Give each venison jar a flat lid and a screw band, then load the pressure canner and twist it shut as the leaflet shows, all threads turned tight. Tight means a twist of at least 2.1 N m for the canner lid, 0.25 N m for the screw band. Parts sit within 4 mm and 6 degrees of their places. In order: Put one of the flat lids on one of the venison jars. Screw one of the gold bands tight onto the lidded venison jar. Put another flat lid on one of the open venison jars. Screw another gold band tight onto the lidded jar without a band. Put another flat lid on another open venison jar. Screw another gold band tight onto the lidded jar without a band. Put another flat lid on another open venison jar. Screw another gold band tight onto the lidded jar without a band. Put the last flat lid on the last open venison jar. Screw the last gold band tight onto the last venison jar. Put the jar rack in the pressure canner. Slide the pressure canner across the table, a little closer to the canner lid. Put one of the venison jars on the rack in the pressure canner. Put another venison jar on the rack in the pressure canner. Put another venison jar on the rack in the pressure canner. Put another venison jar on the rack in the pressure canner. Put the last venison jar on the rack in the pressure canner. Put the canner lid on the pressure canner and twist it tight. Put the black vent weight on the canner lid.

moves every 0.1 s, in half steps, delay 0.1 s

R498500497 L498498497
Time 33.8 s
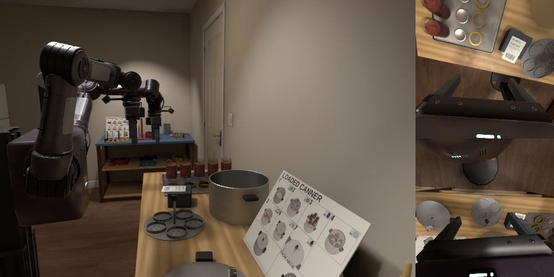C511 R427557508500600500468500595110e408493427 L430576603500600500532500405110e358508580

R498496497 L498494497
R498488497e500490504 L498486497e504490500
R498476497e502476503 L498476497e504478502
R498468497e504466502 L498468497e504466502
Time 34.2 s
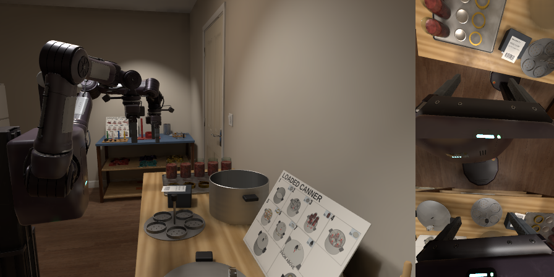C511 R427554508500600500468500595110e408491427 L430573603500600500532500405110e358505580

R498460497e500460504 L498458497e504460500
R498450497e494458506 L498448497e507456496
R498448497e491458505 L499448498e509456495
R498454497e496460505 L499454498e506458499
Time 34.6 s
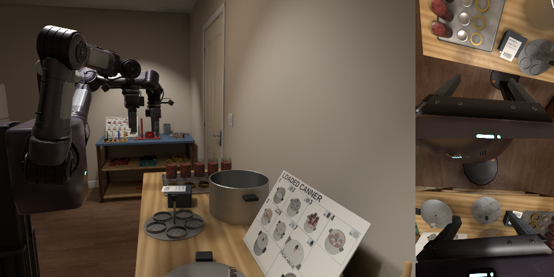C511 R427543508500600500468500595110e407481427 L430562603500600500532500405110e359496579

R499460498e502460503 L498458497e504460500
R501460497e502460503 L498460497e504460500
R500458496e502460503 L498458497e504460500
R498458497e500460504 L498456497e504460500
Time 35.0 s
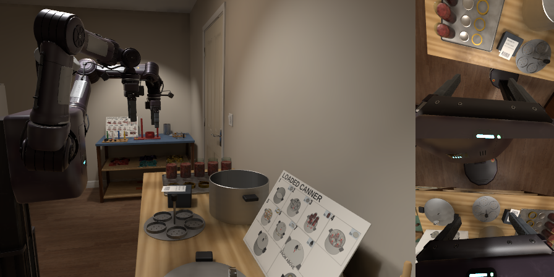C511 R427534508500600500468500595110e406472427 L430553603500600500532500405110e359487579

R498460497e502460503 L498458497e505460501
R498460497e502460503 L498458497e505460501
R498458497e502460503 L498458497e505460501
R498458497e500460504 L501458497e504460500
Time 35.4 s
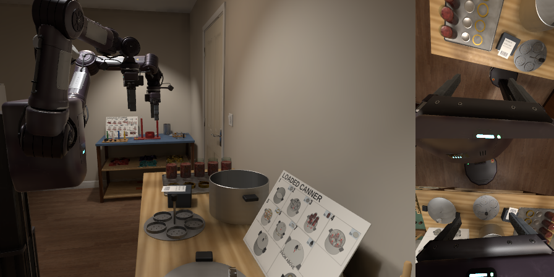C511 R427526508500600500468500595110e407466427 L430545603500600500532500405110e359480579

R498458497e500460504 L501458497e504460500
R498460497e502460503 L498460497e505460501
R498460497e502460503 L498458497e503460501
R498460497e502460503 L498458497e503460501
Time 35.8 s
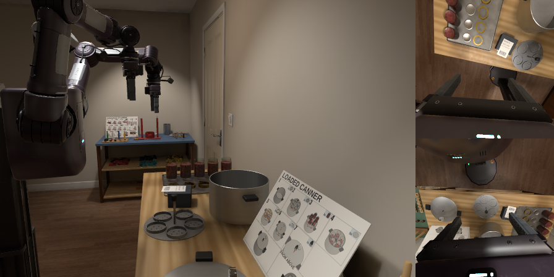C511 R427516508500600500468500595110e407454427 L430535603500600500532500405110e359468579

R498458497e500460504 L498456497e504460500
R498460497e502460503 L498460497e505462501
R498464497e507462503 L498464497e504462502
R498472497e513462502 L498472497e501466506
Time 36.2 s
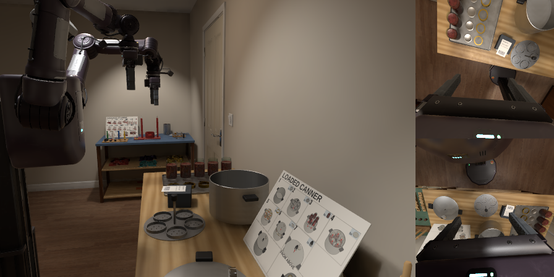C511 R427508508500600500468500595110e407445427 L430527603500600500532500405110e359459579

R500482496e510476501 L498482497e501478506
hold
R498498497 L498496497
hold
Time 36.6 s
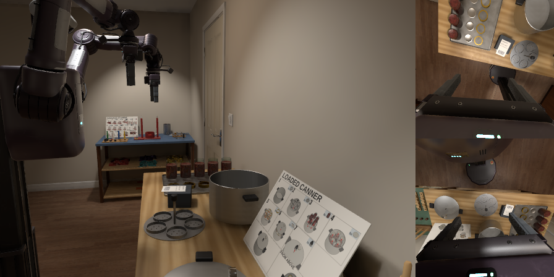C511 R427506508500600500468500595110e408442427 L430525603500600500532500405110e358457580

hold
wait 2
L496498500502502499500
L490498506502504499500
L482496513501506497500
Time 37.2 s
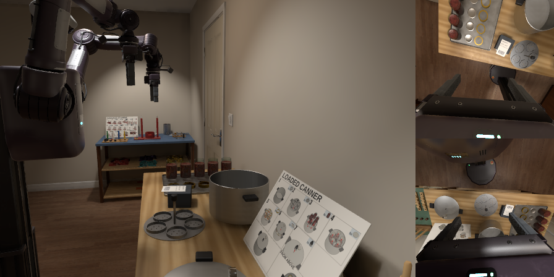C511 R427505508500600500468500595110e408442427 L430525604500600500531500405110e357457580

L476498519501508497500
L471500525501512497500
L465500528500514496500
L460504531500516496500
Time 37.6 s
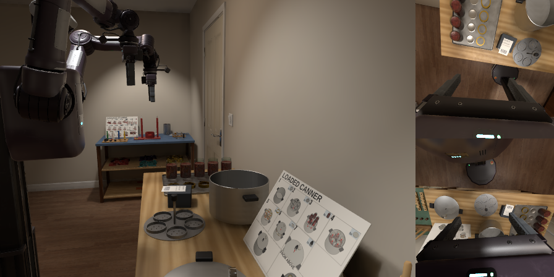C511 R427505508500600500468500595110e408442427 L425525609503600500524500403110e351458582

L456508531500520496500
L452512534499522494500
L448518534500526493500
L445526533500530493500
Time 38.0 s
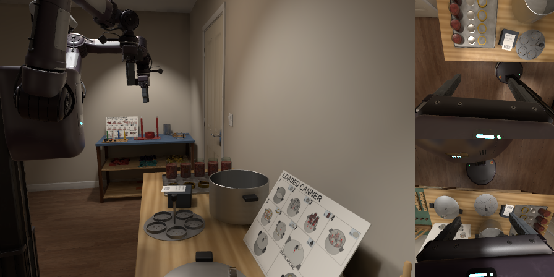C511 R427505508500600500468500595110e408442427 L415527617507600498508498400110e341463584

L447532528499532494500
L448540522498536492500
L451550516497542490500
L456558508497546490500e458546519
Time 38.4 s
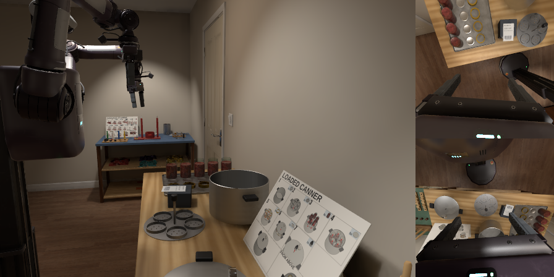C511 R427505508500600500468500595110e408442427 L405534623512599495485497401110e332468586

L463564501497550488500e461554521
L471570492497554488500e466560521
L481574481498558485500e473562521
L494578471499564482500e478564522
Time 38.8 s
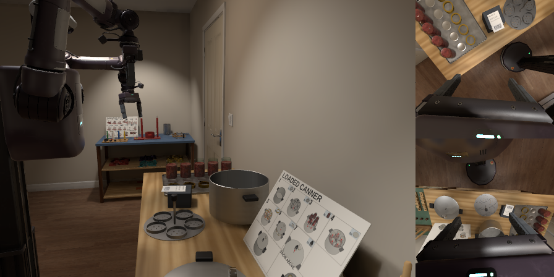C511 R427505508500600500468500595110e408442427 L396549624518597486448497414110e323480590

L505578462500568481500e488570526
L515576451499572479500e499566526
L524574443501576478500e507568526
L533568435503580475500e513566525
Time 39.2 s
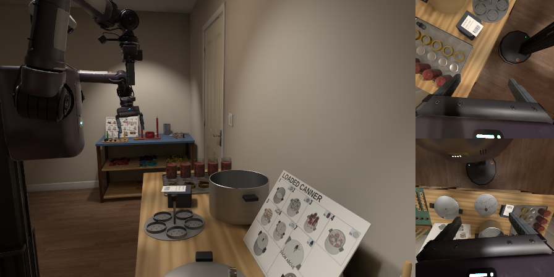C511 R427505508500600500468500595110e408442427 L398567617522594474413507452110e319494595

L540560431504582472500e522560524
L544554426506584471500e529554525
L547548423509586469500e535548523
L546540421512588469500e544540522
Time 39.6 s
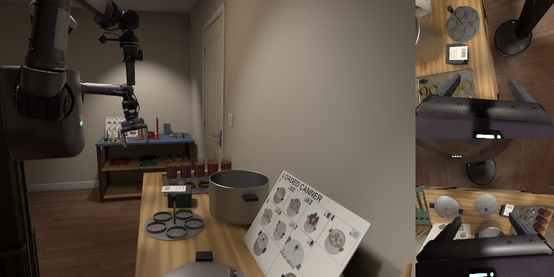C511 R427505508500600500468500595110e408442427 L408583600520590462407530521110e325510602

L543532425512588469500e550532521
L540526427514588468500e552524520
L536520432515588470500
L530516437516586472500e553514514
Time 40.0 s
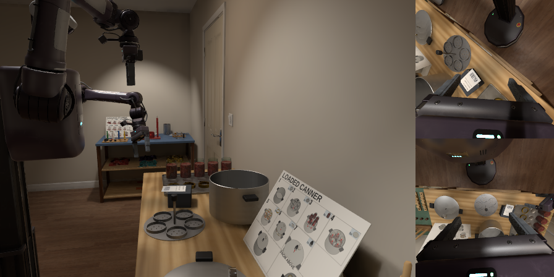C511 R427505508500600500468500595110e408442427 L418590584514590459451542576110e337516606

Re505498504 L524514443517584474500e553500510
L520508453517584474500e550490509
L519506458521590473500e554482507
L513506467520580479500e550478505
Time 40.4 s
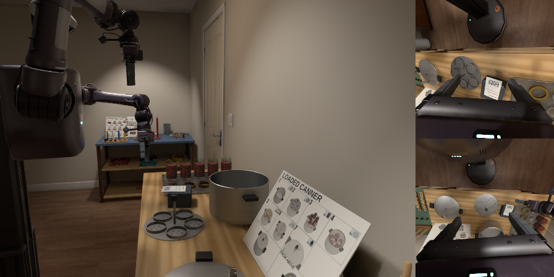C511 R427505508500600500468500595110e409442427 L424593573507593464516534593110e348515608

L508504479519572481500e540476501
L503502486518568484500e538472498
L500500496519564489500e537472499
L497498499518560491500e531468497
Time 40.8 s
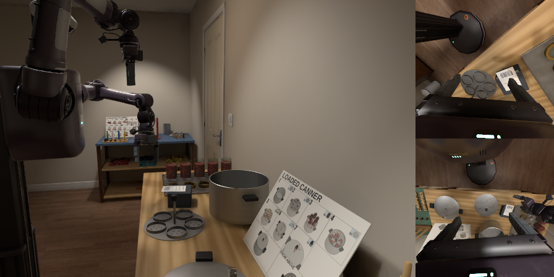C511 R427505508500600500468500595110e408442427 L426595569503597476567516573110e356509608

L498500504516554492500e527468495
L500496507517550494500e521468496
L496496509516544495500
L495496510514538496500e516472492
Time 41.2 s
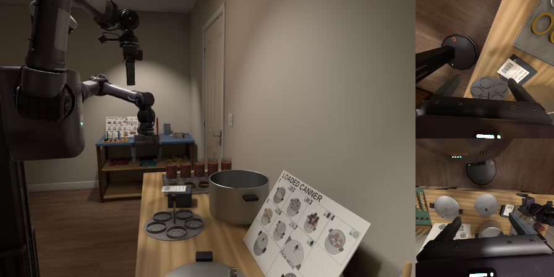C511 R427505508500600500468500595110e408442427 L425594571501599488591504540110e361503607

L495496510513532499500e517472494
L497494511512528500500e516480495
L496496509507522500500e509480495
L497494507506516499500
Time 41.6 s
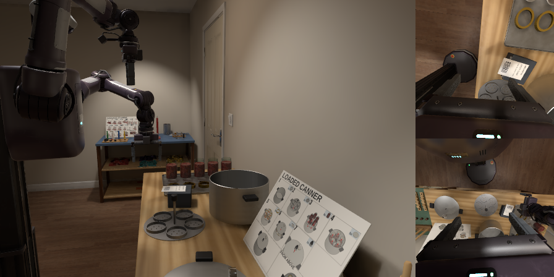C511 R427505508500600500468500595110e408442427 L425594574500600496598501520110e363499606

L498494504504510500500
L497498502503506501500
hold
L498498497
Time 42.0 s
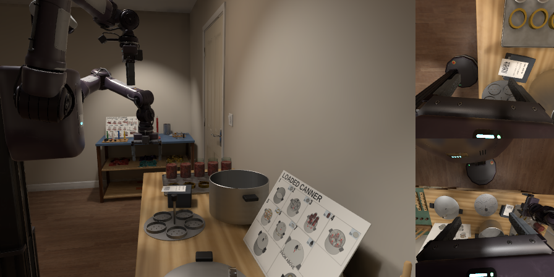C511 R427505508500600500468500595110e408442427 L425593575500600499599500511110e363497606

hold
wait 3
L497498495
hold
hold
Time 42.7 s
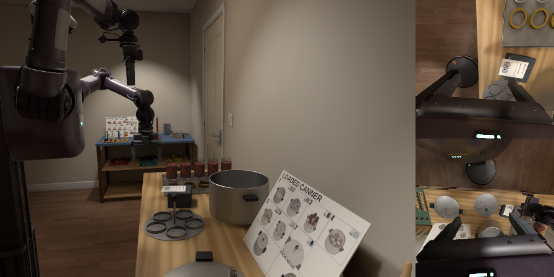C511 R427505508500600500468500595110e408442427 L424593575500600500599500511110e363497606

hold
B500501499
B499505496
B498510492
B497516488
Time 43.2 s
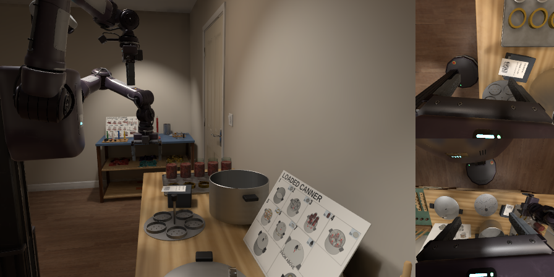C511 R427505508500600500469500595110e406442429 L425593575500600500600500509110e364497607

L496498500 B496521484
B495525480
B494529477
B493534474
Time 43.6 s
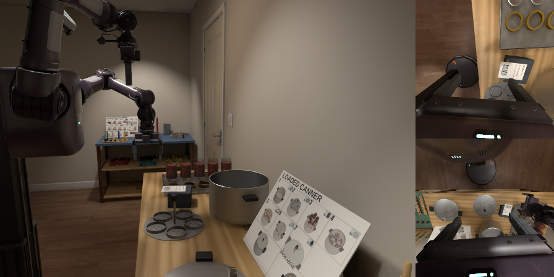C511 R423505514500600500475500597110e398442436 L425593581500600500600500503110e366497616

B493538470
B492541467
B492545464
B491548462
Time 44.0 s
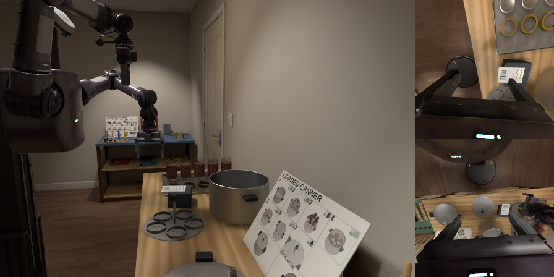C511 R418505524500600500485500599110e385442448 L427593590500600500600500493110e372497631

B491551460
B491553458
B491555457
B490556456
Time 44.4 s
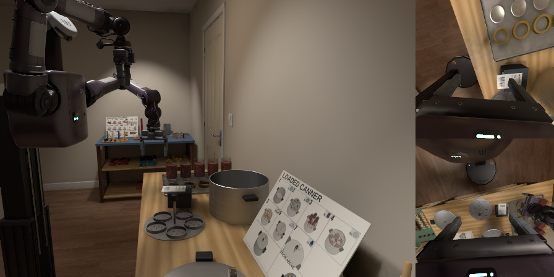C511 R413505537500600500497500600110e371442466 L430593602500600500598500480110e381497649

B490557455
B490558454
B490559454
B489558454
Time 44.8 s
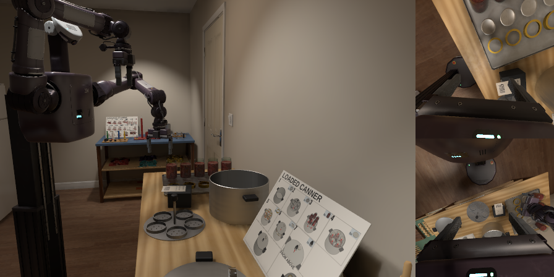C511 R409505552500600500512500599110e358442488 L436593614500600500594500467110e394497668

B490556455
B490555456
B490554458
B491552459
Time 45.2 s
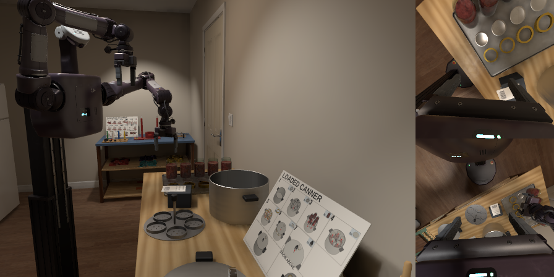C511 R408505567500600500525500597110e348442510 L442593624500600500589500454110e408497683

B492550461
B492547463
B492543466
B492539469
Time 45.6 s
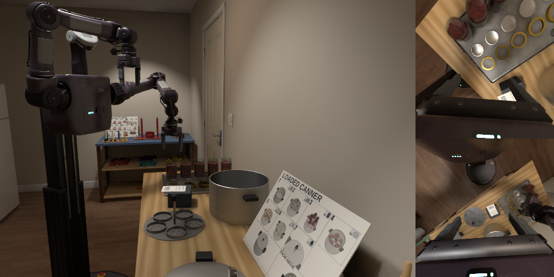C511 R409505580500600500536500593110e342442530 L449593633500600500583500444110e422497695

B493536471
B494532474
B495527478
B495523482
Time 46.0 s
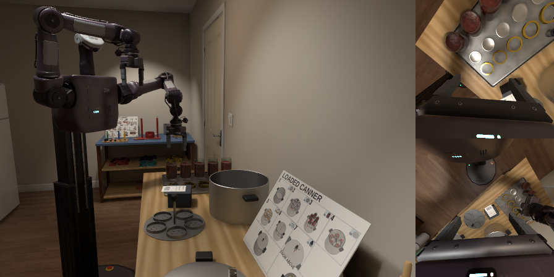C511 R409505588500600500544500590110e339442543 L454593637500600500578500438110e433496702

B496518486
B497513490
B498508494
hold
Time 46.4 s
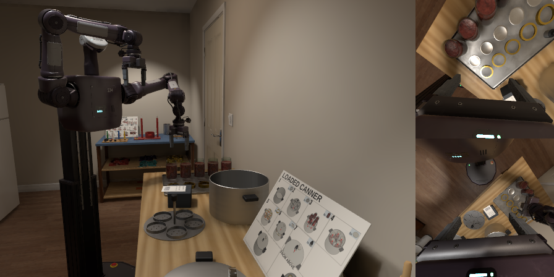C511 R410505592500600500547500589110e338442550 L457593640500600500576500435110e437496705

hold
hold
hold
hold
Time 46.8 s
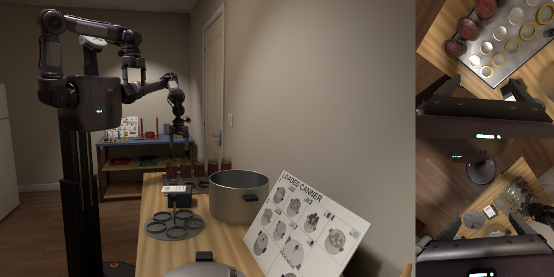C511 R410505591500600500547500588110e338442550 L457593639500600500576500435110e437496705

hold
R517530501515492505480 L490528506500494500466e505522501
R536564502531486509500 L482558509500490500500e509548504
R550588505545486512500 L479584508500486500500e507560508
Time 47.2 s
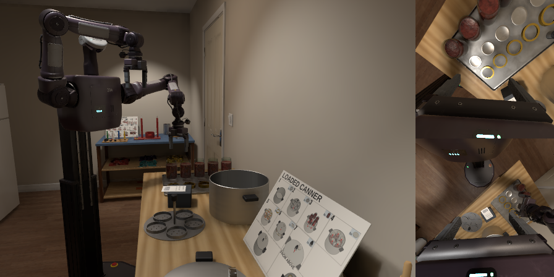C511 R414512593496599511542492591110e347446541 L455600641500600500578500438110e438502706

R550598514554488512500e587580393 L478598511500482500500e504562507
R540602527560494510500e572590395 L474602516499480498500e502564508
R527596540565500510500e566610397 L469598519499480498500e499562505
R517590543566510512500e556632403 L468594520499482498500e502554499
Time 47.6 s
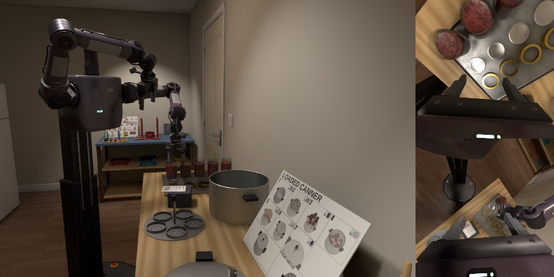C511 R424534598485584551539457581090e364466518 L450622644499600500587501450076e439515707

R515582540564518513500 L473586517499484498500
R514572534559524513500 L481564511499488498500
R512566528556528515500 L487542506500492500500
R508560521552532516500 L492520502500496500500
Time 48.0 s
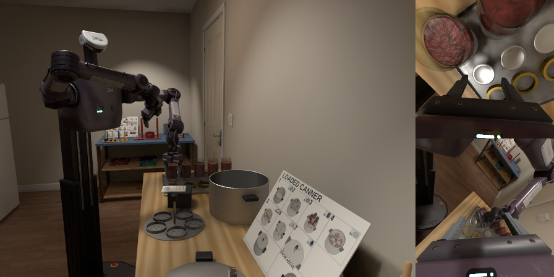C511 R428551606489551585557433548090e370496502 L446638647500600500591500459076e440522705

R506554513547534516500
R502548508541534517500
R499546503537534519500
R498544497533532520500
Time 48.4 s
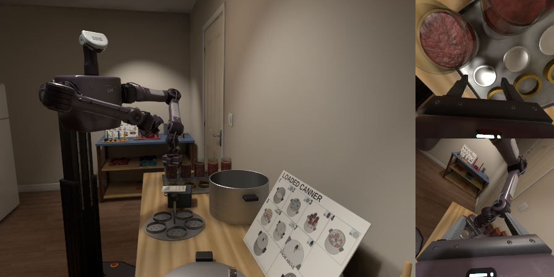C511 R430562608508521597574433509090e364521495 L446638647500600500591500459076e439522705

R498544492528532518500
R497544488523530519500
R495544484521530520500
R491544482519528519500
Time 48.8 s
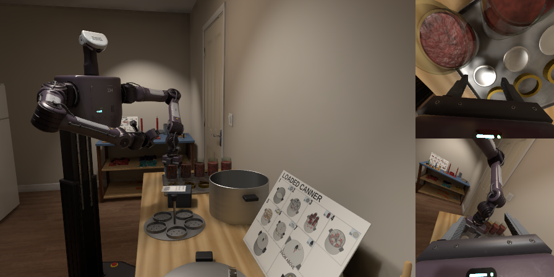C511 R430571607526507596581444482090e357532494 L446638647500600500591500459076e439522705

R487544482519528519500
R486544481517528520500
R484546477516528518500
R481546476516526518500
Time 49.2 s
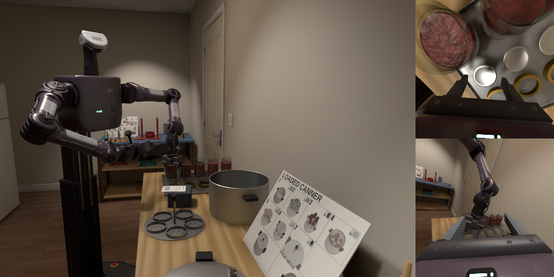C511 R427583602548499588581463455090e345545494 L446638647500600500591500459076e440522705

R478548476515526521500
R474550476513528522500
R468552475511528522500
R463554471509528523500
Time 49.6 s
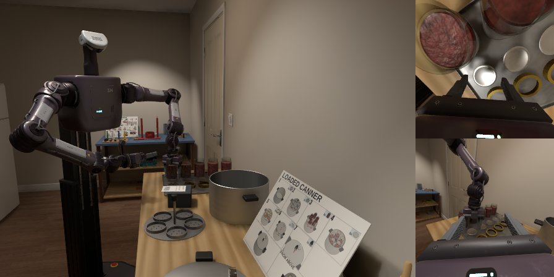C511 R422594596565501576575482436090e334551495 L446638647500600500591500459076e440522705

R461554470510528524500e461514505
R463550473509524523500
R468542478509520518500
R480524486505512509500
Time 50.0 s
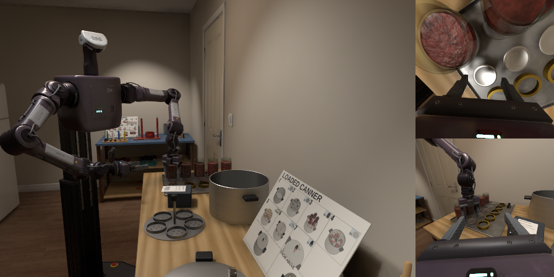C511 R414605590577508563563499422090e326554496 L446638647500600500591500459076e440522705

R491506496502504503500
hold
hold
hold
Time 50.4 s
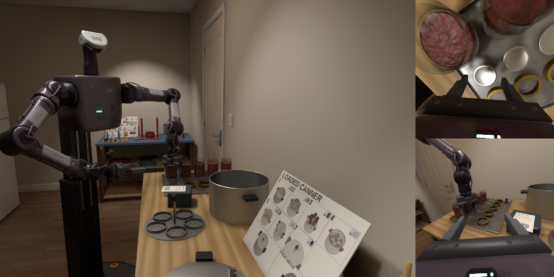C511 R413606589578509561562500421090e325554496 L446638647500600500591500459076e440522705

hold
hold
R496498500
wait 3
L497514499
L497526499
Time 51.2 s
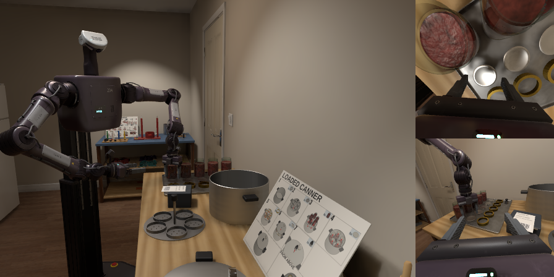C511 R413606589578509561562500421090e325554496 L446639647500600500591500459076e440523705

L498526501e504518491
L500520500500500500483e500520496
L498512501
L498504501
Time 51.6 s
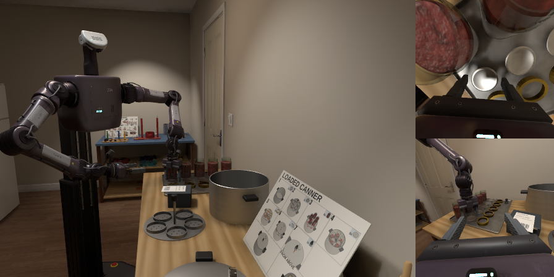C511 R413606589578509561562500421090e325554496 L446644647500600500591500459076e440526703

hold
hold
hold
hold
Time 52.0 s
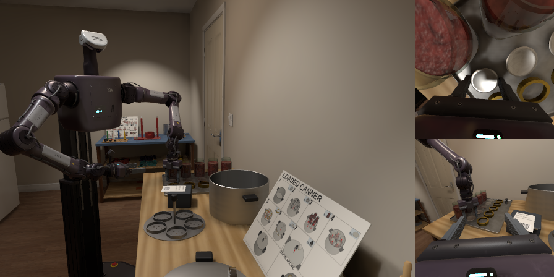C511 R413606589578509561562500421090e325554496 L446645647500600500591500459063e440526704

R498498501
L497498499500500500496
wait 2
L497464499
L498426501499492498500
L498402501502464499500
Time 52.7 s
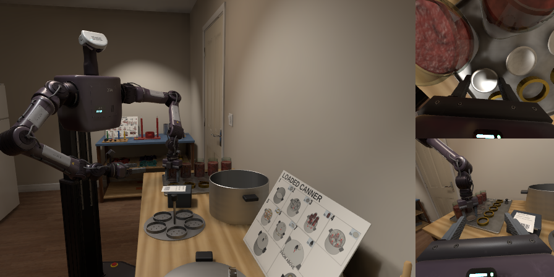C511 R413606590578509561562500421090e325554497 L446639647500600500592500460063e438523707

L496394505501432502500
L494400520500412500500
L488420542502402499500
L483454571501402502500
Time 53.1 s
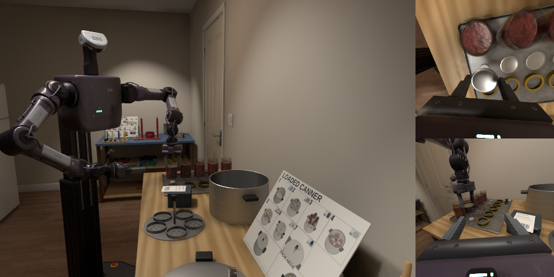C511 R413606589578509561562500421090e325554497 L446620649501600499600499503063e432519715

L479486592501410502500
L481500584500428500500
L485504560500450500500
L492502529500476500500
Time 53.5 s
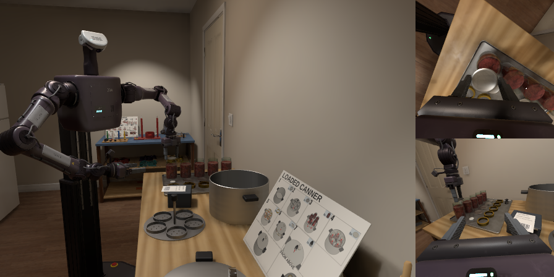C511 R413606590578509561562500421090e325554496 L442614667500600500574500567063e410517729

L497500507
L499498498502500499500
hold
L496498500500500500500
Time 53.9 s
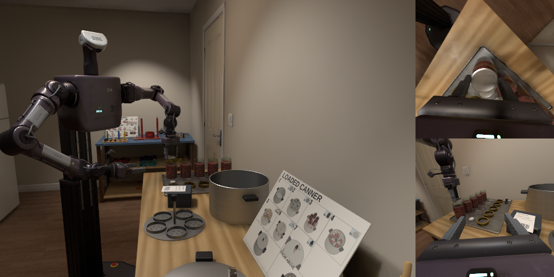C511 R414606589578509561562500421090e325554496 L441614669500600500569500572063e409517729

L496500500
L497508502
L497516502
L496516500
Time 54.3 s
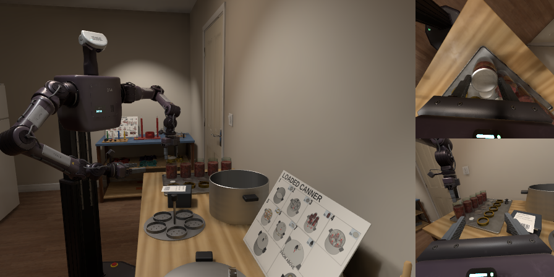C511 R413606590578509561562500421090e325554496 L441616670500600500569500572063e410517729

L497510499500500500511
L497506499
L497502499
hold
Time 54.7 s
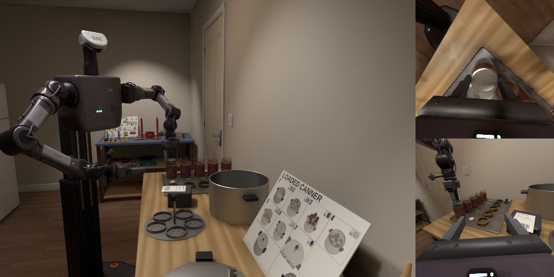C511 R413606590578509561562500421090e325554496 L441618670500600500569500572063e411517729

hold
hold
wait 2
L503490477500464500508
L505482455500428500500
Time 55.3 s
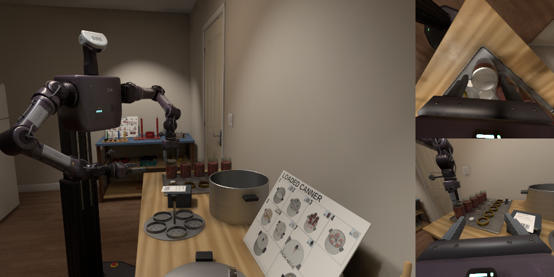C511 R413606590578509561562500421090e325554496 L441618669500600500566500575074e412517728

L509486441500410500500
L511492437500402500500
L511494437500398500500e569502451
L508494437500396500500e566496446
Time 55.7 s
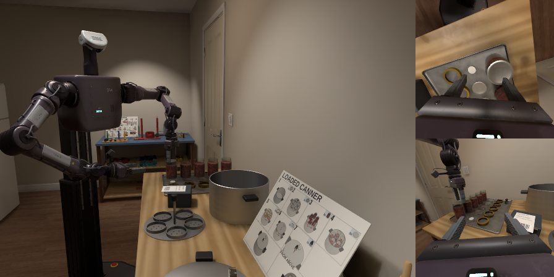C511 R413606590578509561562500421090e325554497 L444616658500600500512500599082e422518722

L510494435500396500500
L508496437500396500500
L508498439500398500500
L508502444500398500500
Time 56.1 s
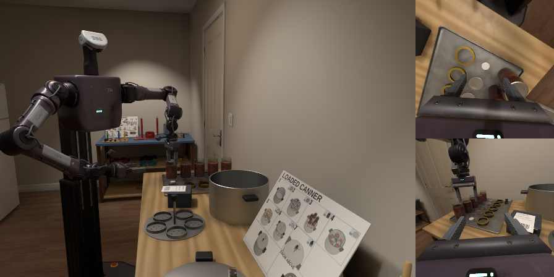C511 R413606590578509561562500421090e325554497 L447615642500600500430500572082e438519708

L507508449500396500500e537506449
L506516456500396500500
L506522464500396500500
L505530469500396500500
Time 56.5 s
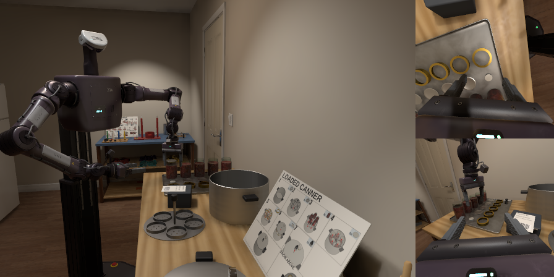C511 R413606589578509561562500421090e325554497 L449618631500600500400500501082e445521698

L503538477499398498500
L501544483499398498500e509524473
L500550488500398500500e507528477
L499554494500400500500e503532482
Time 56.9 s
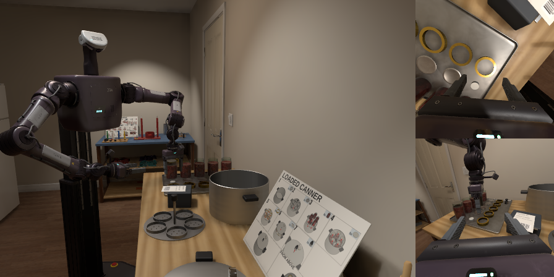C511 R413606590578509561562500421090e325554496 L450627626500600500429500429082e447528692

L497556499500406500500e500530488
L500548500499420498500
L498526501499454498500
L498506501499486498500
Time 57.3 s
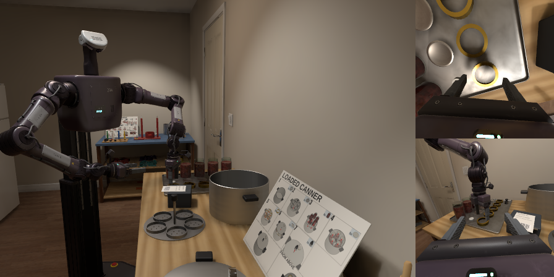C511 R413606589578509561562500421090e325554496 L450639626500600500487500401082e446533690

hold
L498498501500500500500
hold
L497500499
L497514499
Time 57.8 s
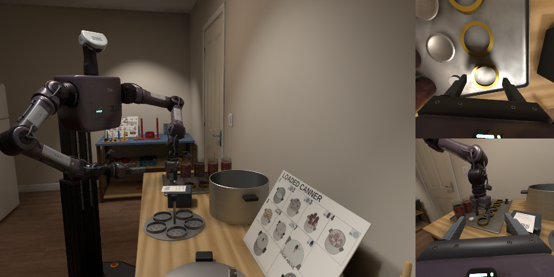C511 R413606589578509561562500421090e325554496 L450639626500600500489500401082e446533690

L497528499
L498528501
L500522500500500500475
L499512498
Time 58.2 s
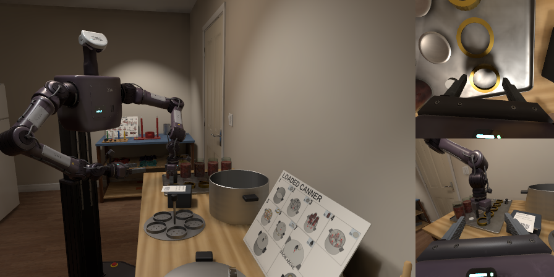C511 R413606589578509561562500421090e325554497 L450644626500600500489500401082e446536689

L498504501
L498500501
hold
hold
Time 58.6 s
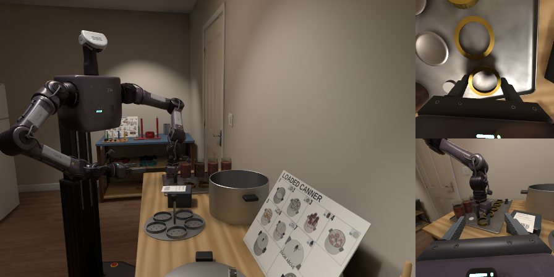C511 R413606590578509561562500421090e325554497 L450646626500600500489500401070e446537688

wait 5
L498500501
hold
hold
L499462503499496498500
L500422504499492494500
L497402518499488491500
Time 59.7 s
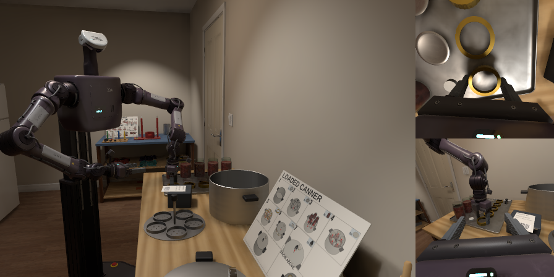C511 R413606589578509561562500421090e325554496 L450643626501600500491500400070e446535690

L492400533500484488500e487452548
L488422549500486488500e475464555
L484450559500488493500e458496565
L481464565500488493500e442518570
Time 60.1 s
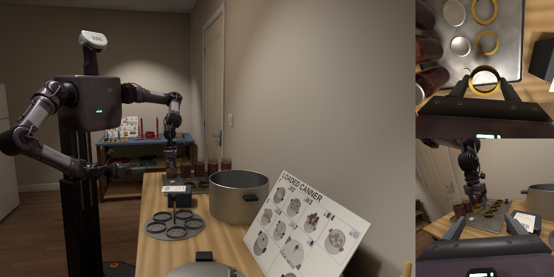C511 R413606590578509561562500421090e325554496 L449623632509600499501499400070e442527701

L480464582501486490500e431496575
L476462603503486489500
L473462610503486489500
L471466606503486489500
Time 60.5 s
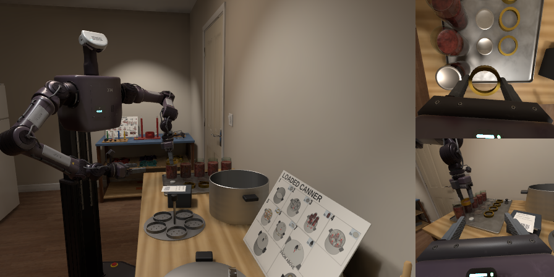C511 R413606590578509561562500421090e325554496 L444613654517599502512500401070e420519724

L476488580501486490500
L486514550500488493500
L496518524501492495500
hold
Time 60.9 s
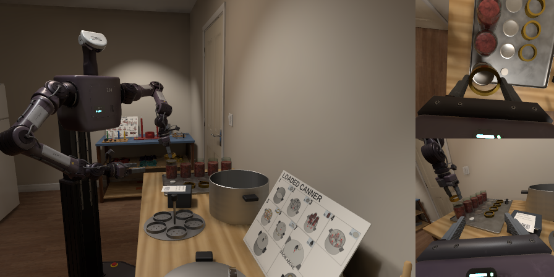C511 R413606590578509561562500421090e325554497 L440612669522597505521500402070e408510730

hold
L496498500
hold
L496510500
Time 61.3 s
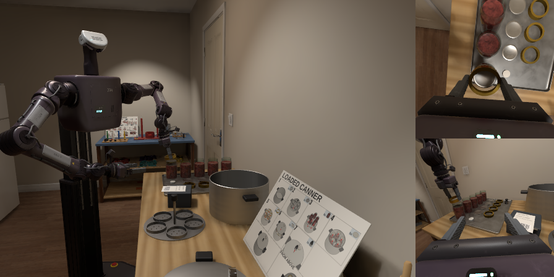C511 R413606590578509561562500421090e325554496 L440613669523597505522500403070e408509730

L497524499
L504520500
L510506501
L508502502497502511500
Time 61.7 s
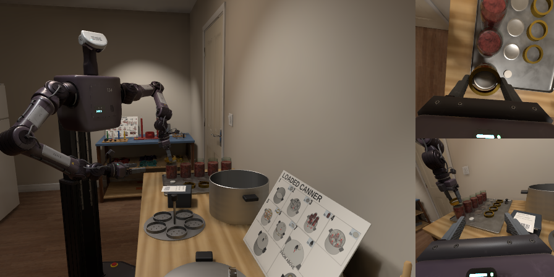C511 R413606590578509561562500421090e325554496 L441617670523597505522500403070e410511729

L501504502496502524500
L498504501494500529500
L497504499494498529500
L495502499496500521500
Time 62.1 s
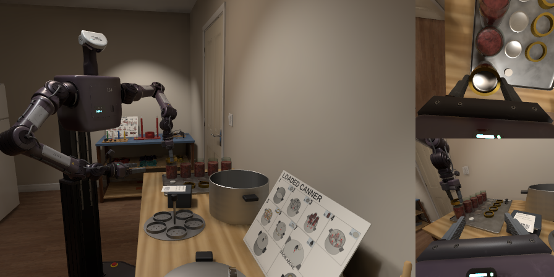C511 R413606590578509561562500421090e325554496 L442618670506600501522500402070e412513728

L495500499498500508500
hold
L496498500
hold
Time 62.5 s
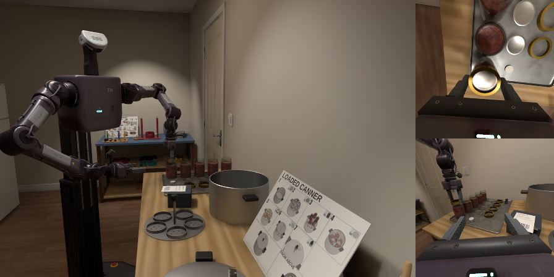C511 R413606590578509561562500421090e325554496 L441618670500600500522500402070e413513728

hold
hold
L499504498
L497506499500514500500
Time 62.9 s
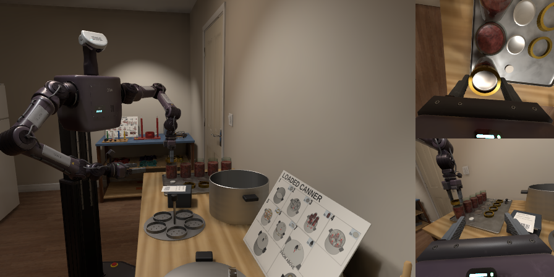C511 R413606590578509561562500421090e325554496 L441619670499600500522500402070e413513728

L497506499499550498500
L498506501499580498500
L498506501500590500500
L498506501500592500500
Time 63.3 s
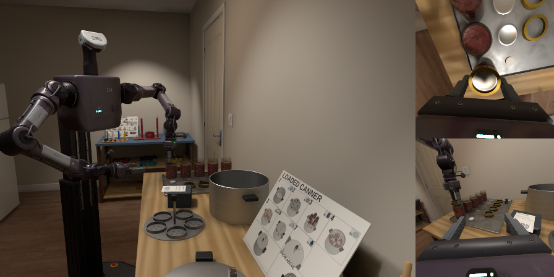C511 R413606589578509561562500421090e325554497 L441619670500600500471500404070e413513728

L498506501500592500500
L498506501500592500500
L498506501500592500500
L498506501500592500500
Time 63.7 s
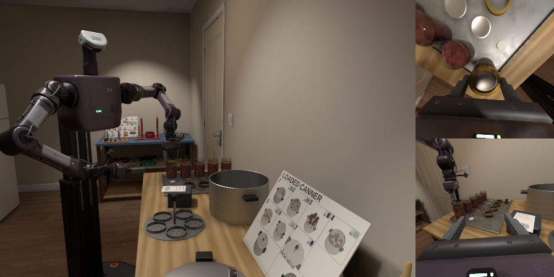C511 R413606589578509561562500421090e325554497 L441619669500600500416500445070e414513727

L499506503500592500500
L499506503500592500500
L499506503500592500500
L498506501500592500500
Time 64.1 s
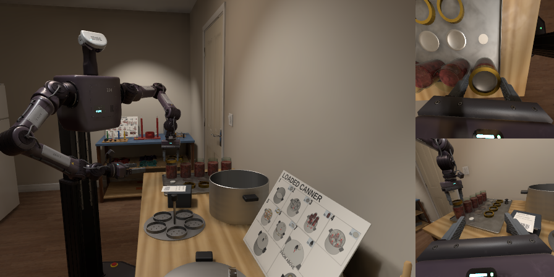C511 R413606589578509561562500421090e325554497 L441619670500600500401500512070e414513727

L498506501500592500500
L498506501500592500500
L500504500500592500500
L500506500500592500500
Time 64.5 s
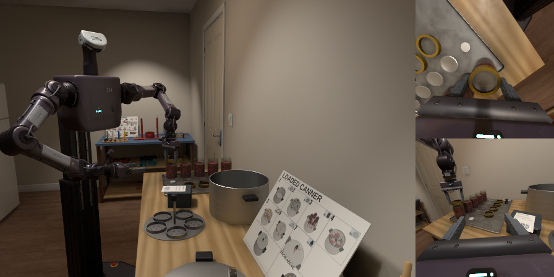C511 R413606590578509561562500421090e325554497 L441619670500600500425500567070e414513727

L500506500500592500500
L497506499500592500500
L497504499500592500500
L497506499500590500500
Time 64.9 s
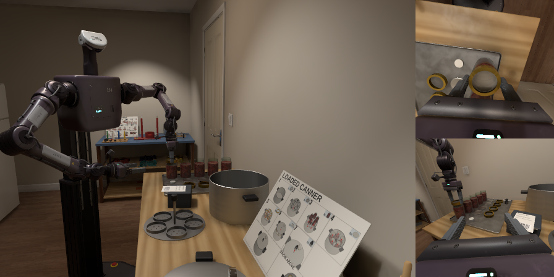C511 R413606590578509561562500421090e325554497 L441619670500600500494500600070e414513727

L497506499500592500500
L497506499500592500500
L497504499500592500500
L497506499500592500500
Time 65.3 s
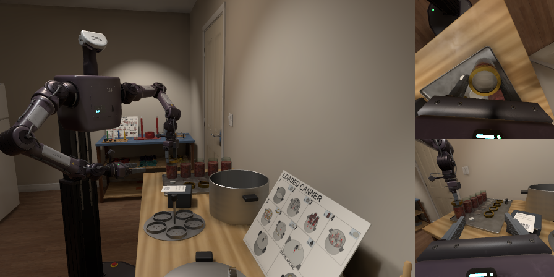C511 R413606590578509561562500421090e325554497 L441620670500600500552500585070e414512727

L497506499500592500500
L496504498500592500500
L496504498500592500500
L497506499500592500500
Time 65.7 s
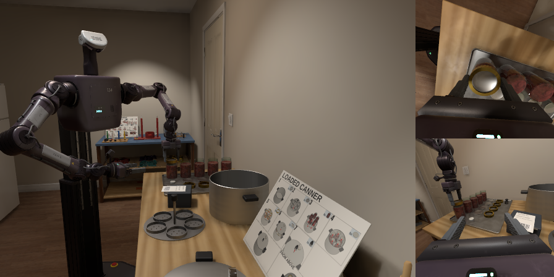C511 R413606590578509561562500421090e325554497 L442620670500600500595500531070e414512727

L496506500500592500500
L496506500500592500500
L496506500500592500500
L496506500500592500500
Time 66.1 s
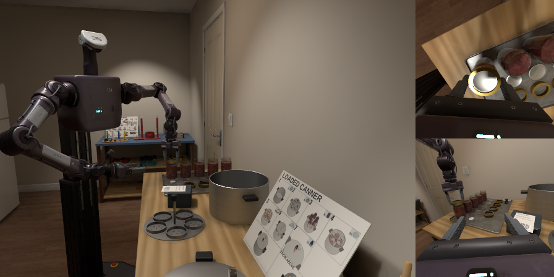C511 R413606589578509561562500421090e325554496 L442620670500600500589500455070e414512727

L496506500500584500500
L496504500500550500500
hold
hold
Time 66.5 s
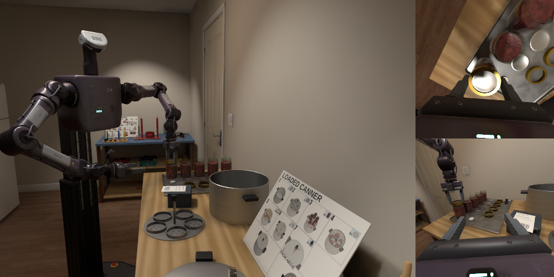C511 R413606590578509561562500421090e325554496 L442620670500600500565500424070e414512727

R524498520 L496482493500456500500
R553500541499500498500 L498460480500410500500
R568500550 L505452462499394498500
R571500551 L506460445499392498500
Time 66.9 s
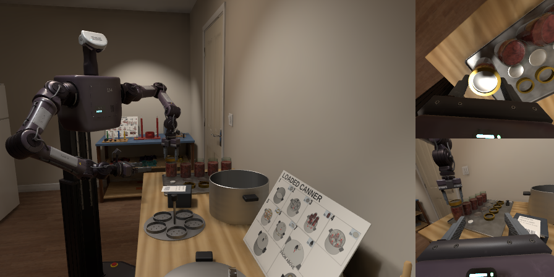C511 R421606596578509562562500421090e330558499 L442615667500600500592500460070e415512727

R558498542 L505462439500392500500
R539498530 L506464440500396500500
R517498516 L501472452499418498500
L498480466499442498500
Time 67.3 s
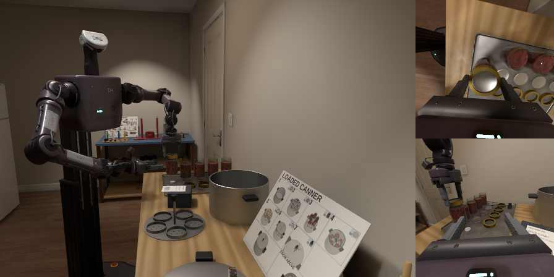C511 R433606604578509561562500421090e341565506 L444608654500600500593500537070e422521722

L498482473500452500500e525510480
L499484475500454500500e529494478
L502482473500452500500e531486474
R499500498 L503480466500442500500e535486469
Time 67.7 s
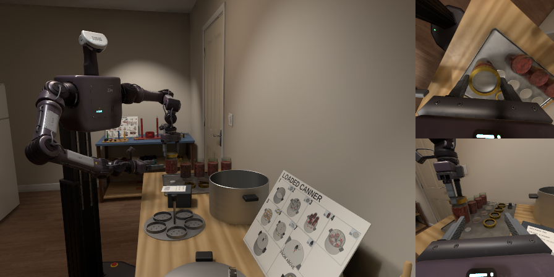C511 R433606605578509561562500421090e342565506 L444605648500600500573500569070e427523718

L504476460499432498500e536484467
L504474456499424498500e538478463
L502470450500410500500e545472451
Re503500501 L504466441500398500500e547470443
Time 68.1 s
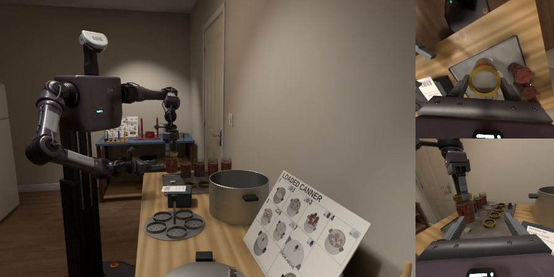C511 R433606605578509561562500421090e342565506 L446600638500600500517500599070e437518708

Re503500501 L504464437499392498500e544458438
L504466437500392500500e538442432
L503466440500392500500e531428435
L500466442499390498500e520422429
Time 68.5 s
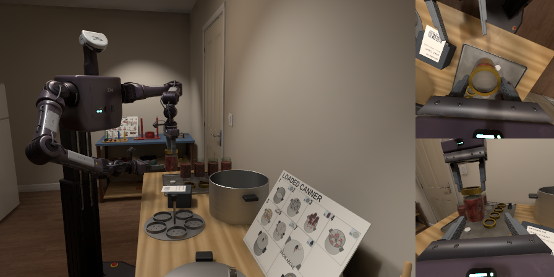C511 R433606605578509561562500421090e342565506 L447593624500600500438500579070e446505695

L492470444499390498500e513428429
L484474447500390500500e513458436
L475480447500392500500e515488440
L467486450500392500500e515500444
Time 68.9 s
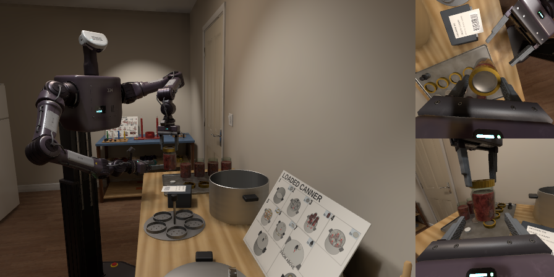C511 R433606605578509561562500421090e342565506 L445589613500600500401500517070e448496684

L459490452500392500500e514504447
L452492456498394501500e509500445
L452494459498402501500e504486449
R496498500500500500468 L460494468500420500500e501488452
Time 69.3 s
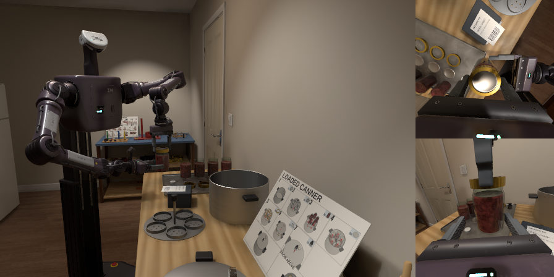C511 R433606604579509561561500421090e342565506 L436588602500600500426500433070e451494669

L477496481499456498500e503496477
L492496495e500502493
Le500502500
L498496501498500501500
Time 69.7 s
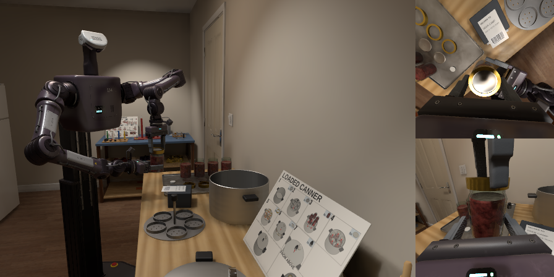C511 R433606604579509561561500421075e342565506 L433588600501600501440501420070e452494666

hold
hold
hold
hold
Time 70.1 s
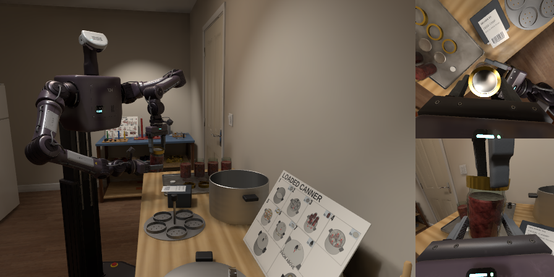C511 R433606604579509561561500421075e342565506 L433588600500600501440501420070e452494666

hold
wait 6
L493496504
L488496507497500502500
L485498509
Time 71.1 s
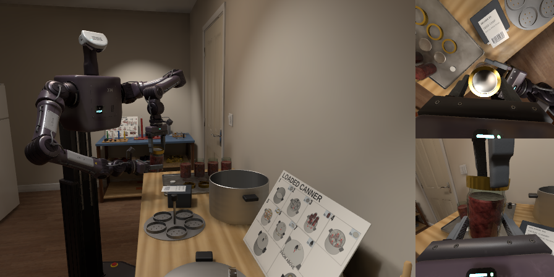C511 R433606605578509562562499421075e342565506 L432587600501600500440501420070e451494667

L482498509
L484498508
hold
R507496496
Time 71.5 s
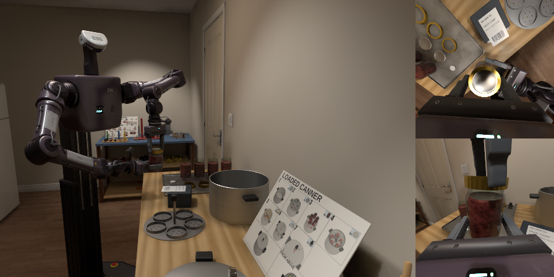C511 R432607605578509562562498422074e342565506 L431587601501600500440501420070e451494667

hold
R498498501500500500500
L490498503
hold
hold
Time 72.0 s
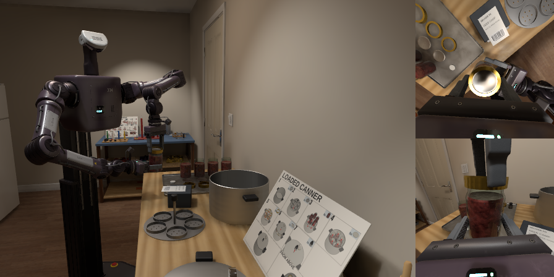C511 R432607605578509562562498422074e341565506 L431587602501600500440500420070e451494668

hold
R498498501500500500500
hold
R498498501
hold
R498498501
hold
L496496500498500501500
R498498501
R498498501500500500516
hold
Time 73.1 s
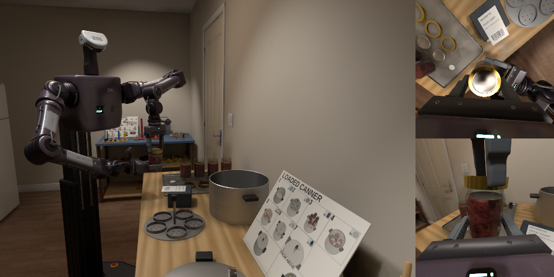C511 R431607605578510562562498422074e341565506 L430588602500600500440500420070e451495668

hold
hold
hold
L498496501
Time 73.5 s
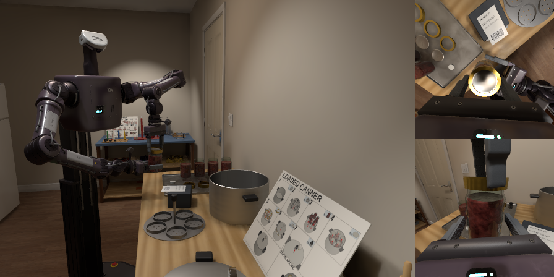C511 R431607605578510562562498422090e341565506 L430588601500600499440499420070e451495668

hold
L498496501
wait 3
L495496499500504500500
L490496495500512500500
L486496492500516500500
L487496494500514500500
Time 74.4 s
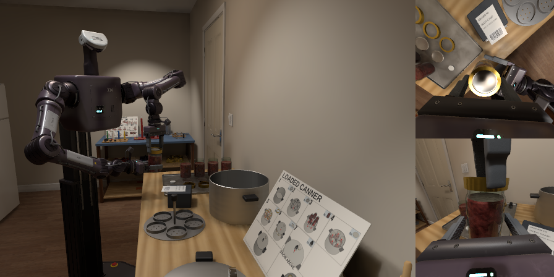C511 R431607605578510562562498422090e341565506 L429588601500600499435499424070e452495667

L491496496500510500500
hold
hold
R498498501500500500468
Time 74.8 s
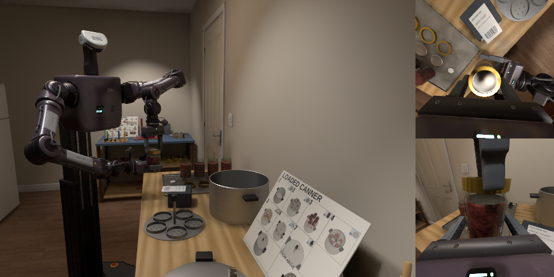C511 R431607605578510562562498422090e341565506 L428588600500600499431499428070e452495666

hold
hold
hold
hold
hold
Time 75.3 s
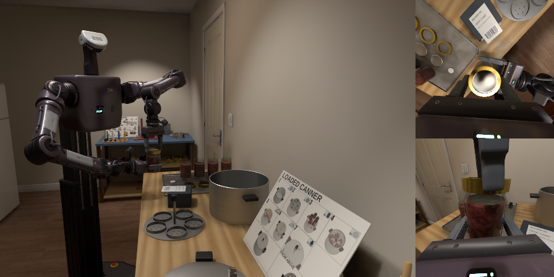C511 R431607605578510562562498422074e341565506 L428588600500600499431499428070e452495666

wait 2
R504498500502502499500
R512496497504502500514
R512496497
hold
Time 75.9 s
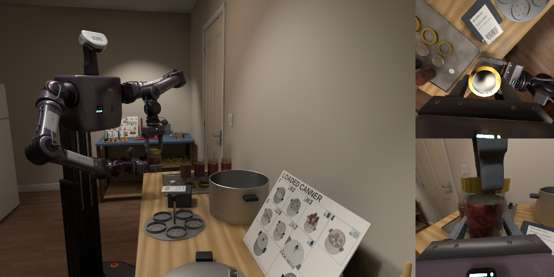C511 R433607605578509562562499422073e342565506 L429588600501600499431500427070e452494665

R506496499
hold
R499498498
R501498495503502501500
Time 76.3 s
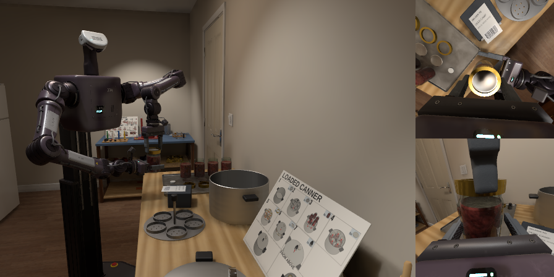C511 R434606605578509562562500421088e342565506 L428588600499600499431499428070e452495666

R503498493
R501498495503502501470
R501498495
hold
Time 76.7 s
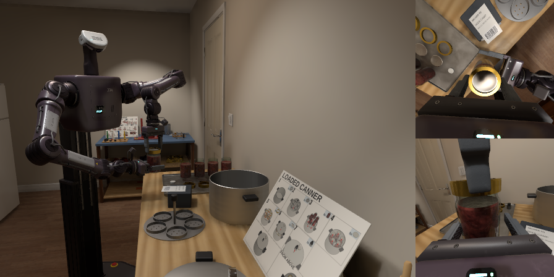C511 R435606603579508561561502421088e342565506 L428588600500600499431499428070e452495666

R499498498
hold
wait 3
R498496501502500499513
hold
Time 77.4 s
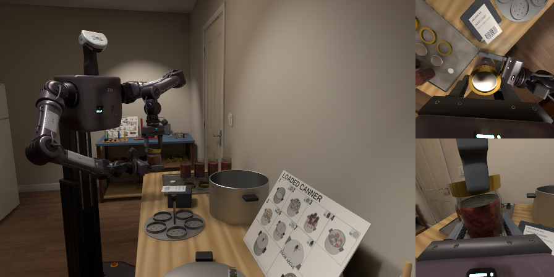C511 R435606603579508561561501421073e342565506 L428588600500600499431499427069e452495666

R497496499500500500500
hold
hold
R497500502
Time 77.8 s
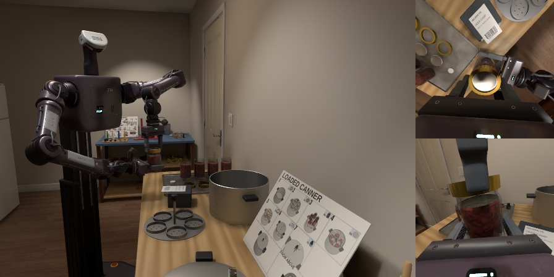C511 R435606603579508560561501420081e342565506 L428588600499600499431499428069e452495666

R495500503
R489500505497498499500
R487500506497498499472
R491500505
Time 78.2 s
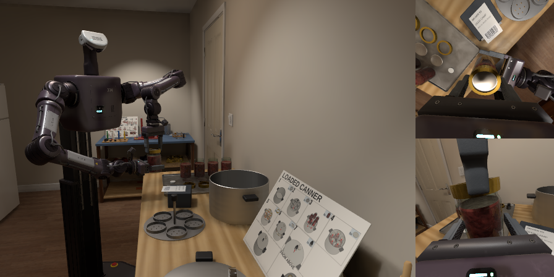C511 R434606603579508561561500421086e341565506 L428588600499600499431499428069e452495666

hold
R497498502
hold
hold
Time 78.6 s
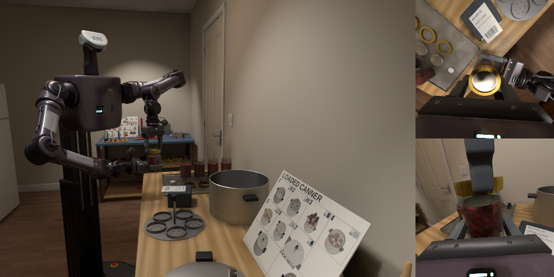C511 R433606604579508561561500421071e341565506 L428588600499600499431499428069e452495666

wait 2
L498496501499544498500
L498496501499588498500e495486496
L498498501499602498500
L497496499499602498500
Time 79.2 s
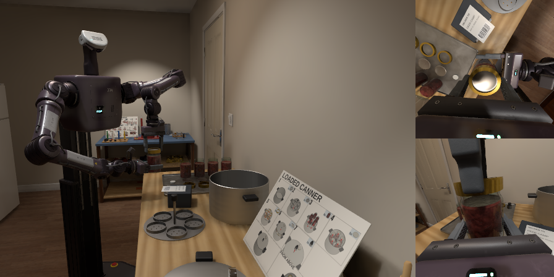C511 R433606604579509561561501421071e341565506 L428588600499600499407499463069e451493665

L497496499499602498500e494484494
L498498501499602498500
L498496501500602500500e495484496
L498496501500604500500
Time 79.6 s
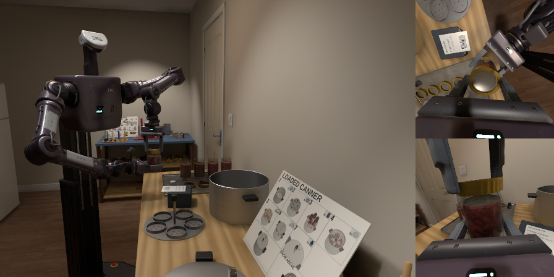C511 R433606604579509561561501421071e341565506 L428588600500600499408500540069e450489665

L497498499500604500500e494482494
L497498499500602500500
L497496499500602500500
R497498502 L497496502500602500500e493484492
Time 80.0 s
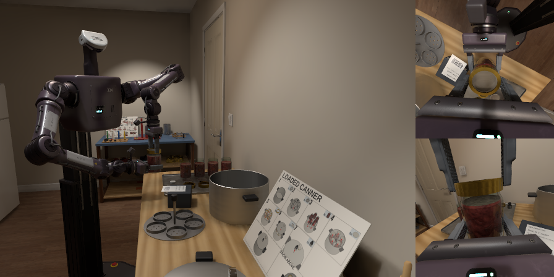C511 R433606604579508561561502421071e341565506 L428588600500600499464501593069e449486664

L498498501501602497500
L498498501501604497500e493482488
L498498501502602499500
L498496501500602500500e488482488
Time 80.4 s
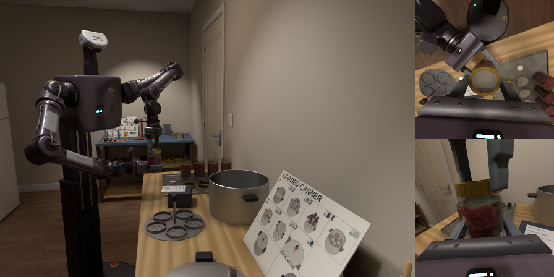C511 R433606604579508561561502421071e341565506 L428588600499600499541501591069e447483663

L500496500499602498500
L500496500499600498500
L498496501499590498500e489484490
L498496501499576498500
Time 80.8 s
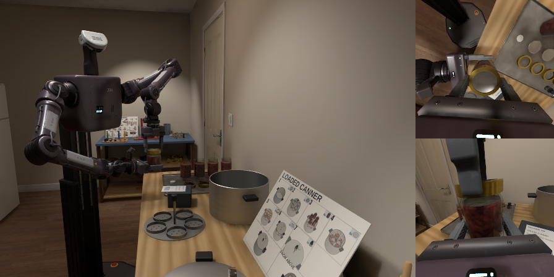C511 R433606604579508561561501421071e341565506 L428589600499600499589501545069e446480662

L497496499500562500500
L497496499500552500500
L498498501500534500500
L498498501
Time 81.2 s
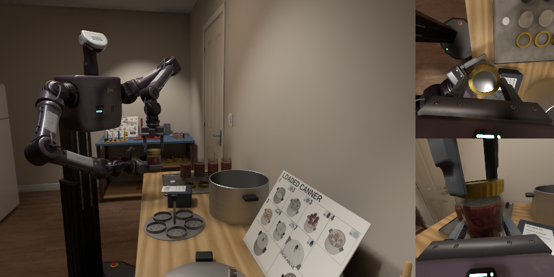C511 R433606604580509559559501420071e341566507 L428588600499600499600500497071e444477660

hold
hold
R497496502500498500500
R498496501500500500519
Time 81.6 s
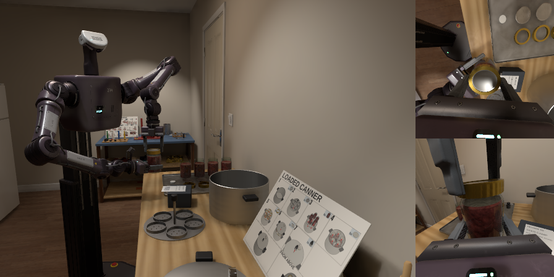C511 R433607604580509559560501420071e341566507 L428589600499600499600501496070e444477660

hold
hold
hold
hold
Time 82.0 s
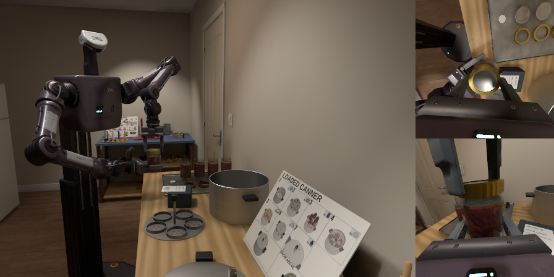C511 R434607604580509559559501419071e341566507 L428588600499600499600501495070e444477660

hold
hold
hold
hold
L513494513500454500500
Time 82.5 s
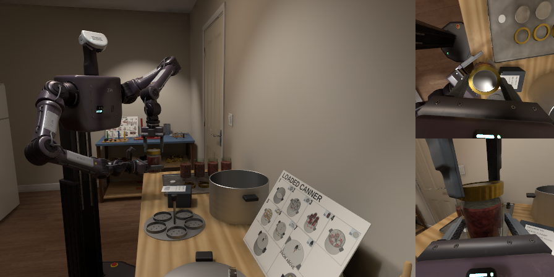C511 R434606604580509560560501420090e341565506 L428589600499600500600501494070e444477660

L530494526499408498500e508514540
L537498529499394498500e507516542
L535500530500394500500e507520538
L532502525500394500500e508524533
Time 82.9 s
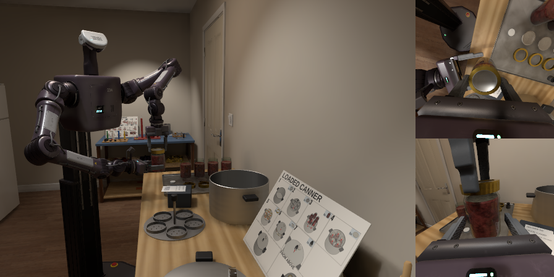C511 R434606604580509560560501420090e341565506 L434589604500600499588500547070e446480667

L529506520500394500500e507524526
L525512518500394500500e508526521
L524514516500394500500e508526516
L522520513500394500500e510528508
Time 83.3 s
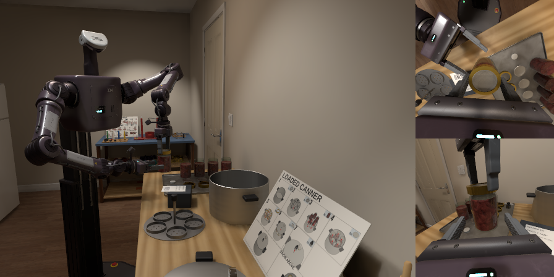C511 R434606604580509560560501420090e341565506 L441592609500600499515501599070e448487675

L521524511502394499500e512532504
L518528506500394500500e511536495
L515532502500394500500e511534495
L514536501500394500500e511536495
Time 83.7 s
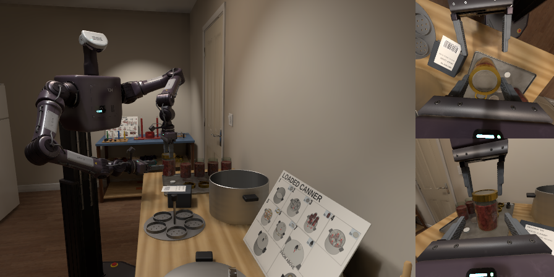C511 R434606604580509560560501420090e341565506 L447599611501600500438500578070e450494676

L514538501500394500500e511538495
L513538499500392500500e510538494
L512538500500392500500e509536495
L512538500498394501500e507538496
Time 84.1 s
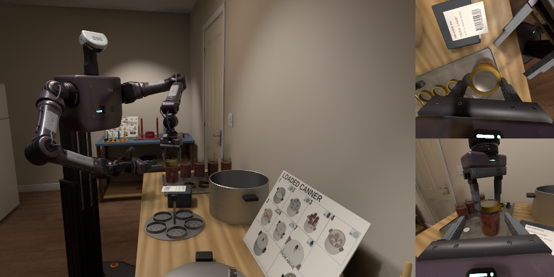C511 R434606604580509560560501420090e341565506 L450607611500600501401500517070e452501675

L512536500499398498500e506538494
L504532500500418500500e504534495
L497526499498442501500e502528496
L497518499500468500500e502518496
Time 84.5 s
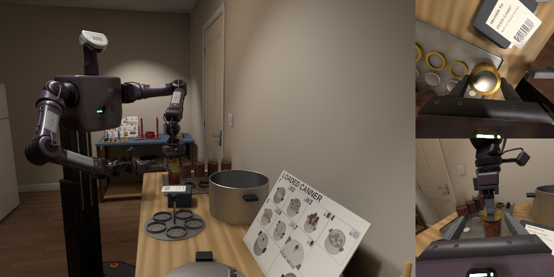C511 R434606604580509560560501420090e341566506 L453617611500600500419500441070e453511675

L497514502500490500511e502506492
L498508501e501504495
Le501502497
R497500499 L497502499
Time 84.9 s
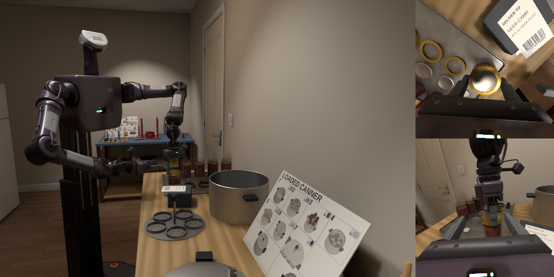C511 R433606604580509560560501420090e341565506 L453620611500600500425500434073e453512674

L497502499500500500500
hold
hold
hold
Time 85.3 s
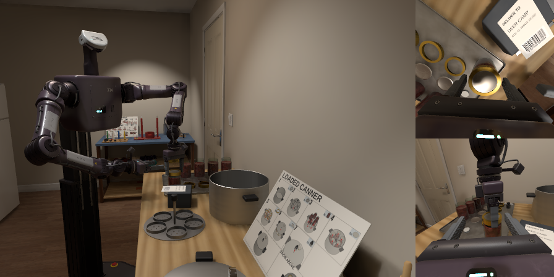C511 R434606604580509560560501420090e341565506 L453621611500600500425500434081e454512674

hold
L499462505
L505434516500498500500
L517448548500496500500
L528480581500494500495e476488576
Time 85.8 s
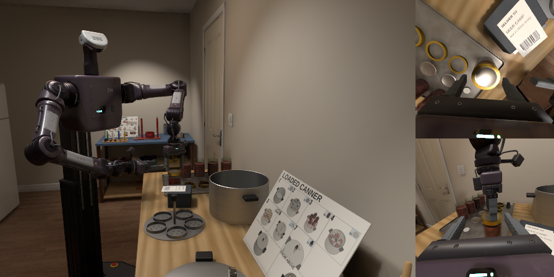C511 R434606603580509560560501420090e341565506 L454612614500600500425500434081e451508682

L534512599e471508579
L536534602500496500500e468528578
L537546599500496500500e465540573
Re502500499 L534554591502496499500e467538557
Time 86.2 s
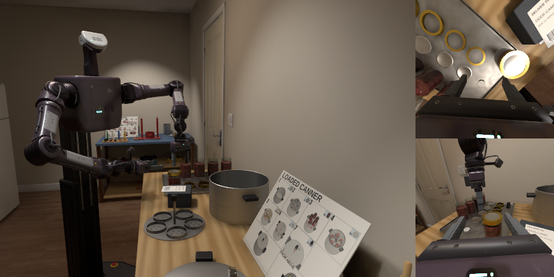C511 R433606604580509560560501420090e341565506 L460615632500600500427499431079e446510696

L527570575502496499500
L518578552501496497500
L509572530501496497500
L503554510500496500500e505528490
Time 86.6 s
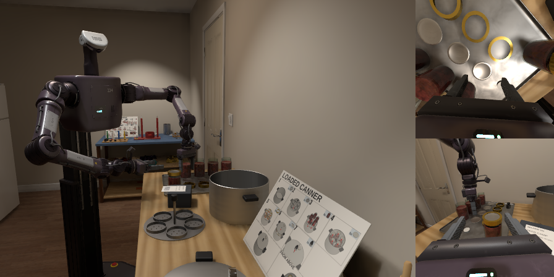C511 R434606604580509560560501420090e341565506 L467632650500600500430500429076e441519704

L498528501500498500500
hold
hold
hold
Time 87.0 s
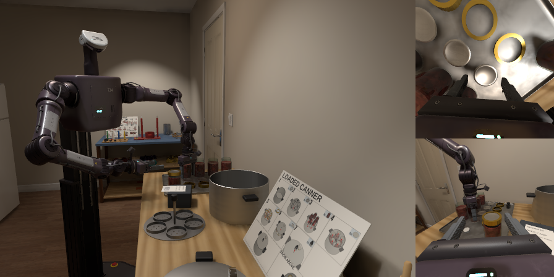C511 R434606604580509560560501420090e341565506 L468638651500600500431500428076e441522703

hold
hold
L499498498
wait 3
L496512498
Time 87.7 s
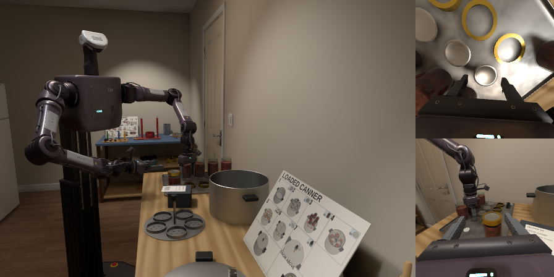C511 R434606604580509560560501420090e341565506 L468638651500600500431500428076e441522703

L497526495
L497528495
L497520499500500500483
L496510500
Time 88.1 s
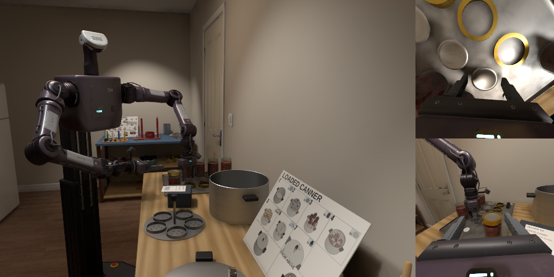C511 R434606604580509560560501420090e341565506 L468644650500600500431500428076e443524700

L497504499
hold
hold
hold
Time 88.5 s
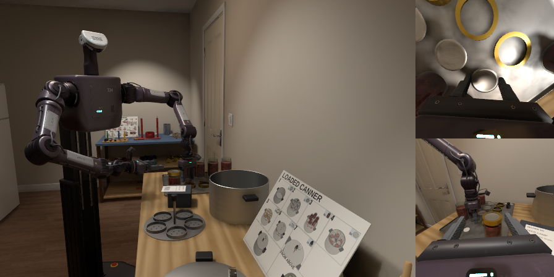C511 R434606604580509560560501420090e341565506 L468644650500600500431500428063e443525700

hold
L497498499500500500495
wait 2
L497464499
L497428499499496498500
L498404501500484500500
L496394505500468500500
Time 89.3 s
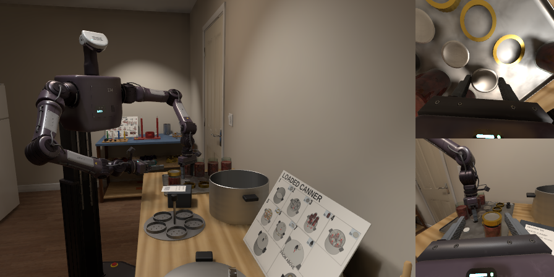C511 R434606604580509560560501420090e341565506 L468634650500600499433500426063e439520706

L493398523500454500500
L489414547501448502500
L484450573501450502500
L480486590501456502500
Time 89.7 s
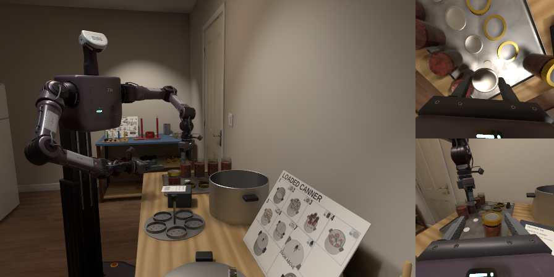C511 R433606604580509560560501420090e341565506 L466614657501600499462500408063e428517718

L482502581501466502500
L486502558500476500500
L493500527502488499500
L497500507502496499500
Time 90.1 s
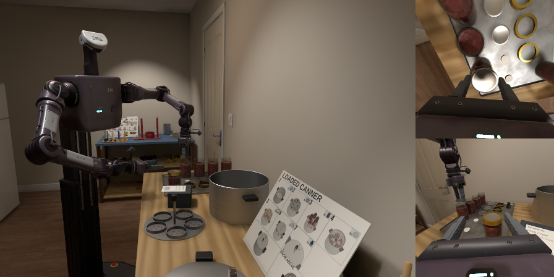C511 R433606604580509560560501420090e341565506 L463614673500600499484499401063e418517725

hold
L497498499
hold
hold
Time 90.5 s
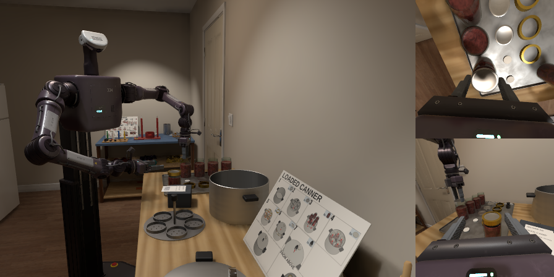C511 R434606603580509560560501420090e341565506 L463614673500600500485500401063e418517725

L496498500
L496498500
hold
hold
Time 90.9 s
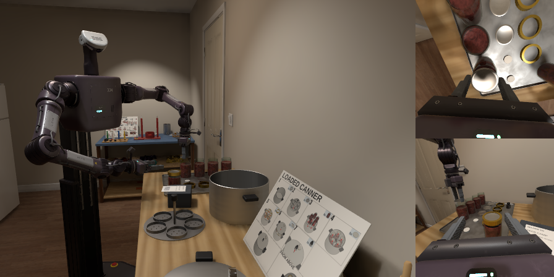C511 R434606604580509560560501420090e341565506 L463614674500600500485500401063e418517725

L498508501
L500516500
L499514498
L499510498500500500511
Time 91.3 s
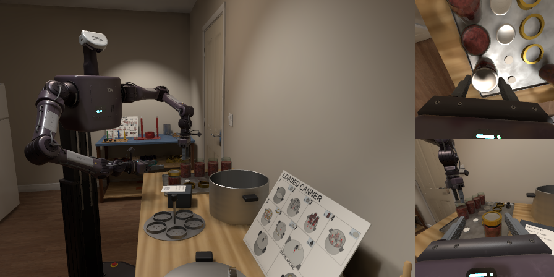C511 R434606604580509560560501420090e341565506 L463617674500600500485500401063e419517725

L497506499
L496502500
L496500500
hold
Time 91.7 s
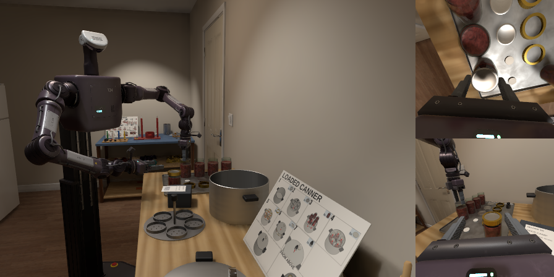C511 R434606604580509560560501420090e341565506 L463618674500600500485500401071e420518724

hold
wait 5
L498498497
hold
hold
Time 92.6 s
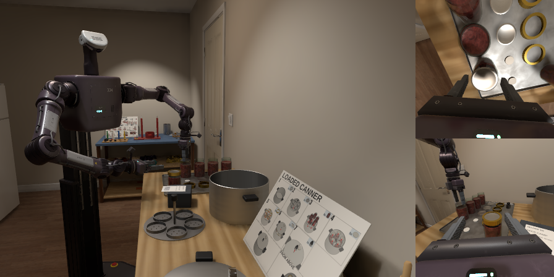C511 R434606604580509560560501420090e341565506 L463618673500600500485500401074e420518724

hold
L501488471500498500508
L507480442500494500500
L513482413500492500500e568492450
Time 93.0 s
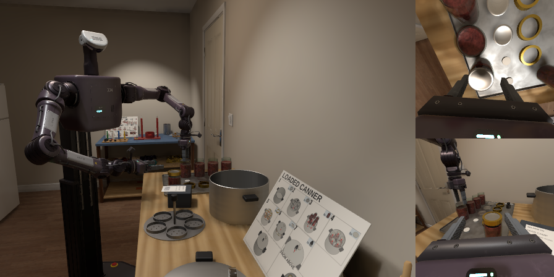C511 R433606604580509560560501420090e341565506 L464617669500600500486500401074e421518723

L516490395500490500500e581488432
L520492390500490500500
L516498392500488500500
L513522401500488500500
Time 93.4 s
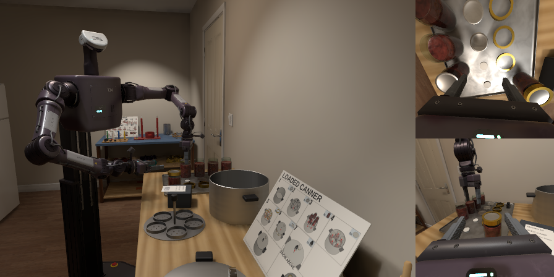C511 R434606603580509560560501420090e341565506 L469615643500600500495500400082e441516704

L511548414499486498500
L507574442499486498500
L503588470499488498500e522536444
L499578491499492498500
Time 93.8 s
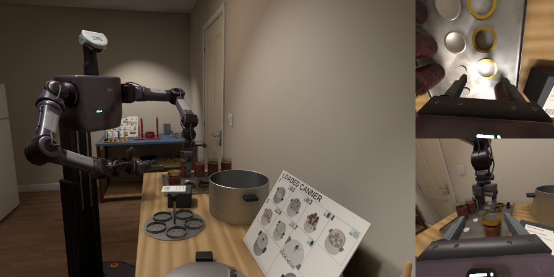C511 R434606604580509560560501420090e341565506 L471631630500600500505500400082e449522689

L498556501499496498500
L497530502500498500500
hold
hold
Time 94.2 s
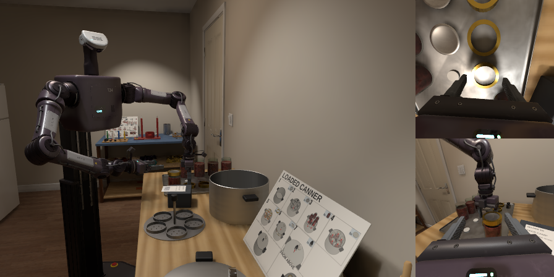C511 R433606604580509560560501420090e341565506 L471639630500600500508500400082e450526686

hold
L498514501
L498528501
L497530499
L497522499499500498475
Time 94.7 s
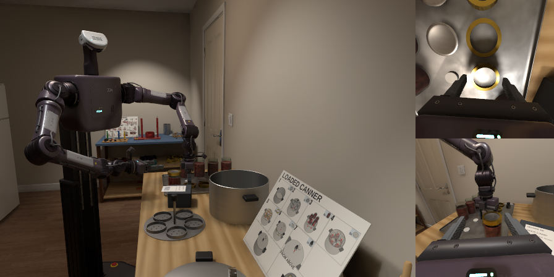C511 R434606604580509560560501420090e341565506 L471643630500600500507500400082e450529684

L497512499
L498504501
hold
hold
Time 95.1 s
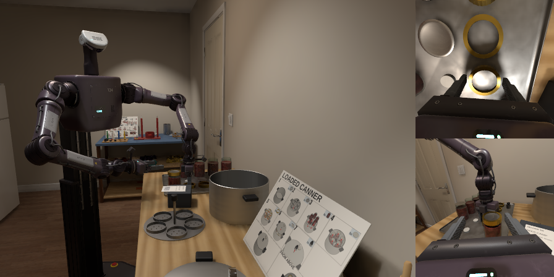C511 R434606604580509560560501420090e341565506 L471646630500600500507500400075e450530684

hold
hold
hold
L498460501501498497500
L499422503501494495500e498460524
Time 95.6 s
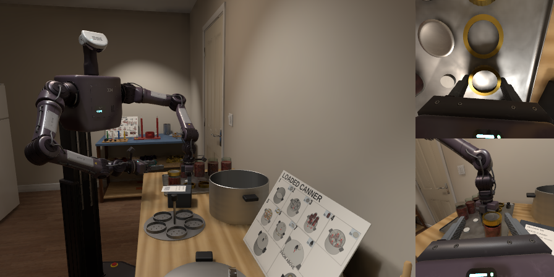C511 R434606604580509560560501420090e341565506 L471646630500600500507500400070e450530684

L495400515501488490500
L490398534503486489500
L486412565503484489500
L479434592503484489500
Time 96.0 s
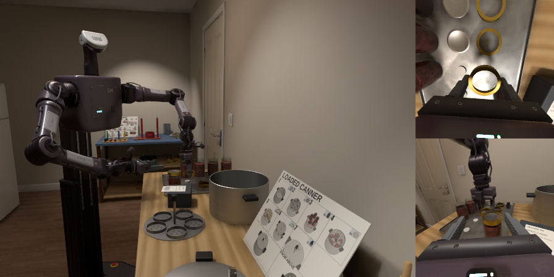C511 R433606604580509560560501420090e341565506 L471623635508600501516500401070e444519700

L474450607503486489500
L473458610503486489500
L472462608504486488500
L473468603505486490500
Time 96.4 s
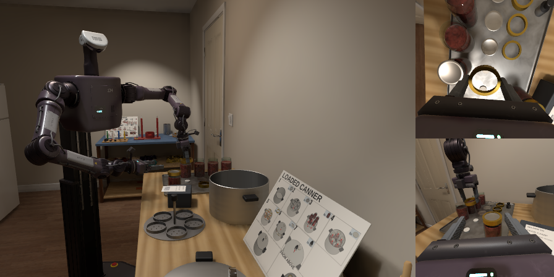C511 R434606604580509560560501420090e341565506 L465613659517599504527499404070e424517721

L482492574504488491500
L489518544503490493500
L495518519502494496500
L498506504
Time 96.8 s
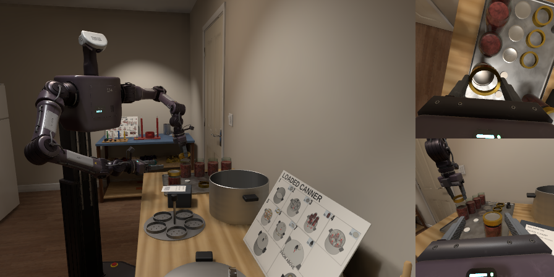C511 R433606604580509560560501420090e341565506 L462612673522597508535500406070e414518727

hold
hold
hold
hold
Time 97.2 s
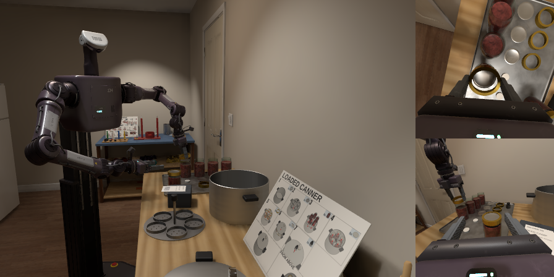C511 R434606604580509560560501420090e341565506 L462613673522597508536500407070e413518728

L497512499
L497526499
L504518502
L509504504500502500500
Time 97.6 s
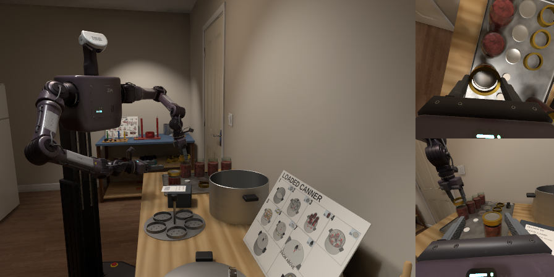C511 R434606604580509560560501420090e341565506 L462617674522597509536500407070e415518727

L507502503496502512500
L501504502491500524500
L499504498489500528500
L496504498491500527500
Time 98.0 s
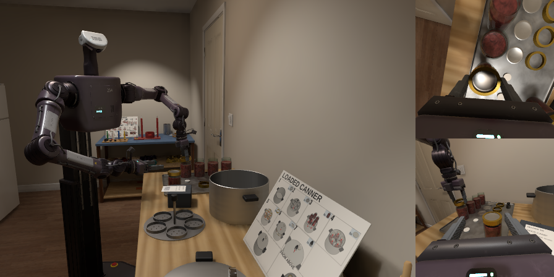C511 R433606604580509560560501420090e341565506 L464618674510599504535500406070e417518725

L495500499494500518500
hold
hold
hold
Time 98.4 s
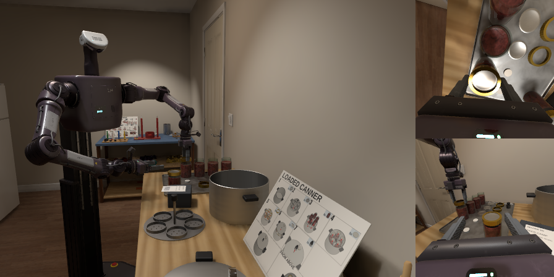C511 R434606604580509560560501420090e341565506 L464618674500600500535500406070e419518724

L497500499
L499504498
L499506498500506500500
L499506498499538498500
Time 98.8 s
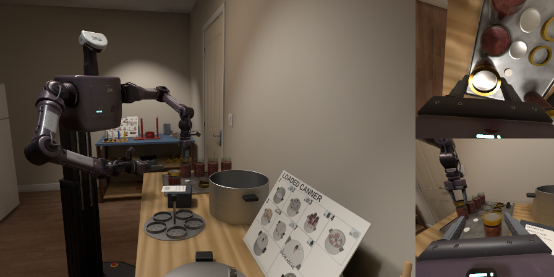C511 R433606604580509560560501420090e341565506 L463619674500600500535500406070e420518724

L497506499500574500500
L498506501500590500500
L497506502500594500500
L497506502500594500500
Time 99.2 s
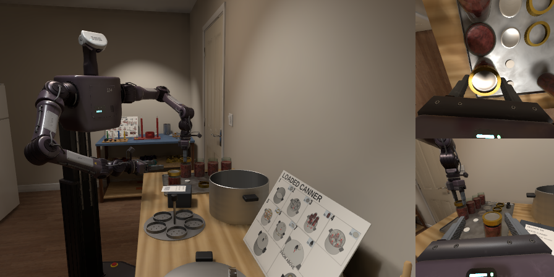C511 R433606604580509560560501420090e341565506 L463619674500600500489500401070e420518724

L497506502500592500500
L497504502500592500500
L498504501500594500500
L498506501500594500500
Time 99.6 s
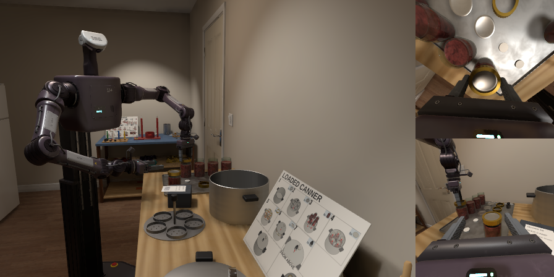C511 R433606604580509560560501420090e341566506 L463619674500600500421500438070e420518724

L498506501500594500500
L498506501500594500500
L498506501500594500500
L498506501499594498500
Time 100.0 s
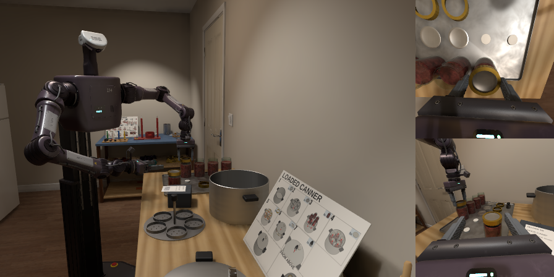C511 R433606604580509560560501420090e341565506 L463619674500600500400500505070e420518724

L498506501500594500500
L498504501500592500500
L497506499499592498500
L496506500500594500500
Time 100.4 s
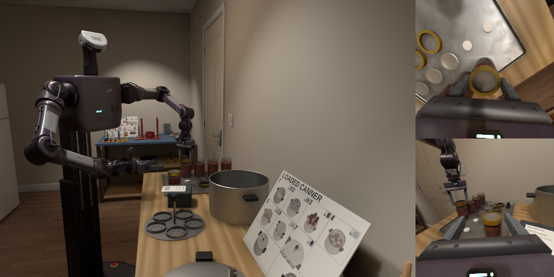C511 R433606604580509560560501420090e341565506 L464619674500600500427500569070e420518724

L497504499500594500500
L497504499500594500500
L497506499500594500500
L497506499499594498500
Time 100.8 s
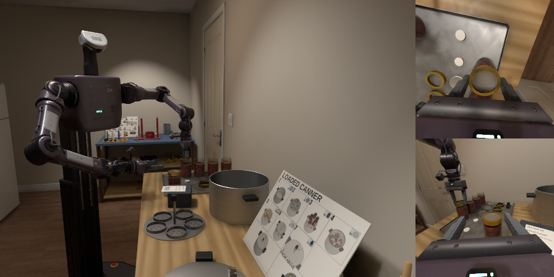C511 R433606604580509560560501420090e341565506 L463619674500600500490500600070e420518724

L497506499500594500500
L497504499500594500500
L497504499500594500500
L495506499500594500500
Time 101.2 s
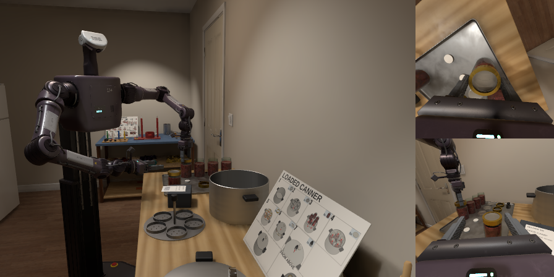C511 R434606604580509560560501420090e341565506 L464620674500600500558500582070e420518724

L495506499500594500500
L495506499500594500500
L496506500500594500500
L496504500500594500500
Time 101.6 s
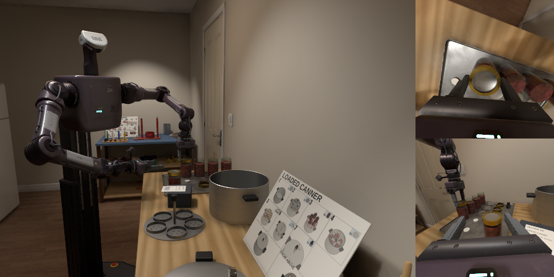C511 R434606604580509560560501420090e341565506 L464620674500600500597500524070e420518724

L495506499500594500500
L495506499500594500500
L495506499500592500500
L496506500500562500500
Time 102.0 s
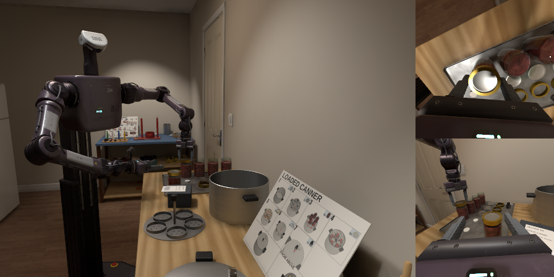C511 R433606604580509560560501420090e341565506 L464620674500600500593500463070e420518724

L496504500500524500500
hold
hold
L492476491500456500500
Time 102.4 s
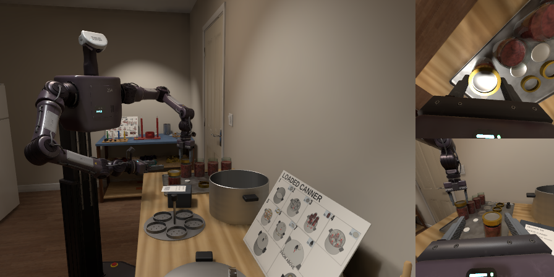C511 R433606604580509560560501420090e341565506 L464620674500600500579500439070e420518724

L487450478500410500500
L487438459499396498500
L478440445500398500500
L477446439500398500500
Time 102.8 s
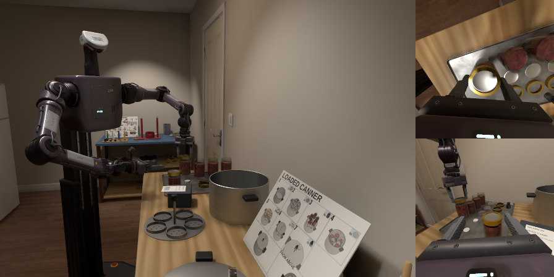C511 R434606604580509560560501420090e341565506 L462611668500600500600500498070e421518723

L480450437499398498500
L481458446500406500500
L483464457500420500500e530494477
Re502496503 L485466460500428500500e528482476
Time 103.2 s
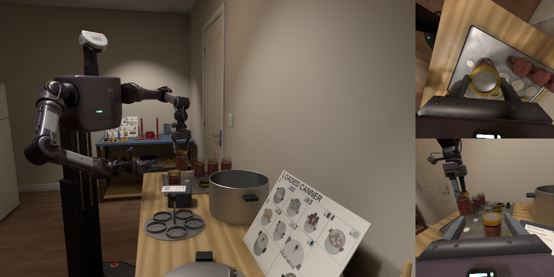C511 R434606604580509560560501420090e341565506 L458601655500600500575500566070e427518719

Re501502502 L483464457500426500500e532472471
L480460447500412500500e535468465
L480456440501400497500e540462457
L478462436500398500500e540460450
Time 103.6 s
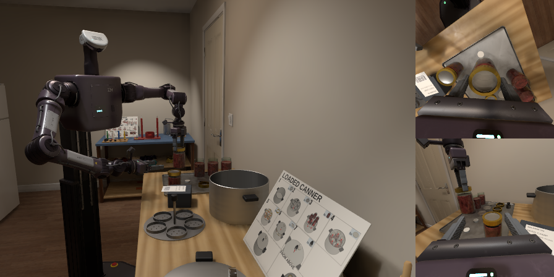C511 R434606604580509560560501420090e341565506 L454594645500600500522500598070e435511712

L477466435500398500500e540452446
L477474435500396500500e538454439
L477480432499396498500e535456434
L475488431500396500500e534466428
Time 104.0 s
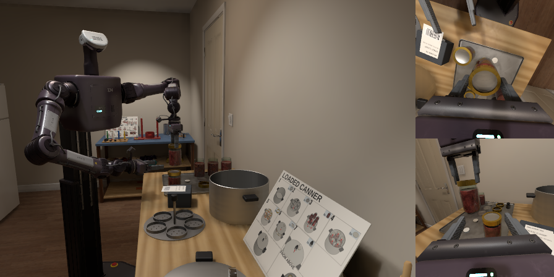C511 R434606604580509560560501420090e341565506 L450588630500600500446500584070e443501699

L470492427500394500500e534480421
L464494428500392500500e530492423
L460496433499392498500e526496431
L452496440499394498500e520498429
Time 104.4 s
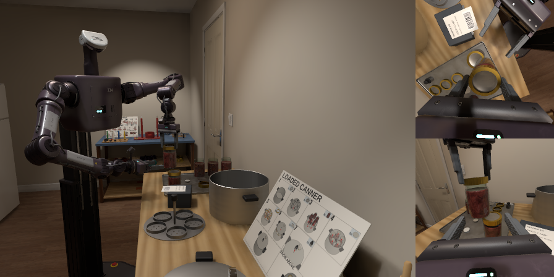C511 R434606604580509560560501420090e341565506 L444587615500600501402500518070e449498682

L447496448498398501500e511486430
L446498453498402501500e507476438
L447498459500408500500e502472438
R498500501500500500468 L453496468500424500500e501486448
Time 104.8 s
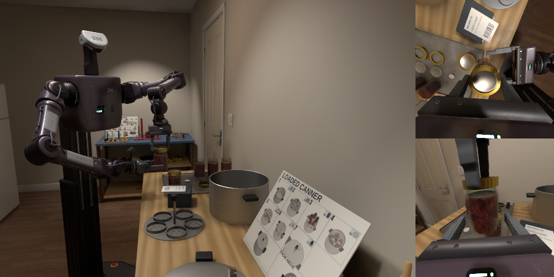C511 R434606604580509560560501420090e341565506 L433588603500600500417500445070e451494668

L474496483500458500500e502496476
R498498501 L492496498
hold
hold
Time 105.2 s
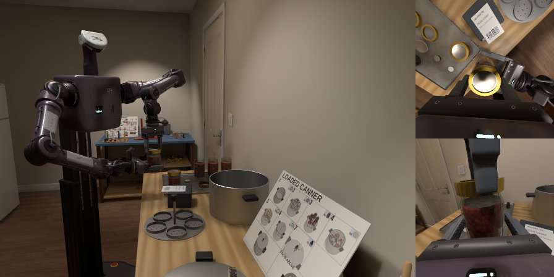C511 R433606603580509560560501420090e341566506 L428588599500600501434500425070e452494664

hold
hold
hold
hold
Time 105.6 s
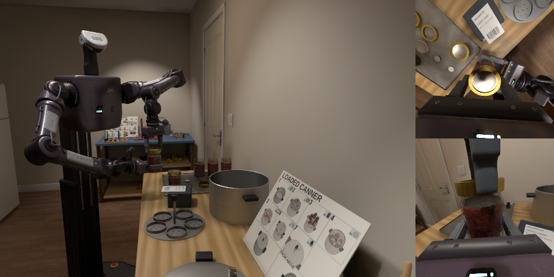C511 R434606604580509560560501420071e341565506 L428588600500600500434500425070e451494664

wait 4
L498496504
hold
hold
L497496502500544500500
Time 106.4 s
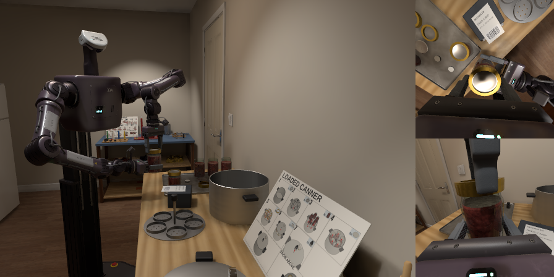C511 R434606604580509560560501420071e341565506 L428588600500600500434500425070e452494665

L497496502500588500500
L498496501502604499500e496484493
L498496501502604499500
R497498499502500499500 L497498502500604500500e494482494
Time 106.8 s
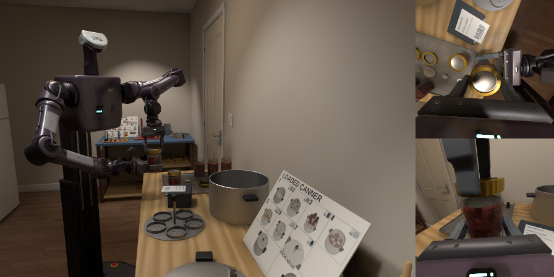C511 R434606604580509559560500420071e341565506 L428588600500600500402500479070e451492664

L498496504500604500500
L498496504500606500500
L499498503502606499500e493484492
L498496501502604499500
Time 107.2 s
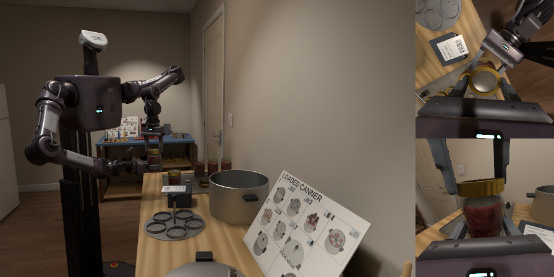C511 R434606604580509559560500420071e341566507 L428588600500600500417500556070e450488663

L498496501500604500500e491480494
L497496502500604500500
R496498500 L497496502500604500500
L497498502500604500500e492482491
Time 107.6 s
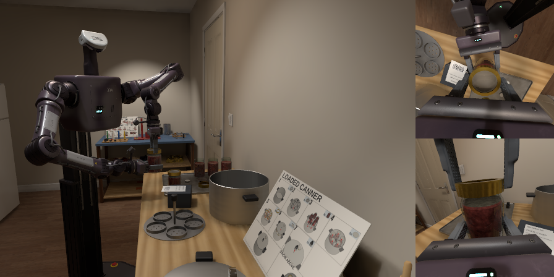C511 R434606604580509559560501420071e341565506 L428588600500600500473500596070e448485663

L499496503500604500500
L499496503502604499500
L498496501502606499500e491484489
L498496501500606500500e487478489
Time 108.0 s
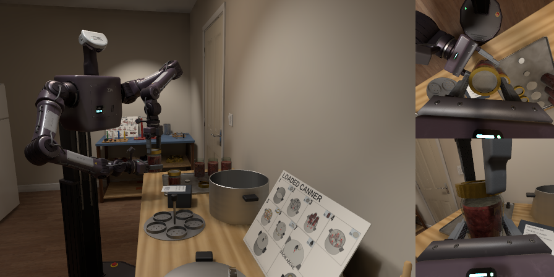C511 R434606604580509559560501420071e341566507 L428589600500600500559500581070e446481661

L498496501500602500500
L498496501500590500500
L497496502502576499500
L499496503502560499500e492486491
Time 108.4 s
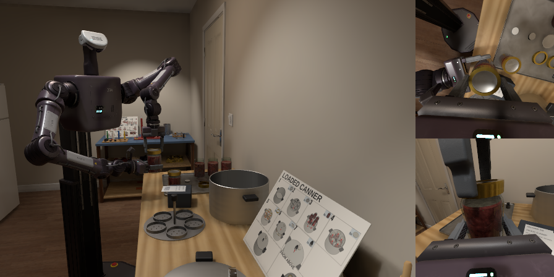C511 R434606603580509559560501420071e341566506 L428589600500600500596500528070e445478660

L498496501500548500500
L498496501500528500500
hold
hold
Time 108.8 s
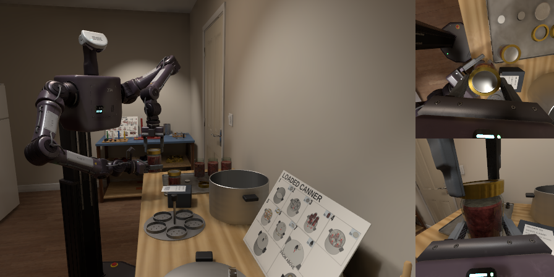C511 R434606603581509559559501419071e341566507 L428589600500600500600500493070e444476659

L498496501499516498500
L498496501499526498500
L497496502500520500500
hold
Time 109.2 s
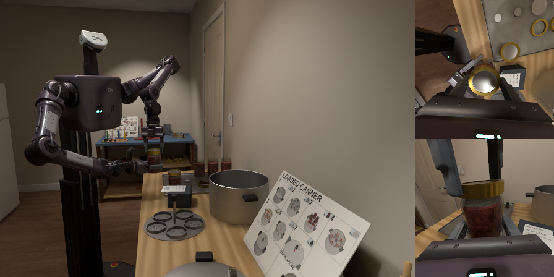C511 R434606603581509558558501419071e341566507 L429589600500600500599500483070e443476659

hold
R498498501500498500500
R497498499500500500519
hold
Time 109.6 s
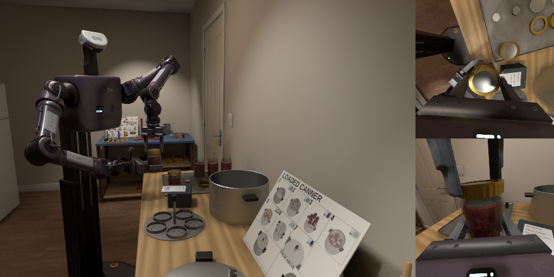C511 R434606603581509557557501418071e340566507 L428589600500600500598500481069e443476659

hold
hold
hold
hold
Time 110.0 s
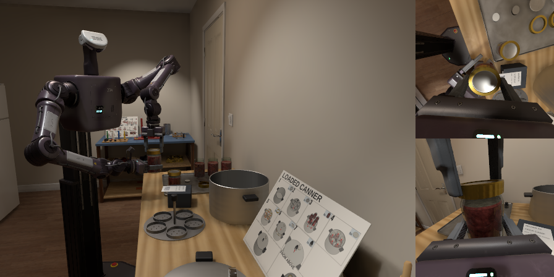C511 R434606603581509557557501418088e340566507 L428589600500600500598500480069e443476659

hold
hold
L523494519499458498500e513522532
L549494538499416498500e518536564
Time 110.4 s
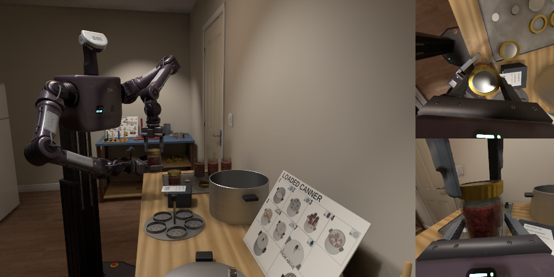C511 R434606603581509558558501418090e341566507 L428589600500600500598500480069e443476659

L560494545500400500500e520550575
L564492543500396500500
L566488535500394500500
L565482526500396500500
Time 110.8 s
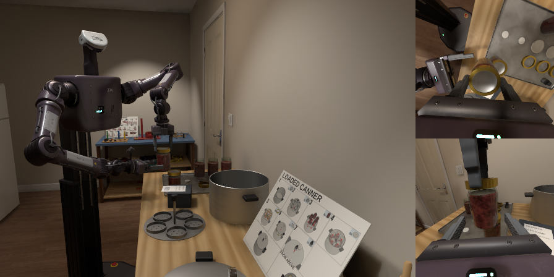C511 R434606603581509558558501419090e341566507 L443588610500600500581500558069e447486677

L567478518499396498500
L568476512501396497500e499508514
L566480509500396500500e501504502
L562486507500394500500e503508498
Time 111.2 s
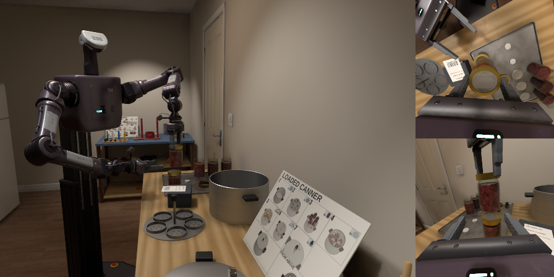C511 R434606603581509558558501419090e341566507 L457585613500600500523500597069e447489682

L554498507501394497500e508516493
L544510506501396497500e511522491
L534524505500396500500e513526490
L525536503500394500500e513532490
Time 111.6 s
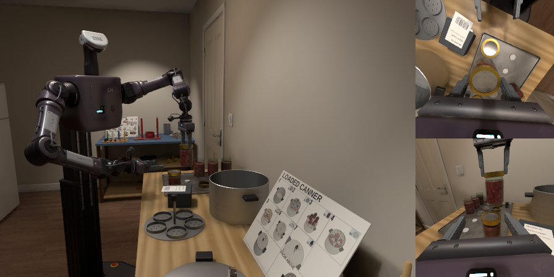C511 R434606603581509558558501419090e341566507 L471586615500600500437500578069e448494682

L514548501499394498500e513538487
L504558500499396498500e513542487
L500566500500396500500e513546487
L498572501500394500500e512548486
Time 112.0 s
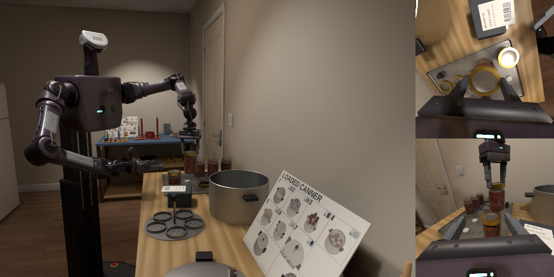C511 R434606603581509558558501419090e341566507 L474599616501600500400501507069e451503680

R497500499 L497572499500396500500e511550487
L495566499500404500500e508546483
L496550500500430500500e505534490
L497530499500460500500e505520492
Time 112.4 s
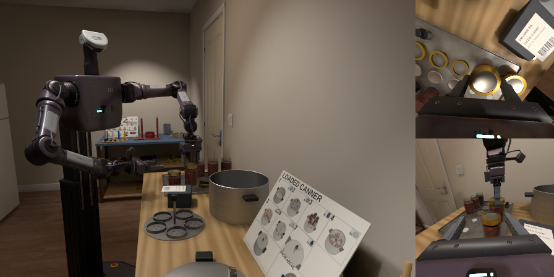C511 R434607603581509558558501419090e341566507 L474616616500600501422501437069e453513678

L497516499500480500500
L495512499499494498512
L496508500
hold
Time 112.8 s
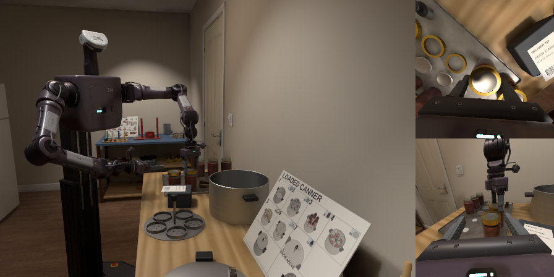C511 R434607603581509558558501419090e341566507 L474620616500600500431500428069e453515677

hold
hold
hold
hold
hold
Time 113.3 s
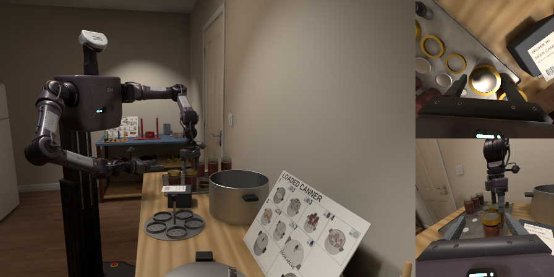C511 R434607603581509558558501419090e341566507 L474621616501600500431500428081e453515677

L499464505
L502436515
L516448546
L528480581501500502495
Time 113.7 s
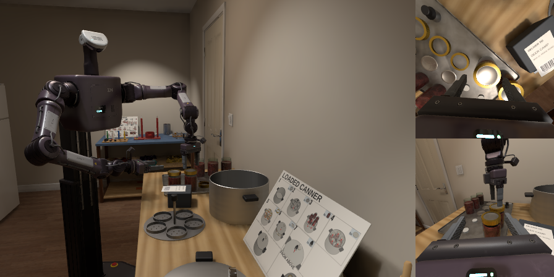C511 R434606603581509558558501419090e341566507 L475612618501600500431500428081e452512680

L536512598e480500556
L539534598e481508546
L535548596e483514538
L533554590e488516526
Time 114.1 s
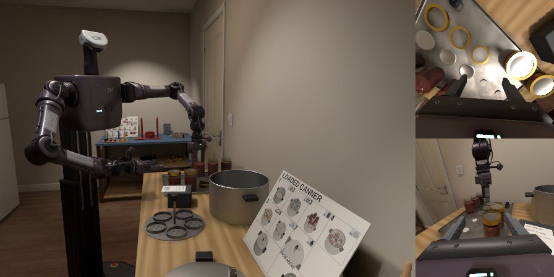C511 R434607604581509558558501419090e341566507 L485618642499600500431500428076e446513695

L526568573
L518580552
L509572530
L501552509
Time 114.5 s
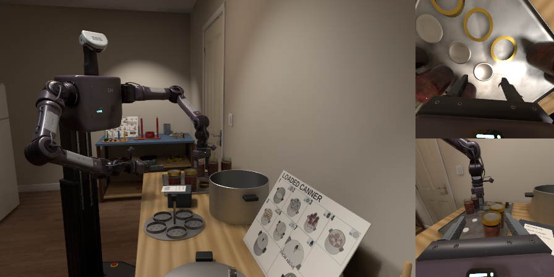C511 R434606603581509558558501419090e341566507 L489633655499600500431500428076e446517696

L498526501
L497506499
hold
hold
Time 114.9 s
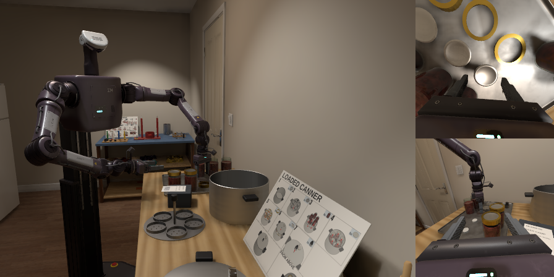C511 R434607603581509558558501419090e341566507 L489638655500600500431500428076e447521694

hold
hold
L498498497
L497496495
hold
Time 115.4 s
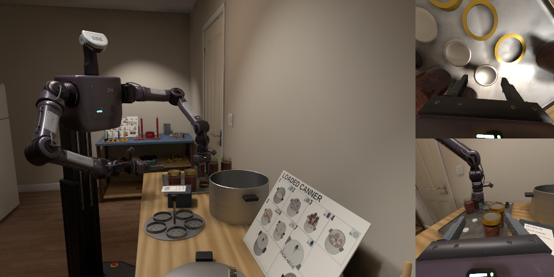C511 R434607603581509558558501419090e341566507 L490638655500600500431500428076e447521694

hold
hold
L497514499
L495528499
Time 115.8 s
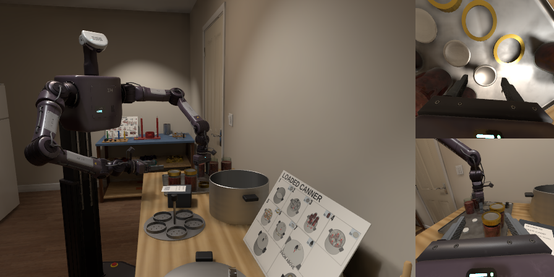C511 R434606603581509558558501419090e341566507 L489639655500600500431500428076e447522693

L495526499
R497498499 L497518499499500498483
L499510498
L497504499500500500500
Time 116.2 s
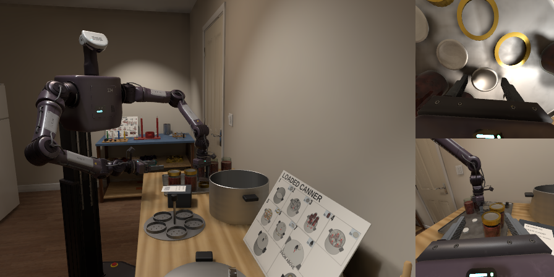C511 R434606603581509558558501419090e341566507 L489644654500600500431500428076e447524692

hold
hold
L497498499
hold
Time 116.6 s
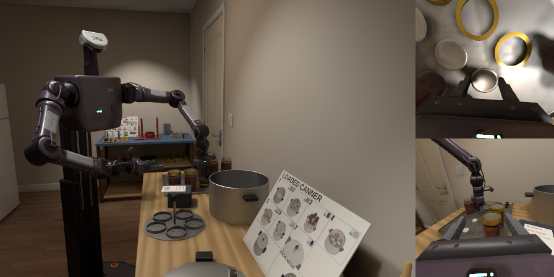C511 R434606603581509558558501419090e341566507 L489644654500600500431500428063e448524692

hold
L497498499500500500495
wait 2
L496464500
L497428499500498500500e491466524
L497404499500484500500e491458527
L495394503500468500500e483458534
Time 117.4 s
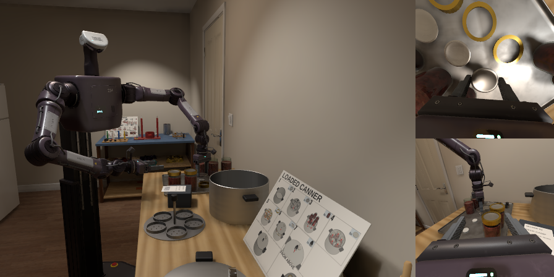C511 R434606603581509558558501419090e341566507 L489631655500600500435500424063e445518697

L492398521500454500500
L489414547501448502500
L485450575501450502500
L482484590500456500500
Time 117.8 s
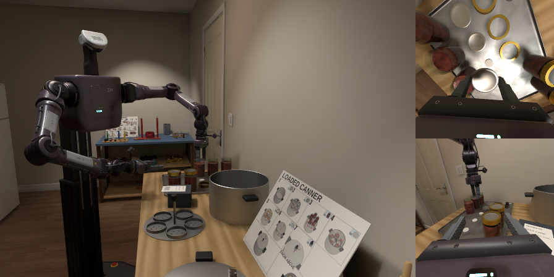C511 R434606603581509558558501419090e341566507 L488614661500600500462500408063e439513706

L483500580500466500500
L485504556500476500500
L491502527
L497498507
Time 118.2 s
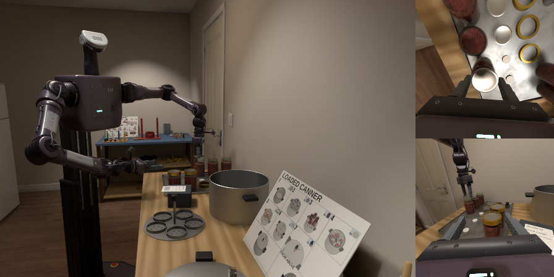C511 R434606604581509558558501419090e341566507 L485614677500600499484499401063e429515717

hold
hold
L498508501500498500500
L498516501
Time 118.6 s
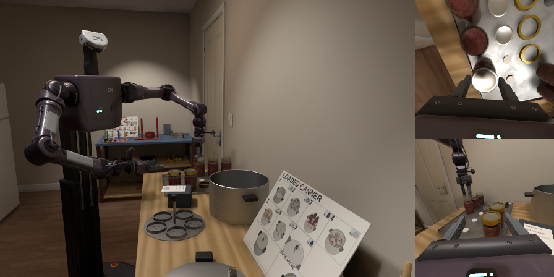C511 R434606603581509558558501419090e341566507 L485615677500600500485500401063e430515717

L497516499
L497510499500500500511
L497504499
L497502499
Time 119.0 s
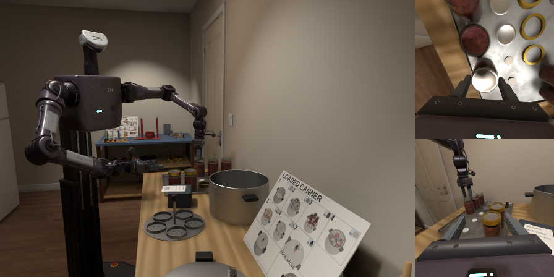C511 R434606603581509558558501419090e341566507 L485618678500600500485500401068e431516716

hold
hold
hold
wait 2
L501488471502496499508
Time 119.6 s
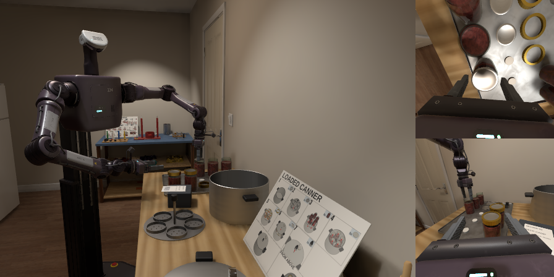C511 R434606603581509558558501419090e341566507 L485618678500600500485500401074e431516716

L508480439502492499500
Re504500500 L513482413500488500500e548488448
L514490396500484500500
L517492389500482500500
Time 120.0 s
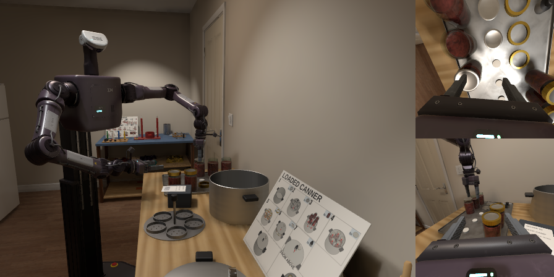C511 R434606604581509558558501419090e341566507 L488616663500600500492500400082e437514710

L515500393500480500500
L513520401500478500500
L511548414500478500500
L507574442499478498500e528536427
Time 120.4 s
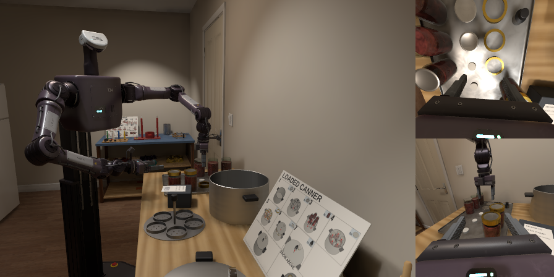C511 R434606603581509558558501419090e341566507 L492621638500600501511501401082e450517688

L503588470499480498500e517542443
L499578491499486498500
L497556499499492498500
L497528502499496498500
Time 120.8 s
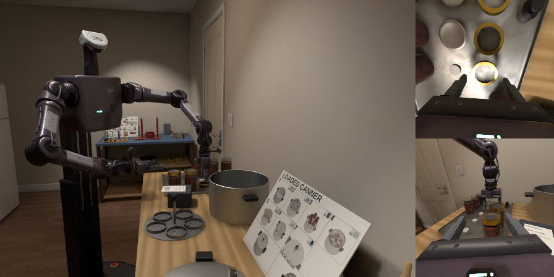C511 R434606603581509558558501419090e341566507 L493638634500600501522501402082e452526679

hold
hold
L497498499500500500500
hold
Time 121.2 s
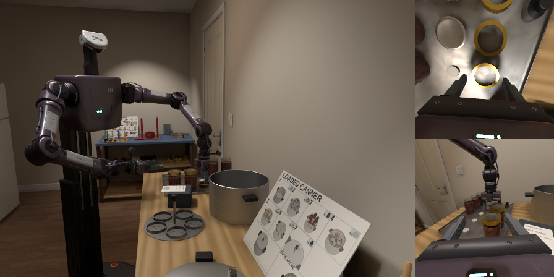C511 R434606603581509558558501419090e341566507 L493639634500600500523500403082e452526679

L497500499
L497512499
L497526499
L497528499
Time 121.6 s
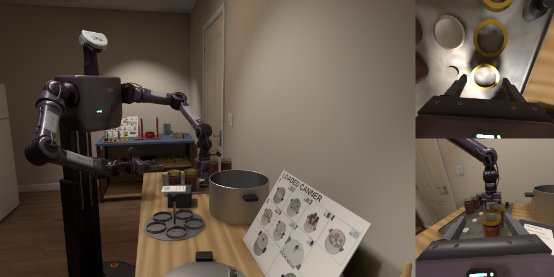C511 R434606603581509558558501419090e341566507 L493642634500600500523500403082e452528678

L499522498500500500475
L499512498
hold
L496498500
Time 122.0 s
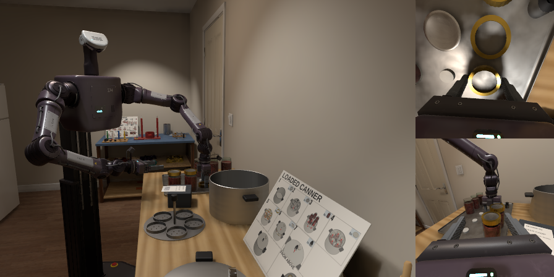C511 R434606603581509558558501419090e341566507 L493646634500600500523500403071e452530676

hold
hold
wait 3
L497462499501498497500
L498422501501494495500e500458528
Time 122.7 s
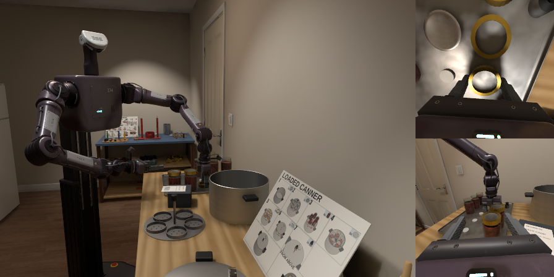C511 R434606603581509558558501419090e341566507 L493646634500600500523500403070e452530676

L498398508502488492500e494450544
L494394520503486489500e487464555
L488408549506484487500
L481432584506484487500
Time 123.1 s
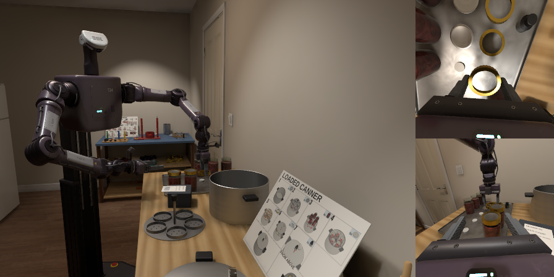C511 R434606603581509558558501419090e341566507 L493623637508600502531500405070e448519692

L474458604504484488500
L472476613504484488500
L472484613505486490500
L474488604505488490500
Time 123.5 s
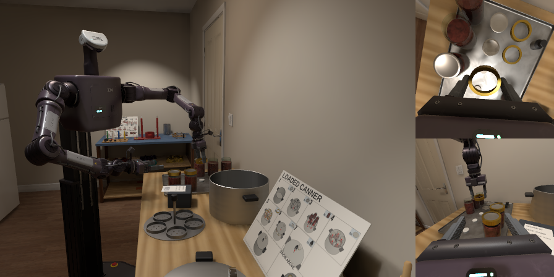C511 R434606604581509558558501419090e341566507 L487615661517598507543500410070e434517712

L479490581505490492500
L484492554504494495500
L491494527
L495498508
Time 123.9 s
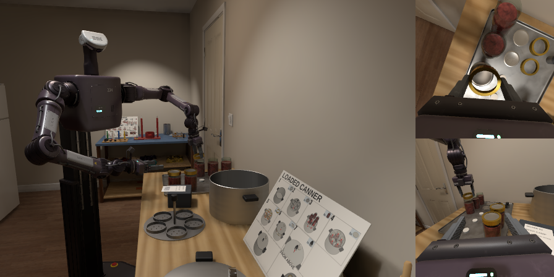C511 R434606604581509558558501419090e341566507 L484613676521597511548500412070e425517720

hold
hold
L498512501
L499524503
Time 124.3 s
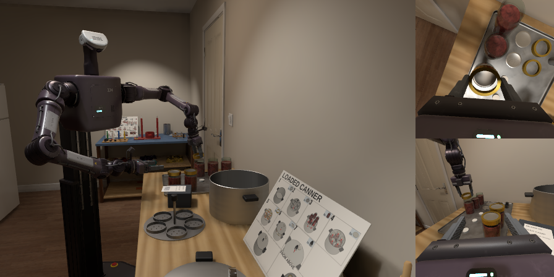C511 R434606603581509558558501419090e341566507 L484613677521597512548500412070e425517720

L505518504
L510506505498498501500
L507500503493498511500
L500502500487500522500
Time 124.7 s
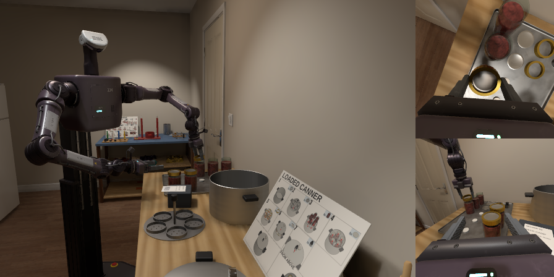C511 R434606603581509558558501419090e341566507 L485617678519598511549500413070e426518719

L497504499485500525500
L495504499487500524500
L495500496492500517500
hold
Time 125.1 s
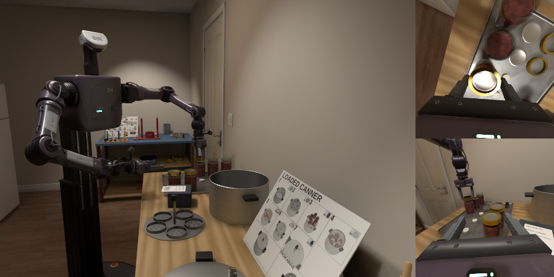C511 R434606604581509558558501419090e341566507 L485618678501600500549500413070e430518716

hold
hold
hold
hold
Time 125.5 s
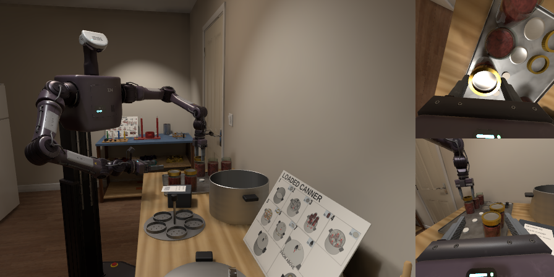C511 R434606603581509558558501419090e341566507 L485618678500600500549500413070e430518716

L497502499
L497506499500508500500
L497508499500540500500
L496506500499574498500
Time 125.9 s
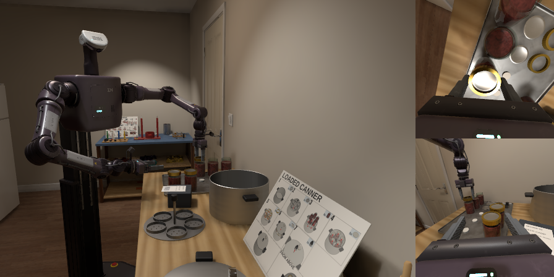C511 R434606603581509558558501419090e341566507 L485619678500600500537500407070e430518716

L496506500499590498500
L498506501500594500500
L498508501500594500500
L497506502500592500500
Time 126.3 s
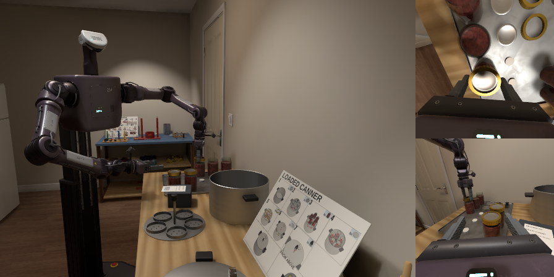C511 R433606603581509558558501419090e341566507 L485619678500600500477500403070e431518716

L497506502500592500500
L497506502500594500500
L498506504500594500500
L498506504500594500500
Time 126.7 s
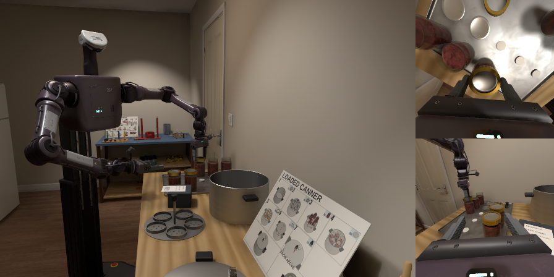C511 R434606603581509558558501419090e341566507 L485619678500600500414500449070e430518716

L498506504500594500500
L498506501500594500500
L498506501500592500500
L498506501500592500500
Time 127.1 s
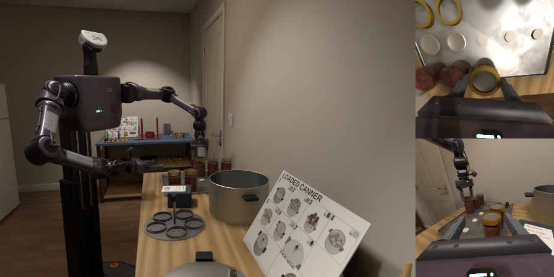C511 R433606603581509558558501419090e341566507 L485619678500600500400500508070e430518716

L498506501500594500500
L497506499500594500500
L497506499500594500500
L496506500500594500500
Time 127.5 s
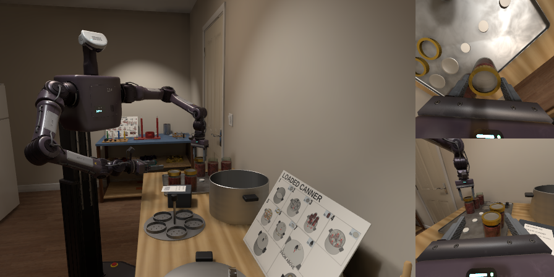C511 R434606603581509558558501419090e341566507 L485619678500600500436500577070e430518716

L496506500500594500500
L497506499500594500500
L497506499500592500500
L497504499500592500500
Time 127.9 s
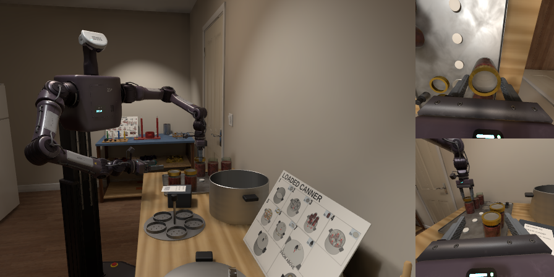C511 R434606603581509558558501419090e341566507 L485620678500600500502500600070e431518716

L497504499500594500500
L497506499500594500500
L496506500500594500500
L496506500500594500500
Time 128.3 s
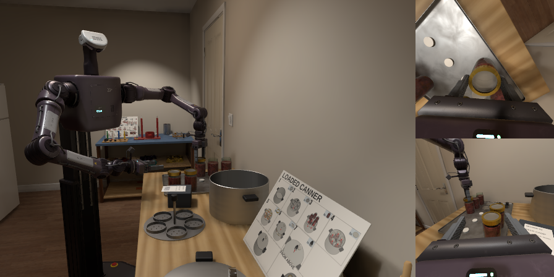C511 R434606603581509558558501419090e341566507 L485620678500600500560500580070e431518716

L496504500500594500500
L496506500500594500500
L496506500500594500500
L496506500500594500500
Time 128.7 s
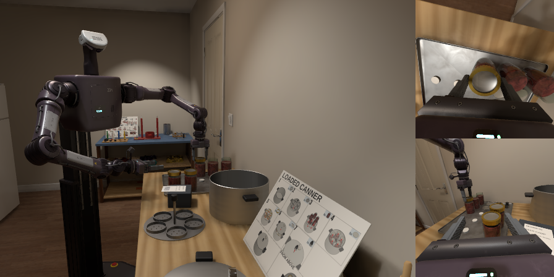C511 R434606603581509558558501419090e341566507 L486620678500600500599500512070e431518715

L496506500500594500500
L494506501500590500500
L494506501500562500500
hold
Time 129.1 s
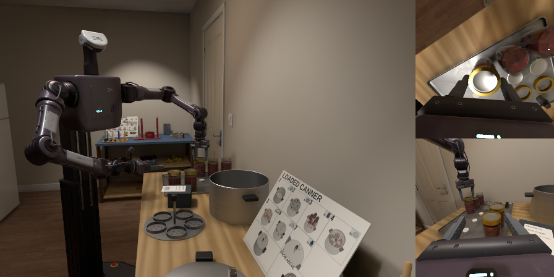C511 R434606603581509558558501419090e341566507 L486620678500600500588500453070e431518715

hold
hold
L487478489500460500500
L478452476500416500500
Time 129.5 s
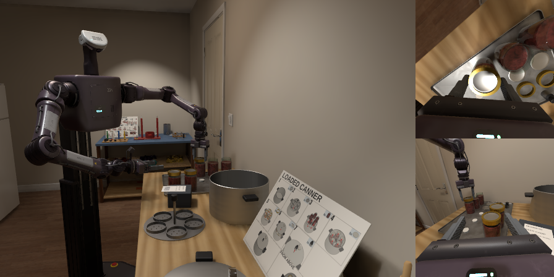C511 R434607604581509558558501419090e341566507 L484619677499600500593501463070e430518716

L472440454499400498500
L460444438499400498500
L455450434499400498500
L457454433500398500500
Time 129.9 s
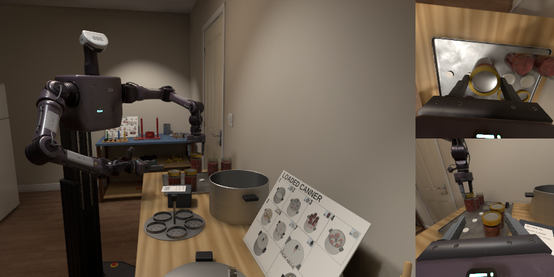C511 R434606603581509558558501419090e341566507 L477608665501600500592499538070e429517717

Re504502502 L458458434500398500500e521490480
L458458434500398500500e523488479
L456458435500400500500e525492476
L456458435500402500500e527492472
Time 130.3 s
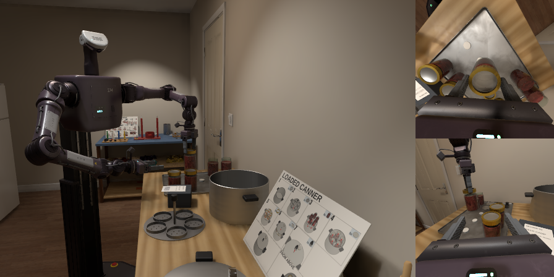C511 R434606604581509558558501419090e341566507 L470600652500600500548500588070e432516714

L459458436499402498500e527482467
L457460437499402498500e529472466
L457464437498402501500e530464456
L458470434498402501500e532458448
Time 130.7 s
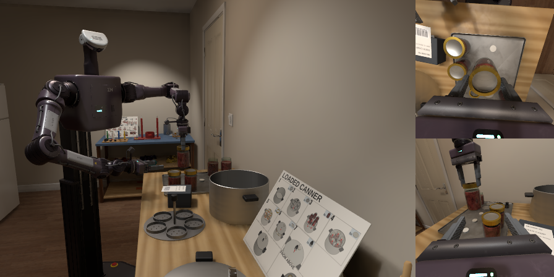C511 R434606604581509558558501419090e341566507 L460591637500600500466500594070e440510705

L458474434500404500500e529442440
L455480434500402500500e529450436
L454486432500400500500e530474433
L449492431500400500500e529484429
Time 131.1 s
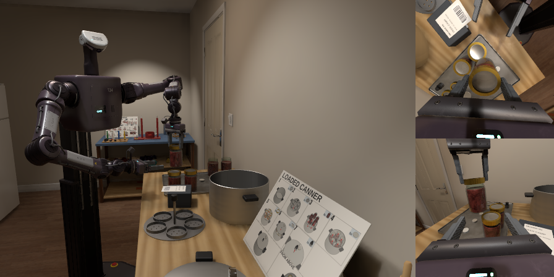C511 R434606603581509558558501419090e341566507 L451588622500600500411500545070e446500692

L446494434500402500500e524478427
L445496440500402500500e520482432
L440496443497402499500e515492432
L433498447497402499500e513500433
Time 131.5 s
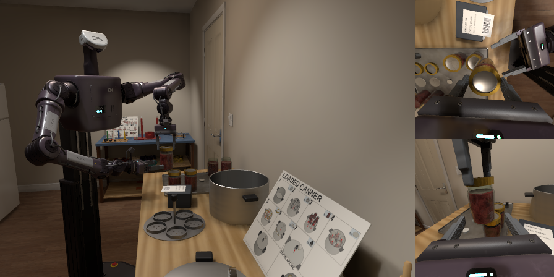C511 R434606603581509558558501419090e341566507 L439588608501600500404501472070e451497676

L437498454500410500500e507482430
R497498499500500500468 L446498465500424500500e496462435
L467496480500454500500e494472464
L487494494498484501500e497490490
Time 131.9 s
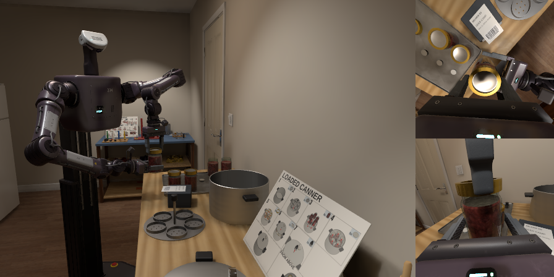C511 R433606603581509558558501419090e341566507 L428588599501600501432501426070e451492664

L498494501498496501500
hold
R499500503
hold
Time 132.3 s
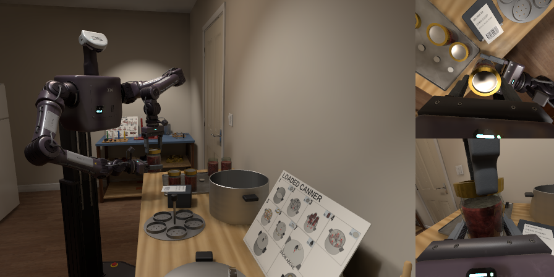C511 R434606603581509558558501419072e341566507 L428588599500600499434500425070e451492664

hold
hold
hold
L498496504
hold
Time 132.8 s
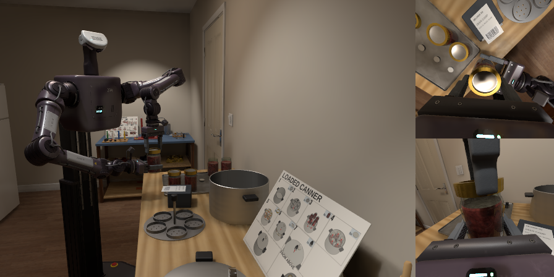C511 R434606603581509558558501419071e341566507 L428588599500600500434500425070e451492664

L498496504
hold
hold
L498496504502546499500
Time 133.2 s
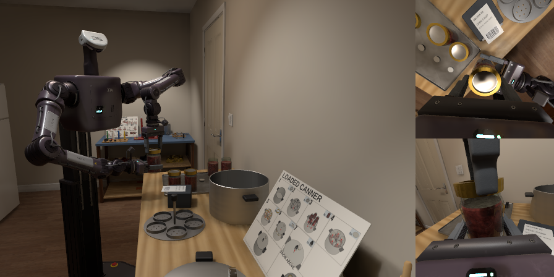C511 R434606604581509558558501419071e341566507 L428588600500600499434500425070e451492665

L498498504502592499500
L498498504502608499500e494484490
L498496504502608499500
L498496504503608498500e494480490
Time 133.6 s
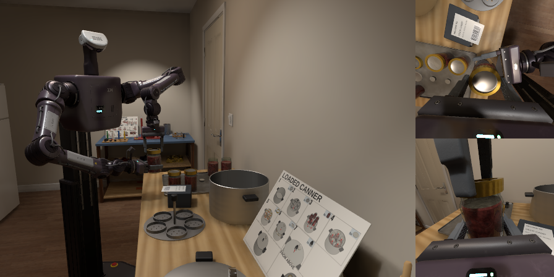C511 R434606604581510558558501419071e341566507 L428588600500600499402500481070e450490664

L498496504503610498500
L498496501502610499500e492480491
L499496503502610499500
L499496503502610499500e491480494
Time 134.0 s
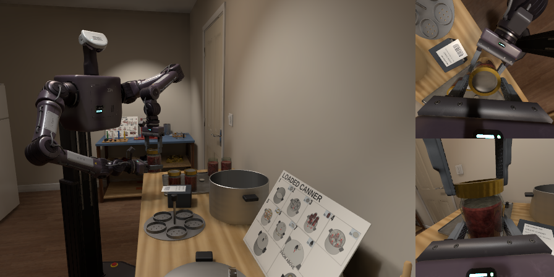C511 R434606603581509558558501418071e341566507 L428589600500600500426501568070e449486663

L498498504502608499500
L498496504502608499500e489480490
L498496504503608501500
L498496501503608501500e490480487
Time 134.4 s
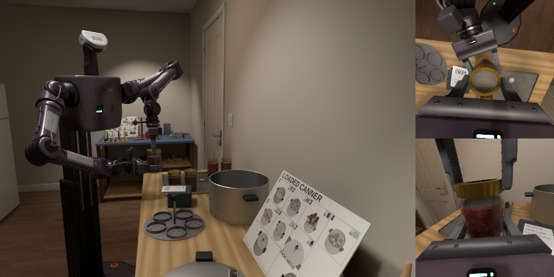C511 R434606603581509558558502418071e341566507 L428589600500600499500501600070e447482662

L498496501503608498500
L499496503503608498500e489480486
L498498504503608501500e487478487
L499496503502608499500
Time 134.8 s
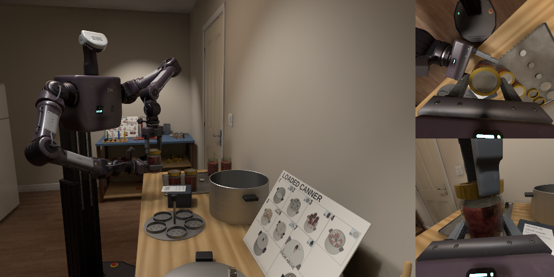C511 R434607603581509558558502418071e341566507 L428589600500600500574501567070e445478660

R496498500499500498500 L499496503502606499500
L498496501502592499500
L498496501502576499500e501502497
L498496501500562500500
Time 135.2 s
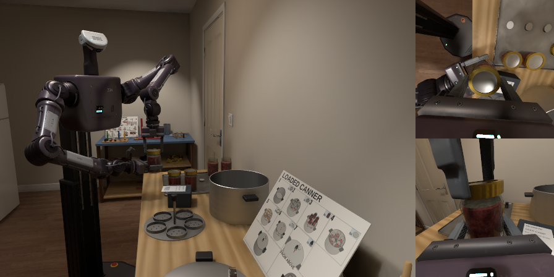C511 R434606603581509558558501418071e341566507 L428589600500600500600500510070e443475658

L499496503500548500500
R498498501 L499494503500528500500
L497496502
hold
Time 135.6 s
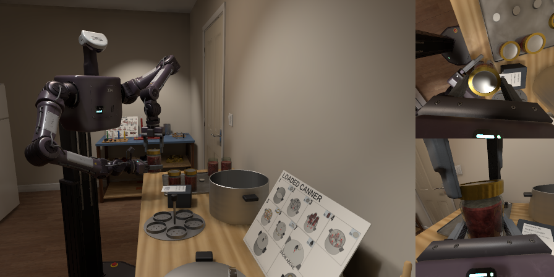C511 R434606603582509556557501418071e341566507 L428589600500600500598500482070e443476659

hold
R498498501500498500500
R498498501500500500518
hold
hold
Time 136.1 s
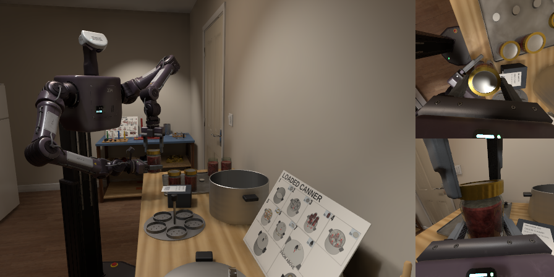C511 R434607603583509556556501417071e341567507 L428589600500600500598500481070e443476659

hold
hold
R497500499
hold
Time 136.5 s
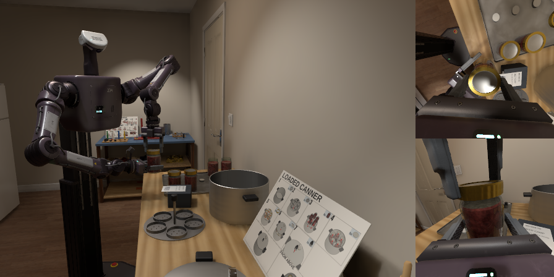C511 R434606603582509556556501417089e341566507 L428589600500600500598500480070e443476658

hold
hold
L529494520499462498500e516524537
L558492542499424498500e520540572
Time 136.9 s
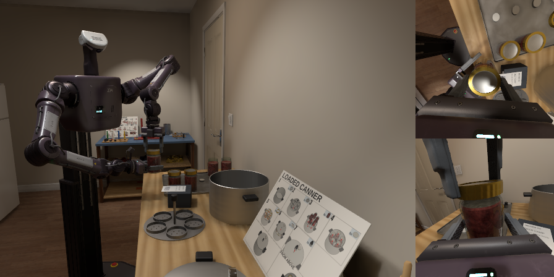C511 R434606603582509556557501418089e341566507 L429589600500600500599500484070e443476658

L571488551500404500500e519550585
L570480549500396500500
L570472535500392500500
R496498500 L574468521499392498500
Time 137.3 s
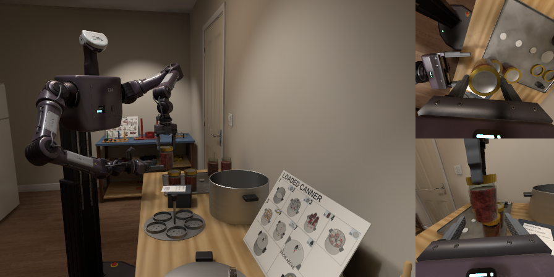C511 R434607603582509556557501418089e341566507 L447586611499600500576500565070e446486679

L584472512501394497500
L593482511502394499500e503510505
L598488515500394500500e504508495
L600488519499392498500e504502491
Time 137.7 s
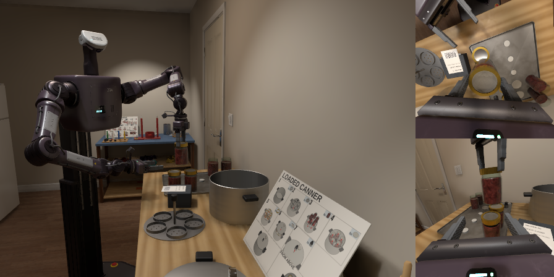C511 R434607603582509556557501418089e341566507 L468582615499600501504499600070e447489681

L596488516501392497500e507506481
L588494514501394497500e513516476
L576508513501394497500e515524475
L560526510501394497500e517530474
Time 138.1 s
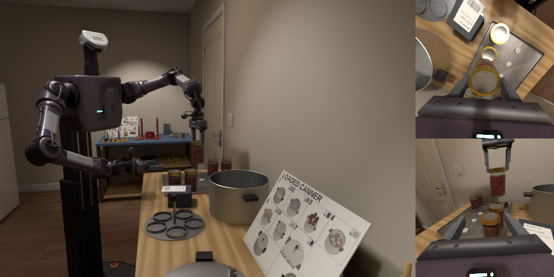C511 R434607603582509556557501418089e341566507 L488583619500600500428500569070e449492678

L544546506499394498500e518540475
L528560504499392498500e517546478
L511578503500392500500
L502590499499394498500
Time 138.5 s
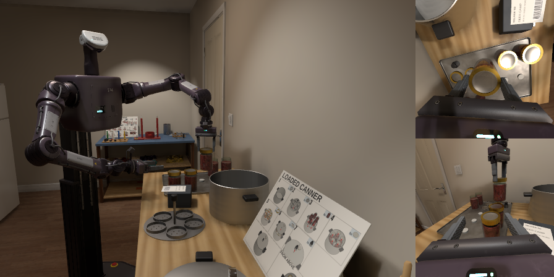C511 R434607603582509556557501418089e341566507 L496594620500600500400500504070e451499675

L496592500500398500500
L496584500500408500500
L495560499500436500500
L495536499500464500500
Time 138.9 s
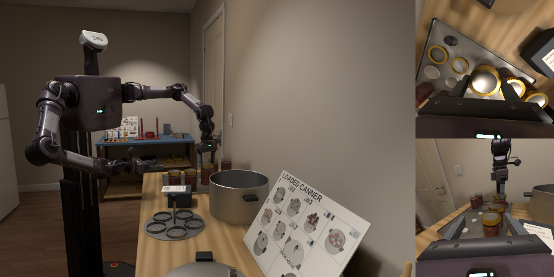C511 R434607603582509556557501418089e341566507 L496616620500600500426500433070e454515673

L495518499500484500500
L496514500500496500511
L496506498
L497500499
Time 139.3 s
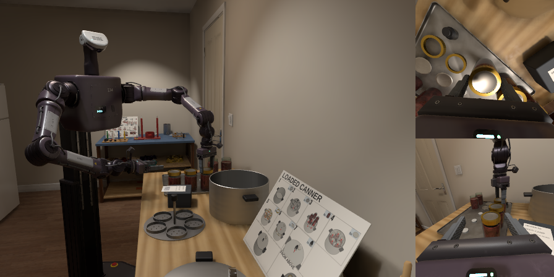C511 R434607603582509556557501418089e341566507 L496621620500600500431500428071e454518672

hold
L496498500502500499500
hold
hold
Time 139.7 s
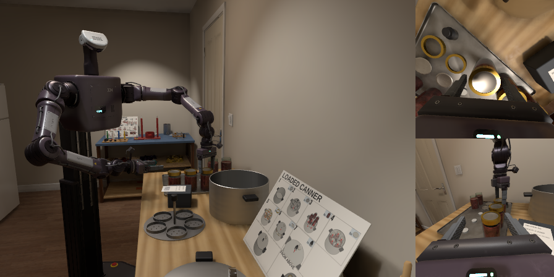C511 R434607603582509556557501418089e341566507 L496620620500600501431501428081e454518672

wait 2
L498464504
L502434515
L515448547
L525482580498500501495
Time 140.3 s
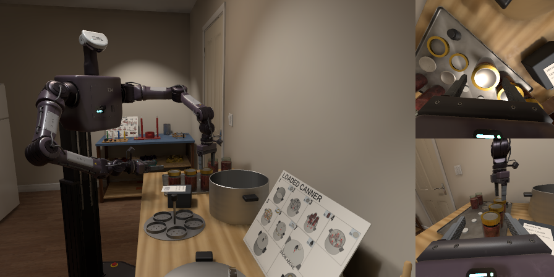C511 R434607603582509556557501418089e341566507 L497612622501600500430501428081e453514677

L536512598
L538534601e492508526
L536548598
L532552588
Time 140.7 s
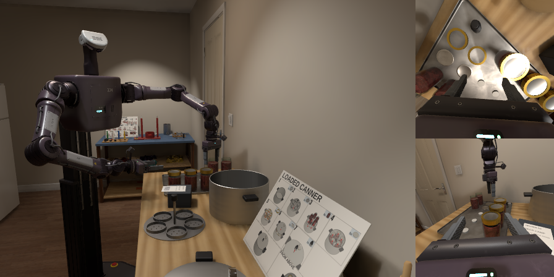C511 R434607604582509556557501418089e341566507 L505616644500600500431500428076e451516685

L523568573
L518580552
L508572528
L501552509
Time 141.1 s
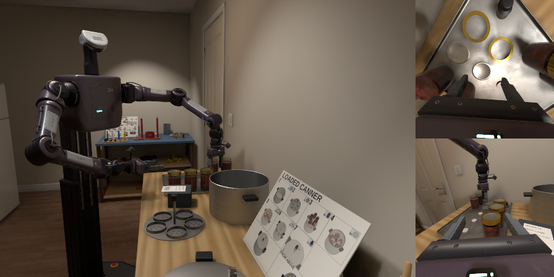C511 R434607603582509556557501418089e341566507 L511633659499600500431499428076e451525682

L498526501
hold
hold
hold
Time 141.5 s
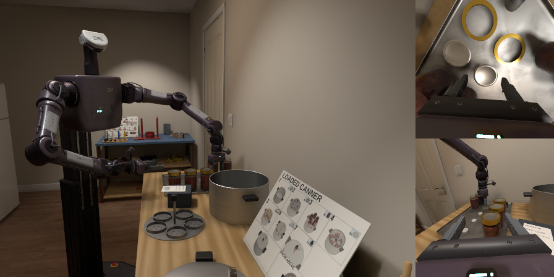C511 R434607603582509556557501418089e340566507 L511638659500600500431500428076e451527681

hold
hold
L496498498
L495496496
hold
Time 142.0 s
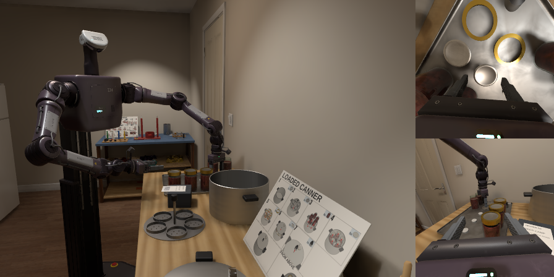C511 R434607603582509556557501418089e341566507 L511638659500600500431500428076e451527681

L497496499
hold
hold
L495512499
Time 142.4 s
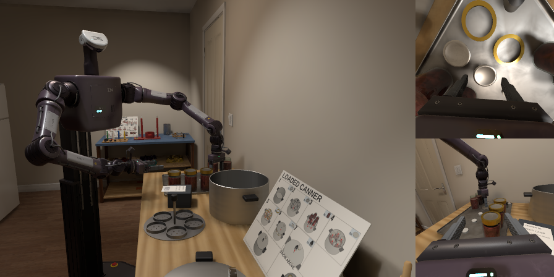C511 R434607603582509556557501418089e341566507 L511638659500600500431500428076e451527681

L495526499
L496528498
L497520499500500500483
L496510500
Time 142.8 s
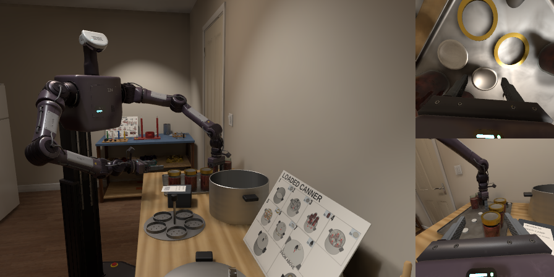C511 R434607603582509556557501418089e341566507 L511643658500600500431500428076e451530678

L496502500
hold
hold
hold
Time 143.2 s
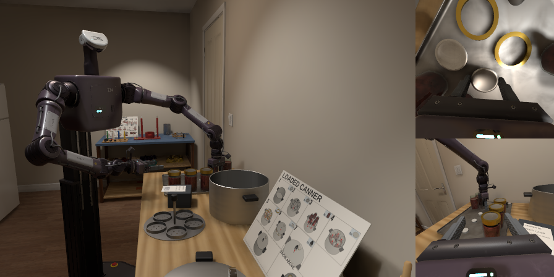C511 R434607603582509556557501418089e341566507 L511644659500600500431500428063e451532678

hold
L497498499502500499495
hold
hold
L497464499
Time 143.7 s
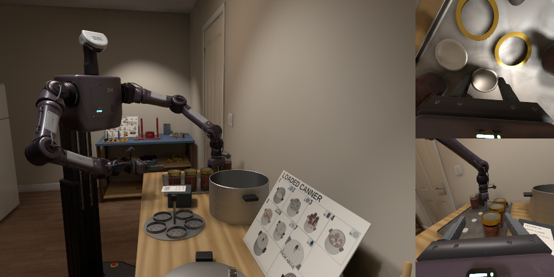C511 R434607603582509556557501418089e341566507 L511644659500600500431500428063e451532677

L496428500500496500500e502452527
L496402500498482501500
L493394504498468501500
L492398521500456500500
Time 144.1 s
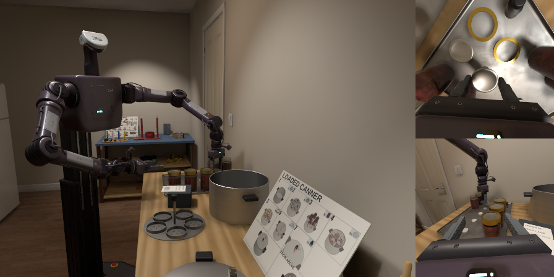C511 R434606603582509556557501418089e341567507 L511625659500600500441500420063e450520687

L488412545500448500500
L483448571500450500500
L480484590501456502500
L480502580501466502500
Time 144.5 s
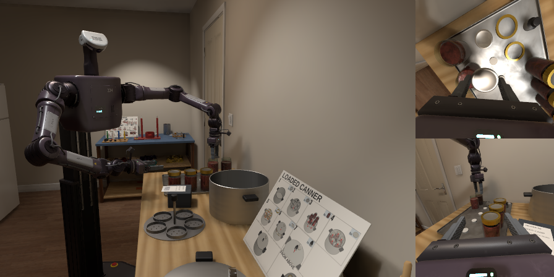C511 R434607603582509556557501418089e341567507 L508614674500600500474500403063e444516700

L485504556500476500500
L491500527
L496496505500498500500
L498496497
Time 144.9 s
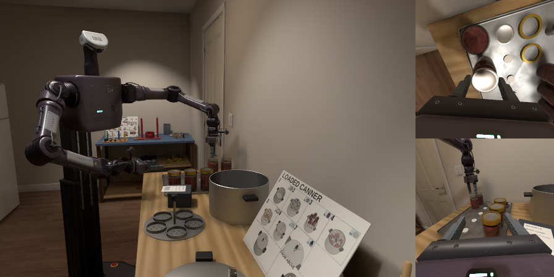C511 R434607603582509556557501418089e340566507 L506614681500600500485500401063e441517704

hold
L497500499
L498508501e507498489
L499514503
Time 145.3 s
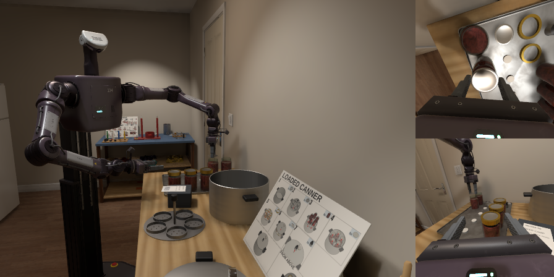C511 R434607603582509556557501418089e341566507 L506615681500600500484500401063e441517704

L500512500
L497510499500500500511
L497506499
L496502500
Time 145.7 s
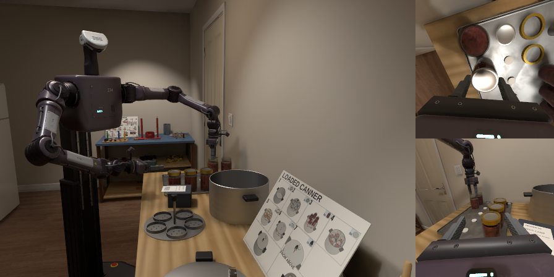C511 R434607603582509556557501418089e341566507 L507618682500600500484500401063e442517702

hold
hold
L496498498
hold
hold
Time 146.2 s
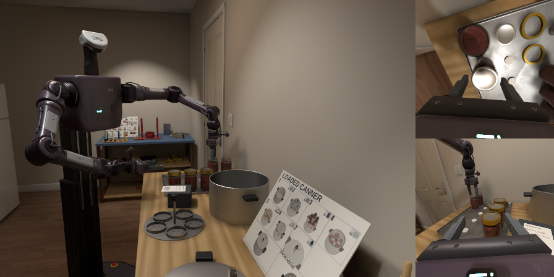C511 R434607603582509556557501418089e341566507 L507618681500600500484500401074e442518702

hold
L501488471499492498508
L507480442499482498500
L511482414502474499500
L515488397503470501500
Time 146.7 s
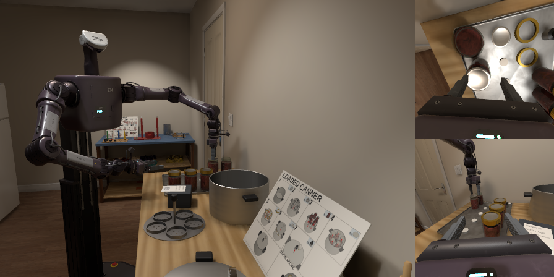C511 R434606604582509556557501418089e340566507 L508616673501600499494500400074e445518697

L517492389500468500500
L518498391500466500500
L514522403500462500500e527518406
L511548414499458498500e522532405
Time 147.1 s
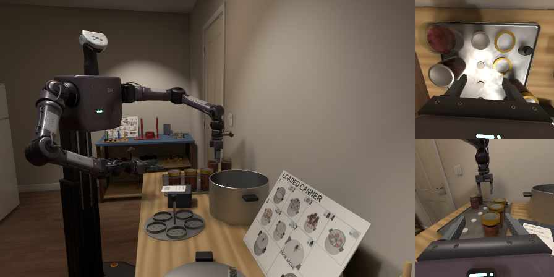C511 R434607603582509556557501418089e341566507 L513616649500600500519500402082e452521680

L507574442499460498500
L503588470499466498500
L499578491499474498500
L497556499499482498500
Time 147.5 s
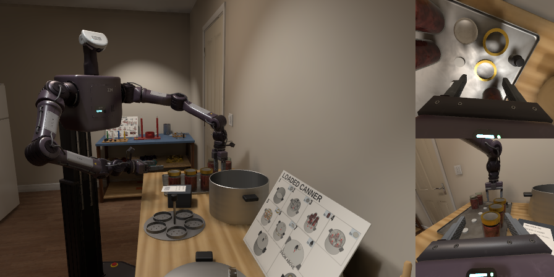C511 R434607603582509556557501418089e341566507 L515633638500600500546500411082e453532665

L497526502
L494504501500498500500
hold
L496498500
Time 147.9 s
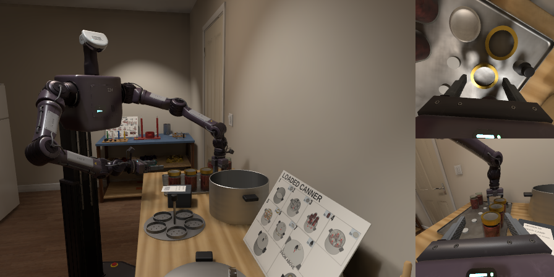C511 R434606603582509556557501418089e341566507 L515639638500600500552500414082e452535662

hold
hold
hold
hold
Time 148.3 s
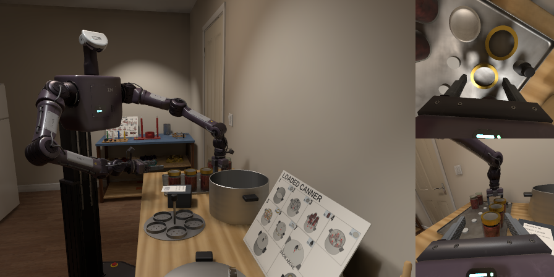C511 R434607603582509556557501418089e341566507 L515639638500600500552500414082e452535662

L494496501
L491496501
hold
hold
L496496500
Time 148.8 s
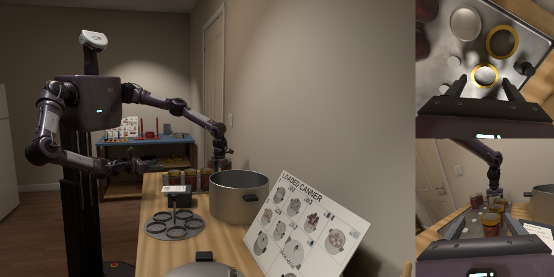C511 R434607603582509556557501418089e341566507 L515639638500600500552500414082e452535663

hold
L496506500
L495520499
L495528499
L495526499
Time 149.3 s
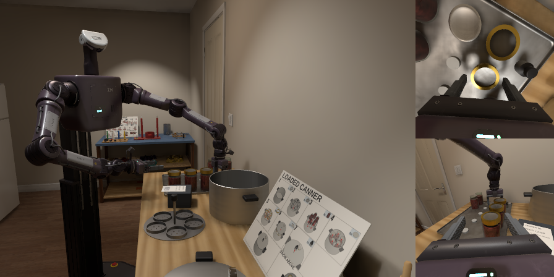C511 R434607603582509556557501418089e341566507 L515642638500600500552500414082e451538659

L496516500502500499475
L494506501
L493500500499500498500
L494496501
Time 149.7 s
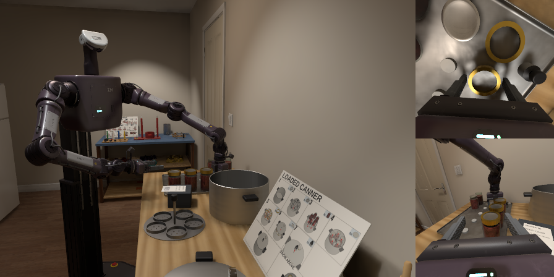C511 R434607603582509556557501418089e341566507 L515646638500600501552501414082e450541655

hold
hold
hold
hold
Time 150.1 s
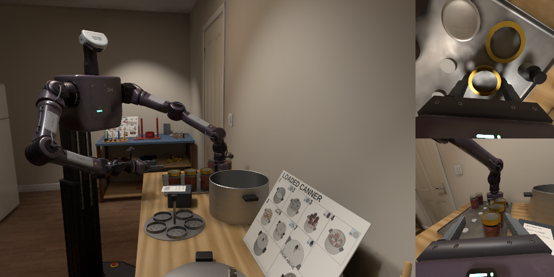C511 R434607603582509556557501418089e341566507 L515646638500600500552500414070e450540656

hold
hold
hold
L494462501502498499500
L495422503504494495500
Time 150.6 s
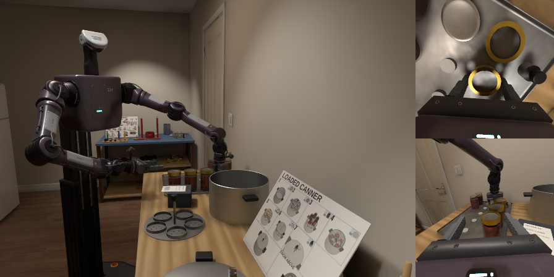C511 R434607603582509556557501418089e341566507 L515643638501600501552500415070e451538660

L494396509505490492500e513434579
L491392520506490491500e505436570
L484406552508488490500e494448579
L479430581508486490500
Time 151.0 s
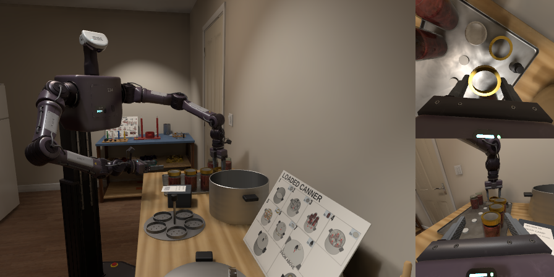C511 R434607603582509556557501418089e341566507 L514621644508599506559500419070e452524680

L475456602508486490500
L474474612508488490500
L473484610508490490500
L473488603506490491500
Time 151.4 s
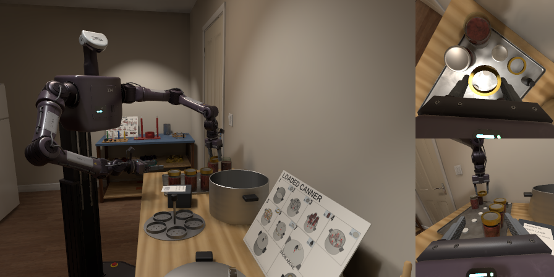C511 R434607604582509556557501418089e341566507 L508614668515598513566500425070e443520701

L479490581506492494500
L484492554505494497500
L491494527
hold
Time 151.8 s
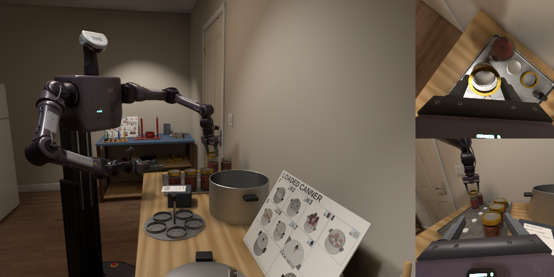C511 R434607603582509556557501418089e341566507 L505613681517597517570500428070e437519709

hold
hold
hold
hold
hold
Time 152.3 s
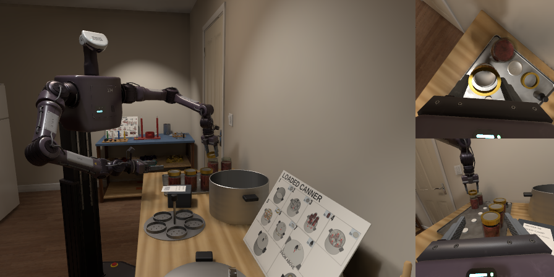C511 R434607603582509556557501418089e341566507 L505613681517597517570500428070e437519709

L499498498
hold
hold
hold
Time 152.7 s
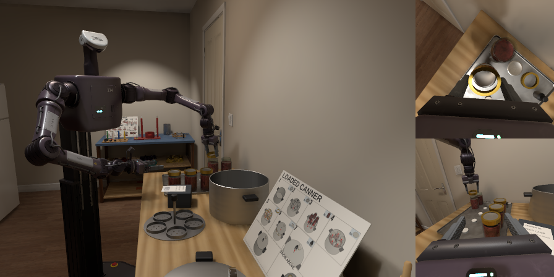C511 R434607603582509556557501418089e341566507 L506613681517597517570500428070e437520709

L496512500
L498526501
L503518505
L507504508
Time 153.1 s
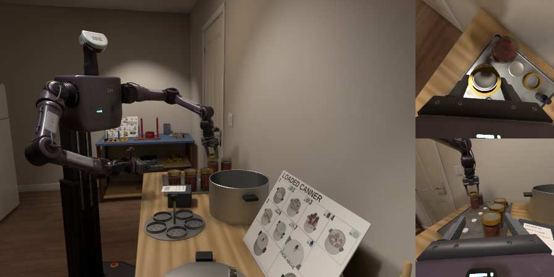C511 R434607603582509556557501418089e341566507 L506617681517597517570500428070e437520708

L504500507491500508500
L499502503483500518500e515498482
L497504499478500522500
L496502498480500521500
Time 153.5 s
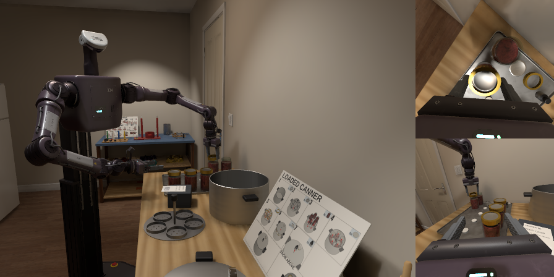C511 R434606603582509556557501418089e341566507 L507618682506600506570500428070e440521705

L495502496487500513500
L496498498
hold
hold
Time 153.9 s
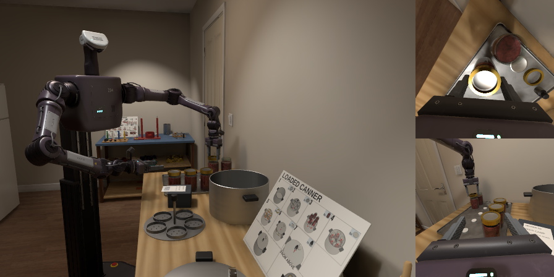C511 R434607603582509556557501418089e340566507 L507618682500600500570500428070e441521704

hold
L497502499
L497506499500506500500
L496506498500540500500
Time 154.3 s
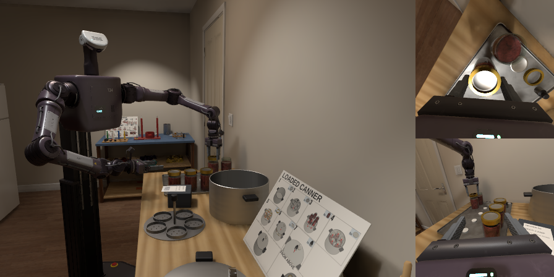C511 R434607603582509556557501418089e341566507 L507619682500600500568500427070e441521703

L497504499502576499500
L497506499500590500500
L497506499500594500500
L497506499502594499500
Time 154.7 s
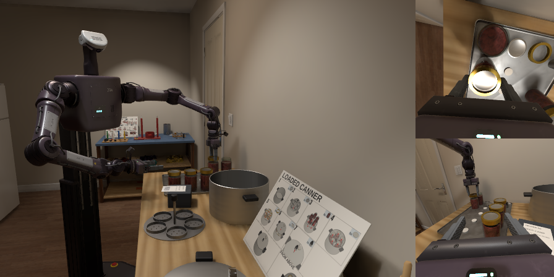C511 R434607603582509556557501418089e341566507 L507619682500600500512500401070e442521703

L496506500500594500500
L496506500500594500500
L496506500502594499500
L496506500502594499500
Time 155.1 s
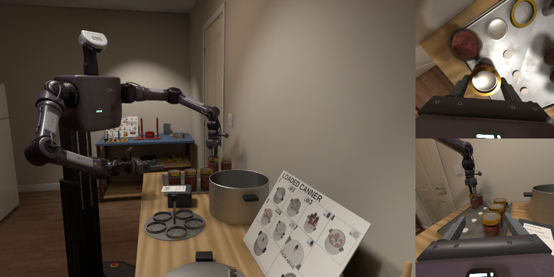C511 R434607603582509556557501418089e341566507 L507619682500600500444500417070e442520703

L497506502502594499500
L497506502502594499500
L498506501502594499500
L498506501502594499500
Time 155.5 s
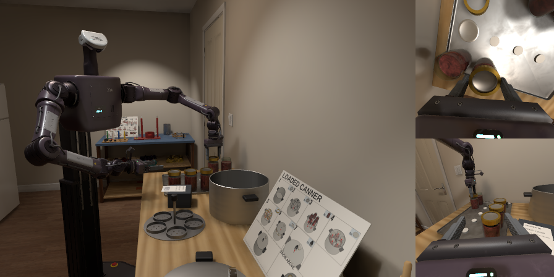C511 R434606603582509556557501418089e341566507 L507619682500600500403500474070e442518702

L498506501502596499500
L498506501502596499500
L498506501502594499500
L497506502500594500500
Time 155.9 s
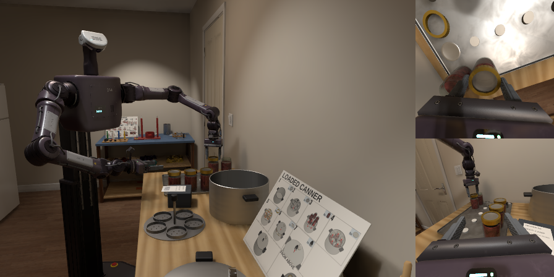C511 R434606603582509556557501418089e341566507 L507619682500600500407500536070e443517701

L497506502499594498500
L498506501501594497500
L498508501500594500500
L498506501500594500500
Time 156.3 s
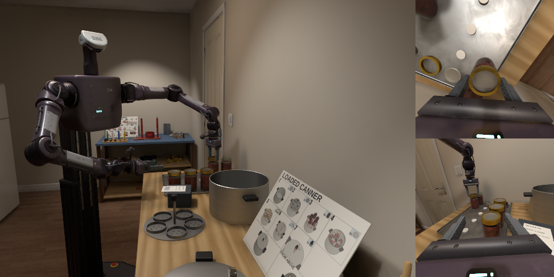C511 R434606603582509556557501418089e341566507 L507620682500600500461500592070e443515700

L498506501499594498500
L498506501500594500500
L497506499500594500500
L496506500500594500500
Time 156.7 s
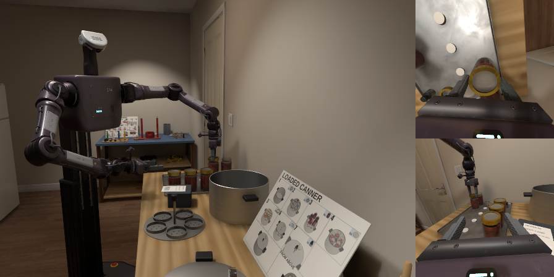C511 R434607603582509556557501418089e341566507 L507620682500600500531500595070e444513700

L496506500500594500500
L496506500500594500500
L495506499500594500500
L495506499500596500500
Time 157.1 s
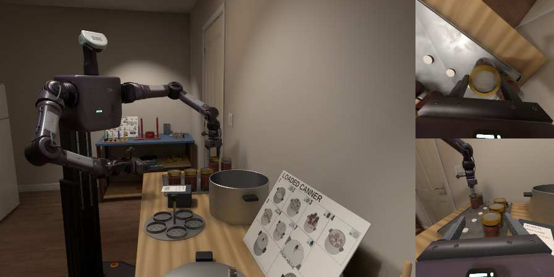C511 R434606603582509556557501418089e341566507 L507620682500600500581500559070e444512699

L495506499500596500500
L495506499500594500500
L496506500500590500500
L494506501500562500500
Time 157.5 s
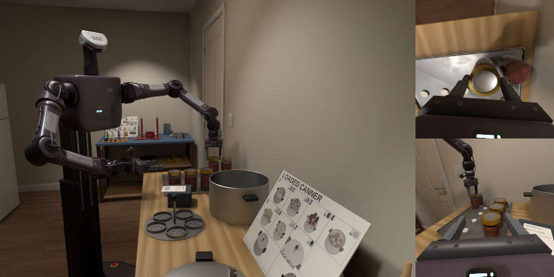C511 R434606603582509556557501418089e341566507 L507620682500600500599500483070e445508697

L494506501500524500500
L494506501500506500500
hold
L493504500500498500500
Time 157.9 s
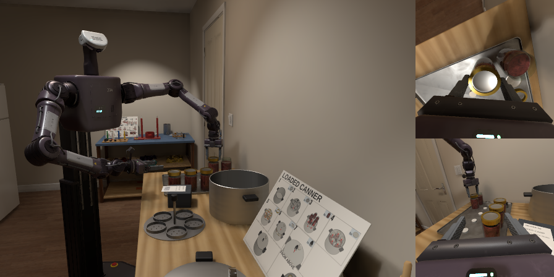C511 R434607603582509556557501418089e341566507 L507620682500600500596500472070e445508697

L484484489500470500500e492512517
L473456474500432500500e479518539
L459438455499408498500e474510542
L440438436499400498500
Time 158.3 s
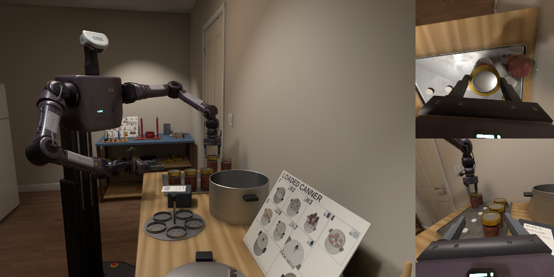C511 R434607604582509556557501418089e341566507 L502614677500600500599500516070e440510704

L431446425500400500500
L433452424498400501500
L435458427498400501500
L436460429500400500500
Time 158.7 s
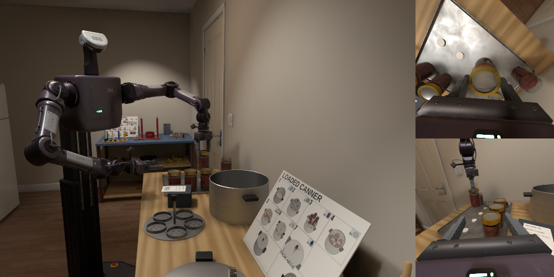C511 R434607603582509556557501418089e340566507 L488603661500600500559499580070e437510709

L436458429500400500500e509492488
L436456429498404501500e511486484
L436456429497404499500e514486477
L437460431500404500500e518488472
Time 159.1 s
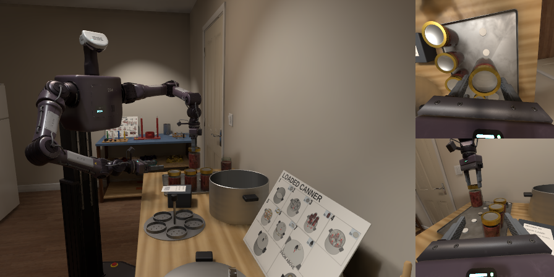C511 R434607603582509556557501418089e341566507 L475595645500600500488500599070e439508707

L437464431500406500500e523490465
L437470431500406500500e524478459
L437476431500406500500e525468452
L438482432500408500500e524468448
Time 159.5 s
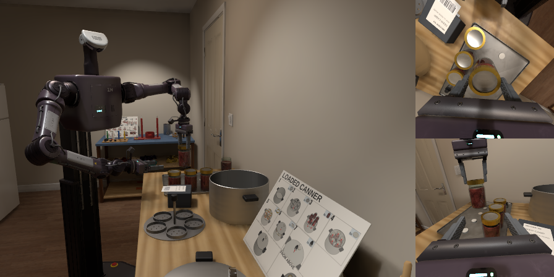C511 R434607603582509556557501418089e341566507 L461589630500600500426500567070e444504698

L435486432500410500500e526476442
L433492433500408500500e526484435
L432496434500408500500e525490433
L431496437498410501500e519488428
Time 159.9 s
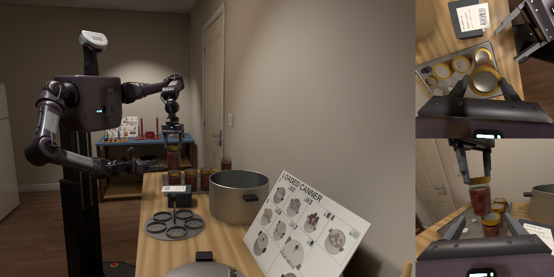C511 R434607603582509556557501418089e341566507 L447588615500600501400500504070e449500685

L429496440498412501500e512470423
L429496445499414498500e505458420
L435498455500424500500e502474426
R497498499502500499468 L443498464500434500500e505492446
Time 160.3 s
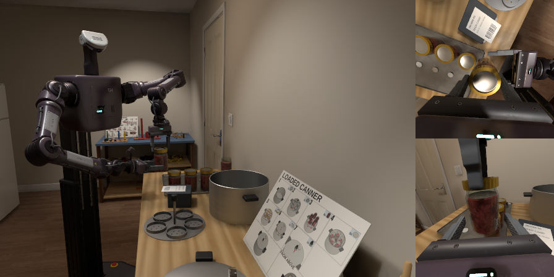C511 R434606603582509556557501418089e341566507 L433588602500600501418501443070e451493668

L461498479500458500500e504504465
L484496493498484501500e501502490
hold
R498500504
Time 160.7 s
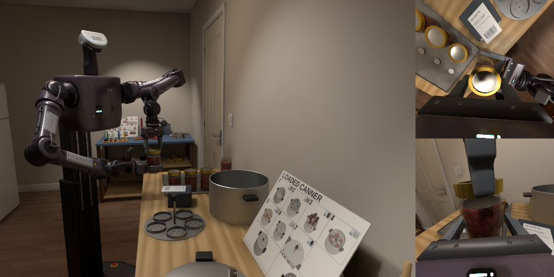C511 R434606603582508556557502418074e341566507 L428589599500600500430500429070e451494664

hold
hold
hold
hold
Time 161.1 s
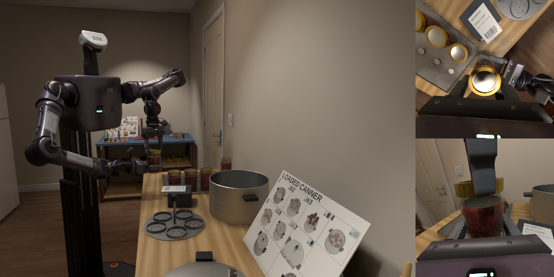C511 R434607603582509556557502418071e341567507 L428589599500600500430500429070e451494664

hold
L499496503
hold
hold
R497498499499500498500 L498496501502544499500
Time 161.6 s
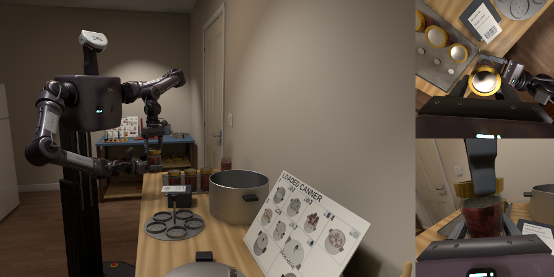C511 R434607603582509556557502418071e341567507 L428589599500600500430499429070e452494664

L498496501502590499500
L499496503502606499500e494484490
L499496503502608499500
L499496503502606499500e493480492
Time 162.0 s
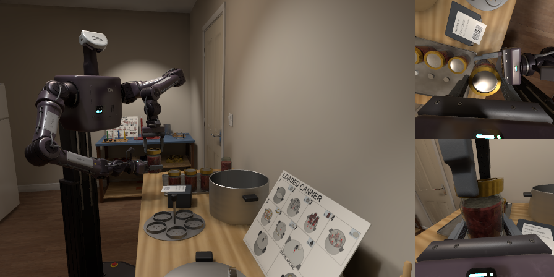C511 R434607603582509556556501417071e341567507 L428589599500600500401500486070e451491664

L499498503502606499500
L498496501500606500500e493482492
L498496501500606500500
L498496501502608499500e493478492
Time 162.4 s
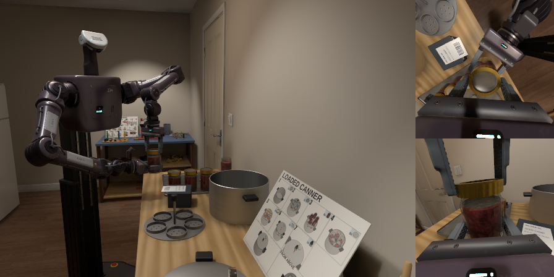C511 R434607603582509556556502417071e341566507 L428589599500600500422500562070e449487663

L499496503502608499500
L498496501500606500500e490480492
L498496501500606500500
L498496501502606499500
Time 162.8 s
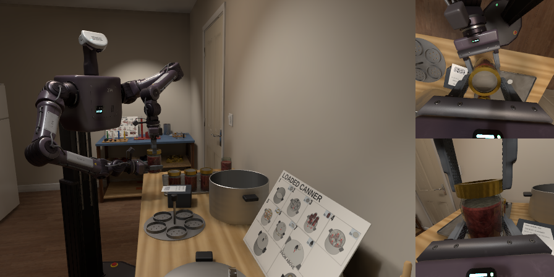C511 R434607603582509556556502417071e341567507 L428589599500600500483500598070e448484662

L499496503502606499500e490482487
L499496503503606501500
L499496503503606501500e487478487
L498498501502608499500
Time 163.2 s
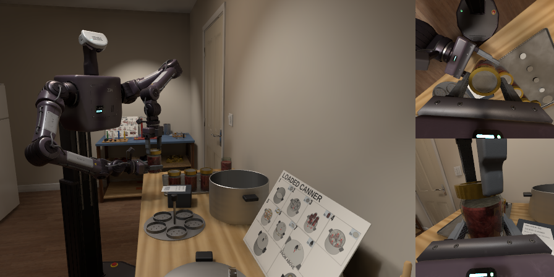C511 R434606603582508556556502417071e341567507 L428589599500600500568500574070e446479660

L498496501501604497500
L498496501502590499500e490484487
L498496501500576500500
L498496501500562500500e490486492
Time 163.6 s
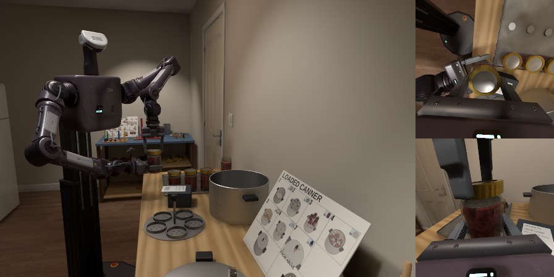C511 R434607603582508556556502417071e341567507 L428589599500600500600500509070e444476658

L498496501500548500500
L498496501500530500500
hold
hold
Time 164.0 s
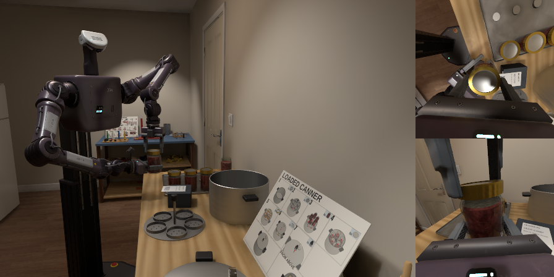C511 R434607603583509555556501417071e341567508 L428589599500600500598500480070e442474657

L498496501500512500500e505510501
L498496501500520500500e510518505
L498498504500516500500
hold
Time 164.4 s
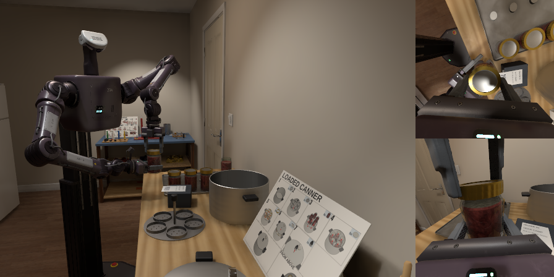C511 R434607603584509554554501416071e340567508 L428589599500600500596500474069e444477659

hold
hold
R497498502502496499500
R497498499502500499518
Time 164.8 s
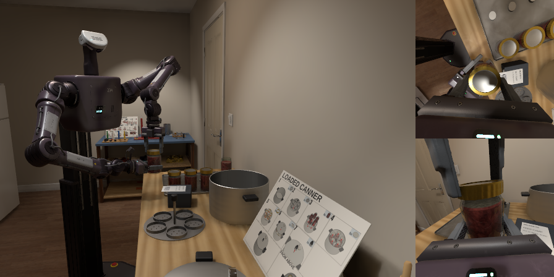C511 R434607603584509554554501416071e340568508 L428589599500600500596500473069e444477659

hold
hold
hold
hold
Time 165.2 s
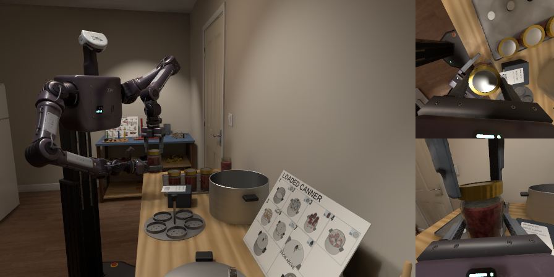C511 R434607603584509553553502416089e340568508 L429590600500600500595500470069e444477659

hold
hold
hold
L526494519500460500500
L555494537499422498500e520538563
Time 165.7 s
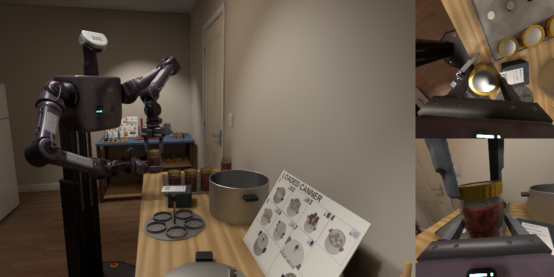C511 R434607602584509554554502416089e340567508 L429589600500600500597500474069e444477661

L571492548499404498500e520550579
R500500504 L577490554500398500500e512552582
L575486555500396500500e502540576
L573482554499394498500e492524563
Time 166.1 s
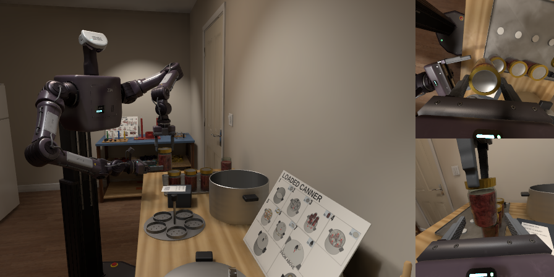C511 R434607603584509554554502416089e340567508 L446588611500600500588500547069e447488679

L571478551501394497500e488516554
L569476552502396499500e488514545
L569476552500396500500e488512538
L570478549499396498500e489510532
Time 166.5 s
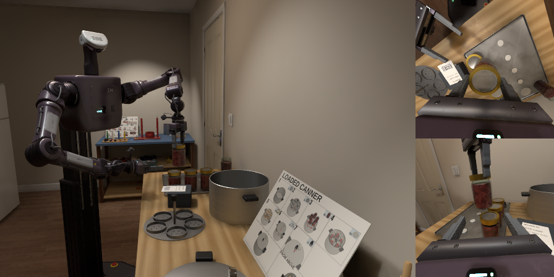C511 R434607603584509554554502416089e340568508 L460585621500600500535500594069e445491689

L564486548501396497500e495514522
L555496541500396500500e498514513
L544514534499396498500
L534528526501396497500
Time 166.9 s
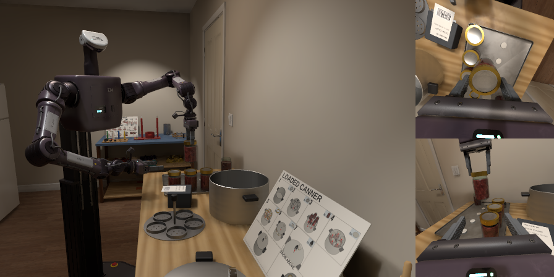C511 R434607603584509554554502416089e340567508 L475583632500600500456500590069e443494695

L522546517500396500500
L513560511500396500500e513528490
L505574504500394500500e516532483
L500580500500396500500e516536483
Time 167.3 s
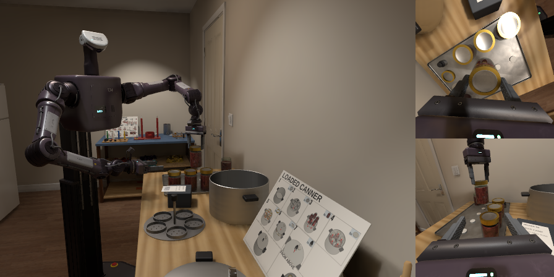C511 R434607603584509554554502416089e340567508 L482597637500600500402500520069e445503695

L496582500500400500500e517542478
L495576499500408500500e515542482
L495554499499436498500e510532485
L496532500500464500500e507516489
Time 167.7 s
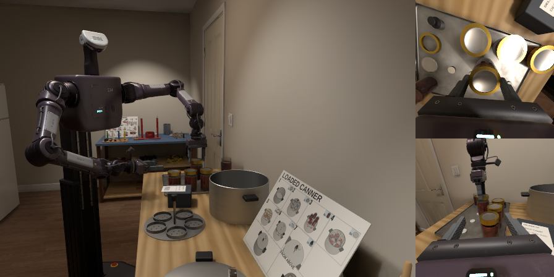C511 R434607603584509554554502416089e340567508 L482613637500600500411500455069e447510693

L496516498500484500500
L496512498500496500512
L496508500
L496500500
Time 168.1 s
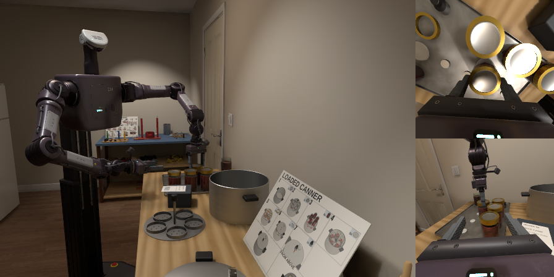C511 R434607603584509554554502416089e340567508 L482620637500600500419500441069e448512691

hold
hold
hold
hold
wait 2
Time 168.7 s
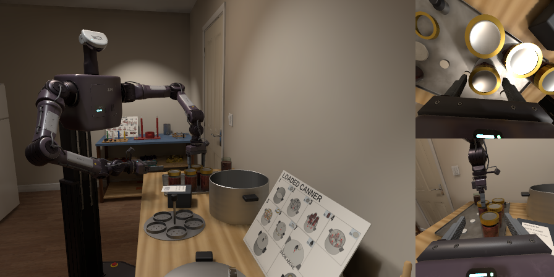C511 R434607603584509554554502416089e340567508 L481620637500600500419500441081e448513691

hold
hold
L496498498
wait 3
L502462503499498498500
L513434513499494498500
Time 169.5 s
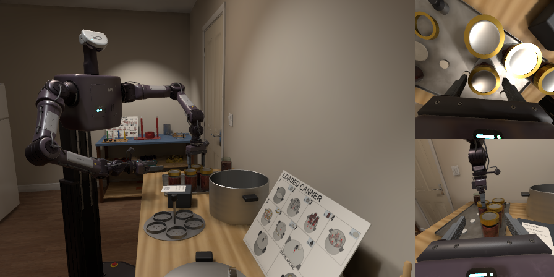C511 R434607603584509554554502416089e340567508 L481620637500600500419500441081e448512693

L545458536500492500500
L580498559501490502495
L595520568500490500500e511510472
L596530566502490499500e517522466
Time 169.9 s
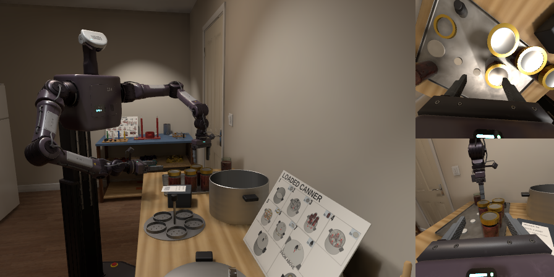C511 R434607603584509554554502416089e340568508 L494614647500600500423500436081e448511692

L582548558501488497500e519540463
L557570545499488498500
L531572528501490497500
L511556510501494497500
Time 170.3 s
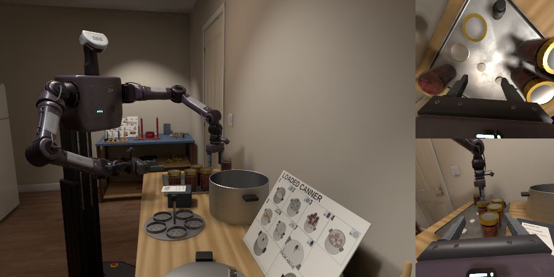C511 R434607603584509554554502416089e340567508 L511626659500600500429500429076e451521684

L498532501
hold
hold
L496498500500498500500
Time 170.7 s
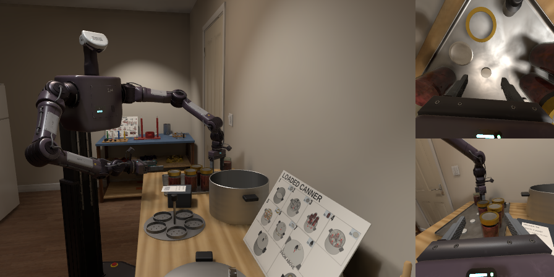C511 R434607603584509554554502416089e340567508 L512633659500600500430500428076e451523682

hold
hold
hold
L495496503 B500500499
L493496511 B501499497
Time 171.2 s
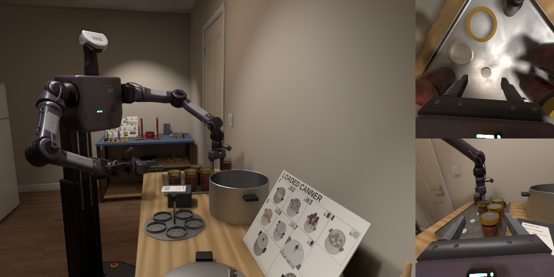C511 R434607603584509554554502416089e340568508 L512633659500600500431500428076e451523682

L491498520500498500500 B502499494
L488498523500496500500 B503499491
L485498530500496500500 B504498489
L485498537502494499500 B504498487
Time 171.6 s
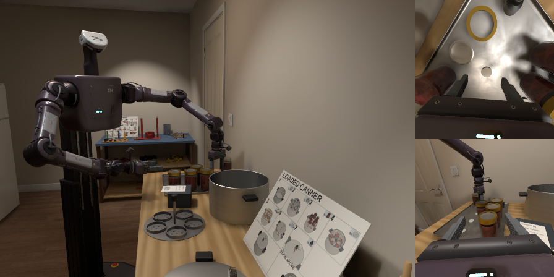C511 R434607600585509552552502415089e338567507 L512633659500600500431500428076e452523683

L482496544502494499500 B505498486
L480496547500494500500 B505497484
L479498555500492500500 B506497482
L478498556500492500500 B506497480
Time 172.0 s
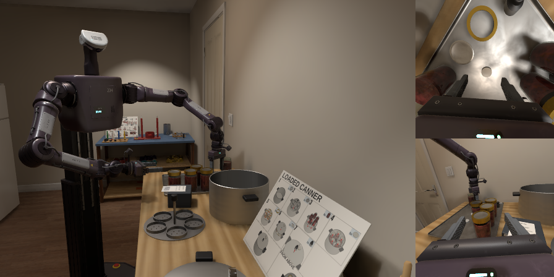C511 R435607593587509548548502412089e334567505 L512633660500600500431501428076e453522684

L475496559500492500500 B506497479
L476498564500492500500 B507496478
L475498567500490500500 B507496478
L474498565500490500500 B507496478
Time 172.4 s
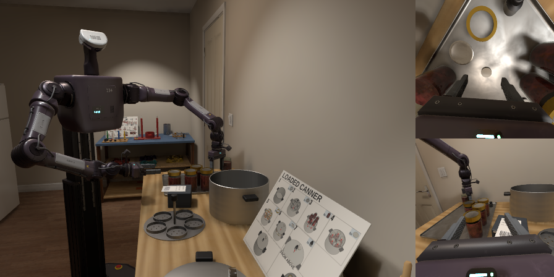C511 R435607586590509543543502410089e330567503 L512633659500600500431501428076e454521685

L472496566500492500500e479490539 B507496477
L473496568500492500500 B508496477
L477498566500490500500 B507497477
L476500564500490500500 B507497478
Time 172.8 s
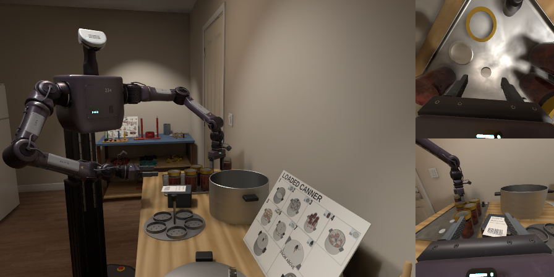C511 R434607574593509536536502407089e322567501 L512632659500600500431500428076e455519683

L476498561500492500500 B507497479
L477496558500492500500 B506497481
L479496555500494500500 B505497482
L480498552500494500500 B505497483
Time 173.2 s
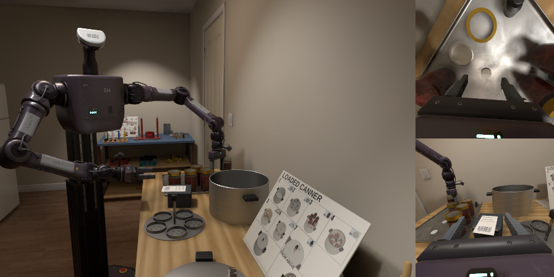C511 R433607567595509530530502405089e318567500 L512633659500600500431500428076e455519682

L482498544500494500500 B505497485
L485498537500494500500 B505498487
L486498532 B504498489
L489498525500496500500 B503498491
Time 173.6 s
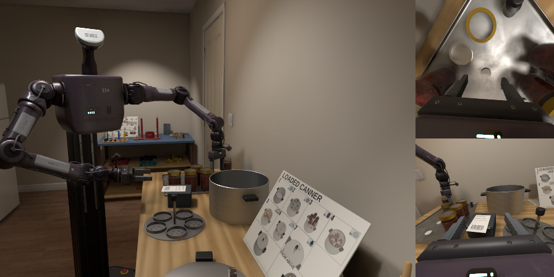C511 R432607560596509525525502403089e313567498 L512633659500600500431500428076e455519680

L491498520 B502499493
L491496512 B501500496
hold
hold
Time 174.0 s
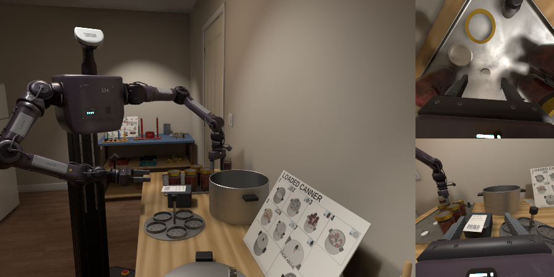C511 R431607557597509524524502403089e311567498 L512632658500600500431500428076e455518679

hold
L497498499
hold
hold
hold
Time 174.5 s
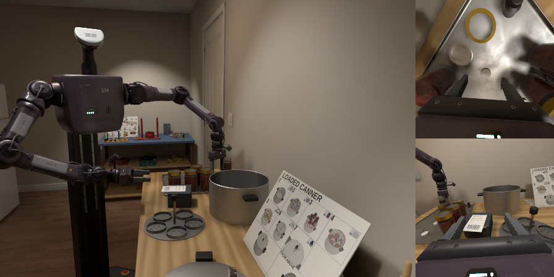C511 R431607557597509524524502403089e311567498 L512633659500600500431500428076e455518679

L515488505
L537482508
L564504513
L583530517
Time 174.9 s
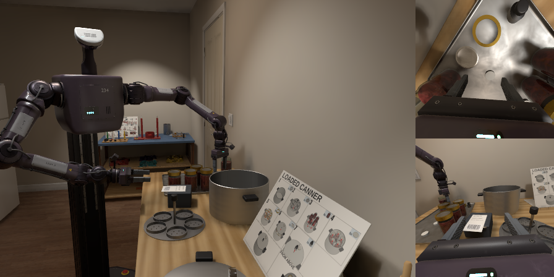C511 R431607557597509524524502403089e311567498 L520632661500600500431500428076e460519673

L572534515
L549524508
L522510505
hold
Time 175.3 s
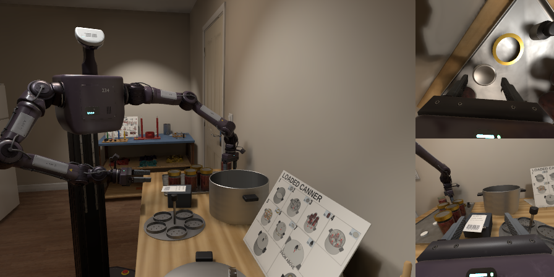C511 R432607557597509524524502403089e311567498 L533638663499600500431500428076e467526658

hold
hold
hold
hold
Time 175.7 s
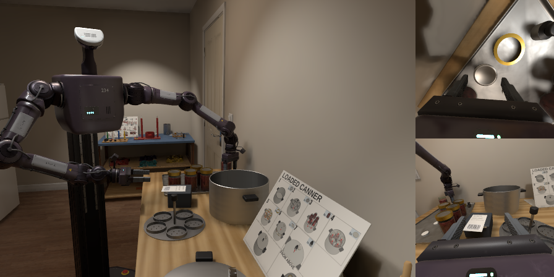C511 R431607557597509524524502403089e311567498 L533638663500600500431500428076e467526658

hold
L496498498
hold
hold
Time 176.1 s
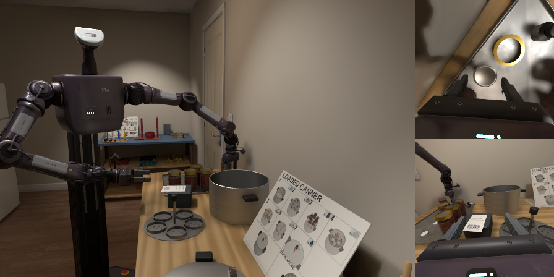C511 R431607557597509524524502403089e311567498 L533638663500600500431500428076e467526658

hold
L496512500
L496526500
L495526499
L496518500500500500483
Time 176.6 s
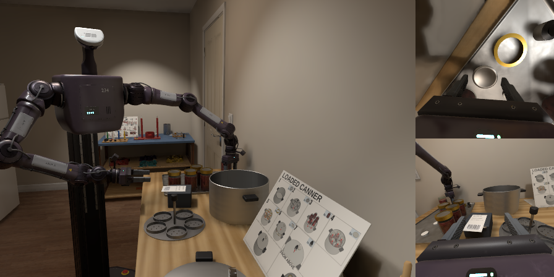C511 R431607557597509524524502403089e311567498 L533642663500600500431500428076e468530656

L496510500
hold
hold
hold
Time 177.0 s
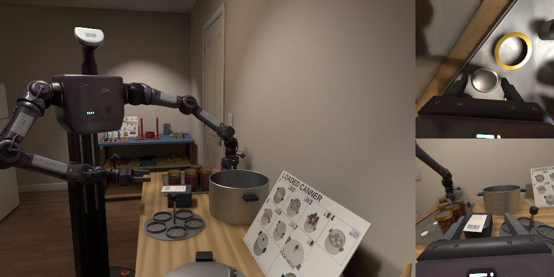C511 R431607557597509524524502403089e311567498 L532644663500600500431500428075e468531655

hold
L497498499
hold
L496498500500500500495
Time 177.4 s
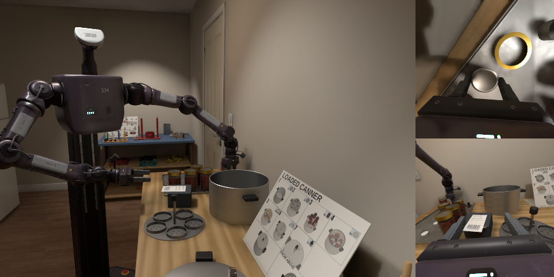C511 R431607557597509524524502403089e311567498 L533644663500600500431500428063e468531655

hold
hold
L497464499
L497428499500496500500
L494402501500482500500
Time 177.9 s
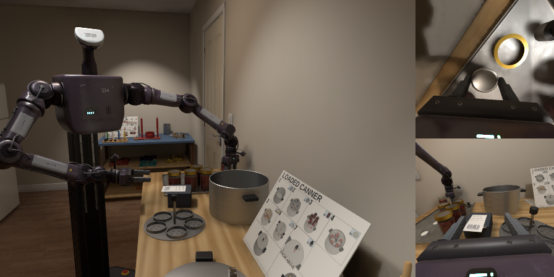C511 R432607557597509524524502403089e311567498 L533637663500600500432500427063e467526659

L491394505500468500500
L490398522500456500500
L488412545500448500500
L482448574498450501500
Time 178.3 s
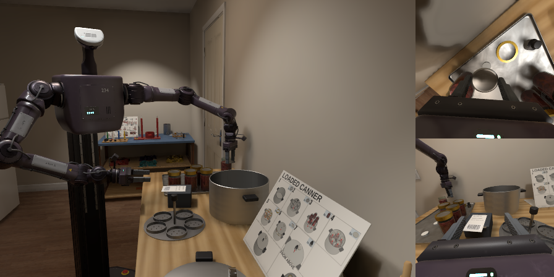C511 R431607557597509524524502403089e311567498 L532616668501600500457500410063e461518671

L478484591499456503500
L482500581501464502500
L486502558502476499500
L492500529502488499500
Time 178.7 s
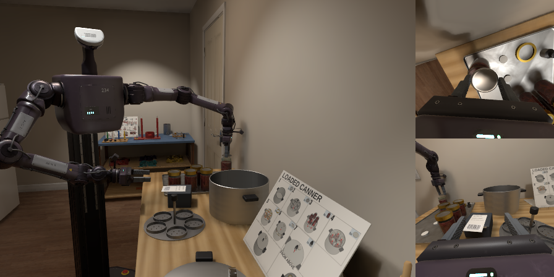C511 R431607558597509524524502403089e311567498 L528614685500600500483500401063e459518675

hold
hold
hold
hold
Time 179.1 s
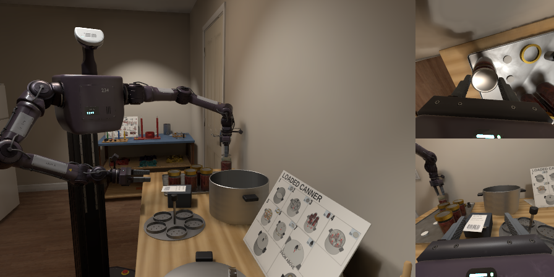C511 R431607557597509524524502403089e311567498 L528614685500600500485500401063e459518675

hold
L494496501
L494496501
hold
L496498500
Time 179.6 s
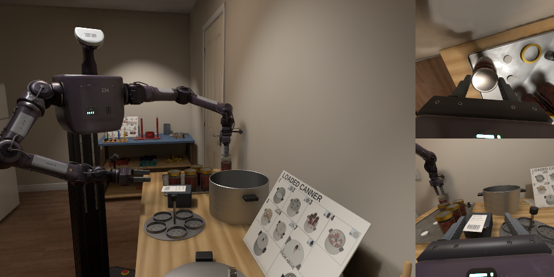C511 R431607557597509524524502403089e311567498 L528614686500600500484500401063e458518675

hold
hold
L497506502
L497514502
L496514500
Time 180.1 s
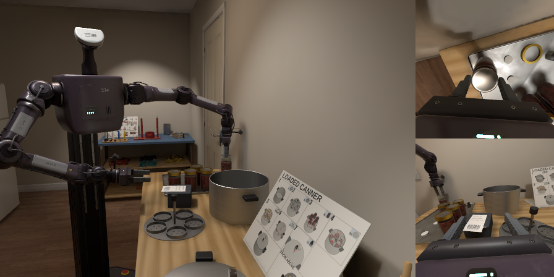C511 R431607557597509524524502403089e311567498 L528616686500600500485500401063e459519674

L499510498499500498511
L497504499
L496500500
hold
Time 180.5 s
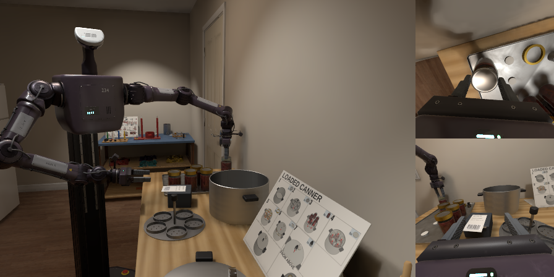C511 R431607557597509524524502403089e311567498 L528618686500600500485500401068e459519674

hold
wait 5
L496496498
hold
hold
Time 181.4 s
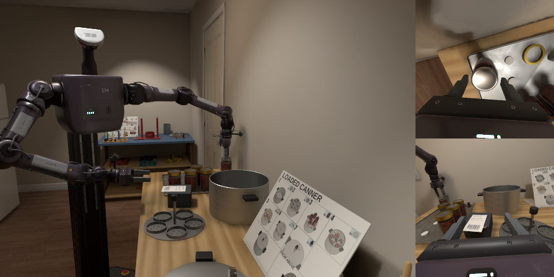C511 R431607557597509524524502403089e311567498 L528618686500600500485500401074e459519674

hold
L501488471500492500508
L506480440500482500500
L511482414500476500500
L515488397500470500500
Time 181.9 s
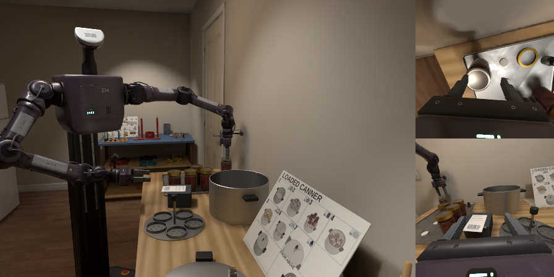C511 R431607557597509524524502403089e311567498 L530616677500600500494500400082e460518672

L517492389500466500500
L516500392500466500500
L513522401500462500500e531508439
L511548414500458500500e529518429
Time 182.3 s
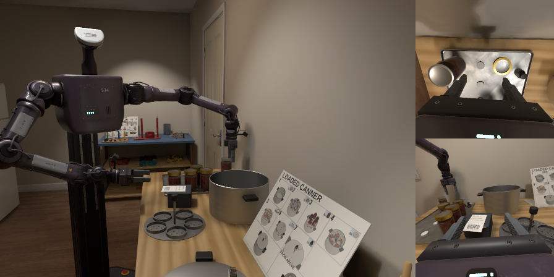C511 R431607557597509524524502403089e311567498 L534616653500600500520500402082e466519662

L507572442500458500500
L500588472498464501500
L498578492497474499500
L497556499499482498500
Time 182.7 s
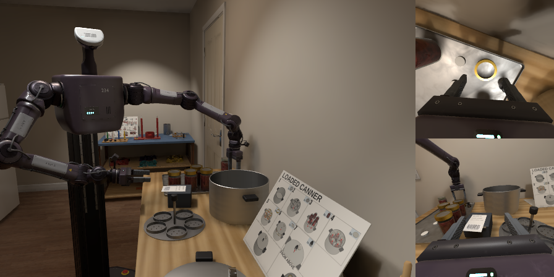C511 R431607557597509524524502403089e311567498 L536633642499600500547500412082e470529649

L497526502
L496504500
hold
hold
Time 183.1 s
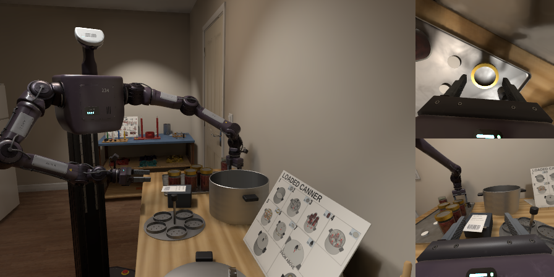C511 R431607557597509524524502403089e311567498 L536639642499600500552500415082e470532647

L497512499
L497528499
L496528498
L496520500502498499475
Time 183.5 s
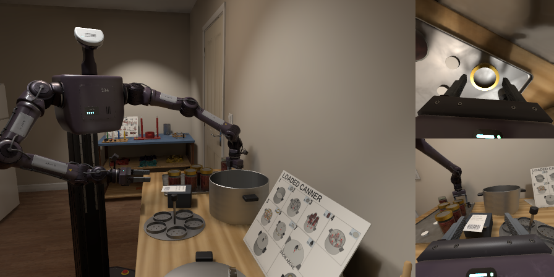C511 R431607557597509524524502403089e311567498 L536643642500600500552500415082e470536643

L496510500
L496504500499500498500
hold
L494498501
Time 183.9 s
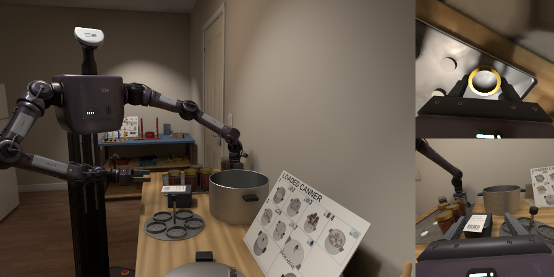C511 R431607557597509524524502403089e311567498 L536645642500600500553500415070e469538642

hold
hold
hold
hold
L496462500501496497500
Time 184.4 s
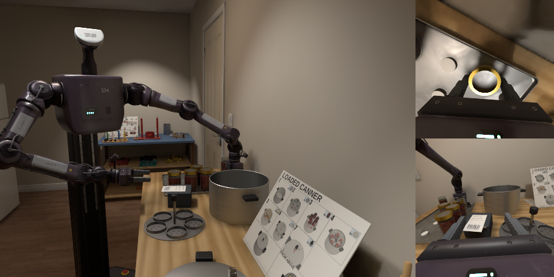C511 R431607557597509524524502403089e311567498 L536645642500600500553500415070e469538642

L497424502504490495500
L495396510505482492500e497428572
L491392520506476491500e486436569
L485406549508472490500
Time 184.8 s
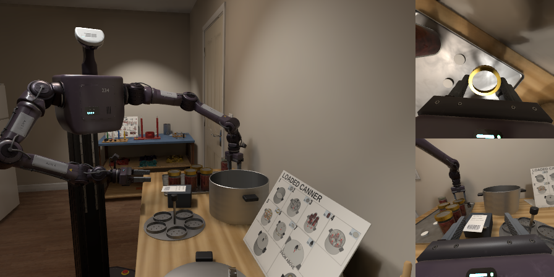C511 R431607557597509524524502403089e311567498 L536626644506600504563500422070e467523659

L480430580510470489500
L476456603511470491500
L472474613509474492500
L471484611508476493500
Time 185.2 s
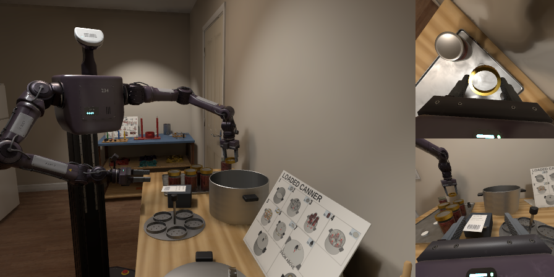C511 R431607557597509524524502403089e311567498 L532615662511599512577500436070e460519672

L473486605509478495500
L480488582509482495500
L485490556507488496500
L491494527
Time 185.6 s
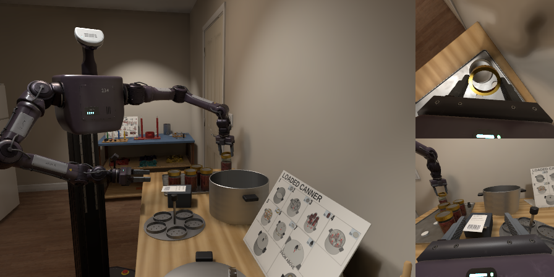C511 R431607557597509524524502403089e311567498 L527613684512597521586500449070e451516683

hold
hold
hold
L497512502
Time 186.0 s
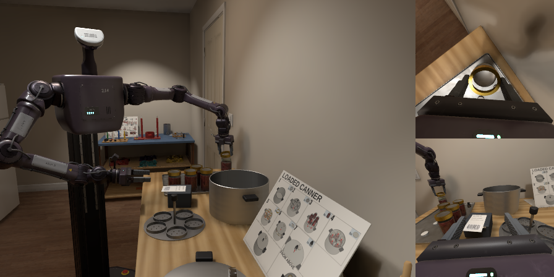C511 R431607557597509524524502403089e311567498 L527613685512597521586500449070e451516683

L499526505
L501518509
L505504511498500501500
L502500511488500507500
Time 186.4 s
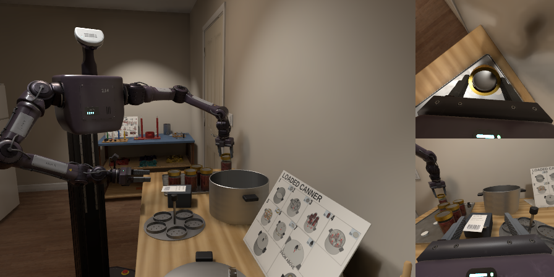C511 R431607557597509524524502403089e311567498 L528617686512597521586500449070e453517682

L499502505478500513500
L496504500474498516500
L496504498476498515500
L496500498485500507500
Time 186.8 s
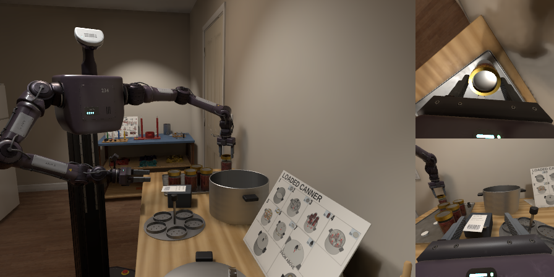C511 R431607557597509524524502403089e311567498 L528618687501600502587500450070e459520674

L496498498
hold
L495496499500500500500
hold
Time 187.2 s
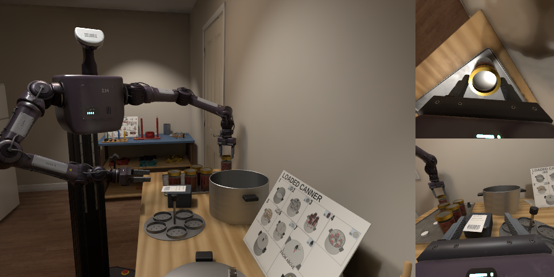C511 R431607557597509524524502403089e311567498 L528618687500600500587500450070e459520674

hold
hold
L496500500500500500500
L496504500500506500500
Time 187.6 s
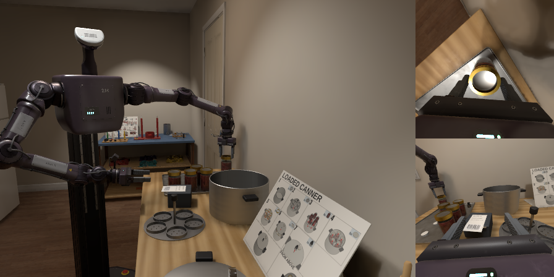C511 R431607557597509524524502403089e311567498 L528618687500600500587500450070e459520674

L496506500500540500500
L496506500500576500500
L496506500500592500500
L498504501500594500500
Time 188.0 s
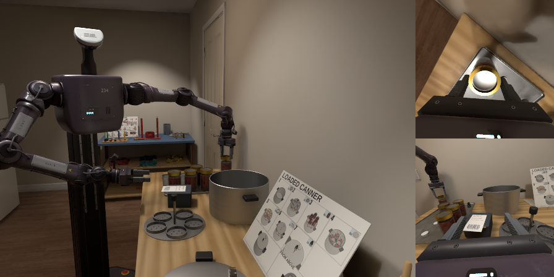C511 R431607557597509524524502403089e311567498 L528619687500600500554500416070e460520673

L498506501500594500500
L497506502500594500500
L497504502500594500500
L497504502500596500500
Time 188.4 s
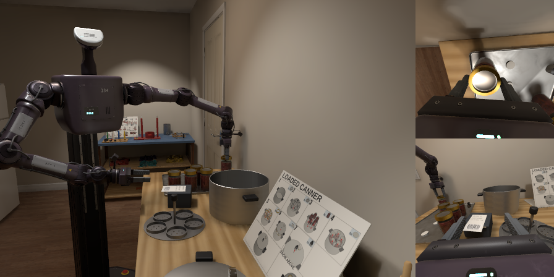C511 R431607557597509524524502403089e311568498 L528619687500600500486500401070e460520672

L497504499500596500500
L497504499500594500500
L497504499500594500500
L497504499500594500500
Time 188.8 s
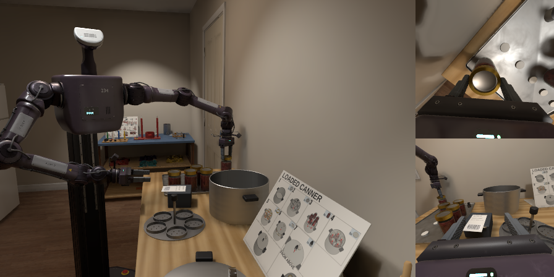C511 R431607557597509524524502403089e312568498 L528619687500600500430500428070e460520672

L497506499500594500500
L497504499500596500500
L498504501500596500500
L498504501500594500500
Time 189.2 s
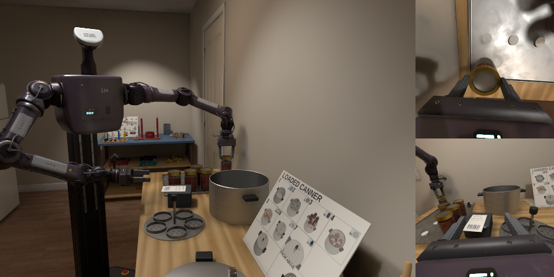C511 R431607557597509524524502403089e312568498 L528619687500600500400500501070e460520672

L497504499500594500500
L497504499500576500500
L496504498500540500500
hold
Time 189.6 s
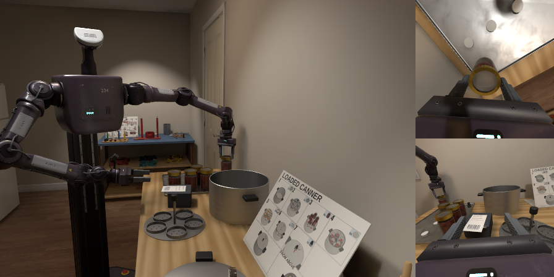C511 R431607557597509524524502403089e312567498 L528619687500600500414500551070e460520673

hold
L497500499
L497500499500500500513
hold
L496498500
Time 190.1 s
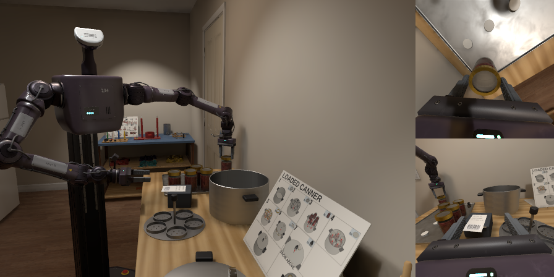C511 R431607557597509524524502403089e311568498 L528619687500600500414500551070e460520673

hold
hold
hold
L495496499500492500500
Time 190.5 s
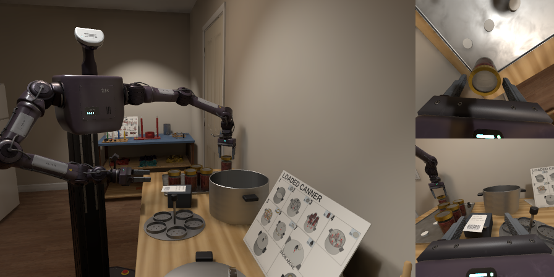C511 R431607557597509524524502403089e311567498 L528619687500600500414500551083e460520673

L497496499500456500500
L497498499500418500500
L496498500500402500500
L496498500500398500500
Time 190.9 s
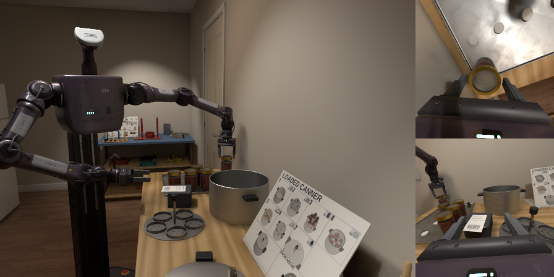C511 R431607557597509524524502403089e311567498 L528619687500600500401500511083e460520673

L496498500500398500500
L495498499500398500500
L496498500500398500500
L496498500500398500500
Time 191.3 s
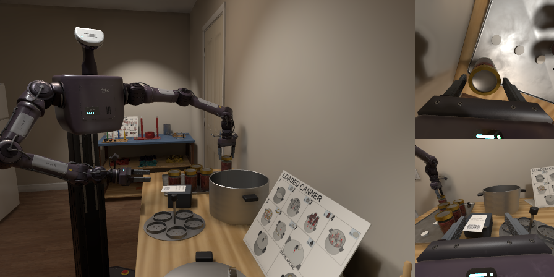C511 R431607557597509524524502403089e311567498 L528619687500600500422500437083e460521673

L496498498500398500500
L496496498500398500500
L496496500500398500500
L496498500500398500500
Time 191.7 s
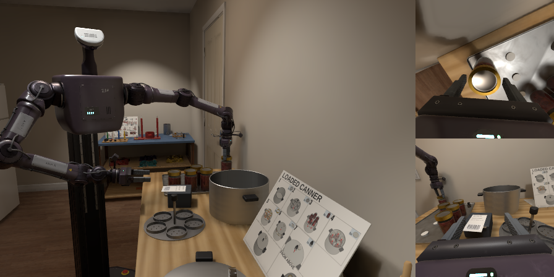C511 R431607557597509524524502403089e311567498 L528619687499600500480500402083e460522672

L496498500500398500500
L496498500502398499500
L496498500502398499500e502496499
L495498499500404500474
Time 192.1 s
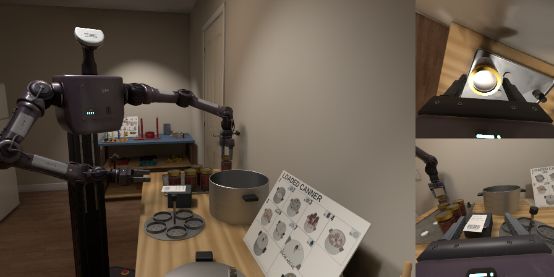C511 R431607557597509524524502403089e311568498 L528619687500600501563501423083e460522673

L496496498499442498500
L496498500500480500500
hold
hold
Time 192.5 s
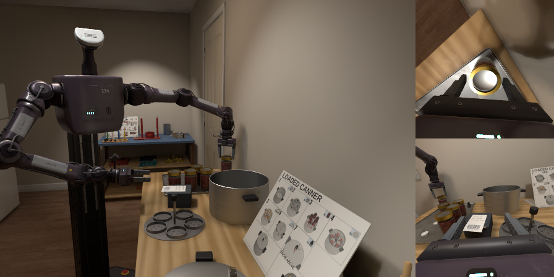C511 R431607557597509524524502403089e311568498 L528619687500600500587500450082e460522673

hold
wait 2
L495500499
L495502499
L496504500500522500500
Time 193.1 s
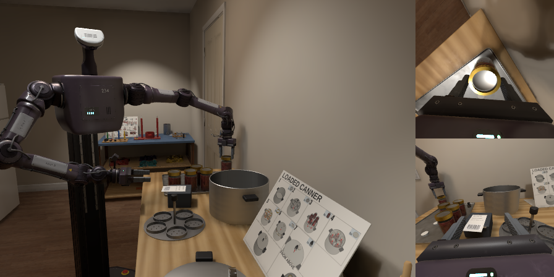C511 R431607557597509524524502403089e311568498 L528619687500600500587500450070e460522672

L496506500500560500500
L496506500500586500500
L497506499500594500500
L497506499500594500500
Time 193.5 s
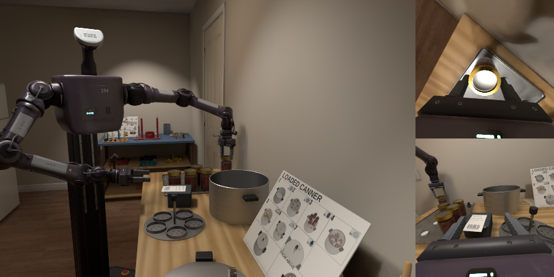C511 R431607557597509524524502403089e311568498 L528619687500600500554500416070e460522672

L496506500500594500500
L496506500500596500500
L496504500500596500500
L496504500500594500500
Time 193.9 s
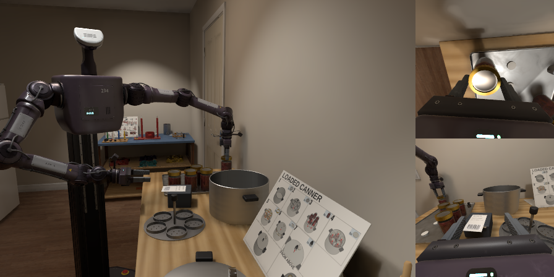C511 R431607557597509524524502403089e311568498 L528620687500600500485500401070e460522672

L496506500500594500500
L496504500500596500500
L496504500500596500500
L497506499498594501500
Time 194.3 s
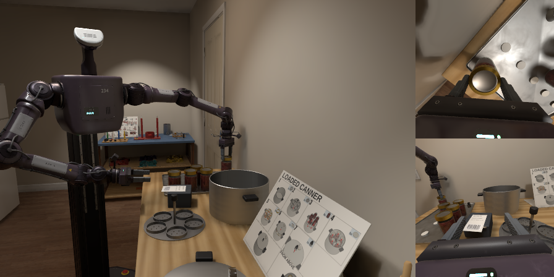C511 R431607557597509524524502403089e311568498 L528620687500600500424500435070e460521673

L497506499500594500500
L496504500500594500500
L496504500500594500500
L496504500500596500500
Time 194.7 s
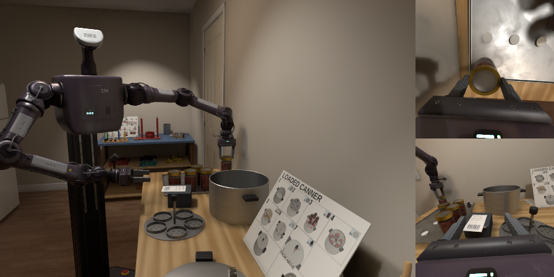C511 R431607557597509524524502403089e311568498 L528620687500600500400500500070e460521673

L497506499500592500500
L497506499500558500500
L497504499500522500500
hold
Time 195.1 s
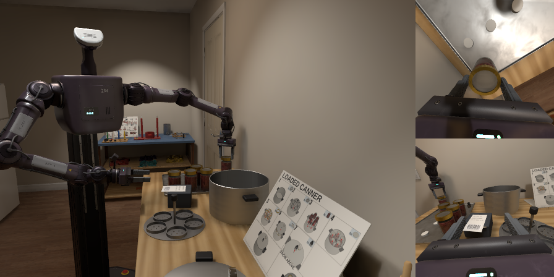C511 R431607557597509524524502403089e311568498 L528620687500600500413500550070e460521672

hold
R513498511500494500500 L496476481500494500500
R527498521497488499500 L493450458500486500500
R526496519497486499500 L492440425500482500500
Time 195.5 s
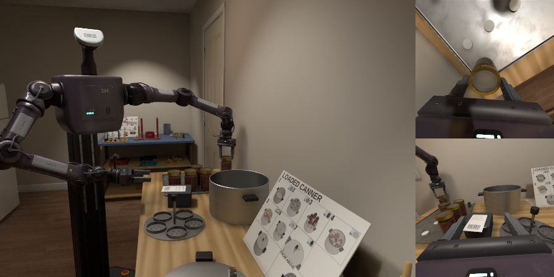C511 R434607559596509527527501404089e315568498 L528617684500600500413500549070e458519675

R514496512499490498500 L487440398500480500500
R504496507499494498500 L487444382497478499500
R498498501 L485448383497478499500
L488452383498480501500
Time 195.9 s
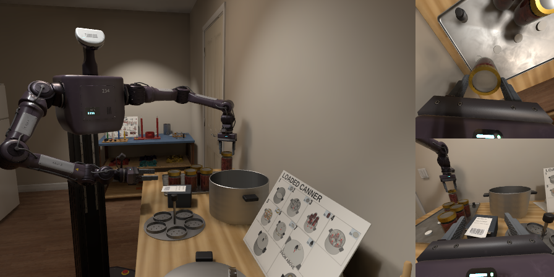C511 R437606562594509533533500406089e317567498 L527606662500600500406500534070e457517677

L489456390500480500500
L492464409499484498500
Re501500502 L492470432499488498500e518486472
L491472442498488501500e517478474
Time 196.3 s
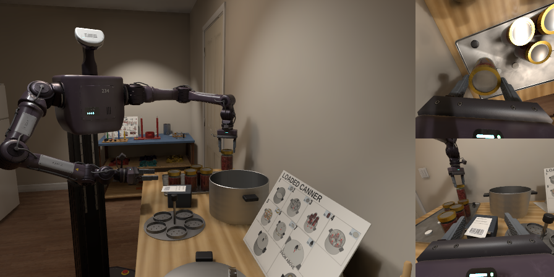C511 R438606562594509533533500406089e318567498 L526598642500600500402500522070e460517673

Re504500502 L489466436499488498500e520474467
L477466416500484500500e519472463
L465462395500480500500e520470460
L447464394500478500500e516470465
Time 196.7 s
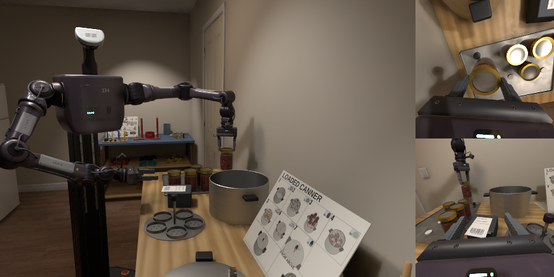C511 R437607562594509533533500406089e317567498 L523593627500600500401500511070e463512667

L431470402500476500500e511476472
L415478414500476500500e507484481
R497498502500500500500 L402486424498478501500e505486485
L396492432498478501500
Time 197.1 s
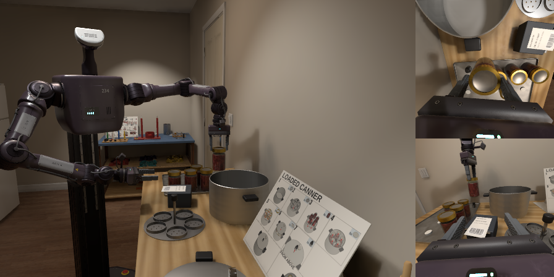C511 R437606562594509533533500406089e317567498 L507587602500600501400501491070e466506662

L393496436498478501500
L393496436500480500500
L392496434500480500500
L391496433498480501500e514470450
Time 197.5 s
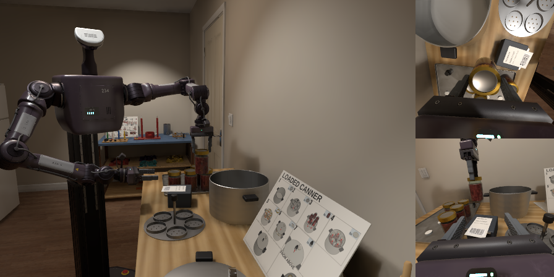C511 R438606562594509533533500406089e318568498 L487587590501600500403501477070e467505658

L392496434498478501500e513462436
L392496437500478500500e514470426
L393496439499480503500e510476417
L398496443499482503500e503468412
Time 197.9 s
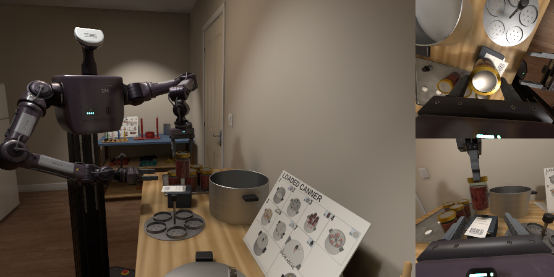C511 R438606562594509533533500406089e318567498 L461587573501600500408501460070e471498641

L403496451498482501500e496468416
L408498460500482500500
L415498467498484501500
L426498475498488501500
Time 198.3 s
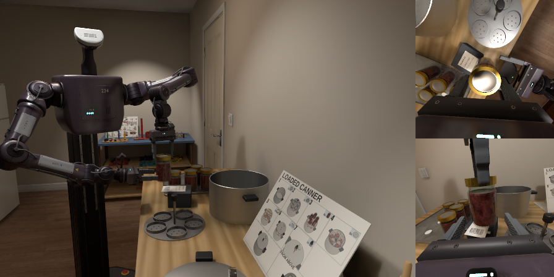C511 R437606562594509533533500406089e318568498 L441588563500600501415501447070e470493624

L440496482500490500500
L466496490
hold
hold
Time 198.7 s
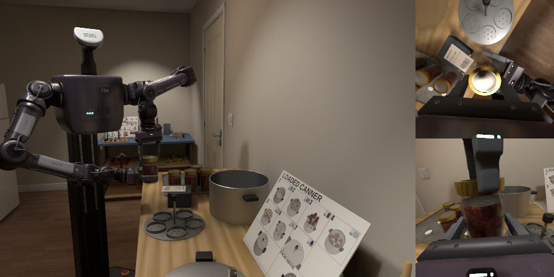C511 R437606561594509533533500406089e318568498 L431588559500600500418501443070e469493616

hold
hold
hold
L499496503
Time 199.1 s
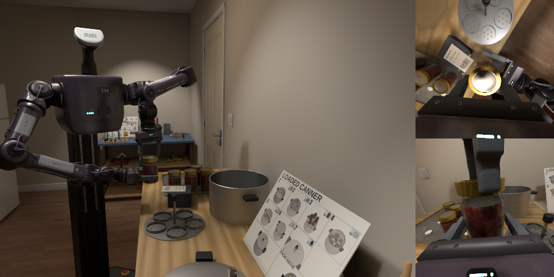C511 R438606562594509533533500406089e318568498 L431588559500600500418500443070e469493617

hold
hold
hold
L497496499
R497498502500500500468 L498496497
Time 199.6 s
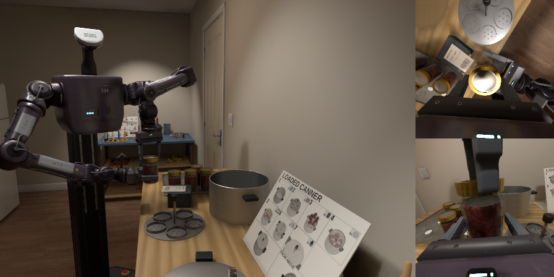C511 R437606562594509533533500406089e318568498 L431588560500600500418500443070e469493617

hold
hold
hold
hold
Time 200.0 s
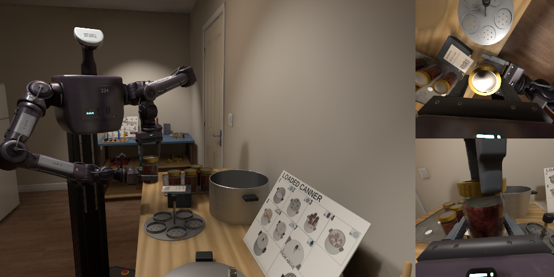C511 R437606561594509533533500406071e318568498 L431588559500600501418500443070e469493616

hold
hold
hold
L497496499497544499500e496492498
L497496499497586499500
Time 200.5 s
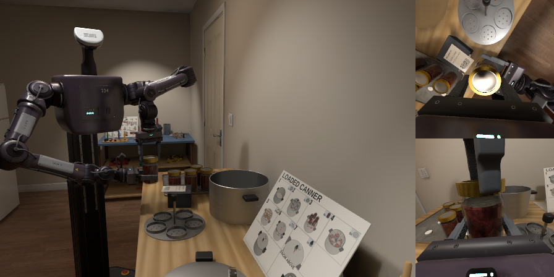C511 R437606561594509533533500406071e318567498 L431588559500600500411500454070e469493616

L498496501500600500500e493484497
L498496501500602500500
L499494498499602498500e493484497
L497496499499602498500
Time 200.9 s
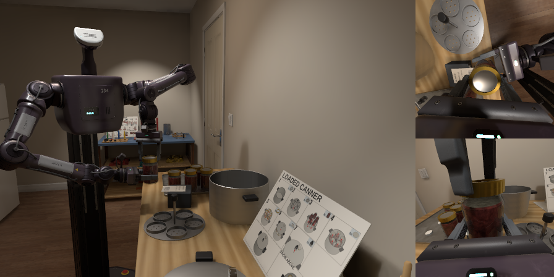C511 R437606561594508533533500406071e318568498 L431588559500600500405500530070e468490616

L498496501499602498500e492484495
L498496501499602498500
L498496501499602498500e491482494
L498496501499602498500
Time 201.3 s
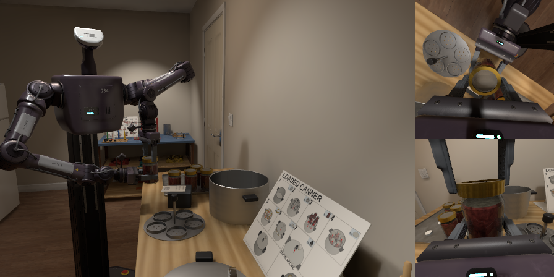C511 R437606561594508533533500406071e318568498 L431589559499600500454499589070e466486616

L498496501499602498500e490482495
L499496498499602498500
L499496498499602498500
L497496499497602499500e490482495
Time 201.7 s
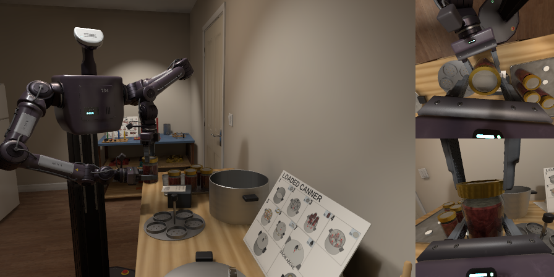C511 R437606561594509533533500406071e318568498 L431589559500600501530499595070e465483615

L498496501497602499500
L498496501499600498500
L498496501500588500500
L498496501500574500500e503508501
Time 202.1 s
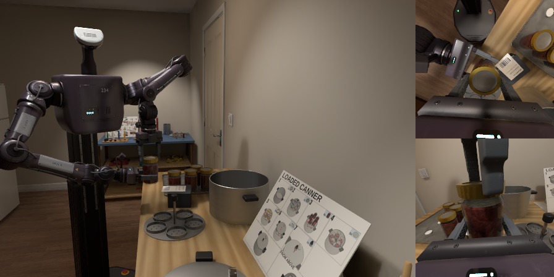C511 R437606562594509533533501406071e318567498 L431589559500600500587500550070e463480614

L498496501499562498500
L498496501499550498500
L497496502500532500500
hold
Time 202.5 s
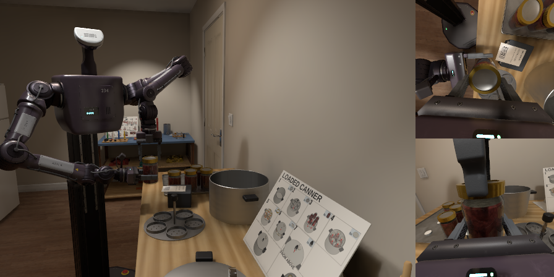C511 R437607562594509532532500405071e318568498 L432589559500600499598500517070e463481614

hold
R498498501500498500500 L498496504
R498498501500500500519
hold
hold
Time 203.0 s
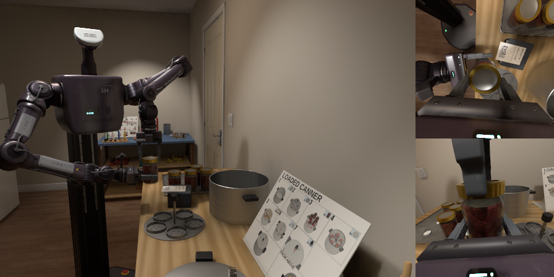C511 R437607562595509531531500405071e317568499 L432589559500600499599500516069e463481615

hold
hold
hold
hold
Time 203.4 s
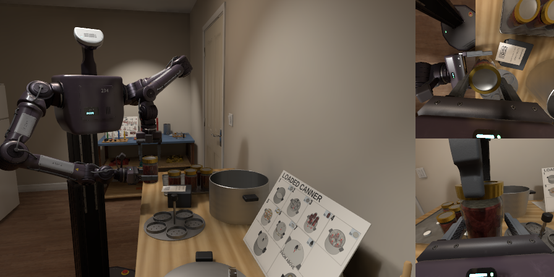C511 R437606562595509531531500405090e318568498 L431589559500600500599500515069e463481614

hold
L531494512500460500500
L563496523500420500500e529536560
L581498533500404500500
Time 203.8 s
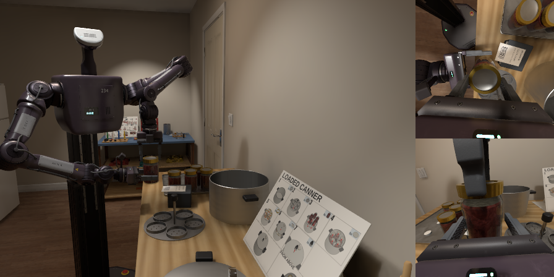C511 R437606561595509531531500405090e317568498 L436589560500600500593500536069e466484621

L587498539500398500500
L584496542500394500500
L578498548500394500500
L575498550502394499500e502528564
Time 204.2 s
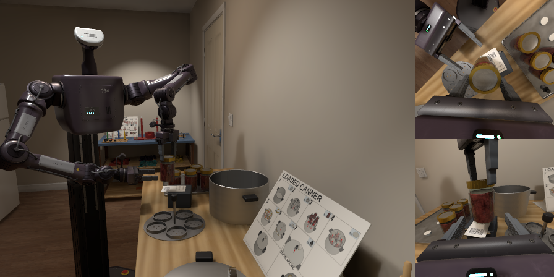C511 R438607562594509531532500405090e318568498 L455589569499600500540501592069e469493639

L573498551502394499500e497522560
L575498550501396497500e495524557
L575498550500396500500e492524549
L570504549500394500500e493524539
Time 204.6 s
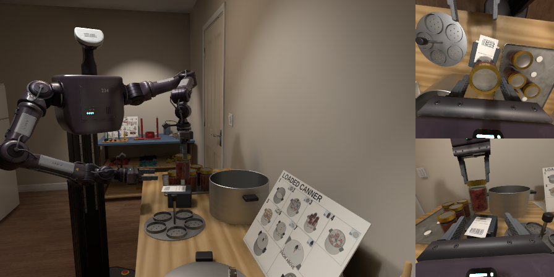C511 R437607562594509531532500405090e317568498 L471590579500600499469501595069e468497650

L562512544500394500500e495522526
L550526535500396500500e498518515
L538538528500396500500
L525554518502394499500
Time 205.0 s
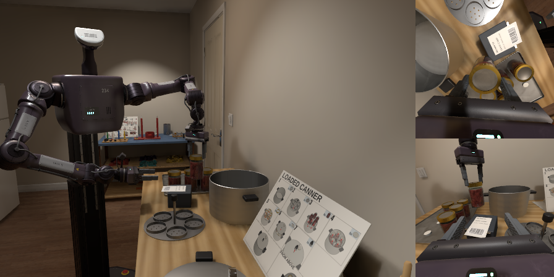C511 R438607562594509531532500405090e317568498 L485594589500600499409500542069e467502658

L512568509500394500500e510536489
L502576503500400500500e511544487
L497576502500408500500e510540482
L496556500500434500500e508532486
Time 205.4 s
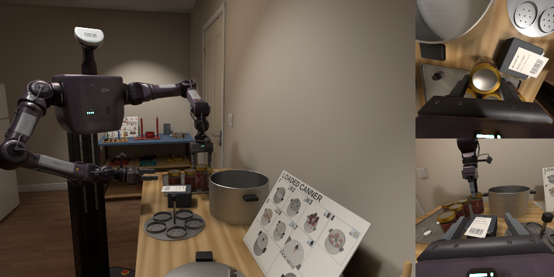C511 R438607562595509531531500405090e317568498 L490610592500600500407500464069e468510657

L495532499500462500500
L496518498500484500500
L497514499499496498512
L496506500
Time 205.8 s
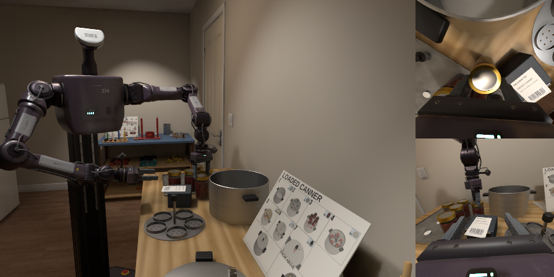C511 R438607562594509531532500405090e317568498 L490620592500600500424500434069e470515654

L494502501500500500500
hold
hold
hold
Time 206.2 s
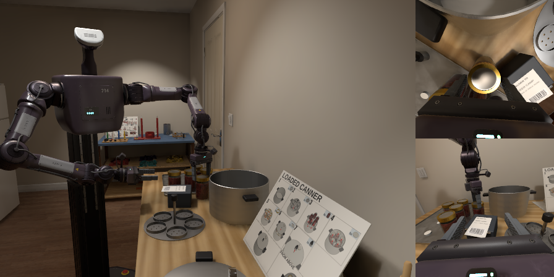C511 R437607562595509531531500405090e317568498 L489622592500600500425500434081e470516654

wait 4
L496496500
hold
hold
hold
R481500472496518516482 L498464501500508500500
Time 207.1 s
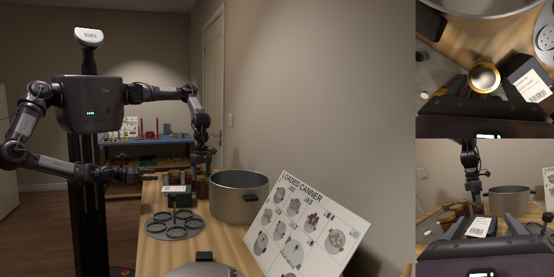C511 R437607562594509531532500405090e317568498 L489622592500600500425500434081e470516654

R462500441494538532500 L491434496500520500500
R450500430493546539500 L461440474500548500500
R448502429497546542500e473488493 L429462452500576500479e511482468
R450500425500546542500 L414480440500584500500e515482451
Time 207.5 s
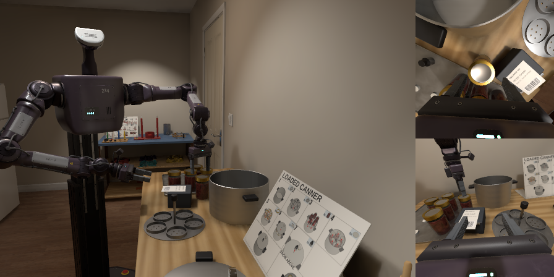C511 R430607550594533504504500400072e309565496 L484611588500600499410500457081e470512654

R450502425504548542500 L414490435500582500500e515486437
R448502429510548543500 L411494435500582500500e514488423
R447502432513548541500 L411492437500580500500e511488418
R446502434513552537500 L406492438500580500500e508486413
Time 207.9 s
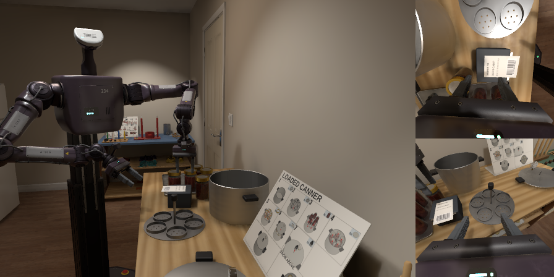C511 R421607535579558479474501404072e306564496 L467609575500600499401500512060e472510643

R448506438513556529500 L406492438500582500500
R453512442515558524500 L408490437500582500500
R455518445516560518500 L411492437500578500500
R460520449513562513500 L417494440500574500500e481488404
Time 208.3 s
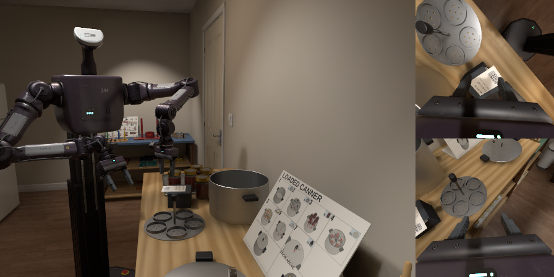C511 R409609519546579459433501426072e304570502 L445607559500600500433500574060e472507617

R465520454511562510500 L427494449500566500500e476486414
R469524456510564505500 L447494462498548501500e481490441
R469526460509564504500 L466496479498530501500
R471524464507562503500 L483498492500514500500
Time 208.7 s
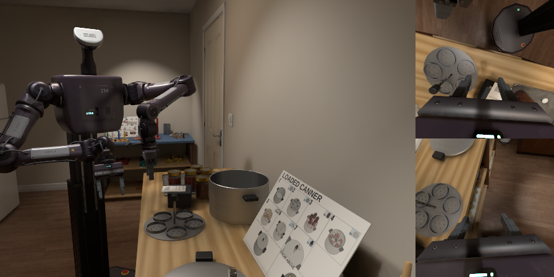C511 R401615508519585451406501466072e310572503 L431606549500600500471500596060e468504603

R472526465504562502500 L493498500500504500500
R475526466504564500500 L499498503
R475526466504564500500
R472526465504562500500e525512511
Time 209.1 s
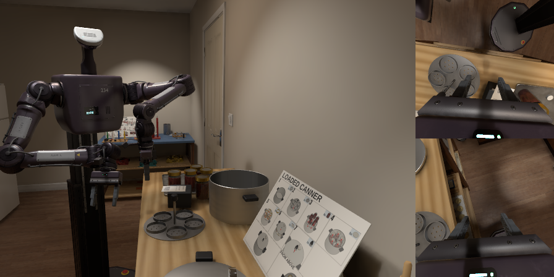C511 R395621500493587452401501515072e315574505 L430606548500600500475500597060e468504602

R473526467506562499500e523512512
R474526469505562497500e521514515
R475526471505562497500e520514518 L498498501
R478524471505558497500e516516523
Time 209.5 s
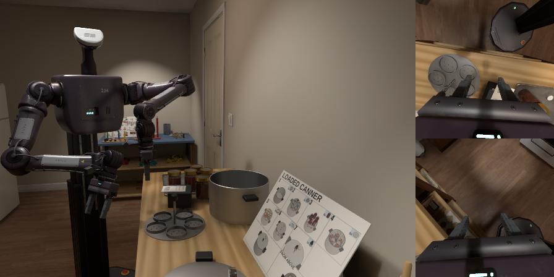C511 R391626493476589462416500554072e318576507 L430606548500600500475500597060e468504602

R481520476502550496500e511516526
R487512487501528497500e507512519
R495502496500508500500
hold
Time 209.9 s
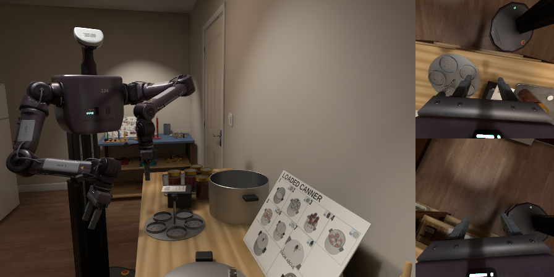C511 R387631488466591475441500581072e320579512 L430606548500600500475500597060e468504602

hold
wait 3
L499500503
hold
hold
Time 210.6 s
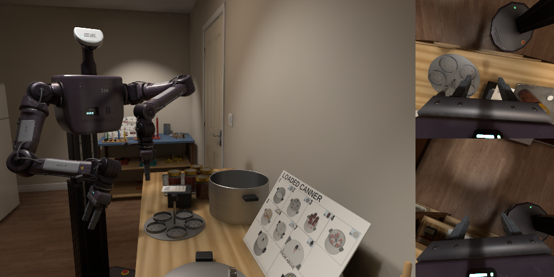C511 R387631488466591475440500580072e320579512 L430606548500600500475500597060e468504602

hold
B501498502
B506493509
B512485520
L500500496 B518477530
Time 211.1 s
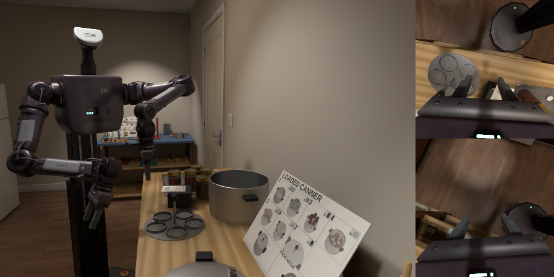C511 R390630486467591474438500578072e322579507 L431606548500600499472501596060e467505602

B524470538
B530464546
B534459554
B537455560
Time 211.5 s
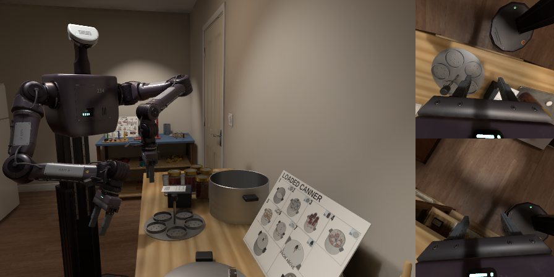C511 R404631473471591470428500569072e334579485 L436606539500600500459500591060e464505599

B540452564
B543451566
B543450567
B543450566
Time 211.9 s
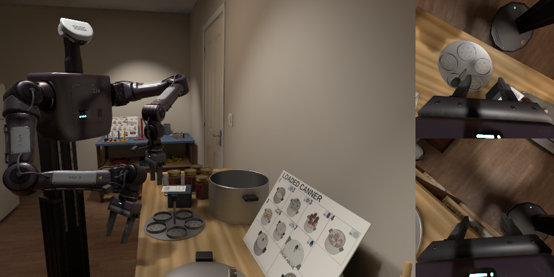C511 R427631458478591464415500553072e356579456 L445606530500600500441500581060e460505595

B541452564
B539454561
B536458557
B531462550
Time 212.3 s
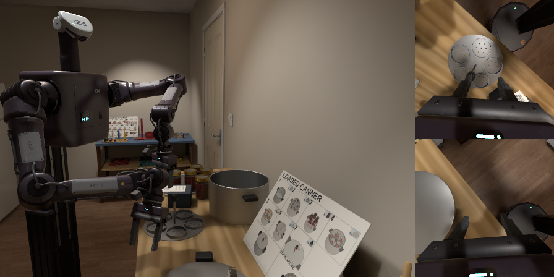C511 R449631450484591461407500538072e376579438 L454606524500600500428500570060e459505591

B526468542
B521474534
B515482524
B508489514
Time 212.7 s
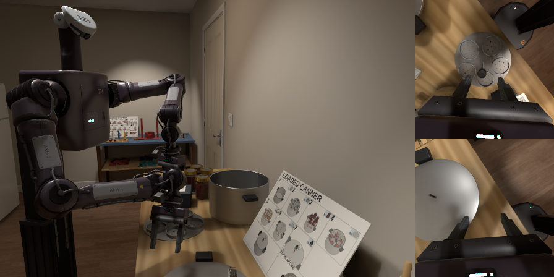C511 R465631447489591459403500526072e396579425 L462606520500600500420500561060e457504588

hold
hold
hold
hold
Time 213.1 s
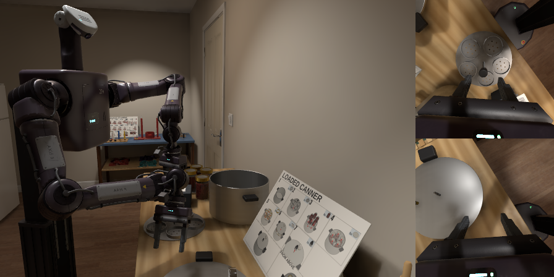C511 R466631447490591459403500525072e399579423 L462606521500600500419500559060e457504587

hold
hold
hold
hold
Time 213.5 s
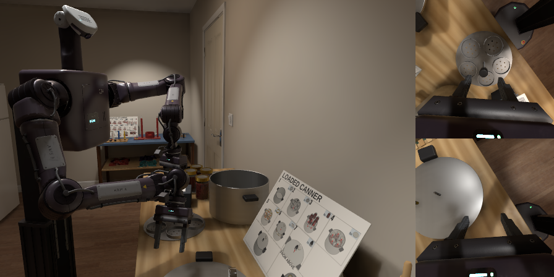C511 R467631447489591459403500525072e400579423 L462606520500600500419500559060e457505587

hold
hold
hold
hold
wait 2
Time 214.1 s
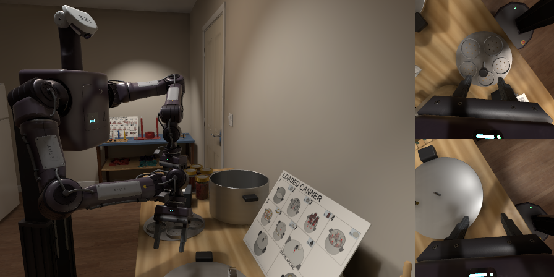C511 R467631447489591459403500525072e400579423 L462606521500600500419500559060e457504587

hold
L499522498
L501546495
L501548495
L501538497
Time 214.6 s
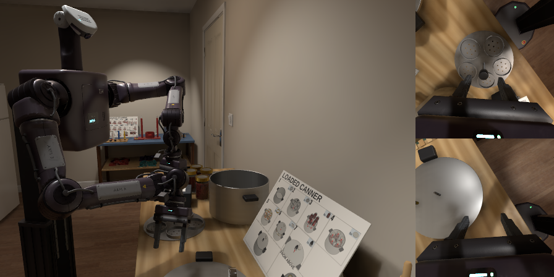C511 R466631447489591459403500525072e400579423 L463613520500600500419500559060e458509584

L497530499
L496526500500500500460
L497516502500500500460
L498506501500500500460
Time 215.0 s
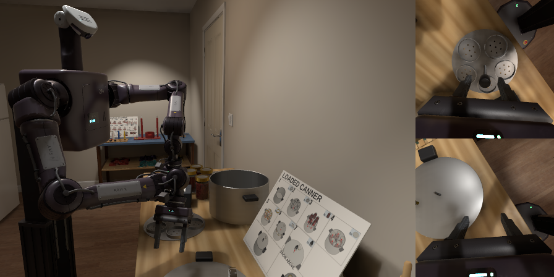C511 R467631447489591459403500525072e400579423 L463620520500600500419500559060e459513583

hold
hold
L497498499499500498468
hold
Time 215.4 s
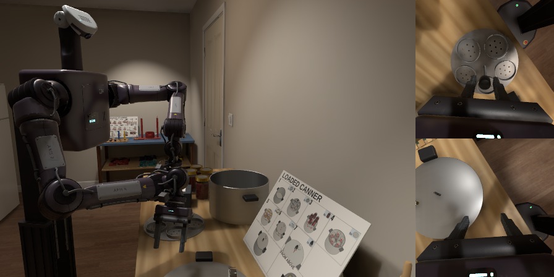C511 R467631447489591459403500525072e400579423 L463620520500600500419500559026e459513583

L497498499500500500500
hold
hold
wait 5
L497462499
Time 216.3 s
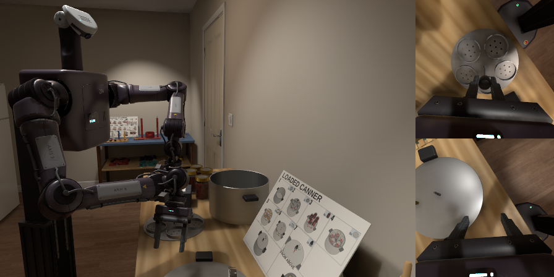C511 R467631447489591459403500525072e400579423 L463620520500600500419500559025e459513583

L497426499500502500500e494454509
L499400498499506498500
L497388499499508498500
L498384501500508500500e482438516
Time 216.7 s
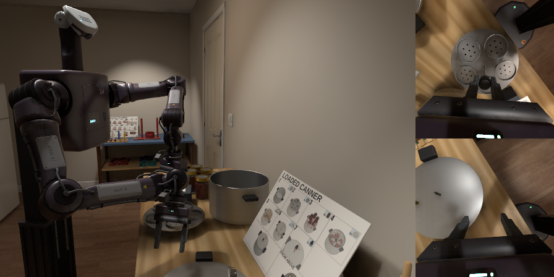C511 R467631447489591459403500525072e400579423 L463607519500600500421500561025e458505585

L501388502500508500500e475422506
L512392504499508498500e466410506
L525398511499508498500e463420508
L551418523499510498500e470448511
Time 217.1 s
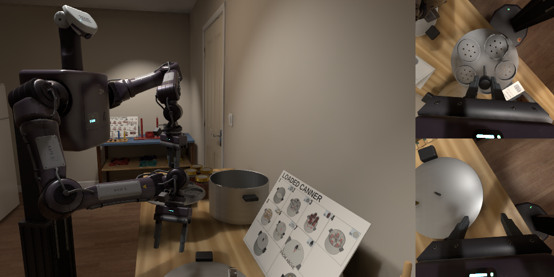C511 R467631447489591459403500525072e400579423 L464580520499600500425499567025e450484589

L576444536499510498500e481476511
L590472544499508498500e492492507
L595490545501508497500e502500496
L597496544501506497500e508504486
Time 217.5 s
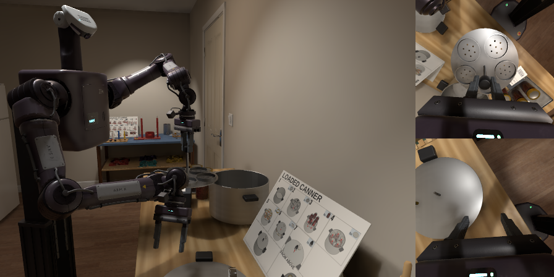C511 R467631447489591459403500525072e400579423 L482571528499600500431500572025e447481591

L594498543499506498500e511506479
L594498543501508497500
L594498543501508497500
L593498542501506497500
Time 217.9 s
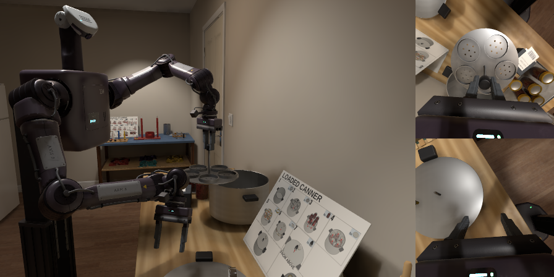C511 R467631447489591459403500525072e400579423 L504571539500600500435500576025e450482586

L594498543502506499500
L594500543502508499500
L588504540501508497500
L560516526501506497500
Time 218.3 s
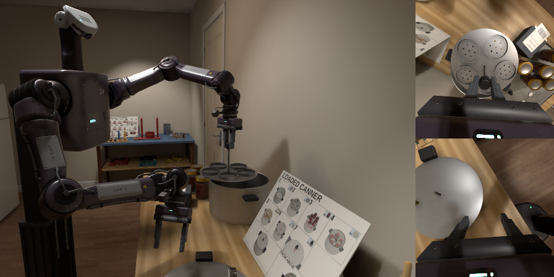C511 R467631447489591459403500525072e400579423 L525572549499600500440499580025e456489573

L530526515501504497500
L508518505
hold
hold
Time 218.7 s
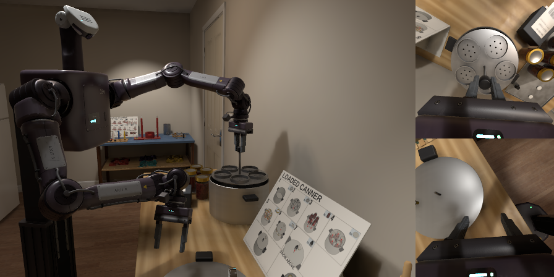C511 R467631447489591459403500525072e399579423 L533577552500600500442500582025e458493569

hold
hold
hold
L494498501
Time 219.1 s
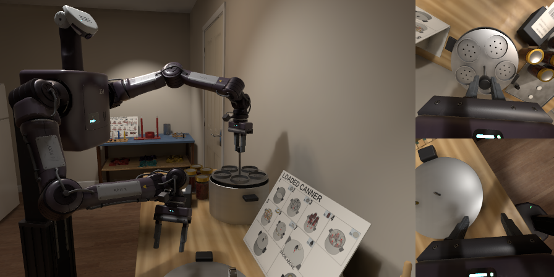C511 R467631447489591459403500525072e399579423 L533577551500600500442500581025e458493569

L491498501
hold
hold
hold
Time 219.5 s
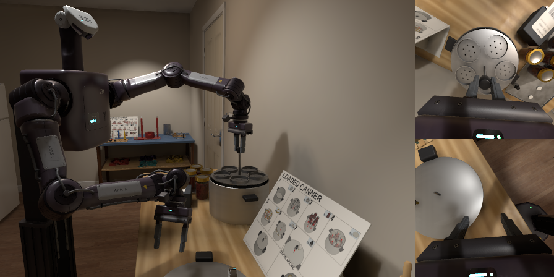C511 R467631447489591459403500525072e399579423 L532577552500600500442500581025e458493570

hold
L493504500
L492512498
L492518498
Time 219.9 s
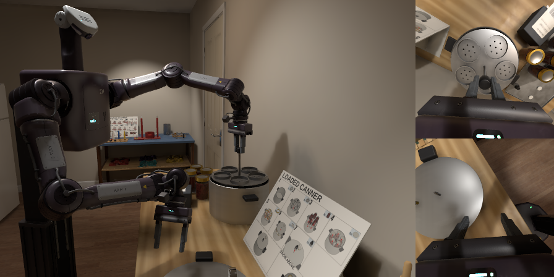C511 R467631447489591459403500525072e399579423 L532579551500600500442500581025e458494570

L492520498
L493528500e510532489
L493536500e512540488
L494556501e512552486
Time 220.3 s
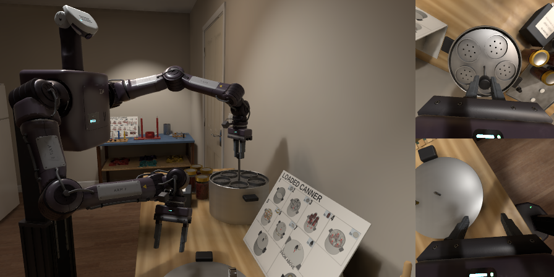C511 R467631447489591459403500525072e399579423 L532586551500600500442500581025e459499571

L494572501e512560488
L494580501
L494578501
L493572500e506570471
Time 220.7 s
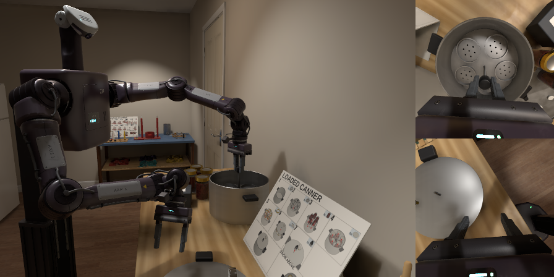C511 R467631447489591459403500525072e399579423 L532605551500600500442500581025e461511570

L492562498e502564468
L492546498e500542469
L493526500500502500500
L492516502
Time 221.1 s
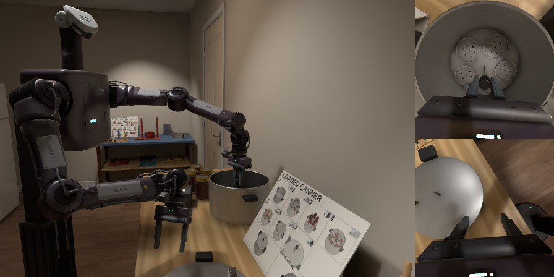C511 R467631447489591459403500525072e399579423 L532616551500600500442500582025e461520567

L493512500
hold
hold
hold
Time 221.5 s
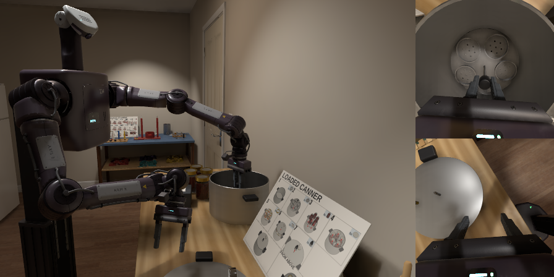C511 R467631447489591459403500525072e399579423 L532619551500600500443500582025e461522565

hold
L492500502500500500525
hold
hold
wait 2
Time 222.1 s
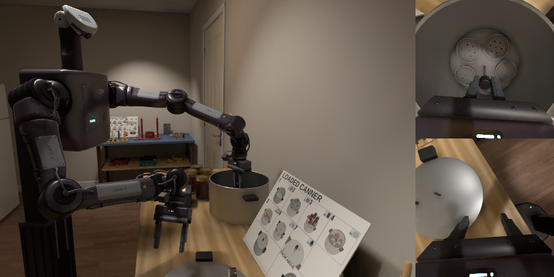C511 R467631447489591459403500525072e399579423 L532619551500600500443500582036e461522565

L493498500
hold
hold
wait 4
L492496502
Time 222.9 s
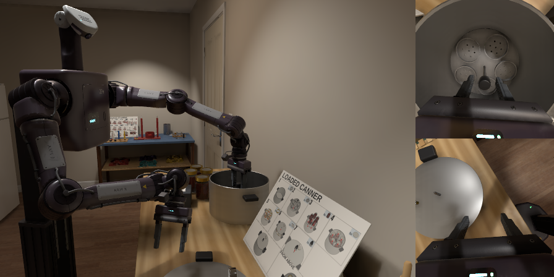C511 R467631447489591459403500525072e400579423 L532619551500600500443500582050e461522565

hold
hold
hold
L465512484
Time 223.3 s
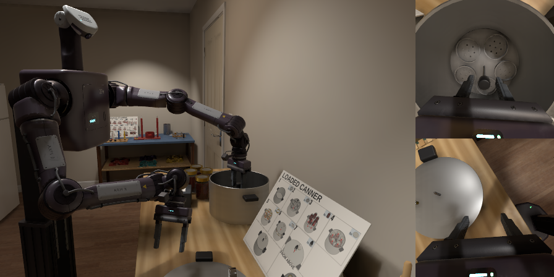C511 R467631447489591459403500525072e400579423 L532619551500600500443500582050e461522565

L436524464500498500500
L425524454
L426522451
L434514456
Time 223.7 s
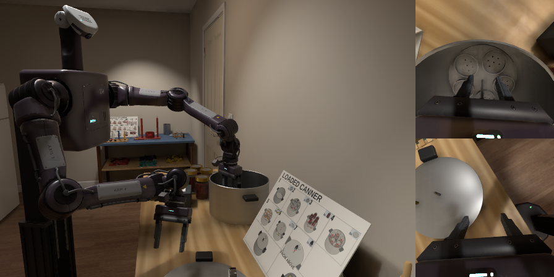C511 R466631447489591459403500525072e399579423 L518624542500600500442500581050e460520577

L445506463500500500500
L461500474
L474498483
L477498486e500492493
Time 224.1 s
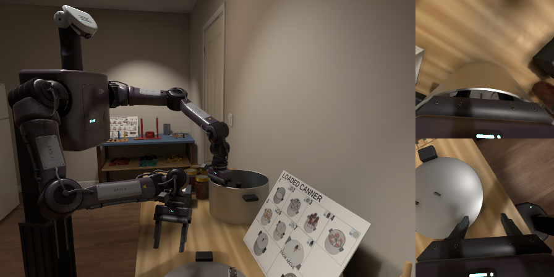C511 R467631447489591459403500525072e400579423 L509625536501600500442500581050e460520580

L471498483e501496495
L458498474e499504498
L452498471e501504497
L449498466
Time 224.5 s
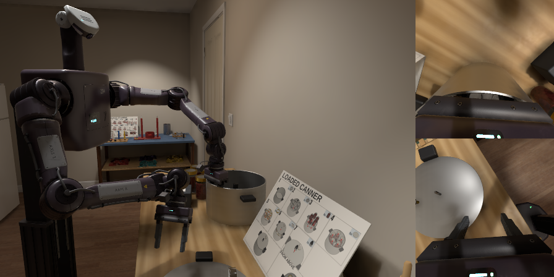C511 R467631447489591459403500525072e400579423 L503625532500600500442500581050e460519581

L451498466
L454498467
L455498469
L453498468
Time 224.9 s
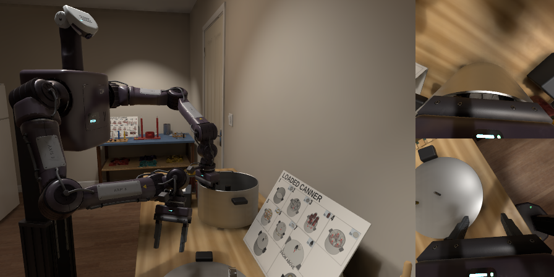C511 R467631447489591459403500525072e400579423 L495625526500600500441500581050e459519581

L453498468
L451500466
L451500466
L453500468
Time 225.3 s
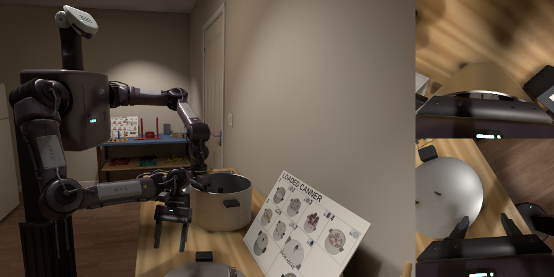C511 R467631447489591459403500525072e400579423 L487625520500600500441500581050e460520580

L461500474
L485500490
L506500506
L510500508
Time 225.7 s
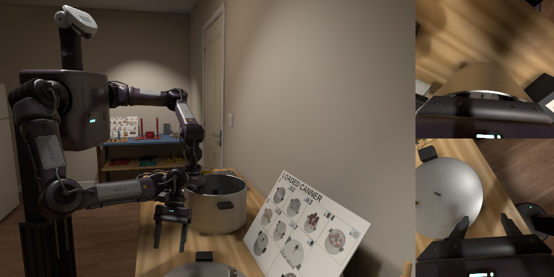C511 R466631447489591459403500525072e399579423 L483625517500600500442500581050e460521579

hold
hold
hold
L498498501
hold
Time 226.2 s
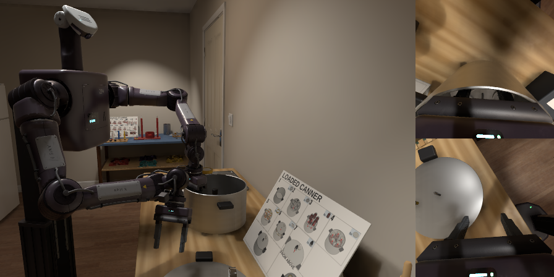C511 R467631447489591459403500525072e400579423 L484625518500600500442500581050e460521579

L501498502
L503498501
hold
hold
L510472517500480500500
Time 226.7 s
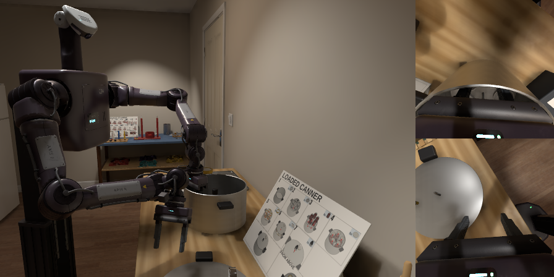C511 R467631447489591459403500525072e400579423 L484625518500600500442500581050e460521578

L525442534500458500500
L535424549500444500500e493466539
L536420560500434500531e489450539
L531430577500428500500e482448548
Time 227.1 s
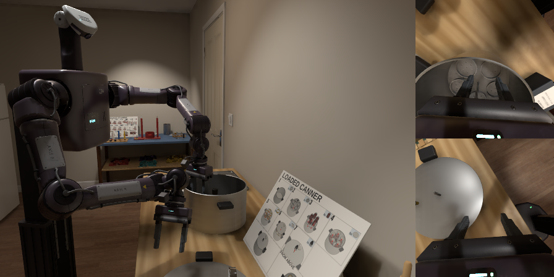C511 R467631447489591459403500525072e400579423 L491612526500600500418500557050e458513587

L518450595500428500500e473466563
L504474607500430500500e464490576
L497488611500432500500e460504576
L496494613500432500500e456508571
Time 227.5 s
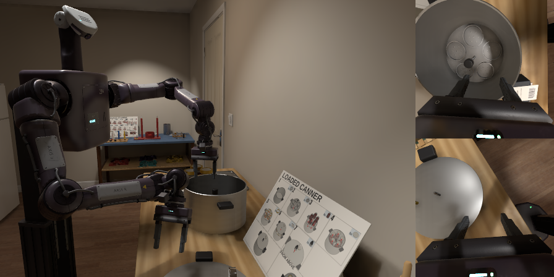C511 R467631447489591459403500525072e400579423 L494603547500600500400500506081e449509604

L494496614501432502500e456494559
L494500614501432502500e455492553
L494504609502432499500e456506548
L490526600502432499500e461516540
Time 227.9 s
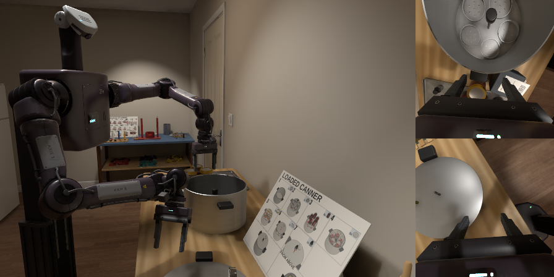C511 R467631447489591459403500525072e400579423 L493603570500600500408500460081e441508615

L486546585500434500500
L487550564500448500500
L489542539500464500500
L493522516502480499500
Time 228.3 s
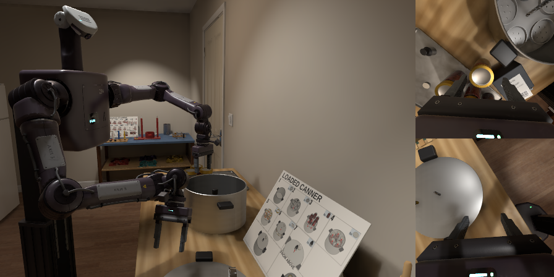C511 R467631447489591459403500525072e400579423 L491613590500600500440500420081e432514624

L497504502
hold
hold
L497498499
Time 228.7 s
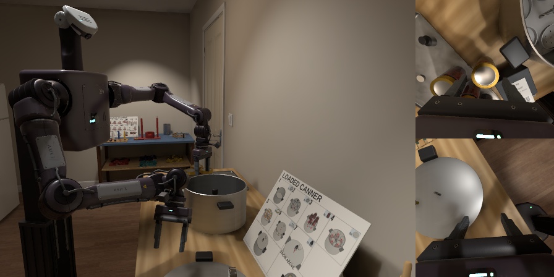C511 R467631447489591459403500525072e400579423 L491615591500600500444500417081e431514624

hold
L496498498
L497498495
hold
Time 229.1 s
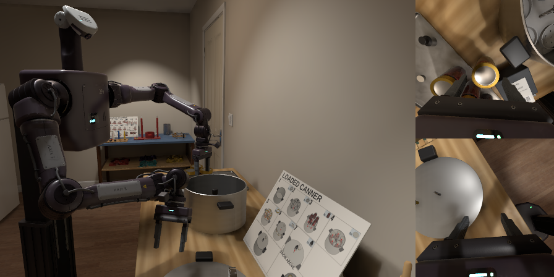C511 R467631447489591459403500525072e400579423 L491615592500600500444500417081e431514624

hold
hold
L497520499
L497540499
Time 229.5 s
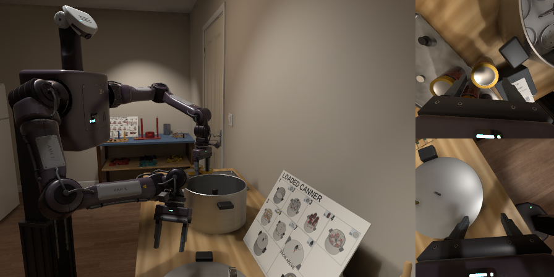C511 R467631447489591459403500525072e400579423 L491615591500600500444500417081e432514624

L497542499
L499530498500500500476
L497516499
L495506499
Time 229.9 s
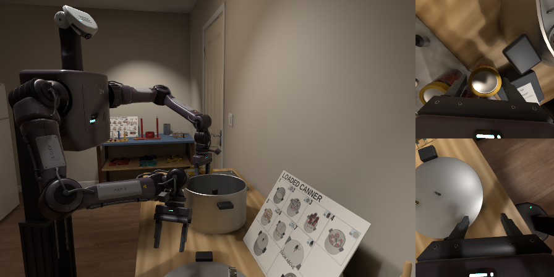C511 R467631447489591459403500525072e400579423 L491624591500600500444500417081e434517622

L496500498
hold
hold
hold
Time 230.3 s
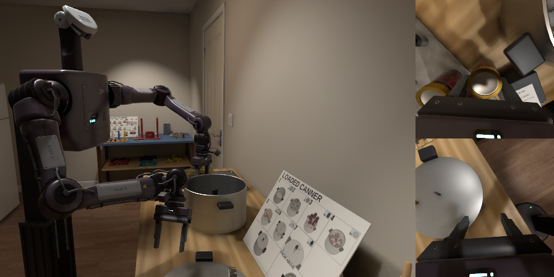C511 R467631447489591459403500525072e400579423 L490624591500600500444500417070e434517622

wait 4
L498496497
hold
hold
L498462497
L498424497
L499394498e482464513
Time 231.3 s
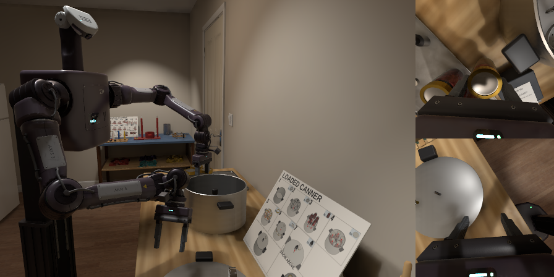C511 R467631447489591459403500525072e400579423 L491617591500600500444500417070e432515624

L496378498500498500500e485462509
L498372497e487456506
L500378493e495446496
L512392469e514436477
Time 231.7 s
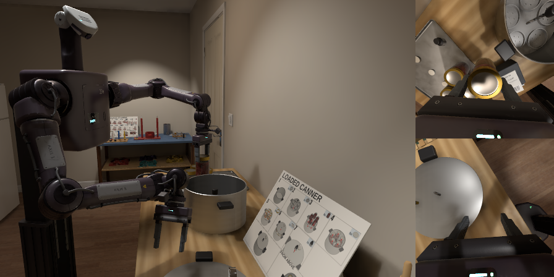C511 R466631447489591459403500525072e400579423 L491591591500600500445500417070e428505625

L526410442500498500500e535434458
L538444416e554438435
L547476399e566458420
L550490393e569480414
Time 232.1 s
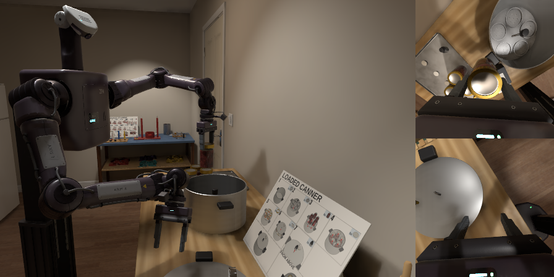C511 R467631447489591459403500525072e400579423 L499579574499600500446500416070e439493613

L549494391e566490408
L546496395499498498500e560496403
L548494394e555502394
L547494392e549506384
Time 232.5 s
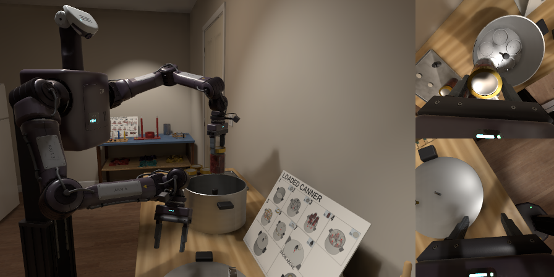C511 R467631447489591459403500525072e400579423 L511579551499600500446499416070e452492592

L547496392
L545508398
L541526410502498499500
L522562444
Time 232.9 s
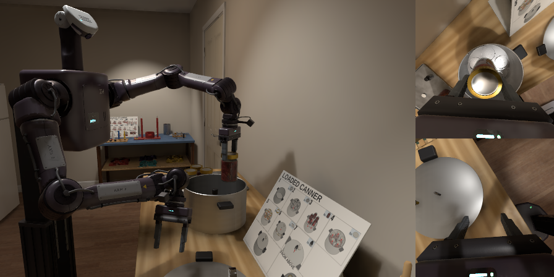C511 R467631447489591459403500525072e400579423 L521581530499600500447499415070e458495573

L506596480
L497610507499500498500
L496604512
L495582510
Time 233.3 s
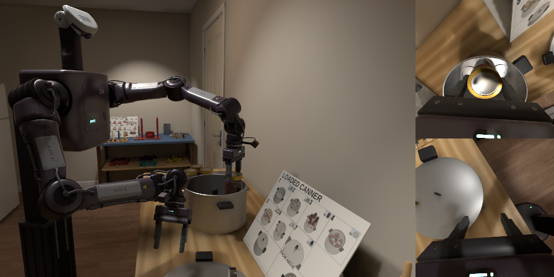C511 R467631447489591459403500525072e400579423 L524605525500600500447500415070e461511561

L493556504
L495524503
hold
hold
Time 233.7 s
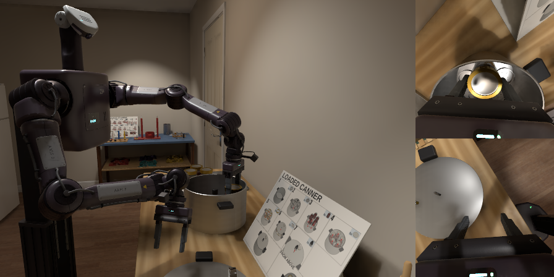C511 R467631447489591459403500525072e399579423 L524614525500600500447500415070e461516560

L495494503
hold
hold
hold
hold
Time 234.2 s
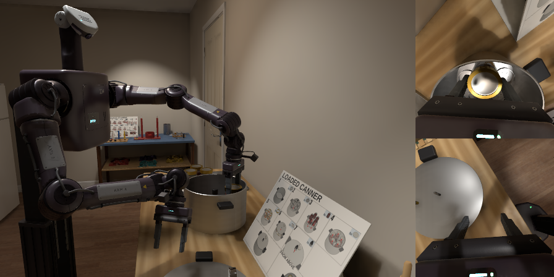C511 R467631447489591459403500525072e400579423 L524614525500600500447500415070e461517560

hold
hold
L493510504
L492524507
L491524505
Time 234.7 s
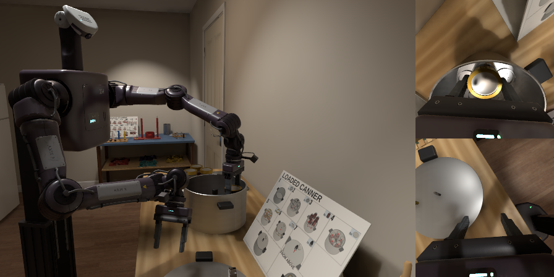C511 R467631447489591459403500525072e400579423 L523617526500600500447500415070e461518560

L494514501
L496510500
L494512501500500500510
L492508502
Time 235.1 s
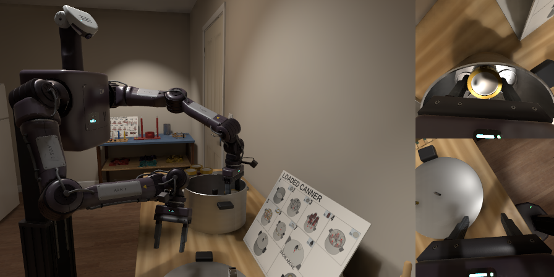C511 R467631447489591459403500525072e400579423 L523621526500600500447500415070e461521559

L495500503
hold
hold
hold
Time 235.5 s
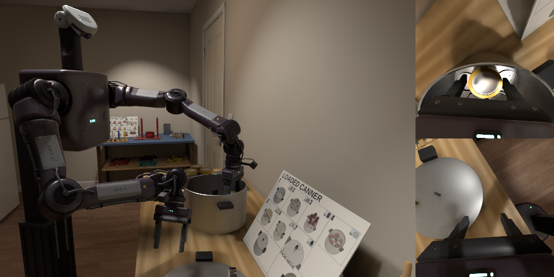C511 R466631447489591459403500525072e400579423 L523621526500600500447500415080e461522558

hold
hold
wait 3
L493498504
L491498505
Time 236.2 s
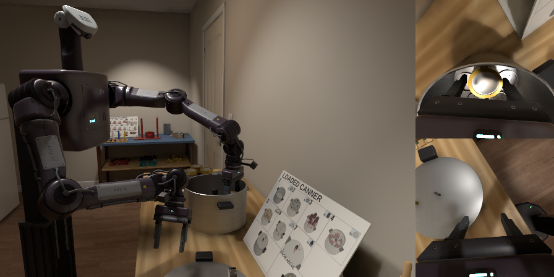C511 R467631447489591459403500525072e400579423 L523621526500600500447500415080e461522558

hold
hold
hold
L496462498
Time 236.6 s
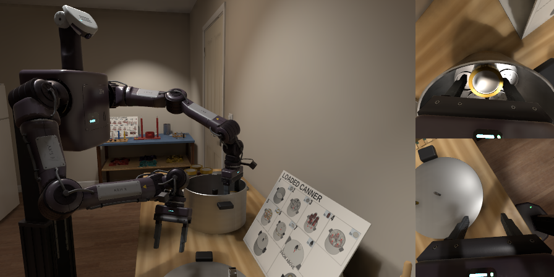C511 R467631447489591459403500525072e400579423 L523621526500600500447500415080e461521559

L497424499
L492412521e500440531
L482424551e498442562
L473454587500502500500e491462582
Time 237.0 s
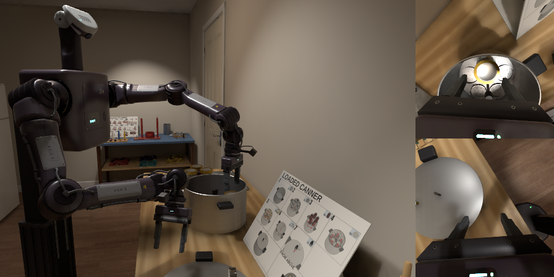C511 R467631446489591459403500525072e400579423 L521605531500600500447500415080e461509569

L468486609
L466500617
L466500617
L466500614
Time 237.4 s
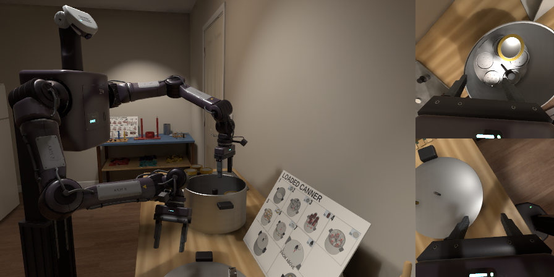C511 R467631447489591459403500525072e400579423 L515603556500600500446500416080e455505593

L465500612e461490575
L464498611500502500500
L464498611
L465500615e452516564
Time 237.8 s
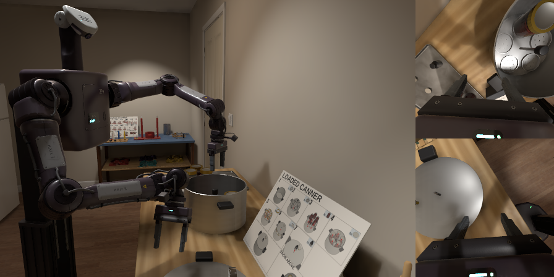C511 R467631447489591459403500525072e400579423 L508603578501600499445500416080e447504606

L466498614
L465500612
L466500610503502501500
L467514604
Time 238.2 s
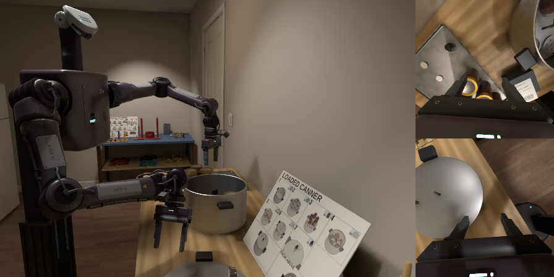C511 R467631447489591459403500525072e400579423 L500604607500600500445500417080e432507623

L472528592
L480542559500500500500
L491544524e504526500
L496528505
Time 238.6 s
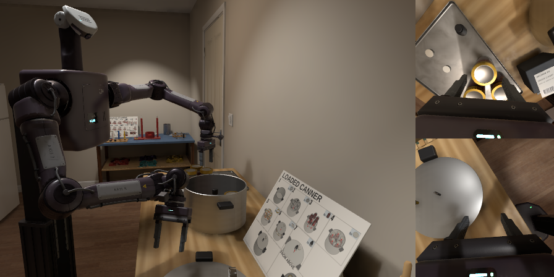C511 R466631447489591459403500525072e400579423 L496612621500600500444500417080e428512626

hold
L498496497
hold
hold
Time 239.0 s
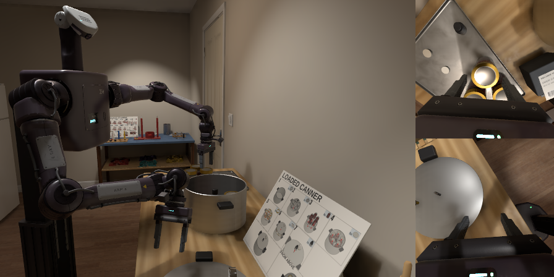C511 R467631447489591459403500525072e400579423 L496614621500600500444500417080e428512626

hold
L501498497
L501498495
hold
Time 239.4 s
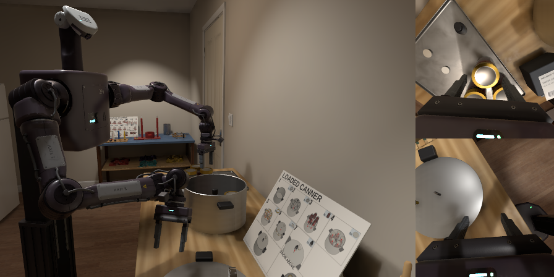C511 R467631447489591459403500525072e400579423 L496614621500600500444500417080e428512626

hold
hold
L495520499
L495540499
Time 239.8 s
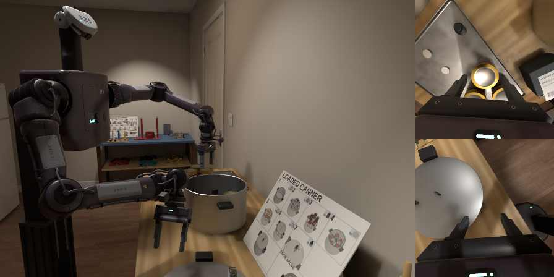C511 R467631447489591459403500525072e400579423 L496614620500600500444500417080e428512626

L496540498
L498530497500500500477
L496516498
L496504498
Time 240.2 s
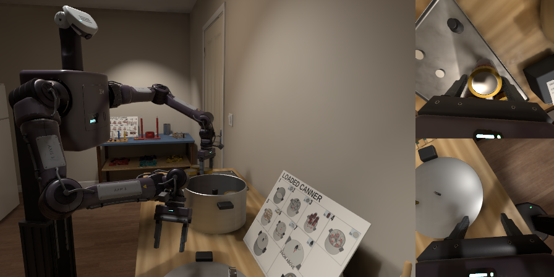C511 R467631447489591459403500525072e400579423 L496623620500600500444500417080e431516624

hold
hold
hold
hold
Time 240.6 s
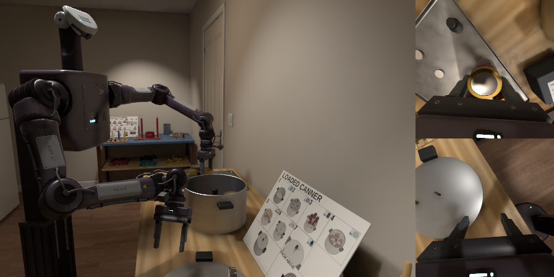C511 R467631447489591459403500525072e400579423 L496623620500600500444500417069e431516624

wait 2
L498462492
L499424482500498500500
L500400458501494497500
L498392438502492499500
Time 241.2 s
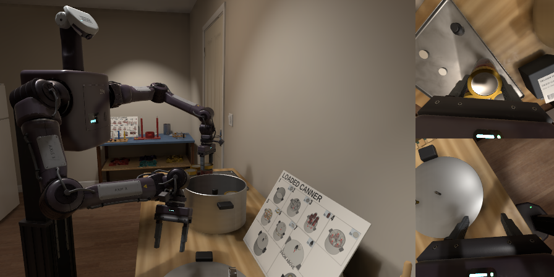C511 R467631447489591459403500525072e400579423 L496611616500600500446500416069e428512627

L499390428500492500500e508464490
L501396425498490501500
L500402423500490500500e516462483
L498410415499490498500e520450476
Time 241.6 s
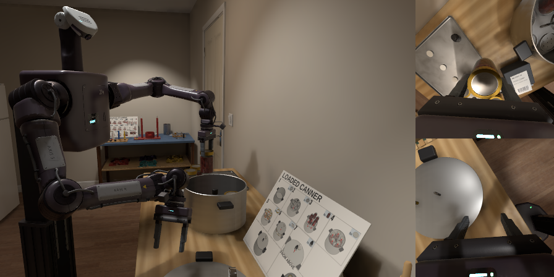C511 R467631447489591459403500525072e400579423 L496591602500600500452500412069e428507626

L489432401499490498500e525448468
L480456390500490500500e532452460
L476478383500490500500e537466457
L477490381500492500500e542480453
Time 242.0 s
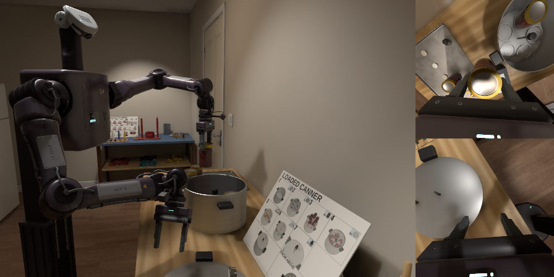C511 R467631447489591459403500525072e400579423 L494579577500600500460500409069e434495618

L476496379500492500500e545474443
L476496379500492500500e543470436
L475494382500492500500e544480434
L475496382499492498500e545490428
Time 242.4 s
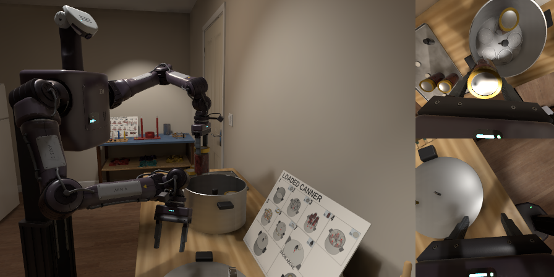C511 R467631447489591459403500525072e400579423 L490579554500600501465501406069e441490609

L474506385497492499500e544500426
L476524395498492501500e543510425
L486562434e537528442
L493596474e531556470
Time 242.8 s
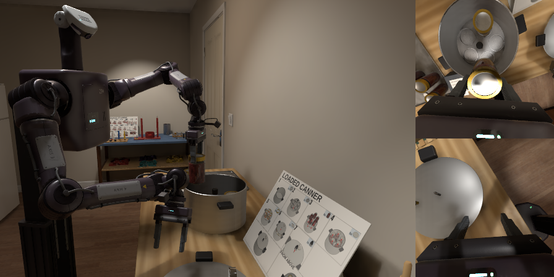C511 R467631447489591459403500525072e400579423 L485587529500600500470500405069e452492591

L497610499e526568482
L499606505e521560480
L497584507
L496556505
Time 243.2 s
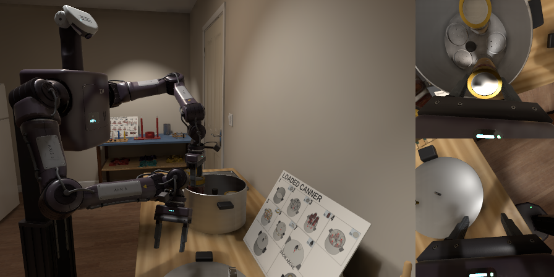C511 R467631447489591459403500525072e400579423 L485610529500600500470500404069e457505588

L498524501
hold
hold
hold
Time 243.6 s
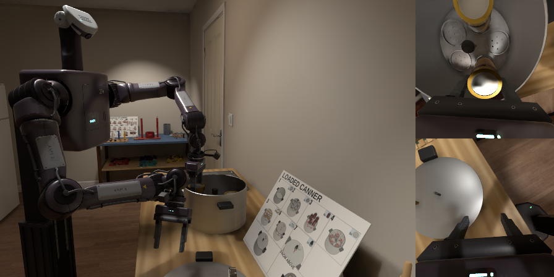C511 R467631447489591459403500525072e400579423 L485614529500600500470500405069e457507587

hold
L497496502
hold
L497500499
L498514501
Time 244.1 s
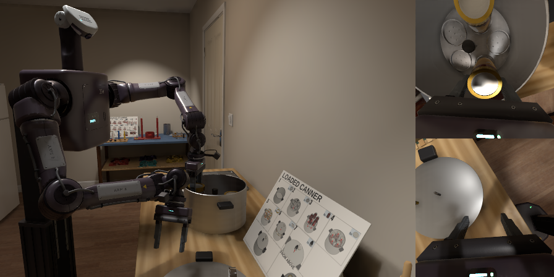C511 R467631447489591459403500525072e400579423 L485614529500600500470500405069e457507587

L498524501
L498520501
L497514499
L496510500
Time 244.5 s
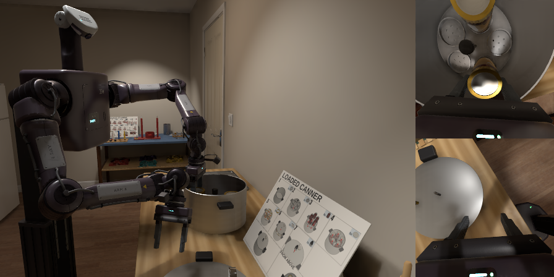C511 R467631447489591459403500525072e400579423 L485619529500600500470500405069e458510586

L496510500500498500511
L497506499
hold
L498496501
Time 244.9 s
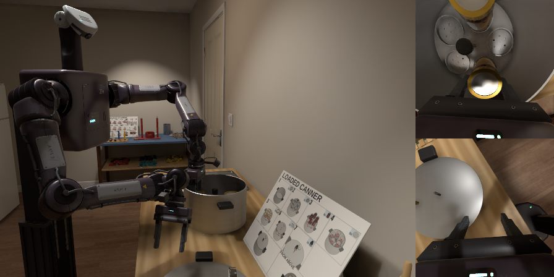C511 R467631447489591459403500525072e400579423 L485622529500600500471500404070e458512586

hold
hold
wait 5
L497500502
hold
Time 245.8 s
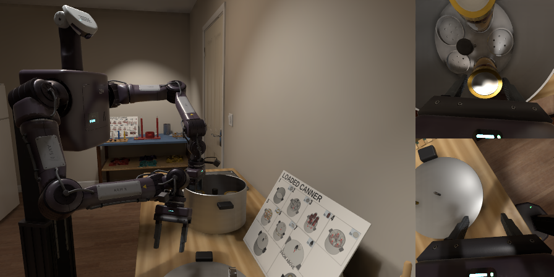C511 R467631447489591459403500525072e400579423 L485621529500600500471500404080e458512586

hold
hold
L497460499e498474504
L498418501500502500500e492450510
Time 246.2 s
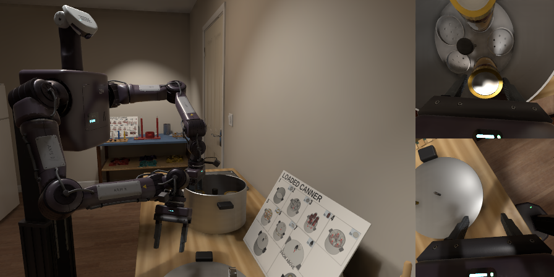C511 R467631447489591459403500525072e400579423 L485621529500600500471500404080e458512586

L496398512500508500500
L491404531502516499500
L489444570500520500500
L485492607500520500500e459492579
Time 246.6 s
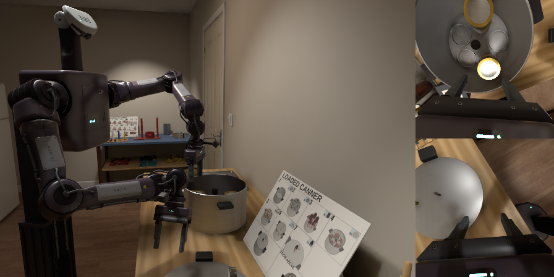C511 R466631447490591459403500525072e400579423 L484600537501600500461500408080e452500597

L484516624500520500500e451498581
L486520623500520500500e445516583
L485520621501520502500e441534580
L482520621501520502500e435534574
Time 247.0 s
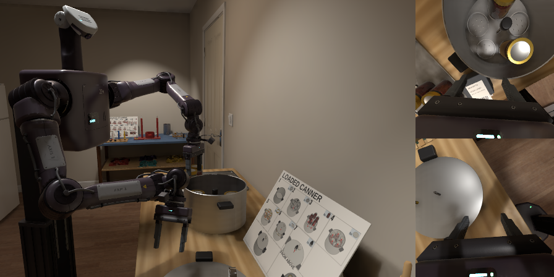C511 R467631447489591459403500525072e400579423 L481604561500600500449500414080e442501612

L483520618502520499500e429538569
L483520618502520499500e431534556
L484520620500520500500e432532546
L484520620502520499500
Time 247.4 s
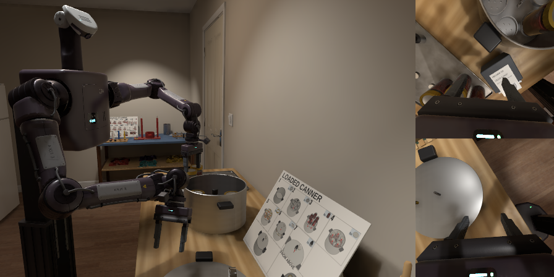C511 R466631447489591459403500525072e400579423 L478609591500600499435500424080e421511630

L484518613502520499500
L486516600502518499500
L490512572502512499500
L494506544500508500500
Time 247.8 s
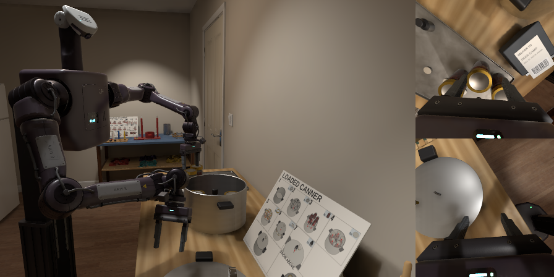C511 R467631447489591459403500525072e400579423 L475613613501600500426500433080e410515635

L495500519
hold
L498498497503500501500
hold
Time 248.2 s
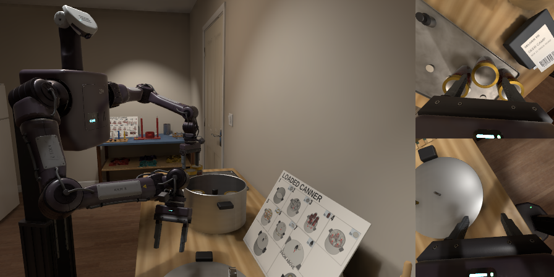C511 R467631447489591459403500525072e400579423 L474614616500600500425500434080e409515636

L497498499
L497502499
L496520498
L496538498
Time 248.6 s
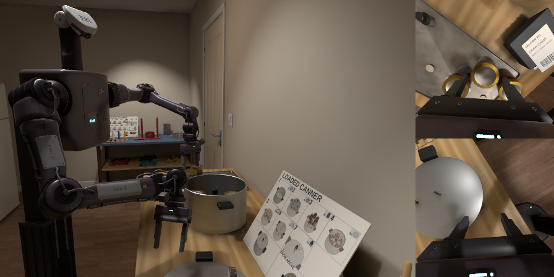C511 R467631447489591459403500525072e400579423 L474616616500600500425500434080e410515635

Re504500502 L498538497e516512495
L498530497499500498477
L496518498
L499504498
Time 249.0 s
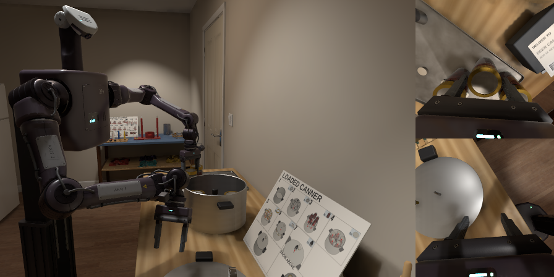C511 R467631447489591459403500525072e400579423 L474623616500600500425500434080e412517635

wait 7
L498496497
hold
hold
L502458492
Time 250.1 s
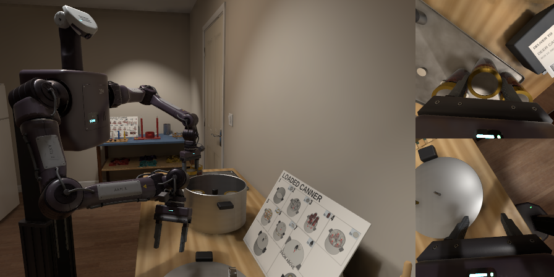C511 R467631447489591459403500525072e400579423 L474623616500600500425500434070e412517635

L507420481500502500500
L516400460500506500500
L521392443500508500500
L530390433501510497500
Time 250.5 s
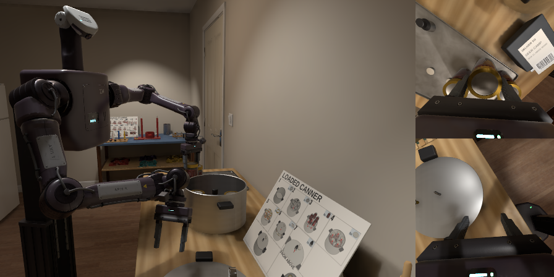C511 R467631447489591459403500525072e400579423 L477607610499600500423500437070e412514634

L532394429499512498500e545460477
L530402426500510500500e552440471
L528410420502510499500e557426459
L525436403500510500500e562430448
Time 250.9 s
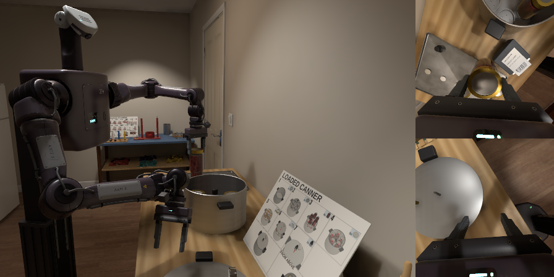C511 R467631447489591459403500525072e400579423 L484585595500600500418500443070e423503628

L526460388500510500500e568440438
L523482383502508499500e569456432
L522492382501508497500e569472425
L521504380500508500500e569484421
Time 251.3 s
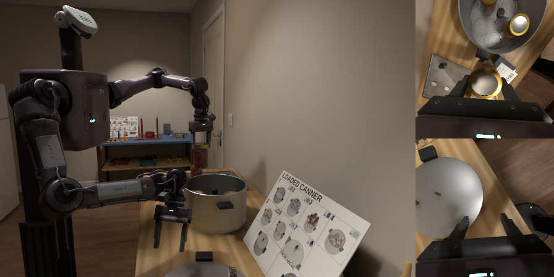C511 R467631447489591459403500525072e400579423 L491579570500600501414501449070e437493614

L520518390498508501500e563496419
L510558428e549520442
L502596468499502498500
L499614494
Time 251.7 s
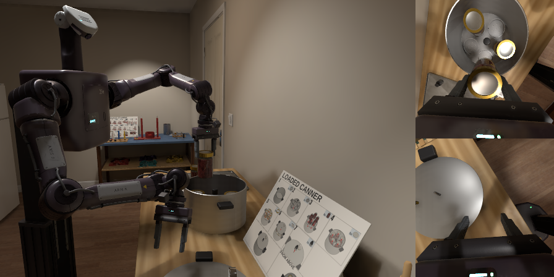C511 R467631447489591459403500525072e400579423 L495589551500600500412500453070e448497602

L498610504
L497586507
L498558504
L497526499
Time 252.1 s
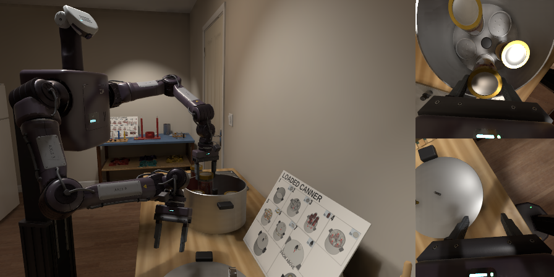C511 R467631447489591459403500525072e400579423 L495611551500600500412500453070e452507600

hold
hold
hold
hold
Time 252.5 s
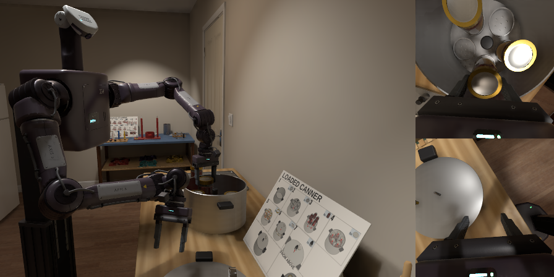C511 R467631447489591459403500525072e400579423 L495613551500600500412500453070e452507600

L497496499
hold
L497498499
hold
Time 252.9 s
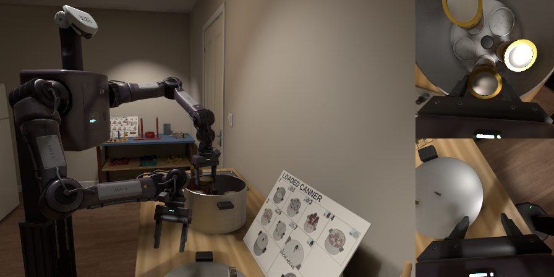C511 R467631447489591459403500525072e400579423 L495614551500600500412500453070e452508600

hold
hold
L497508499
L496522500
L496522500
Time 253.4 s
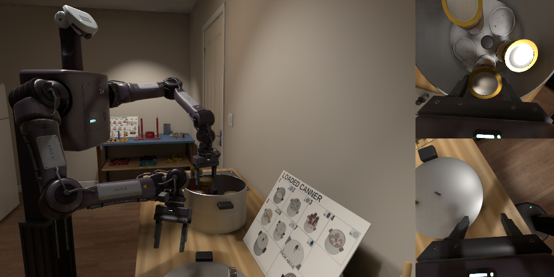C511 R467631447489591459403500525072e400579423 L495615551500600500412500453070e452508600

L497514499
L497510499
L496512500500500500510
L497508499
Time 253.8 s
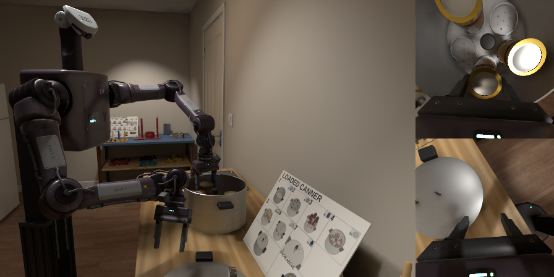C511 R467631447489591459403500525072e400579423 L495620551500600500412500453070e453511599

L497500499
L497496499
hold
hold
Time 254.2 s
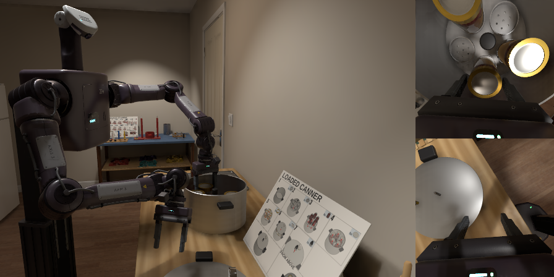C511 R466631447489591459403500525072e400579423 L495621551500600500412500453080e453512598

hold
hold
L496462498
L496426500e492462507
L484416517500494500500
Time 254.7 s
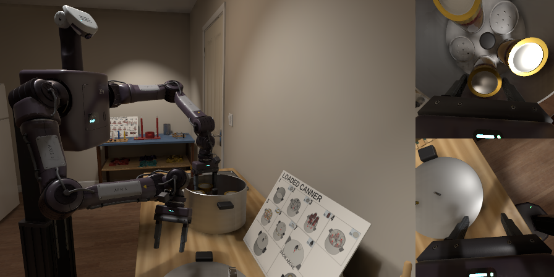C511 R467631447489591459403500525072e400579423 L495616551500600500412500453080e452508600

L469428538500486500500
L453464566500480500500
L440500590500480500500
L432516600501480502500
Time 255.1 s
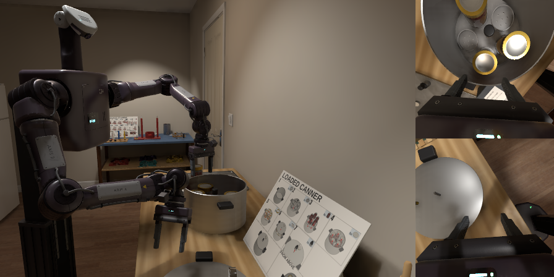C511 R466631447489591459403500525072e400579423 L487605561501600500418500443080e440505615

L431518598501478502500
L432518595500478500500
L433516594500480500500
L433514594502480499500
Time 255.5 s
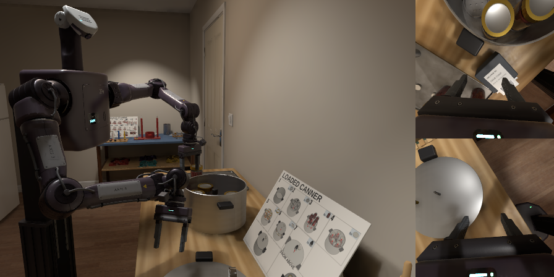C511 R467631447489591459403500525072e400579423 L472609584500600500428500431080e419511631

L432514593502480499500
L435514589501480502500
L443514579501482502500
L456510559500486500500e438512510
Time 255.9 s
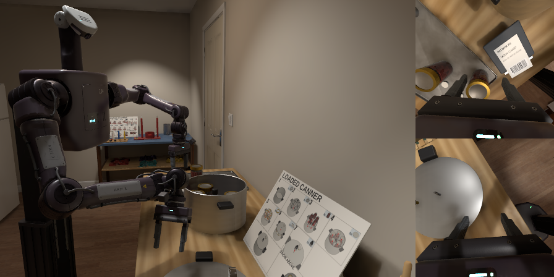C511 R466631447489591459403500525072e400579423 L458612604500600500439500420080e395519639

L472506538500492500500e465498505
L487502517503496501500e488500500
L497498502e503502501
Le504500500
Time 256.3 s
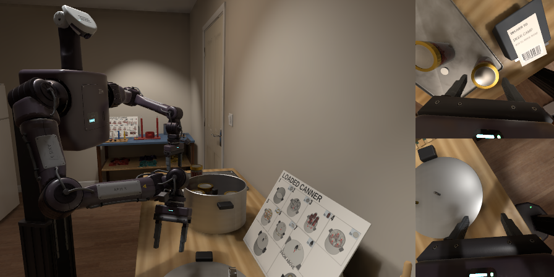C511 R467631447489591459403500525072e400579423 L453614611500600500444500417080e390520639

L496498498500500500500
hold
L497502499
L497520499
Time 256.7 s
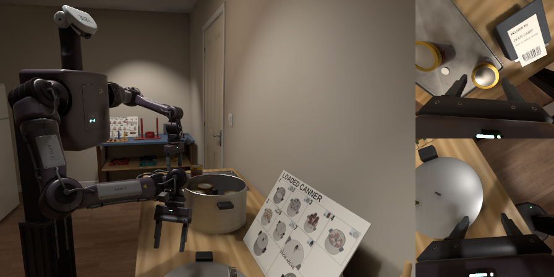C511 R467631447489591459403500525072e400579423 L453614611500600500444500417080e390520639

L496538498
L496540498
L496530498499500498477
L497516499
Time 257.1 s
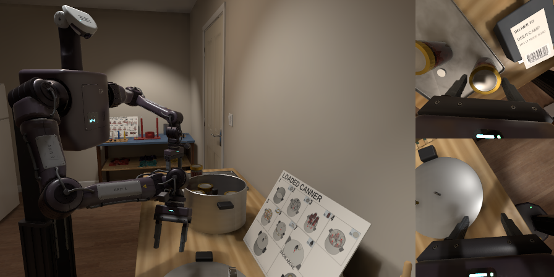C511 R467631447489591459403500525072e400579423 L453622611500600500444500417080e393519639

L497506499
hold
hold
hold
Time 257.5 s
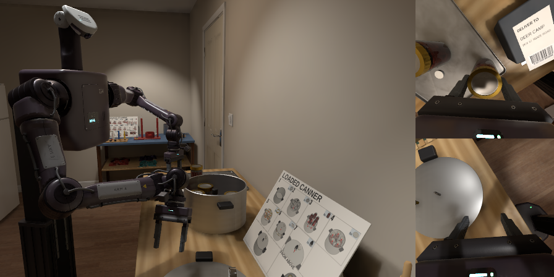C511 R467631447489591459403500525072e400579423 L453623611500600500444500417070e393519639

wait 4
L498496497
hold
hold
hold
L507462496500504500500
L521428496500508500500
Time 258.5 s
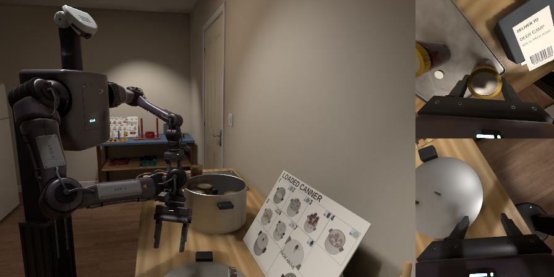C511 R467631447489591459403500525072e400579423 L453621611500600500443500418070e393519639

L556420496500516500500
L585428493500526500500
L599428482502530499500
L590426471502530499500
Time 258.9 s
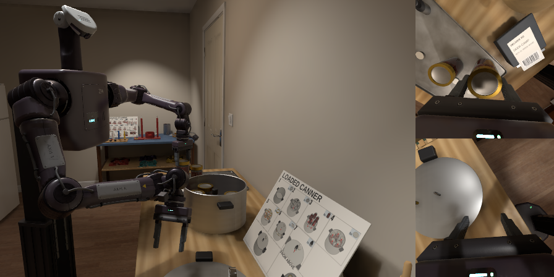C511 R467631447489591459403500525072e400579423 L470605610499600500430499429070e405516637

L563426462501526497500
L536428455501520497500e546468479
L526428447499518498500e548454475
L530422433500522500500e556438466
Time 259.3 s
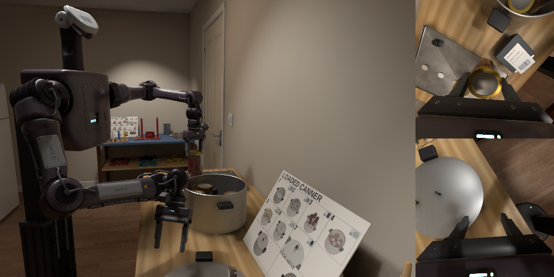C511 R467631447489591459403500525072e400579423 L482590600500600499418500442070e417509632

L531430416502524499500e564434454
L530448400502524499500e565446449
L527470386500524500500e568446438
L523486383500524500500e569452428
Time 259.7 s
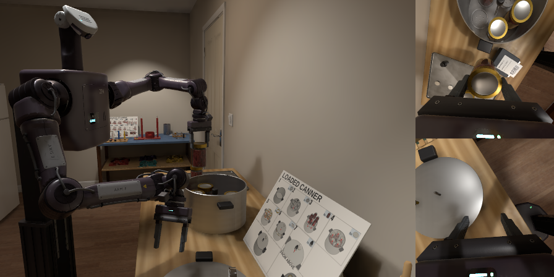C511 R467631447489591459403500525072e400579423 L488579582500600500410500456070e427499625

L521492384499524498500e567468425
L520494383499524498500e564482421
L520494383500524500500e562486413
L522496382500524500500e557488405
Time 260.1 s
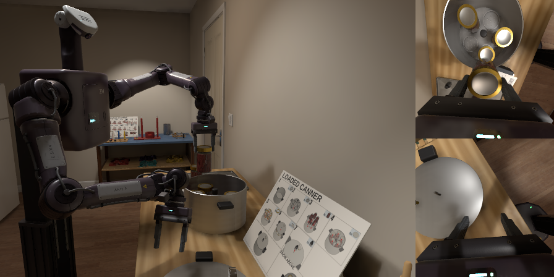C511 R467631447489591459403500525072e400579423 L494579556500600500403500474070e441491609

L521496380499522498500e552494401
L521494380499522498500e544496396
L519498385500524500500e537500391
L520508390499524498500e531510390
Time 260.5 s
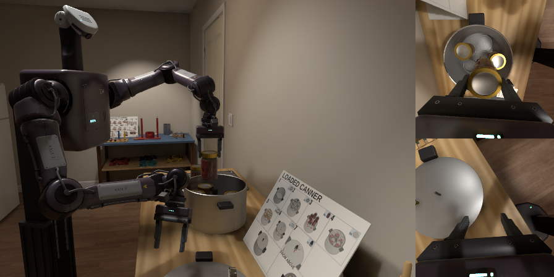C511 R467631447489591459403500525072e400579423 L500579527499600500400499494070e454489582

L517528405499520498500e526524400
L509568445e522544433
L501602483499504498500e521566469
L498614504
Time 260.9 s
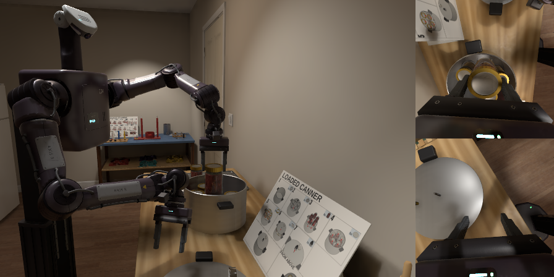C511 R467631446489591459403500525072e400579423 L503591512500600500400500504070e458494569

L498602508
L498576508
L496550505
L495520503
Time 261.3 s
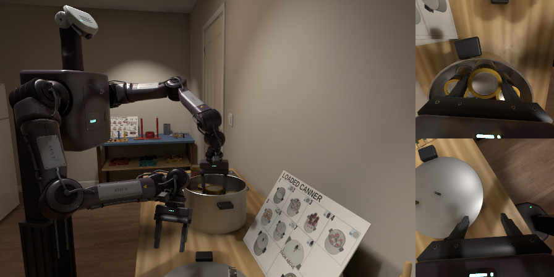C511 R467631447489591459403500525072e400579423 L503613513500600500400500504070e461509566

hold
hold
hold
hold
hold
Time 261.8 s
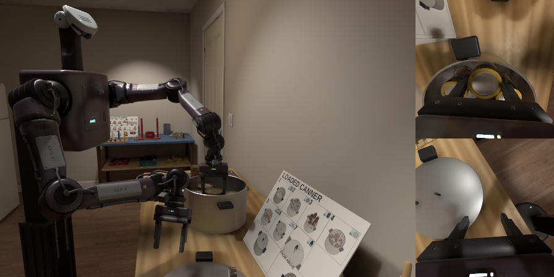C511 R467631447489591459403500525072e400579423 L503613513500600500400500504070e461510566

L498496504
hold
hold
hold
L497510502
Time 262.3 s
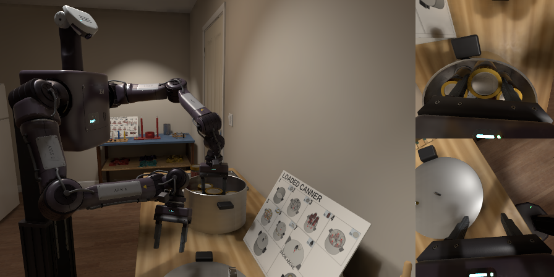C511 R467631447489591459403500525072e400579423 L503614513500600500400500504070e461510566

L498524504
L495524503
L497514502
L497510502500498500500
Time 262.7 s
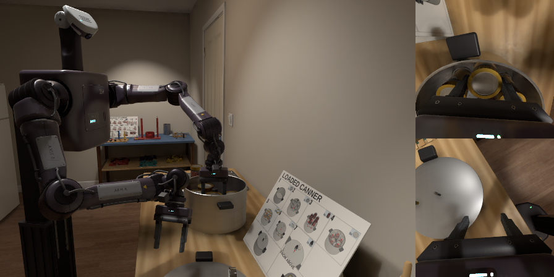C511 R467631447489591459403500525072e400579423 L503619514500600500400500504070e461513565

L497512502500498500510
L497508502
L498500501
L497496502
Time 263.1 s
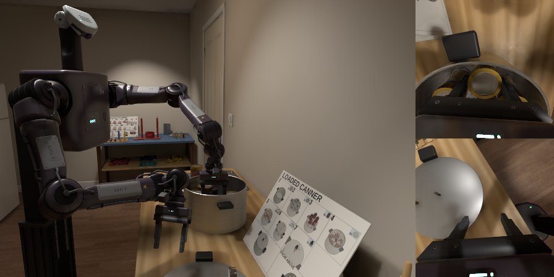C511 R467631447489591459403500525072e400579423 L503621514500600500400500503080e461515565

hold
L497500502
hold
hold
hold
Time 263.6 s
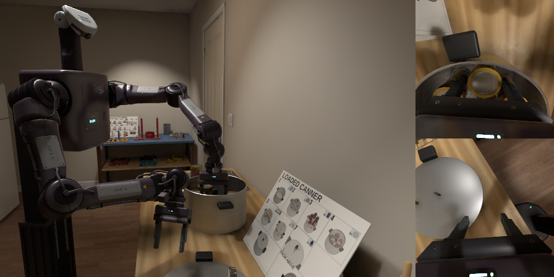C511 R467631447489591459403500525072e400579423 L503621514500600500400500503080e461515565

L497460499e499474498
L496420500
L495398510502490499500
L491402531500480500500
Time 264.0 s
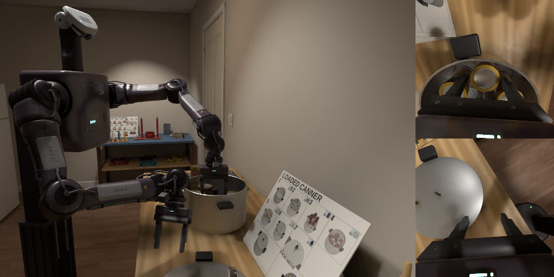C511 R467631447489591459403500525072e400579422 L503613513500600500400500503080e461509566

L486440569500474500500
L481484607501472502500e482486590
L479508623499472503500e476498596
L479514623498474501500e469506596
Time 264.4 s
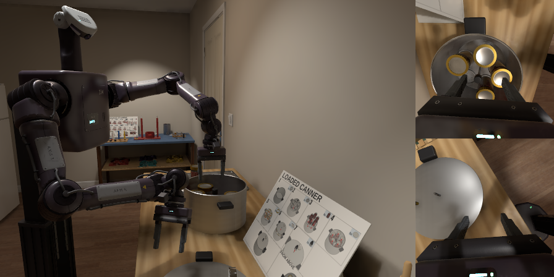C511 R467631447489591459403500525072e400579423 L500600531500600500402500482080e456501588

L476516622500474500500e464510587
L477514619502474499500
L477512617500474500500
L478512618501474502500
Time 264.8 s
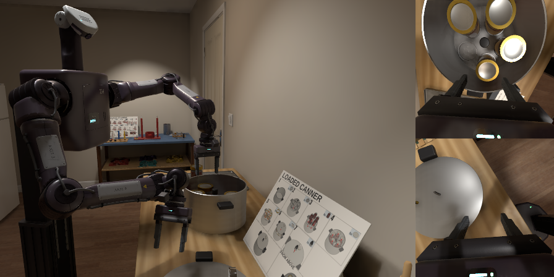C511 R467631447489591459403500525072e400579423 L496603555501600500406501465080e448503604

L478514621501474502500e449510562
L478514621500474500500
L477514617502474499500
L477514617502474499500
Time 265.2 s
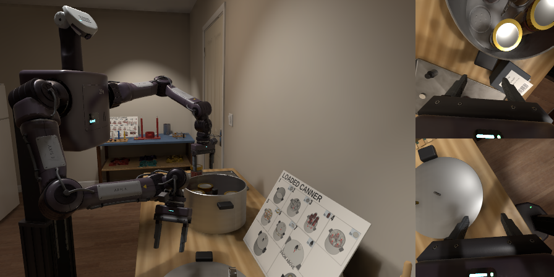C511 R467631447489591459403500525072e400579423 L491607585500600499417500445080e432507623

L478514618500474500500
L478512618500474500500
L477512617503474501500
L479512616503474501500
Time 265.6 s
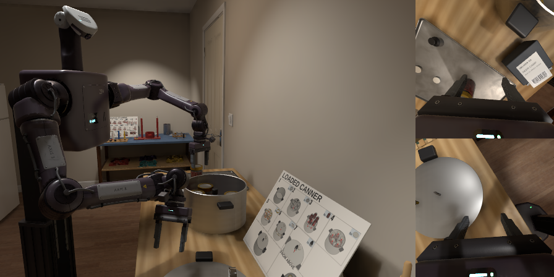C511 R467631447489591459403500525072e400579423 L487610609500600499428500431080e422511630

L480512606500478500500
L481510589500480500500
L488504561502486499500
L492500533502492499500
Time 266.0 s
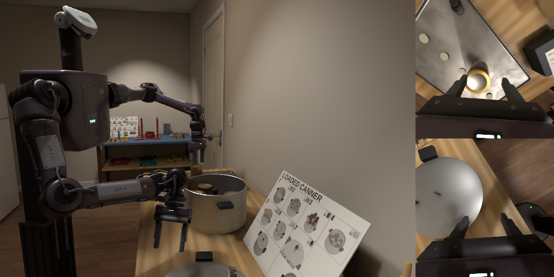C511 R467631447489591459403500525072e400579423 L482613634500600500442499418080e414514634

L496498512
hold
hold
hold
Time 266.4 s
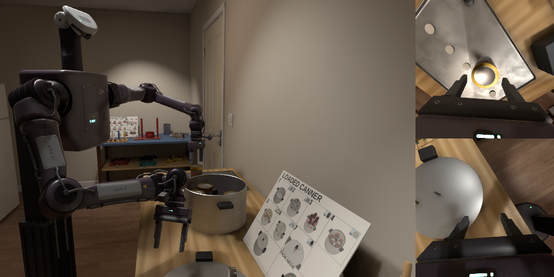C511 R467631447489591459403500525072e400579423 L482613637500600500444500417080e413514634

hold
hold
L498498497
L497498495
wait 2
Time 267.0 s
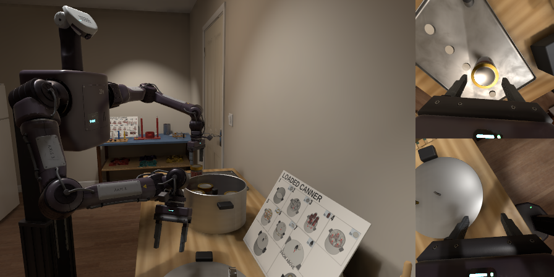C511 R467631447489591459403500525072e400579423 L482614637500600500444500417080e413514634

hold
L497518499
L497538499
L496540498e519518493
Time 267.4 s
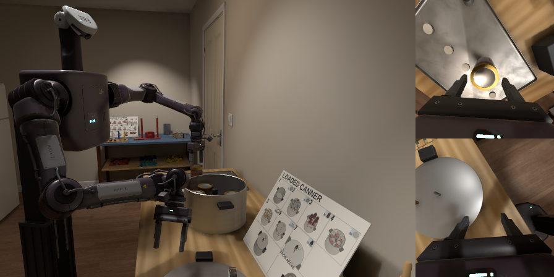C511 R466631447489591459403500525072e400579423 L481617637500600500444500417080e414515634

L496532498500500500477
L497518499
L499504498
hold
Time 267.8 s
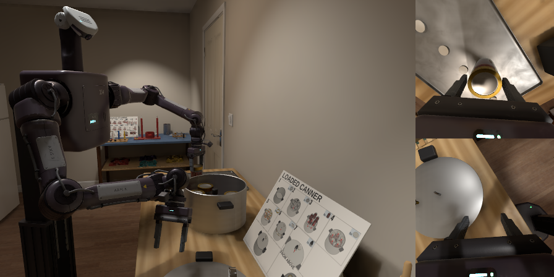C511 R467631447489591459403500525072e400579423 L482623637500600500444500417080e416517633

hold
hold
hold
hold
hold
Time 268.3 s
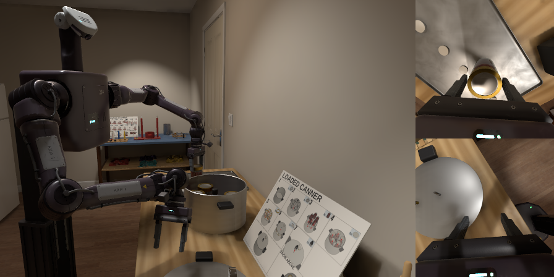C511 R467631447489591459403500525072e400579423 L482623637500600500444500417071e416517633

hold
L498462489502506499500
L501428474502514499500
L509410445499532498500
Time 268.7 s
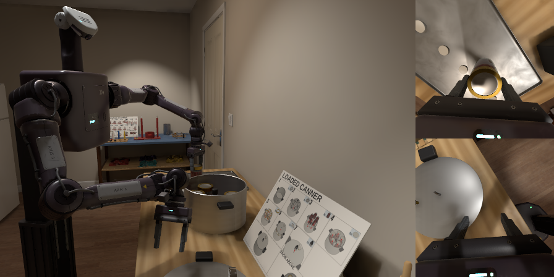C511 R467631447489591459403500525072e400579423 L482618636500600501441500419070e414516634

L511410418498550501500
L516412406500558500500
L516418404500560500500
L516420406500560500500
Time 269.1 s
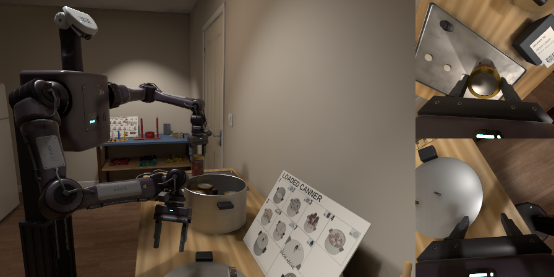C511 R467631447489591459403500525072e400579423 L485600619500600501416500446070e416513633

L516420406499560498500e539462479
L519424404499560498500e545446470
L524432401500558500500e556436457
L534448398500558500500e564436443
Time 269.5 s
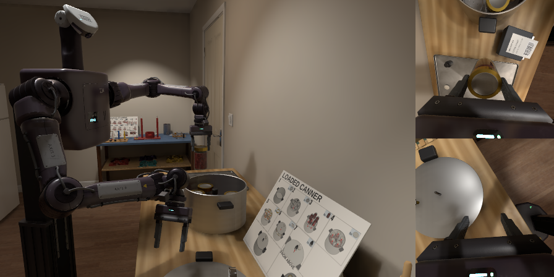C511 R467631447489591459403500525072e400579423 L490585598500600500401500490070e425502627

L546464395500558500500e571444429
L554482397502554499500e575462419
L559492396501552497500e575478412
L560494398499552498500e570482404
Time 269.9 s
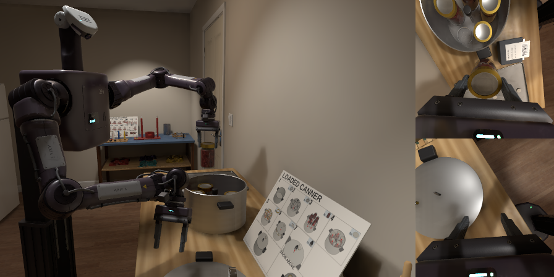C511 R467631447489591459403500525072e400579423 L501579575500600501406499533070e441493610

L558496399500550500500
L555506401499550498500
L550522409499546498500
L530560442502528499500
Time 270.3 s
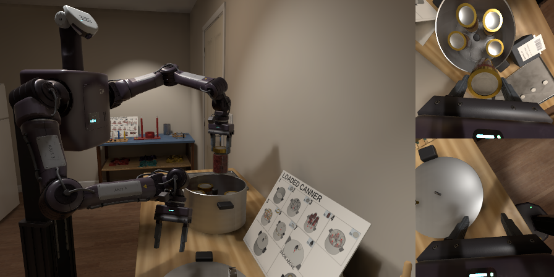C511 R467631447489591459403500525072e400579423 L515581553500600500426500567070e454493588

L512596477501512497500
L500612500
L495604508
L494582506
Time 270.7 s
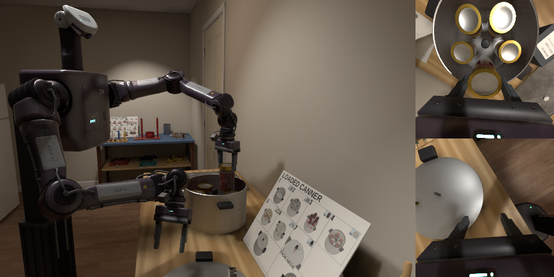C511 R467631447489591459403500525072e400579423 L518599547501600500433500574070e457502584

L495554503500498500500
L496524500
L496504500
hold
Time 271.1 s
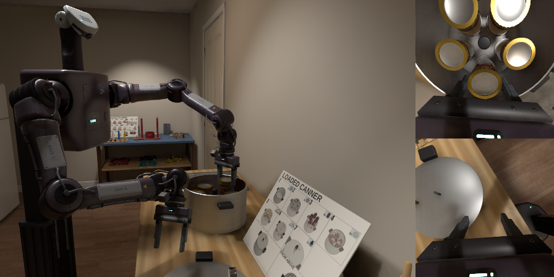C511 R467631447489591459403500525072e400579423 L518613548500600500432500573070e459510582

hold
hold
hold
L497494502
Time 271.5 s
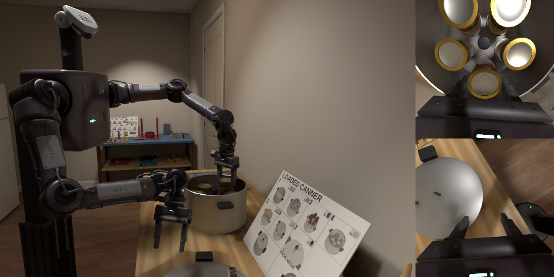C511 R467631447489591459403500525072e400579423 L518614548500600500432500573070e459510582

hold
hold
L496494500
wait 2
L497508499
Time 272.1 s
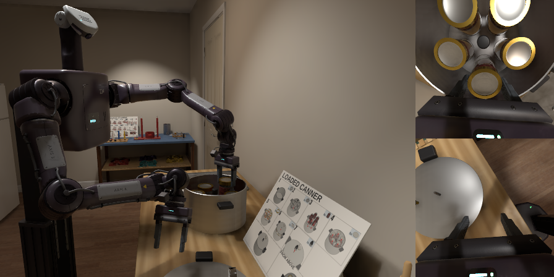C511 R467631447489591459403500525072e400579423 L518613549500600500432500573070e459510583

L497522499
L496524500
L496516500
L497510499
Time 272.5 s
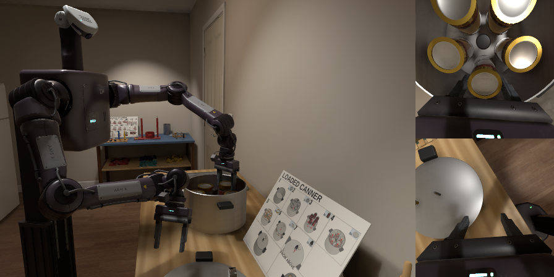C511 R467631447489591459403500525072e400579423 L518619549500600500432500573070e459514582

L495510499500500500510
L496508500
hold
L497496499
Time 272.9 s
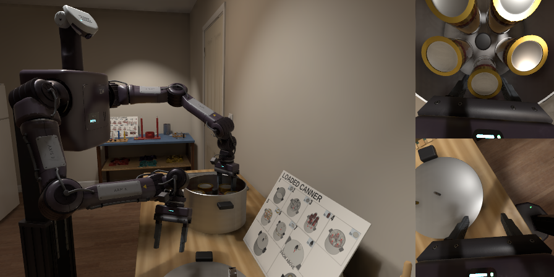C511 R467631447489591459403500525072e400579423 L518621549500600500432500573077e460515581

hold
hold
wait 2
L496498500
hold
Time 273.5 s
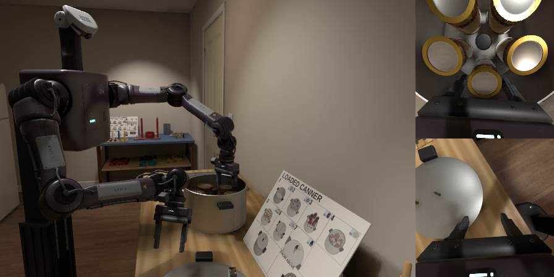C511 R467631447489591459403500525072e400579423 L518621548500600500432500573080e460515581

hold
R497496499502500499500 L497462499
R499494498506500499500 L493430497500504500492
R497494499506500499500 L481428488503532498500
R496494500505500497500 L469446479504564495500
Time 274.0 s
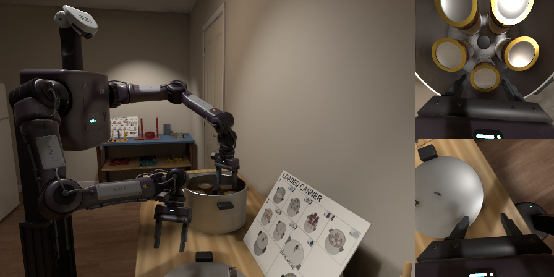C511 R467630447490592462403500525072e399579423 L518612548501600500435500576080e458508584

R497494499506500499500 L463466473505586492500e492474517
R499494498506500499500 L461480470504598491500e491482520
R500496500506500499500 L459486467501600490500e490476518
R500496500506500499500 L458486465498602489500e488472519
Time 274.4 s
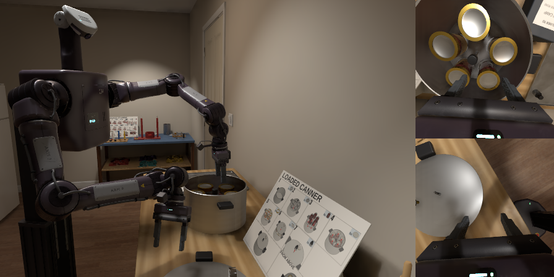C511 R467629447491593465403500525072e397580423 L511605542507600501488499599080e457503587

R498494501505502497500 L456488466495602489500e487490529
R496494500505500497500 L455486464494602490500e487496529
R497496499 L453486465491602494500e488496523
L452486464490602495500e490502522
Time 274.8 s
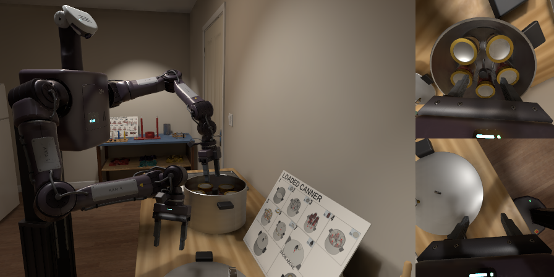C511 R467629447492595470403500525072e395581423 L502603535512599491562499578072e453499594

L452486464490602495500e492498514
L452486464489600497500e498502504
L455486469491590501500e503506498
L461490474491576501500
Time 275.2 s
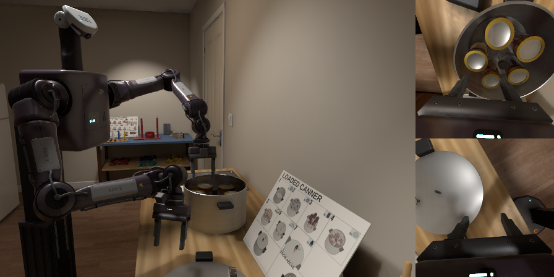C511 R467629447493595470403500525072e395581423 L490599526501597476600500503072e451498598

L476494484494546501500
hold
hold
hold
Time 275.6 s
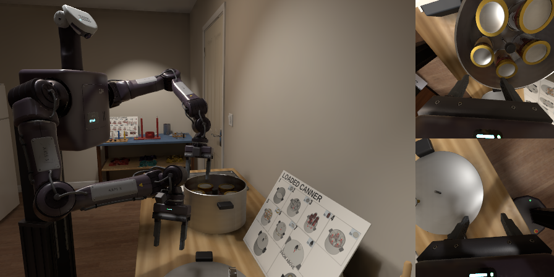C511 R467629447493595470403500525072e395581423 L486599523493596473597500475072e452498597

B500498501
B501492503
B503484506
B505475510
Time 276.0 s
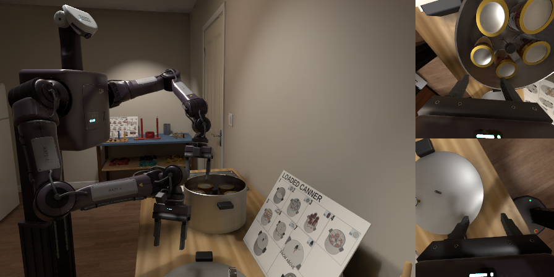C511 R467628446493595469403500524072e396581420 L486599522493596473597500476072e451498594

B506467513
R499500494 B507459516
B508453519
B509448521
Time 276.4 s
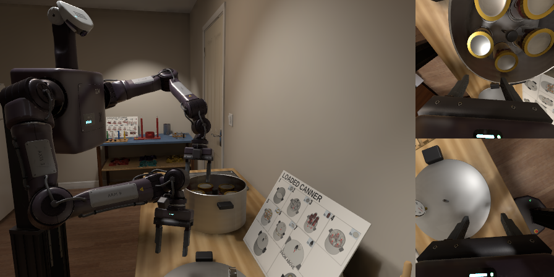C511 R471628434494595469402500520072e401581404 L487599511494596473598500480072e448498580

B510445523
B510441524
B511439525
B512438525
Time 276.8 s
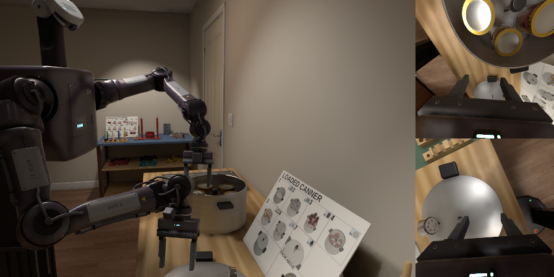C511 R477628417496595469401500513072e411581381 L488599495496596473599500487072e443498561

B511438525
B511439525
L496498500 B510443524
B510446522
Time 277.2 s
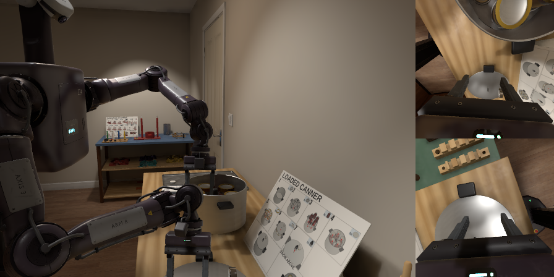C511 R486628398499595469400500505072e422581358 L490599476498596473600500495072e441498539

B509451520
B508457517
B506464514
B505471512
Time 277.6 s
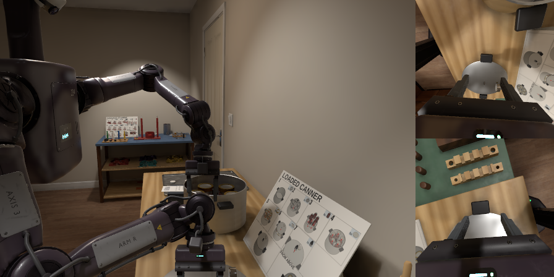C511 R494629384500595469400500499072e432581342 L493599462500596473600500501072e440498524

B503479509
B502487505
hold
hold
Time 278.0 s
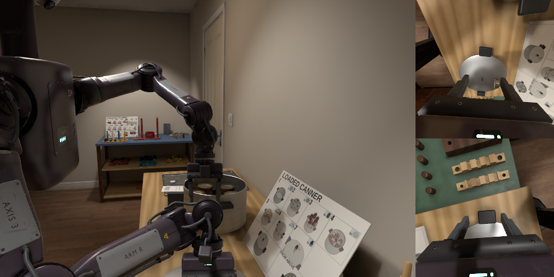C511 R497629379501595469400500497072e435581337 L494598457500596473600500503072e440498519

B500500500
hold
hold
hold
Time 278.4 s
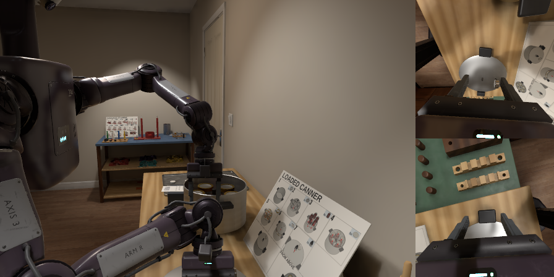C511 R497628379501595469400500497072e435581336 L494599458501596472600500503072e440498519

hold
hold
L496534500
L496574500
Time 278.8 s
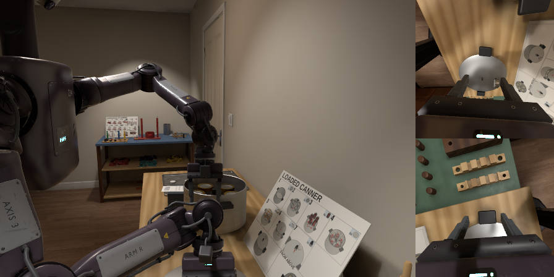C511 R497628379501595469400500497072e435581336 L495599457501596472600500503072e440498519

L497602499e524566490
R497504499 L497614499e525580483
R495530499 L496618500
R490556499 L495610499501502497500
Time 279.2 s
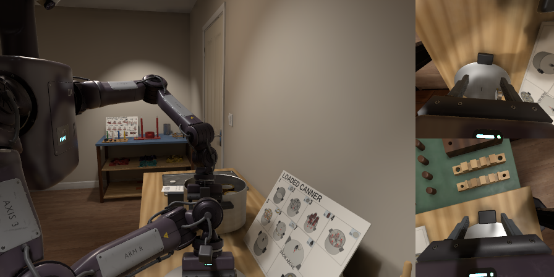C511 R497630379501595469400500497072e434581337 L494623457500596472600501503072e446515515

R490558499500502500500 L493590500
R493550500 L496568500
R496540500 L497552499
R497532499502500499471 L498538501500500500471
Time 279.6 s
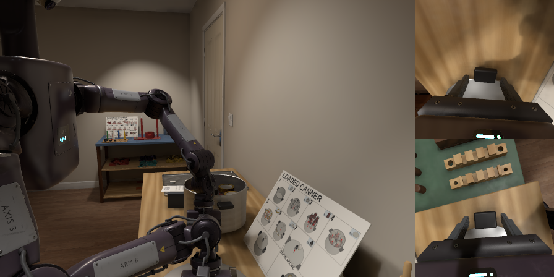C511 R495642379500595469400500498072e429585342 L494642457501596473600500502072e449525511

R499518498 L498520501
R499508498 L497506499
hold
L497500499
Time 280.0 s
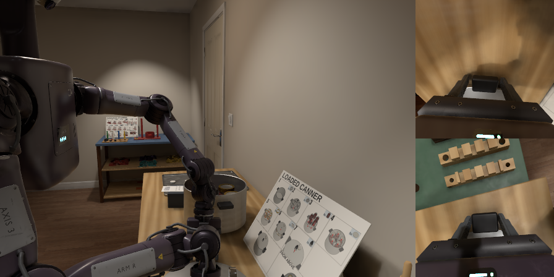C511 R496646379501595470400500498055e427586344 L494646458500596473600500502065e449527510

hold
hold
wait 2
R504464500500496500500 L495466499500496500500
R514432501500490500500 L489432497500490500500
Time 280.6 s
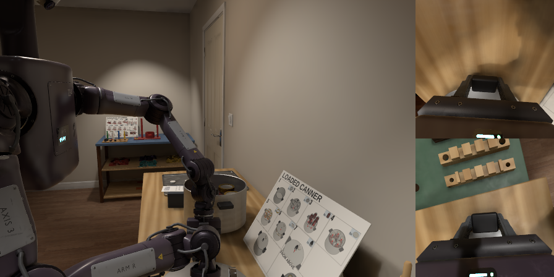C511 R496644379501595469400500496056e428585343 L493644457501596473600500504056e448526511

R534424503499480498500 L482422497500480500500
R550432505500470500500 L468434494500470500500
R557444510500466500500e537488519 L466448490499466498500
R560456515502466499500e534492529 L469458488499466498500
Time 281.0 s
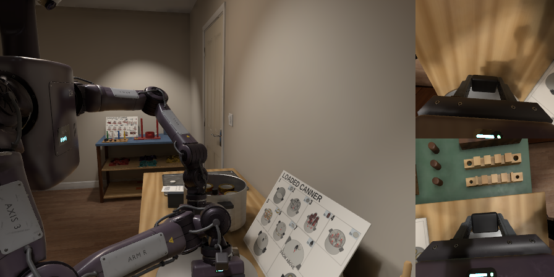C511 R505631380506595469402500479056e433583341 L488631456506596473598500521056e444520518

R560466518502466499500e526496536 L469466484500466500500
R558470519502464499500e523496538 L470468481500464500500
R555470521502466499500 L469470476500466500500
R554470523502466499500 L470468474500466500500
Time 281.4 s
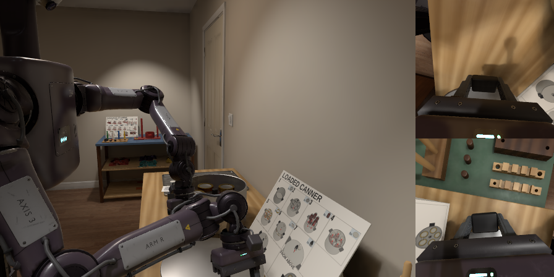C511 R520624384516595473413500450056e440581348 L481624452514596477586500550056e438518524

R552470527500464500500 L472468470499464498500
R548472529500466500500 L474470469497466499500
R547472532500466500500 L478470467499466498500
R547470535500464500500 L480470463499466498500
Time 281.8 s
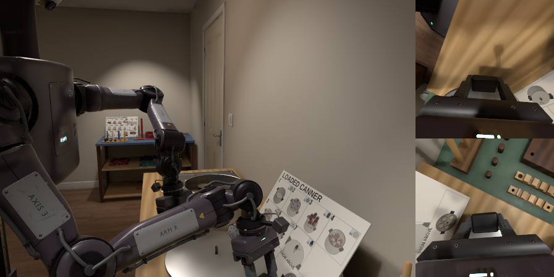C511 R532618391522595479431500428056e445579356 L476618446520596481569500572056e440518522

R542470535500466500500 L481472460499466498500e529494471
R539470537500466500500 L484472458499466498500
R537470541500466500500 L486470457500466500500
R533470543500464500500 L487472456500466500500
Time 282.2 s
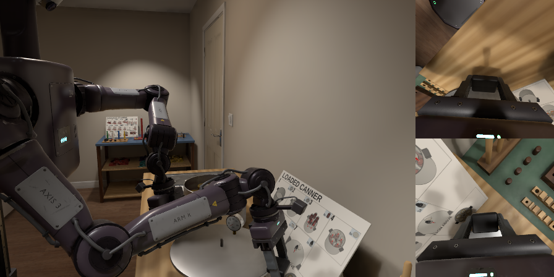C511 R542613400527595485453500412056e449575364 L473613437524596487546500589056e447518514

R530470545502466499500 L492472456500466500500
R527470544500466500500 L495472454500466500500
R524470547500464500500 L499472452500466500500e535482430
R519470547502466499500 L500472451500466500500e534464421
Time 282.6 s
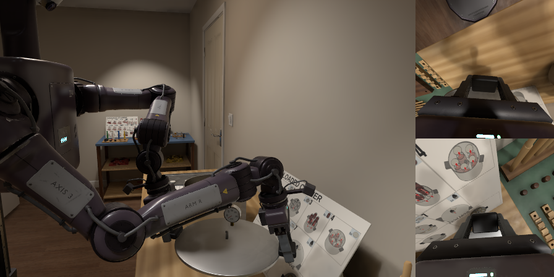C511 R549608410530595493479500402056e453570371 L472607427527596495520500598056e456516499

R516468549502464499500 L503472451500466500500e527454418
R513468548500464500500 L505472450500466500500e518448419
R510468548500466500500 L510472452499468498500e510446424
R505470544500468500500e523468519 L511474456499472498500e503450428
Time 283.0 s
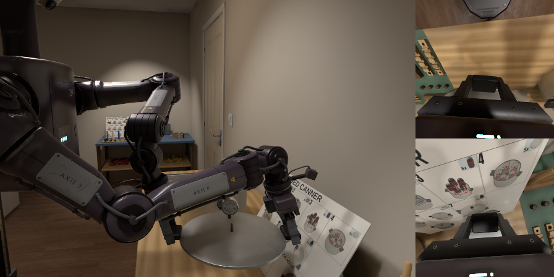C511 R553603420530595501504500400056e456566376 L474603417527596501495500600056e460508485

R500478528500480500500 L505480474499484498500e499468456
R496488509 Le500490488
L496496500
hold
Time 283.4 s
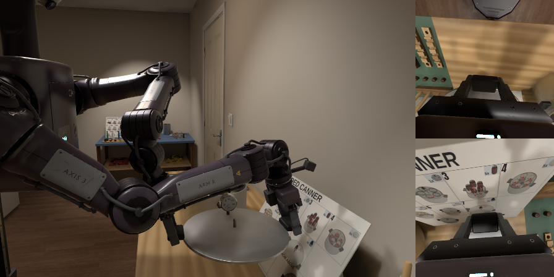C511 R554600425530595505516500401056e458563379 L476600413527596504484500599056e461501475

hold
B500504500
B500512501
B501521502
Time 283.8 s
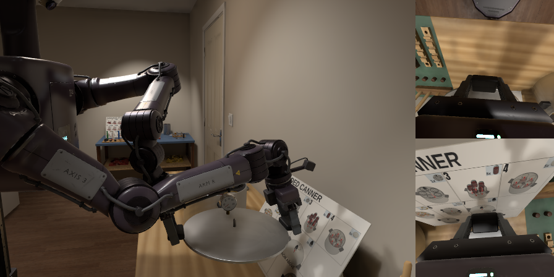C511 R553600426530595505516500401056e458563381 L476600414527596505484500599056e460501477

R495494510500500500500 B501529503
B501536504
B501543505
B502549505
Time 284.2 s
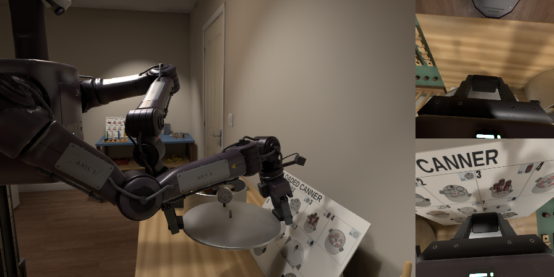C511 R552600442530595505517500401056e457563392 L474600429527596505483500599056e458501489

B502553505
B502556506
R496494500 B502560506
B502562506
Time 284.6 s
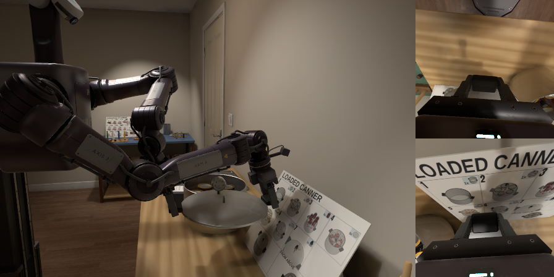C511 R548600472530595506519500402056e454563424 L471600458527596505481500598056e453501520

B502563507
B502562507
B502560506
B501558506
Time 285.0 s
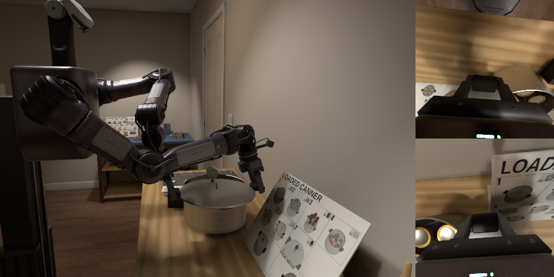C511 R543600504530595506521500402056e450563453 L466600488527596506479500598056e448501549

B501554505
B502549505
B502543504
B501536504
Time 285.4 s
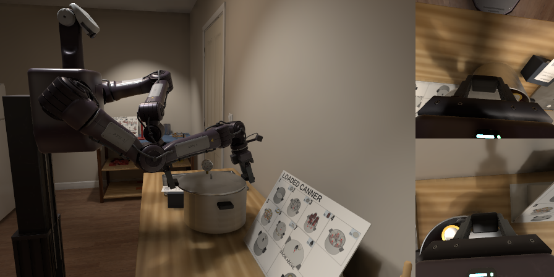C511 R539600526530595506522499402056e447563471 L462600509527596506478500597056e444501567

B501529503
B501521502
B500513501
B500505501
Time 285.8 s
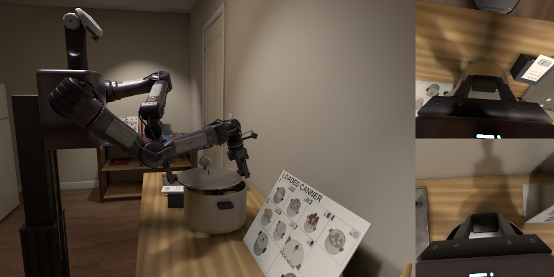C511 R537600539530595506523499403056e445563485 L460600522527596506477500597056e441501581

hold
hold
hold
hold
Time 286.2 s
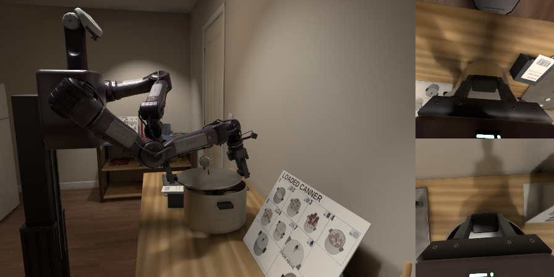C511 R537600539530595507523500403056e445563486 L460600521527596506477500597056e440501582

hold
hold
hold
hold
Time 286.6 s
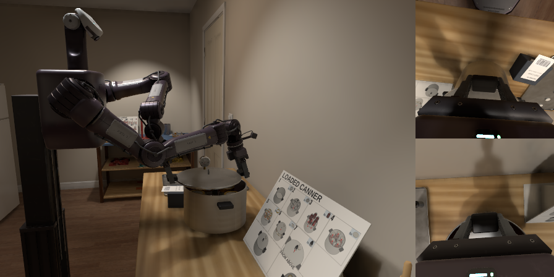C511 R537600540530595507523500403056e445563486 L460600522527596506477500597056e440501582

hold
L497496499
hold
hold
hold
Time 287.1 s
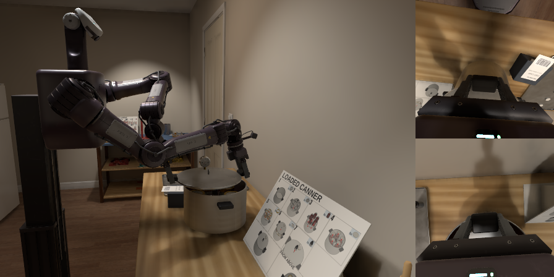C511 R537600540530595507523500403056e445563486 L460600522527596506477500597056e440501582

hold
R512498504 L513500506
R528504511 L529504513
R527506514 L530508515
R518508510 L518512510
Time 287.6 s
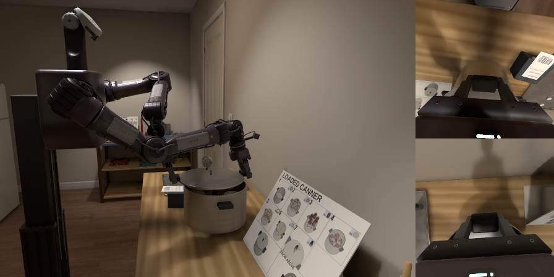C511 R541602541530595507523500403056e449556489 L465602524527596506477500597056e440502584

R505512504 L505514504
R495512499e513480499 L497516499
R492514498 L493516497
R493514497 L496514498
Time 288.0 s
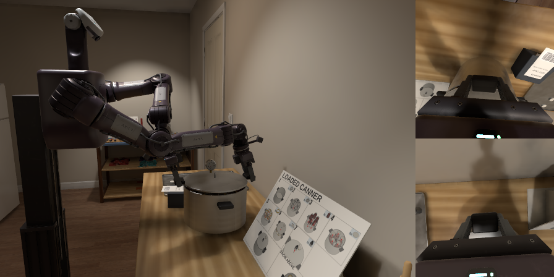C511 R544606542530595507523500403056e451554488 L467606525527596506477500597056e441505584

R495506499 L497508499
R495500499
hold
hold
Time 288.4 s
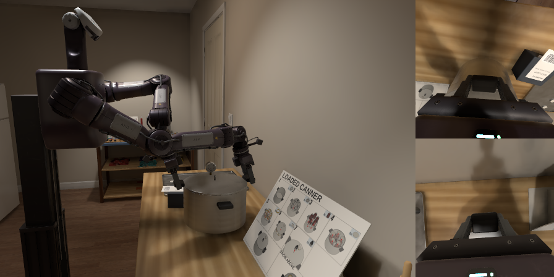C511 R544607542530595507523500403056e451554489 L467607525527596506477500597056e441505584

R498500478500514500500 L494502520500518500500
R500500458500530500500 L490502541500532500500
R499500452500534500500 L492502549498538501500
R496502451500534500500 L496502547500538500500
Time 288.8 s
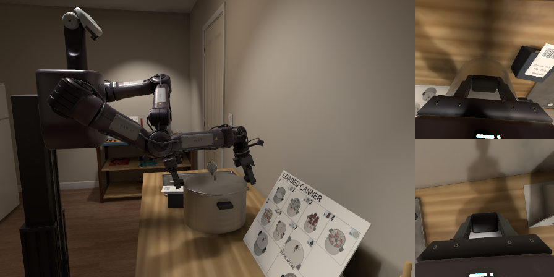C511 R544608538531595503511500401056e451556487 L466607529528596503489500599056e439504590

R492502451500534500500 L499502548500536500500
R489502451500534500500 L500502547500536500500e473488556
R485502453500534500500 L505502546500536500500e471486553
R483502452501534502500 L507502547500536500500e471490548
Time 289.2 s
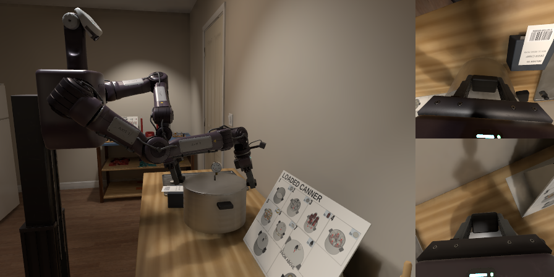C511 R544608526530595494481500402056e449561481 L467608541527596495519500598056e432500606

R478502452501534502500 L512502547500536500500e471496545
R476502456500534500500 L515502545500536500500e471508548
R474502457500534500500 L517502543500536500500e474518542
R471504459501534502500 L520502541500536500500e477516535
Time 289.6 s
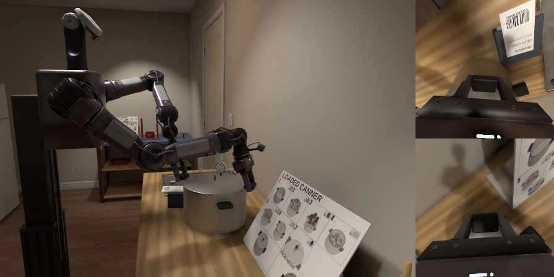C511 R540608515528595486455500411056e447565476 L470608551525596487546500589056e425500617

R467504461501534502500 L524502539500536500500e480514529
R466504462500534500500 L526502538500536500500e484522524
R462504465500534500500 L529502536500536500500e491512512
R461504467500534500500 L530502533500534500500
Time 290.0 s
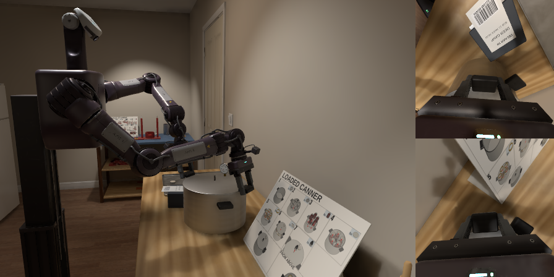C511 R534608506523595479433500426056e444569471 L476608559520596481568500573056e421502622

R459504471500534500500 L533502531500534500500
R456506473500534500500 L534502529500536500500
R455506476500534500500 L537502527500536500500e517514485
R453506477500534500500 L538502524500536500500e518518484
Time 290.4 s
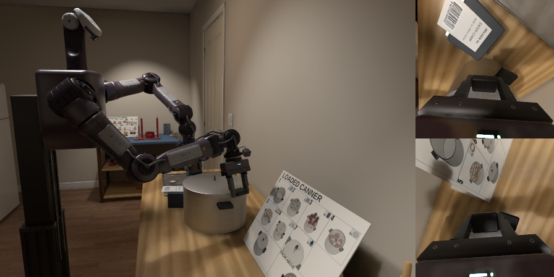C511 R526608499516595474415500447056e442572465 L484608566515596477585500553056e422502621

R451506481500534500500 L541502522500536500500e526512473
R448506484500534500500 L542502519500536500500e530514465
R448506487502534499500 L544502515500536500500e535520458
R450506491502532499500 L542502512500534500500e536518452
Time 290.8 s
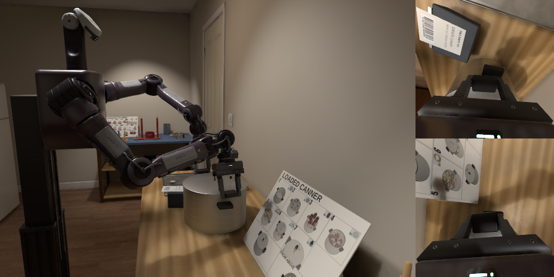C511 R518608495510595471405500468056e440574461 L492608570509596474595500531056e426504618

R467506496502520499500 L526502508500520500500
L509502504502508499500
hold
hold
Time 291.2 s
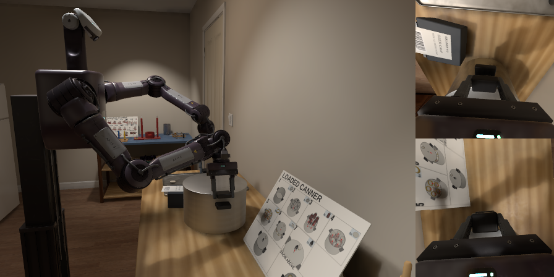C511 R512608494506595470402500482056e439575458 L498608572504596472599500517056e429506613

R499506505 L509502506
R506506510 L516502511
R518506517 L529502520
R532506525 L539500526
R545504531 L547500532
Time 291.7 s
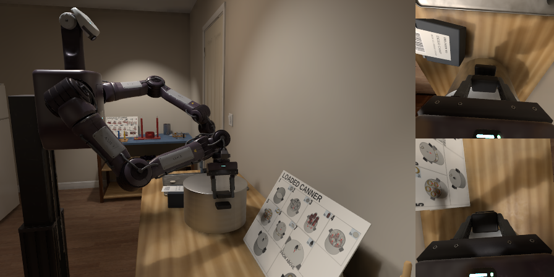C511 R513608495505595470401500484056e441573462 L500608573504596472599500515056e432507609

R549504534 L550500535e517522471
R547504535 L545500536
R543504532 L541500533
R540502532 L540500534
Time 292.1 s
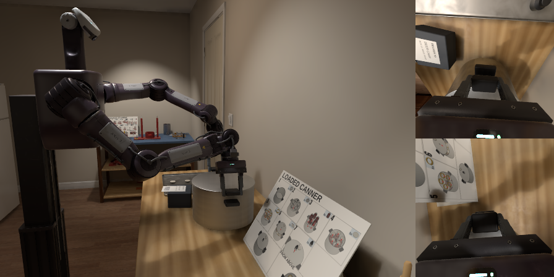C511 R523608502505595469401500484056e446567472 L510608580504596472599501515056e436511603

R540502532 L541498533
R539502530 L539498533
R534502526 L534498529
R527502521 L526498524
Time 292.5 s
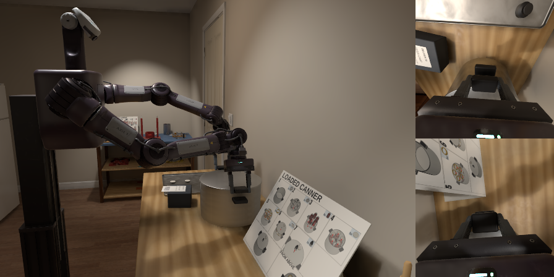C511 R531608508505595469401500484056e451558481 L518608586504596472599501515056e440518593

R518502515 L519498516
R511502510 L511496510
R503502505502498499500
hold
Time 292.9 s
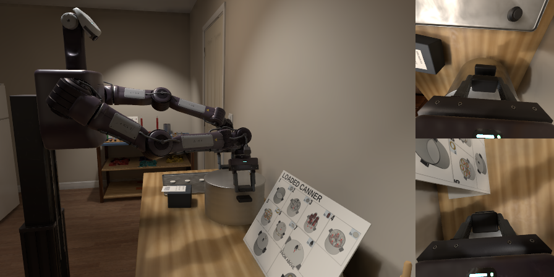C511 R534608510505595469401500484056e452555484 L521608588504596472599501515056e440521589

hold
R500500504500498500500 L500496504500500500500
R498504501500500500518 L499498503500500500518
L497498502
R496504500 L496498500
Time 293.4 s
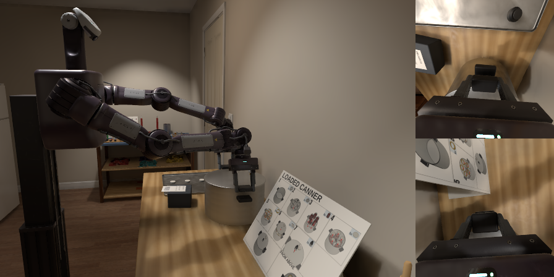C511 R534608510505595469401500484056e452555484 L521608588504596472599500515056e440521589

hold
hold
hold
hold
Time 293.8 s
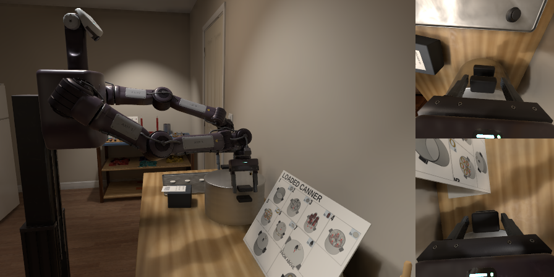C511 R534609511505595469401500484074e452556484 L522608588504596472599501515074e440520590

hold
hold
hold
hold
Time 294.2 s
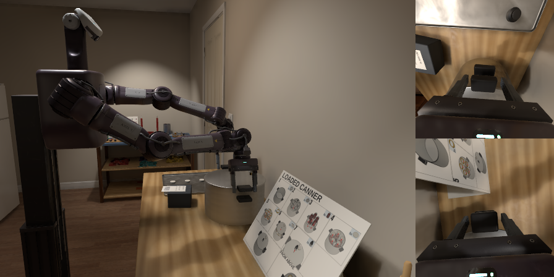C511 R533609510505595469401500484074e452556483 L521608588504596472599500515074e440520590

hold
hold
hold
L489496497
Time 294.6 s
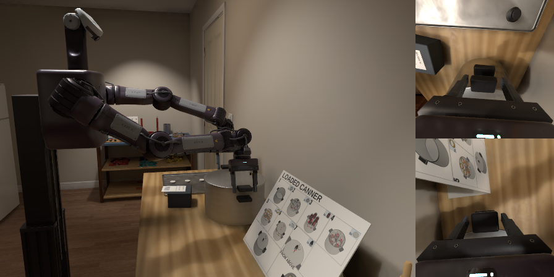C511 R534609511505595469401500484074e452556483 L521608588504596472599501515074e440520590

R492496495 L486496497
hold
hold
hold
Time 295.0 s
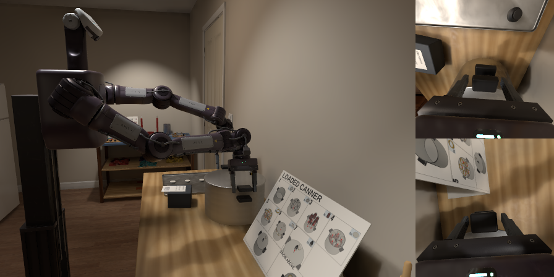C511 R533609510505595469401500484074e451557483 L521608588504596472599500515074e440518591

R496472498 L492474498
R496446498 L491450501
R491436494 L489444513e499478503
R482442490502500496500 L484456528
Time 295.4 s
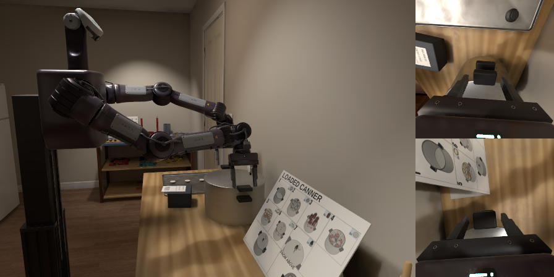C511 R533600510505595469401500484074e452556481 L520600589504596472599500515074e439513594

R465466477505498490500 L482474548
R444490466510498485500e468558433 L479492566
R430500458513498483500 L480498564
R424502455515496482500 L482498551
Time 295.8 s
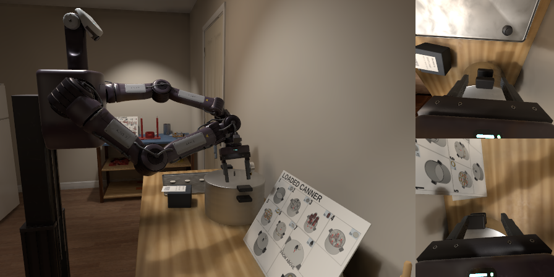C511 R522595504516596477402512483074e445568465 L518597602504596472599501515074e437511599

R420502453515496482500 L485498530
R423502453514498480500 L492498510
R437502461511498484500 L495498499
R455500471509498488500
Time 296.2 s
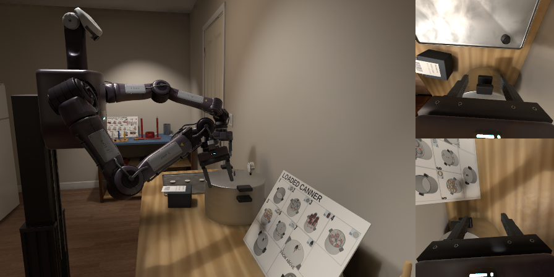C511 R506595495530594487406528482074e430579447 L517596606504596472599501515074e437512600

R474500483
R490500495
R497500499500500500500
R498500501
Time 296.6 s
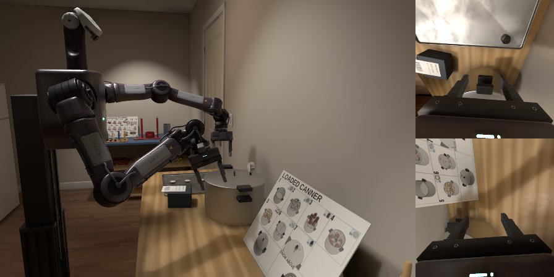C511 R503595493533594490407531482074e426580443 L517597606504596472599501515074e437512599

hold
hold
hold
R500500500 L495498499
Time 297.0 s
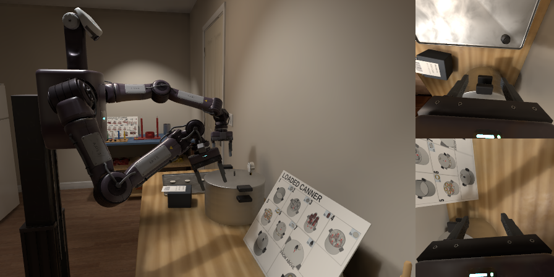C511 R503595493533594490407531482074e426580443 L517597606504596472599500515074e437512600

hold
hold
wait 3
L493498500
L492498502499498498500 B500500498
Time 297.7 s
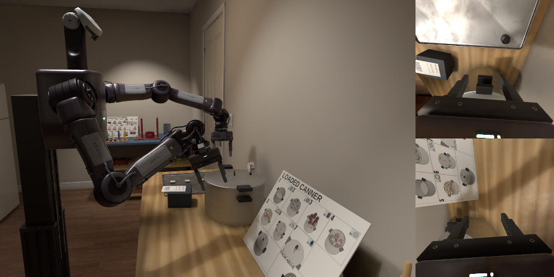C511 R504596493533594490407531482074e426580444 L517597606504596472599501515074e437512599

L490498506 B500500497
L486498508500498500500 B500500496
L486498508 B500500494
L488496512500496500500 B500500493
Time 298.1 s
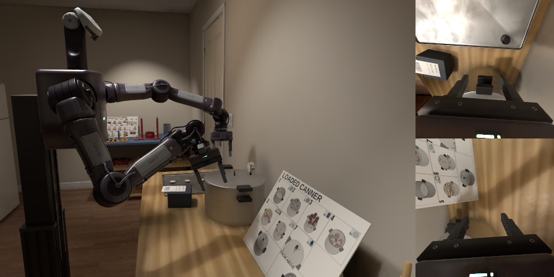C511 R503596491533594489406531483074e425580443 L517597607504596472599500516074e437511601

L485498514 B500500492
L482498516502496499500 B500500492
L481498519502496499500 B500500490
L480498521500496500500 B500501489
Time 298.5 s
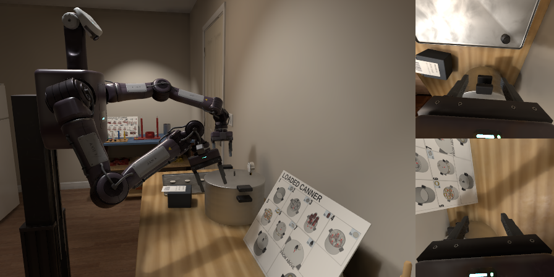C511 R503596488533594488406531485074e423580441 L517597606505596472599500516074e437509603

L480498524500496500500 B499501488
L479498527500494500500 B499500487
L477498528500494500500 B500500486
L476498526500494500500 B500500486
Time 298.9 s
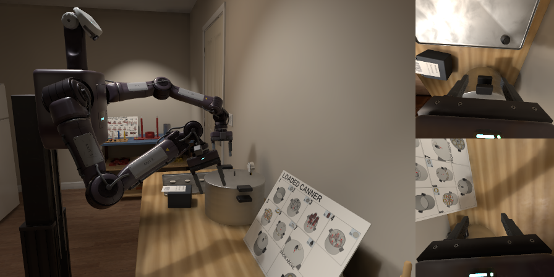C511 R501596483532594487406531489074e420580439 L517597607505596472599500516074e438507606

L475498529500494500500 B500500485
L474498534500494500500 B500500483
L472498535500492500500e487508522 B500501482
L471498537500492500500 B500501482
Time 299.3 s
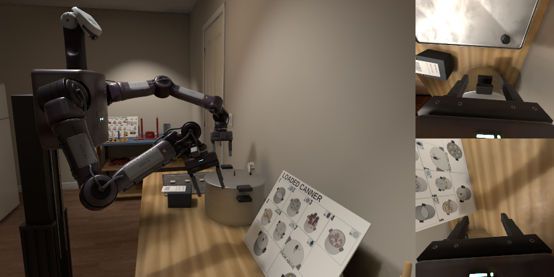C511 R500596476531594486405531494074e416580436 L517597606505596472599500516074e438506609

L470498539500492500500 B500500481
L471498541500492500500 B499500480
L470498539500492500500 B499500480
L468496540500492500500 B500500479
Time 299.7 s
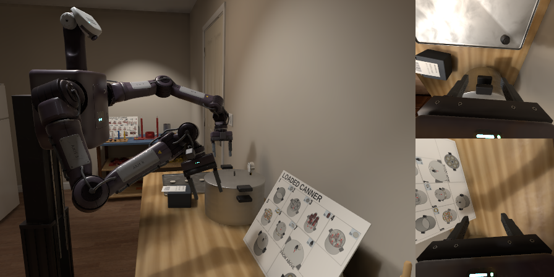C511 R498596469531594484405531499074e413580434 L517597607505596472599500516074e439505612

L468498543501492502500 B500501479
L469500542501492502500 B500501478
R497500499 L469498545500492500500 B500500477
L467496546500490500500 B500500477
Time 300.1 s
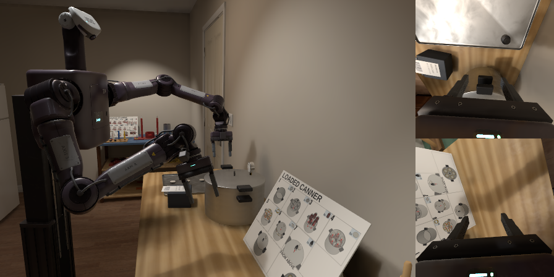C511 R494596459529594482405531506074e406580430 L517597606504596472599500515074e440504615

L464496545500490500500 B499501477
L465498547500490500500 B499501476
L465498550500490500500 B500500476
L466496549500492500500 B500500476
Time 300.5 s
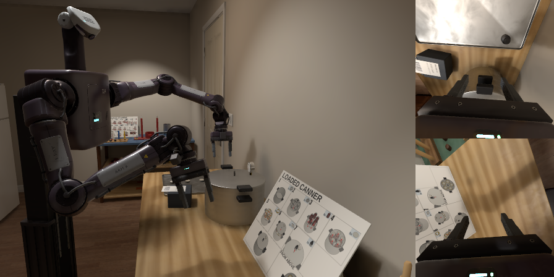C511 R489596450528594479406531513074e399580428 L517597606504596472599500516074e440503618

L467498546500492500500 B500501476
L465498547500490500500 B500501476
L465498550500490500500 B500500476
L465498550500490500500 B499500475
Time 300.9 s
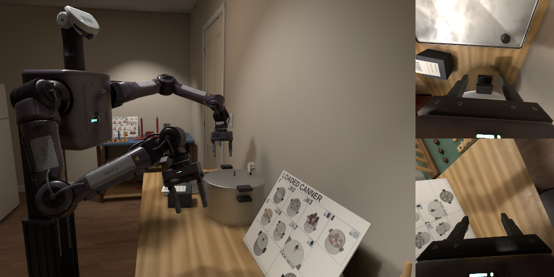C511 R484596441526594478407531520074e393580425 L517597607504596472599500516074e441503619

L465496547502490499500 B499500475
L464496548502490499500 B500501476
L465498550501490502500 B500501476
L468500547501490502500 B500500476
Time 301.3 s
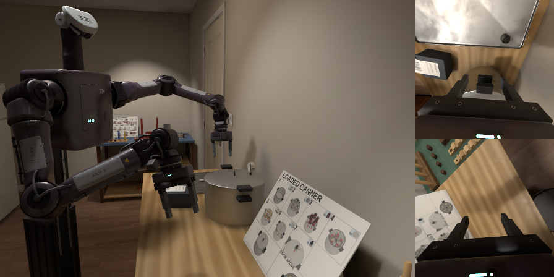C511 R478596432525594476409531527074e386580424 L517596606505596472599500516074e441505621

L468498547500490500500 B500500476
L467496546500492500500 B499501477
L467496546500492500500 B499501477
L467498546500490500500 B500500478
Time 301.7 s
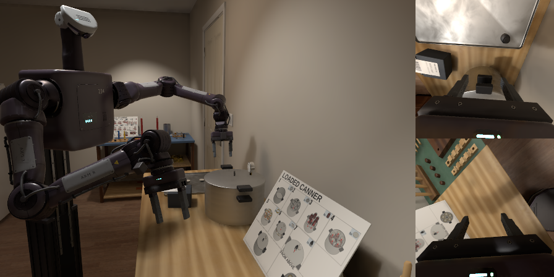C511 R472596424523594474411531533074e379580422 L517597606504596472599500515074e441507621

L468498543500492500500 B500500478
L469498542500492500500 B500500478
L471498541500492500500 B500501479
L471498541500492500500 B500501480
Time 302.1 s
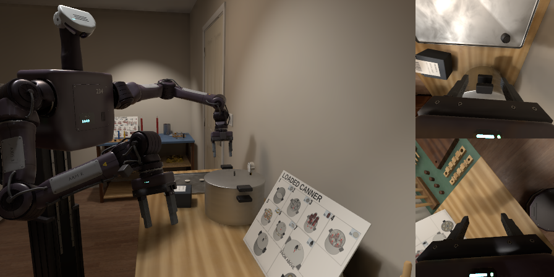C511 R465596417521594472413531539074e373580422 L517597606504596472599500515074e441511622

L473496540502492499500 B499500481
L472498538502492499500 B499500481
L472498535500492500500 B500500482
L474496534500494500500 B500500483
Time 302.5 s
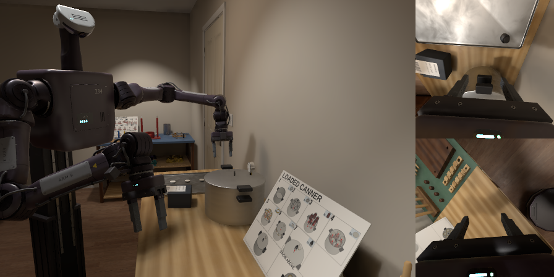C511 R459596411519594471416531545074e367580421 L517597606505596472599499515074e441516622

L476498531501494502500 B500500484
L478498530501494502500 B500501484
L477500528500494500500 B500501485
L477498528500494500500 B500500486
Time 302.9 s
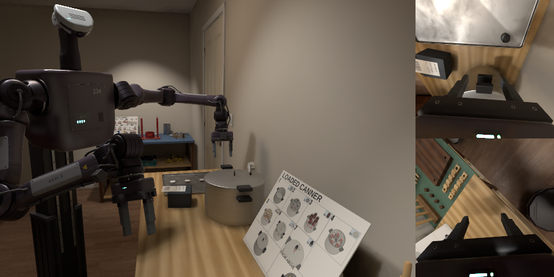C511 R454596406518594470418531549074e363580421 L518597605504596472599500515074e442520620

L479498527500496500500e488500507 B500500488
L481496523500496500500e490492506 B499500489
L484498519500496500500e491494505 B499500489
L485498518500496500500e493496504 B500500490
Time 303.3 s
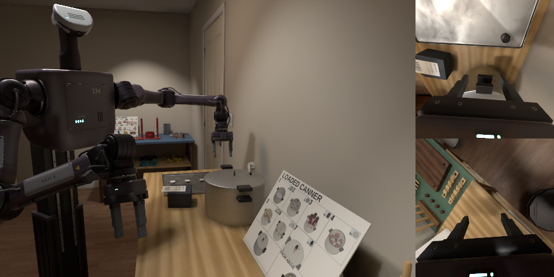C511 R449596403517594470420531552074e359580421 L517597605504596472599500515074e441521620

L486496516e495496503 B500500492
L488498514500498500500e495496503 B500500493
L489498513500496500500 B500501493
L490498511 B500501495
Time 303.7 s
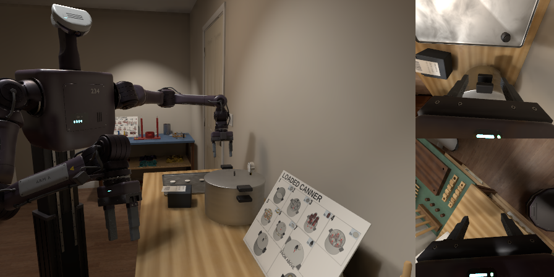C511 R447596401516594469422531554074e357580422 L517597605504596472599500515074e442521619

L492498507 B500500496
L493498504 B500500497
L494496501
hold
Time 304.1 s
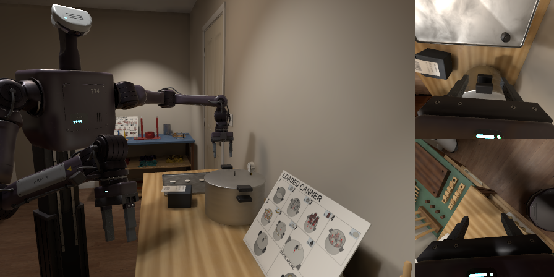C511 R445596400515594469422531555074e356580422 L517597605504596472599500514074e442521619

hold
hold
hold
L498502501502498499478
L511528514507494500500
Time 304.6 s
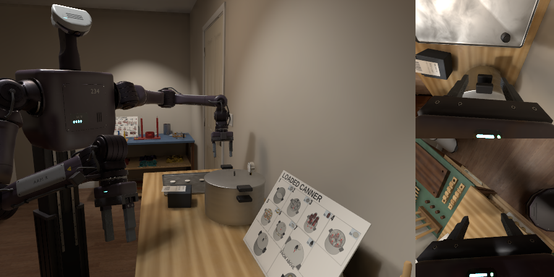C511 R445596400515594469422531555074e356580422 L517597605504596472599500515074e442521619

L526558531514488503500
L537582541519482505500
L543596548524480504500
L544598550525480503500
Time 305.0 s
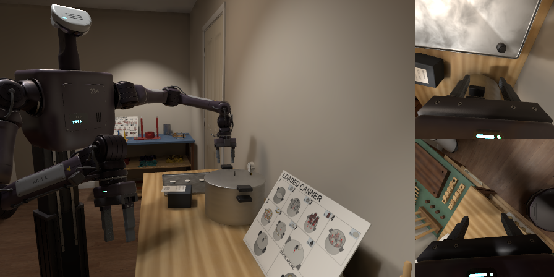C511 R445596400515594469422531555074e357580422 L524612613503599483597501525053e455517610

L541592548524480504500e582540411
L528570539518484503500
L517550525511488503500
L506522510
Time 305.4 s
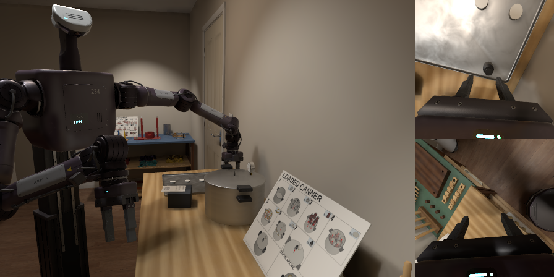C511 R446596400515594469422531555074e356580422 L533630622500600498593501538052e469527594

L498506501503498498500
hold
hold
hold
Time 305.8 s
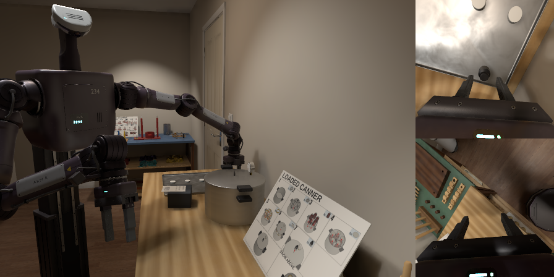C511 R445596400515594469422531555074e356581422 L533632623500600500592500539052e469528593

hold
L496496498
L497496495
L499496494
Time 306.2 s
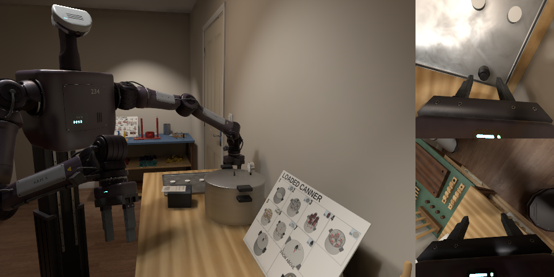C511 R445596400515594469422531555074e356580422 L534632623500600500592500539052e469528593

hold
hold
L495502499
L490526503
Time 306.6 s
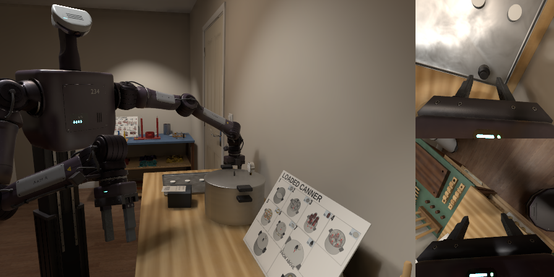C511 R445596400515594469422531555074e356580422 L534632622500600500592500539052e469528593

L489550505
L490552503
L493540500500500500471
L495522499
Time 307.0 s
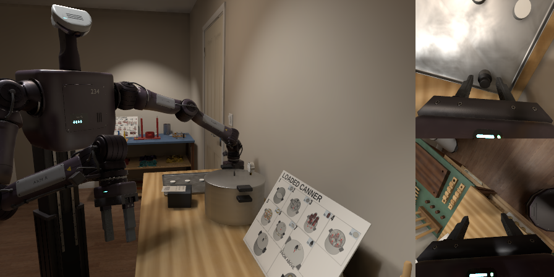C511 R445596400515594469422531555074e356580422 L533642623500600500592500539052e470538588

L496506498
L495498499
hold
hold
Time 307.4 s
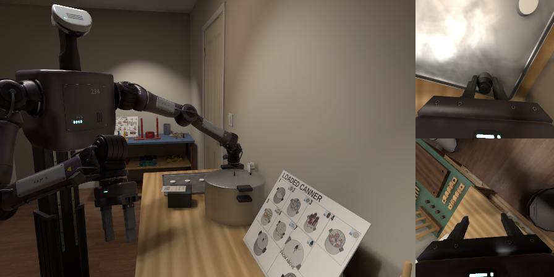C511 R445596400515594469422531555074e356580422 L533645623500600500592500539033e469540587

hold
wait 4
L494496501
hold
hold
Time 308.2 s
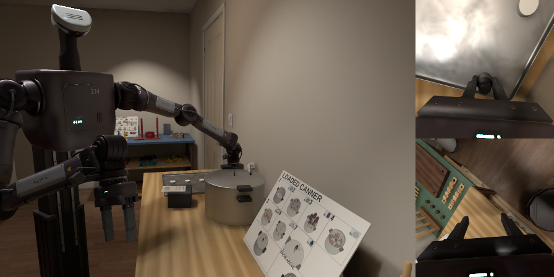C511 R445596400515594469422531555074e356580422 L533645624500600500592500539033e469540587

hold
L496462498
L496424498
L495396499
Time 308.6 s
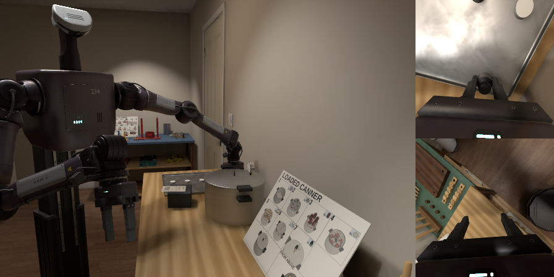C511 R446596400515594469422531555074e356581422 L533640624500600501592500539033e470536589

L492384498
L492380495
L493382488
L491392466
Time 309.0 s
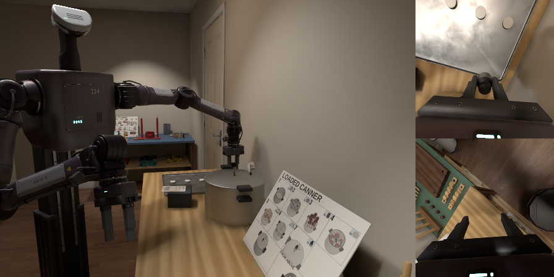C511 R445596400515594469422531555074e356581422 L533612623501600500592499539033e464517601

L489404439
L488428414
L486452396
L487468386
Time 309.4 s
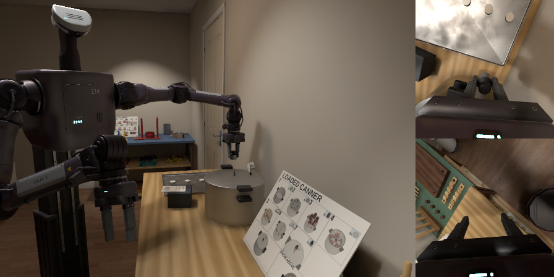C511 R445596400515594469422531555074e356581422 L531597605500600501592500539033e458514607

L488476383498500501500
L488480383
L486480384
L485478387
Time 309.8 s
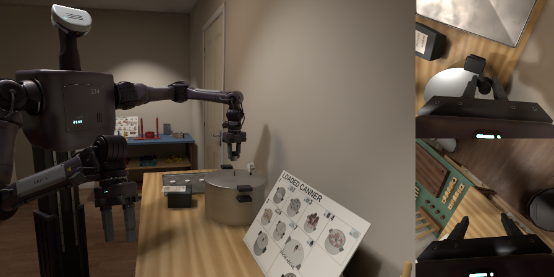C511 R445596400515594469422531555074e357580422 L529593580500600500592500539033e461512605

L485478387e531478462
L486480389e534476456
L489484397e533480454
L490506426
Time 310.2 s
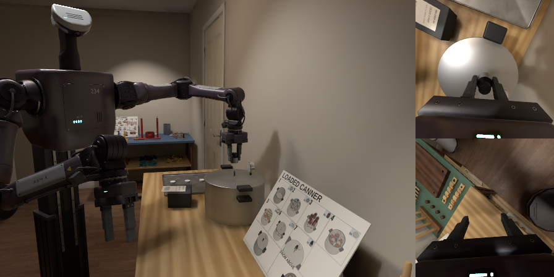C511 R445596400515594469422531555074e356580422 L527589556500600500592500539033e468508597

L493524458
L495518484
L496504498
hold
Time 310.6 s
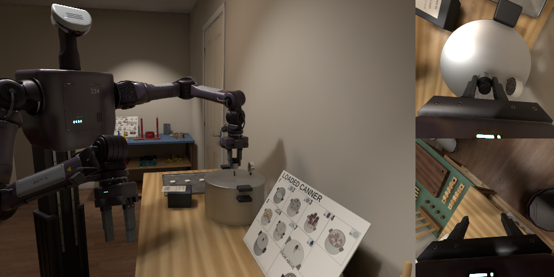C511 R445596400515594469422531555074e356580422 L527593550500600500592500539033e470508594

hold
L499502498
L501508497
L500512500
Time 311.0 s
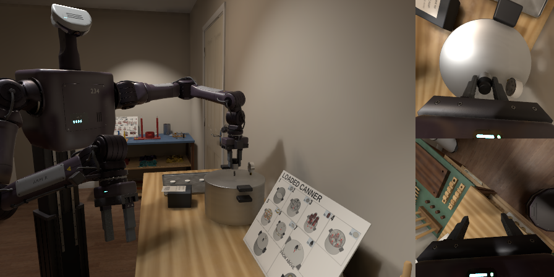C511 R445596400515594469422531555074e356580422 L527594550500600500592500539033e470508593

L497514502
L496518500
L496522500
L497520499
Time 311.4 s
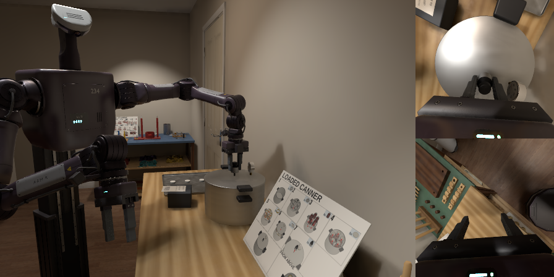C511 R445596400515594469422531555074e356580422 L527599550500600500592500539033e470510593

L496514498
hold
L497498499
hold
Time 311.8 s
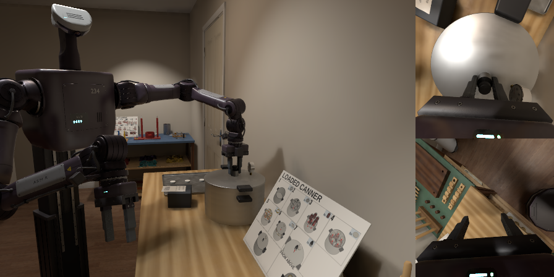C511 R445596400515594469422531555074e356580422 L527602550500600500592500539033e471510592

hold
L496498500499500498519
hold
L497498499
hold
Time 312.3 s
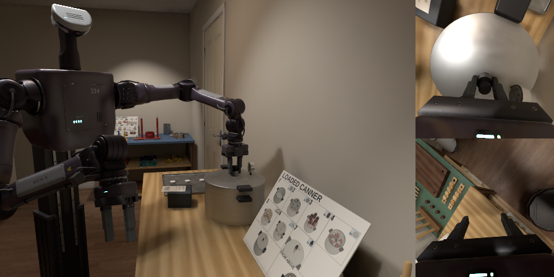C511 R445596400515594469422531555074e356580422 L527602550500600499592500539041e470510593

hold
hold
L496498500
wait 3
L497466499
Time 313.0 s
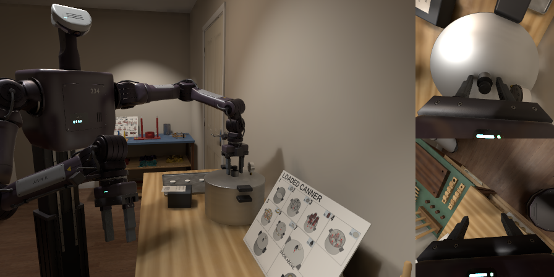C511 R445596400515594469422531555074e356580422 L527602550500600499592500539052e470510593

L493436497
L482428485e497474499
L467438473e498470497
L445462452503500501500
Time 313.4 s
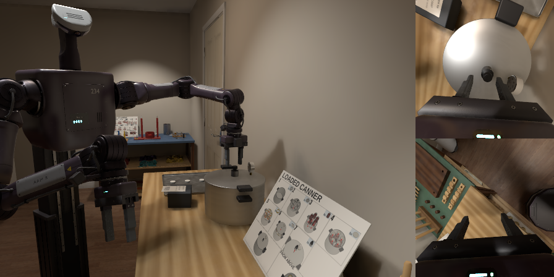C511 R445596400515594469422531555074e356580422 L524588547501600499592500539052e469506595

L426488435
L420500427e508488486
L420500427e512482477
L419498428e514484473
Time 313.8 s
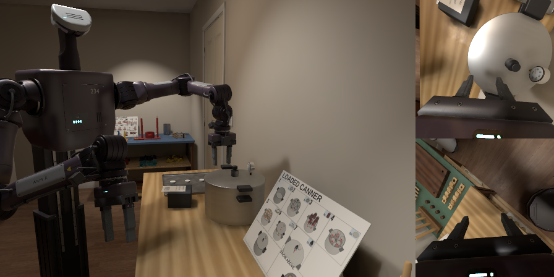C511 R445596400515594469422531555074e356580422 L508587531500600500592499539052e470503592

L418498430e515482467
L420498429e517474459
L427498434e518472452
L444498450
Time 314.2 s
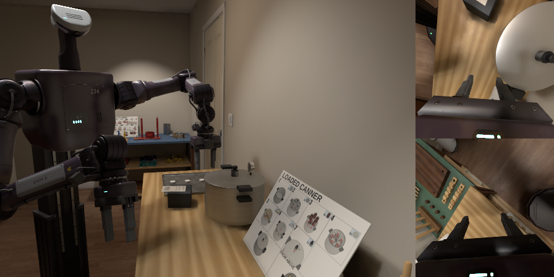C511 R445596400515594469422531555074e356580422 L491587516500600501592499539052e473498584

L460498466
L478500483
hold
hold
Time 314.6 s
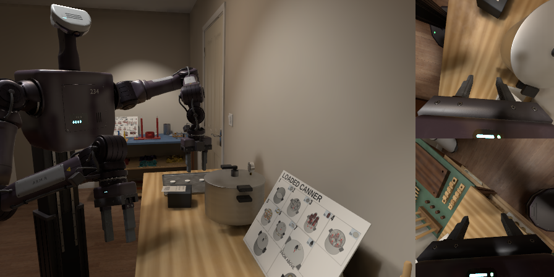C511 R445596400515594469422531555074e357580422 L486587511500600500592500539052e474497581

hold
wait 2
L498498501
L500498500
hold
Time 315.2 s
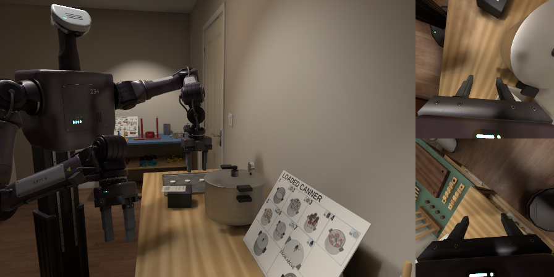C511 R445596400515594469422531555074e356580422 L486587511500600500592500539052e474497581

L498500501
hold
hold
hold
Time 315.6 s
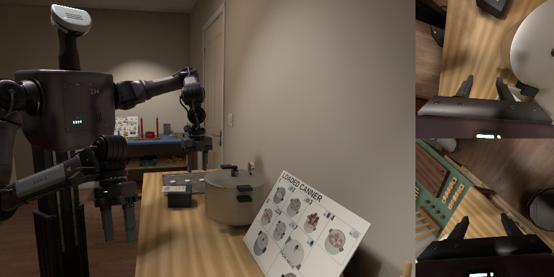C511 R445596400515594469422531555074e356580422 L487587511500600500592500539052e474497581

hold
hold
hold
hold
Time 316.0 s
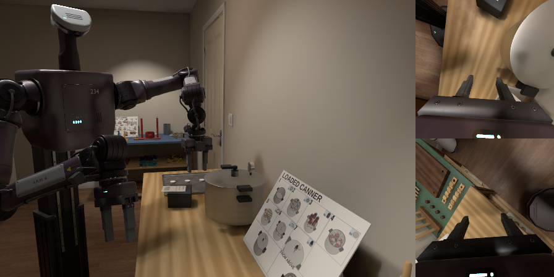C511 R445596400515594469422531555074e356580422 L487587511500600500592500539052e474497581

hold
hold
hold
hold
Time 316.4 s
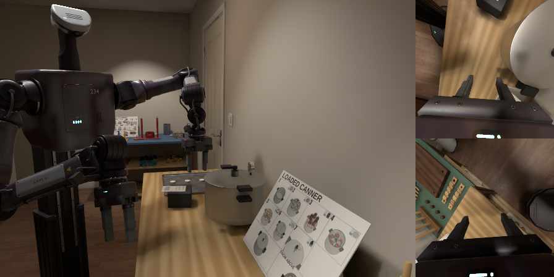C511 R445596400515594469422531555074e356580422 L487587511500600500592500539052e474497581

done
